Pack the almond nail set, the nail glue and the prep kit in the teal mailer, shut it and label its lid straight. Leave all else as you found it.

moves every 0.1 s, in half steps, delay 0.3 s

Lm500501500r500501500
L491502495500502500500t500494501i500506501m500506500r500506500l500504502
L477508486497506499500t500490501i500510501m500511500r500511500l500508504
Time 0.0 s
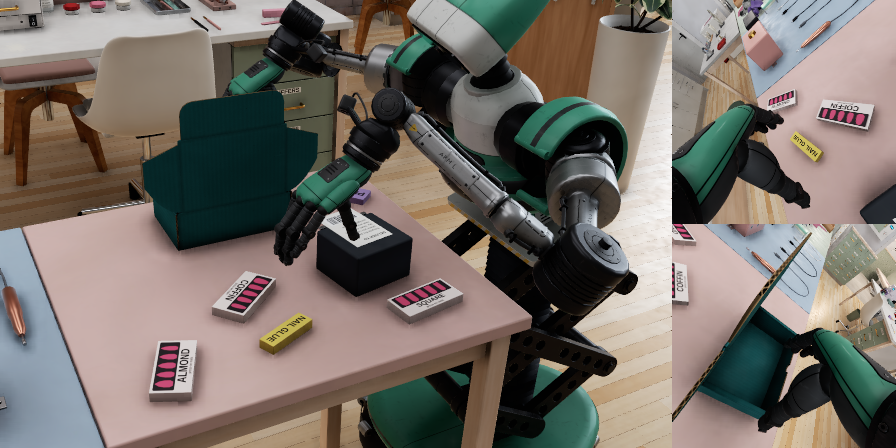C529 R467650602500600500411500454096t515488623i521606624m504606625r487607622l472604602e489637691 L497651512499600500589501545096t515512623i521394624m504394625r488393622l472396602e583641481

L456514473497510497500t500490503i500506502m500505501r500507500l500505503
L436520459497514497500t500498500i500501500m500501500r500501500l500498499
L424526451495518498500t500499500m500500499r500502500l500499500
L417530445493520499500t500487501i500508501m500505500r500502500l500503501
L414528444491520499500t500474500i500511500m500508500
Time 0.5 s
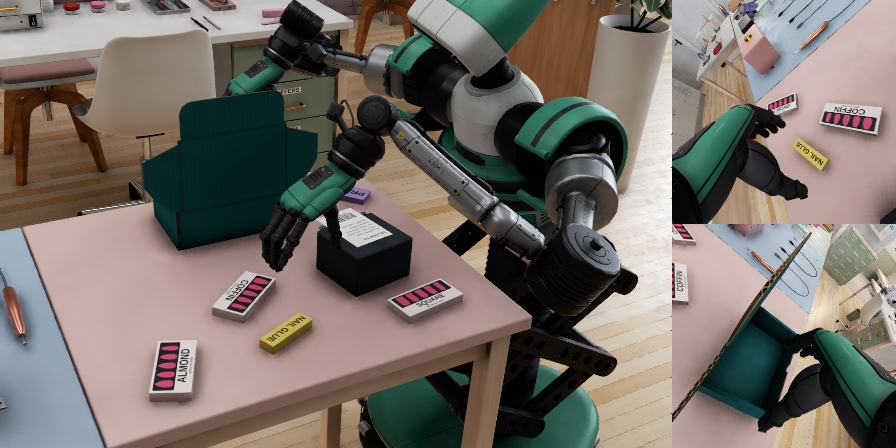C529 R467650602500600500411500454096t515488623i521606624m504606625r487607622l472604602e489637691 L486655505502600498593499537086t515503625i521402627m504401626r488402622l472400605e579643482

L414528444491520499500t500502499i500493497m500502500l501500500e454498519
L417530445489520500500i500490497l500500501e453496522
L419530445490520502500t500514499i500492498e450498527
L422530448491518504500t500506499i500501499e449496529
L426528452489516505500i500502500m500499500
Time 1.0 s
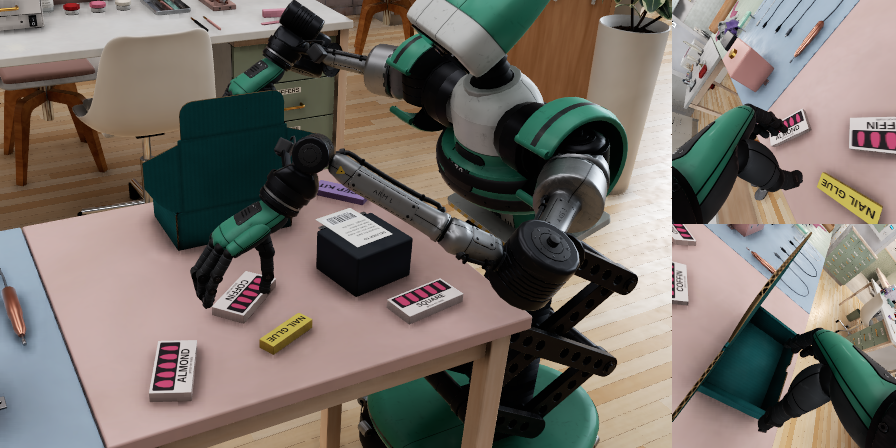C529 R467650602500600500411500454096t515488623i521606624m504606625r487607622l472604602e489637691 L466662492503600491598499521076t515496625i521404626m504406625r488404622l472402606e566643487

L442532463489514505500
L462540475493508503500l500498499
L481538486495504504500
L493524494
L499510498
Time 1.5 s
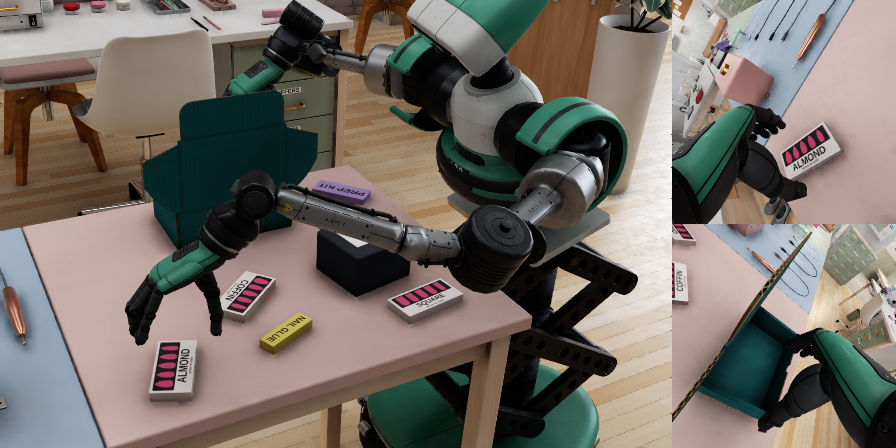C529 R467650602500600500411500454096t515488623i521606624m504606625r487607622l472604602e489637691 L448673480500599483600501507082t515502624i521404626m504405625r488404622l473405607e554643495

L501504502500500500500
L501500502
hold
hold
hold
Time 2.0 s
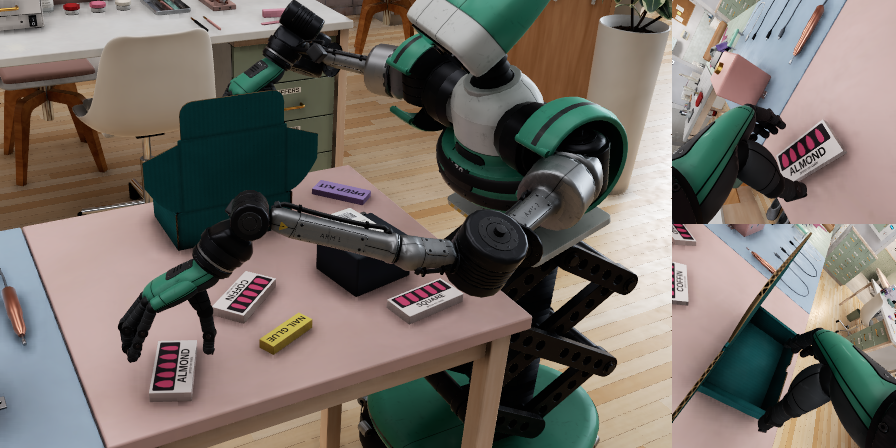C529 R467650602500600500411500454096t515488623i521606624m504606625r487607622l472604602e489637691 L448675480499598482600502507082t515502624i521404626m504405625r488404622l473406607e555645495

hold
hold
L500498500
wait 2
L501502502t500498500m500501500l500501500
L502516504t500494500i500504500m500505500r500505500l500506502
L502530504t500494500l499506502
L500536504t500494500i500504500m500505500r500505500l499504500
L500534506t500494500i500504500m500505500r500505500l499500499
L500526504t500494500i500504500m500505500r500505500l499498499
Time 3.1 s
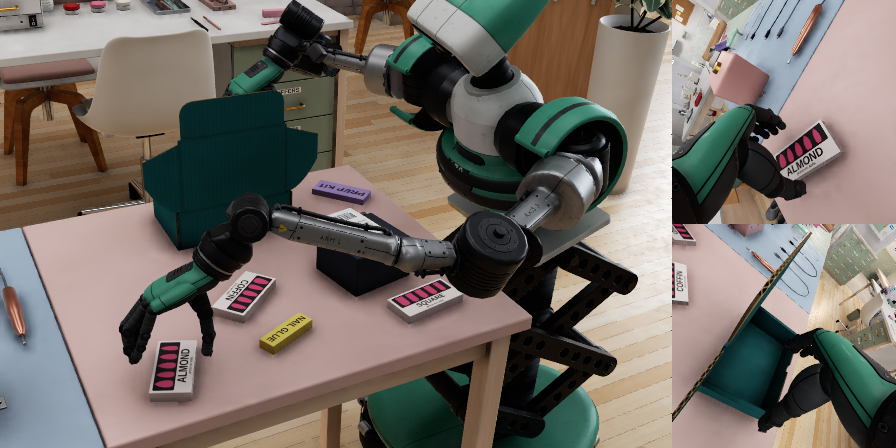C529 R467650602500600500411500454096t515488623i521606624m504606625r487607622l472604602e489637691 L448678481499598483600502507074t515497624i521408626m504409625r488408622l473414610e555647495

L501514502t500495500i500504500m500505500r500505500l499497498
L501506502t500495500i500504500m500505500r500505500l499497498
Lt500495500i500504500m500505500r500505500l499497498
Lt500496500i500504500m500505500r500505500l499492498
Lt500496500i500504500m500505500r500505500
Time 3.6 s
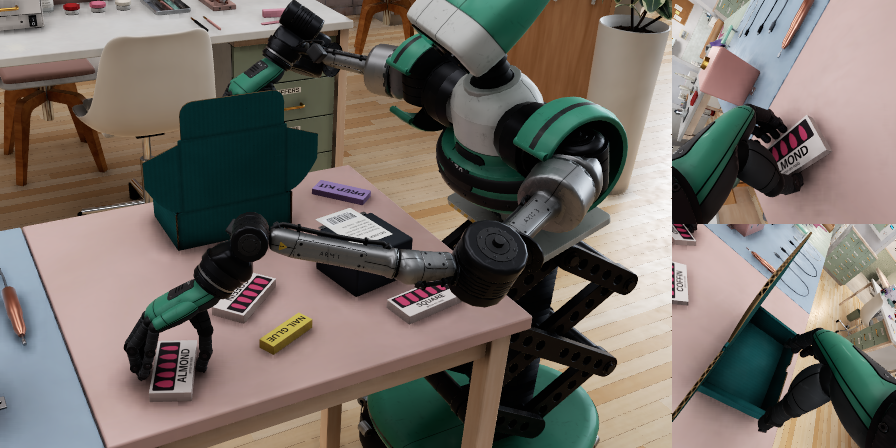C529 R467650602500600500411500454096t515488623i521606624m504606625r487607622l472604602e489637691 L448684482499598483600502507058t515488624i521414626m504417625r488416622l473417611e555649496

Lt500501500i500504500m500499500r500505500
Li500505500m500499500r499500500
Li500505500r500499500
L502498499t500498500i501500500m500501500r500501500
L502488499t500492500i500502500m500502500r500501500
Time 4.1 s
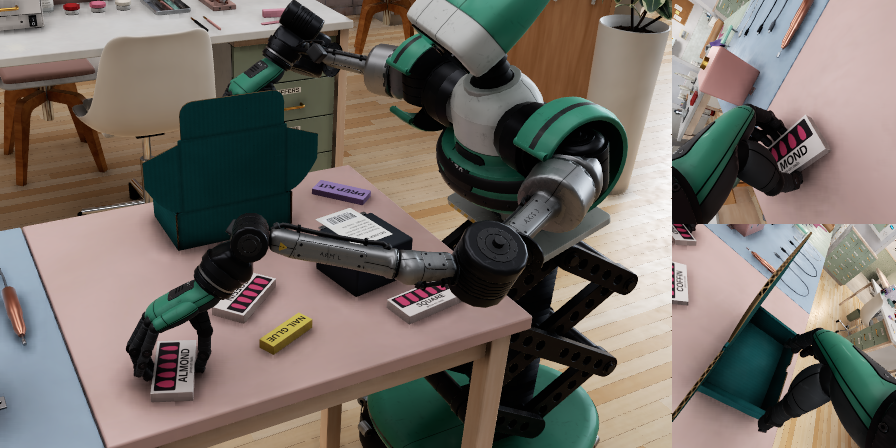C529 R467650602500600500411500454096t515488623i521606624m504606625r487607622l472604602e489637691 L448684482499598483600502507055t515489624i521420626m504418625r487420622l472410609e555649496

L500476500t500486499i500504499m500504499r500502500
L500460500t500484498i500507499r500502500
L500454500t501486498i500508499m500504499
L500466500t501486498i500509499m500505499r500503500
L501488502
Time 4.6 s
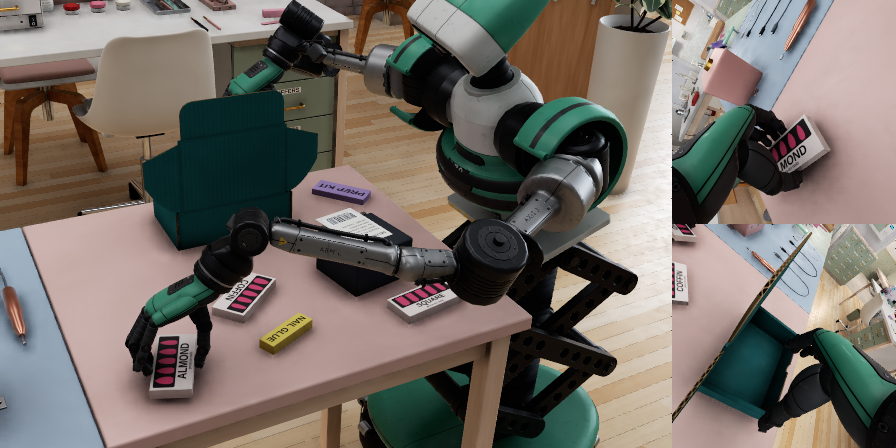C529 R467650602500600500411500454096t515488623i521606624m504606625r487607622l472604602e489637691 L448680481499598483600502507052t515486624i521419625m504419625r487421622l472410609e555648495

hold
hold
R492498518t500502501i500498501m500497500r500497500l500498501 L493486516501500502500
R480498541t500508501i500492501m500492500r500492500l500494503 L483472533503500503500
R466498570t500511501i500489501m500488500r500488500l500492504 L472456557506500504500
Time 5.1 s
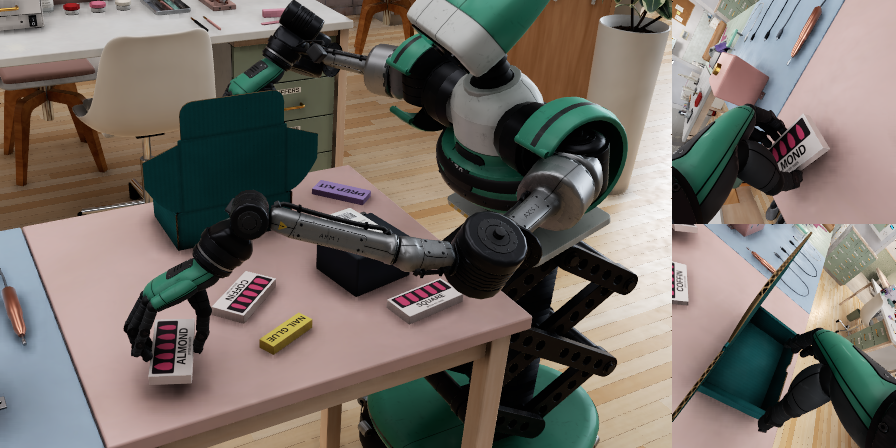C529 R466650602500600500411500454096t515488623i521606624m504606625r487607622l472604602e489637691 L448676482499598483600502507051t516486624i521420625m504419625r487422622l472410609e555646496

R453498591499500498500t500512500i500487500m500488500r500488500 L464444575507498506500e469472526
R446498604501500497500t500504501i500499500m500499500r500495500l500496502 L458432588507498508500
R445496609t500515501i500493501m500497500r500496500l501495502 L457428591508498510500
R451498602501500502500t500503500i500497500m500496500 L458430593508498510500
R457498591t500509500i500494500m500496500l500497501 L460428592506496510500
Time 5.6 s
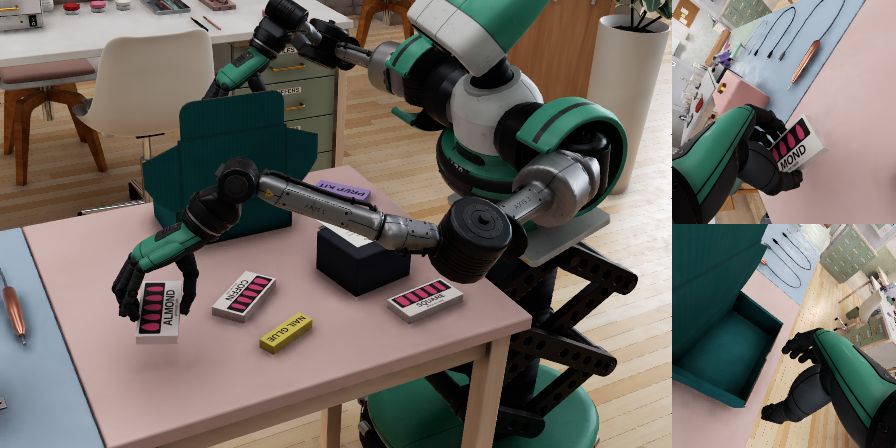C529 R456650621502600501411502454077t515501624i521592626m504593625r488592622l472596607e502635706 L440663498494599488599507508051t516486624i521420625m504419625r487422622l472410609e547640501

R467498572499500503500t501518498i500490500m500494500r500499500 L460428592507496512500
R478500552t500500499i500501500m500499500 L461432594507496512500
R488500529t500491499 L460436597507496512500
R496500510i500506499 L461438600505496513500e469458567
R499500503 L464442603505498513500e477456566
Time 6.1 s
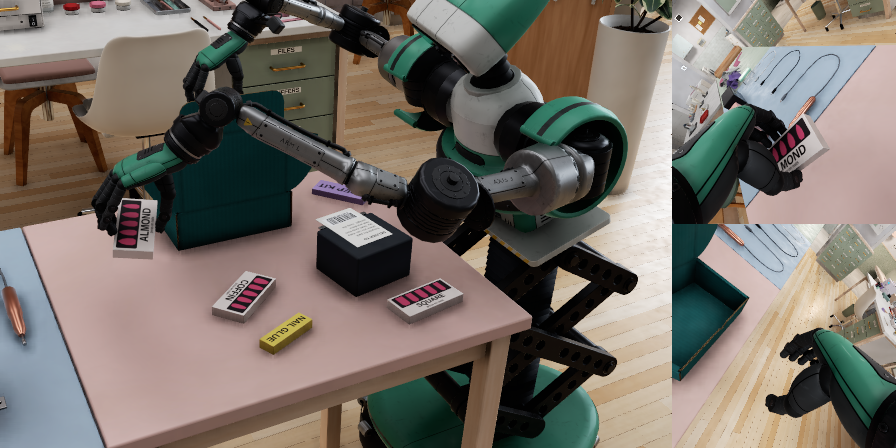C529 R446650643500600500411501454057t515515624i521585626m504588625r488590622l472591608e518630716 L427643526484599495598516512051t516486624i521420625m504419625r487422622l472410609e537632515

L470448607503498514500e481448564
L479456612501498513500t499486498i499509499r501502499e490446560
L488464617500498511500e497444562
L501480618500498506500e500452558
L512494614500496504500e501464549
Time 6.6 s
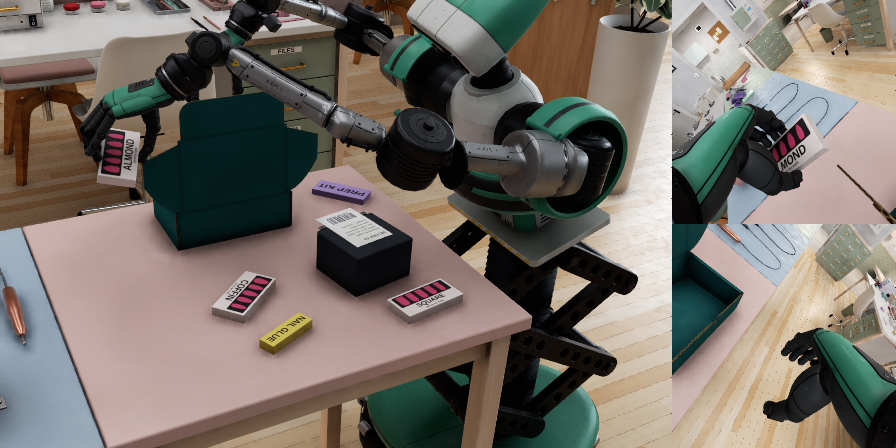C529 R445650644500600500411501454069t515505624i521589625m504589625r488590622l472591608e518630716 L419631552475597498596525515051t516486624i521420625m504419625r487422622l472410609e532619533

L526520600499494498500e498484533
L539546584498492490500e495498524
L553564567497486482500e497504514
L570572554497482477500e498502505
L585572543494482474500e498508496
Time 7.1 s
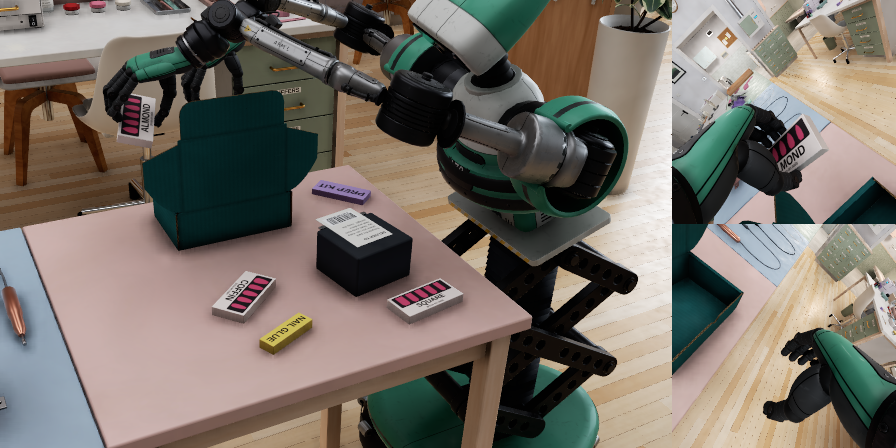C529 R445650644501600500411501454069t515505624i521589625m504589625r488590622l472591608e518630717 L424633580475597496595525519051t515486624i521420625m504419625r488423621l472410609e532612544

L596566534491484473500
L597562525490486476500
L589558517490486480500
L567556509492490486500
L543550504494494492500
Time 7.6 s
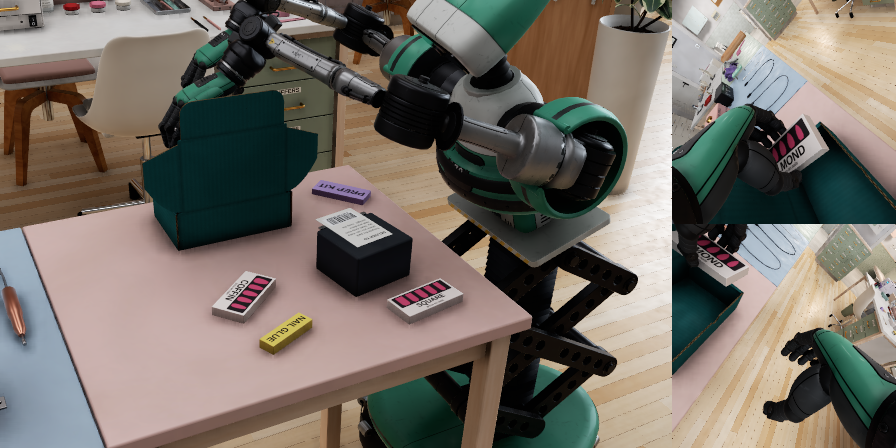C529 R445650644500600500411501454069t515505624i521589625m504589625r488590622l472591608e518630716 L449653591498599486594507534051t515486624i521420625m504419625r488423621l472410609e531613543

L520536501498498494500t501486498r499500500
L507520501
L502506499
hold
hold
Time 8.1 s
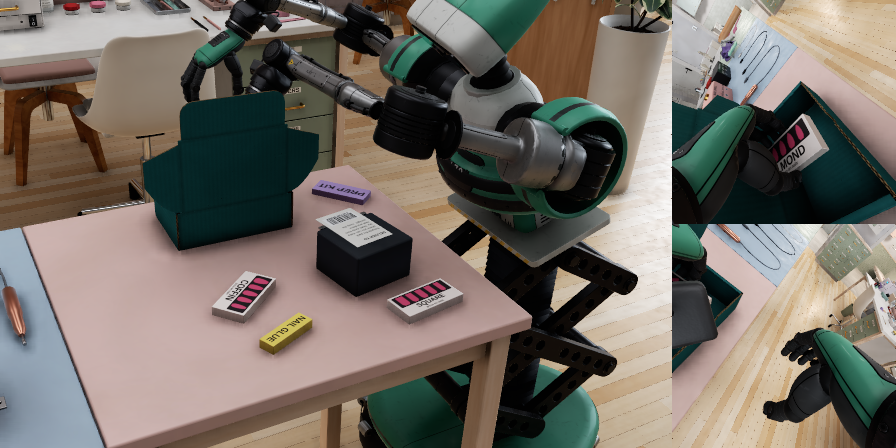C529 R445650644500600500411501454069t515505624i521589625m504589625r488590622l472591608e518630716 L458663592504598483593503538051t515486624i520420625m504419625r487423621l472410609e531616541

hold
L502520506500502500500
L504540509500504500500
L504558509e492538497
L502566504500502500500e490554496
L501562502e491556495
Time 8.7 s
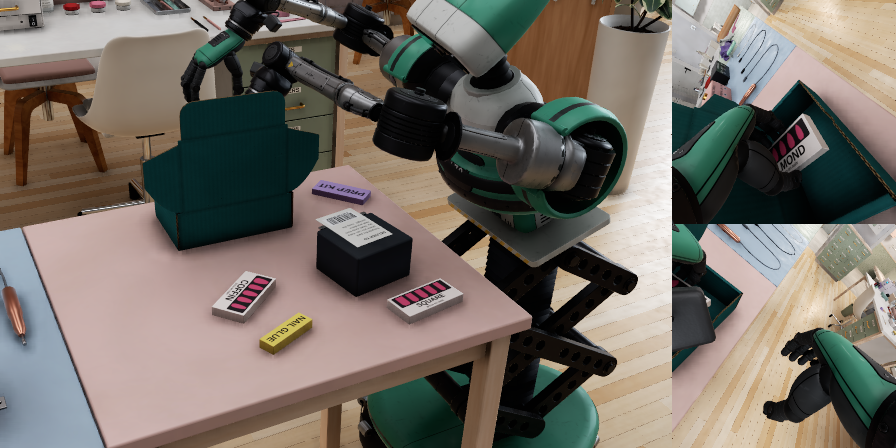C529 R445650644500600500411501454069t515505624i521589625m504589625r488590622l472591608e518630716 L458668593504598483593502536051t515486624i520420625m504419625r487423621l472410609e530618541

L500550500e496540495
L502534499e496530500
L502522499e499524498
L500514500e498520501
L500508500e498516501
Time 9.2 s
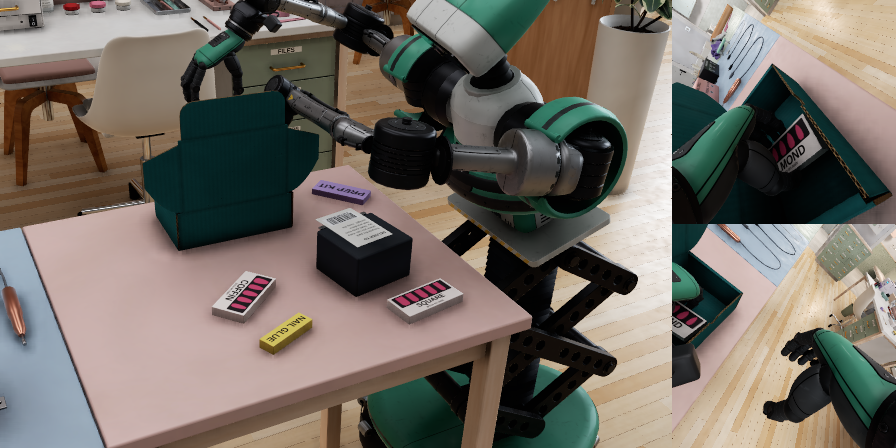C529 R445650644500600500411501454069t515505624i521589625m504589625r488590622l472591608e518630716 L458682594504598483593502535051t515486624i520420625m504419625r487423621l472410609e528630540

hold
hold
hold
Lr501499502
Lt500489499i500507500m500504500r500499501
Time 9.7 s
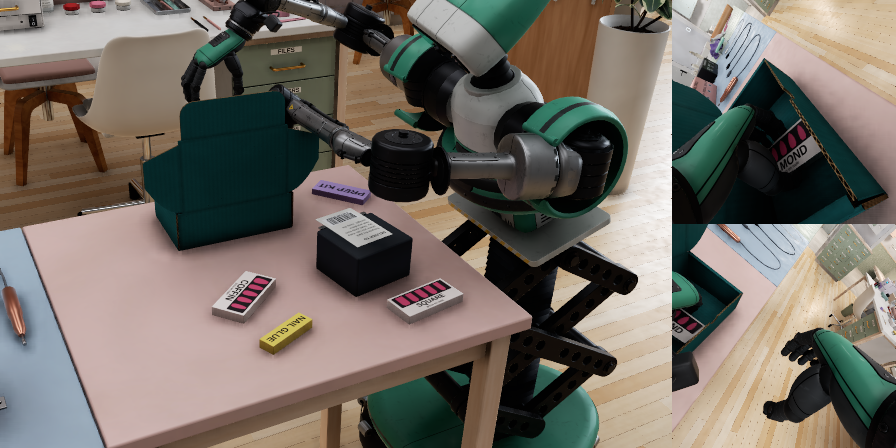C529 R445650644500600500411501454069t515505624i521589625m504589625r488590622l472591608e518630717 L458684594504598482594503535051t516486624i520420625m504419625r487423620l472410609e528633540

L502502499t500496500i500502500m500501500r500500501
Lt500501500i500499500m500499500r500499500
Lt500501500l500499499
L500500500t500502500i500498500m500498500r500498500l500498499
Lt500502500i500498500m500498500r500497500l500496499
L500496500t500506500i500495500m500495500r500491501l500493498
L501478497r500490501
L502456499l500499499
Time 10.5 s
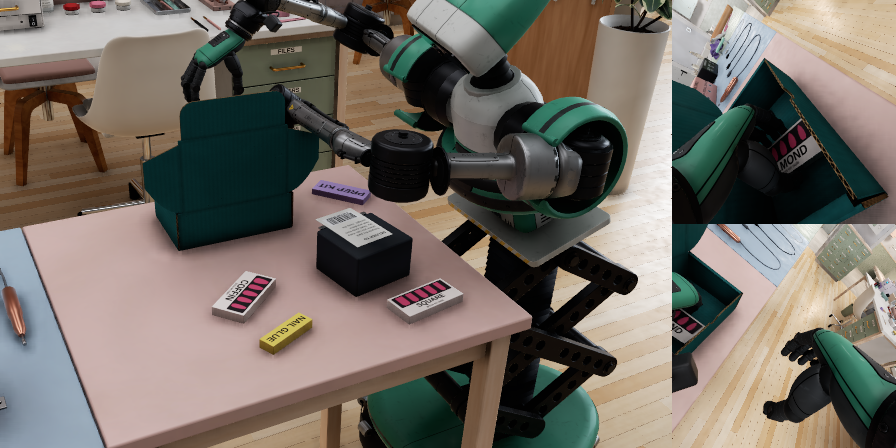C529 R445650644500600500411501454069t515505624i521589625m504589625r488590622l472591608e518630716 L458683594504598483593503535056t515488624i521417625m504417625r487422620l473411609e528633540

L500432500l500501500
L503414501498502501500m500499500l500501501e503450507
L511408506493510503500l499500500e510430503
L522412512486520508500l499501500e514432497
L538418519480532515500e520432485
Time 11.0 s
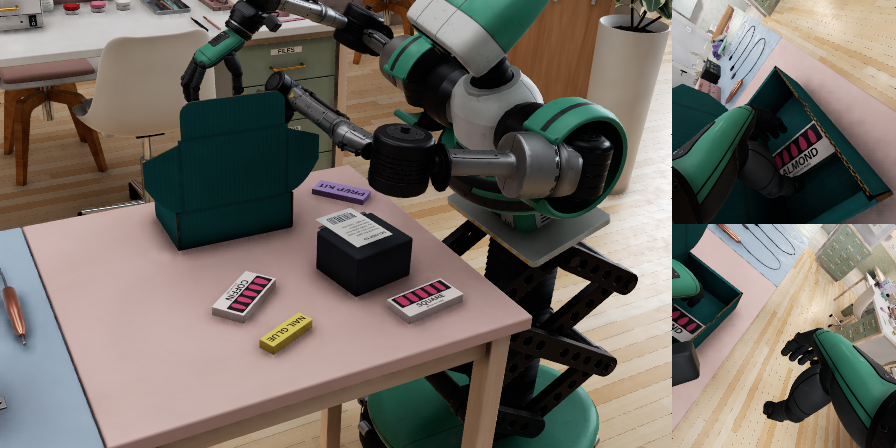C529 R445650644500600500411501454069t515505624i521589625m504589625r488590622l472591608e518630716 L458673594504598483593503535066t515494624i521413625m504413625r487412621l473409608e529627540

L551418520479538517500e528426473
Re500502500 L555408514485538515500l500501501e541414468
L555392508494534511500l501501501
L553390498502530504500l501500500
L548386485506526500500
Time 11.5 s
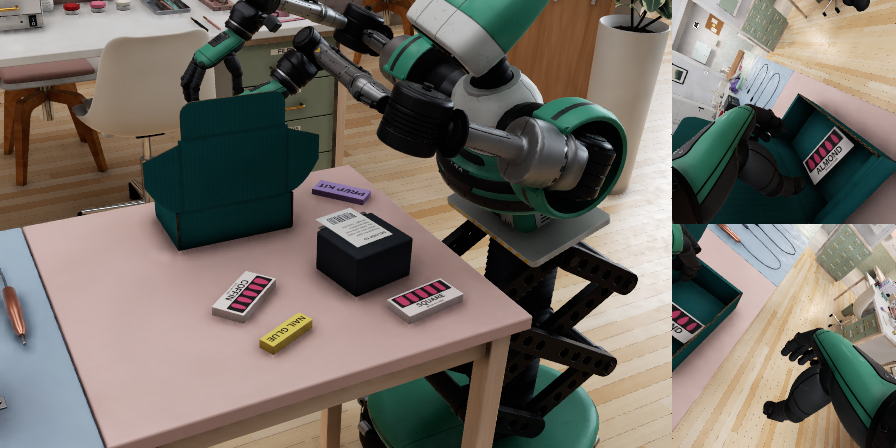C529 R445650644500600500411501454069t515505624i521589625m504589625r488590622l472591608e518630717 L467649597486594470598517509066t515494624i521413625m504412625r487412621l472410609e536606535

L544396465510524498500l499499500
L541410447509524501500
L532434426507522501500e548506418
L523458408504520500500
L513490395504520498500
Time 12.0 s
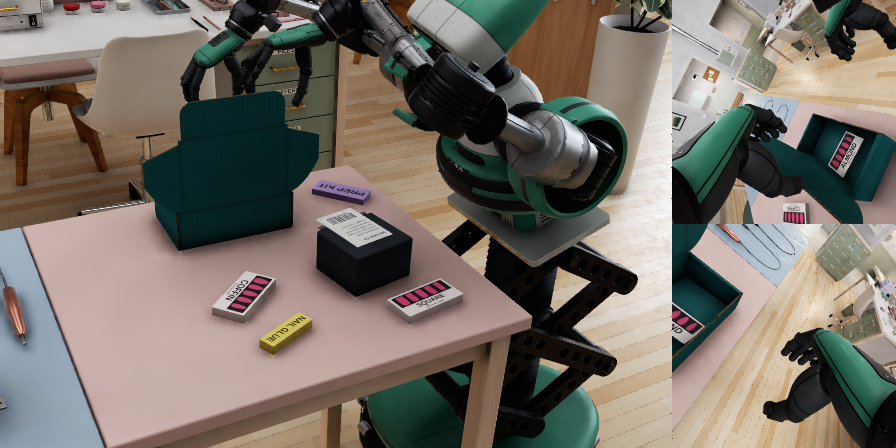C529 R445650644500600500411500454069t515505624i521589625m504589625r488590622l472591608e518631716 L479621593475594478596522484066t515494624i521413625m504412625r487412621l473412609e546599519

L508516387502520495500
L504542388499520492500
L502560393497518488500e557562433
L499572399499518487500e559560443
L501576402499516487500
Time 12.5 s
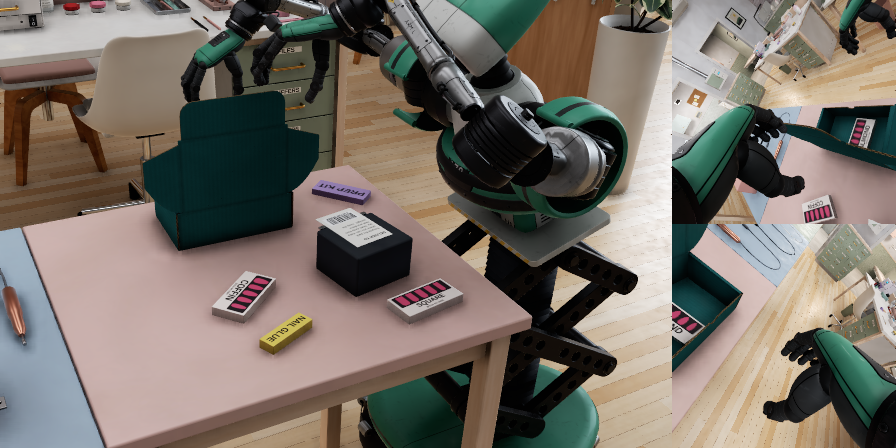C529 R445650644500600500411501454069t515505624i521589625m504589625r488590622l472591608e518631716 L484616567472595486592522466066t515494624i521413625m504412625r487412621l472410609e560612496

L502582404499516487500
L503580406498516490500
L504580405498514490500
L504580403497514493500
L504580403497514493500
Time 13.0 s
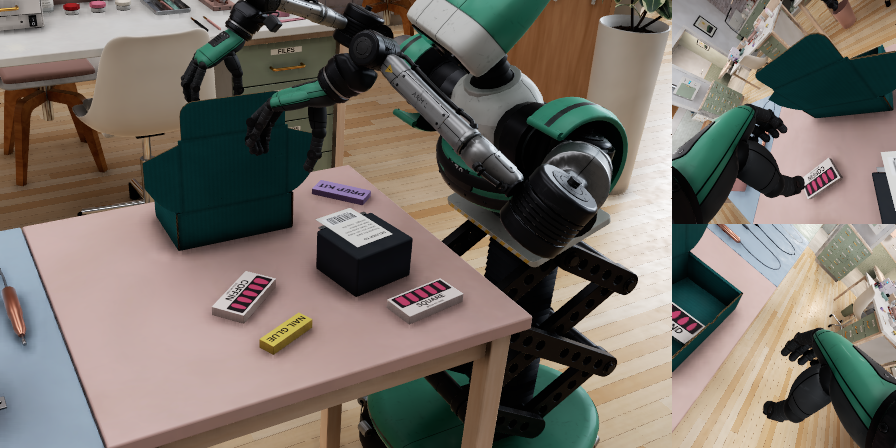C529 R445650644500600500411501454069t515505624i521589625m504589625r488590622l472591608e518631716 L484637540481597488587511452066t515494624i521413625m504412625r487412621l472410609e575628484

L506580404498512494500e541528490
L506580413498512496500e540524492
L506580426499510498500
L506572452499506498500
L505558474
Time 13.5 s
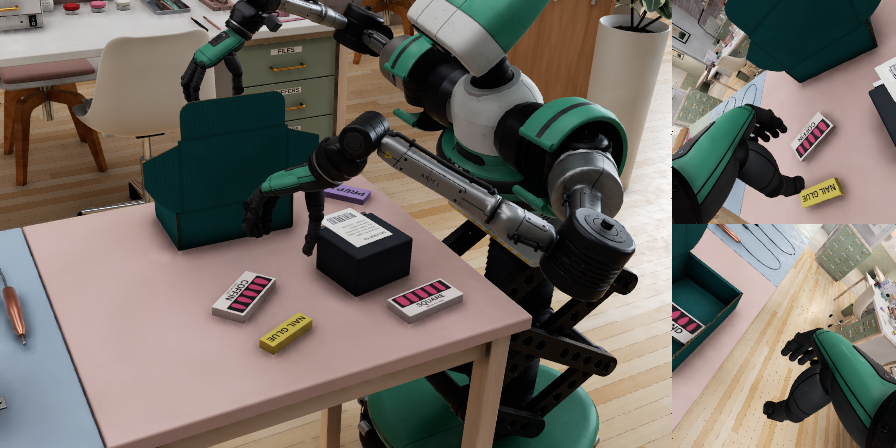C529 R445650644500600500411501454069t515505624i521589625m504589625r488590622l472591608e518631716 L486658514486598488581505441066t515494624i521413625m504412625r487412621l472410609e588637480

L502536488
L501520497
hold
hold
hold
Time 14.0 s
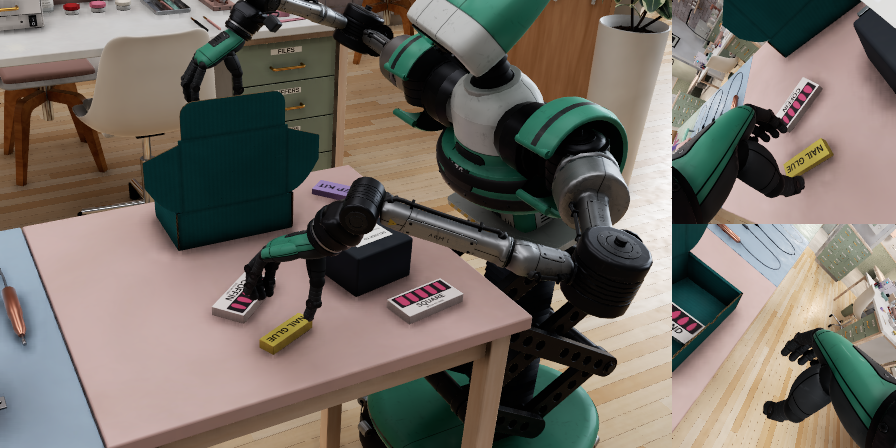C529 R445650644500600500411501454069t515505624i521589625m504589625r488590622l472591608e518631716 L487674505486598489578504438066t515494624i521413625m504412625r487412621l472410609e592642480

L499516498t500494500i500505500m500505500r500506500l500504500
L499534498500502500500
L501542497m500505500r500505500l500504500
L501536497t499496500i500505500m500505500r500505500l500504500
L501526497t499496500i500505500m500505500r500505500l500505500
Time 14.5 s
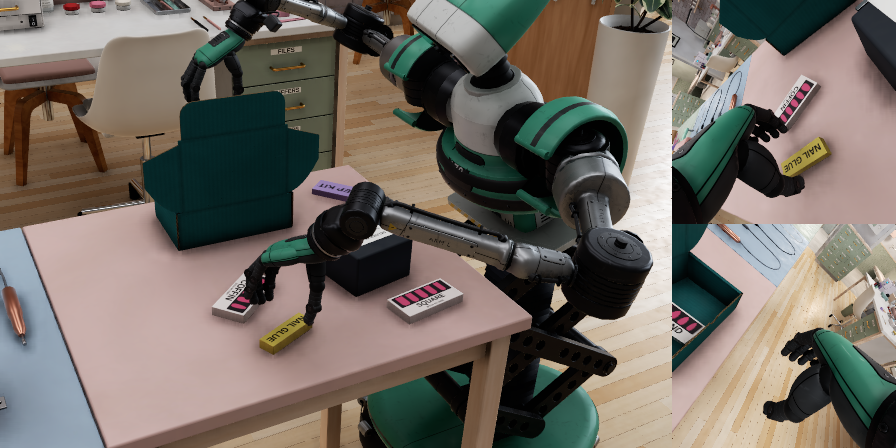C529 R445650644500600500411501454069t515505624i521589625m504589625r488590622l472591608e518631716 L487677505486598489578504438061t516491624i521415625m504415625r487415621l472413610e592643480

L501516497t500496500i500505500m500505500r500505500l500504500
L500508500t500496500i500505500m500505500r500505500l500504500
Lt500496500i500505500m500505500r500504500l500504500
L500500500t500496500i500505500m500505500r500505500l500504500
Lt500496500i500505500m500505500r500504500l500504500
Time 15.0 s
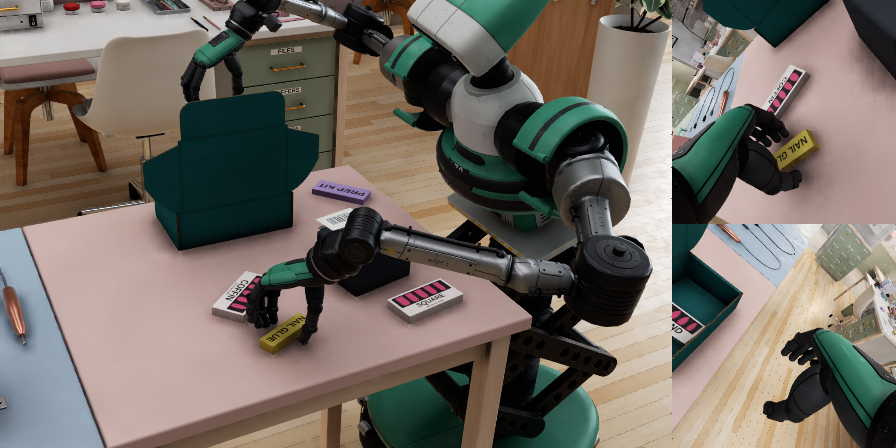C529 R445650644500600500411501454069t515505624i521589625m504589625r488590622l472591608e518631716 L487684504486598489578504437046t515484624i521423626m504423625r487423621l472420609e593645480

Lt500496500i500505500m500505500r500504500l500505500
Lt500496500i500505500m500505500r500504500l500505500
Lt500495500i500506500m500505500r500504500l500505500
Lt500495500i500506500m500505500r500504500l500505500
Lt500495500i500506500m500505500r500504500l500505500
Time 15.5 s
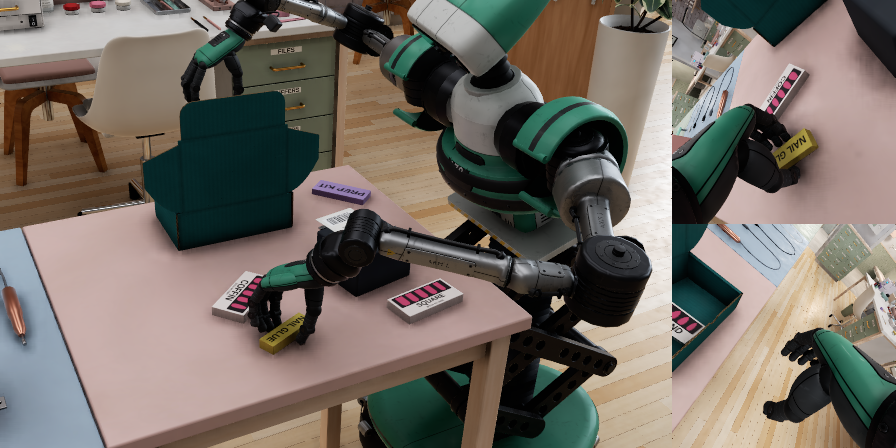C529 R445650644500600500411501454069t515505624i521589625m504589625r488590622l472591608e518631716 L487684504486598489578504437033t515479624i521432626m504431625r487430621l472428609e593645480

Lt500498500i500506500m500505500r500504500l500506500
Lt501497499i500502499m500501499r500506500l500507500
L500498500t501491498i500504498m500501499r500507500
L500488500t502484497i500506498m500502499
L500474500t501483496i500508498m500503499r501501500
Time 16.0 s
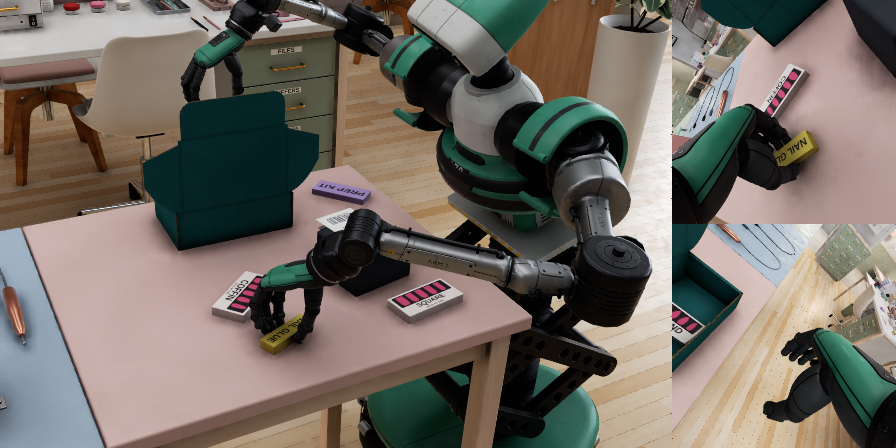C529 R445650644500600500411501454069t515505624i521589625m504589625r488590622l472591608e518631716 L487684504486598489578504437025t514477625i521437626m504437626r487436621l472436609e592645480

L501460502t500484496i500509498m500504499r501502499l501501500e497482499
L501454502i500510497
L500468500l500501500
Lt499486496
hold
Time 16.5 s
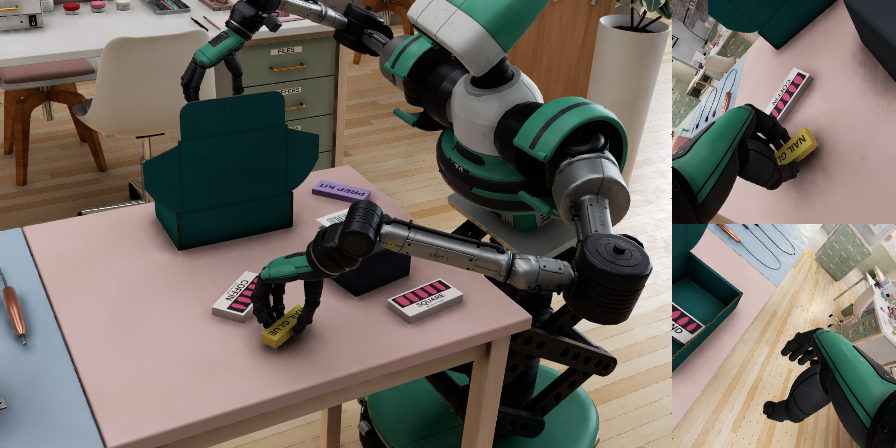C529 R445650644500600500411500454069t515505624i521589625m504589625r488590622l472591608e518630716 L487677504486598489578504437023t516474624i521437626m504437626r488439622l473440609e592642480

hold
R501496502 L501496502
R503484501499500503500e505484502 L503482501e498508505
R504464500e509460505 L503464501499500503500e496508512
R505448502e508442503 L503448501e495498519
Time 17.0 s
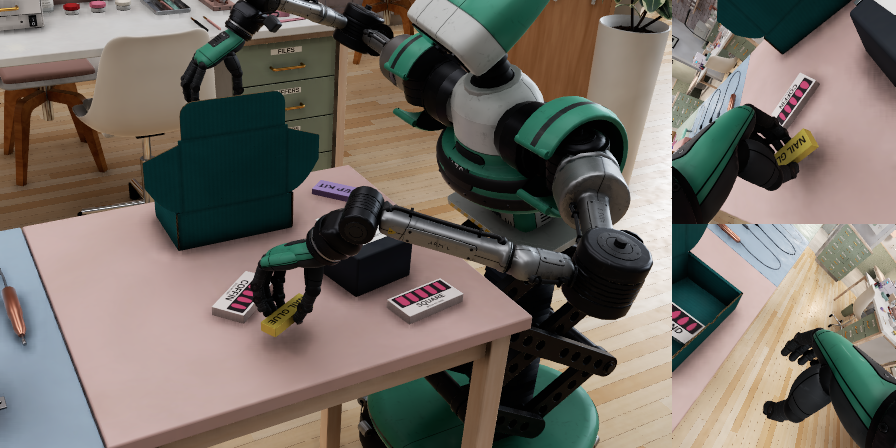C529 R445650644500600500411501454069t515505624i521589625m504589625r488590622l472591608e518630716 L487675504486598489578504437023t516475624i521437626m504437625r488439622l472441609e592642480

R503446501e503442501 L503446503e491490521
R500452500e497454499 L501452502e488492522
R497464497e497462497 L497466499e488494524
R495476498e500460500 L497480499501500497500e491494525
R497494499502500499500e500474500 L500496500e491506521
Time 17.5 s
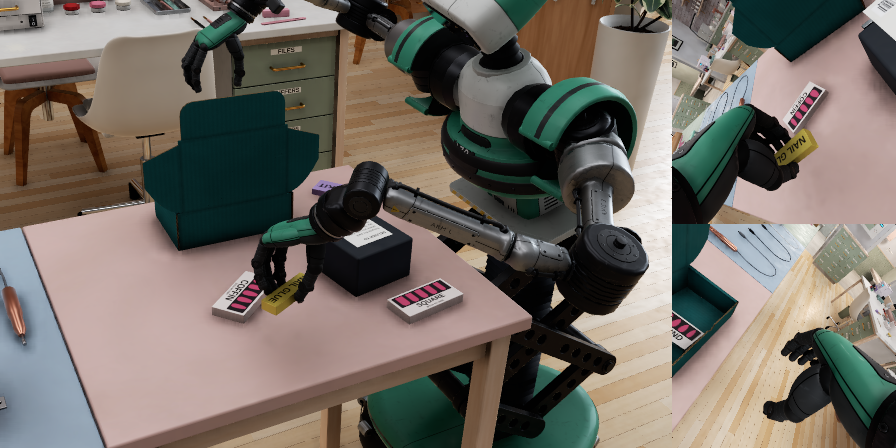C529 R446638644499600500411499454069t515505624i521589625m504589625r488590622l472591608e519618717 L487664505485598489578505437023t516475624i521437626m504437625r488439622l472441609e590641484

R500504500 L500504500e494512511
hold
R497496499
hold
L502494504t498485496
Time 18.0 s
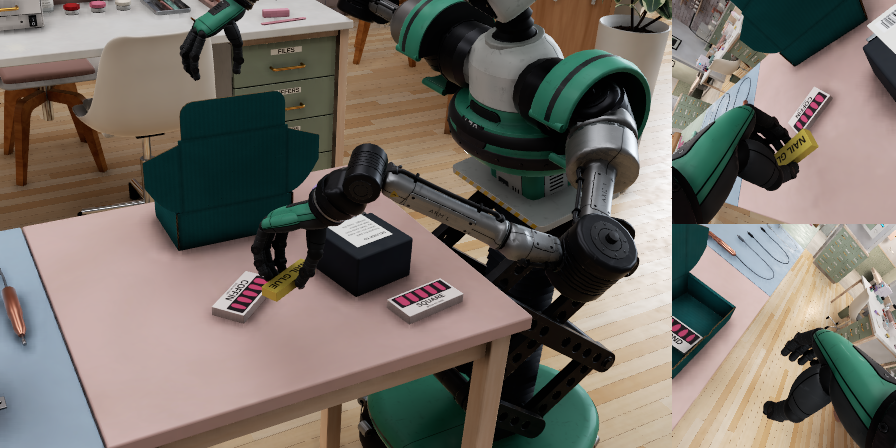C529 R446635644500600501411500454069t515505624i521589625m504589625r488590622l472591608e519613717 L487661504486598489578504437023t515475624i521437626m504437625r488439622l472441609e588642488

L496484517
L488472533500498500500
L479452554503496501500
L472434574503492503500
L470424584503490503500
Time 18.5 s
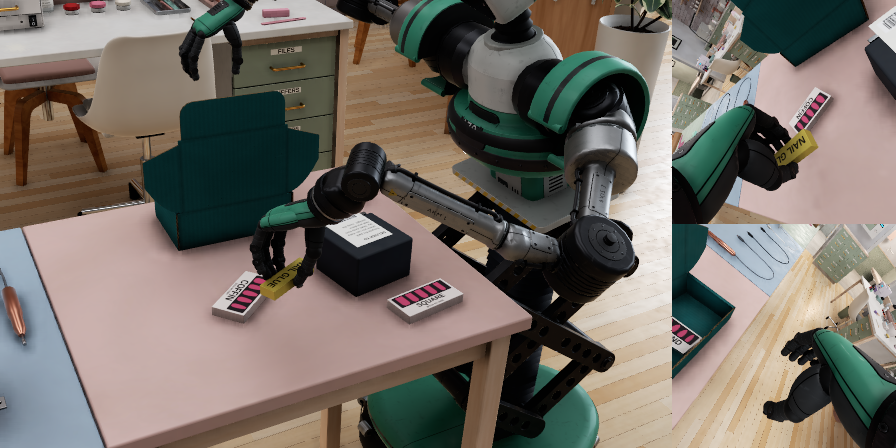C529 R445635644500600501411500454069t515505624i521589625m504589625r488590622l472591608e519613717 L485658508486598489578504438023t514475624i521437626m504437626r488439622l472441609e586642489

L467420589503492503500t501486497m501505498
L468420591504492505500
L469420593502490506500
L469420593502488506500
L470422595502488506500
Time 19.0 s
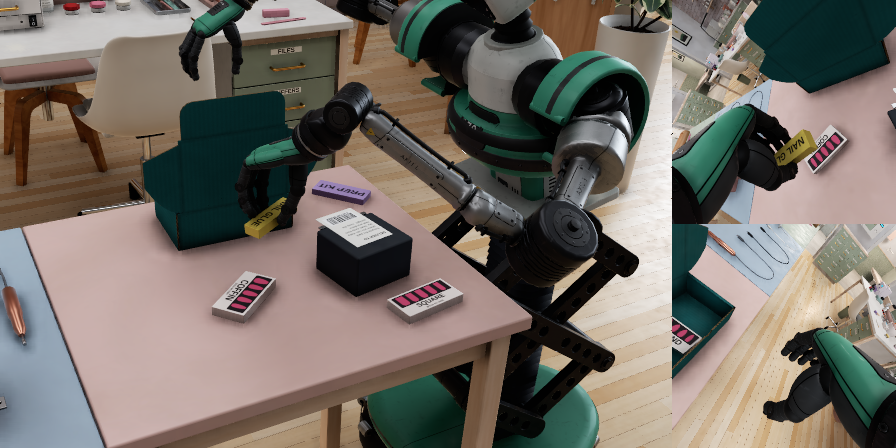C529 R445635644500600501411500454069t515505624i521589625m504589625r488590622l472591608e519613717 L478640527485598491582508443023t514475624i521437626m504436626r488439621l472441609e570636494

L470422595503488507500
L470424596501488508500
L470432601501486508500e442442558
L470442605499486509500e448440562
L468460611499484507500
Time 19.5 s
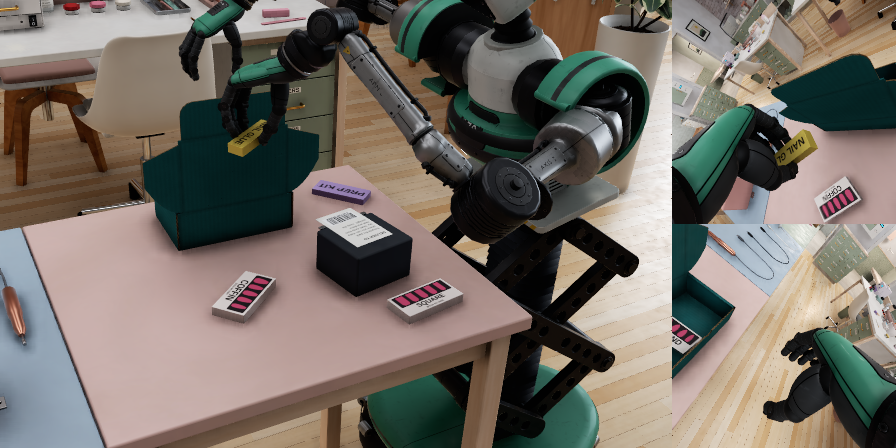C529 R445635644500600501411500454069t515505624i521589625m504589625r488590622l472591608e519613717 L468618555480598491588514454023t514475624i521437626m505436626r488439621l472441609e552624506

L466480613497484508500
L470508605497484508500t502485497
L473532591497482508500e478482557
L479562569499478507500e488478535
L486586551500476504500e496474521
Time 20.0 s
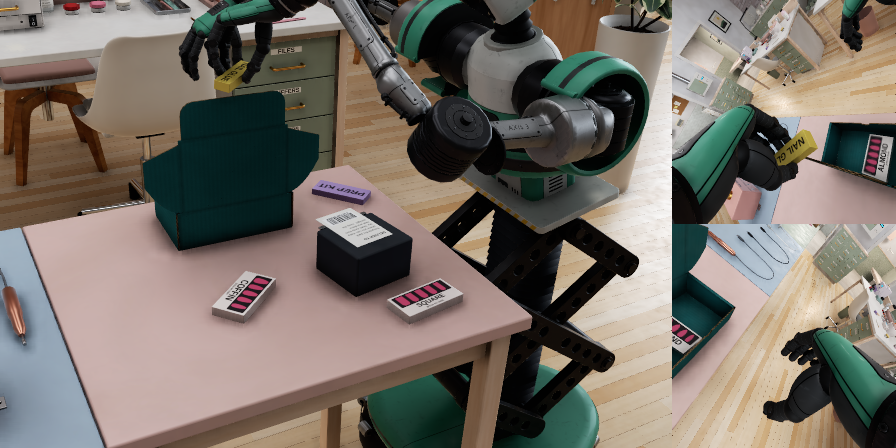C529 R445635644500600501411500454069t515505624i521589625m504589625r488590622l472591608e519613717 L460610584476596486593519467023t514475624i521437626m505436626r488440621l472441609e539612526

L492606533502472499500e497474519
L496616517505466491500e496484521
L500618500507458484500e489512531
L501610491508454482500e484532539
L500600485506456482500e487538536
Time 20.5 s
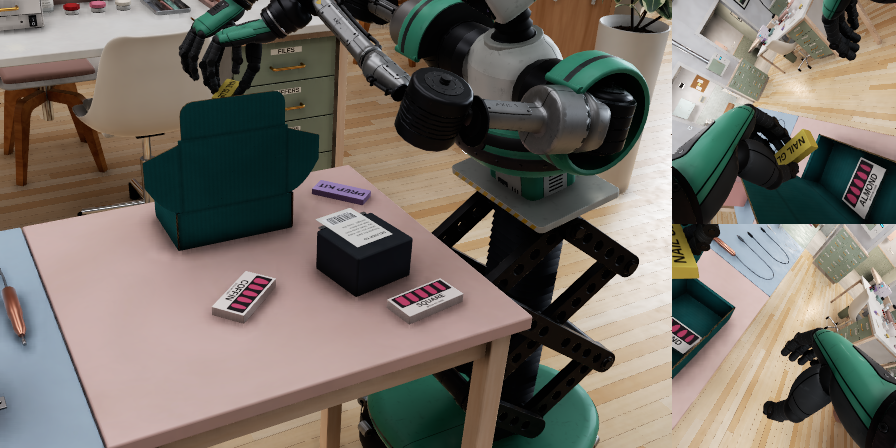C529 R445635644500600501411500454069t515505624i521589625m504589625r488590622l472591608e519613717 L456630597478596481597520487023t515475625i521437626m505436626r488440621l472441609e537606534

L501588482503464486500e490536528
L501566487501478493500
L502546495501490497500
L501524497
L502510499
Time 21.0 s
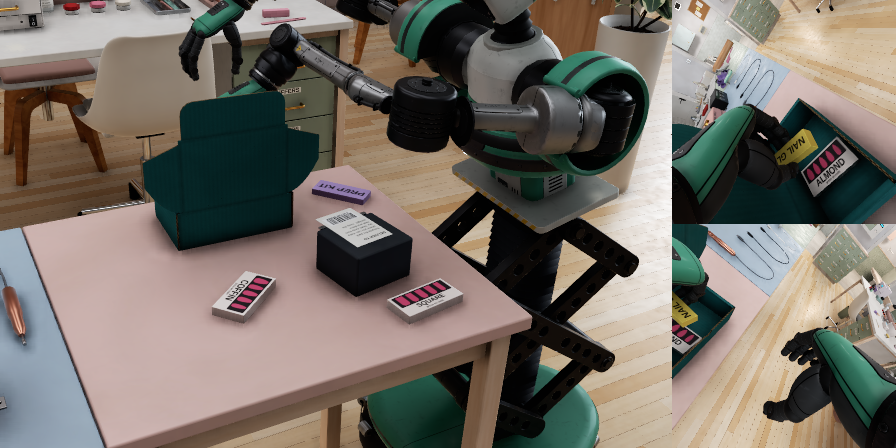C529 R445635644500600501411500454069t515505624i521589625m504589625r488590622l472591608e519613717 L457658594500598482597505524023t515475625i521437626m505437626r488440621l472441609e534615541

L500502500500500500500
hold
hold
hold
L505518502
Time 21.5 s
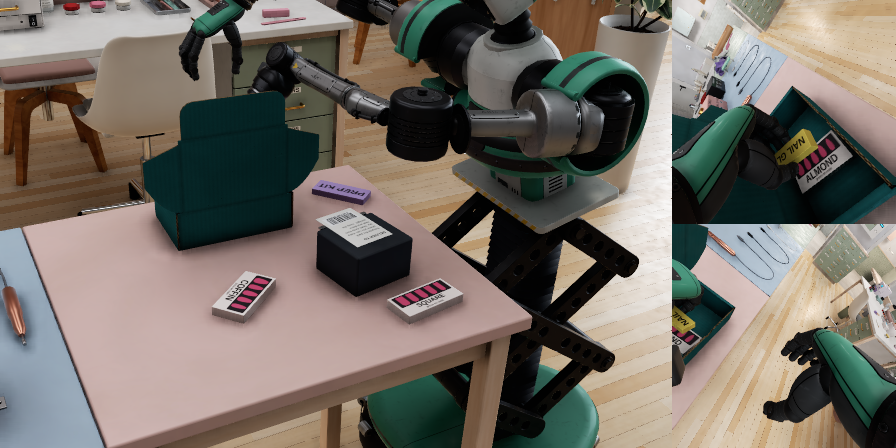C529 R445635644500600501411500454069t515505624i521589625m504589625r488590622l472591608e519613717 L457663594501598482596504527023t515475625i521437626m505437626r488440621l472441609e534616541

L508538503
L508554503
L504560500
L502550499
L500534500
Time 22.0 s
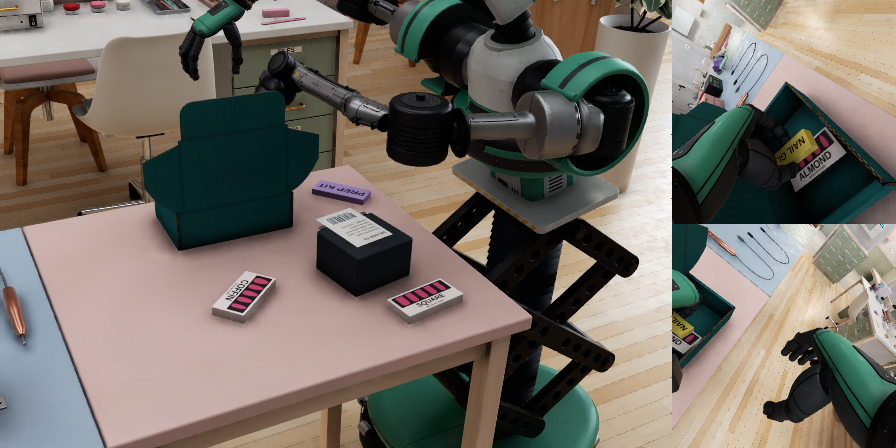C529 R445635644500600501411500454069t515505624i521589625m504589625r488590622l472591608e519613717 L458672594501598482596504527023t515475625i521437626m505437626r488440621l472441609e534620541

L501522502e502520504
L500516500e503522501
L502510499
Lr500499500
hold
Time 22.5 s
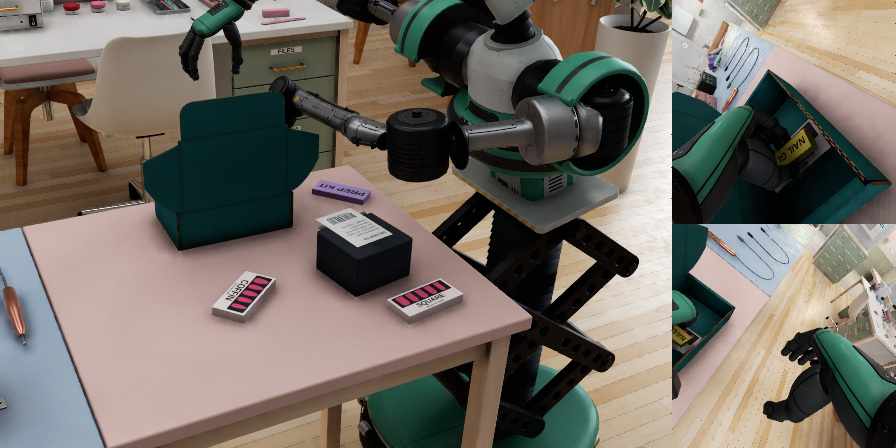C529 R445635644500600500411500454069t515505624i521589625m504589625r488590622l472591608e519613717 L458679594501598482596504527023t515475625i521437626m505437626r488440621l472441609e535626542

hold
L502502499t500488497i499507498m500503498r500499501
Lt500496499i500502499m500501499
Lt500501500i500499500m500499500r500499500l500499500
L500500500t500501500i500499500m500499500l500498500
Lt500502500i500498500m500498500r500498500l500497500
L502496499t500502500i500498500m500498500r500497501l500497500
L502478499t500505500i500493500m500493500r500494501l500493500
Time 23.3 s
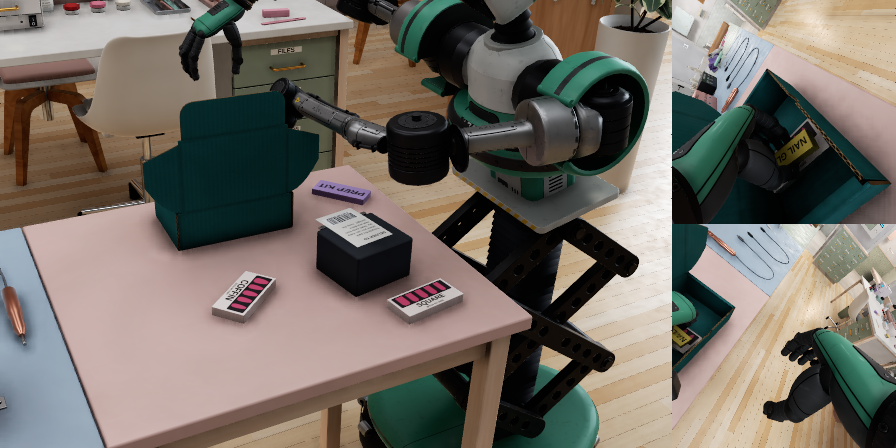C529 R445635644500600501411500454069t515505624i521589625m504589625r488590622l472591608e519613717 L458679594501598482596504527026t515477625i521436626m505435625r488440619l472440609e535627542

L500456500t500508500i500489500m500489500r500485501l499485500
L501438502499502498500t500512500i500485500m500486500r500485501l501483500
L506428504499508498500t500515500i500484500m500485500r500482501l500479499
L517438515499524498500i500486500m500486500r500485501l501486499
L529456523497542497500r500489500
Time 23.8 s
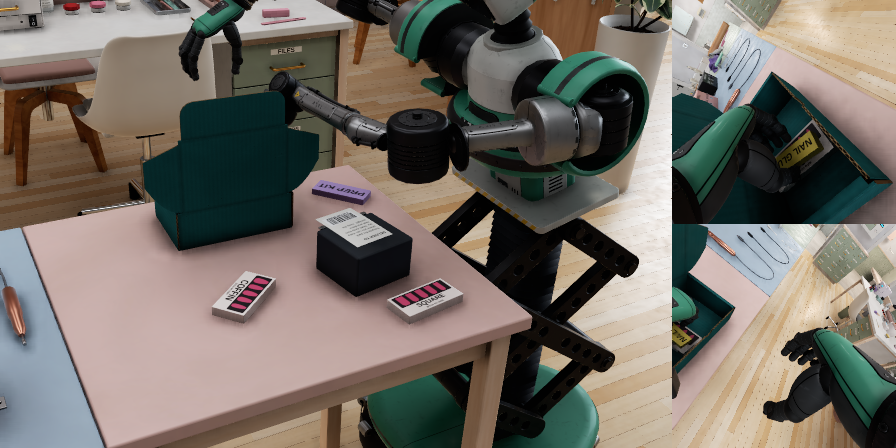C529 R445635644500600501411500454069t515505624i521589625m504589625r488590622l472591608e519613717 L458673594501598482596504527042t515483625i521426626m505426625r488428621l472427610e534623541

L540472529495554498500l501499500e510478461
L544480529495560498500l500499500e512474456
L549486530497564497500l500498499e514484455
L552492531497564497500
L552496531497564499500
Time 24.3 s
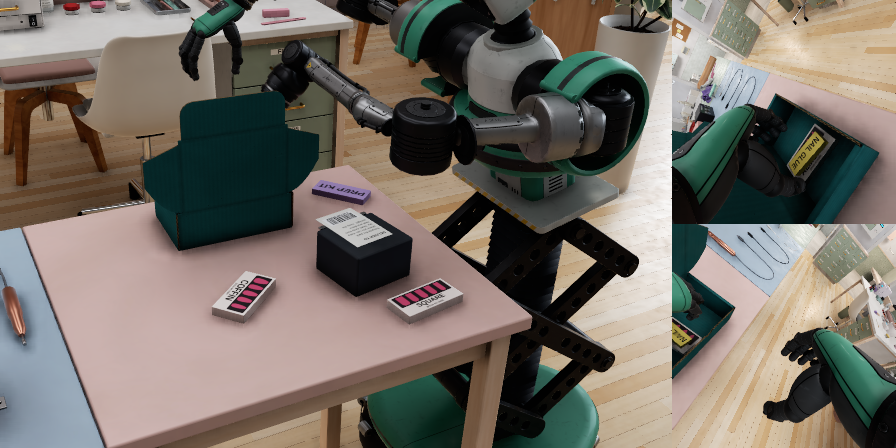C529 R445635644500600500411500454069t515505624i521589625m504589625r488590622l472591608e519613717 L466660600495598479599503487072t515497625i521410626m504410625r488410621l473410609e536617533

L553502528497564499500
L554506527500564500500
L554508527501564502500e517512467
L556512525499564503500
L557514522499564503500
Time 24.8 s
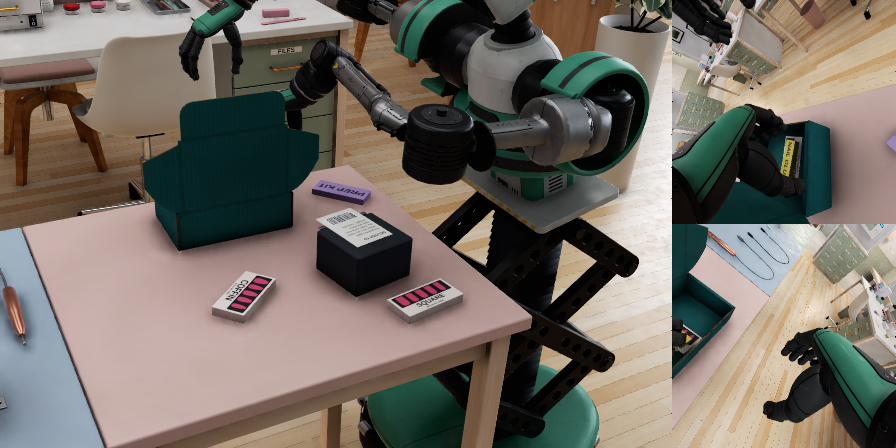C529 R445635644500600500411500454069t515505624i521589625m504589625r488590622l472591608e519613717 L480659608483597483574501433072t515497625i521410626m504410625r488410621l473411609e540619522

L557518522500564504500
L557520522500564506500
L558522521500564506500
L558522520500562506500
L557520518501562508500e510522492
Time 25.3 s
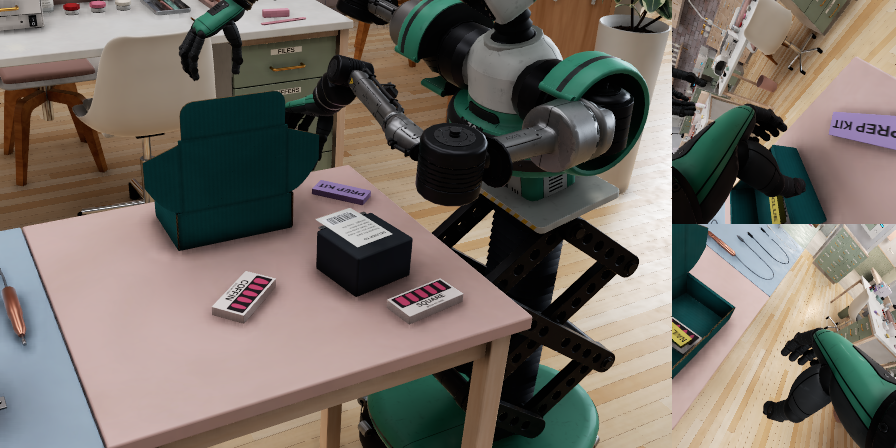C529 R445635644500600500411500454069t515505624i521589625m504589625r488590622l472591608e519613717 L493663614472596494529503404072t515497625i521410626m504410625r488410621l473411609e545624516

L554520517503558507500
L545526514502550506500
L532534510502538504500
L519532505501522502500
L509526501
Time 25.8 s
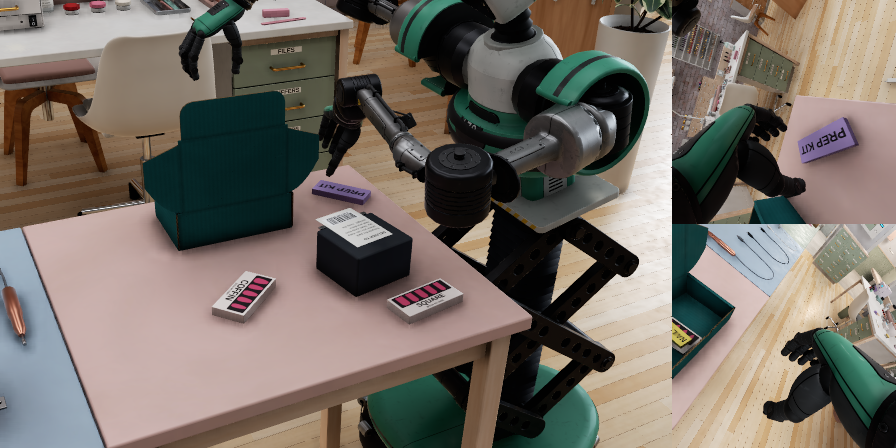C529 R445635644500600501411500454069t515505624i521589625m504589625r488590622l472591608e519613717 L508668620466593513474504404072t515497625i521410626m504410625r488410621l473411609e547631514

L502514499500502500500
hold
hold
L497516503t500499500i500501500m500503500r500503500l499500500
L493532505t500496500i500503500m500505500r500505500l499503500
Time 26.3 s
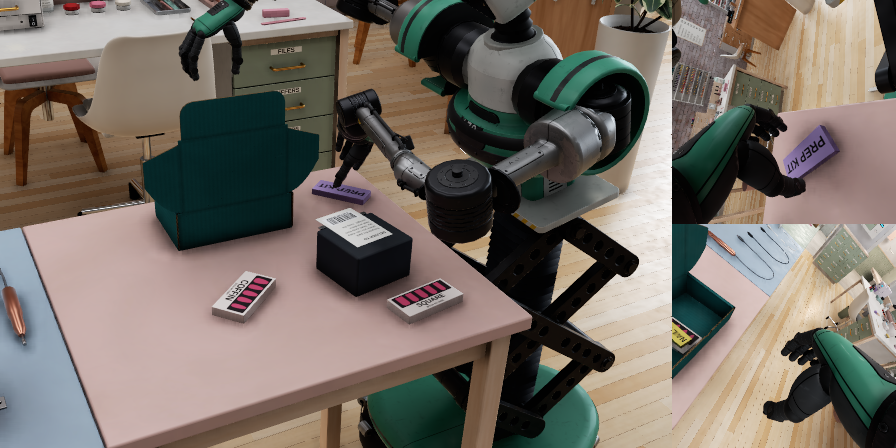C529 R445635644500600501411500454069t515505624i521589625m504589625r488590622l472591608e519613717 L512675621467593518460504408072t515497625i521410626m504410625r488410621l473411609e548635515

L493538505r500505500l499502500
L495534504t500497500i500503500m499505500r500505500l499500499
L496526502t500497500i500503500m499505500r500505500l499497498
L498516501t500497500i500503500m500505500r500505500l499497498e498502501
L500508500t500496500i500504500m500505500r500505500l499492498
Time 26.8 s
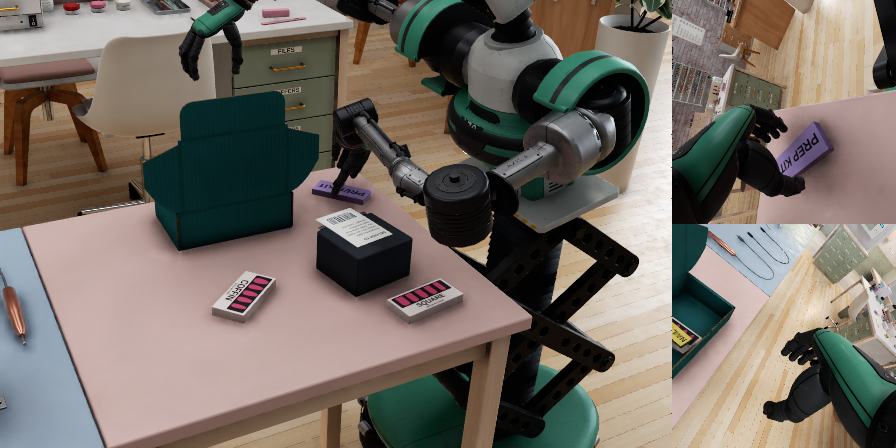C529 R445635644500600501411500454069t515505624i521589625m504589625r488590622l472591608e519613717 L511681622467593518460504408065t515494625i521413626m504414626r488415621l473417611e548639516

Lt500496500m500505500r500505500
Li500504500m500505500r500505500
Lt500496500m500506500r500505500
Lt501495500i500504500m500506500r500505500
Li500504500m500506500r500505500
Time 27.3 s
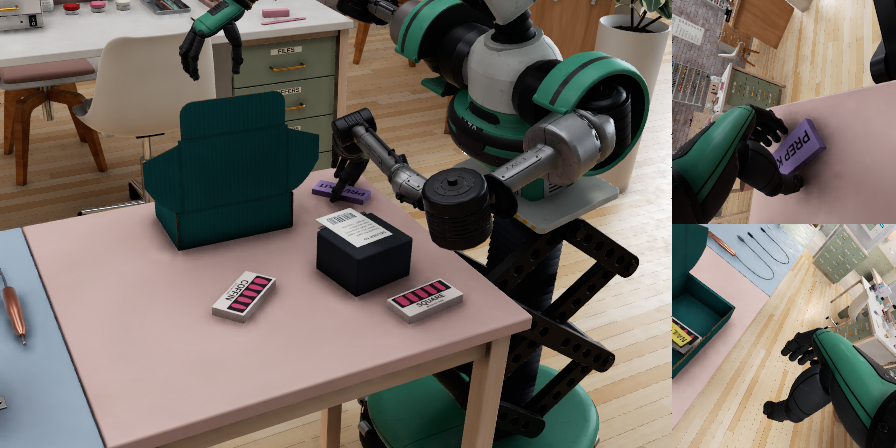C529 R445635644500600501411500454069t515505624i521589625m504589625r488590622l472591608e519613717 L510684622467593518460504408055t514490625i521416626m504423626r488423621l472410609e547639516

Lt501495500i500504500m500506500r500505500
Lt501495500i500504500m500506500r500505500
Lt501500500i500505500m500500499r500505500
L500502500r500505500
L500492500i500506500r500505500
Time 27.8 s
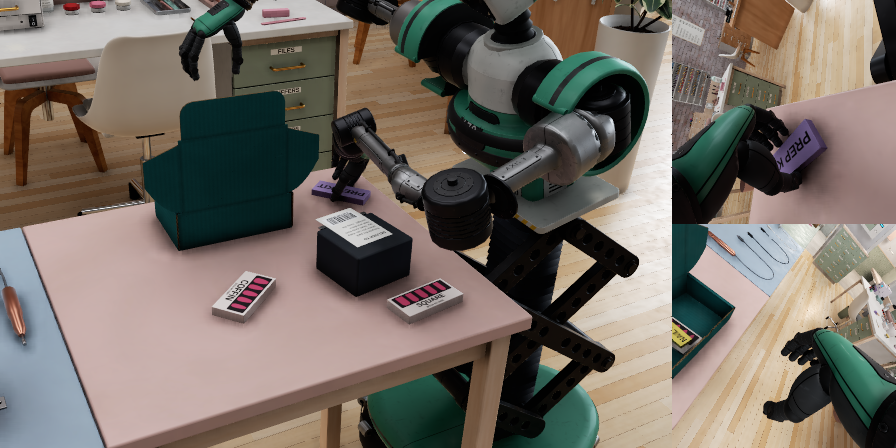C529 R445635644500600501411500454069t515505624i521589625m504589625r488590622l472591608e519613717 L510684622467593519460504408048t514488625i521419626m504431626r488431621l472410609e547639516

R500500500 L499478498r500505500
L500460500i500506500r499505500
L500454500i500507500r499505500
L500468500i500507500r500505500
Li500507500r500505500
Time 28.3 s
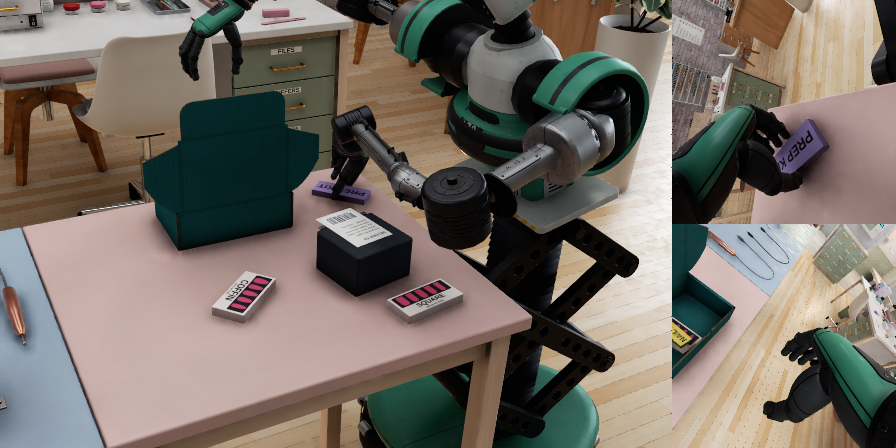C529 R445635644500600501411500454069t515505624i521589625m504589625r488590622l472591608e519613717 L510681622467593518460504408045t515488625i521425626m504430625r488439622l472410609e547637516

Li500507500r500505500
Li500507500r500505500
Li500507500
Li500507500
Li500507500
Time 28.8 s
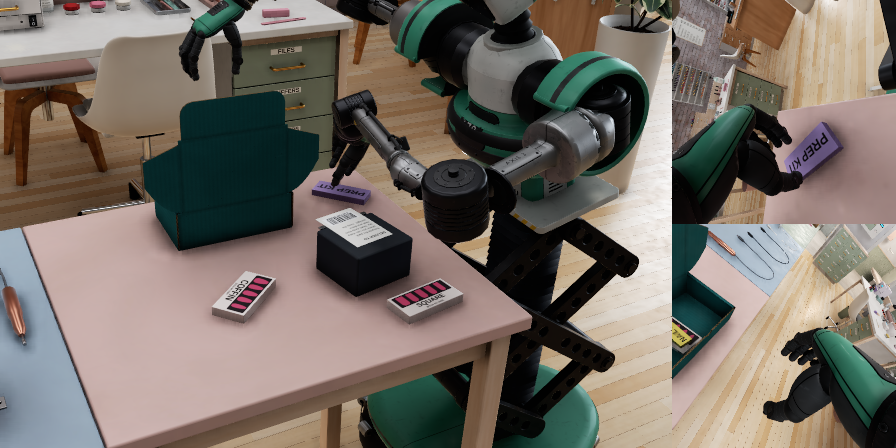C529 R445635644500600501411500454069t515505624i521589625m504589625r488590622l472591608e519613717 L510675622467593518460504408039t515488625i521436626m504430625r487446622l472410609e546636516

Li500508499
Lt500493499i500503498m500501500r500494500
Lt500486499i500504498m500503500r500495500
Lt500492500i500501500m500504500r500501500l501504500
Lt500494500m500504500r500504500
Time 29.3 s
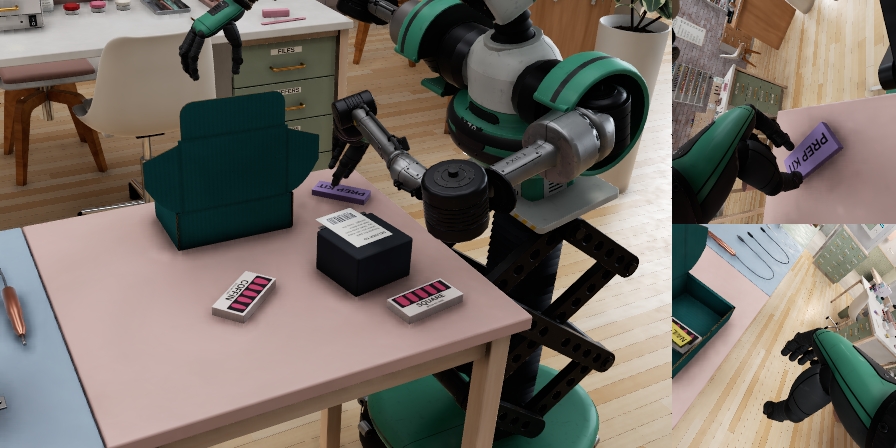C529 R445635644500600501411500454069t515505624i521589625m504589625r488590622l472591608e519613717 L510676622467593518460504408032t515486624i521448625m504430625r488448622l472410609e546636516

Lt500496501m500504501l500505500
Lt500495500m500504500l500505500
Lt500495500m500505500l500505500
Lt500494500m500505500l500505500
Lt500495500m500505500l500505500
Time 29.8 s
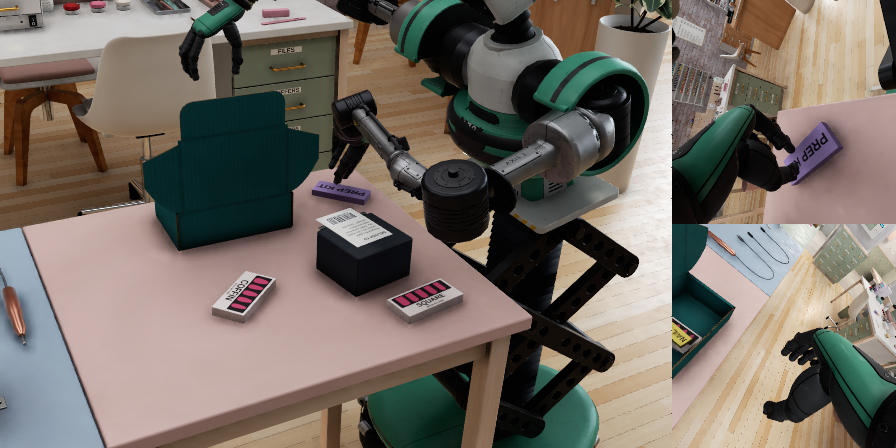C529 R445635644500600501411500454069t515505624i521589625m504589625r488590622l472591608e519613717 L510676622467593518460504408017t515475625i521449625m504436626r488449622l472415609e546636516

Lt500495500m500505500l500505500
Lt499495500m500505500l500505500
Lt499495500m500505500l500505500
Lt499500500i500493501m500496500r500493500l500513500
Lt500507500i500486501m500489500r500487500l500506500
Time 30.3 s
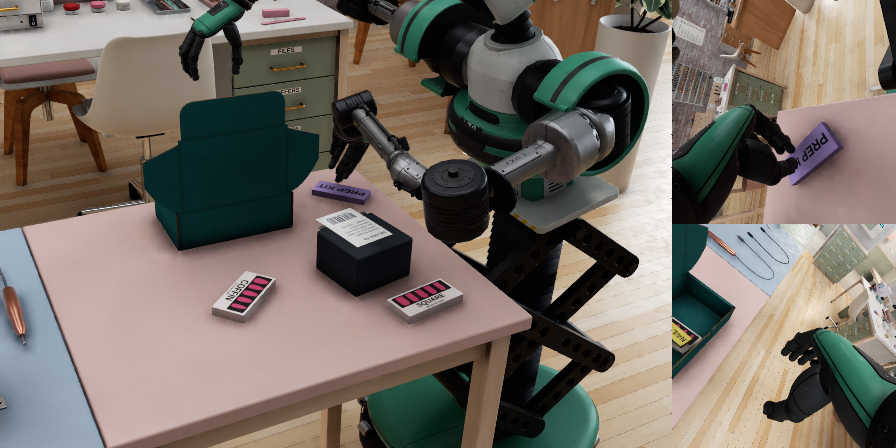C529 R445635644500600501411500454069t515505624i521589625m504589625r488590622l472591608e519613717 L510676622467593518460504408006t516467624i521449625m504443625r488449621l472424609e546636516

L502498499500498500500t500513500i500483501m500484500r500482501l500496500
L502498499500496500500t500517500i500484500m500484500r500482500l500488500
L500500500500496500500t500518500i500481499m500483500r500483500l500487500
L499500498t500518500i500480499m500482500r500481500l501483499
L499500498500496500500t500514500i500484500m500485500l501486499
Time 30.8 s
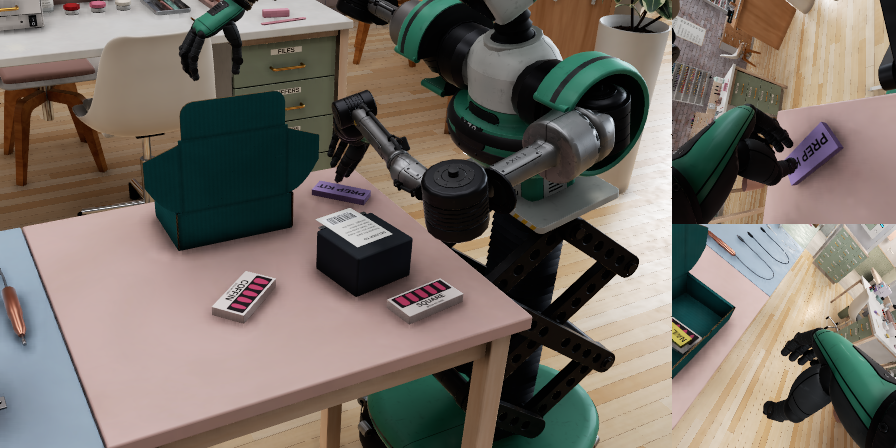C529 R445635644500600501411500454069t515505624i521589625m504589625r488590622l472591608e519613717 L510675622467593518462504408030t515476625i521432626m504430625r488430622l472427609e547635516

L500508500i500491500r500491500
L502516499
L502522499
L500526500
L500526500
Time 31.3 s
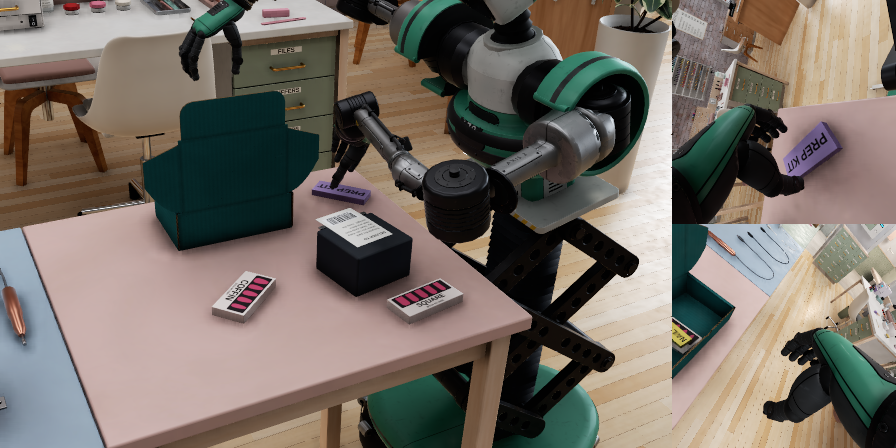C529 R445635644500600501411500454069t515505624i521589625m504589625r488590622l472591608e519613717 L510677622467593517464504407070t515495625i521411626m504411625r487411622l473408608e547636516

L503522501e503504501
L500516500
L500512500
L500508500
L499504498t501500500
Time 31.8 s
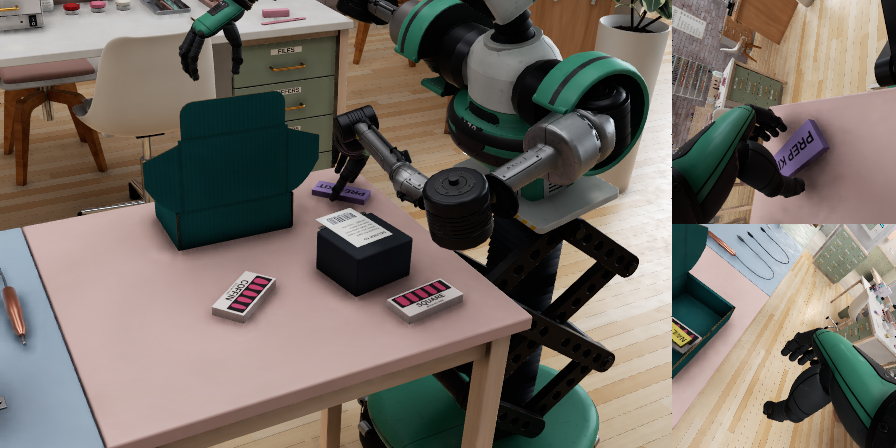C529 R445635644500600500411500454069t515505624i521589625m504589625r488590622l472591608e519613717 L510683622467593517464504407071t514496625i521410626m504410625r487410622l473408608e548638516

L499504498
hold
Lt502500500
hold
Lt503499500
hold
Lt502497500i500502500m500503500r500502500l500502501
L499502498t502495500i500505500m500505500r500504500l500505501
L501500497t501494500m500505500
L501498497t501494500i500505500m500505500r500504500l500504500
L501496497t501494500i500505500m500505500r500504500l500504500
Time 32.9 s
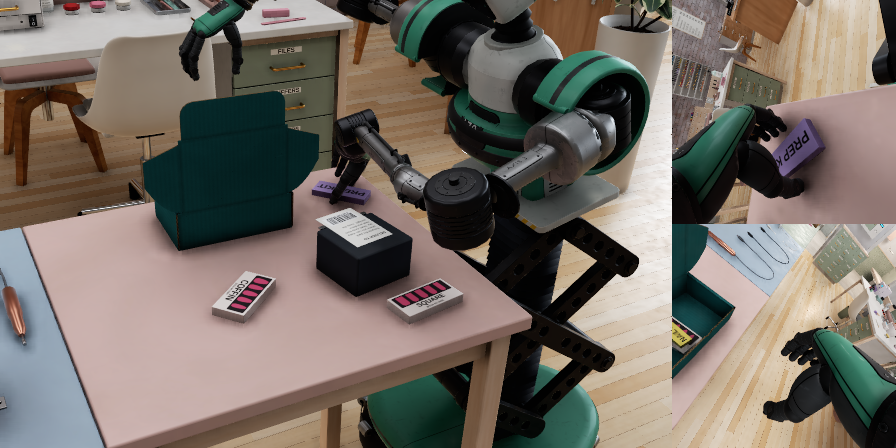C529 R445635644500600501411500454069t515505624i521589625m504589625r488590622l472591608e519613717 L510684622467593517464504407070t514496624i521410625m504412625r488411622l473410609e548639516

Lt501495500i500505500m500505500r500505500l500504500
L502496499t501495500i500505500m500505500r500505500l500504500
Lt500495500i500505500m500505500r500505500l500504500
L500498500t500496500i500505500m500505500r500505500l500504500
Lt500496500i500505500m500505500r500505500l500504500
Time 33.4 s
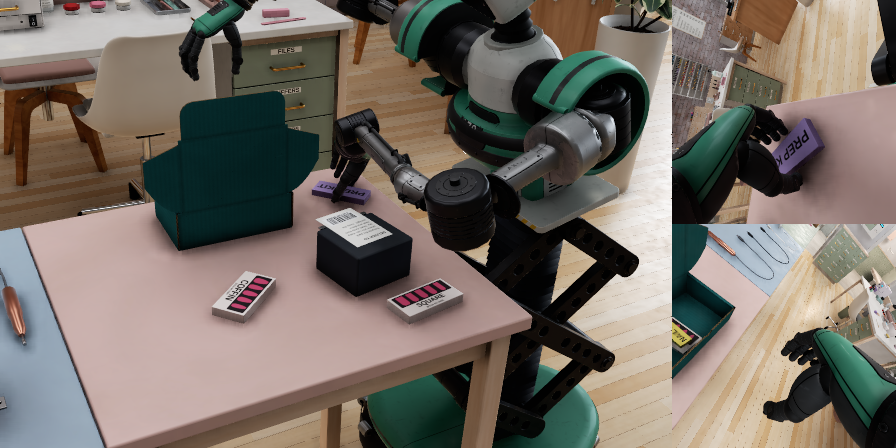C529 R445635644500600501411500454069t515505624i521589625m504589625r488590622l472591608e519613717 L510683621467593517464504407052t515487624i521419625m504420626r488419622l473418609e548639515

Lt500496500i500505500m500505500r500506500l500504500
Lt500496500i500505500m500506500r500506499l500504500
Lt500501500i500501500m500501500r500506499l500504500
Lt500494499i500502499m500501499r500504500l500505500
Lt501488499i500504499m500502499
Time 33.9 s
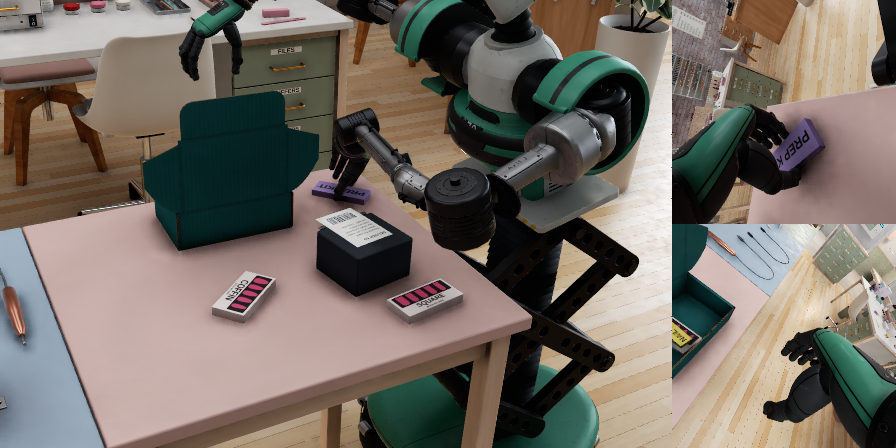C529 R445635644500600501411500454069t515505624i521589625m504589625r488590622l472591608e519613717 L510683621467593517464504407042t515483624i521426626m504427626r488428622l473425609e548638515

Lt501484498i500507499m500504499
L500498500t501486498
L500488500t500486497i500510498m501507498r500502500l500502500
L500476500
L503462501m500505499
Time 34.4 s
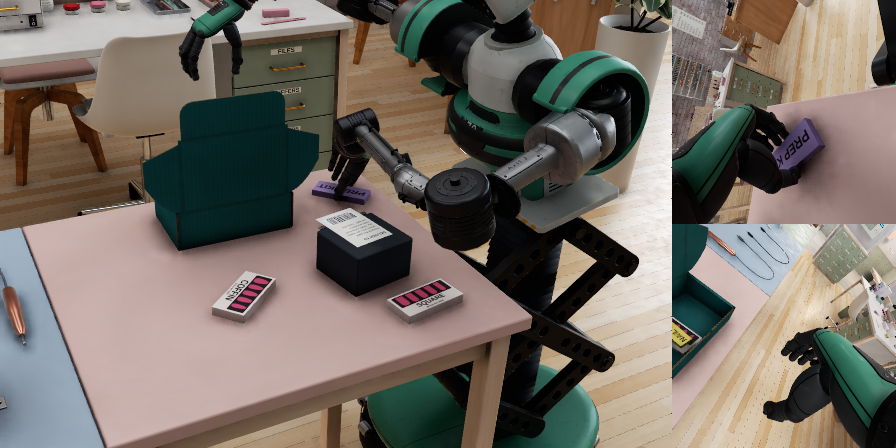C529 R445635644500600501411500454069t515505624i521589625m504589625r488590622l472591608e519613717 L510683621467593517464504407039t515481624i521426625m504427626r488432622l473430609e548638515

L501454502
L500468500
L500488500
hold
hold
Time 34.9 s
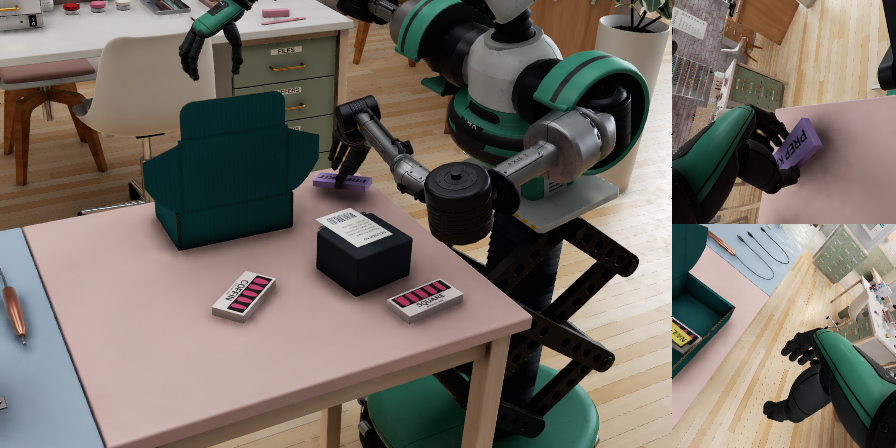C529 R445635644500600501411500454069t515505624i521589625m504589625r488590622l472591608e519613717 L510675621467593517464504407038t515480624i521426625m504429625r488434622l473431609e547635515

hold
L490490497498492501500
L480480493498480501500t502486498
L465468488497466499500e494464496
L455460484496454500500
L447454483494446502500
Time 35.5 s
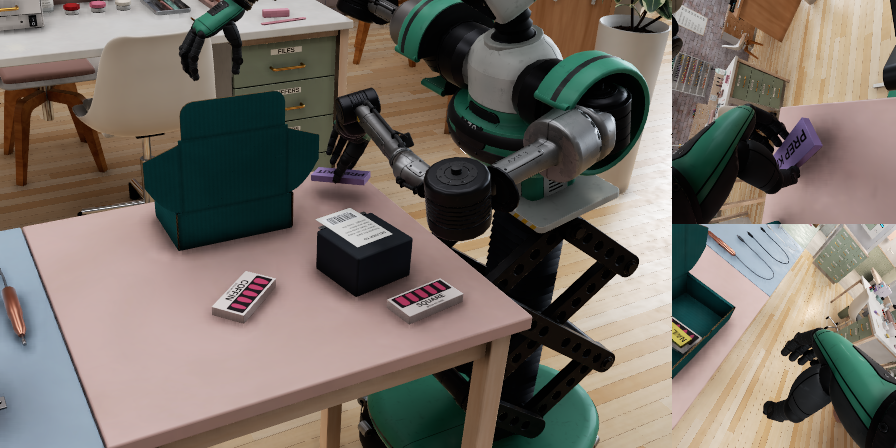C529 R445635644500600501411500454069t515505624i521589625m504589625r488590622l472591608e519613717 L507672620465593513473503404038t515480624i521426625m504429625r488434622l473431609e547633515

L446452483494444502500
L443456482497444503500
L442464479497442503500
L441474477498442501500
L440484475500442500500
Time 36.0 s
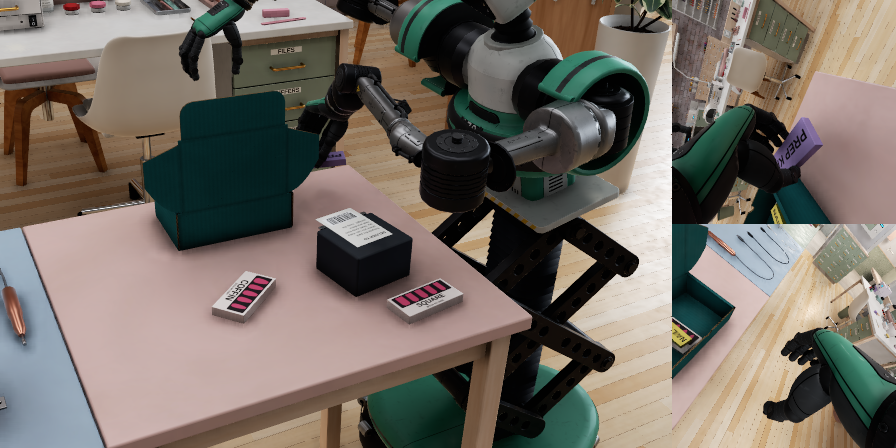C529 R445635644500600501411500454069t515505624i521589625m504589625r488590622l472591608e519613717 L492661615464593491523499403038t516480624i521426625m504429625r488434622l473431609e544622517

L440492475501442502500
L439496473501442502500e483482533
L438496471501442502500
L440498470501442502500
L443500472502442504500
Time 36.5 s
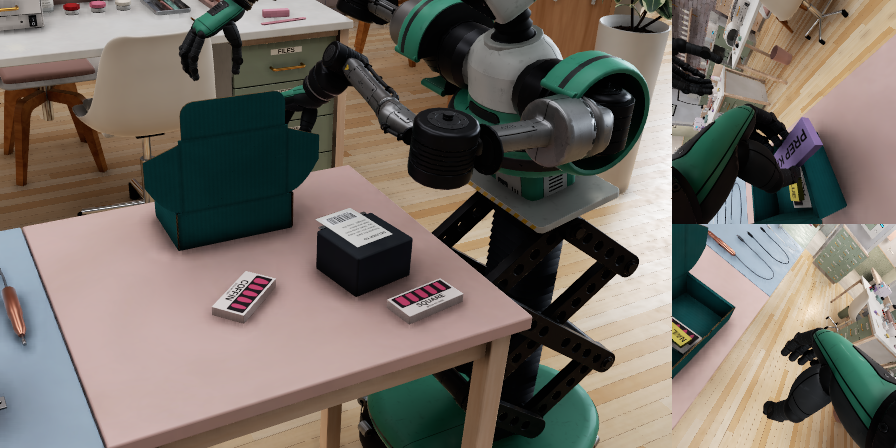C529 R445635644500600501411500454069t515505624i521589625m504589625r488590622l472591608e519613717 L478658608473593475566499425038t516480624i521426625m504429625r488434622l473431609e540616524

L445500471502442504500
L448500469500444504500
L454504467500448504500
L464514471500460504500e492498533
L476524478500472504500
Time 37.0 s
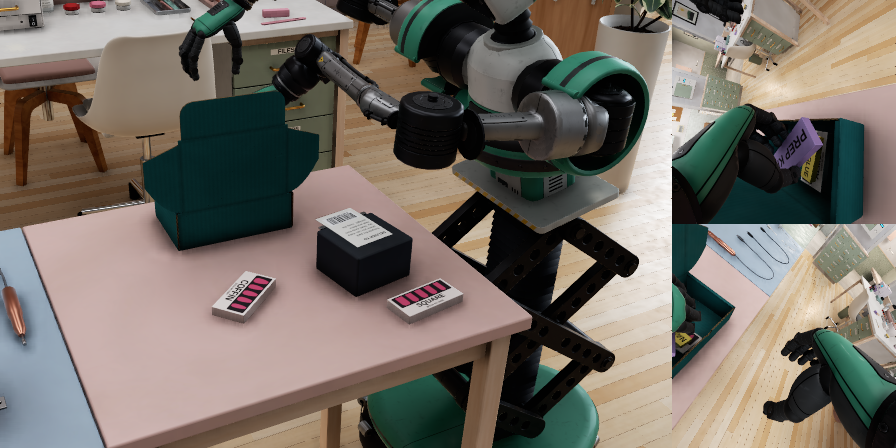C529 R445635644500600501411500454069t515505624i521589625m504589625r488590622l472591608e519613717 L463657600488593465595502470038t516480624i521426625m504429625r488434622l473431609e536615535

L488524487499484503500
L498520496498494501500
L499510498
hold
hold
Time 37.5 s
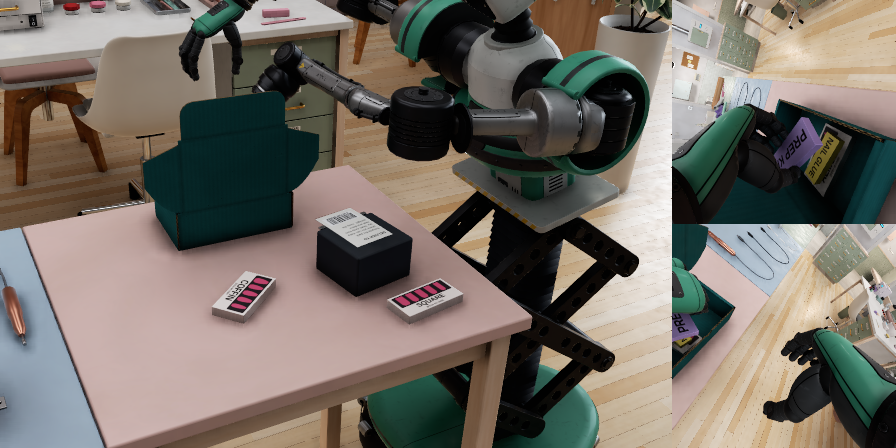C529 R445635644500600501411500454069t515505624i521589625m504589625r488590622l472591608e519613717 L457663595494593463600504493038t516480624i521426625m504429625r488434622l473431609e534616541

hold
L509516501
L517534499
L514546498
L506546500
L503536501e502532499
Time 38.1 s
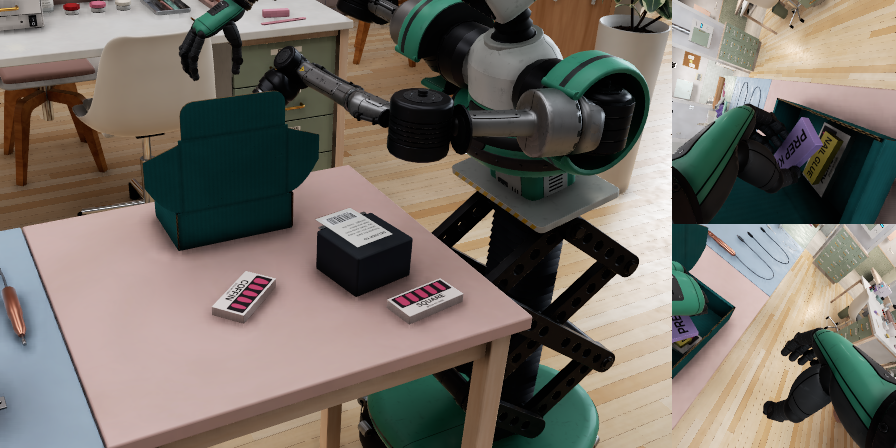C529 R445635644500600500411500454069t515505624i521589625m504589625r488590622l472591608e519613717 L458665595494592462600504493038t516480624i521426625m504429625r488434622l473431609e535618540

L501526502t500486497m501503499e502532499
L500516500
L500510500
hold
hold
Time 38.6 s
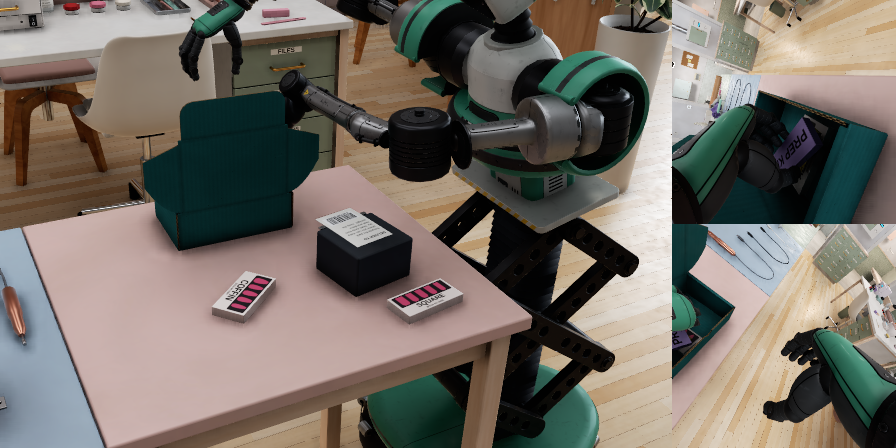C529 R445635644500600501411500454069t515505624i521589625m504589625r488590622l472591608e519613717 L460675595494592462600504493038t515480624i521426625m504429625r488434622l473431609e535625540

hold
R494500481494492500500 L500506500t500493499i500505499m500502500
R487500458488482503500 L502502499t501500500i500500501m500500501
R480500430483468505500 L500500500t500501500i500499500m500499500r500499500l500499500
R473498407478458505500 Lt500501500i500499500m500498500r500498500l500498500
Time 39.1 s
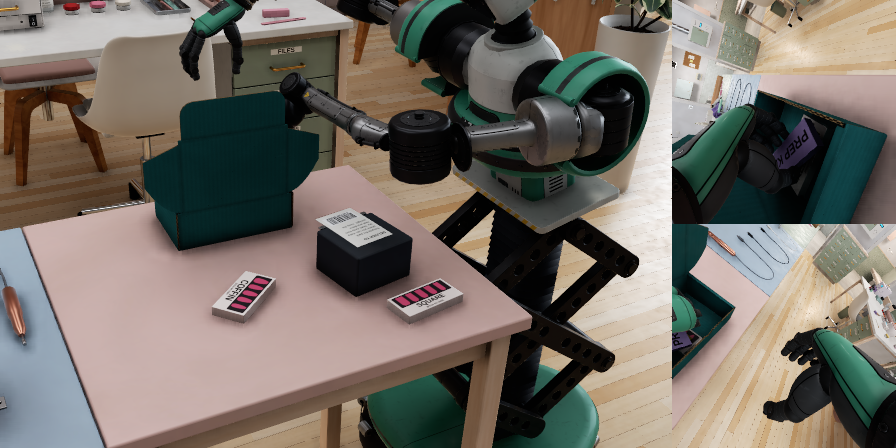C529 R445635642499600499412499452069t515505624i521589625m504589625r488590622l472591608e518614716 L460675595493592462600505493038t515481624i521426625m504429624r488434622l473431609e535625540

R469498392474452506500 L500498500t500502500i500498499m500497500r500497500l500497500
R466500386473452509500 L500496500t500502500i500497500m500496500r500496500l500496500
R467500384476452510500 L503484501504494500500t500507500i500493500m500491501r500489500l500489500
R467500384476452510500 L505472502511486500500t500506500i500495500r500489500l500487500
R467500384476454510500 L510472503520474501500t500504500r500490500
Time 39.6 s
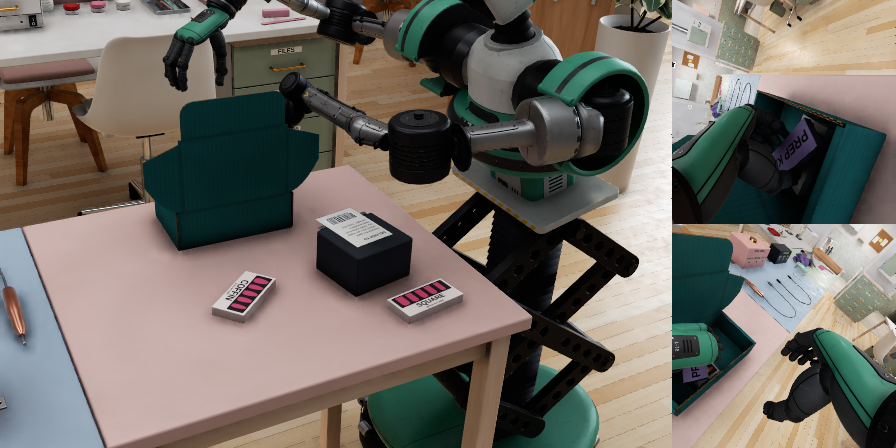C529 R438635617499598478436483425069t515505624i521589625m504589625r488590622l472591608e503630702 L460675595494592462600504493044t515483624i521423625m504425625r488430622l472428609e535625540

R469502383476456510500 L515478505526462500500
R469502383476458510500 L515484505530454500500e500496504
R472504384479460511500 L515488505532450500500e499484503
R481512395481464512500 L514494503532452500500e499478498
R490526411486470514500 L514502503530454500500e500490496
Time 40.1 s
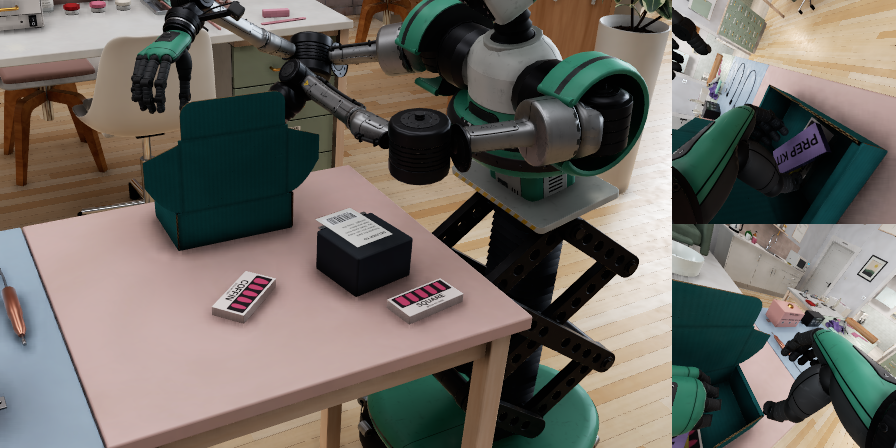C529 R430634587504592460471463412069t515505624i521589625m504589625r488590622l472591608e488639673 L462669596500597477599503516056t515489624i521418625m504418625r488418622l472416610e535625540

R498544438495476515500 L510506503526462500500e501496493
R504556462506480515500 L508512503520470501500e500496496
R507552484511484515500 L504518500511482500500e500500496
R508542499512488513500 L502522499504494500500
R504528505509494505500 L502522499502498499500
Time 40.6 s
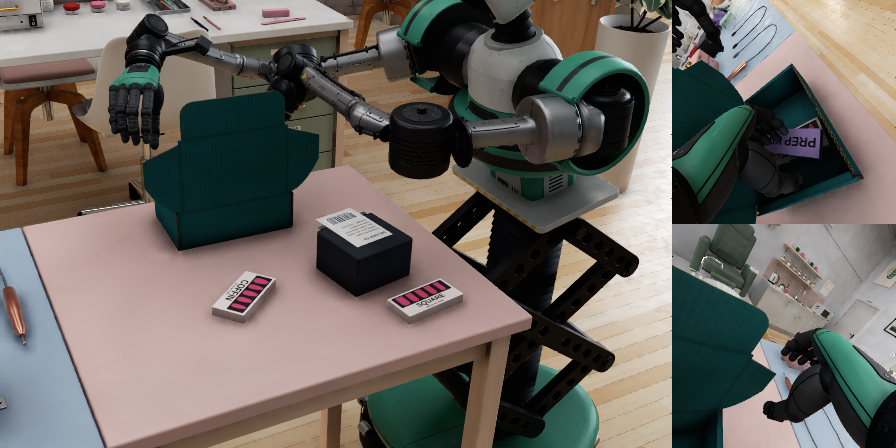C529 R428642564508588453503453412070t515505624i521589625m504589625r488590622l472591608e485637651 L465670598504600506584493554056t515489624i521418625m504418625r488417622l472416609e535622539

R502508504505498502500 L503520501
Lm501498501
R498502501
Lm501497502
hold
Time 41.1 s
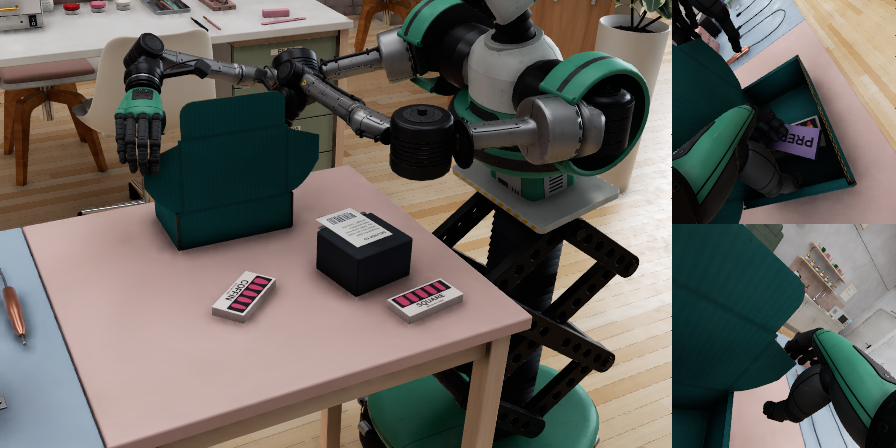C529 R429649563504592461513460409070t515505624i521589625m504589625r488590622l472591608e486638649 L466672598502600509581493559055t515489624i522418625m504419624r488417622l472416609e535623538

Li499500500
Li499500501m500496503
hold
R496500500 Li498500501
Lm501495502
Lm501495502
Lm501495503
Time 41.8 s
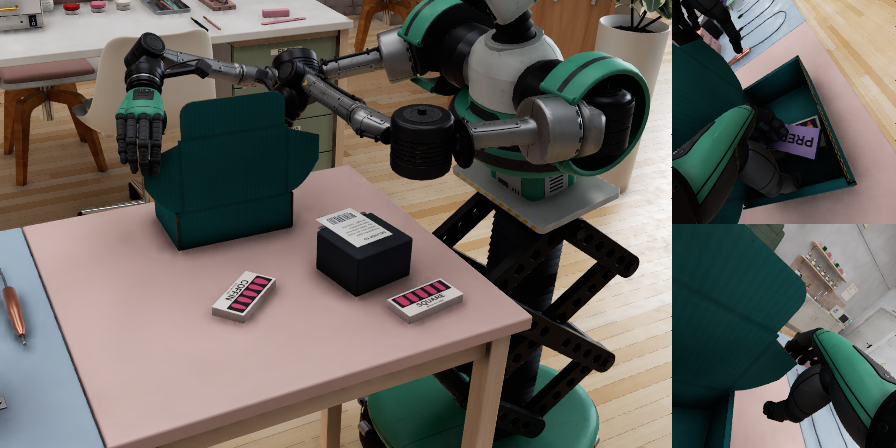C529 R429649563504592461513460409070t515505624i521589625m504589625r488590622l472591608e486638649 L466672598502600509581494559055t515489624i521418626m504419625r488417622l472416609e535623538

Lm501494503
Li500499500
R494502502
R485500515506500493500
R476498527513502488500 Li501500499m500493502
R477496540517502489500
R483496548521502487500
R491500547512504478500 Lm500492503
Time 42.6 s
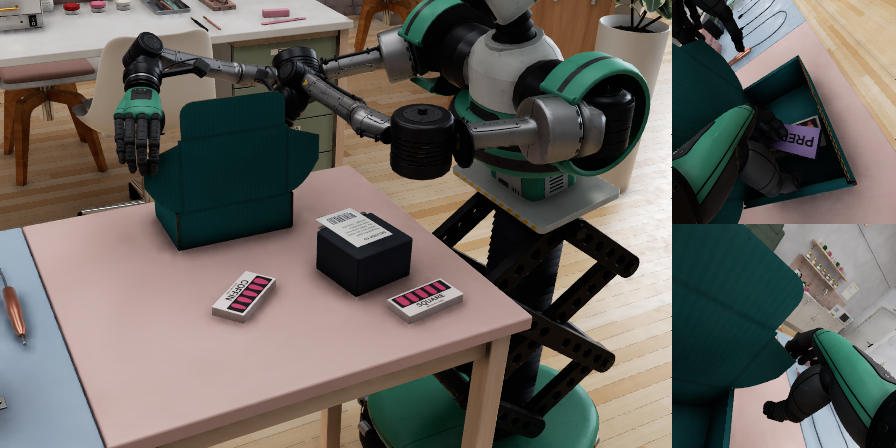C529 R427649566507593463511463408070t515505624i521589625m504589625r488590622l472591608e485634648 L466672598502600508581494559055t515489624i520418626m504419625r488417622l472416609e535623539

R500504541502508467500
R508506540494512459500 L500518500
R516508539489512457500i500496501m500499500 Lm500491503
R526508541487512458500
R532508541490510459500i501495501e512548556 Lm500491504
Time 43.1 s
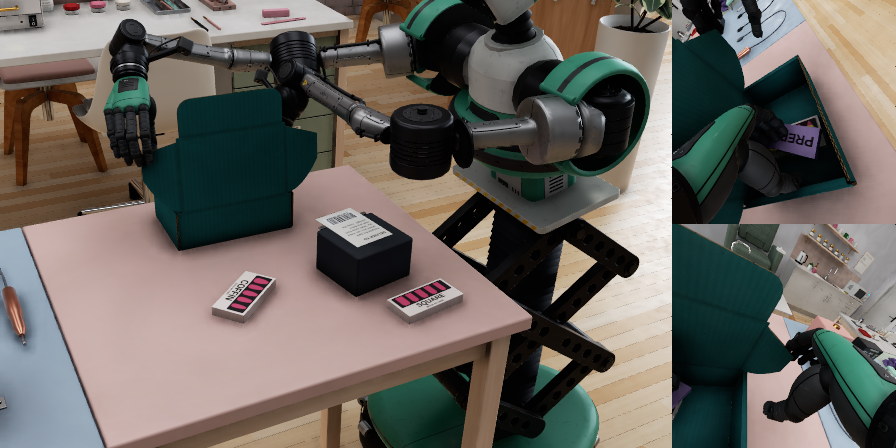C529 R425649577525592471500470404071t515505624i521592625m504590625r488590622l472591608e484629648 L466672598502600508581493559055t515489624i521418625m504419624r488417622l472416609e535623539

R538506534493504468500 Lm500490504
R540504523494498479500
R531504511495496489500i501495500
R515504505500496494500 Lm500490503
Lm501489503
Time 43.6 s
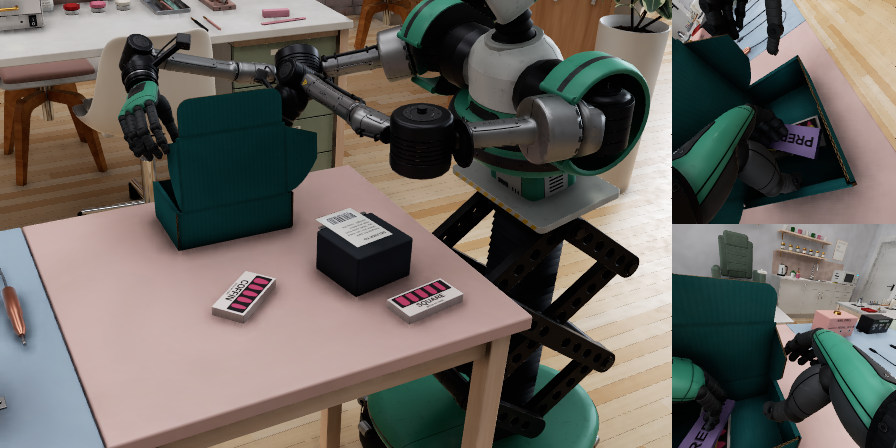C529 R436650587553575460480466408070t515504624i520590626m504589625r488590622l472591608e487641661 L466672598502600508581494559055t515489624i521418625m504419625r488417622l472416609e535622539

R494500496501500502500i501498500
R477494490500502506500
R459486484503502512500i501499500
R455474475505498524500 Lm500489503
R461466468508494531500i501500500
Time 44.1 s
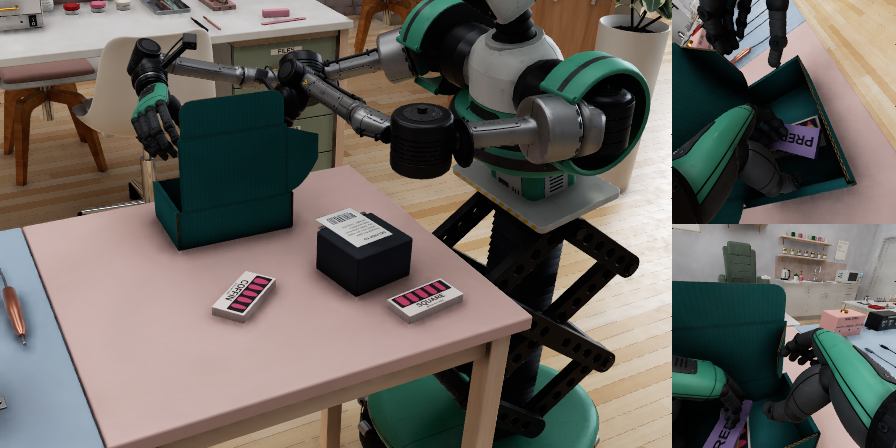C529 R437650587553575461480466408069t515504624i521587625m504589625r488590622l472591608e487641660 L466672598502600508581494559055t515488624i521418625m504418625r488417622l472416609e535622539

R473468472507494527500i501501500 Lm500488503
R484480483505496517500i500502500
R491492493i499502500
R495500498502500504500
Ri499501500
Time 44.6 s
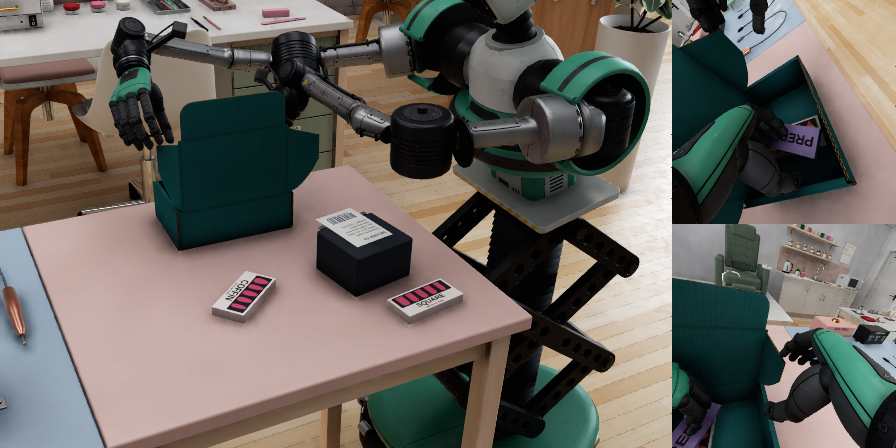C529 R428643581538586466490467406069t515504624i522587626m504589625r488590622l472591608e484628650 L466672598502600508581494559055t515488624i521418625m504418625r488417622l472416609e535622539

R496502500 Lm500488503
hold
hold
Lm501487503
hold
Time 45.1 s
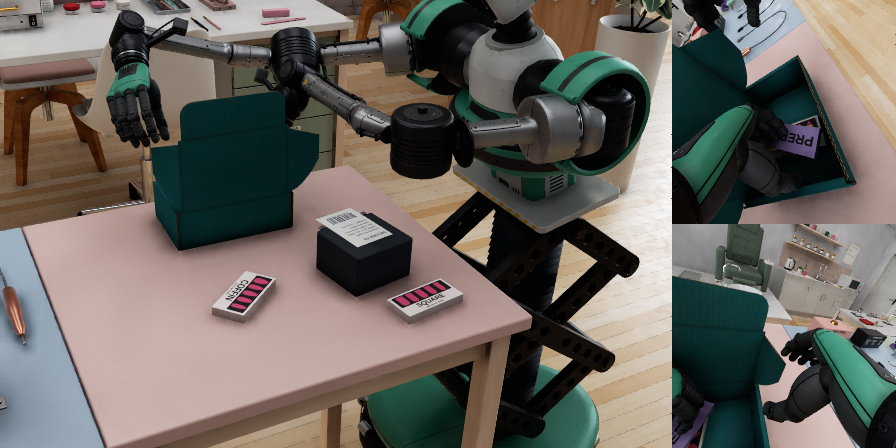C529 R428642581536587467491468406070t515504624i521589626m504589625r488590622l472591608e484628650 L466672598502600508581494559055t515488624i521418625m504418625r488417622l472416609e535622539

R497504499
R497504497 Lt501502500
R495504498 Lm500487503
hold
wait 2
R502482506487498501500 L500500500t500508500i500495500m500481502r500494500l500495499
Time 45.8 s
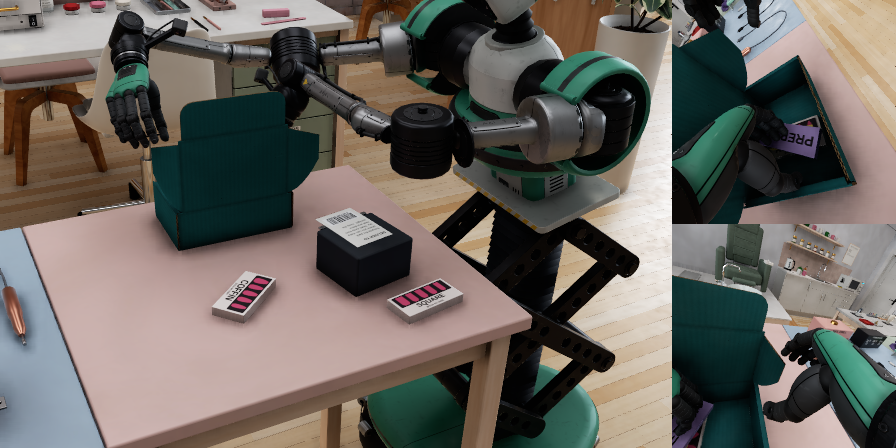C529 R427643581536587467491468406070t515504624i521589626m504589625r488590622l472591608e484627649 L466672598502600508581494559055t515488624i521418625m504418625r488417622l472416609e535622539

R510462509476494504500 L500478500t500515500i500489501m500473501r500489500l500493499
R529440514463486509500 L499456503t499521499i500487501m500471498r500487500l500491498
R555422514453478511500 L506438510501502502500i500491500m500494498l500494498e500456500
R578420507447474513500e514552535 L524436531498504505500t500506499m500508499l500495498e500442511
R588434494450474514500 L541442552494508511500t500497500m500512500e498450520
R589470479458474513500 L557442559495508515500t500495501m500508500l500497499e502442516
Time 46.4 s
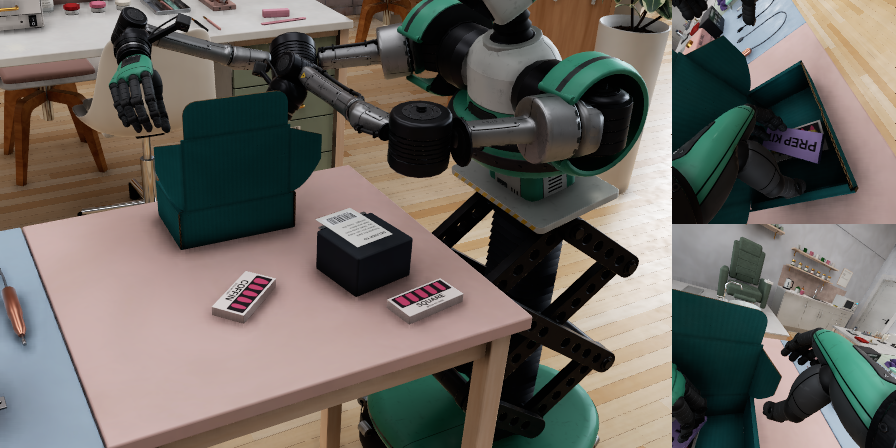C529 R434630582536578449503445417070t515504624i521589626m504589625r488590622l472591608e485635656 L466664599503600509581492558095t515507624i521404626m504389625r487404622l472406607e535618539

R580508467470478510500 L569434552498506516500m500504500e510422509
R558530474479484506500 L578422533500502515500e520408501
R537538491486490503500 L584416515500498515500e533394497
R513536505489492500500 L579424492502494514500e548388485
R495536515491494499500 L572440470503490512500e552410468
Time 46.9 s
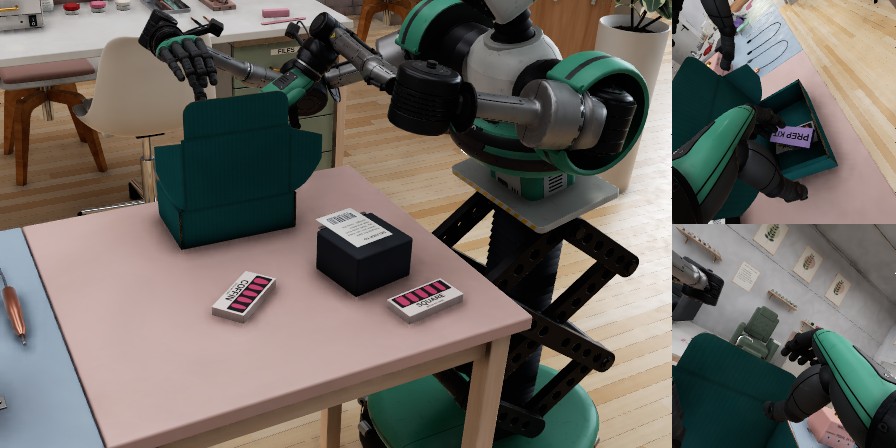C529 R455624576540562433525422443070t515504624i521589626m504589625r488590622l472591608e490650659 L481646611490599506584505554085t515503624i521403625m504403625r487403622l473403606e537599541

R484530528489494500500 L564458439508486510500e546450442
R476530542489494500500 L555476417511484506500e542482418
R472532548489494500500l500502500 L532498405513482505500
R472544548491496499500i500497500 L508520404512482504500
R476556542494500500500i500493501 L478538410512482502500
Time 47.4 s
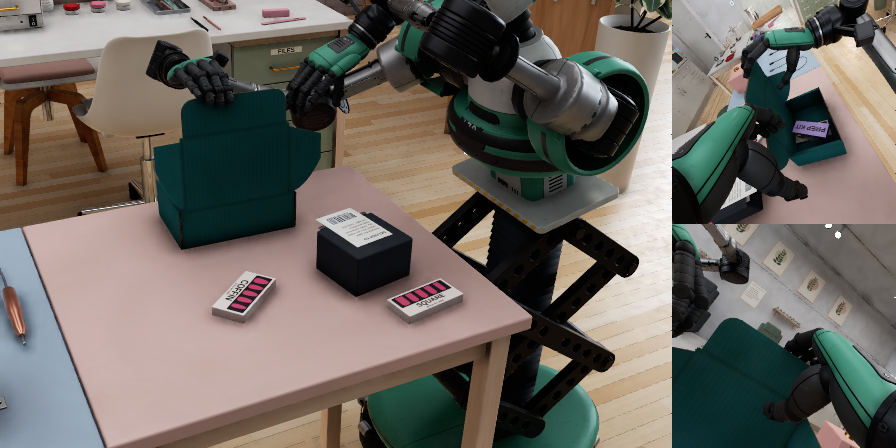C529 R454631581544555429528417452071t515504624i521591625m504589625r488590622l472592608e493654660 L498633603478597508578512561085t515503625i521403625m504403625r487403622l473403606e549580529

R480566536498502501500i500491501l501495502 L456548419513482501500
R485576526500502500500i500490501l500493503 L450546441513482501500e509532464
R490576513502502499500i501489501l500493503 L454536461509486501500
R496558506500504500500 L470520480504492500500
R501542502i500491501l500501500 L484510492503496501500
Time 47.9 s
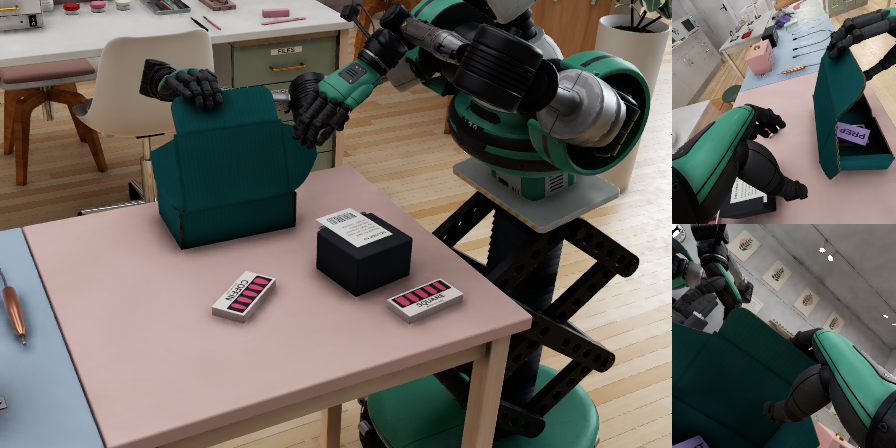C529 R448644594543549424528413460072t515504624i521592625m504592625r488591622l472592608e494656662 L494641580473595517565505576085t515503625i521403625m504403625r488403622l473403606e555588512

R500524500i500490501m500496500l500503499
R499510498m500495500
R501494497504498500500i499491501m500494500
R502476495
R507450486506496500500i499493500
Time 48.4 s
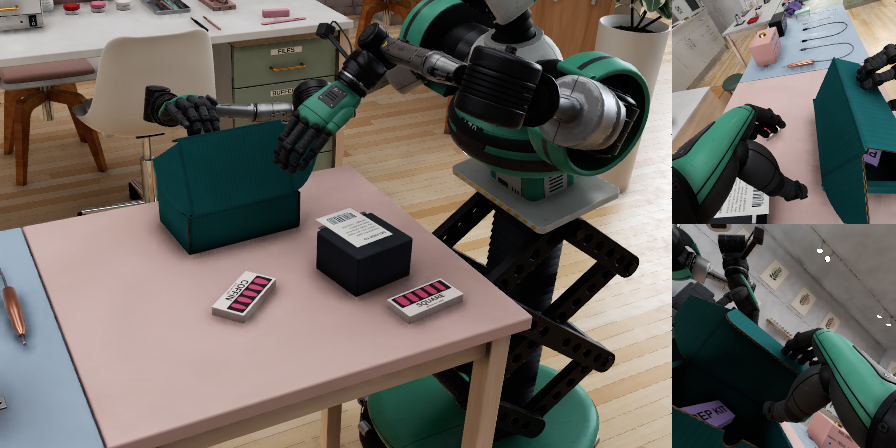C529 R447652595542548423527412461072t515504624i522590625m504592625r488590622l473591609e495658662 L489644577472594519562503578085t515503625i521403625m504403625r488403622l473403606e555591511

R512432476506494500500m501500500e488478496
R515438468506496500500i500497500m500502500
R513452473504498500500i500499500
R505460491i500501500m500502500
R495462515503500501500i500505500m500501500
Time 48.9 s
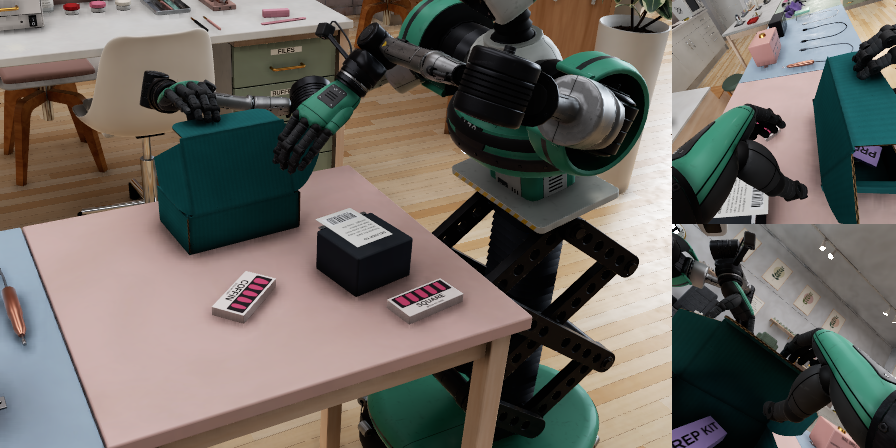C529 R449640590545551427529414458066t515504624i521583626m504587625r488590622l473591609e493654661 L489644577471594518562504578085t515503625i521403625m504403625r488403622l473403606e554590511

R490462539510506504500i500506500
R490466556517512510500
R497496562528514515500
R503536555539516516500
R514574533551516520500
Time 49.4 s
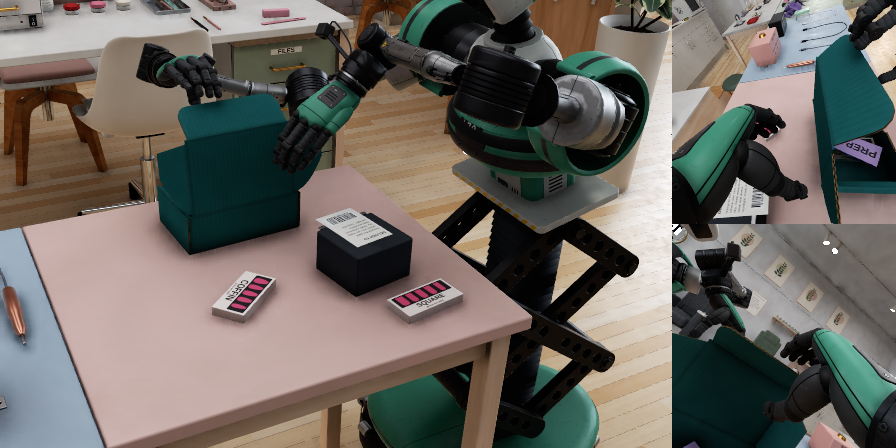C529 R448631594542556429530417452069t515504624i521588626m504589625r488590622l473591609e491650665 L489644577472594519562503578085t515503625i521403625m504403625r488403622l473403606e554590511

R522598512562514524500e525500566
R529612503566514525500e524496559
R530612500562514524500e522498549
R526602500547510520500
R519588499531506513500
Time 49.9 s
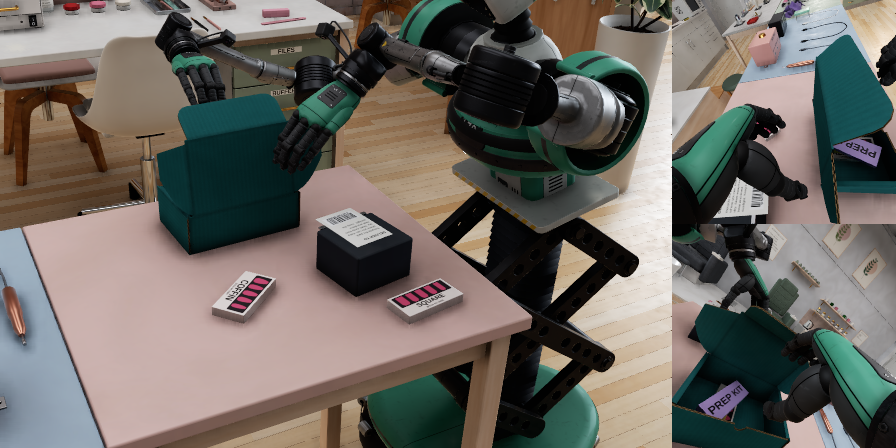C529 R450648605519589458533453418070t515504624i521589626m504589625r488590622l473591609e497650682 L489644577472594518562503578085t515503625i521403625m504403625r488403622l473403606e554590511

R508568499514504507500
R502552499
R500538500500500500500
R500528500
R500516500
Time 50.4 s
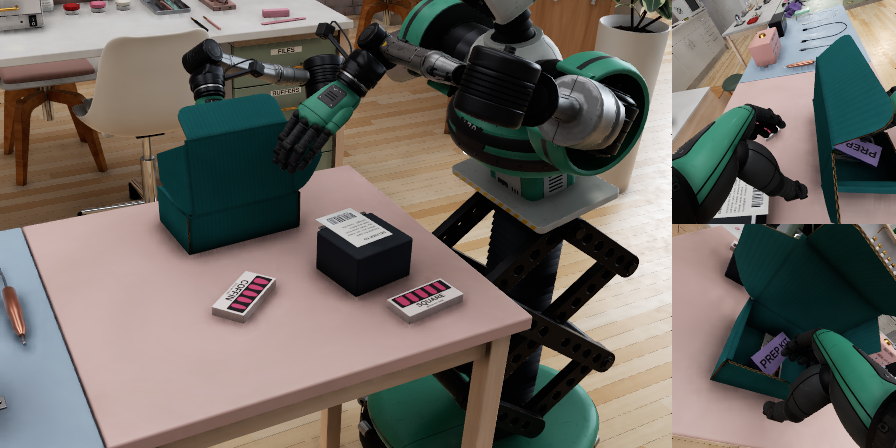C529 R455673606505599487531486406070t515504624i521589626m504589625r488590622l473591609e501652688 L489644577472594518562503578085t515503625i521403625m504403625r488403622l473403606e554590511

hold
hold
Ri500500499
Rm500499501
L497500499
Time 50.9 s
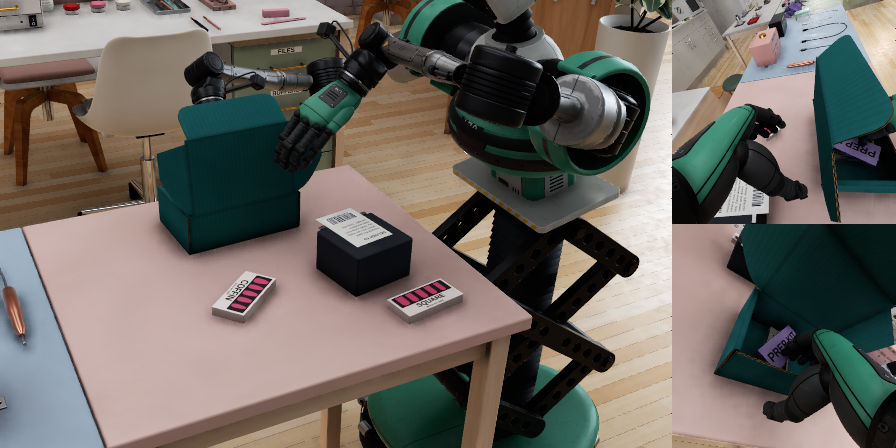C529 R455676606505599485531484406070t515504624i521590626m504590625r488590622l473591609e502653688 L489644577471594518562504578085t515503625i521403625m504403625r488403622l473403606e554590511

Ri500499500
Rm500499502
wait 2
R500518500 L502502516500494500500
R500522500m500499502 L504502537500490500500
R501522502 L501502549497484503500
R501522502 L493502552496478506500
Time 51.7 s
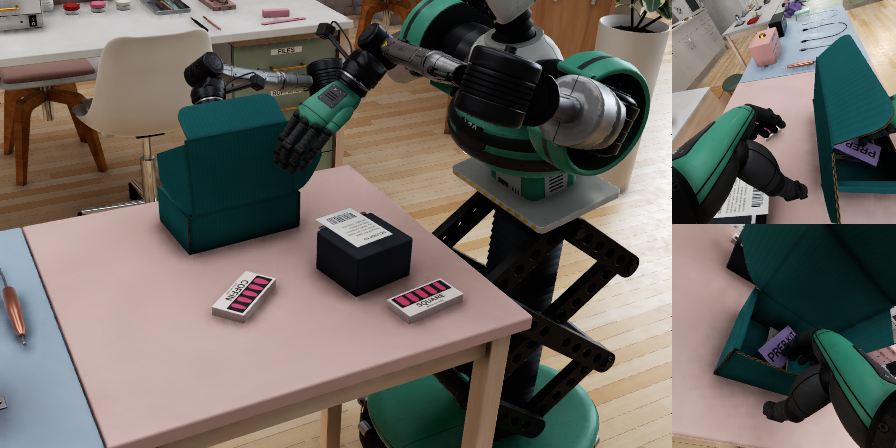C529 R455676606504599484531484406070t515504624i521589625m504590625r488590622l473591609e502653688 L489644577471594518562504579085t515503625i521403625m504403625r487403622l473403606e553590512

Ri500500501 L476504547491472510500
L461504536488468513500
Rm499499503 L447504519484476519500t502500500e462528570
Ri501500500e498502496 L443502504481486523500t504500500e471542544
Ri501500500 L448500489481496523500t505499500e482538518
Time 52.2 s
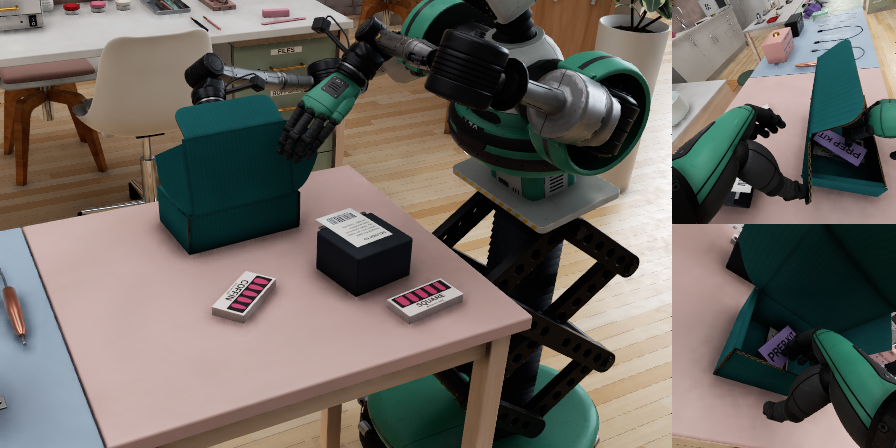C529 R455676606504599483531483407070t515504624i521589626m504590625r488590622l473591609e502654688 L486645590462592505542512590085t512504624i521403625m504403625r488403622l473403606e543590532

Rm500498502 L455498480484502519500t507496501e491528499
L465500478492502512500t507494502e496520491
Rm500498502 L475502480t506494502e498516490
Lt505494502e497518493
Rm500498502 L497502497t504494501
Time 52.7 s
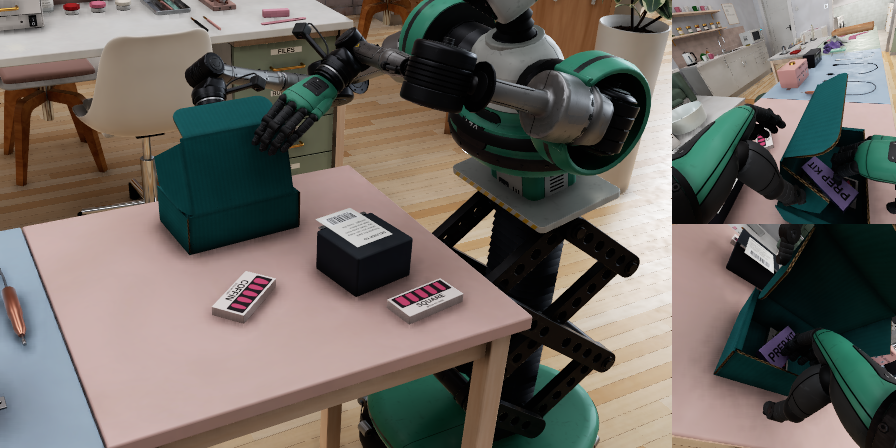C529 R455676606504598483531483407070t515504624i521589626m504590625r488590622l473591609e502654688 L475644588447585492535530589089t513507623i521403625m504403625r488403622l473403606e538598537

L511504511501498497500
L523504519504498494500t501496500
R500516500m501497502 L534504519511498489500
R500504500 L539502512516500487500t499499500e505498485
R500478500 L539498501514508497500e514482471
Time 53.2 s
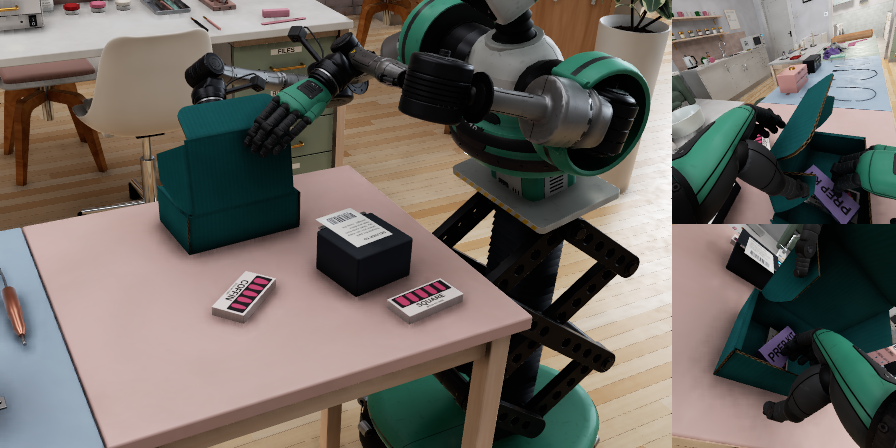C529 R455676606504598483531482407070t515504624i522589626m504590625r488590622l473591609e502654688 L475644588447585492534530589083t518501625i521403625m504403625r488403622l473403606e537601536

R500448500 L536494494509516507500t498500500e523468460
R494430496502502499500m500500499 L526494496506514508500t498502500e518476471
R483434490500508494500m499502499 L514496498502508506500t498503500
R454456473495518483500m499502499
R424474458489528474500m500501499 L500502500
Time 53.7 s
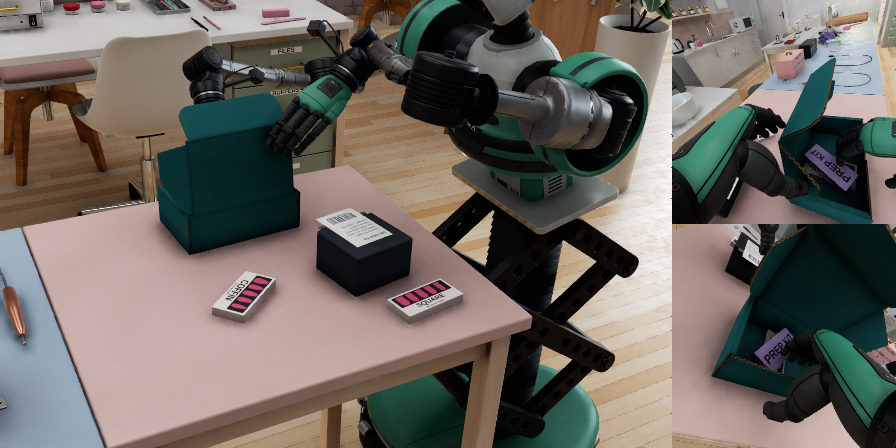C529 R454669606505599486531485406069t515504624i522589626m505587627r488590622l473591609e499650687 L484644590449586504541520589082t517500625i521403625m504403625r488403622l473403606e541597529

R404480444484536467500
R398480436483540464500
R403478432486540465500
R417478428486536467500
R455478428489522468500 L500500500
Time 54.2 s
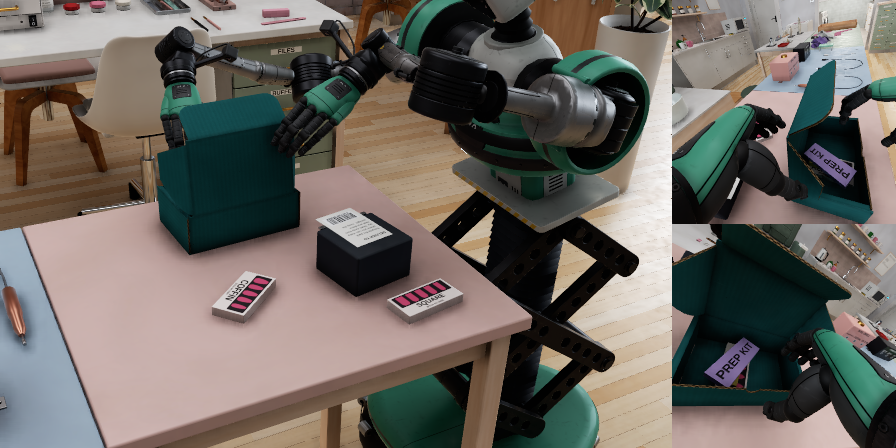C529 R438659595521594475504474404070t515504624i522589626m504589625r488590622l473591609e490645668 L486644590448585506542520588085t515503625i521403625m504403625r488403622l473403606e541597529

R496478432492508471500
R523482452494496479500
R532486474496490484500
R524492490496492491500
R511496495
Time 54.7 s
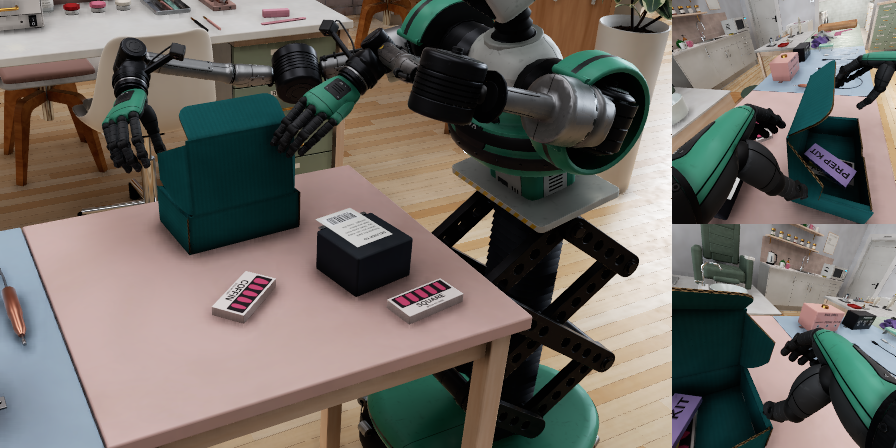C529 R427652576544581461477468408070t515504624i522589626m504589625r488590622l473591609e485635648 L486644590448585506542520588085t515503625i521403625m504403625r488403622l473403606e541597529

hold
hold
hold
hold
hold
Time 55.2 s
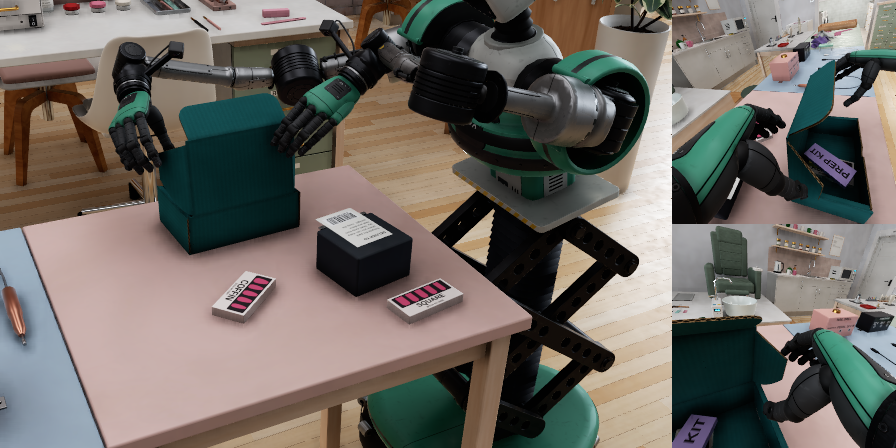C529 R431651575548579461479468408070t515504624i522589626m504589625r488590622l473591609e486635647 L486644590448585506542520588085t515503625i521403625m504403625r488403622l473403606e541597529

R503498503 L503500501
hold
R503498501
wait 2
R502500510501496497500 L492500501
R502500521501494497500 L482502503
R505500528499494498500 L471502503500498500500
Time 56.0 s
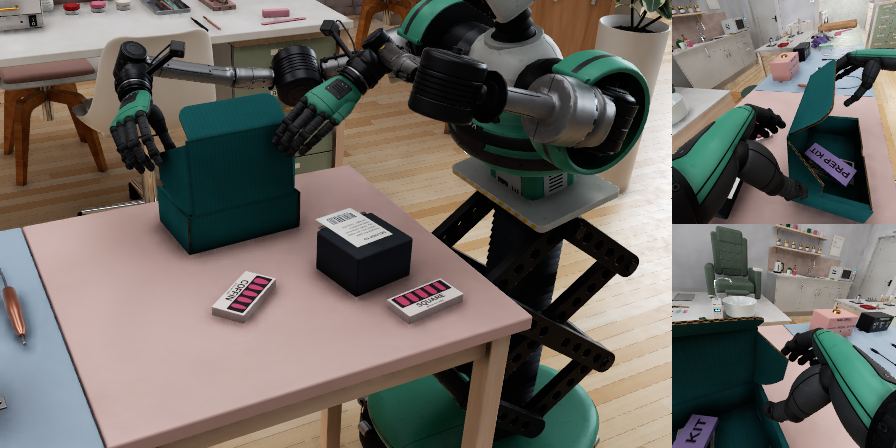C529 R431651575548579461479468408070t515504624i522589626m504589625r488590622l473591609e486636648 L486644590448585506542520588085t515503625i521403625m504403625r488403622l473403606e541597529

R511500532499492498500 L466502501
R517502532501492497500 L465502495
R520500527501492497500 L468502490
R517500521501494497500i499499499 L472502490t500499500
R511504517501496497500 L477502496498502501500e501494502
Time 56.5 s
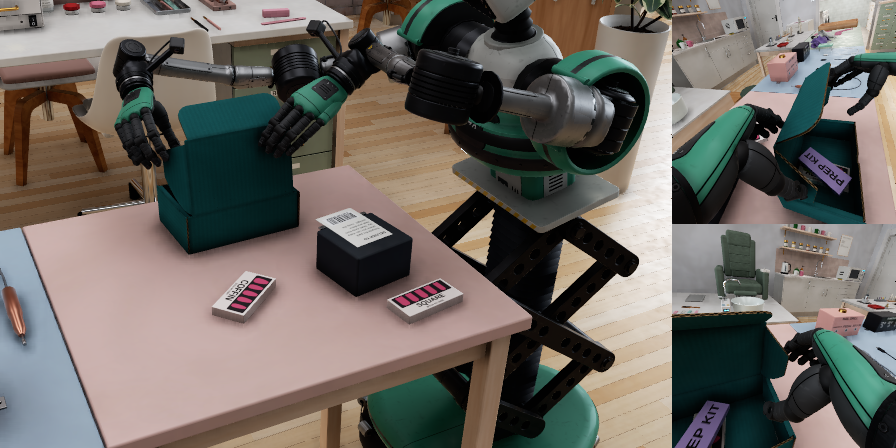C529 R433651582552578465484469406070t515504624i521590626m504589625r488590622l473591609e486637651 L478645590448585505542520589086t515504625i521403625m504403625r488403622l473403606e540598531

R502512521501500493500i500498500 L482508509494506502500e496496512
R495520526501506487500 L483516522491510504500t501497500e490514517
R489528526501510482500 L482524529491512504500e485534517
R488530524502508484500 L482526529491512504500e485540517
R489528522515502494500i501497500 L483530527491512504500e486546514
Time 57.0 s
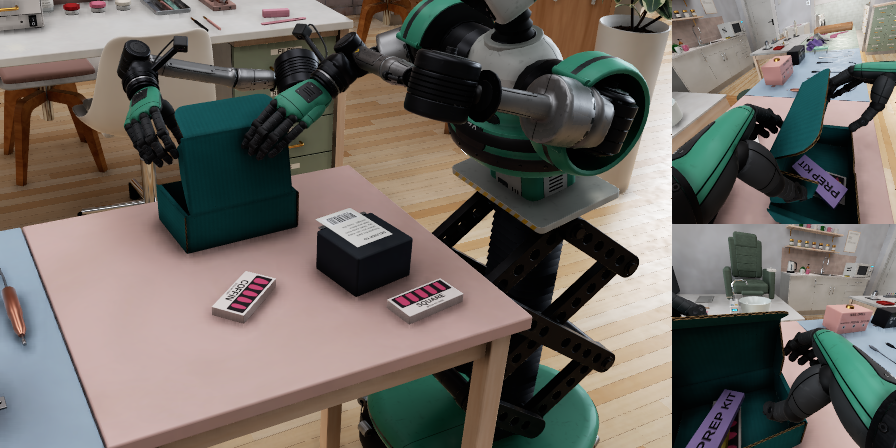C529 R435654589558574466481471406070t515504624i520591625m504589625r488590622l473591609e486640654 L472647592447585504546524585086t514504624i521403625m504403625r488403622l473403606e539599533

R488524518530496505500 L483536522493512503500e489546511
R488520513538492515500 L486538519497512503500e493548503
R490520508538490519500 L489538515497512503500i500503501e496546500
R493518505528492516500 L492534512497508503500e496540502
R494512502518494512500 L494524507498506501500t500497501i500505501e499528503
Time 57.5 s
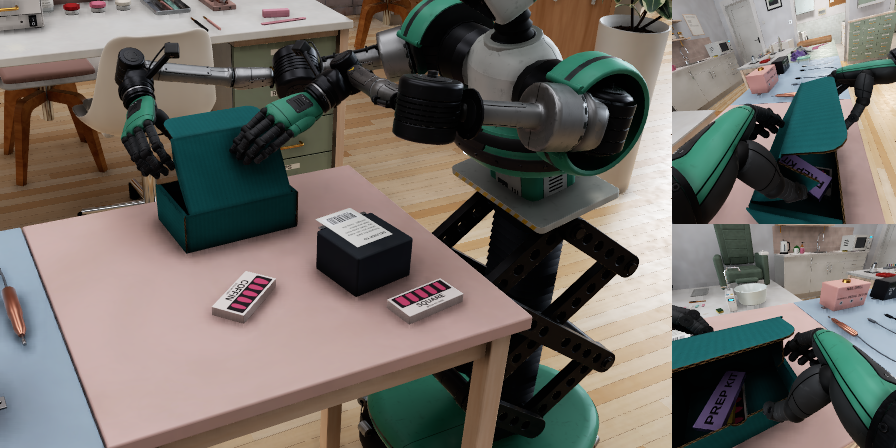C529 R432661594558579479481489403069t515504624i521588625m504589625r488590622l473591609e485635652 L468654598445583505553531579087t515504624i521401625m504403625r488403622l473403606e536611536

R498506501509496507500i501500501 L499514503500502500500e501518497
R500500500 L500506500t501497501i499506501
Ri500501500
Ri500501500 Li498506501
Li498506501
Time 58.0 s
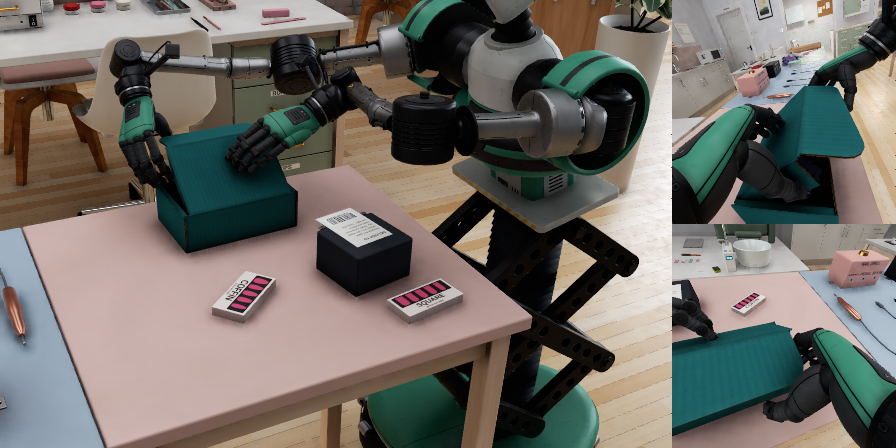C529 R431664596551586495486503401069t515504624i521588626m504589625r488590622l473591609e484631650 L467659600443582505556534576086t515503624i522401625m504403625r487403622l473403606e535617537

Li498507501
R501498497
Ri501501500
Li499507501
hold
Li499508501
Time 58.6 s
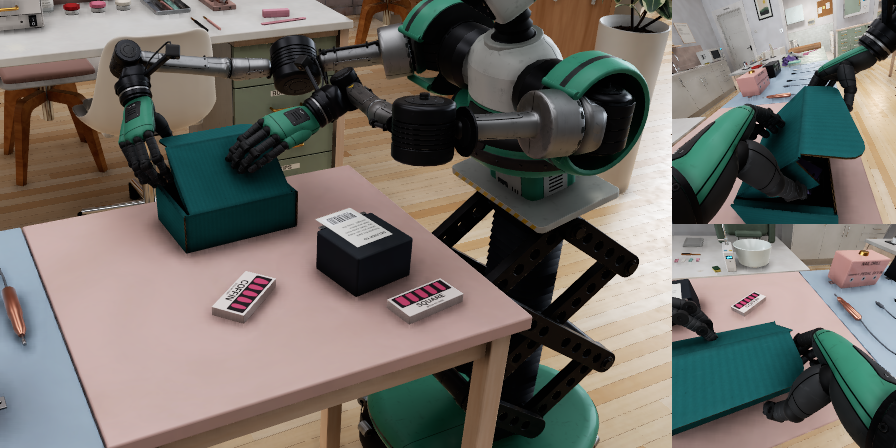C529 R431664595551586495486502401069t515504624i521589626m504589625r488590622l473591609e484631650 L467659600443582505556534576086t515503624i521402625m504403625r488403622l473403606e535617537

hold
R493498494497504503500t500507500i500496499m500495500r500495500l500495501 L503504501501504493500t501503500i498504502m500494500r500493500l499495497
R479496485493510509500i500491499 L503504503502510484500t501507499i498498501m500492500r500492500l499493496e505518485
R465494478487514516500t500506500i500502500m500495500r500495500l500495500 L505506507498514473500t501508499r500493499
R453492470483518522500t500504500m500495500r500495500l499496500 L501514508489516461500t501505499i499499500
R451492470484520519500t500506500i500496500m500499500r500494500l499495500 L498520512481516454500t500502499i500501500
R460492477489516515500t501515499i500487499m500498499r500495500 L495524515479514448500t499500500i500503501
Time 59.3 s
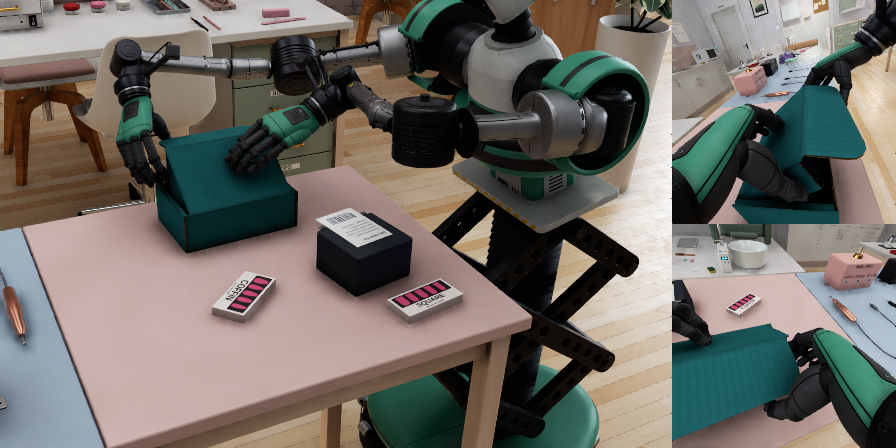C529 R426663592545589487480496402059t515510624i521584625m504584625r488585622l473586609e484631650 L467659600452587507563529572096t516510624i520398625m504396625r487396622l472400605e536619535

R467486492493508516500t502525496i500482498m500495499r500499500l500501500 L497524514481512449500
R467474509497502519500t503522496i500486499m500492499l500502500 L497518510488510455500i501505501
R470470527500496522500t500488502i500505501m500500501 L501502502499506472500e497488514
R480476545506488526500t499480503 L505486496516504496500t500499500i501504501
R496478569510478524500 L509468485522500512500m500502500
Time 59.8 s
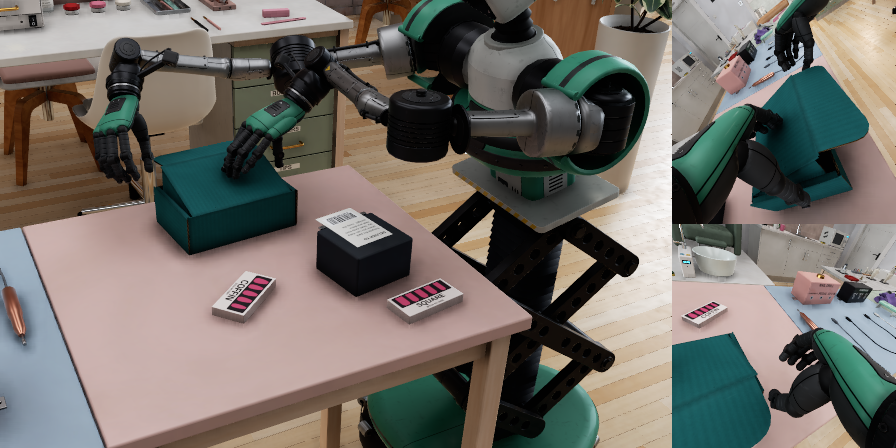C529 R415660588528593475472483406026t516533621i521571624m504577624r488580622l472583609e484629649 L468665602492599494579510560096t515512623i520395624m504393625r487394621l472400604e534617545

R516468591511472521500e501496565 L516450476520498518500i500503501m500501500
R535466600514466518500 L519450473513498516500i500504501e517476446
R552472595517460519500 L515460479i500504501e515470462
R565482579518456517500 L514480477i500497500
R575488562521454513500 L516498472502498499500i500495499
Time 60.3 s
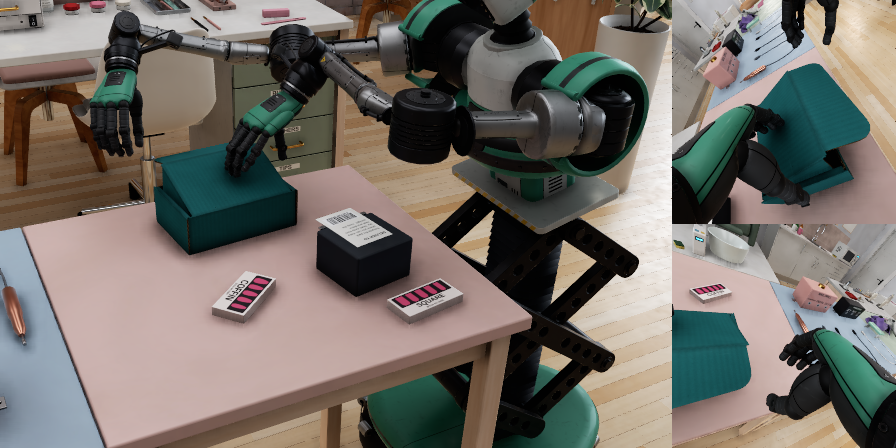C529 R415652608512598487495487401052t515514624i521580626m504580625r488581622l472583609e484627661 L470656599485598508579507560096t515511623i521400625m504395625r487394621l472400604e536614533

R579492550521456513500 L524516464505498502500i500495499
R577492546518458512500e521504563 L534532456509500505500
R568492539516464508500e520490559 L539546452510500509500
R553494530513472505500e517482547 L542552448510498509500
R534498521508482503500e513488531 L538554456511498506500
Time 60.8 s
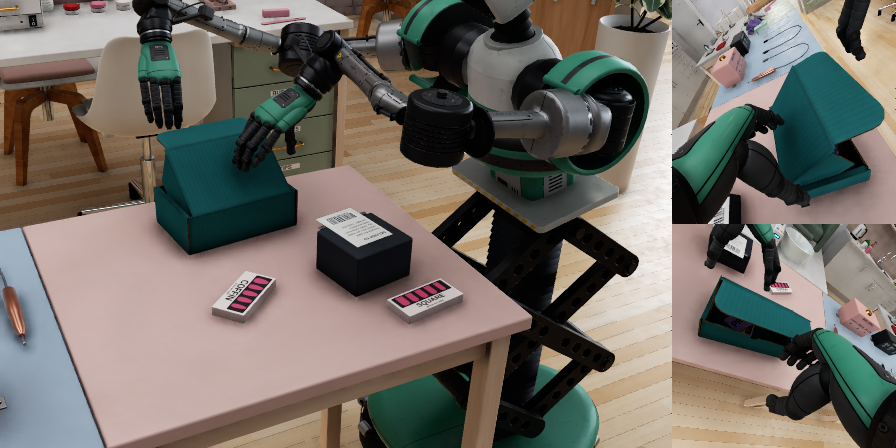C529 R431649624500600504532504405052t515514624i521580626m504580625r488581622l472583609e489632679 L475656592482598511579507561096t515511623i521395625m504395625r487394621l472399604e541614522

R517498510503490501500e506492515 L528548469512502504500
R508502503 L518542486510504503500
L508532499505504502500
L500526511503502501500
L493520516
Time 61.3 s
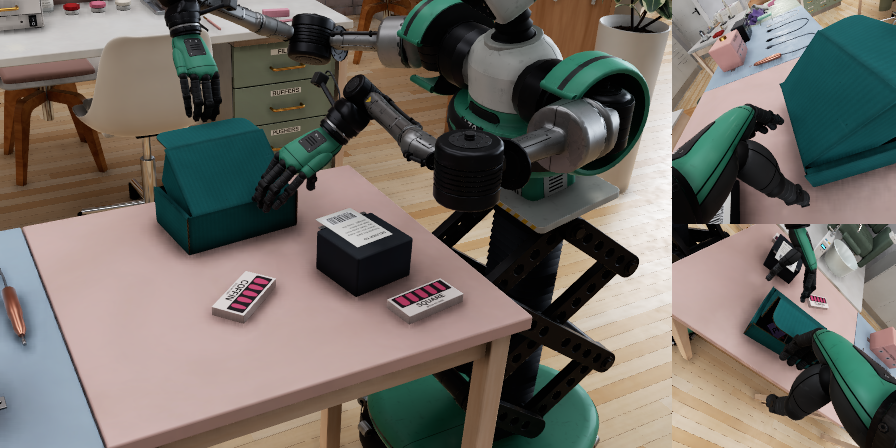C529 R441648631493599512549514414052t515514624i521580626m504580625r488581622l472583609e492629687 L484670581476594522579506562096t515511623i521395625m504395625r487394621l472399604e550623508

L493514514
L496506506
L498502501
L500500500
hold
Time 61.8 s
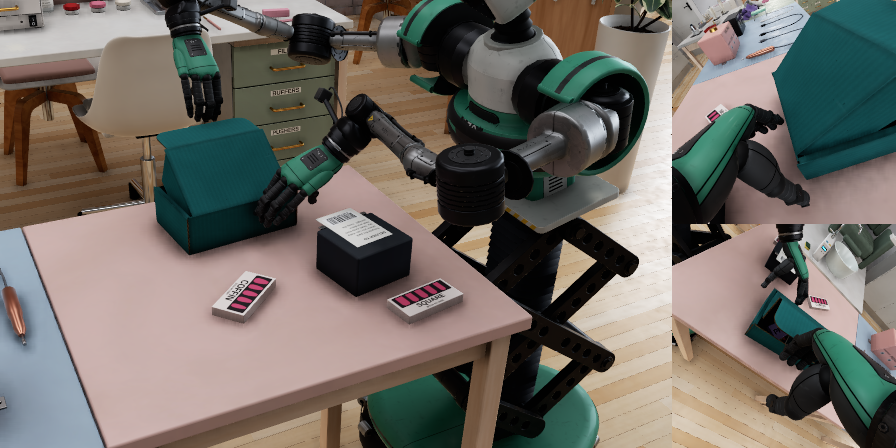C529 R441649631494599512549513414052t515514624i521580626m504580625r488581622l472583609e492629687 L483675584476594524579505561096t515511623i521395625m504395625r487394621l472399604e549626509

hold
hold
hold
R501498502
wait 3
R500508485500494500500 L498500505e495492504
R500520470500490500500 L495500509
R505530465500492500500
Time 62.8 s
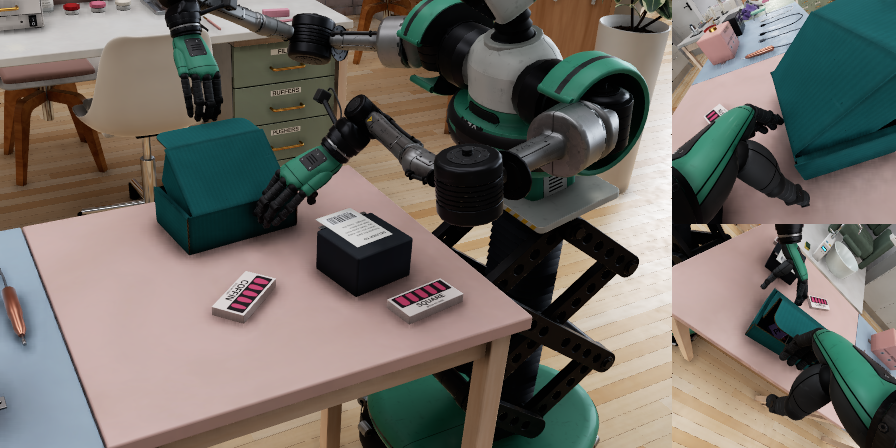C529 R441648631494599512549513414052t515514624i521580626m504580625r488581622l472583609e492629687 L483675584476594524579505561096t515511623i521395625m504395625r487394621l472399604e549626510

R512536471497496499500
R515538474489498494500 L501498502
R515540474479500487500m499502500 Li501500500
R515542474476500484500m499503500 Li502500500
R515542474476500484500
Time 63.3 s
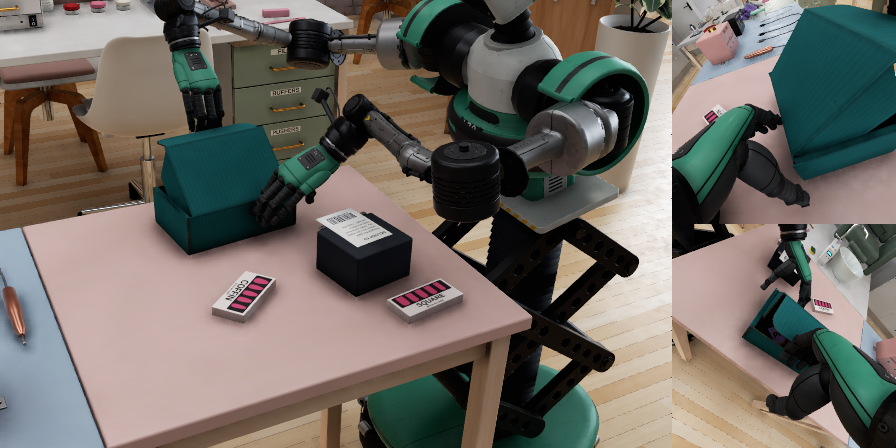C529 R443655624494599510554511416051t515514624i521580626m504578625r488581622l472583609e491633685 L482675585476594524579505561096t515511623i520395624m504395625r487394621l472398604e548625511

R518538471477500486500m500504500 Li503500500
R521534468477500486500m500505500
R521526468479500487500 Li503499500
R517518473483500490500
R512510482489500494500m500504500
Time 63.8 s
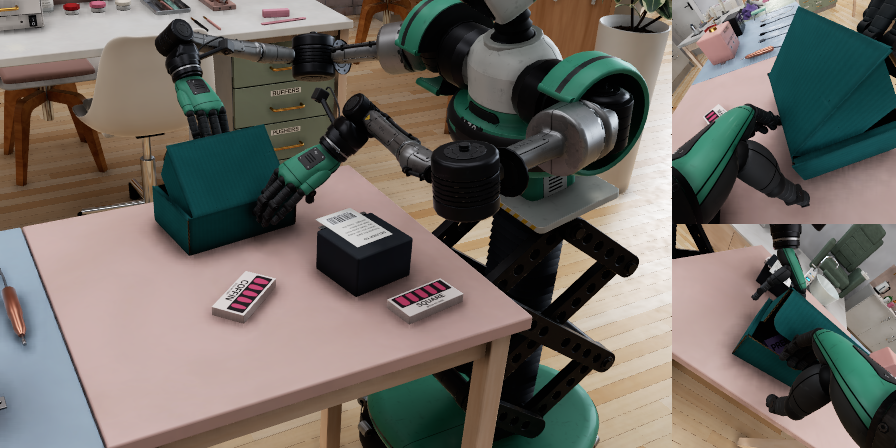C529 R448667615510599486553483417051t515513624i521580626m504579625r488581622l472583609e494641686 L482675585475594523579505561096t515511623i520396625m504395625r487394621l472398604e548625511

Li503499500
R498496505503500503500
R491490515511500506500
R482474529521500513500m500501501
R476460542530500520500
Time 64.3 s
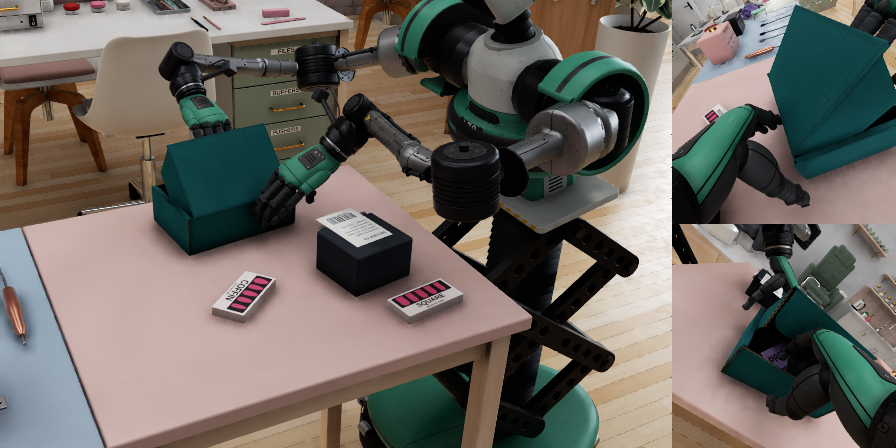C529 R451669611515596477552473419053t515513624i521580626m504582625r488581622l472583609e495644685 L482675585476594524579505561096t515511623i521395624m504395625r487394621l472398604e548625511

R474450543534500521500
R478446537532500519500e485456495
R486448523521500513500m500499500
R493452509506500504500 Li500499500
R507460484485500491500m500499499
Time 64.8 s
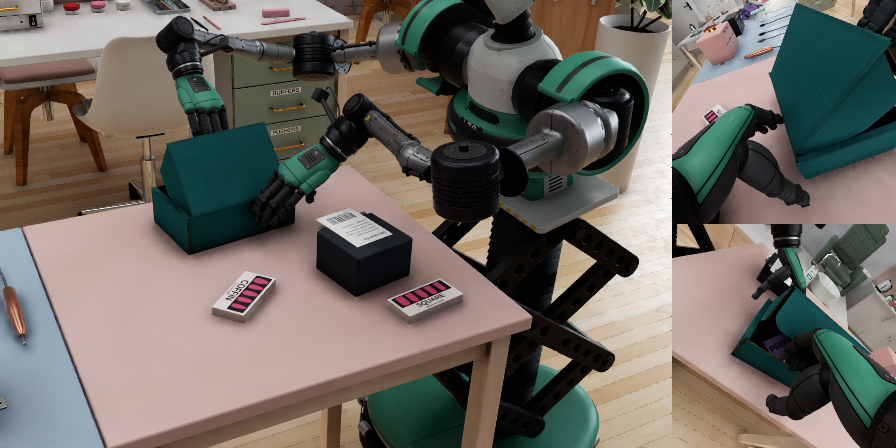C529 R445661620501600499554499416053t515513624i521580626m504582626r488581622l472583609e492635685 L482675585476594524579505561096t515511623i523395624m504395625r487394621l472398603e548625511

R519466462467500483500 L500500500i499500500
R525474451460500475500
R526476446456500473500
R523482450462500475500 Li500501500
R520486455469498478500
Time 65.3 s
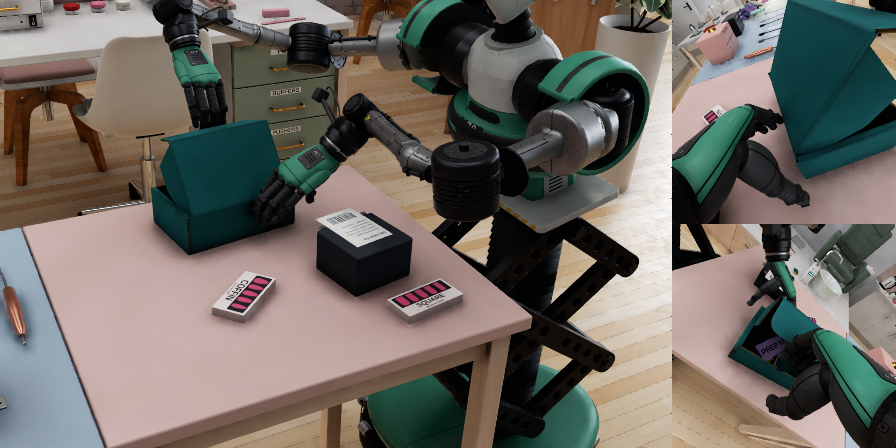C529 R446649617505599490554488416052t515513624i521580626m504580625r488581622l472583609e491635683 L482675585476594524579505561096t515511623i522394624m504395625r487394621l472398603e548625511

R514492466478498483500
R510496477485500489500e501510497
R506498489491500495500m500501501
Li500501500
hold
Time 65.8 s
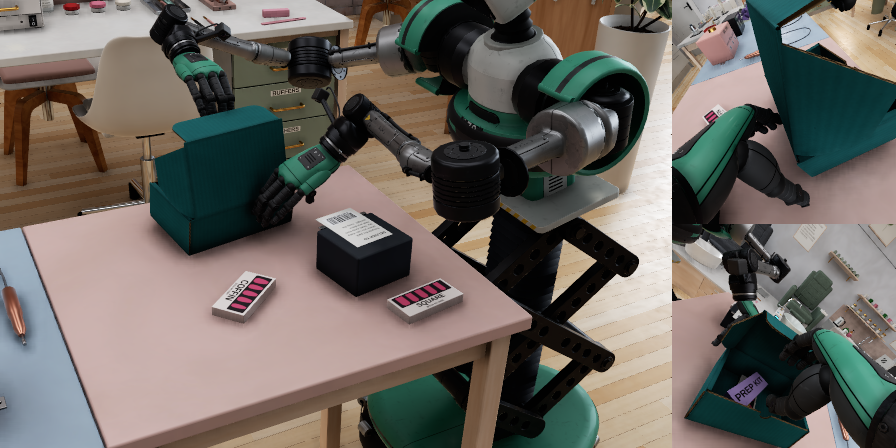C529 R452645604525589462548454425052t515513624i521581626m504580625r488581622l472583609e491640680 L482675585476594524579505561096t515511623i521395624m504395625r487394621l472398603e548625511

Li501502501
Li501503501
Li501502501
Rm500499500 Li501500500
Rm500499499 Li501501500
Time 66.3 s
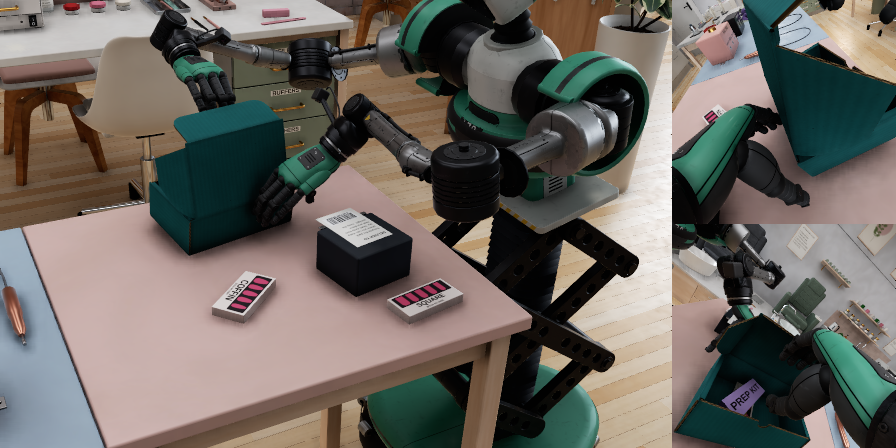C529 R452645603526588460548453426052t515513624i521581626m504581626r488581622l472583609e492640680 L482675585476594524579505561096t515511623i521396624m504395625r487394621l472398603e548625511

R498508496500494500500 L499500503
R495520489500486500500 L494500507i500503501
R499528481500486500500 L495500509i500503501
R509528475m500501500 Li500504501
R519528473507498506500
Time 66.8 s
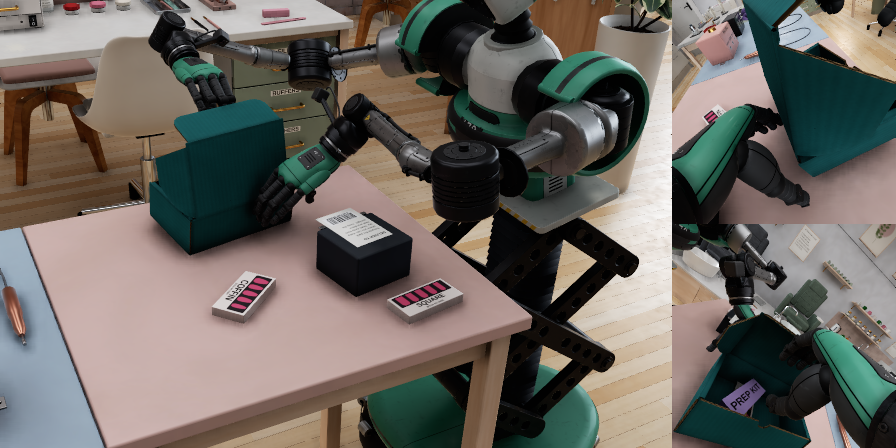C529 R452648602528588462552452429052t515513624i521581626m504580625r488581622l472583609e490641677 L482675586476594524579505561096t515511623i521398625m504395625r487394621l472398603e548625511

R525532470516500513500 Li500497499
R519534477519500516500 Li500495499
R508534488519500514500m500500501
R498532501 Li500497499
R493532509497500499500 Li500499500
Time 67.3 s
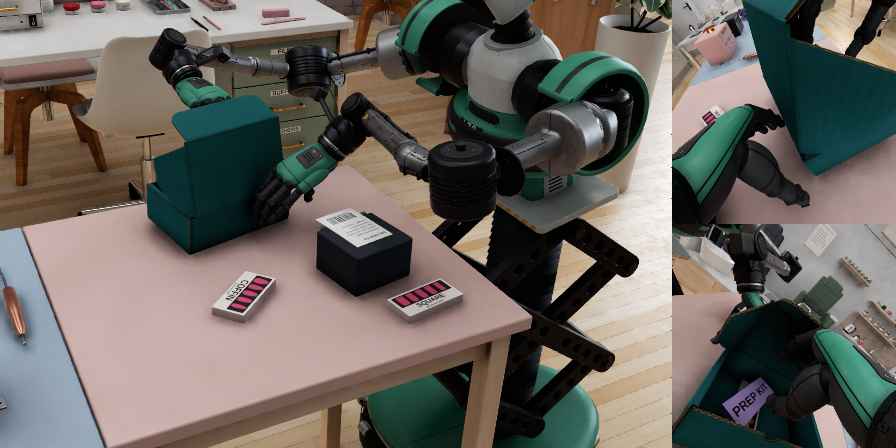C529 R456657596521594472557465426052t515513624i521581626m504581625r488581622l472583609e491643675 L482675586476594524579505561096t515511623i521397625m504395625r487394621l472398603e547625512

R491532515490502491500 L500498500i500499500
R491526515487502490500m500500499
R493516509489500494500
hold
hold
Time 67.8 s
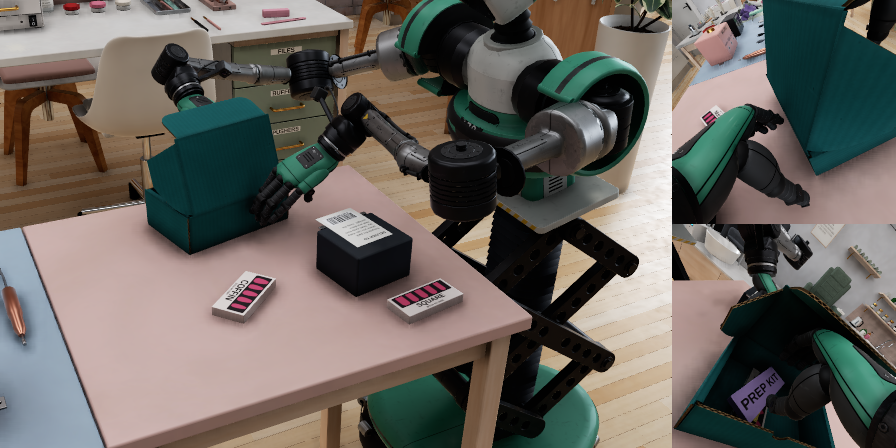C529 R454665598524592468555460427052t515513624i521581626m504580625r488581622l472583609e492646676 L482675586476594524579505561096t515511623i521395624m504395625r487394621l472398603e547625512

hold
R494484511499502498500t500496500i500503500m500504500r500504500l500503500 L501500502500498500500
R483472522t500491500i500509500m500509500r500509500l500508499 L499500503500496500500
R474484526512504508500 L499500509500486500500
R472506520525502518500 L497500514500476500500
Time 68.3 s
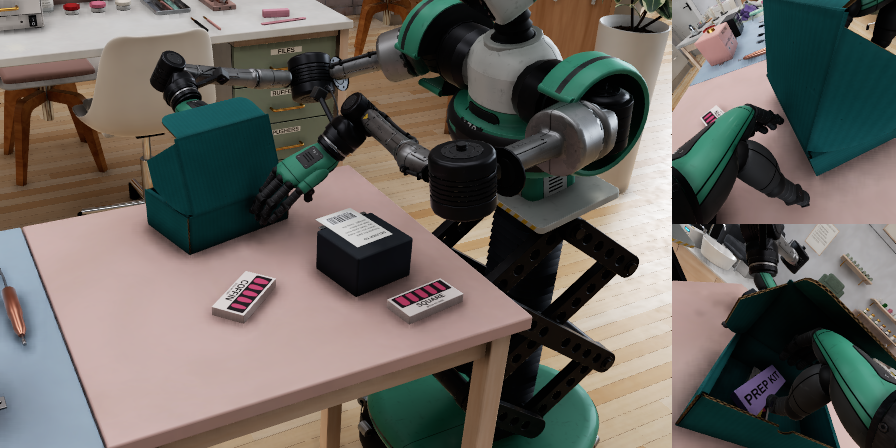C529 R453663600525591466555458427056t515511624i521582626m504583625r488583622l472585609e492646676 L482675586475594523578505562096t515511623i521395624m504395625r487394621l472398603e547625512

R481532508525500518500e492482497 L497502514500476500500
R492548497519498514500 L497500510501482502500
R500548494512498508500 L500500504499490503500
R502538495 L499500503500496500500
R508520493 L496500506
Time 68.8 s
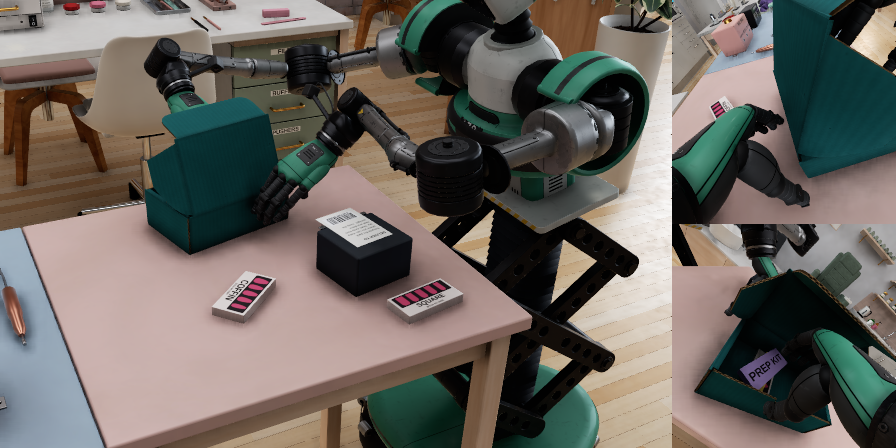C529 R448668603514597481558477422070t515505624i521589626m504589625r488589622l472591608e490642675 L481675589472594520568505574096t515511623i521395624m504395625r487394621l472398603e543627519

R513504488 L495498509
R511498489498502501500 L496498506
R508498494500504500500 L500500500500504500500
R508500499500508500500 L501500493500510500500
R513498501500514500500 L505500487500514500500
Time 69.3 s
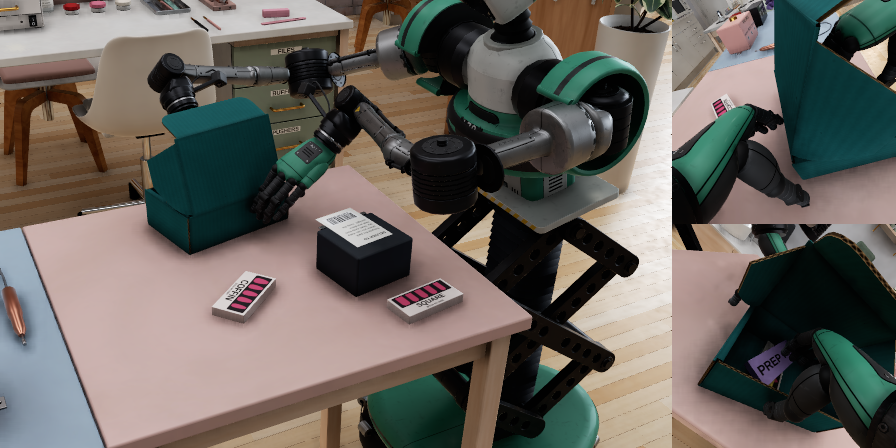C529 R450673601513598483558479422070t515505624i521589626m504589625r488589622l472591608e491644675 L480675590471594519566505575096t515511623i521395624m504395625r487394621l472398603e542627521

R518498501500518500500 L508498482500518500500e519488466
R520498502500522500500 L509498479500522500500
R522500502500524500500 L508498477500524500500
R522500502500522500500t501501501 L506500478500522500500
R518500501500520500500 L506500482500520500500
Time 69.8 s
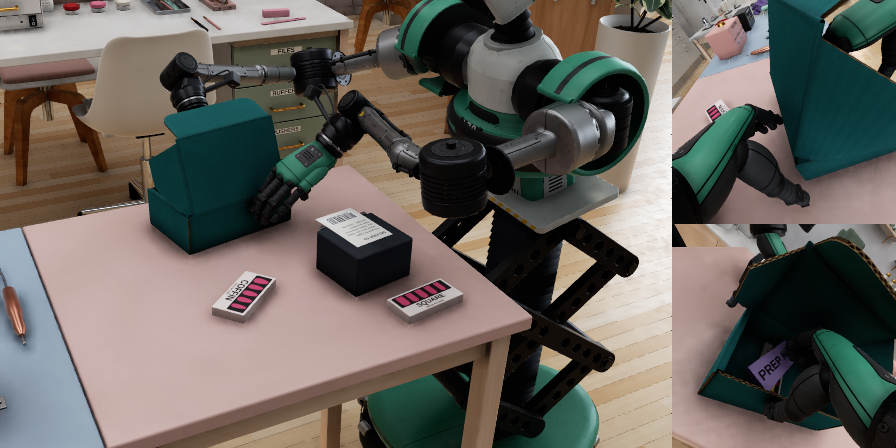C529 R453673601510598482547479414070t515504624i521589626m504589625r488589622l472591608e495645683 L481675587474594523576505565096t515511623i521395624m504395625r487394621l472398603e546625514

R513498501499516498500 L505498485500516500500
R508498503499510498500 L504498488500510500500
R504500505500506500500 L503500490500506500500
R498500512 L505500485
R493498516 L509500481
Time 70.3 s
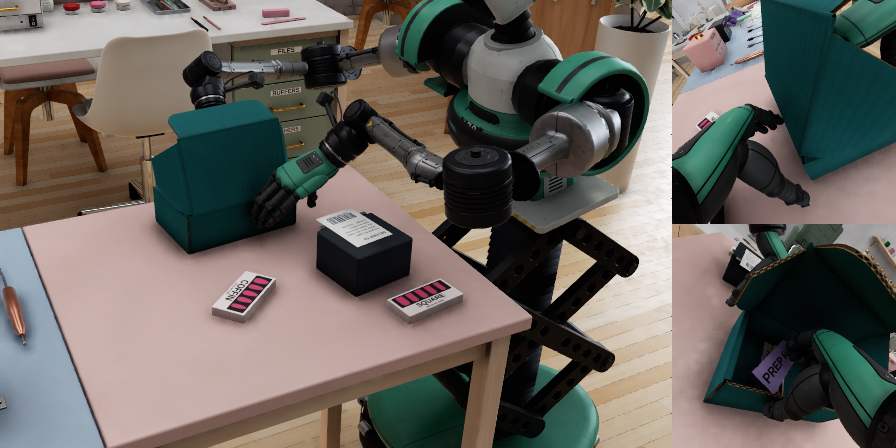C529 R457673601507598480532479408070t515504625i521589626m504589625r488589622l472591608e499645691 L483675582478594526586505551096t515511623i521395625m504395625r487394621l472398603e552625506

R495498513 L507500486
L502500495
hold
hold
R489500485 L501498508e493492505
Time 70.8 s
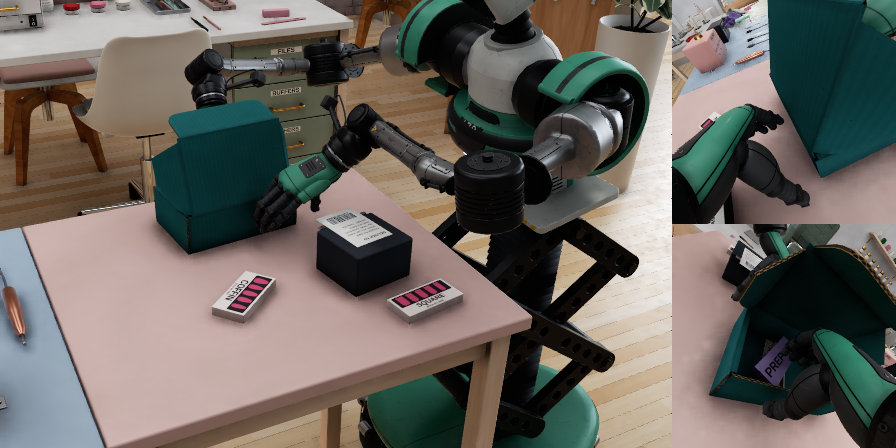C529 R456673604507598480531479407070t515505625i521589626m504589625r488589622l472591608e500644693 L484675579479594527586506550096t515511623i521395625m504395625r487394621l472398603e555625503

R479500474e482502471 L501496517
R480500473 L497496519
R489500479 L495496515
R498500486 L497498510
R501498493 L499500507
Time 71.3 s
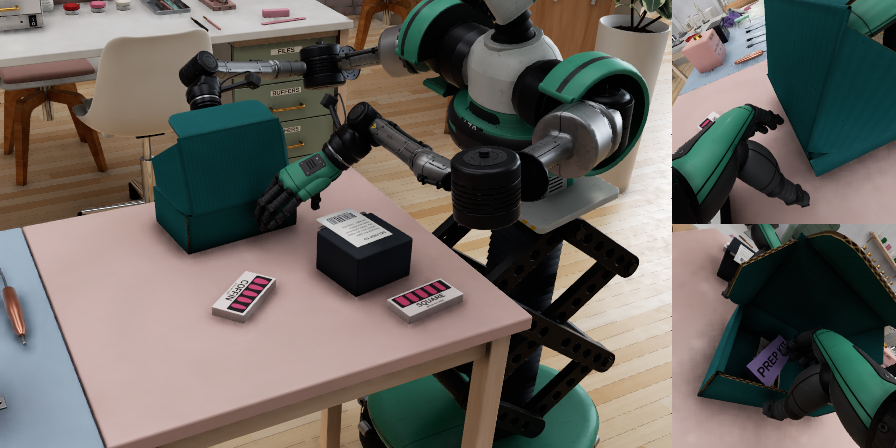C529 R453673600507598481531479407070t515505625i521589626m504589625r488589622l472591608e497645688 L484675582479594527586505550096t515511623i521395625m504395625r487394621l472398603e553624505

hold
Rt499501499 L499500503
hold
hold
Rt500503500
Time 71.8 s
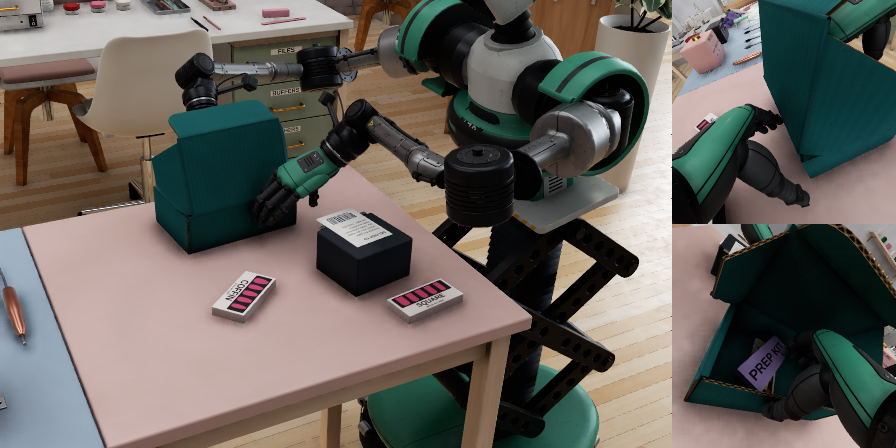C529 R453673598507598481531479407072t515502624i521589626m504589625r488589622l472591608e497645687 L483675583479594526586505551096t515511623i520395624m504395625r487394621l472398603e552624506

R502498499 L500498500500502500500t500492501i501505501m500505500r500506500l500504502
R504498498500504500500t501504501 L499498498500504500500
R507500501500508500500 L498500496500508500500t500494501i501506501m500505500r500506500l500503502
R509500505500514500500t501505501 L500500494500514500500t500497501i501503501m500501500r500503500
R509500507500518500500t502506500 L499500492502518499500t500493501i501504501m500502500
R511500506500518500500t502506500 L498500490502520499500t500489501i501506501m500503500
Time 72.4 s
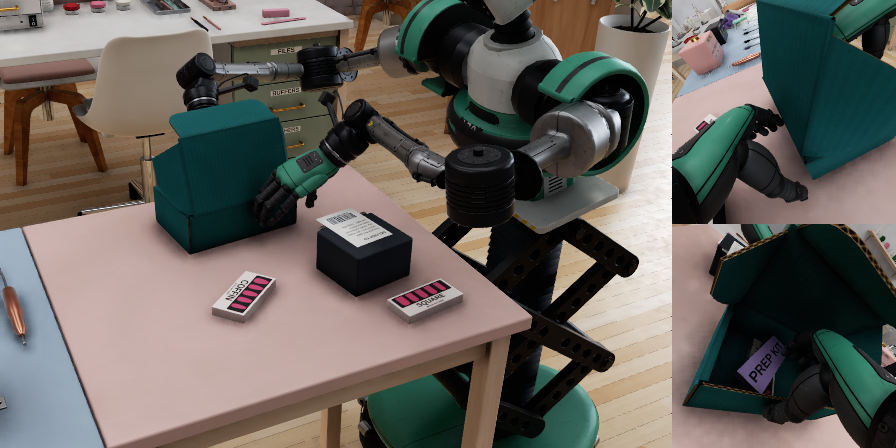C529 R453673598506598480529479406073t514501624i521589626m504589625r488589622l472591608e497645688 L483674583479594527587506548089t515504624i520399625m504400625r487400621l472403606e553624505

R509498505500516500500t502506500 L496500491500518500500t500488501i501507501
R506498504500512500500t502507501 L498500494500512500500t500506499i502500499m500501500
R501498508 L503500490
R496500517t503507501 L508500484
R499500520502496499500t502504500 L509490479498502501500
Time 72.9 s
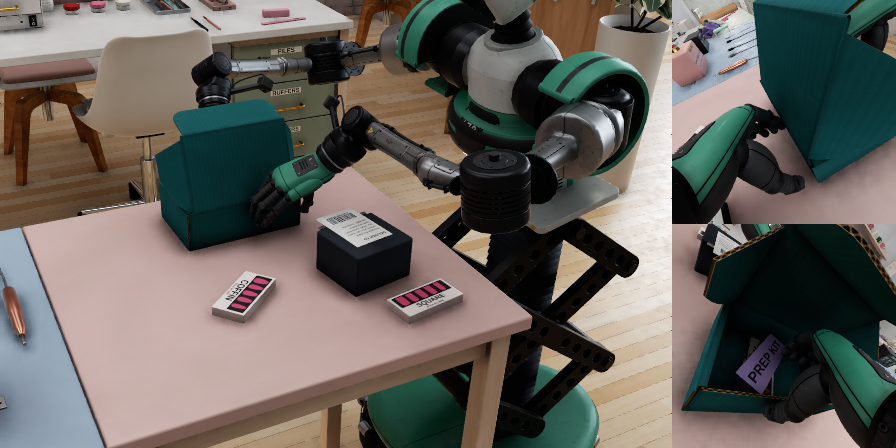C529 R455673600503598480515479403071t514503624i521589626m504589625r488589622l472591608e501644695 L482674580483594530593506535074t515494626i519406626m504403625r488402621l472402606e557624501

R512502519507488501500t500499500 L509472481497500503500e514478488
R521504513510484503500t499496500 L509450490494498511500e508470493
R521508509509484501500t499496500 L510438498485496521500e500470500
R513516505504490500500 L511430515478498531500e486470512
R505522502503496501500 L507424532476500536500e471466525
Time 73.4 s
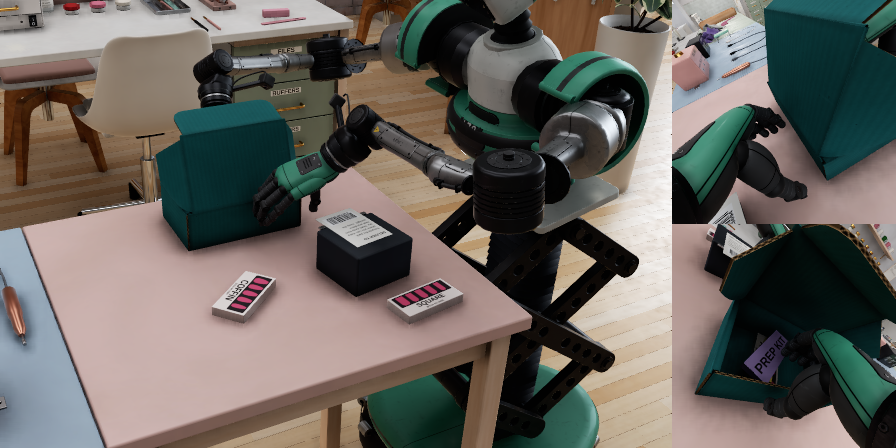C529 R457674604504599484522483404067t516507625i521589626m504589625r488589622l472591608e502642696 L484669576480594528593510535085t515503624i521403625m504403625r488402621l472402606e561620497

R503522503 L504428542474500537500e461466536
Rm500500501 L503430544475500538500e458466545
Ri500499500 L502432547475500538500e457464552
R500514500m501498502 L499434550474500537500
Ri500498500 L498438559471498536500
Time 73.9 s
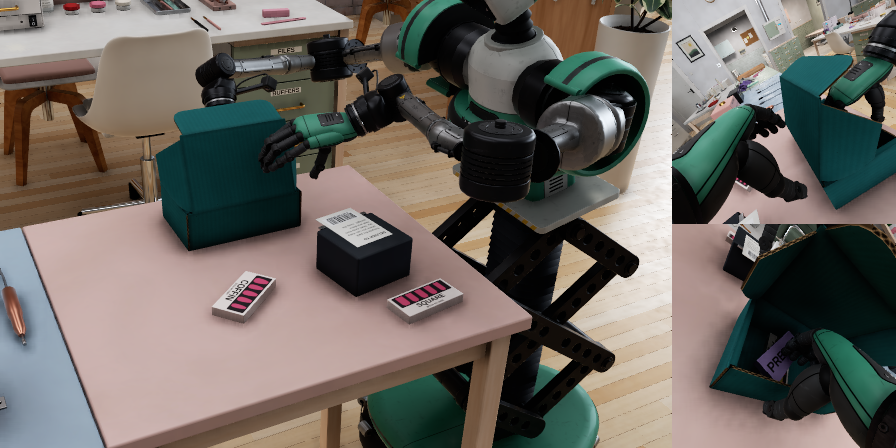C529 R459676605504599485526484405070t516505625i521591625m504591624r488589622l472591608e502643696 L485647584447584506582550528085t515503624i521403625m504403625r488402621l472402606e553611505

L498442568471496534500
L492452570471492529500e455464601
L487462568471488529500e459484605
Rm500498502 L482478557472484527500e464512592
L479494539476484521500e474528578
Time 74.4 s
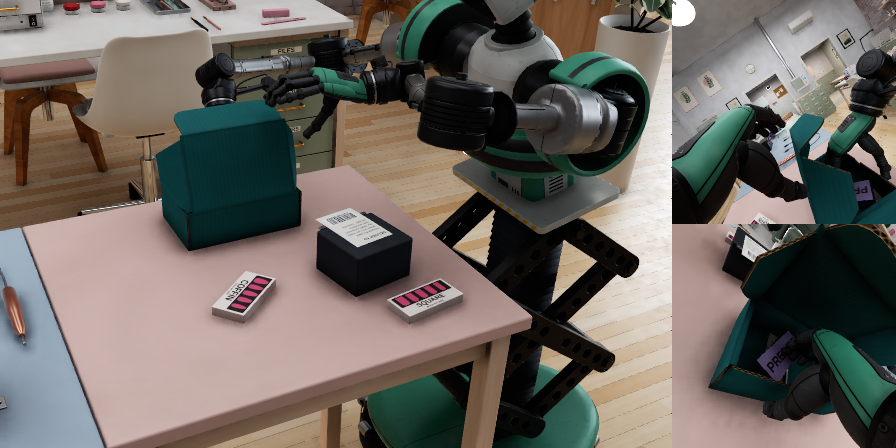C529 R459676605504599484526484405070t515505625i521589625m504590625r488589622l472591608e502643696 L484631600424563483561578514085t515503624i521403625m504403625r488402621l472402606e541602526

L479500522485486515500e484528550
L485502511491492510500e491522530
Rm500497502 L492504506495496504500e495514515
Ri500501500 Le499504507
hold
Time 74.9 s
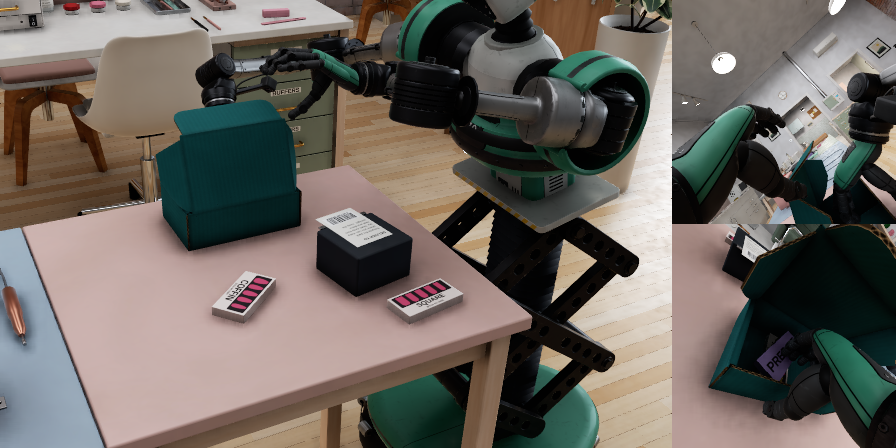C529 R459676605504599484526484405069t515505625i521589625m504590625r488589622l472591608e502643696 L479629608419546465547588507085t515503624i521403625m504403625r488402621l472402606e535607544

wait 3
L497500499
L495502498
hold
hold
Rm500497501 L497500499
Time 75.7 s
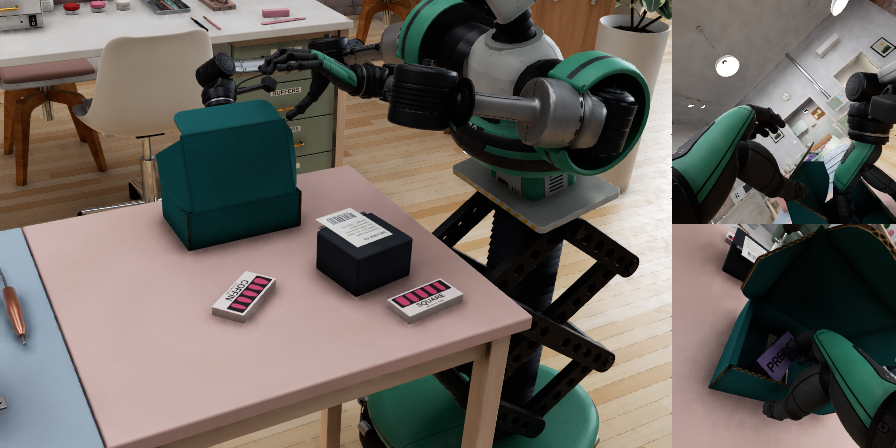C529 R459676605504599484526484405070t515505625i521589625m504590625r488589622l472591608e502643696 L479629608419546464547588507085t515503624i521403625m504403625r488402621l472402606e534607544

hold
L496500500501500502500
R501518502 L483500496508498503500e498524494
L468500491517496504500e496546491
R500520500 L453500480514494503500e498552486
L446496473507492501500e501550487
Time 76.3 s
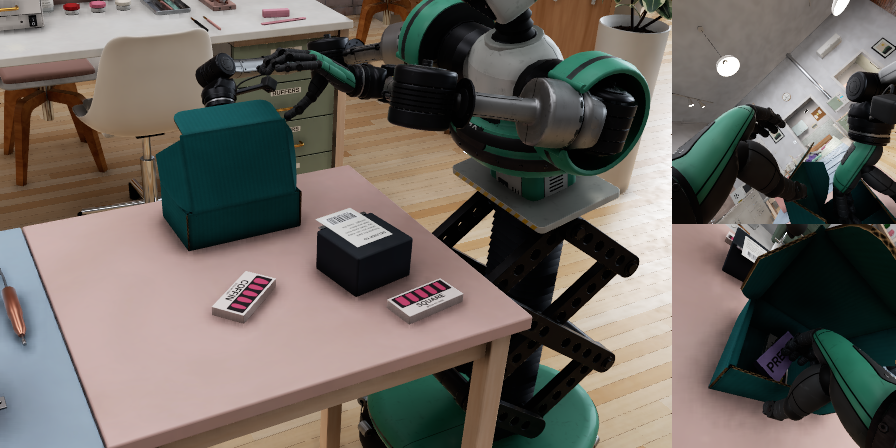C529 R459676605504599484526484405070t515505625i521589625m504590625r488589622l472591608e502643696 L477629607418546465546589510085t515503624i521403625m504403625r488402621l472402606e534609544

R501518502m500496502 L459488469503492501500e503540486
L480478472502494499500e503530481
L500468463500496496500e507518469
L513462452500496494500
L521464442501498491500t500497501
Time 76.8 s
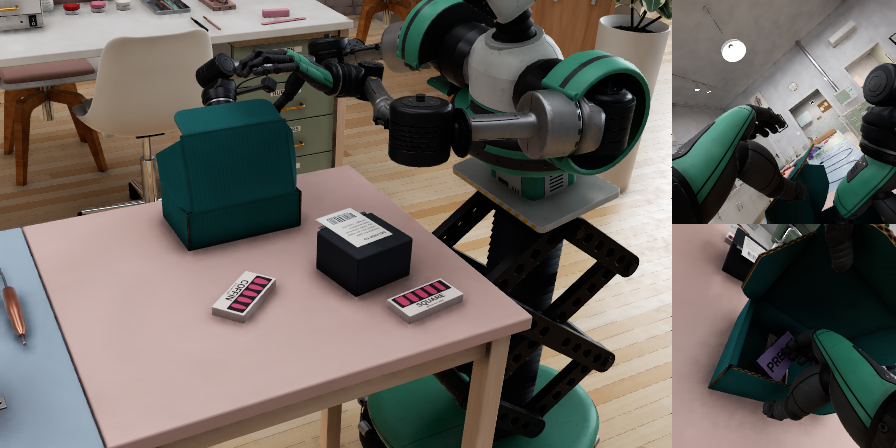C529 R459676605504599484526483405070t515505625i521589625m504590625r488589622l472591608e502643697 L468626601420548463544588519087t515505624i521403625m504403625r488402621l472402606e534621540

L528474437501498491500t500497501
L529486434500498494500t500497501
L529496434498498496500e527494439
L531504433498496496500t499497500e531494440
L532510435t499498500e535500443
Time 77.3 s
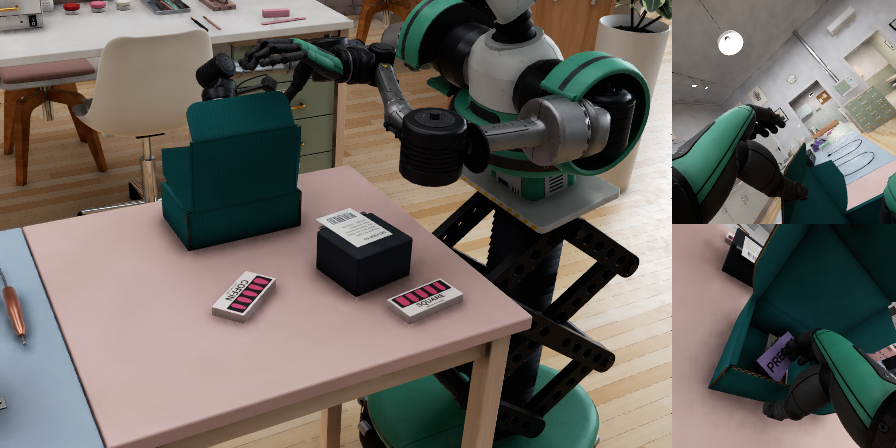C529 R459676605504599483526483405070t515505625i521589625m504590625r488589622l472591608e502643697 L474619586425553461549585520086t516504624i521403625m504403625r488402621l472402606e539621526

L529516438499498498500e536506446
L525520444499498498500e534508451
L517518458t498500500
L511514474499498498500
L504508488
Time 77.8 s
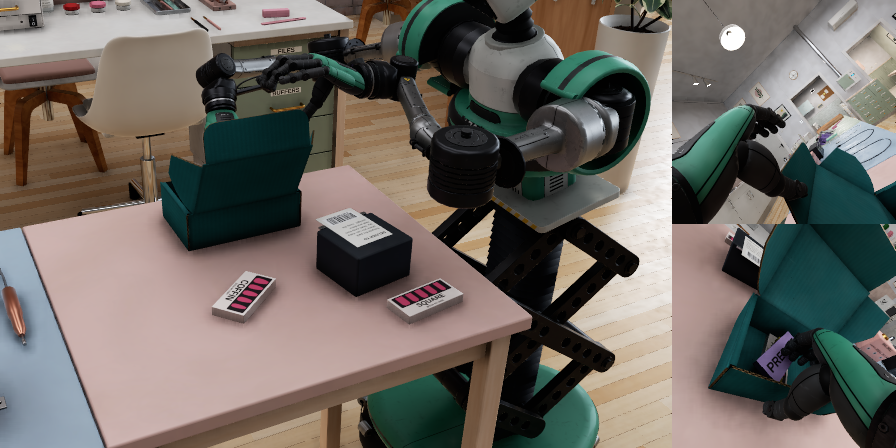C529 R459676605504599483526483405069t515505625i521589625m504590625r488589622l472591608e502643697 L483622569426554459550584520084t516502625i521403625m504403625r488402621l472402606e548621510

Lt498500500
L492494512
L483488527
L472482548500502500500t498501500
L464478565501504502500e460486560
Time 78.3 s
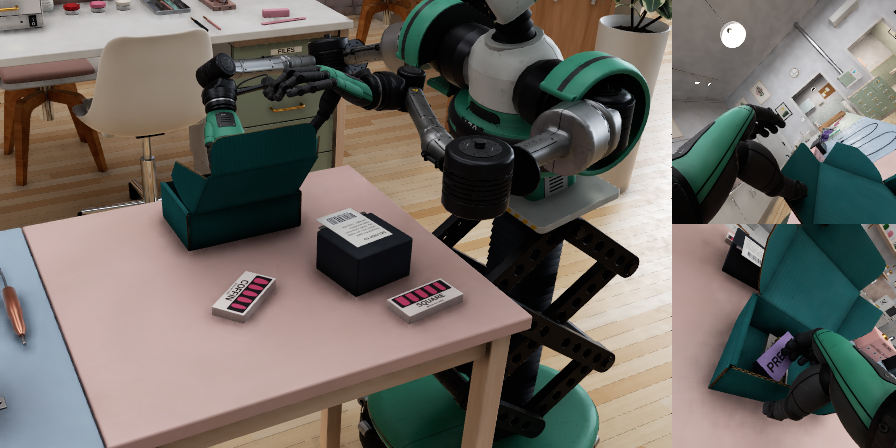C529 R459676605504599484526483405069t515505625i521589625m504589625r488589622l472591608e502643697 L484623567427554459550584521084t515502625i521403625m504403625r488402621l472402606e550622508

Rm500497501 L458484576e457486569
L457494580502504504500e459494575
L458506582502504506500t501500500e466502575
L459518579501504508500e472508574
L466532570499504509500e479514565
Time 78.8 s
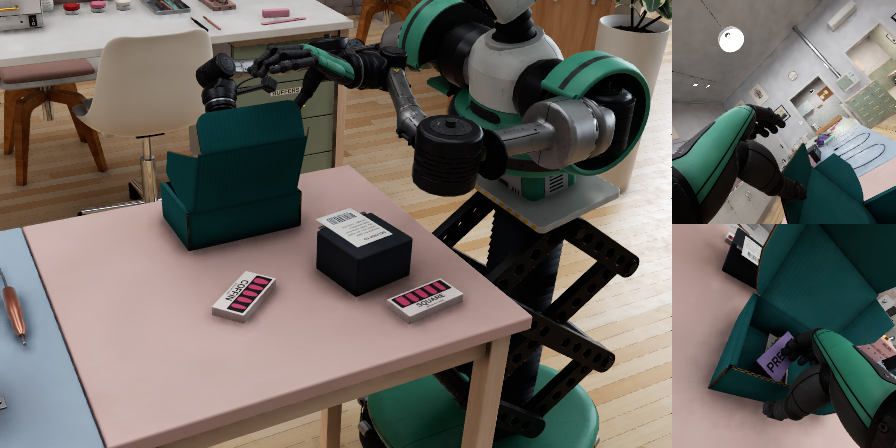C529 R459676605504599484526483405070t515505625i521589625m504590625r488589622l472591608e502643696 L475619584425553460549585520085t513503625i521403625m504403625r488402621l472402606e540620524

L474542558499504509500e487532553
L484538539499504507500e495546535
L498530527500504504500e501548519
L521520524501508502500e506550508
L537510526500510500500e509550505
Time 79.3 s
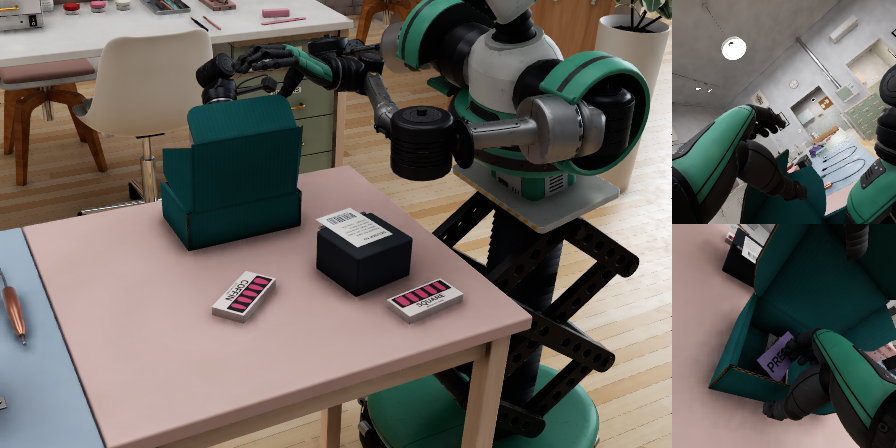C529 R459676605504599484526483405070t515505625i521589625m504590625r488589622l472591608e502643696 L467627602420547462543588519085t514503625i521403625m504403625r488402621l472402606e535626540

L534506521499508498500e508540503
Rm500496502 L522502512499504498500e506524504
Le503512501
hold
hold
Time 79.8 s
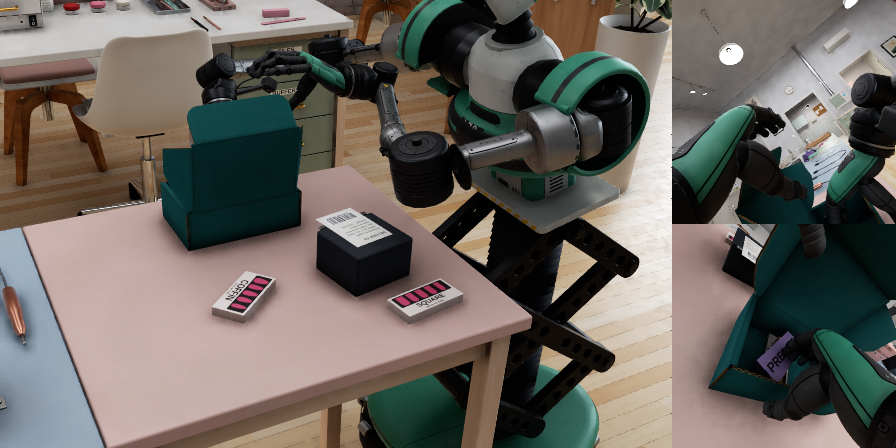C529 R459676605504599484526483405070t515505625i521589625m504590625r488589622l472591608e502643697 L475629607418547467545588516085t514503625i521403625m504403625r488402621l472402606e536637542

L497502499
hold
hold
hold
L498502501
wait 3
Le497482497
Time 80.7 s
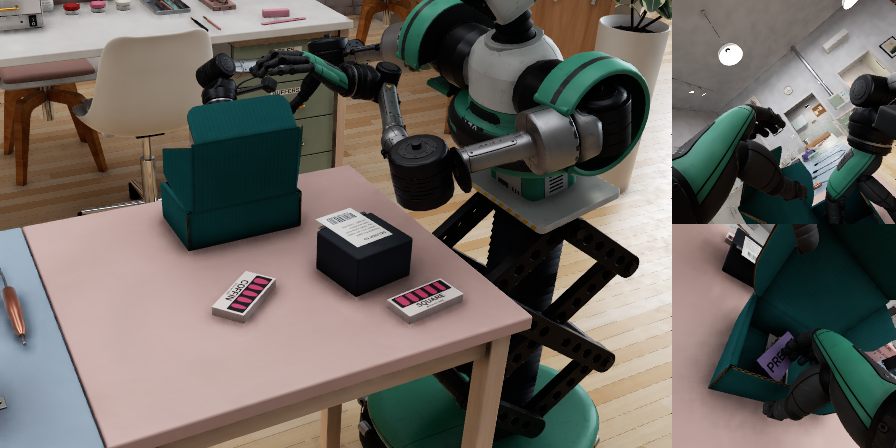C529 R459676605504599484526483405070t515505625i521589625m504590625r488589622l472591608e502643697 L475630607418547467545588516085t514503625i521403625m504403625r488402621l472402606e536637542

L497500499e491450495
Le488426496
Rm500496501 L497500499e489420500
L497500499e493422503
Le497422508
L497500499e501424513
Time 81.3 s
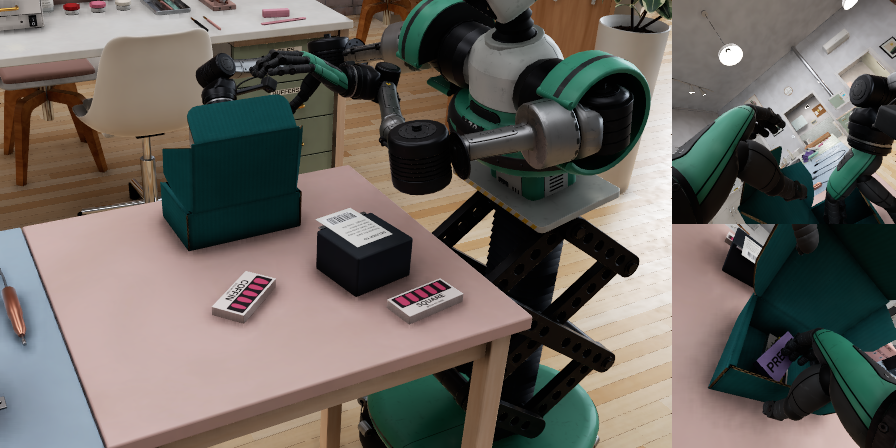C529 R459676605504599484526483405070t515505625i521589625m504590625r488589622l472591608e502643696 L475630607418547467544588516085t514503625i521403625m504403625r488402621l472402606e534624542

Le504426516
L497498499e508424520
R499512503 L498498496504502498500e512430519
R499494503m500496502 L498494486509508496500e514450488
R501470502 L502490473519514492500e516476444
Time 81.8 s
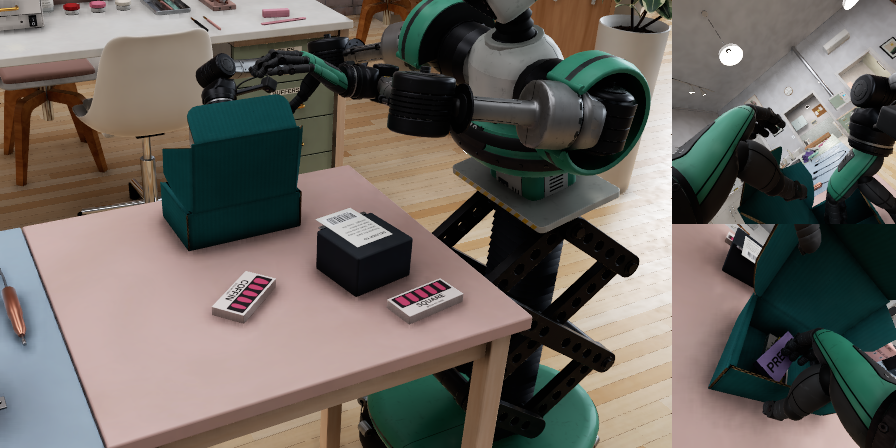C529 R459676605504599484526483405069t515505625i521589625m504589625r488589622l472591608e502643696 L475630607418547467545588516085t514503625i521403625m504403625r488402621l472402606e535604546

R499442498 L509484453533520484500e526490401
R490428491500504496500m500502499 L519480440546520479500e538504376
R468440479495510487500 L531480440554510474500e542518386
R440460469491518478500m500503499 L539490443554496469500
R412468458488528470500 L542508450550480469500
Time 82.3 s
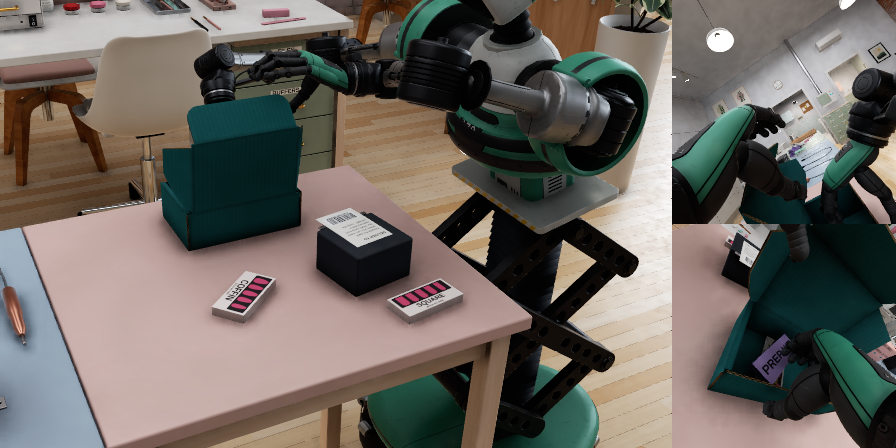C529 R458668605504599486526485404068t515505625i521589625m504586627r488589622l472591608e500641695 L476627601420558487554580525085t514503625i521403625m504403625r488402621l472402606e541597528

R396470447486534465500 L541528457545468468500e505536476
R394468442484536461500 L534544462538458471500e497510499
R403470438485534463500 L526552470533454476500e493486516
R433474430488526466500 L515550483525456481500e488476529
R466482427492514469500 L504544494517462484500e484480535
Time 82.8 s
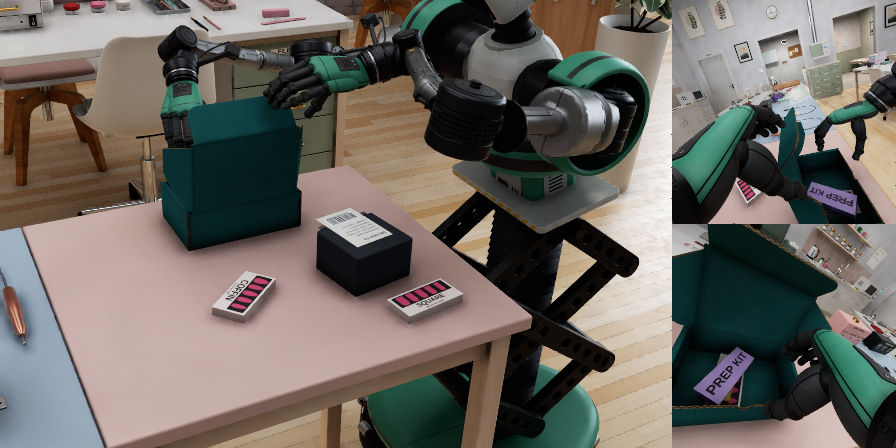C529 R439657593525593473498473404069t515505625i521589625m504589626r488589622l472591608e489640673 L487630588438578510564543564085t514503625i521403625m504403625r488402621l472402606e546605515

R504484436494500474500 L497534503513474488500e486488529
R528488452495492478500 L496524506508484493500e489496522
R531490474497490486500 L500510504503492497500
R522498491499492492500
R510500498
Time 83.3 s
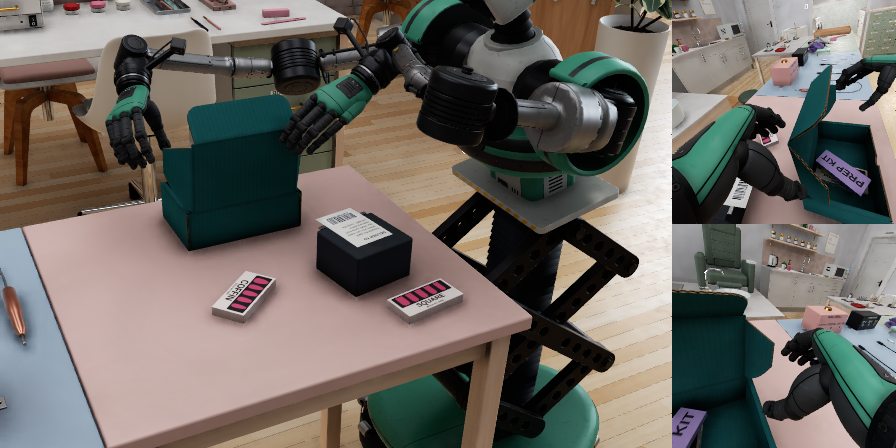C529 R429650576546580462477469408069t515505625i521589625m504589626r488589622l472591608e484632651 L489642585447585507543520588085t514503625i521403625m504403625r488402621l472402606e543601522

hold
hold
L500500500
hold
hold
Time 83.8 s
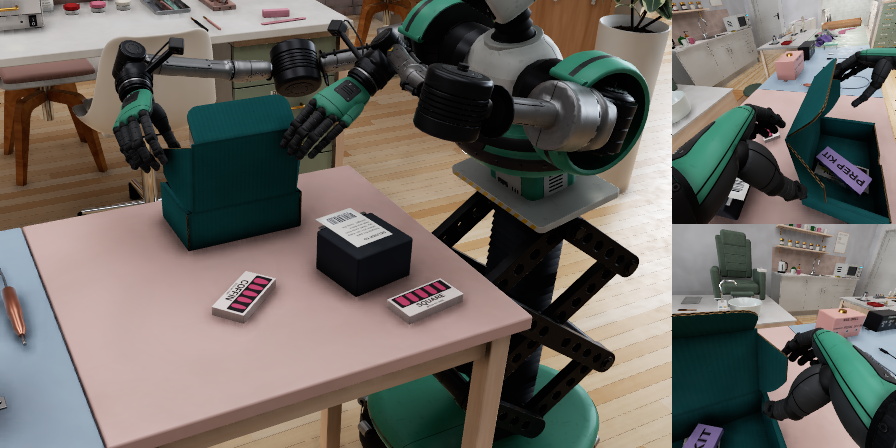C529 R433649573552577464480470407069t515505625i521589625m504589626r488589622l472591608e485633649 L489643585448585506541519589085t514503625i521403625m504403625r488402621l472402606e543601523

L500498500
hold
L502498499
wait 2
R502498510 L491498504e500490504
R503496523499496498500 L481498506e500480511
R507496532499494498500 L472498505e501476513
R509494533497494499500 L468498502e500484511
R517498532499494498500 L466498497e499498503
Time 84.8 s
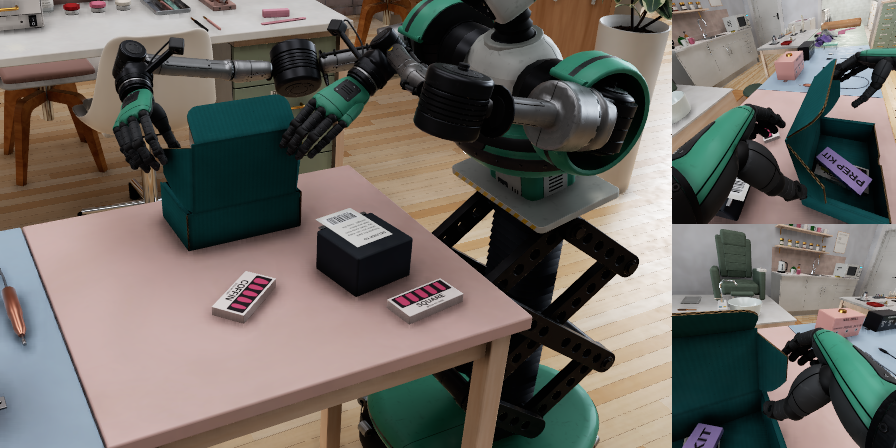C529 R434650576553577464480470407069t515505625i521589625m504589626r488589622l472591608e484633651 L488642585448585506541519589085t514503625i521403625m504403625r488402621l472402606e543599524

R521496526500494500500i500499500 L466498490t501499500e500500500
R519500520500494500500i501499500 L470500491
R512502519499496498500 L478502498501502502500t502498500
R500512526497498497500 L479510517500506500500t502497500
R487518536498502494500i501498501 L476518531497510499500
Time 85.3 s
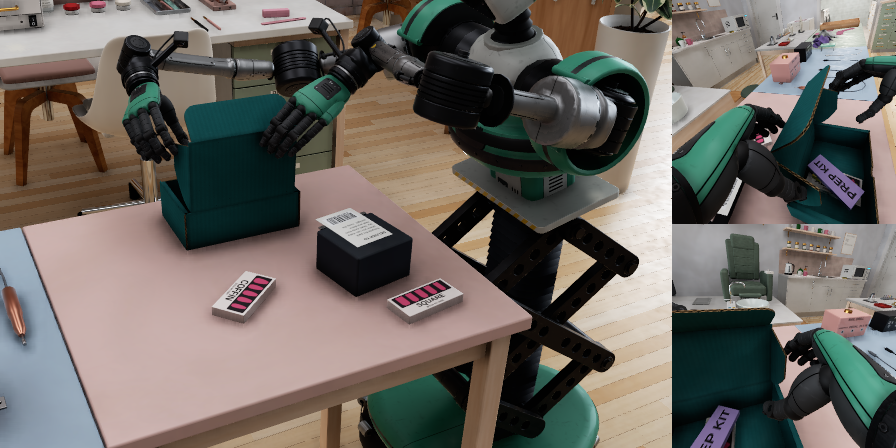C529 R437649583555576466485469406070t515505625i520590625m504589626r488589622l472591608e485636658 L479642585448585506541519589087t514505624i521403625m504403625r488402621l472402606e543597525

R482526540506504493500 L475524540493514503500t502497501e483520527
R483528537516504491500 L476528542487516505500t502497501e480532530
R483528533526500496500i500497500 L477534540487518505500e480540530
R485528528533498502500 L478536535488518507500e484542524
R488532522536496509500 L482542529492516506500e487550516
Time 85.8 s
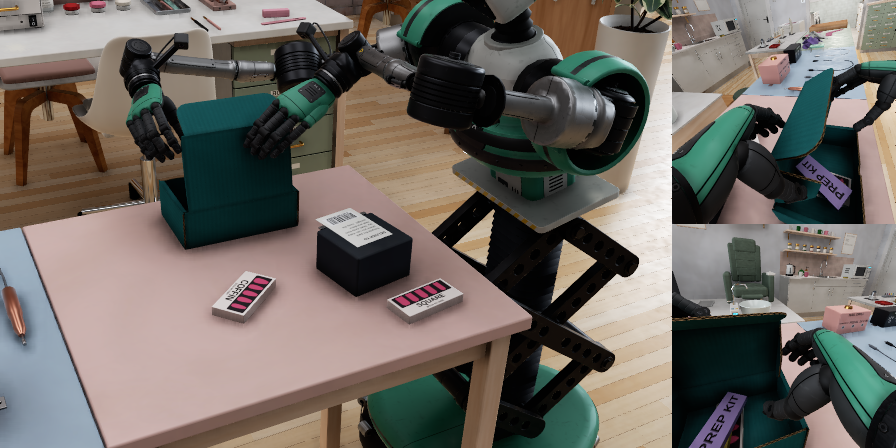C529 R435653591558574467482472406070t515505625i521590626m504589626r488589622l472591608e485636660 L473646591448585508549522584086t515504624i521403625m504403625r488402621l472402606e539602531

R490534517531496513500 L486546525495514504500t501497501i499501501e490554508
R492530512522496511500 L492540516497510503500t500497501e495544504
R496522506512498508500 L496528510497506503500i499503501e497530503
R499508503i500500499 L498514505i500504501e499516503
R501504502 Lt500498500i500503501m500501500r500502500
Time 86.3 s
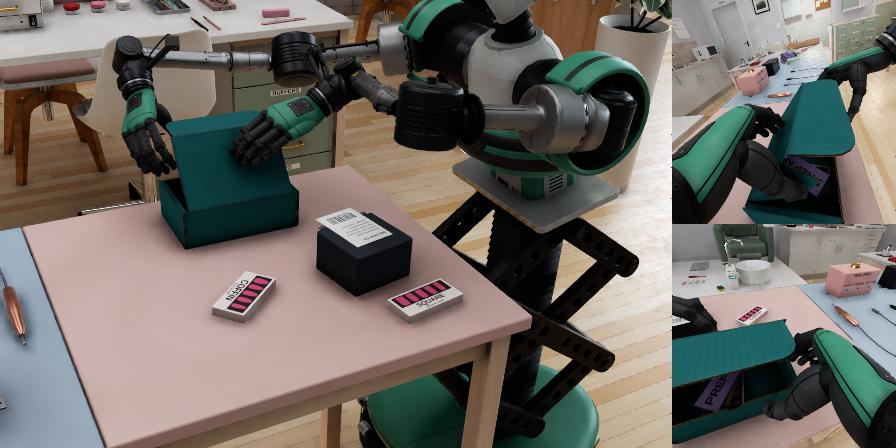C529 R432662599555583490484498401068t515505625i521588626m504589626r488589622l472591608e484630655 L468657600445583508559532574086t516503625i521401625m504403625r488402621l472402606e536614535

Ri501501500 Lt500495501i499505501m500502500r500506500l500504502
Ri501501500 Lt500493501
R497498497501500502500t500501499i501495500m500497499r500497500l500495501 L500502500501502497500t500495501i500504501r500502500l500502501
R485498491496506506500t500506499i500494500m500495499r500495500l500493501 L503502501503508490500t500500499i500501500m500501500r500498500l500498499e504512488
R471496482490512513500t500504500i500494501m500495500r500495500l500494500 L503504503500512478500t500503499i500499500m500499500r500496500l500496498e504520483
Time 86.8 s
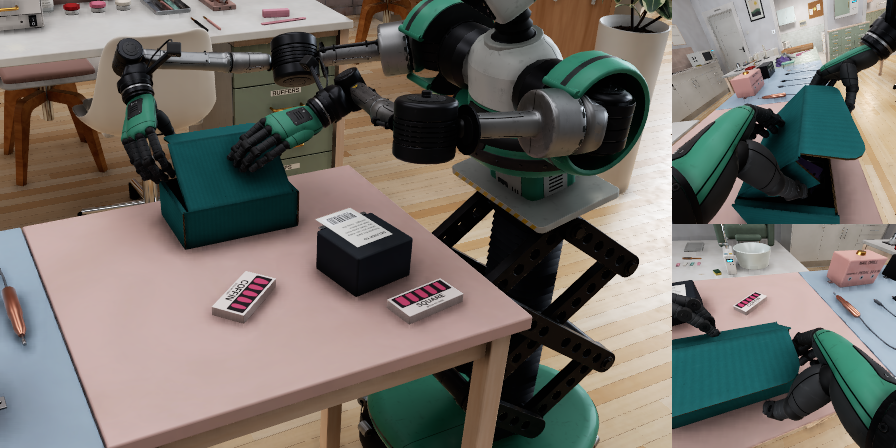C529 R431664600553585493485501401069t515505625i521588625m504589626r488589622l472591608e484631656 L468659601444582508560534573084t515502625i521401625m504404625r488406621l472404607e536616535

R457494474486518519500t499505500i500499500m500495500r500495500l500497500 L503510507491516467500t500504500i500499500m500498500r500495500l500496498
R449494471485520521500t499502500i500499500m500500501r500496500 L500516511483516457500t500503500i500499500m500498500r500496500l500496498
R455492475488518518500t500508500i500496500m500499500 L499518513478514453500t500502500i500499500m500498500r500496500l499496498
R466490486491512515500t502517499i500491500m500497500 L497520514478514451500t500505499i500497499m500494500r500493500l500495498
R472478505495504515500t502521497i500488499m500494499 L497514510482510456500t500505499i499498500m500494501r500493500l499494497
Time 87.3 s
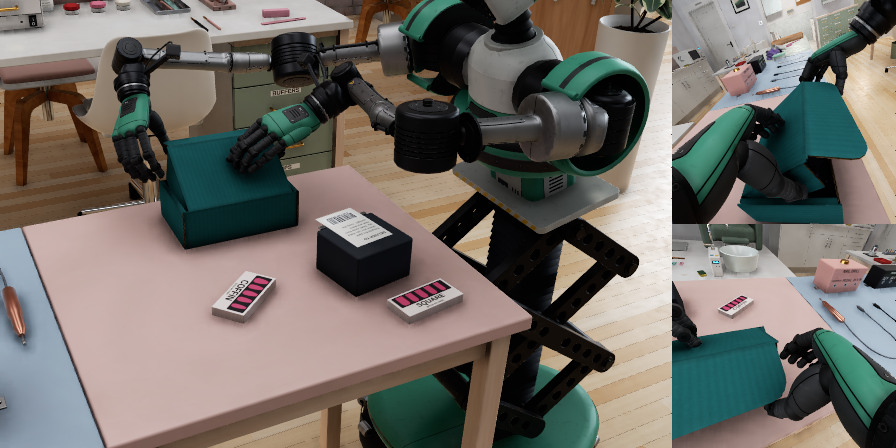C529 R422663594540589480474490404057t514511624i521583625m504583625r488582622l472583609e484631655 L469661602463593506573524564092t515505625i522397625m504400625r487402621l473404606e535617535

R473468524501498517500t500495500i500502500m500498500 L498506505490508465500m500495501l499495497
R482468546505490522500t499488501 L501494497505504485500m500497500l500497498e502486495
R492474564509482527500 L504480490519502505500t500501500m500498500l500498499
R510474582512476523500i500502500 L511462478524498516500m500499500l501500500
R528472590515472520500e511496573 L516450472520498518500i499502500m500501500l500500501
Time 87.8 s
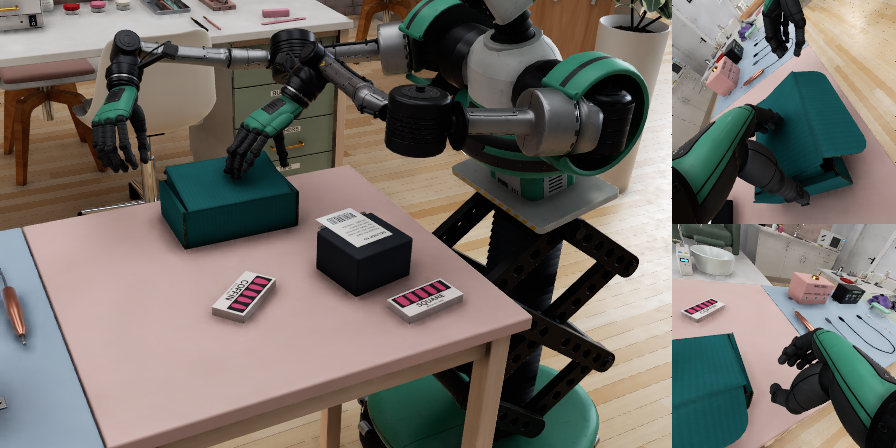C529 R414658595527593476473483405041t516522624i521576625m504579625r488581622l472583609e483627656 L469664604496600495583506555096t515510624i521393624m504393625r487394621l472398603e534615543

R543476584514470518500 L515454474511498511500m500502500
R553482571513466516500 L511468480m500502500
R565488558516464513500 L511486478i501499500e510488477
R573490546518462512500 L514500475501500502500i501500501l500498499
R577492540516462513500 L518514471503500503500
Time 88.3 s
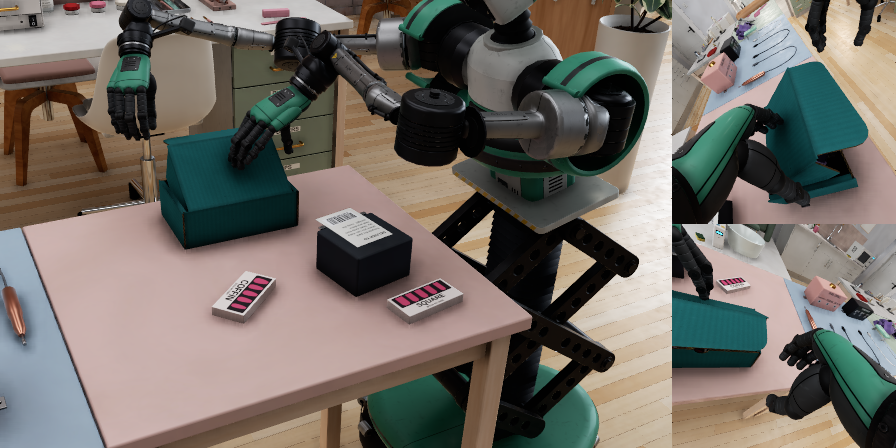C529 R419652617511599491500491400051t515514624i521580625m504580625r488581622l472583609e487628675 L472654599484598510582507556096t515511623i520395624m504394625r487394621l472397603e537613530

R574494539515462511500 L522522469506500504500
R566494534515468509500 L524528469508500503500
R554496526511474506500 L524530469509500505500
R537496517508482503500e515492526 L526532468509500505500
R523498510505490502500 L526530468509500505500e531534455
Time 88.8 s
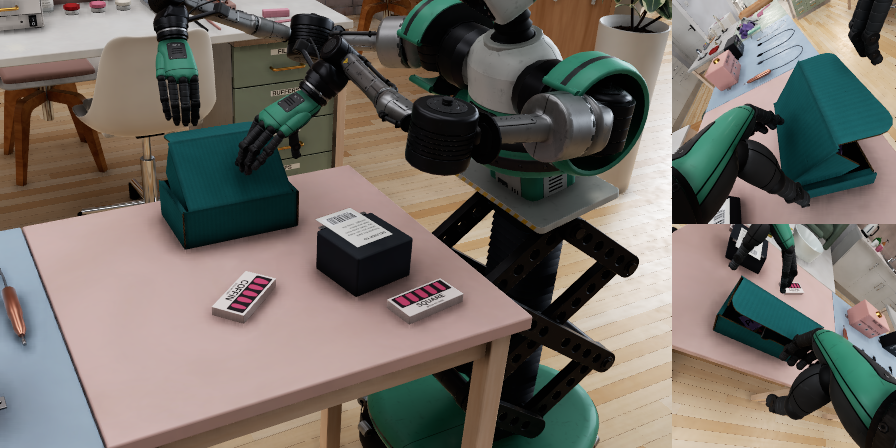C529 R437650630499600508533508406051t515514624i521580625m504580625r488581622l472583609e493629690 L476656592482597513582508557096t515511623i521396625m504394625r487394621l472396602e542615520

R511498506 L525530470508502503500e531532459
R503500501500498500500 L520530475508502503500
R500500500 L515530483508502503500
L510526494507502501500
L503522503
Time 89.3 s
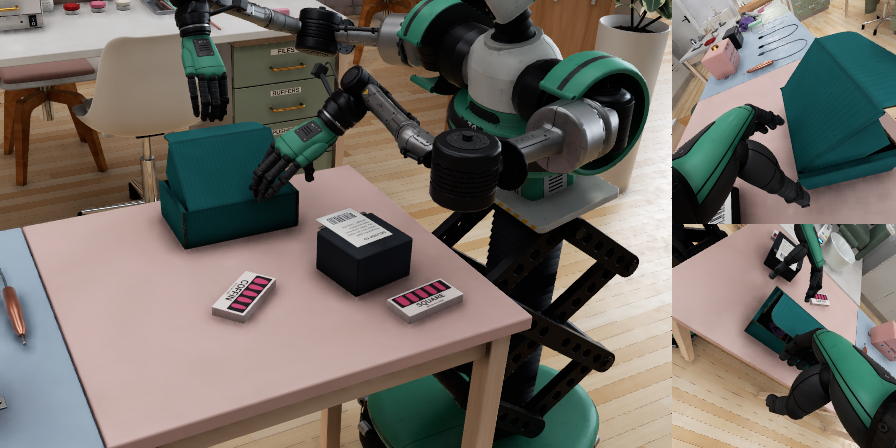C529 R444650634494599513544514411051t515514624i521580625m504580625r488581622l472583609e496627694 L483665583477595522582507557096t515511623i521397625m504394625r487394621l472396602e550623508

L497518510
L495516513
L496514510
L498508505
hold
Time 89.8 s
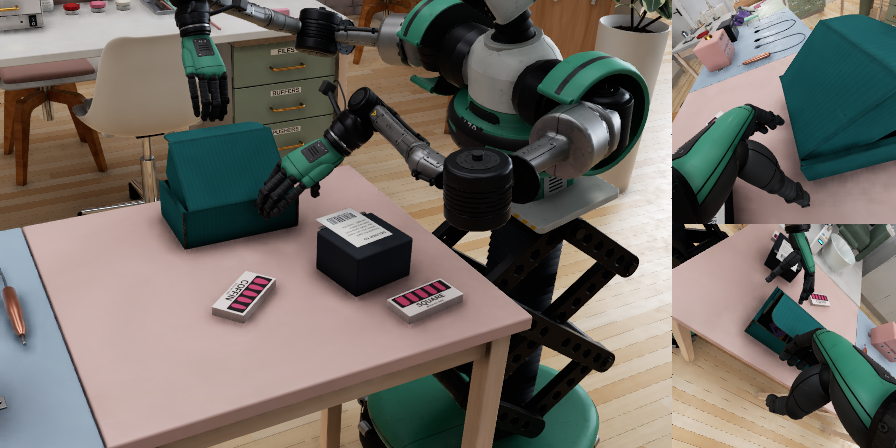C529 R444650634494599512544514411051t515514624i521580625m504580625r488581622l472583609e496627694 L484671584477594525583505556096t515511623i521397625m504394625r487394621l472396602e551627508

hold
L501498502
hold
R504504494 L498498501
R509514481 L493496503
R513524473 L493496505
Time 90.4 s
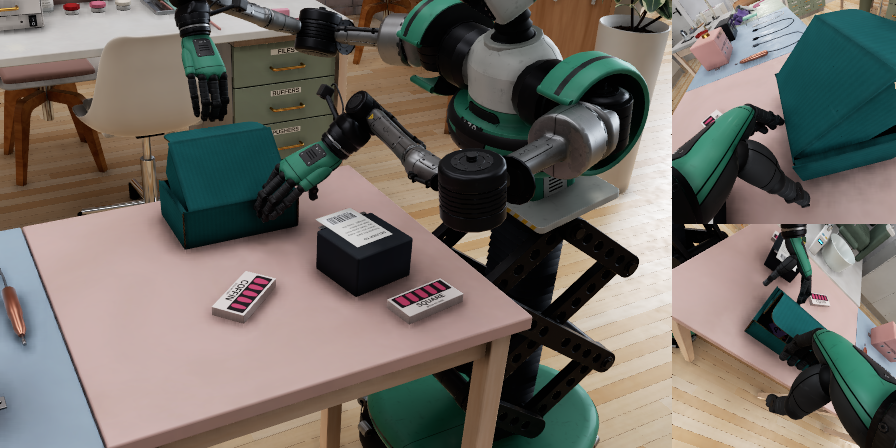C529 R444650634494599512544514411051t515514624i521580625m504580625r488581622l472583609e495627694 L483672585477594525583505556096t515511623i521397625m504394625r487394621l472396602e550627508

R515532472497500499500 Li500498499
R514536475491500495500
R512538476481500491500m500501500 L500498500i500497499
R510536477477500490500 Li501496499
R511534478478500489500m500502500
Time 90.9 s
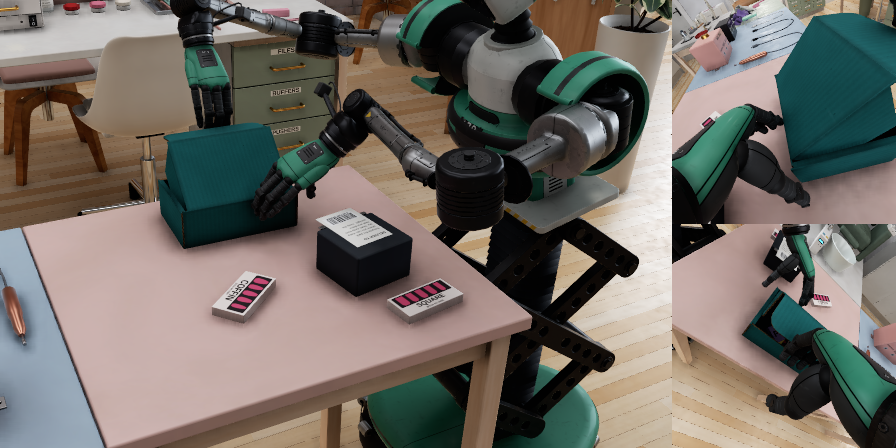C529 R448656628496599510544511411051t515514624i521580625m504579625r488581622l472583609e496630694 L482672585477594525583505556096t515511623i520398625m504394625r487394621l472396602e550627509

R509526481484500492500 Li501497499
R506514489490500496500m500503500 Li502498499
R505504496 Li502499500
Li502500500
hold
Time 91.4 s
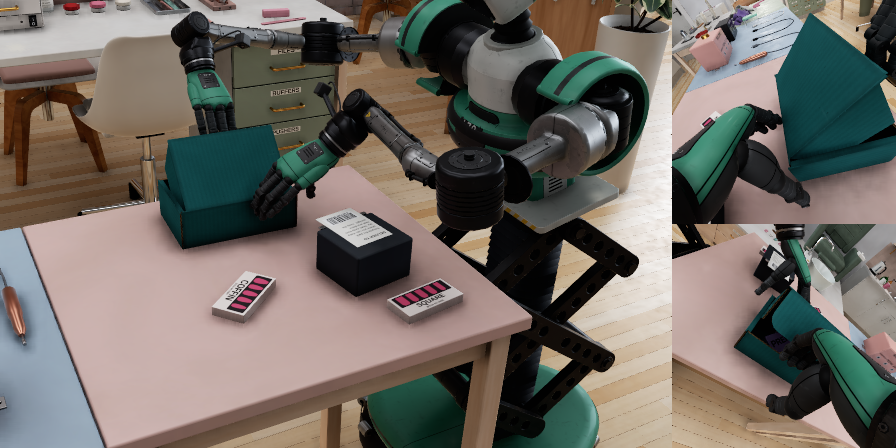C529 R450664622504600493544492411051t515514624i521580625m504579625r488581622l472583609e498634696 L482672585477594525583505556096t515511623i520394624m504394625r487394621l472396602e550627509

hold
Rm500503501 Li502500500
R502506495497500497500
R505514487489500494500
R509522481484502492500 Li502501501
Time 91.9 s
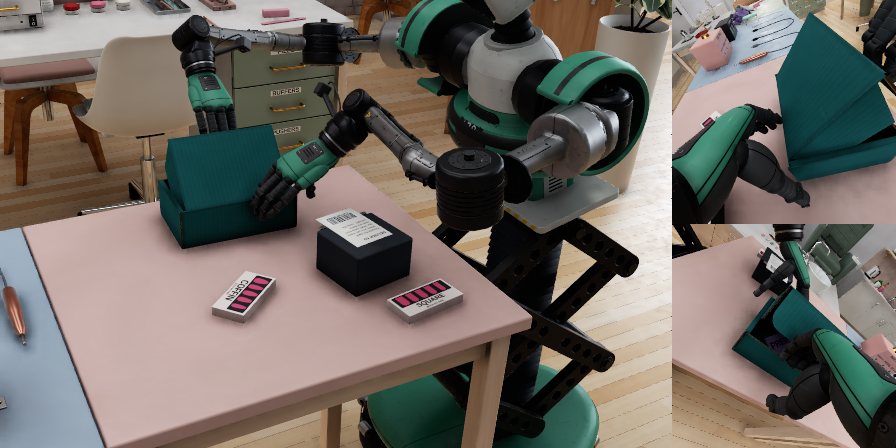C529 R450664622504600492544491411052t515514624i521580625m504581625r488581622l472583609e498634696 L482672585477594525582505556096t515511623i521394624m504394625r487394621l472396602e550627509

R512524476479502491500m500501500
R512522476481500491500
R511516480484500493500
R507510486490500497500
R503502497497500499500 Li502500500
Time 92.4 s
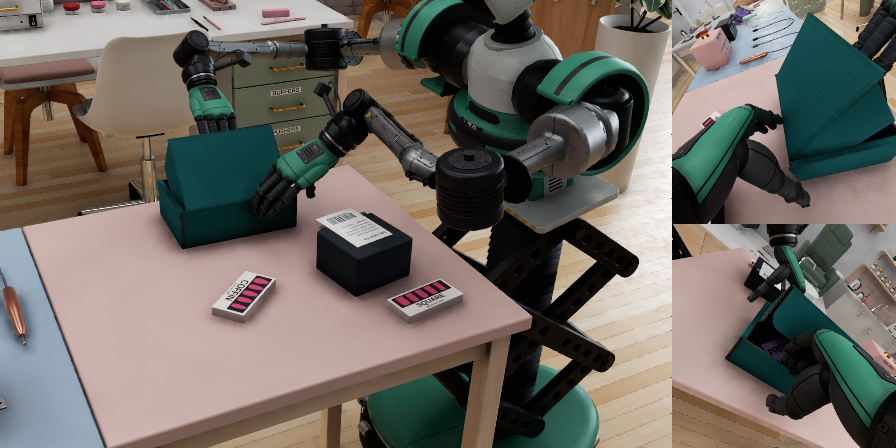C529 R453669616511597478542475413052t515514624i521580625m504581626r488581622l472583609e500638696 L482672585477594525582505556096t515511623i521395625m504394625r487394621l472396602e550627509

R497492508507500501500
R491484519516500508500
R486472529525500514500m500501499
R485460537532500515500
R484450539537500515500 Li501498499
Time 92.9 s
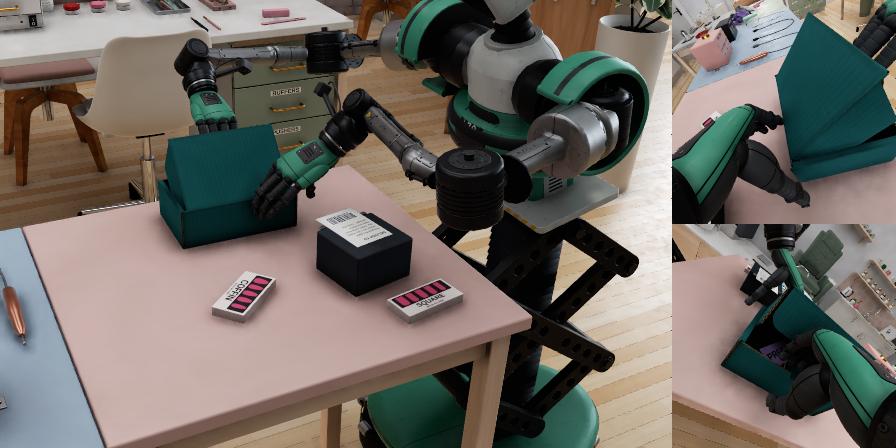C529 R452668618509598481542479412052t515514624i521580625m504581626r488581622l472583609e500638696 L482672585477594525582505556096t515511623i522397625m504394625r487394621l472396602e550627509

R485446537537500517500m500501500
R487450531529500514500 Li501497499
R488460529518500508500e491476495 Li501496499
R489472526509500505500m500499501 Li500495498
R490482523
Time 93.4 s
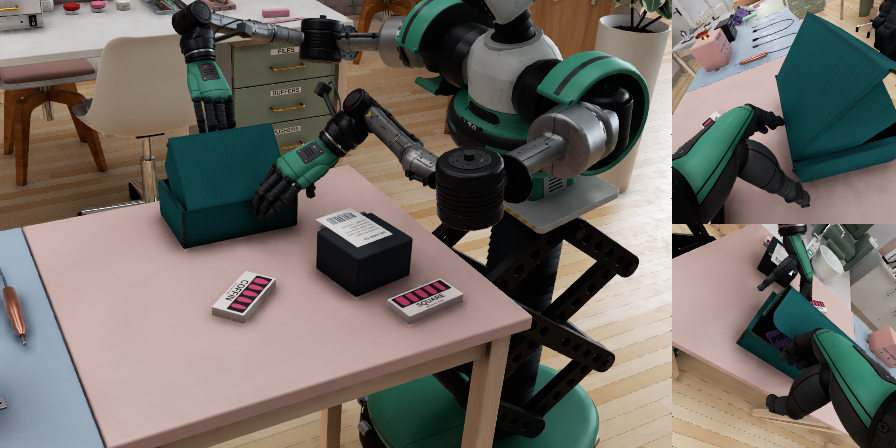C529 R448657627496600508543509410052t515514624i521580625m504581625r488581622l472583609e497631694 L482672585477594525583505556096t515511623i522398625m504394625r487394621l472396602e550627509

R493488516m500499500
Li499501500
Li499502501
hold
R500500500
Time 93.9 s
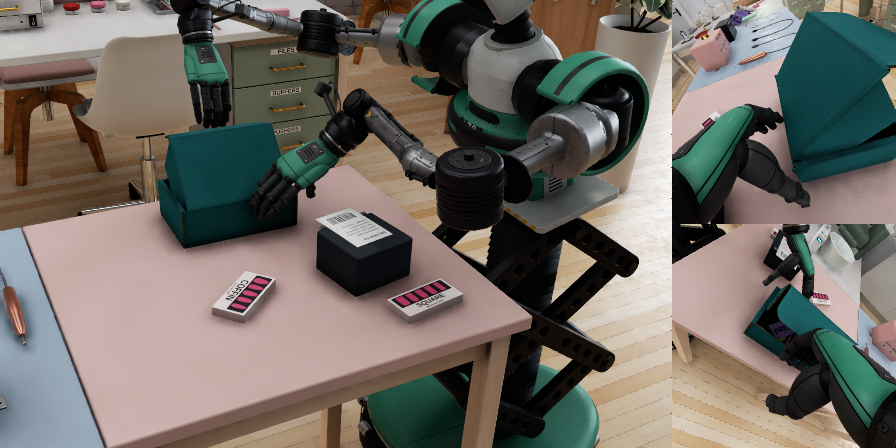C529 R445652632494599512543514411052t515514624i521580625m504580625r488581622l472583609e496628695 L482672585477594525583505556096t515511623i522393624m504394625r487394621l472396602e550627509

R500494500499500498500 L501500502
R500482500497500497500 L500500504
R502470495490500496500
R507466484482500494500
R510466477477502490500
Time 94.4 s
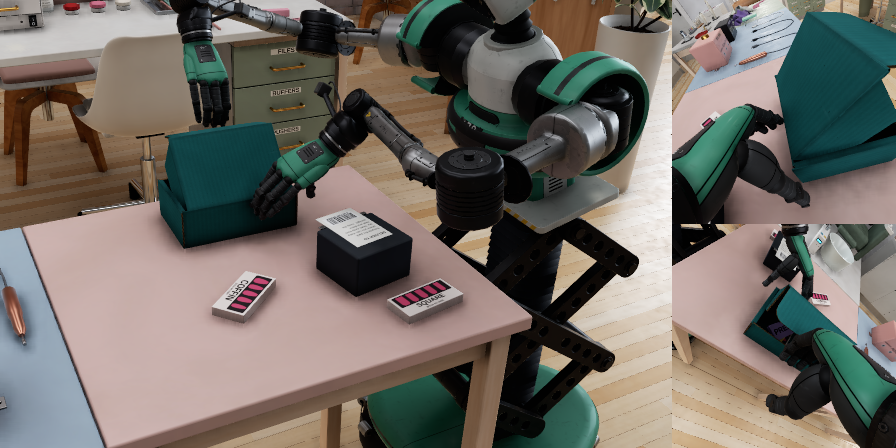C529 R445650632495599510543511410052t515514624i521580625m504580625r488581622l472583609e496628694 L482672586477594525583505556096t515511623i521395624m504394625r487394621l472396602e549627510

R510468472474502489500
R512474467472500490500
R514482460471500488500
R515488457473500487500
R516494455475498486500
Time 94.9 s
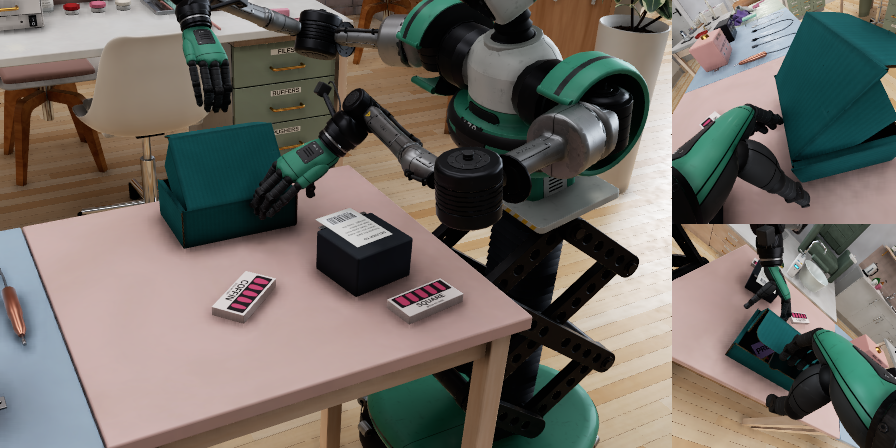C529 R448642625503599490542490410052t515514624i521580625m504580625r488581622l472583609e496629694 L482672586477594525583505556096t515511623i521395624m504394625r487394621l472396602e549627510

R518496454476498488500
R518498454476498488500e500516496
R516498459478498488500e500514494
R512498467483498490500 Li501500500
R507498475488500492500
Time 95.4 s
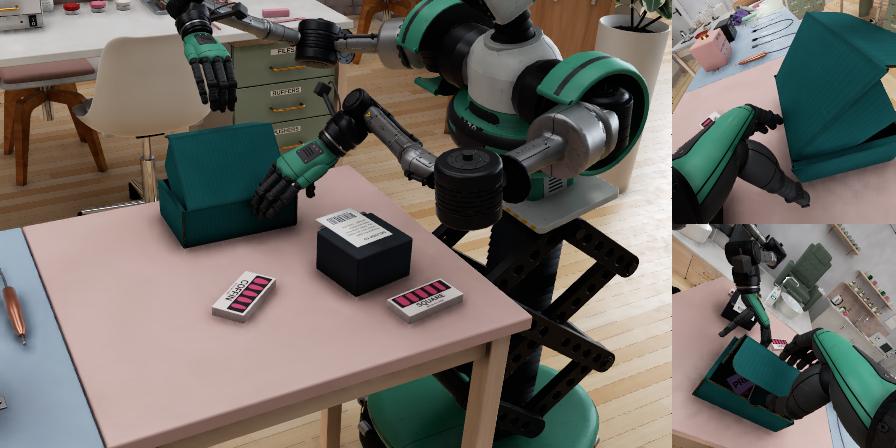C529 R453640612515593467541464416052t515514624i521580625m504580625r488581622l472583609e495634692 L482672586477594525583505556096t515511623i521395624m504394625r487394621l472396602e549627510

R507500484491500495500
R503508492
R503520497
R502530495
R503536492
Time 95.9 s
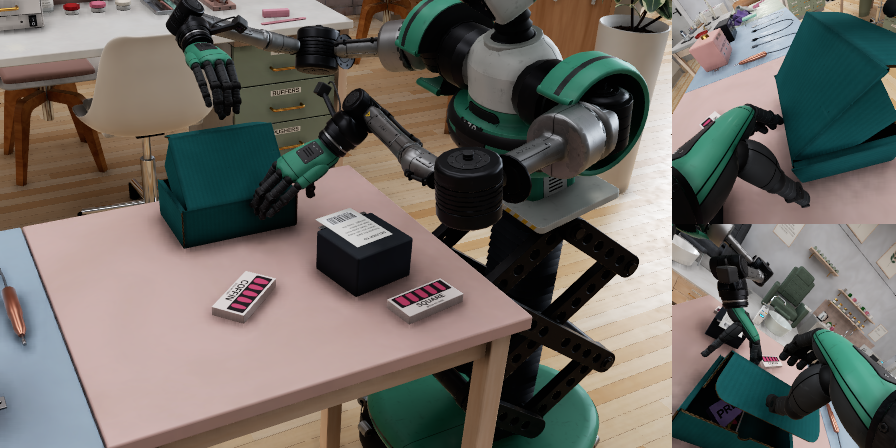C529 R455641605521588458539453421052t515514624i521580625m504580625r488581622l472583609e495636690 L482672586477594525583505556096t515511623i521395625m504394625r487394621l472396602e549627510

R506536489
R507532486
R509532479506500504500
R511534474516500508500
R511526478519500509500
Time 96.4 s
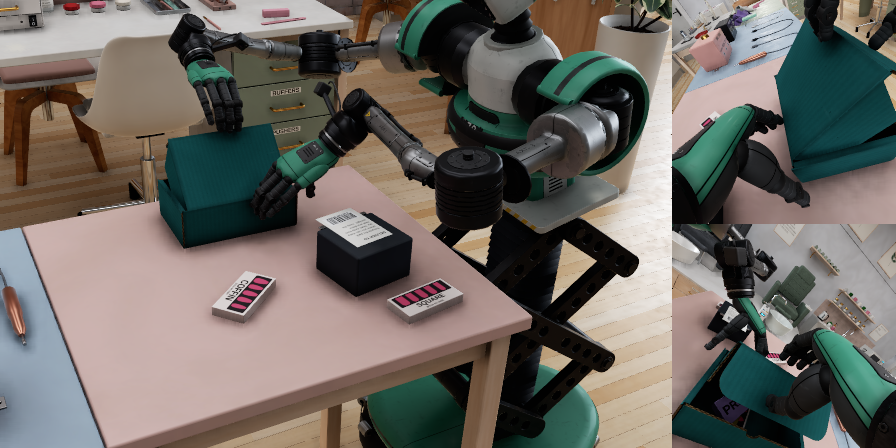C529 R457649603521588458538453421052t515513624i521580625m504580625r488581622l472583609e497640691 L482672586477594525583505556096t515511623i521395625m504394625r487394621l472396602e549627510

R506512489
hold
hold
R501516497508500503500t499502500
R501530497513500505500
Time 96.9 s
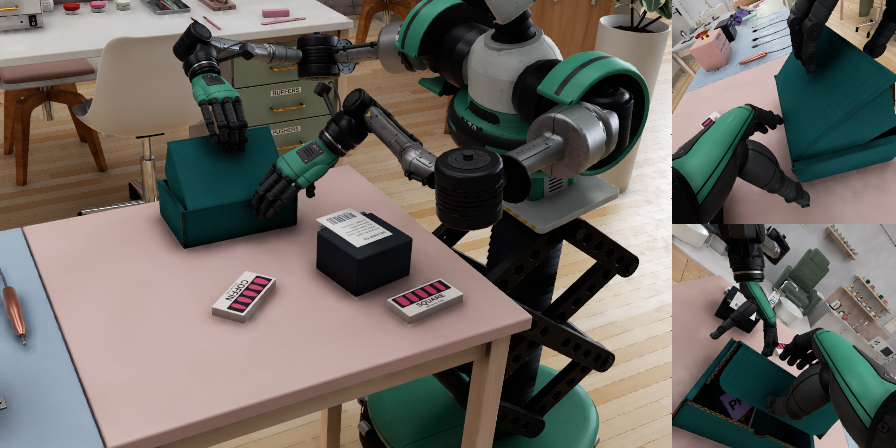C529 R458655600516593467541464416053t515512624i521580625m504580625r488581622l472583609e496640689 L482672586477594525583505556096t515511623i521395625m504394625r487394621l472396602e549627510

R499536503503500503500t499503500e505500507
R494536511492500497500
R493532516486500493500
R493524514484500492500t500503500 L498500501
R495514509t501504500
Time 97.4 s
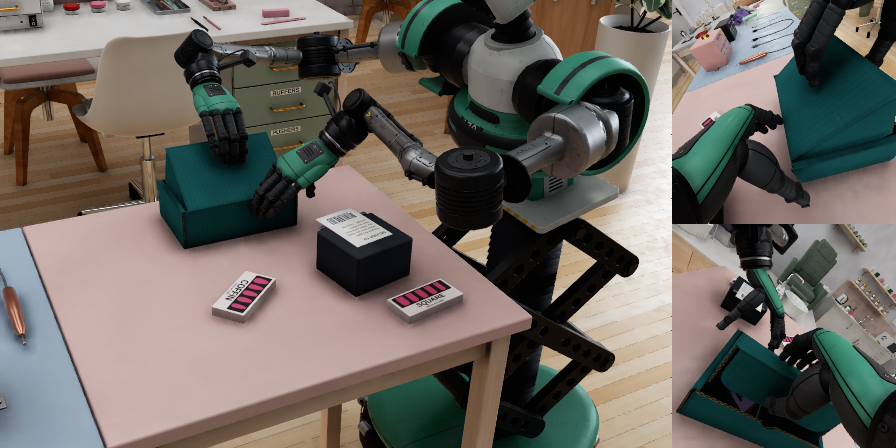C529 R458662601515594470541467415053t514512624i521581625m504580625r488581622l472583609e497640690 L482672586477594525583505556096t515511623i521395625m504394625r487394621l472396602e549627510

R499506503t501505500i500497500r500495500l500496500
R500502500500500500500t501508500i500495500m500497500l500495500
hold
Rr500499500
hold
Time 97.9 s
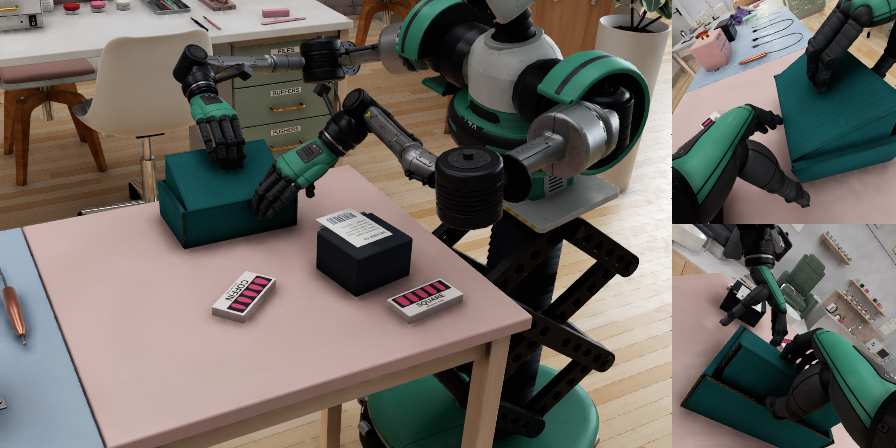C529 R457665602518591463540459418055t515512624i521582625m504582625r488578622l473580609e498642691 L482672586477594525583505556096t515511623i521395625m504394625r487394621l472396602e549627510

Rt500505500
R500504504503500501500t500502500i500499500m500499500
R497504508505500502500t500499500i500501500m500501500r500501500l500501500
R495502509513500505500t500499500i500501500m500501500l500502500 L502498499
R495500509521500509500t500498500i500501500m500502500r500502500l500503500 L505496496
R495498509529500514500t500497500i500501500m500501500r500502500l500503500 L512490493
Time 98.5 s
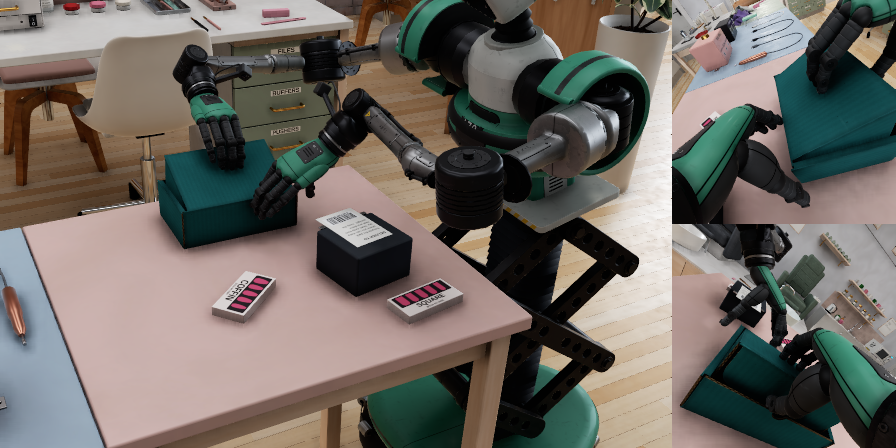C529 R457665602518591463540459418054t515513625i521582626m504582625r488579622l473579609e498642691 L482672586477594525583505556096t515511623i521395625m504394625r487394621l472396602e549627510

R495500509533500517500t500495500i500504500m500504500r500506500l500506500 L520484490500502500500i500499500
R496504510529500514500t500490500i500510500m500509500r500513500l500513498 L515472485496512495500e516476476
R496512510523500510500t500490500i500512500m500511500r500512500l500512497 L505460476492526490500i499500500e521464472
R496520510516498508500i500509499m500509500 L491452463488544487500e534462462
R495524509511498506500i500501500m500506500 L477452449488558486500e542466459
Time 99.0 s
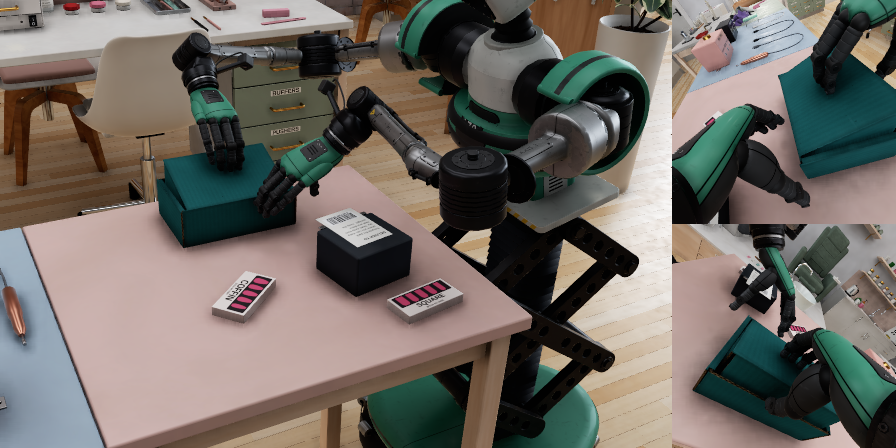C529 R455665605508598484544482412065t515508625i521588626m504589625r488585622l472585609e495638689 L485669584478594525584505555096t515511623i522395625m504394625r487394621l472396602e552625506

R498520505i500497500 L469452439488566487500e541470464
R501516502 L467452436489572489500
R501510502m500499501 L469452435488574492500
R500506500m500498501 L472454436489574494500
R500506500m501497501 L473456435492574497500
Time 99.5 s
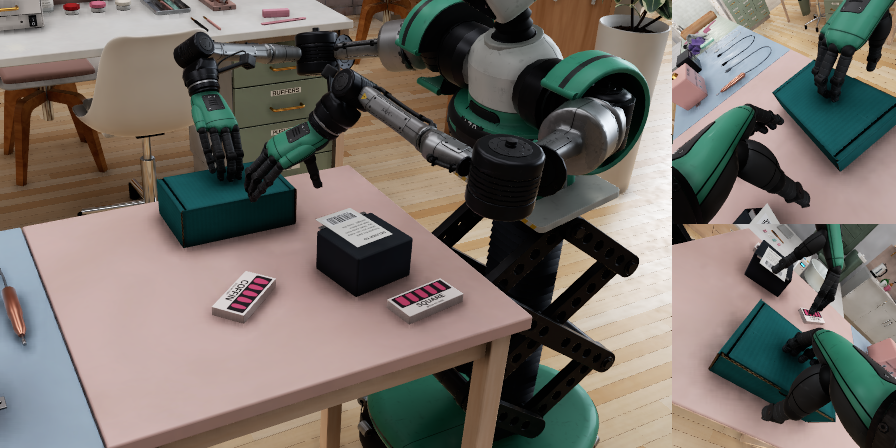C529 R454669608503600495545494411083t515499625i521595625m504600625r487595622l473592608e495638689 L481657572500598519600499509096t515511623i521395625m504394625r487394621l472396602e561616497

Rm501496501 L474458437495574498500
Rm500495501 L478462440496570500500
Rm500495501 L482466445496566502500
Rm500494501 L486474456497554503500
L489482468497540503500
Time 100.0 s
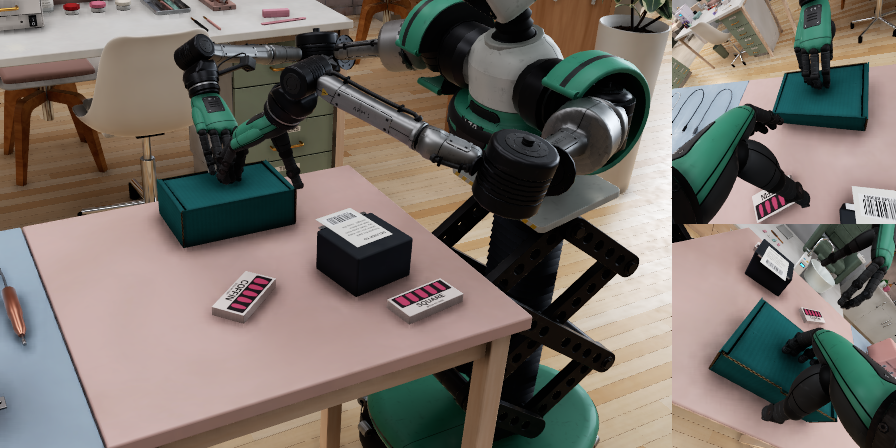C529 R454669608503600494545494411083t515499625i521595625m504599625r487595622l473592608e495638689 L474645554513599507583493445096t515511623i521395625m504394625r487394621l472396602e559616499

Rm500493501 L492488481498524501500
Rm500493501 L496494491498510501500
Rm500492501
Rm500491501 L499500498500500500500
hold
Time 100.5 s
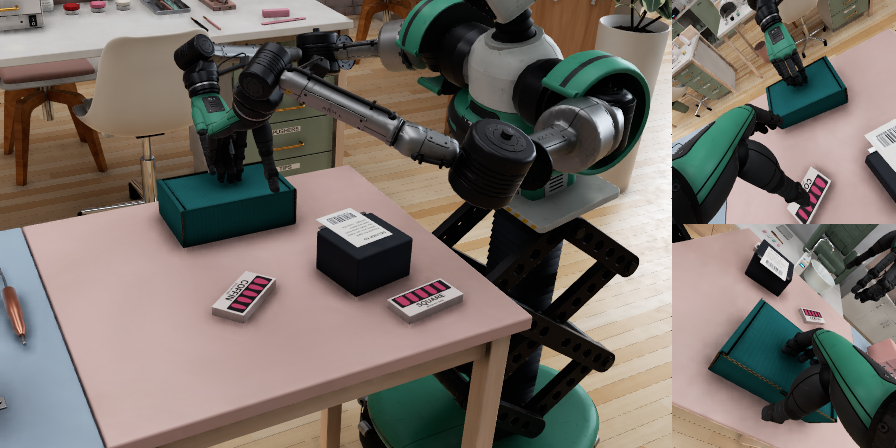C529 R454669608503600494545493411082t515499625i521595625m504599625r487595622l473592608e495638689 L471640544513599500557493418096t515511623i521395625m504394625r487394621l472396602e554615504

Rm500491501
Rm500490501
hold
hold
Rm501490500 L499500503
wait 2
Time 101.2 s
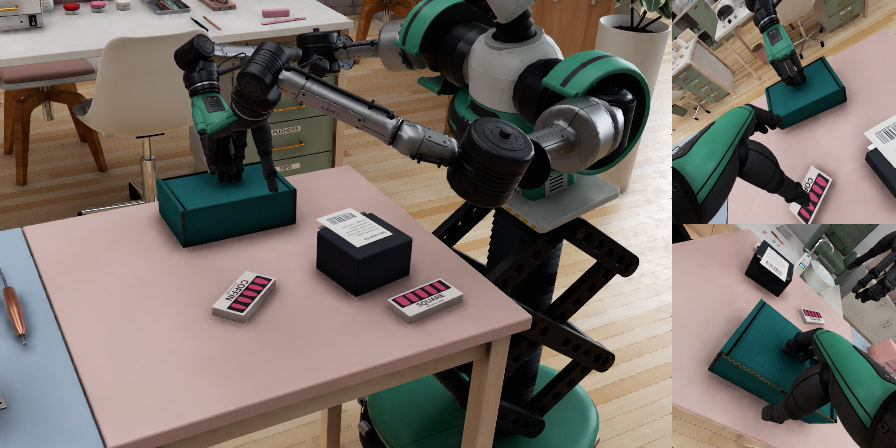C529 R454669608503600494545493411081t515499625i521595625m504596625r487595622l473592608e495638689 L472640544512599500557493418096t515511623i521395625m504394625r487394621l472396602e554615504

hold
R498488505t500503499i500495500m500492500r500496500l499494501
R499468507t500508499i500489500m500489500r500490500l499488501
R506452498497500499500t500510500i500488500m500488500r500489500l499489500
R518450486493498494500t500512500i500488500m500488500r500489500l500493499
R541466468485494489500t500512500i500490500m500495500r500489500l500499499
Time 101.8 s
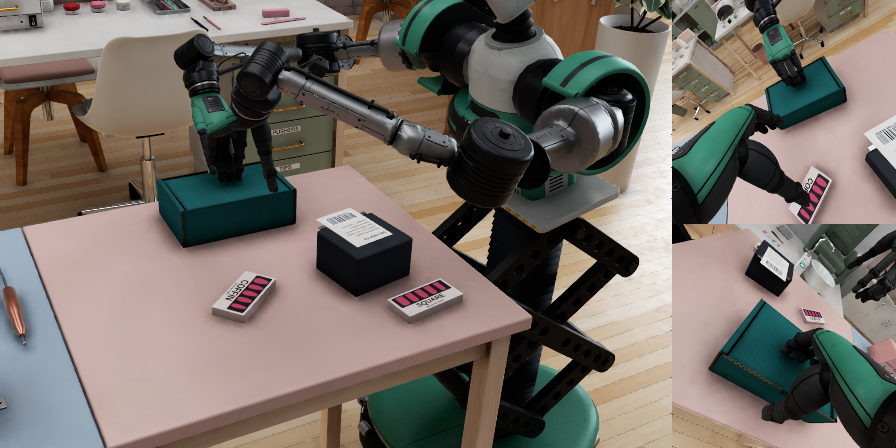C529 R453666609503600495545494411070t515503624i521589625m504586625r488590622l473585610e495637689 L471640544513599500557493418096t515511623i521395625m504394625r487394621l472396602e554615504

R562488451474490485500t500509500i500495500m500496500r500495500l500498500e507514506
R580500437468488481500t500503500i500496500r500496500 Le499492498
R589502431465488478500t500499500i500499500m499500500
R594502429462490475500t501504500i500496500m500499500
R597502430462490475500t500502500i500499500
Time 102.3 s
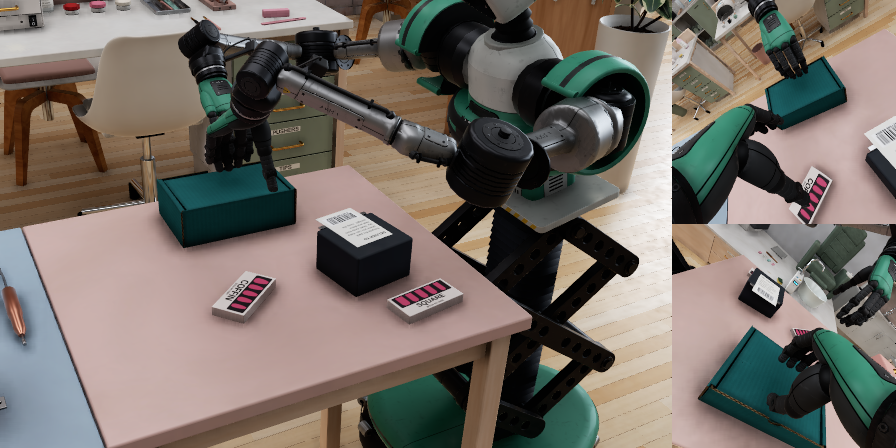C529 R464660600512597481548478415043t515517624i521576625m504575625r488577622l473578609e496639690 L471640544513599500557493418096t515511623i521395625m504394625r487394621l472396602e554614504

R595504431462490477500t500504500i500498500e517548489
R589508433465490478500t499500500i500501500e519550483
R575516441473494483500t500499500e518548480
R558522452482496488500t500499500e516542481
R536522468489498494500 L500500500
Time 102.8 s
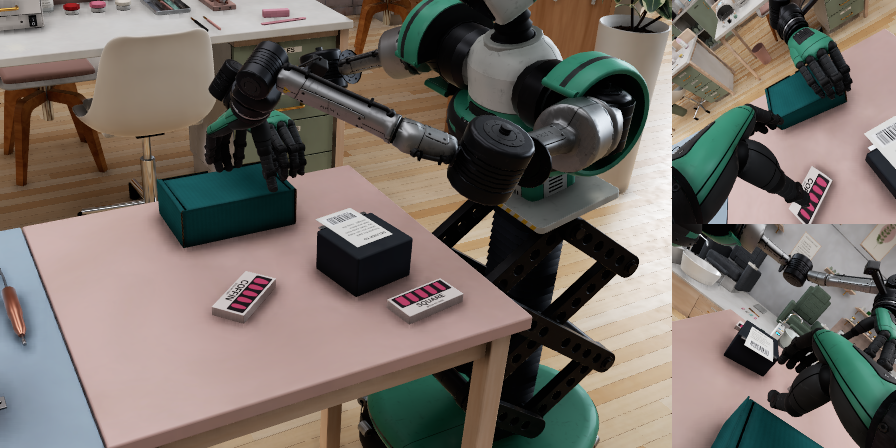C529 R493660578537579451546438436038t515520624i521573625m504574625r488575622l473577609e500652687 L471640544513599500557493418096t515511623i521395625m504394625r487394621l472396602e554614504

R518518482
R508510493m500501500
hold
hold
hold
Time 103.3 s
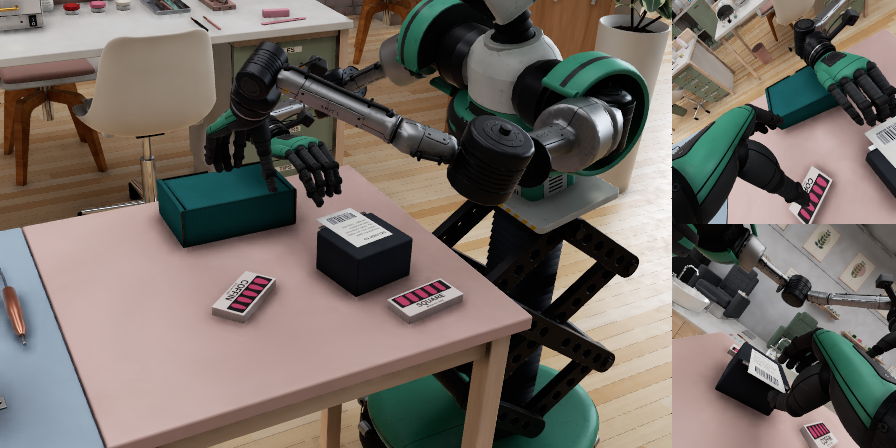C529 R502664570542572445544430443040t515519624i521574626m504574625r488575622l473577609e503658684 L471640544513599500557493418096t515511623i521395625m504394625r487394621l472396602e554614504

R507508491t500505500i500495500m500495500r500494500l500495500
R512518482
R515522479t500505500i500494500m500495500r500494500l500495500
R514520481t500504500i500494500m500495500r500494500l500495500
R510514487500498500500t500504500i500494500m500495500r500494500l500495500
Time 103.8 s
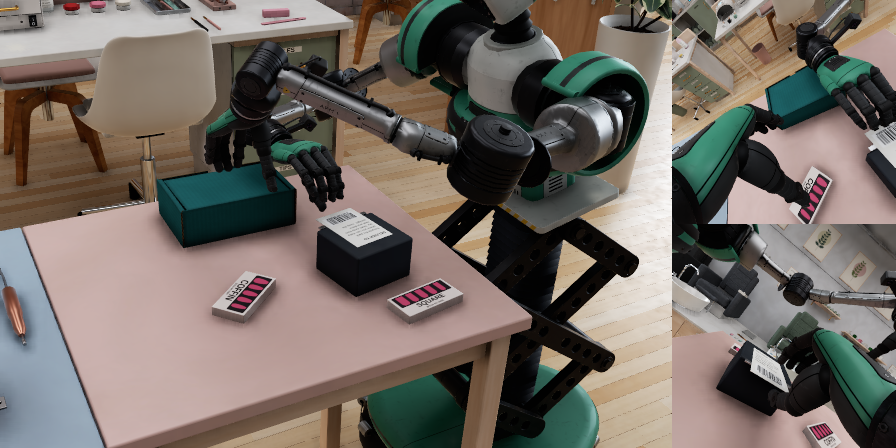C529 R504666568542572445544430443033t515523624i521570626m504571625r488571622l473573609e503660682 L471640544513599500557493418096t515511623i521395625m504394625r487394621l472396602e554614504

R507508491t500504500i500494500m500495500r500494499l500495500
Rt500505500i500494500m500495500r500494499l500495500
Rt500505500i500494500m500495500r500494500l500495500
Rt500505500i500494500m500495500l500495500
Rt500505500i500494500m500495500r500495500l500495500
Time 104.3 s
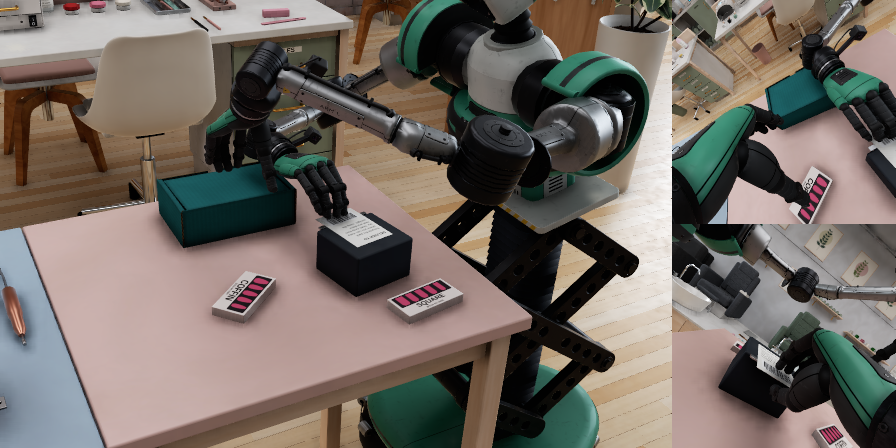C529 R506669565543572445544430444019t515529624i521561626m504564625r488562621l473566609e503662680 L471640544513599500557493418096t515511623i521395625m504394625r487394621l472396602e554614504

R500498500t500505500i500494500m500495500r500495500l500495500
R500496500t500505500i500499499m500495500r500495500l500495500
R500494500t500500499m500495500r500496500l500495500
R502494499t500503499i500496499m499500500r500496500l500494500
R502494499t501509497i499493498m500498498r500496500l500494500
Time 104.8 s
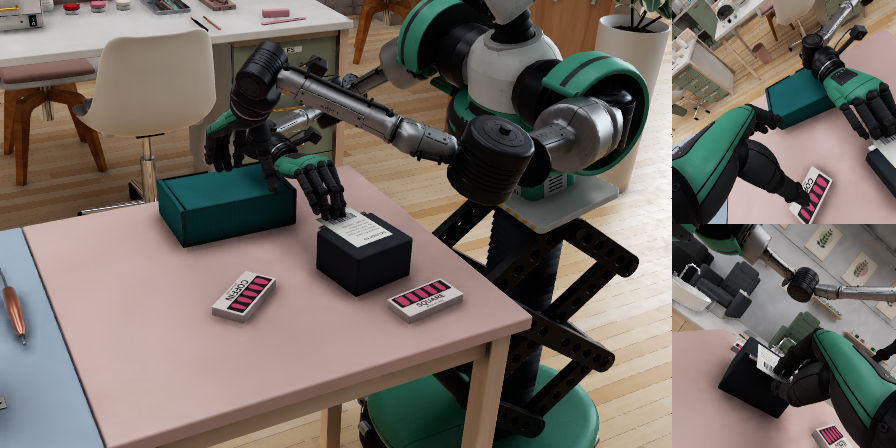C529 R506669565543572445544430444006t515534625i521555626m504556626r487553622l473557609e503662680 L471640544513599500557493418096t515511623i521395625m504394625r487394621l472396602e554614504

Rt501515495i499490497m500497498
R500498500t502519494i499489496m500497498r501497498
R500496500t502516495r501495498
R499484503
R498468505i499488495m500497499r501495498
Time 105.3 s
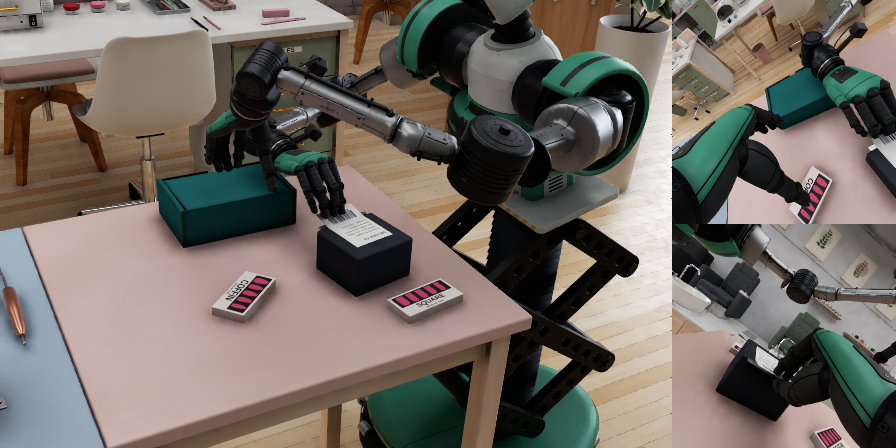C529 R506667565543571445544430444000t515539623i521553626m504554624r487551622l473550609e503661680 L471640544513599500557493418096t515511623i521395625m504394625r487394621l472396602e554614504

R496452506i499487495r501495498l500499500e487478505
R495440509m501496498r500498499e483474505
R495428509t501511496m501495498e482472503
R493422509
R497430508
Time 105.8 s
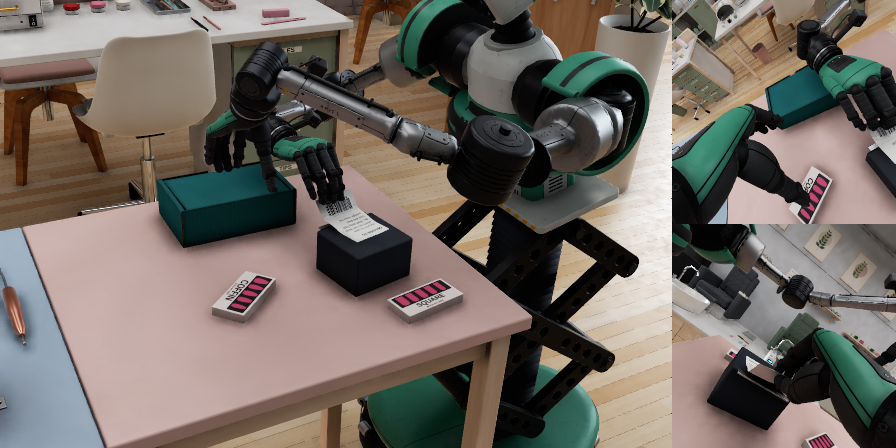C529 R505658566543572445544430444000t515541623i522551625m504554625r488546620l473550609e500657680 L471640544513599500557493418096t515511623i521395625m504394625r487394621l472396602e554613504

R499450507
R497472503
R498490501
hold
hold
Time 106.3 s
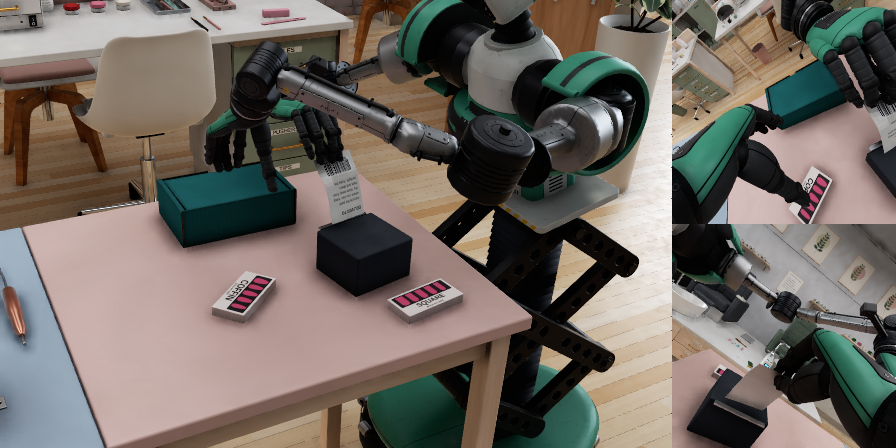C529 R504643568543572445544430443000t515541623i522551625m504553625r488546620l473549609e497652680 L471640544513599500557493418096t515511623i521395625m504394625r487394621l472396602e554614504

R482498509499502498500
R461498520
R438500534497504499500
R422502543497506497500e503490518
R414500548497508497500
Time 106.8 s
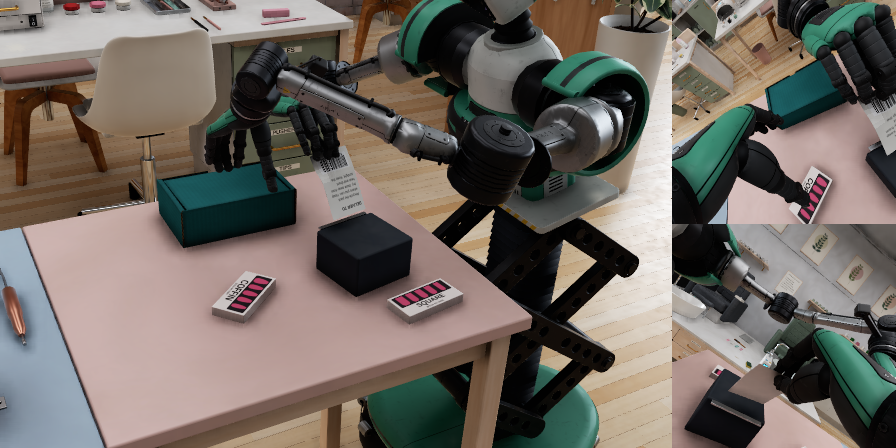C529 R498642571543571444543430443000t515541623i522551625m504553625r488546620l473549609e497652681 L471640544513599500557493418096t515511623i521395625m504394625r487394621l472396602e554614504

R413498551495508498500
R413500551495510498500t502510496m500495497
R413500551497510497500 L501502502
R415500550497510497500e494488500 L506512515
R418500549495510498500e492486497 L513526531499500498500
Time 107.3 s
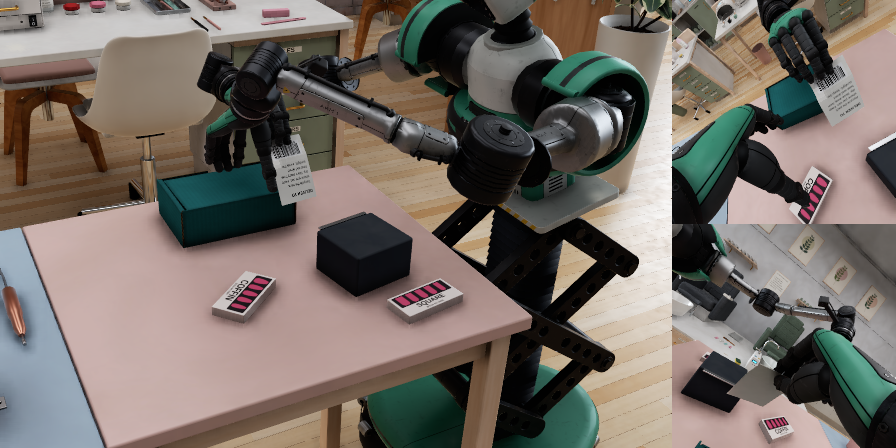C529 R477643582540568438537426443000t515541623i522551625m504553625r488546620l473549609e498650684 L471640544513599500557493418096t515511623i521395625m504394625r487394621l472396602e554614504

R429502542496510500500e491490495 L520540550
R445500534496508500500e493492494 L525550561
R467500520e496496495 L524550557
R485498511500502500500 L518534544
L511522526
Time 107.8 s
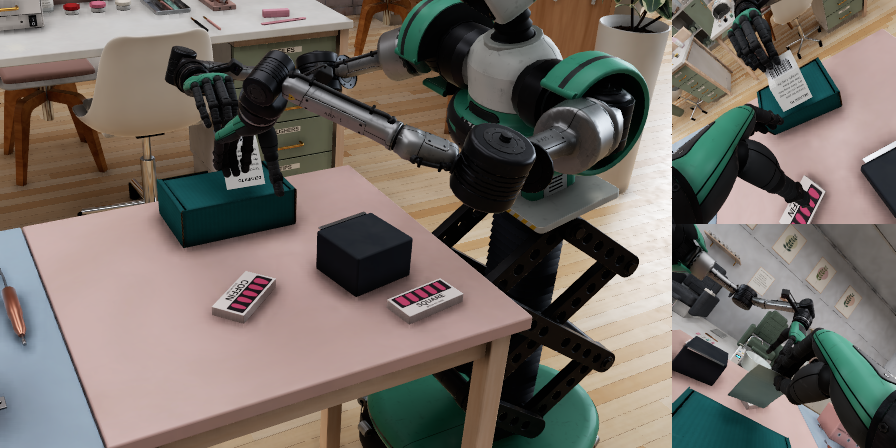C529 R456643594536564432530423443000t515541623i522550625m504553624r488546620l473549609e496648683 L475648554513599500556492418096t515511623i521395625m504394625r487394621l472396602e555618502

L505508511501500502500
L502502504
hold
hold
hold
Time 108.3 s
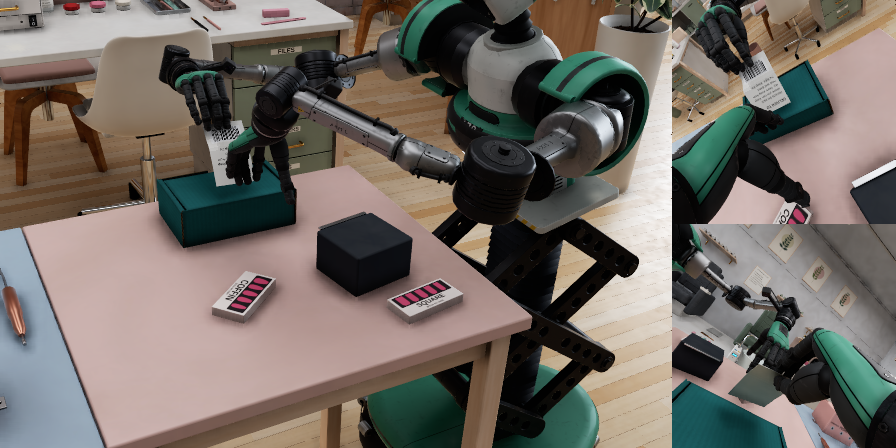C529 R454643595536564432529423443000t515541623i522550625m504553624r488546620l473549609e496647683 L478653560513599500557493418096t515511623i521395625m504394625r487394621l472396602e556620502

hold
L502498499
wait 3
R500514500
R499528503
R500538504
R499538507 L499500503
R496538510500502500500 L496504510
R491534515 L489508522
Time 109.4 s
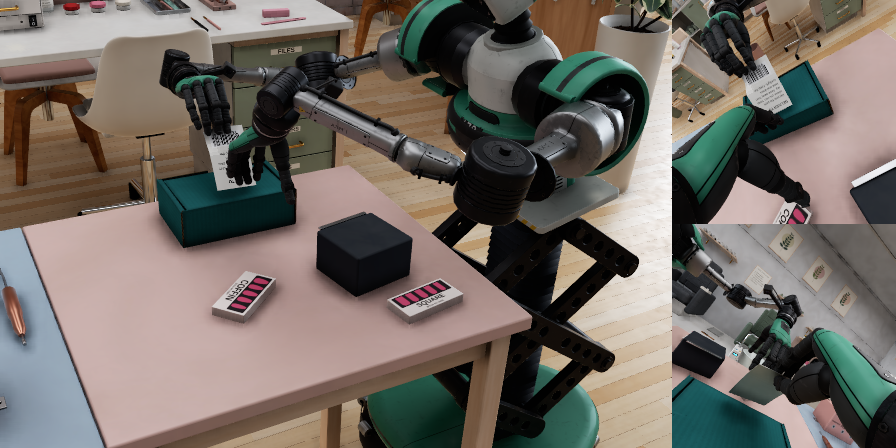C529 R454648596536564432530423443000t515541623i522550625m504553624r488546620l473549609e496649683 L478653560512599500557493418096t515511623i521395625m504394625r487394621l472396602e556620502

R491534519 L485512532
R491534521 L483516537
R491536519 L482516535
R492536516t502510497i498489495 L485512532
R493532514 L489508522
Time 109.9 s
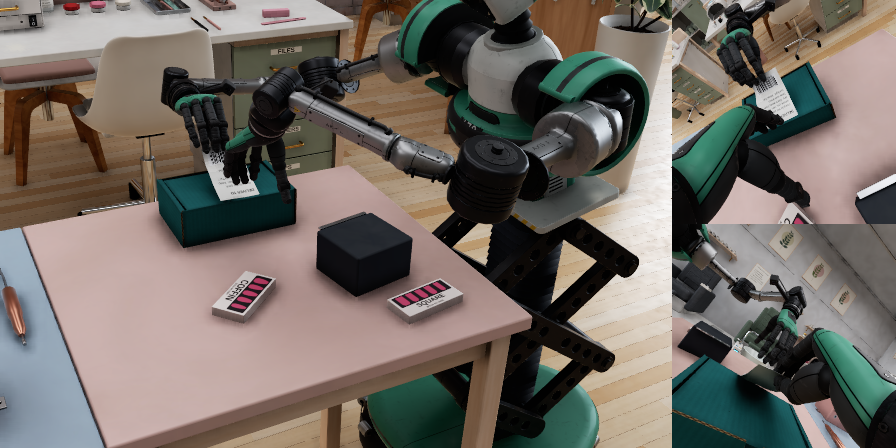C529 R452657599535564432529423443000t515541623i522550625m504553624r488546620l473549609e498652683 L475656566513599500556493418096t515511623i521395625m504394625r487394621l472396602e552621506

R495526513 L496504510
R499514507
hold
hold
L500500500
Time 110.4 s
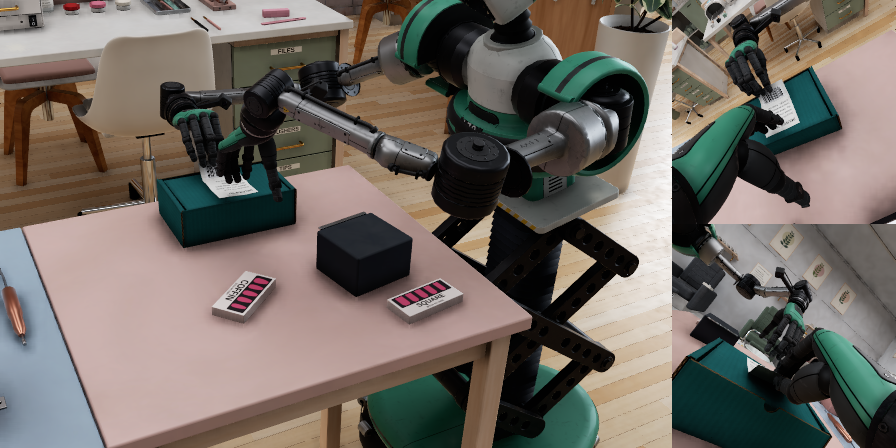C529 R450665603535564432529423443000t515540624i521550625m504552624r488547621l473549609e498653682 L472658572513599500557493418096t515511623i521395625m504394625r487394621l472396602e549622509

L499502503
L495514509
L493528516
L492534518
L493530516
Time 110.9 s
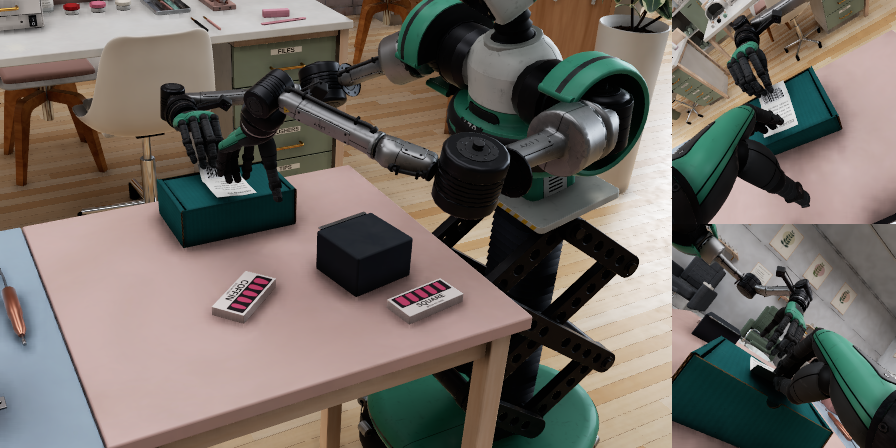C529 R450665603535564432529423443000t515540624i521550625m504552624r488547621l473549609e498653682 L472659572512599500557493418096t515511623i521395625m504394625r487394621l472396602e549623510

L495522509
L498516501
Rm500498499r501497499 L500514500
hold
hold
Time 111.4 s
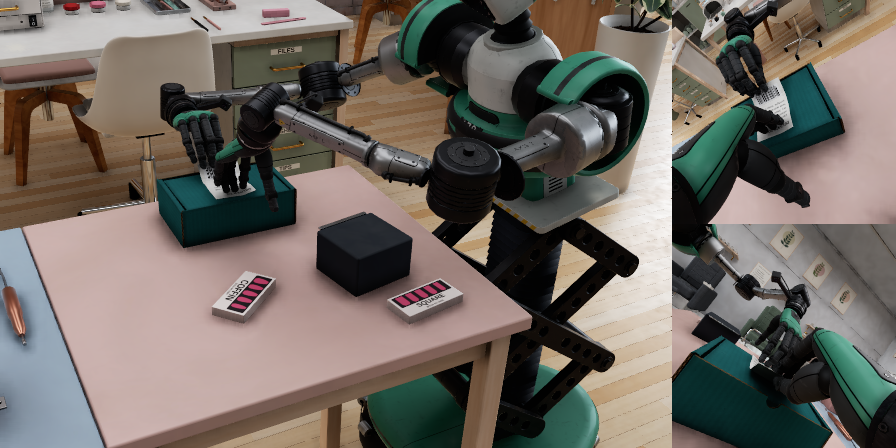C529 R451665603535564432529423443000t515539624i521550625m504551623r487548621l473549609e498653682 L470665576512599501557494418096t515511623i521395625m504395625r487394621l472396602e547626512

L501512497
Rt501509497i499492497m500499500 Lm499498501e497492503
Rt500503499i500497499m500499500r500499499 L501514497
R498498501t500499500i500501500m500501500r500501500l500501500 L502516499
R498496501t500499500i500501500m500502500r500502500l500502500 Lm499498502
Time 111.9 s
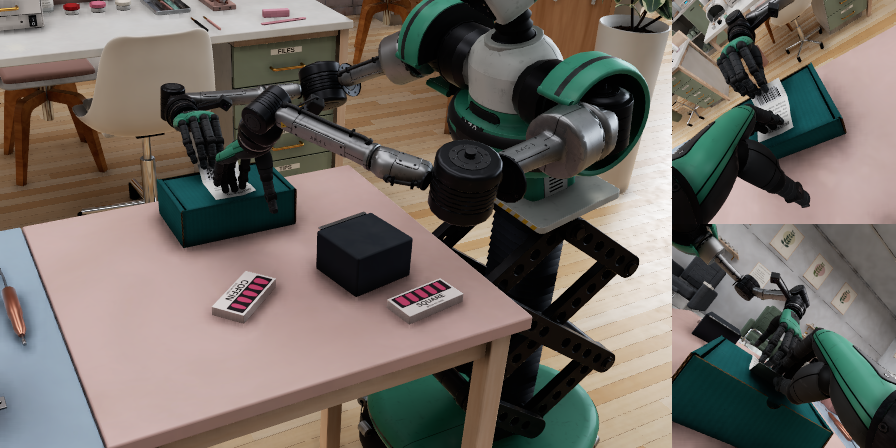C529 R451665603535564432529423443000t515539624i520550625m504551623r488548622l473549609e498653682 L470665576511599502557495418096t515511623i521395625m505396624r487394621l472396602e548626511

R498492501t500498500i500502500m500503500r500502500l500503500
R496490502t501498500i500503500m500503500r500503500l500503500
R495488504t501495499i500508500m500506500r500507500l499507500 Lm499497501
R493488509t500491499i500513500m500510501r500512500l500514500
R493488514t500491499l500510500e497488508 Lm498500501
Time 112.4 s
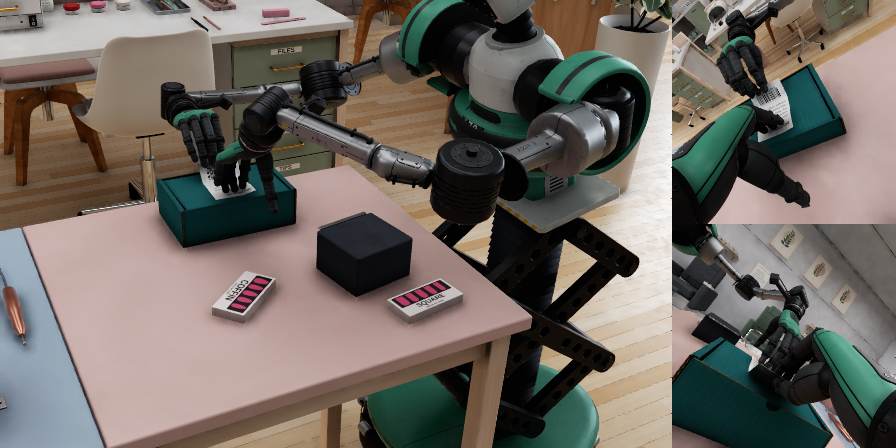C529 R451664603535564432529423443002t515535624i520552625m504553623r488550622l473552609e498653682 L470665576510599502557496418096t515511623i521395625m504395625r487394621l472396602e548625511

R489490520m500506501r500509500l500507500e494488507
R486492525t500498499m500503501l500505500e495490504 Lm498508502
R483496533e494490502 Lm499512503
R479498539t500503500l500502500 Lm499516504
R480506541506500504500t500504500 L502512495m499518504
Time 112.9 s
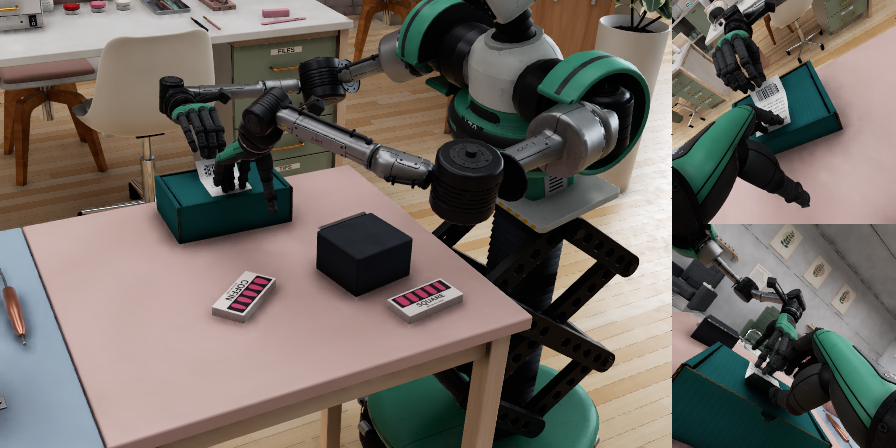C529 R449662606535564432529423443027t515522624i521565625m504564624r488564621l473565609e498651683 L470666576510599502556496418096t515511623i521395625m504382623r487394621l472396602e548626511

R483516537511502506500t500505500 Lm499520504
R487524531516502508500t500503500 Lm499522504
R488528524518502508500t500503500 Lm499521503
R491518515513500505500 Lm500518503
R496510506 Lm500515502
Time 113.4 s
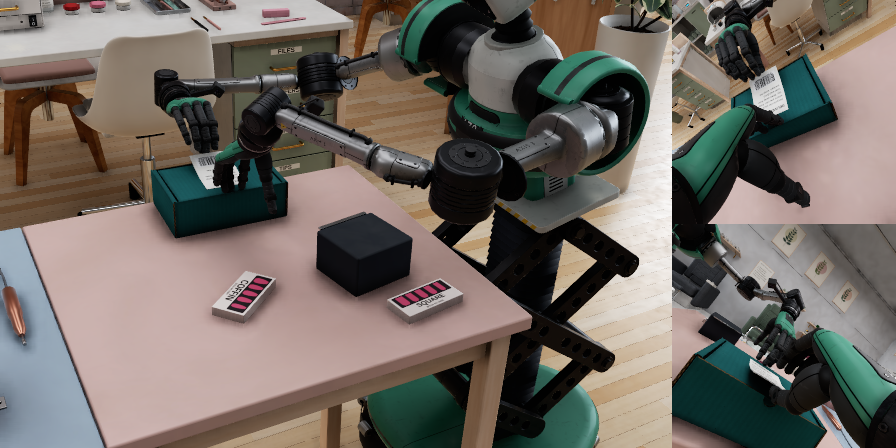C529 R445666616532570436531428438024t515526624i521565625m504565625r488566622l473568609e497648684 L470665576510600503557497418096t515511623i521395625m503390624r487394621l472396602e548626511

Rt500502500i500499500r500496500l500496500 Lm501514502
Rt500504499i500498499m500498499r500495500l500495500
Rt500504499i500497499 Lm501512502
Rt500504499r500497500l500497500
Rt500504499i500498500m500498500 Lm501508502
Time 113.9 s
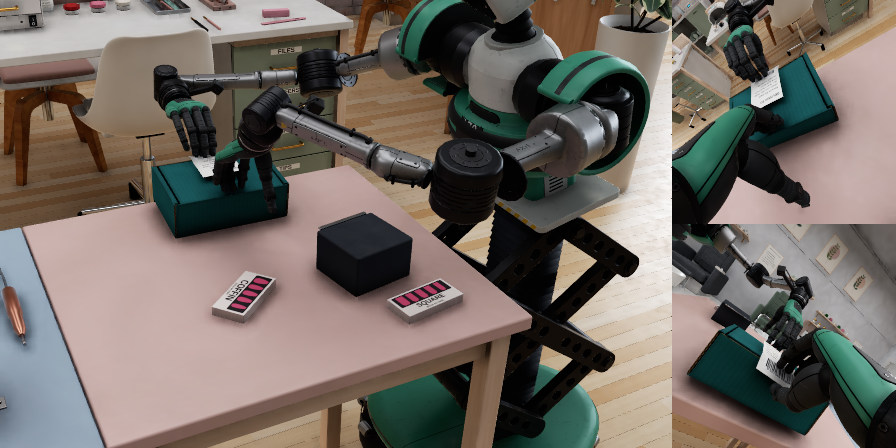C529 R443668619530574440533433434021t515529624i521565625m504566625r488564622l473566609e496647684 L470665576509600503557497418096t515511623i521395625m503397625r487394621l472396602e548626511

L504514498
Ri500498500 L503514501m501506503
Rt500502500 L501512502m501505502
Rt500499501i501500500 L501512502m501503502
L502512504m501501501
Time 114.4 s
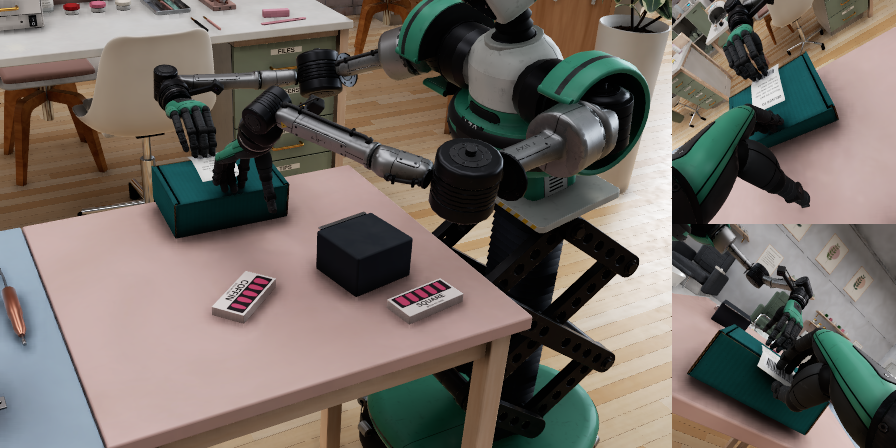C529 R443668619530574440533433434017t515532623i521563625m504565625r488560622l473562609e496647684 L470665576510600502557496418096t515511623i521395625m504400625r487394621l472396602e548625512

Rm500499500r500499500l500499500 L500510504m501500501
Rt500495501i500503501m500502501r500506500l500506500 Lm501499501
Lm500500501
Rt500495500 Lm500499501
Rt500497500
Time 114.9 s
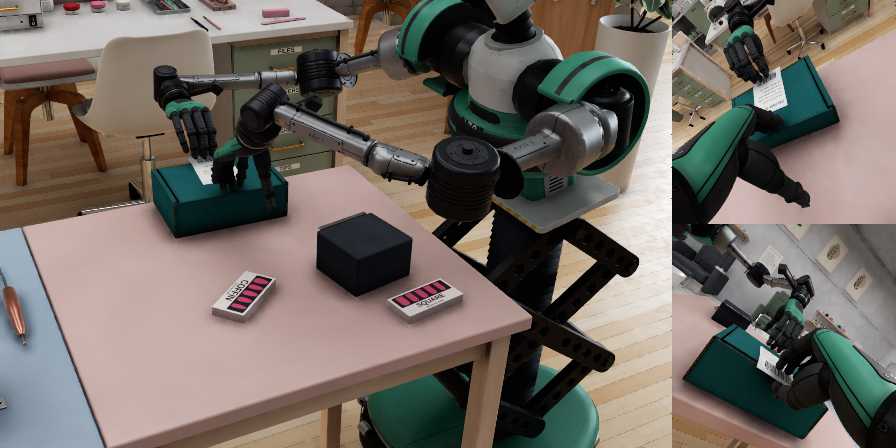C529 R444668618530574440533433434018t515531624i521563625m504564625r488560622l473563609e496647684 L469665578510599502557495418096t515511623i521395625m504398626r487394621l472396602e547625513

L500500500500500500500m500499500
Lm500499500
Rt500501501 Lm500498499
L500500500
Lm500498499
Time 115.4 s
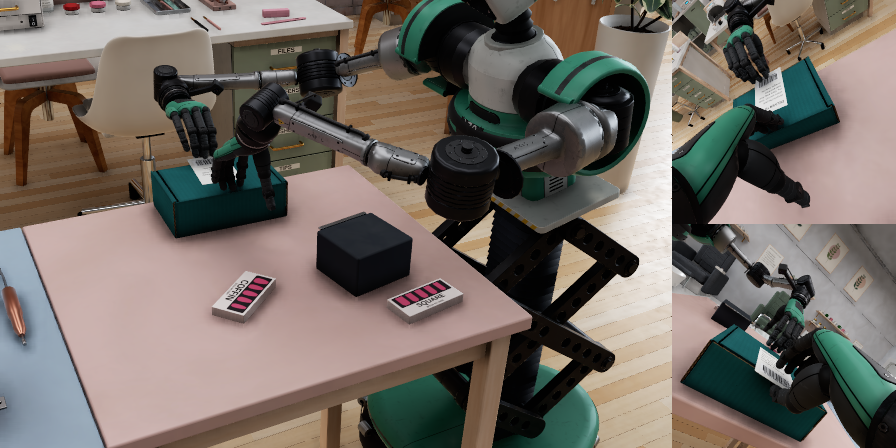C529 R443668618530574440533433434024t515526624i521565626m504565626r488566622l473568609e496647684 L469665577510599502557496418096t515511623i521395625m504397627r487394621l472396602e547625512

Rt500502500
Rt500502499
hold
Rt499501499
hold
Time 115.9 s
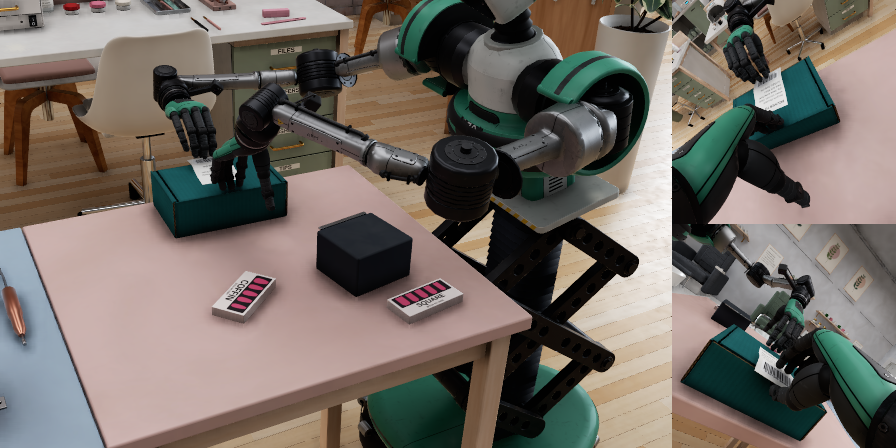C529 R443668618530574440533433434023t515527625i521565626m504565626r488566622l473568609e496647684 L469665577511599502557495418096t515511623i521395625m504395625r487394621l472396602e547625513

Ri500495500m500495500r500496500l500496500
Ri500494500m500494500r500495500l500495500
R501498497497500499500t500499500i500493499m500494499r500495500l500495500
Ri500493499m500494499r500495500l500495500
R501496497497500499500m500495500r500495500l500495500
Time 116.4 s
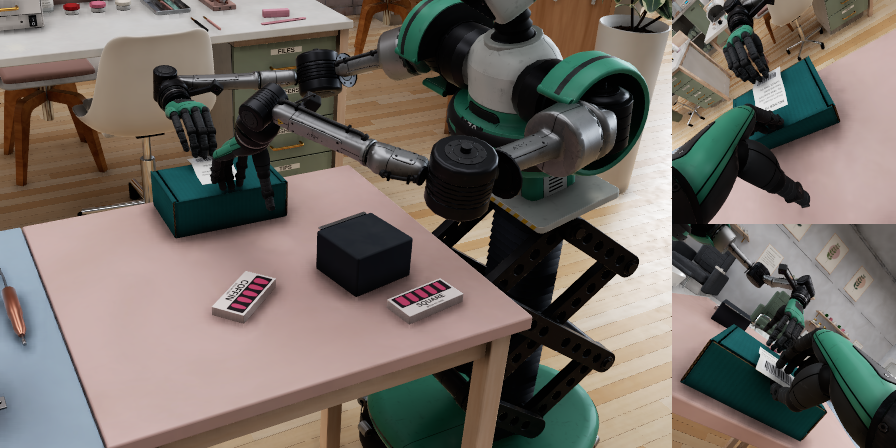C529 R443668618530574440533433434018t515529624i521562626m504562626r488562622l473564609e496647684 L469665577511599502557495418096t515511623i521395625m504395625r487394621l472396602e547625513

R502494499495500498500i500496500m500495500r500495500l500495500
R502494499492500497500i500496500m500495500r500495500l500495500
R502494499491500495500i500496500m500501500r500495500l500495500
R501494497491500495500t500504500i499500500m500500499r500494500l500494500
R502496499494500496500t501508499i499499499m500499499l500496500
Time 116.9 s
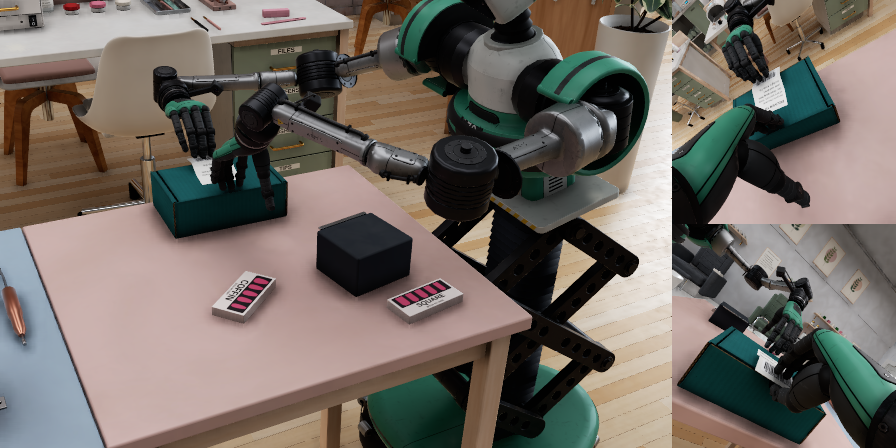C529 R444667618531571437532430436012t515527624i521554625m504555625r488556622l473558609e496648684 L469665577511599502557495418096t515511623i521395625m504395625r487394621l472396602e547625513

R500496500495500498500t501513497i499497498m500496499
R500494500494500496500t501512497i500496498
R500494500494500496500t501509497i500495499m500496499r500499500l500499500
Ri500495499r500498500l500498500
R502500499498500501500i500494498m500497499
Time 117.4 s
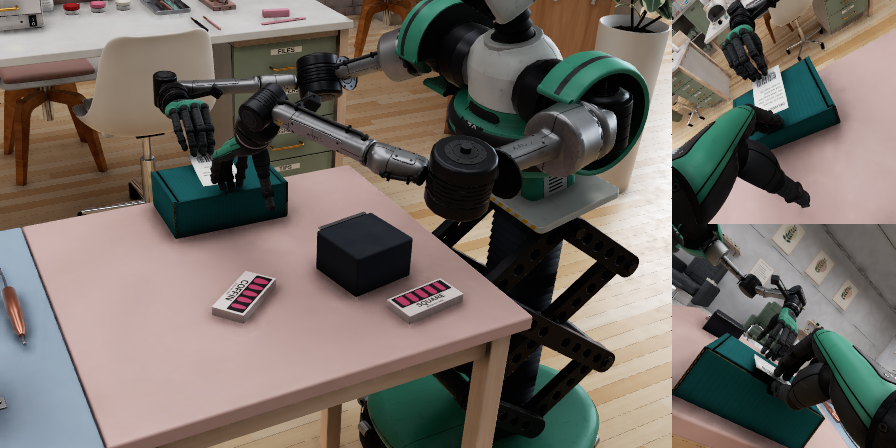C529 R444665617534565432529424441000t516538622i520551624m504552624r488549622l473551609e496649683 L469665577511599502557495418096t515511623i521395625m504395625r487394621l472396602e547625513

Rt500507498m500497499r500497499
hold
hold
R505482491t501508498 L505486491
R508462484 L509474481499502498500
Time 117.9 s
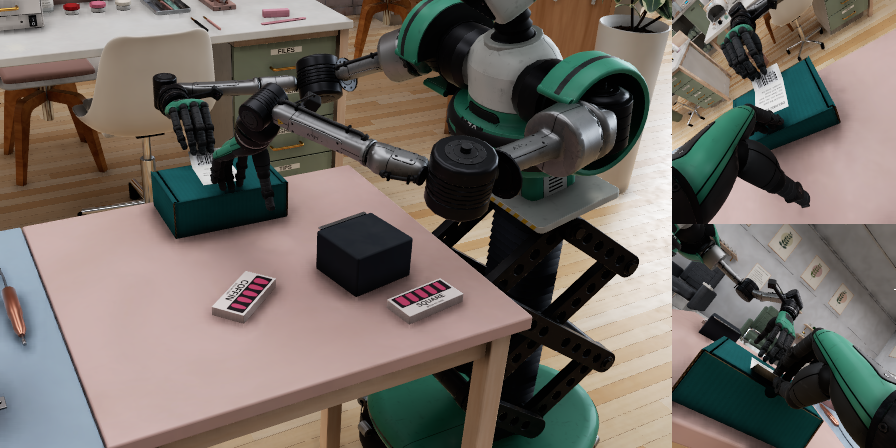C529 R444665617534564431528423443000t516537623i521549624m504550624r487548622l473549609e497649682 L469665577511599502557495418096t515511623i521395625m504395625r487394621l472396602e547625513

R514448475 L511466474
R516442470t500507498i499494498 L511464474499500498500
R515444468500498500500 L511464474499500498500
R512446471m501497499e494486500 L512468476498502496500
R510452472500496500500e492486497 L508478484
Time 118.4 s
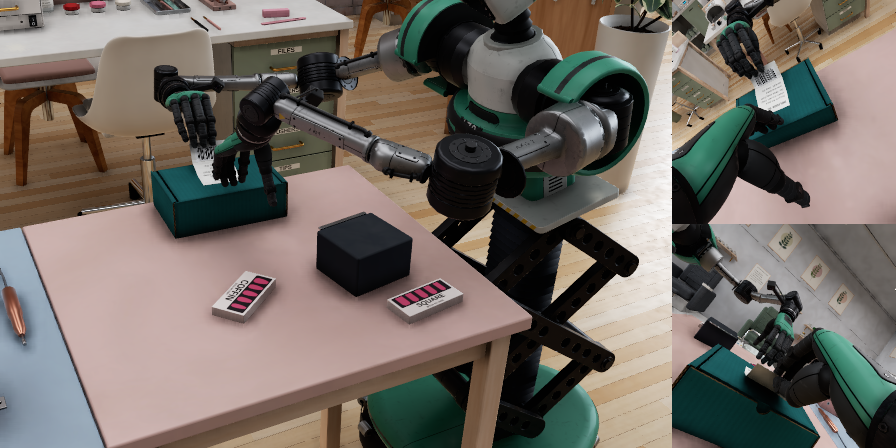C529 R446657613534564431529423443000t516539623i521550624m504550624r487546621l473549609e497648684 L470660573511599501556495417096t515511623i521395625m504395625r487394621l472396602e548622510

R508460473500496500500 L503488492
R508484473499496498500
R507508475500496500500 L497500503
R507530484 L493504516
R502538495 L488508529
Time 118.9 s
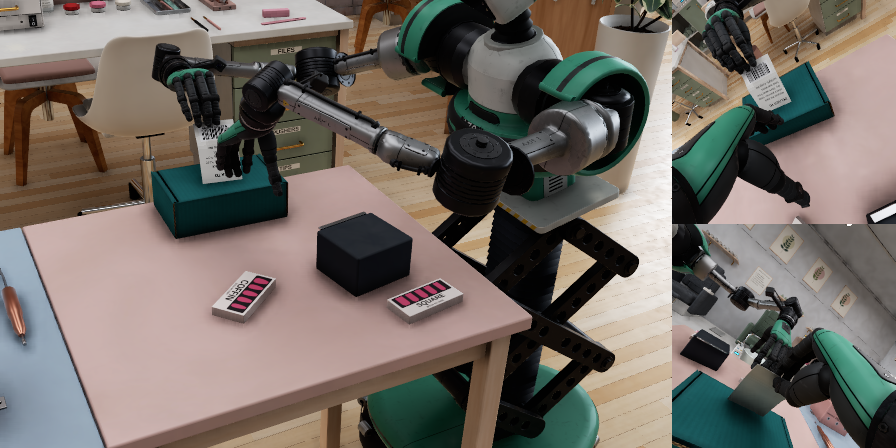C529 R449645605537564433530423443000t516538623i521549625m505550625r487546621l473549609e495646682 L472654569513599500556493417096t515511623i521395625m504395625r487394621l472396602e549620509

R497542508 L483510537
R492540516 L482510540
R489540522 L482510540e480494530
R489538522t501508497i499493497 L483510537
R491538521 L487506527
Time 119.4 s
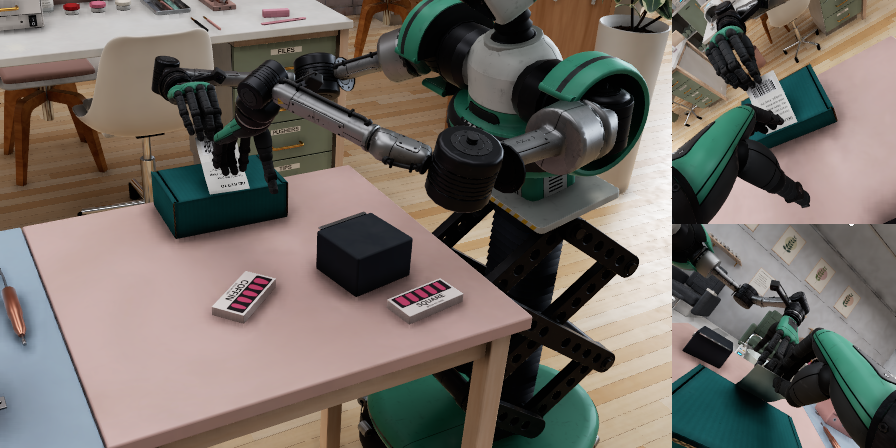C529 R449654604538564433531423444000t516538623i521549625m505550625r487546621l473549609e496649681 L469656576513599500555493417096t515511623i521395625m504395625r487394621l472396602e545621514

R492538518 L493504516
R495530513
R497518508 L500500500
R500508504500500500500
hold
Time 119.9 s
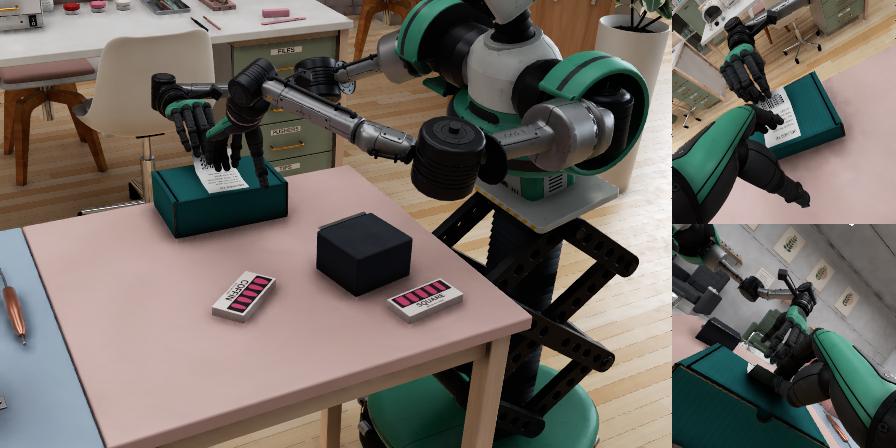C529 R446664609538564433531423444000t516538623i520549624m505549625r487546621l473549609e496651679 L466658582513599500555493417096t515511623i521395625m504395625r487394621l472396602e542620519

hold
hold
L493508514
L485518528498502501500
L483524537
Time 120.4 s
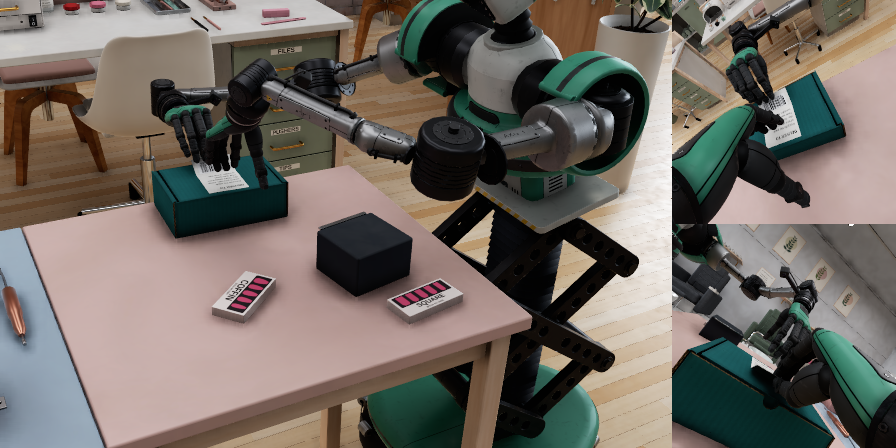C529 R446665610538564433531423444000t516537623i520549624m505549625r487547622l473549609e496651679 L466658582513599500555493417096t515511623i521395625m504395625r487394621l472396602e542620519

L483526537
R500500500 L487524527
L495522513
L502516495
L509510479
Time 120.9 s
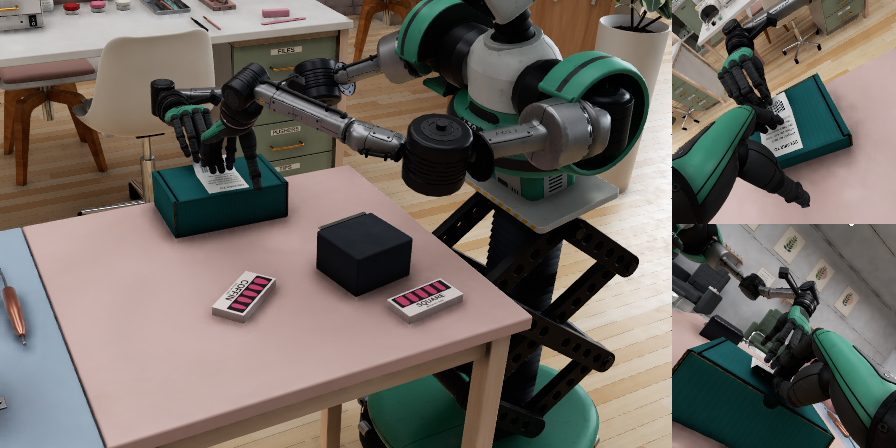C529 R446665610538564433531423444000t516537623i520549624m505549625r487547622l473549609e496651679 L462664590513599499555492417096t515511623i521395625m504395625r487394621l472396602e538623527

L514506466500500500500
Ri500494498m500499500r501498499 L519504462m499505501
L519504462m499506502e517496467
L516502465m499507502
L511492478m499508502
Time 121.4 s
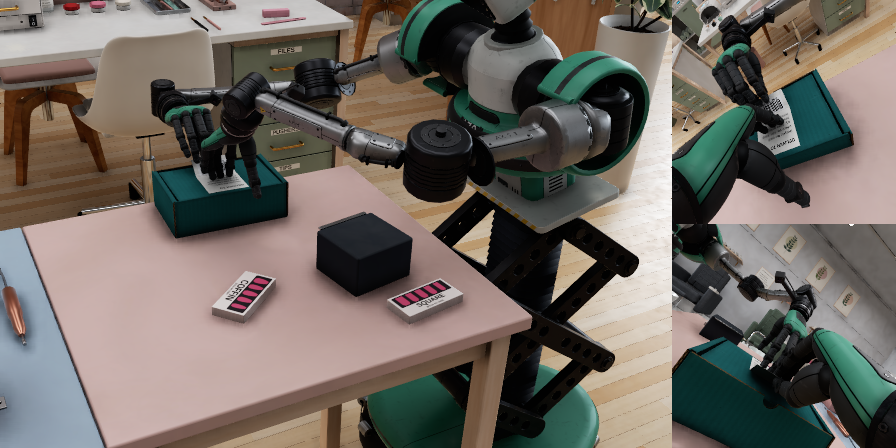C529 R446665610538564433531423444000t516537623i520549624m505549625r487547622l473549609e496651679 L463665587512599500555494416096t515511623i521395625m505390624r487394621l472396602e541625522

L503484497
L489484522
L482490540m500498500
L483500542m500497499
L487506531
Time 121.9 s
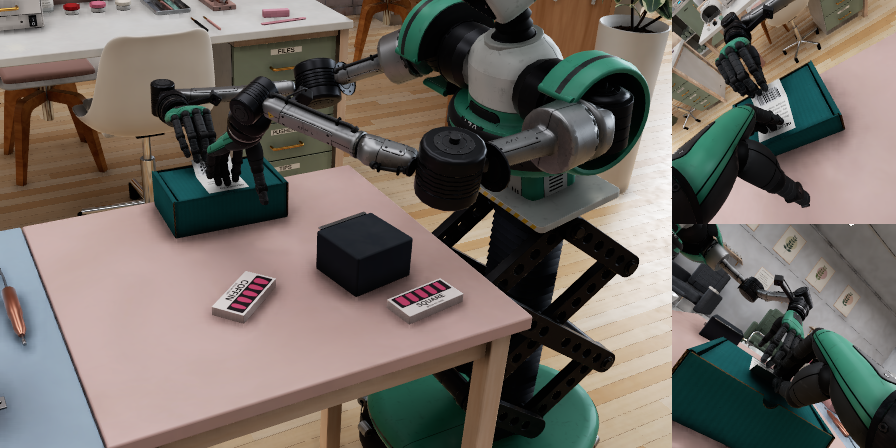C529 R446665610538564433531423444000t516537623i521549625m505549625r488547622l473549609e496651679 L465663583512599500555493417096t515511623i521395625m504398626r487394621l472396602e542623520

L492514518
Rt501510497m500498499 L495520509
L497516503
L500512500m500498500
hold
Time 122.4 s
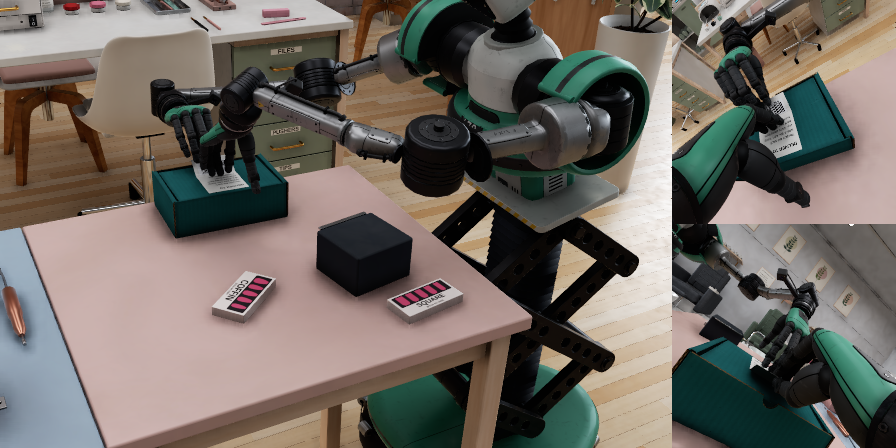C529 R446665610538564433531423444000t516537623i521549625m505549625r488546621l473549609e496651678 L462665590513599500555493417096t515511623i521395625m504395625r487394621l472396602e539624527

Lm500497501
Lm500496501
hold
Rt501507498i500495498r500499499 Lm500495501
Rt500502500i500498500m500499500r500499500
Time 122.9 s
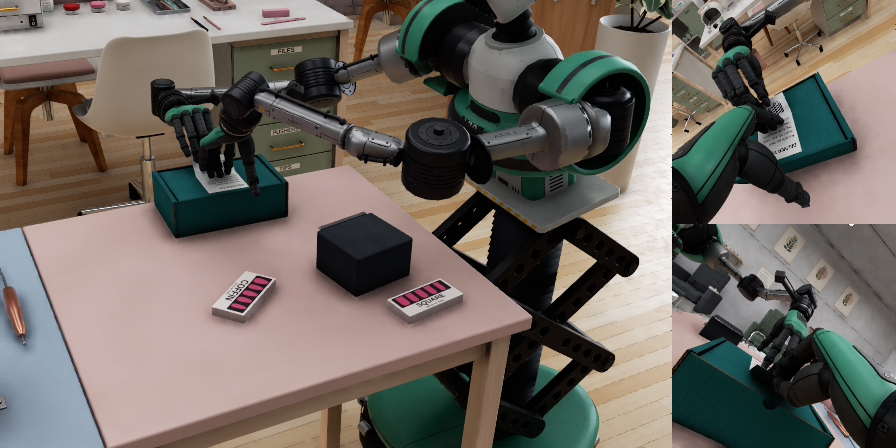C529 R446665610538564433531423444000t516537623i521549625m504549625r488547621l473549609e496651678 L462665590511599501555495417096t515511623i521395625m505397625r487394621l472396602e539624527

R500498500t500499500i500501500m500501500r500501500l500501500 Lm499494500
R500496500t500499500i500502500m500502500r500502500l500502500
R498494501t500498500i500504501m500503500r500503500l500503500 Lm499493500
R498492501t501498500i500503500m500503500r500503500l500503500
R498490501t500494500i500508500m500507500r500507500l499507500 Lm499493500
R498492501t500488500i500513500m500514500r500515500l498515500
R498492501t500487500i500513500m500512500l500513500 Lm499497500
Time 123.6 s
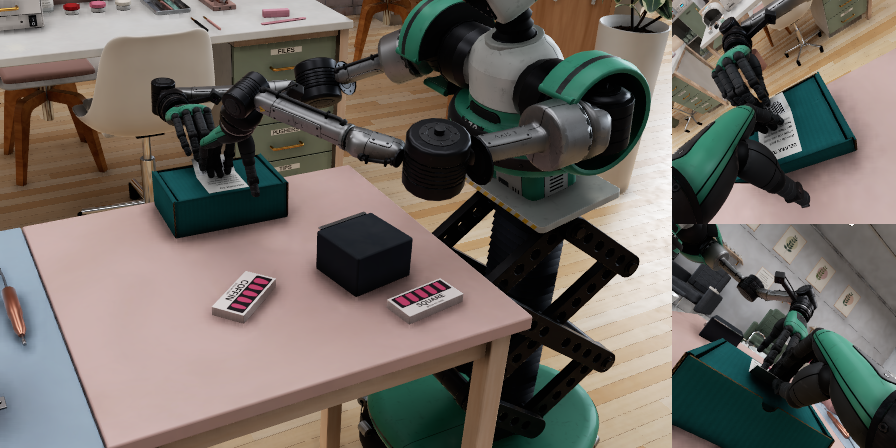C529 R447664610538564433531423444002t515535624i521552625m504551625r488549621l473552609e496650679 L462665590511599501555495417096t515511623i521395625m504395626r487394621l472396602e539624527

R498494501t500490499m500508500l500509500 Lm499499500
Rt500494499i500503500r500505500l501504500
Rt500497500 Lm499502500
Rt499499500
R499498503t499501500 Lm499504501
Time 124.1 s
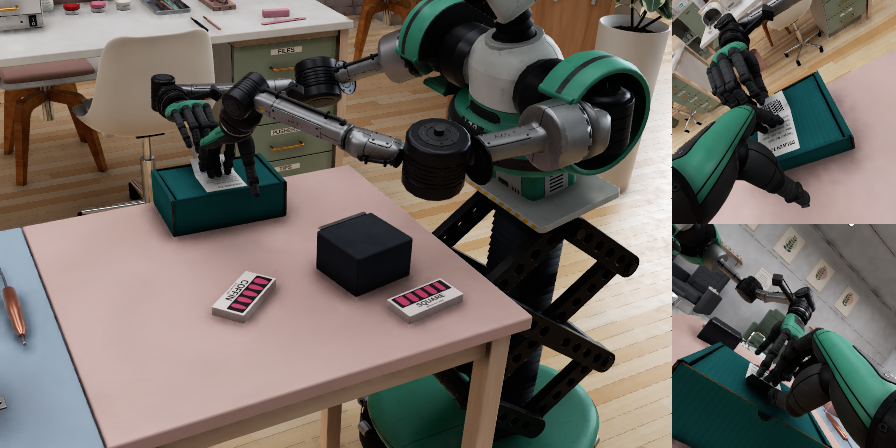C529 R447662610538564433531423444032t515519623i521566625m504566625r488565621l472568609e496650679 L462666591511599501555495417096t515511623i521395625m504390625r487394621l472396602e539624527

Rt499503500 Lm499505501
Rt499504500
R498500501t499504501 Lm500506502
Lm500507502
Rt500503500 Lm500508502
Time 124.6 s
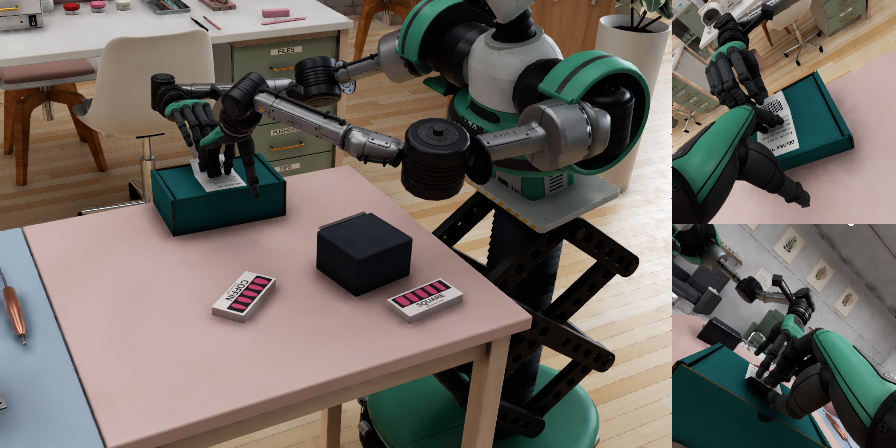C529 R446662610538564433531423444031t515520624i521566625m504566625r488567621l473568609e496650679 L462666591511599501555495416096t515511623i521395625m503390624r487394621l472396602e539624527

Rt500502500 Lm500508502
L502510495m500509502
L503514492
L504518490m500510502
L506520489m500511502
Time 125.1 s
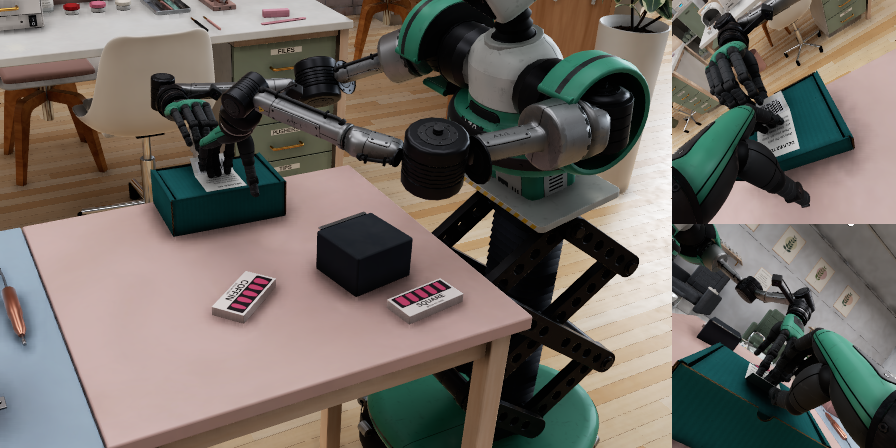C529 R446662610537564433531423444027t515524624i521566625m504566625r488567621l473568609e496650679 L461666591511599501555495416096t515511623i521395625m503391625r487394621l472396602e539624527

Lm500512503
Lm500514503
Rt500499500 L503518492m500515503
Lm500516503
Lm500517503
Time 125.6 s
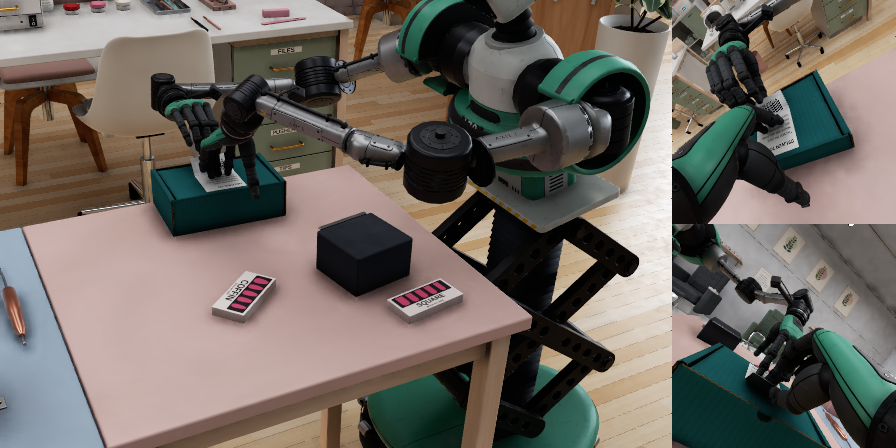C529 R446662610537564433531423444027t515524624i521566625m504566625r488567621l473568609e496650679 L462666590510599502555497416096t515511623i521395625m504389624r487394621l472396602e540625526

R497500503 Lm500518503
R496500506 Lm500519503
R493498509 Lm500520503
R492498512 Lm500521503
R494500511t500502500 Lm500521503
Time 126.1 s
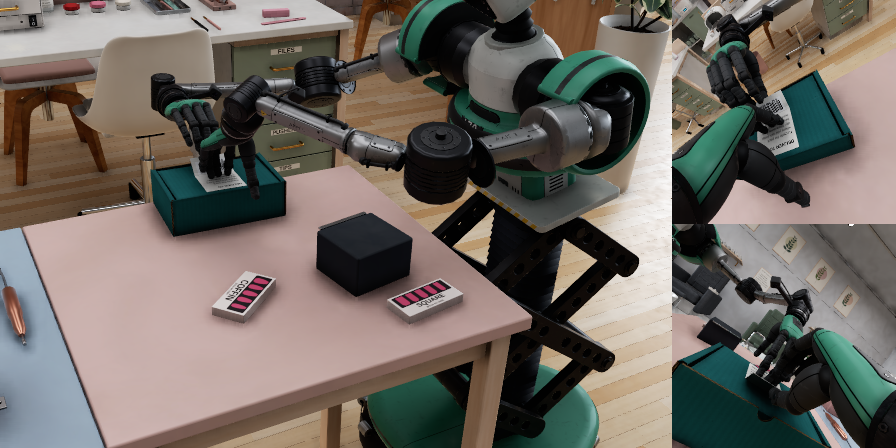C529 R446662610538564433531423444029t515522625i521566625m504566625r488567621l473568609e495650679 L462666590510599503555497416096t515511623i521395625m504390624r487394621l472396602e540625525

R495500509t500503500 Lm500521503
R495500509t500504500
R495502509e495492504
R496502506
R497500503
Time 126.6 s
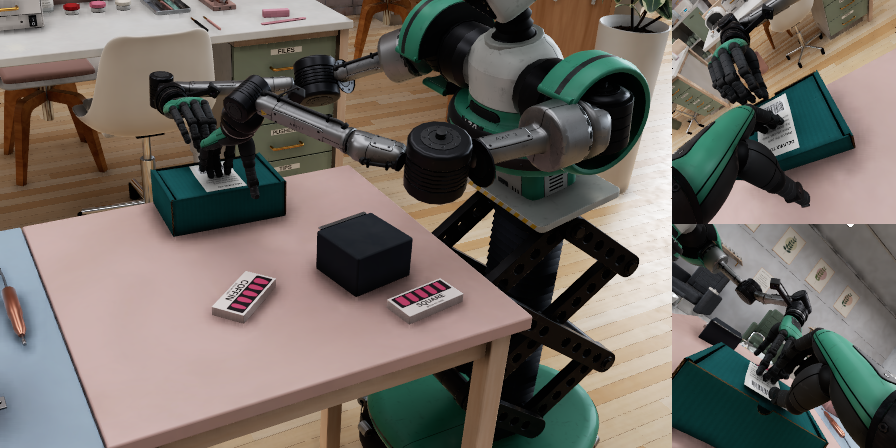C529 R445662614537564433531423444026t515525624i521566625m504566625r488567621l473568609e495649679 L462666590509600503555497416096t515511623i521395625m504395625r487394621l472396602e540625525

Lm500515503
hold
Lm500512502
Lm500511502
R497502497 Lm500510502
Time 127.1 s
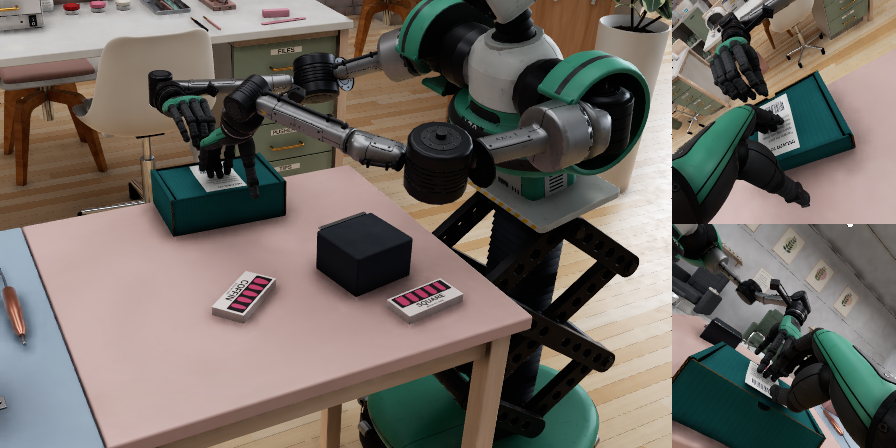C529 R444662615537564433531423444024t515527624i521566625m504566625r488567621l473568609e495648679 L462666590509600503555497416096t515511623i521395625m504399626r487394621l472396602e540625525

hold
R497502497 Lm500509502
Lm500508502
Lm500507502
Lm500507501
R495502504 Lm500506501
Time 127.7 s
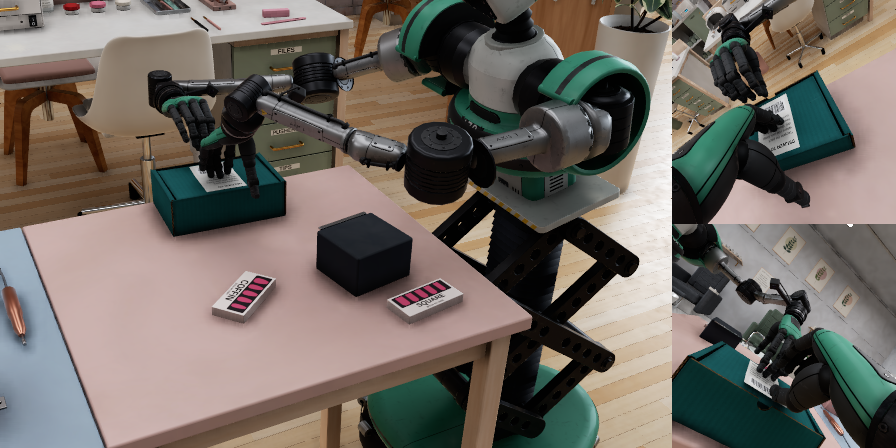C529 R444662614537564433531423444024t515527624i521566625m504566625r488567621l473568609e494648679 L462666590509600503555497416096t515511623i521395625m504398626r487394621l472396602e540625525

R491502519 L502518495m500506501
R485502532 L502514495493502492500m500505502
R485508538505502502500 L500510496
R489518537510506504500 L500508496m500505502
R493528540516510507500 Lm500504502
R495532536516512508500 L501508497m500503501
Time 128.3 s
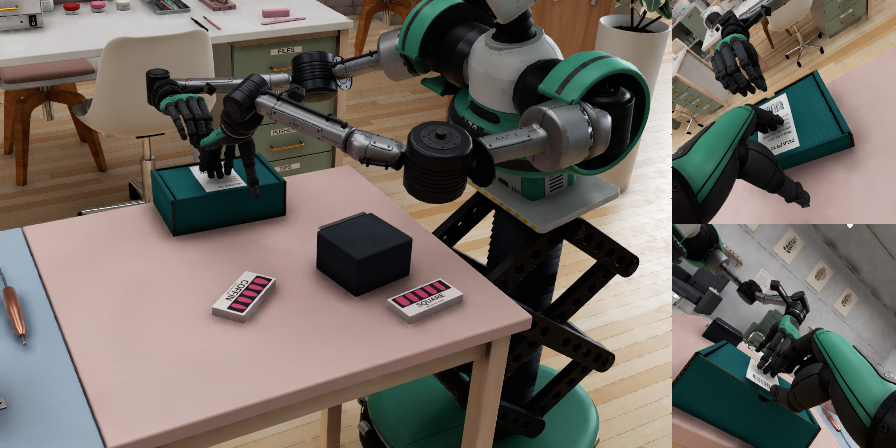C529 R442663620537565434531424443024t515527624i521566625m504566625r488567621l473568609e494646679 L462665590510599502554496416096t515511623i521395625m504397626r487394621l472396602e539625526

R498534522511508506500
R500538506506504504500 Lm499502501
R502544495 Lm499502500
R504544490 Lm499501500
R505532485 L499510503m499501500
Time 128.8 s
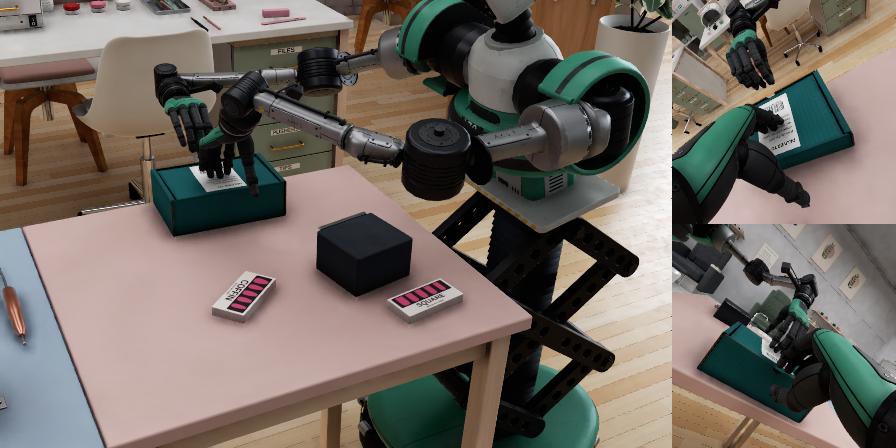C529 R441672628528574439531433433024t515527624i521566625m504566625r488567621l473568609e497647685 L461665590511599501554495416096t515511623i521395625m504397626r487394621l472396602e539624527

R505518485 L496508510m499500501
R503510492 L490510523e488490529
L486510534m500496500e484482539
L481512538m500493500e482482546
Rm499501501 L481512538m500491500e484490550
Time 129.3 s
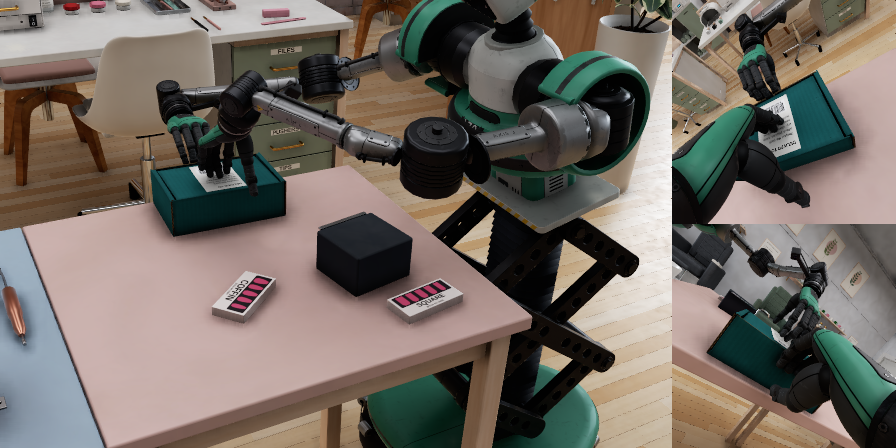C529 R442679625528574439531433433024t515527624i521566625m504566625r488567621l473568609e498650684 L460665593511599500554494416096t515511623i521395625m503402626r487394621l472396602e538623529

R499502498 L483512537m500490500e486496551
L485512537m500490499
L489512531m501491499
L491510521
hold
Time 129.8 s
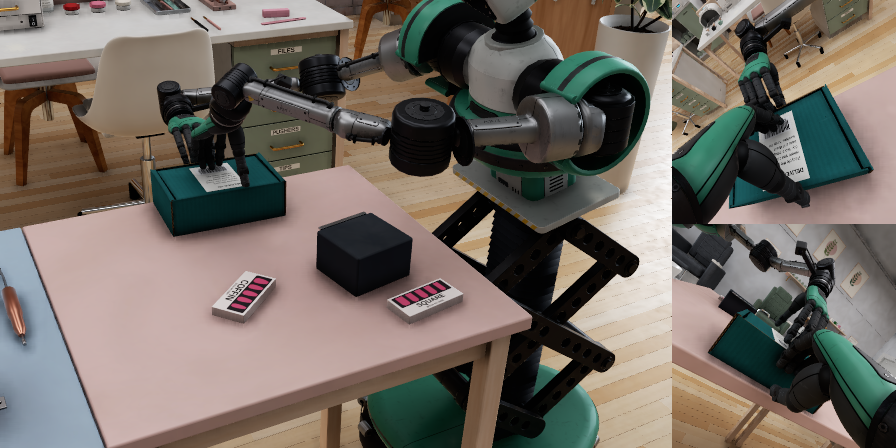C529 R442679625528574439531433433024t515527625i521566625m504566625r488567621l473568609e498650684 L456666602512599500554494416096t515511623i521395625m504397626r487394621l472396602e534620541

L499506503
L501500502
L502492499m500499500
L501476497499502498500
L503464492m500503500e500474496
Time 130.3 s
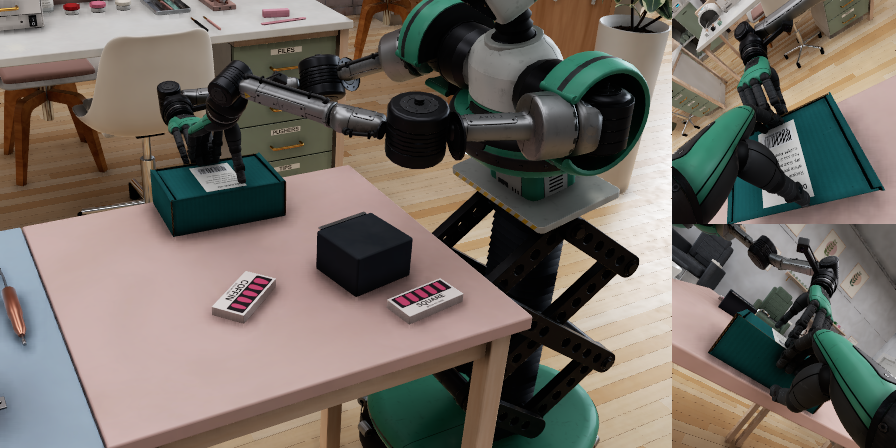C529 R442679625528574439531433433025t515527625i521566625m504567626r488567621l473568609e498650684 L455666605512599500554493416096t515511623i521395625m504390625r487394621l472396602e534620545

L507466486m500504500e504468483
L508474484
L504486490
Rm501500500
hold
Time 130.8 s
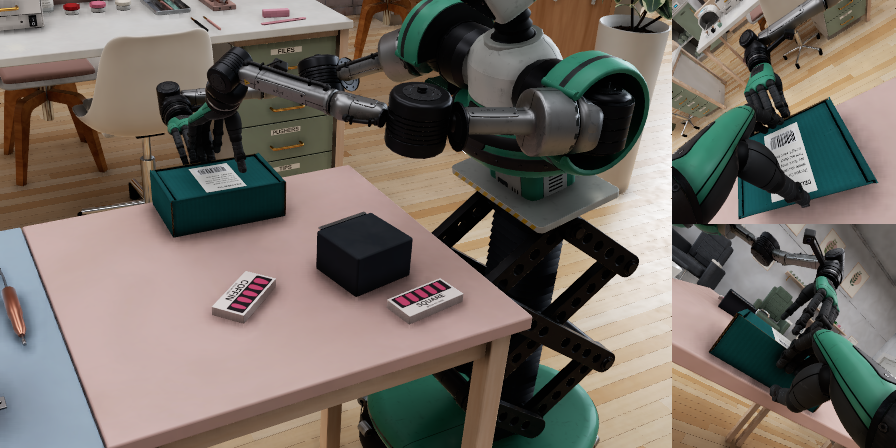C529 R442679625528574439531433433024t515527625i521566625m503567626r488567621l473568609e498650684 L456659603513599499553493416096t515511623i521395625m504394625r487394621l472396602e534615542

hold
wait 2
R503498501
hold
hold
R505500487 L507484491
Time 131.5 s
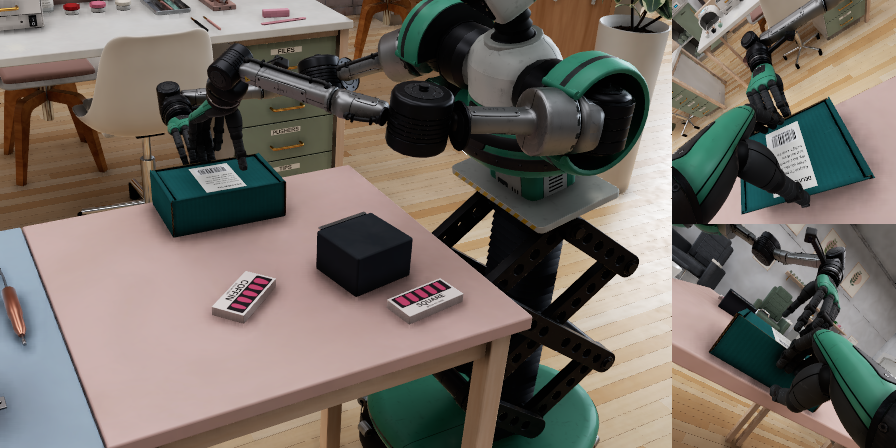C529 R442680625528574439531433432024t515527625i521566625m504567626r488567621l473568609e498650684 L456659602513599500553493416096t515511623i521395625m504394625r487394621l472396602e534615542

R511500474e503500507 L512464478
R514498466 L520448459
R516500465m499500500 L527442446e521468440
R515500468 L534444434e525468434
R512500476 L537450431e529476434
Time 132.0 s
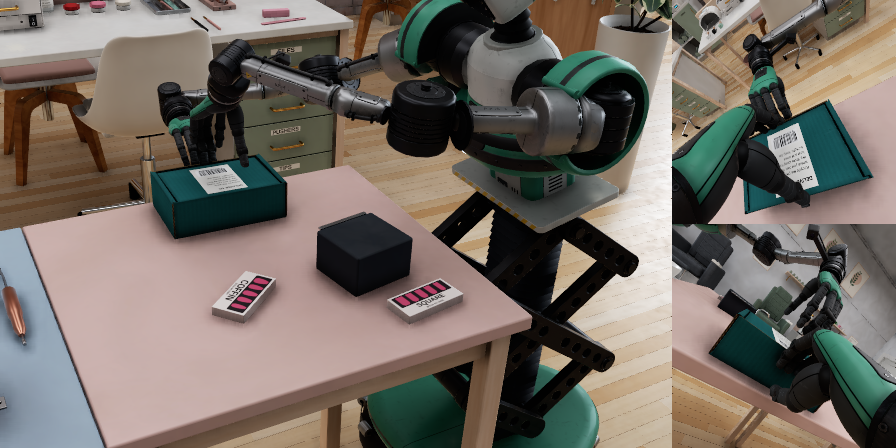C529 R444679621528574439531433433024t515527625i521566625m504566625r488567621l473568609e499650685 L457654599513599499553493416096t515511623i521395625m504394625r487394621l472396602e536612536

R507500484m500501500 L538456428e535482434
L539462426e538488435
L539464426e537490442
Rm500501500 L538470428e540496445
L531476440e531492459
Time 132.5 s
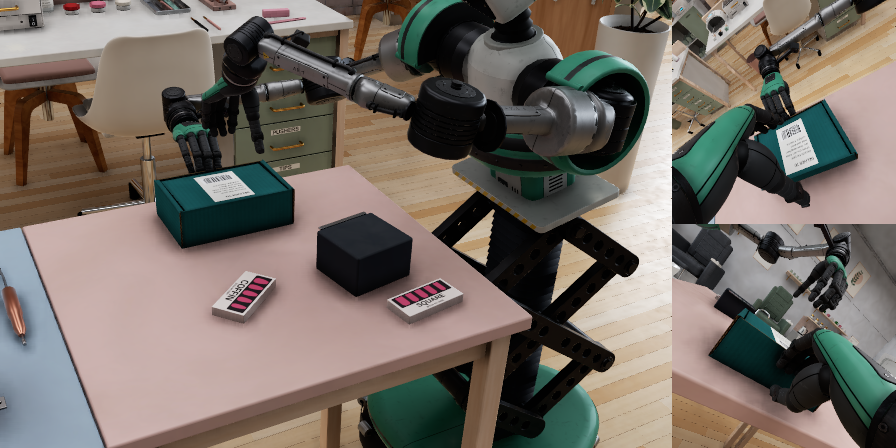C529 R446679615528574439531433433024t515527625i521566625m504566625r488567621l473568609e500652686 L468639579512599499553493416096t515511623i521395625m504394625r487394621l472396602e544606518

L523486456
L512488476
L506496489
hold
hold
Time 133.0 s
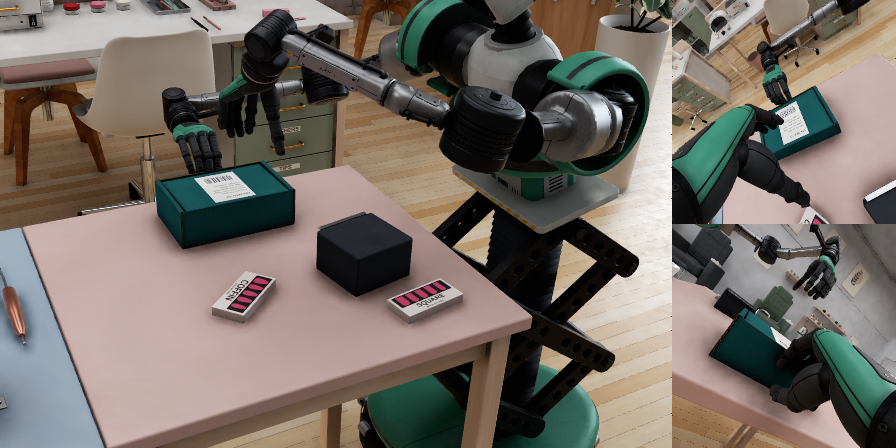C529 R446679615528574439531433433025t515527625i521566625m504567625r488567621l473568609e500652686 L475634565512599499553493416096t515511623i521395625m504394625r487394621l472396602e552604508

hold
R495482513t500495500i500506500m500505500r500506500l500506500
R490464528t500489500i500512500m500511500r500511500l500512500
R487444542t500484500i500516500m500515500r500515500l500513500
R486430549t500482500i500517500m500516500r500517500l500516499
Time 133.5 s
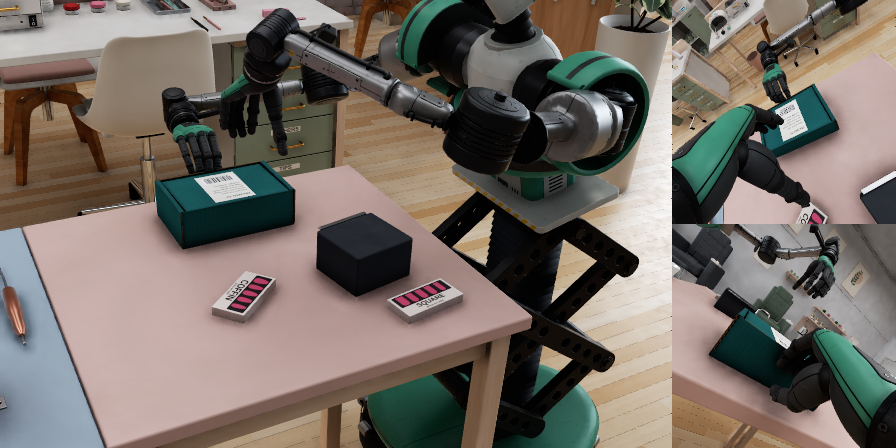C529 R446678616528574439531433433027t515526625i521567625m504568625r488568621l473570610e499651686 L475634564513599499553493416096t515511623i521395625m504394625r487394621l472396602e552605507

R487422553t500485500i500514500m500515500r500515500l500513498 L502498499
R491420551
R494422548l500504499
R496428543
R496444532e495472509
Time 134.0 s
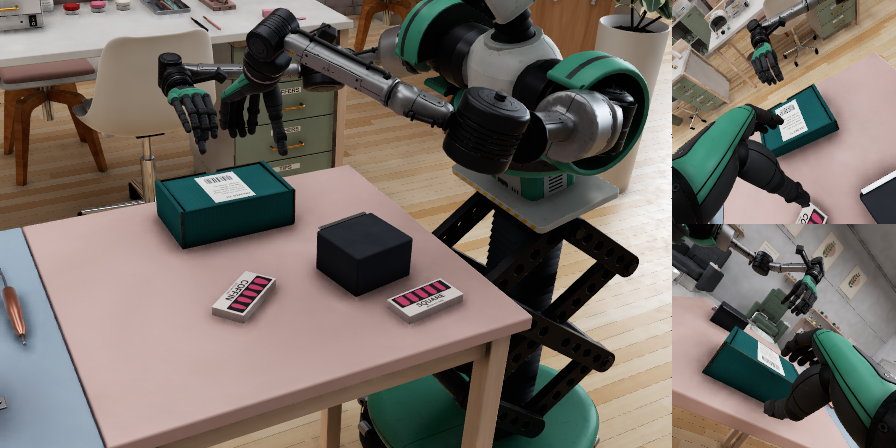C529 R442658630527574439531433432073t515503625i521591625m504591625r488592622l473592608e498644690 L475634564513599499553493416096t515511623i521395625m504394625r487394621l472396602e552604507

R498462520
R500480511
hold
R500498500
hold
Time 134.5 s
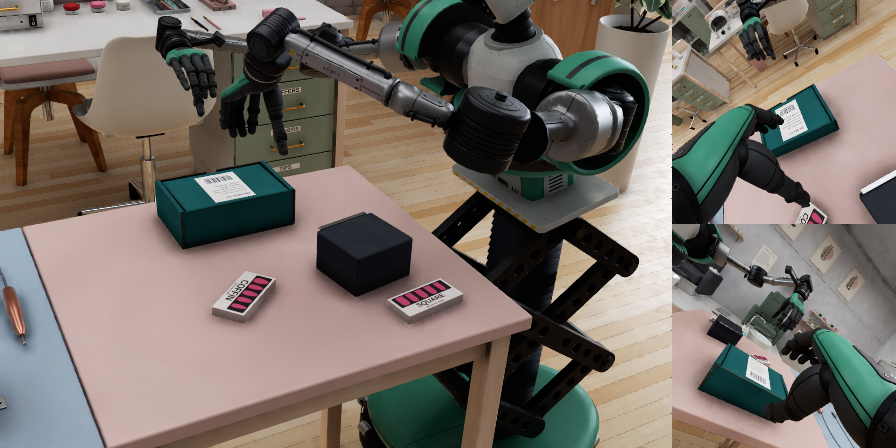C529 R441647636528574439530433432075t515502625i521591625m504592625r488592622l473594608e497638692 L475634564513599499553493416096t515511623i521395625m504394625r487394621l472396602e552604507

hold
hold
hold
hold
hold
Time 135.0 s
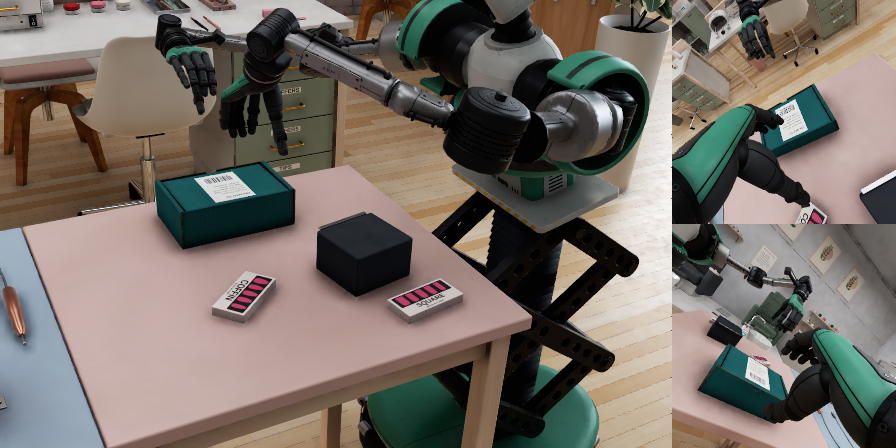C529 R441647636528574439530433432075t515502625i521591625m504592625r488592622l473594608e497638692 L475634564513599499553493416096t515511623i521395625m504394625r487394621l472396602e552604507

hold
hold
hold
hold
hold
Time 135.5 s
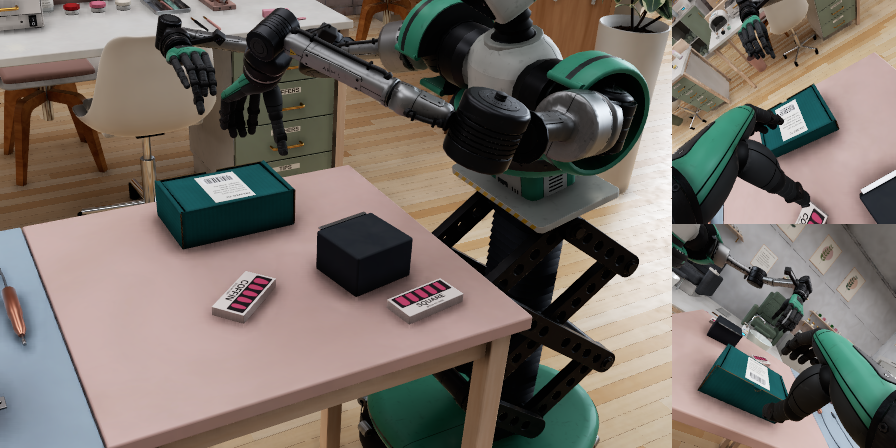C529 R441647636528574439530433432075t515502625i521591625m504592625r488592622l473594608e497638692 L475634564513599499553493416096t515511623i521395625m504394625r487394621l472396602e552604507

done
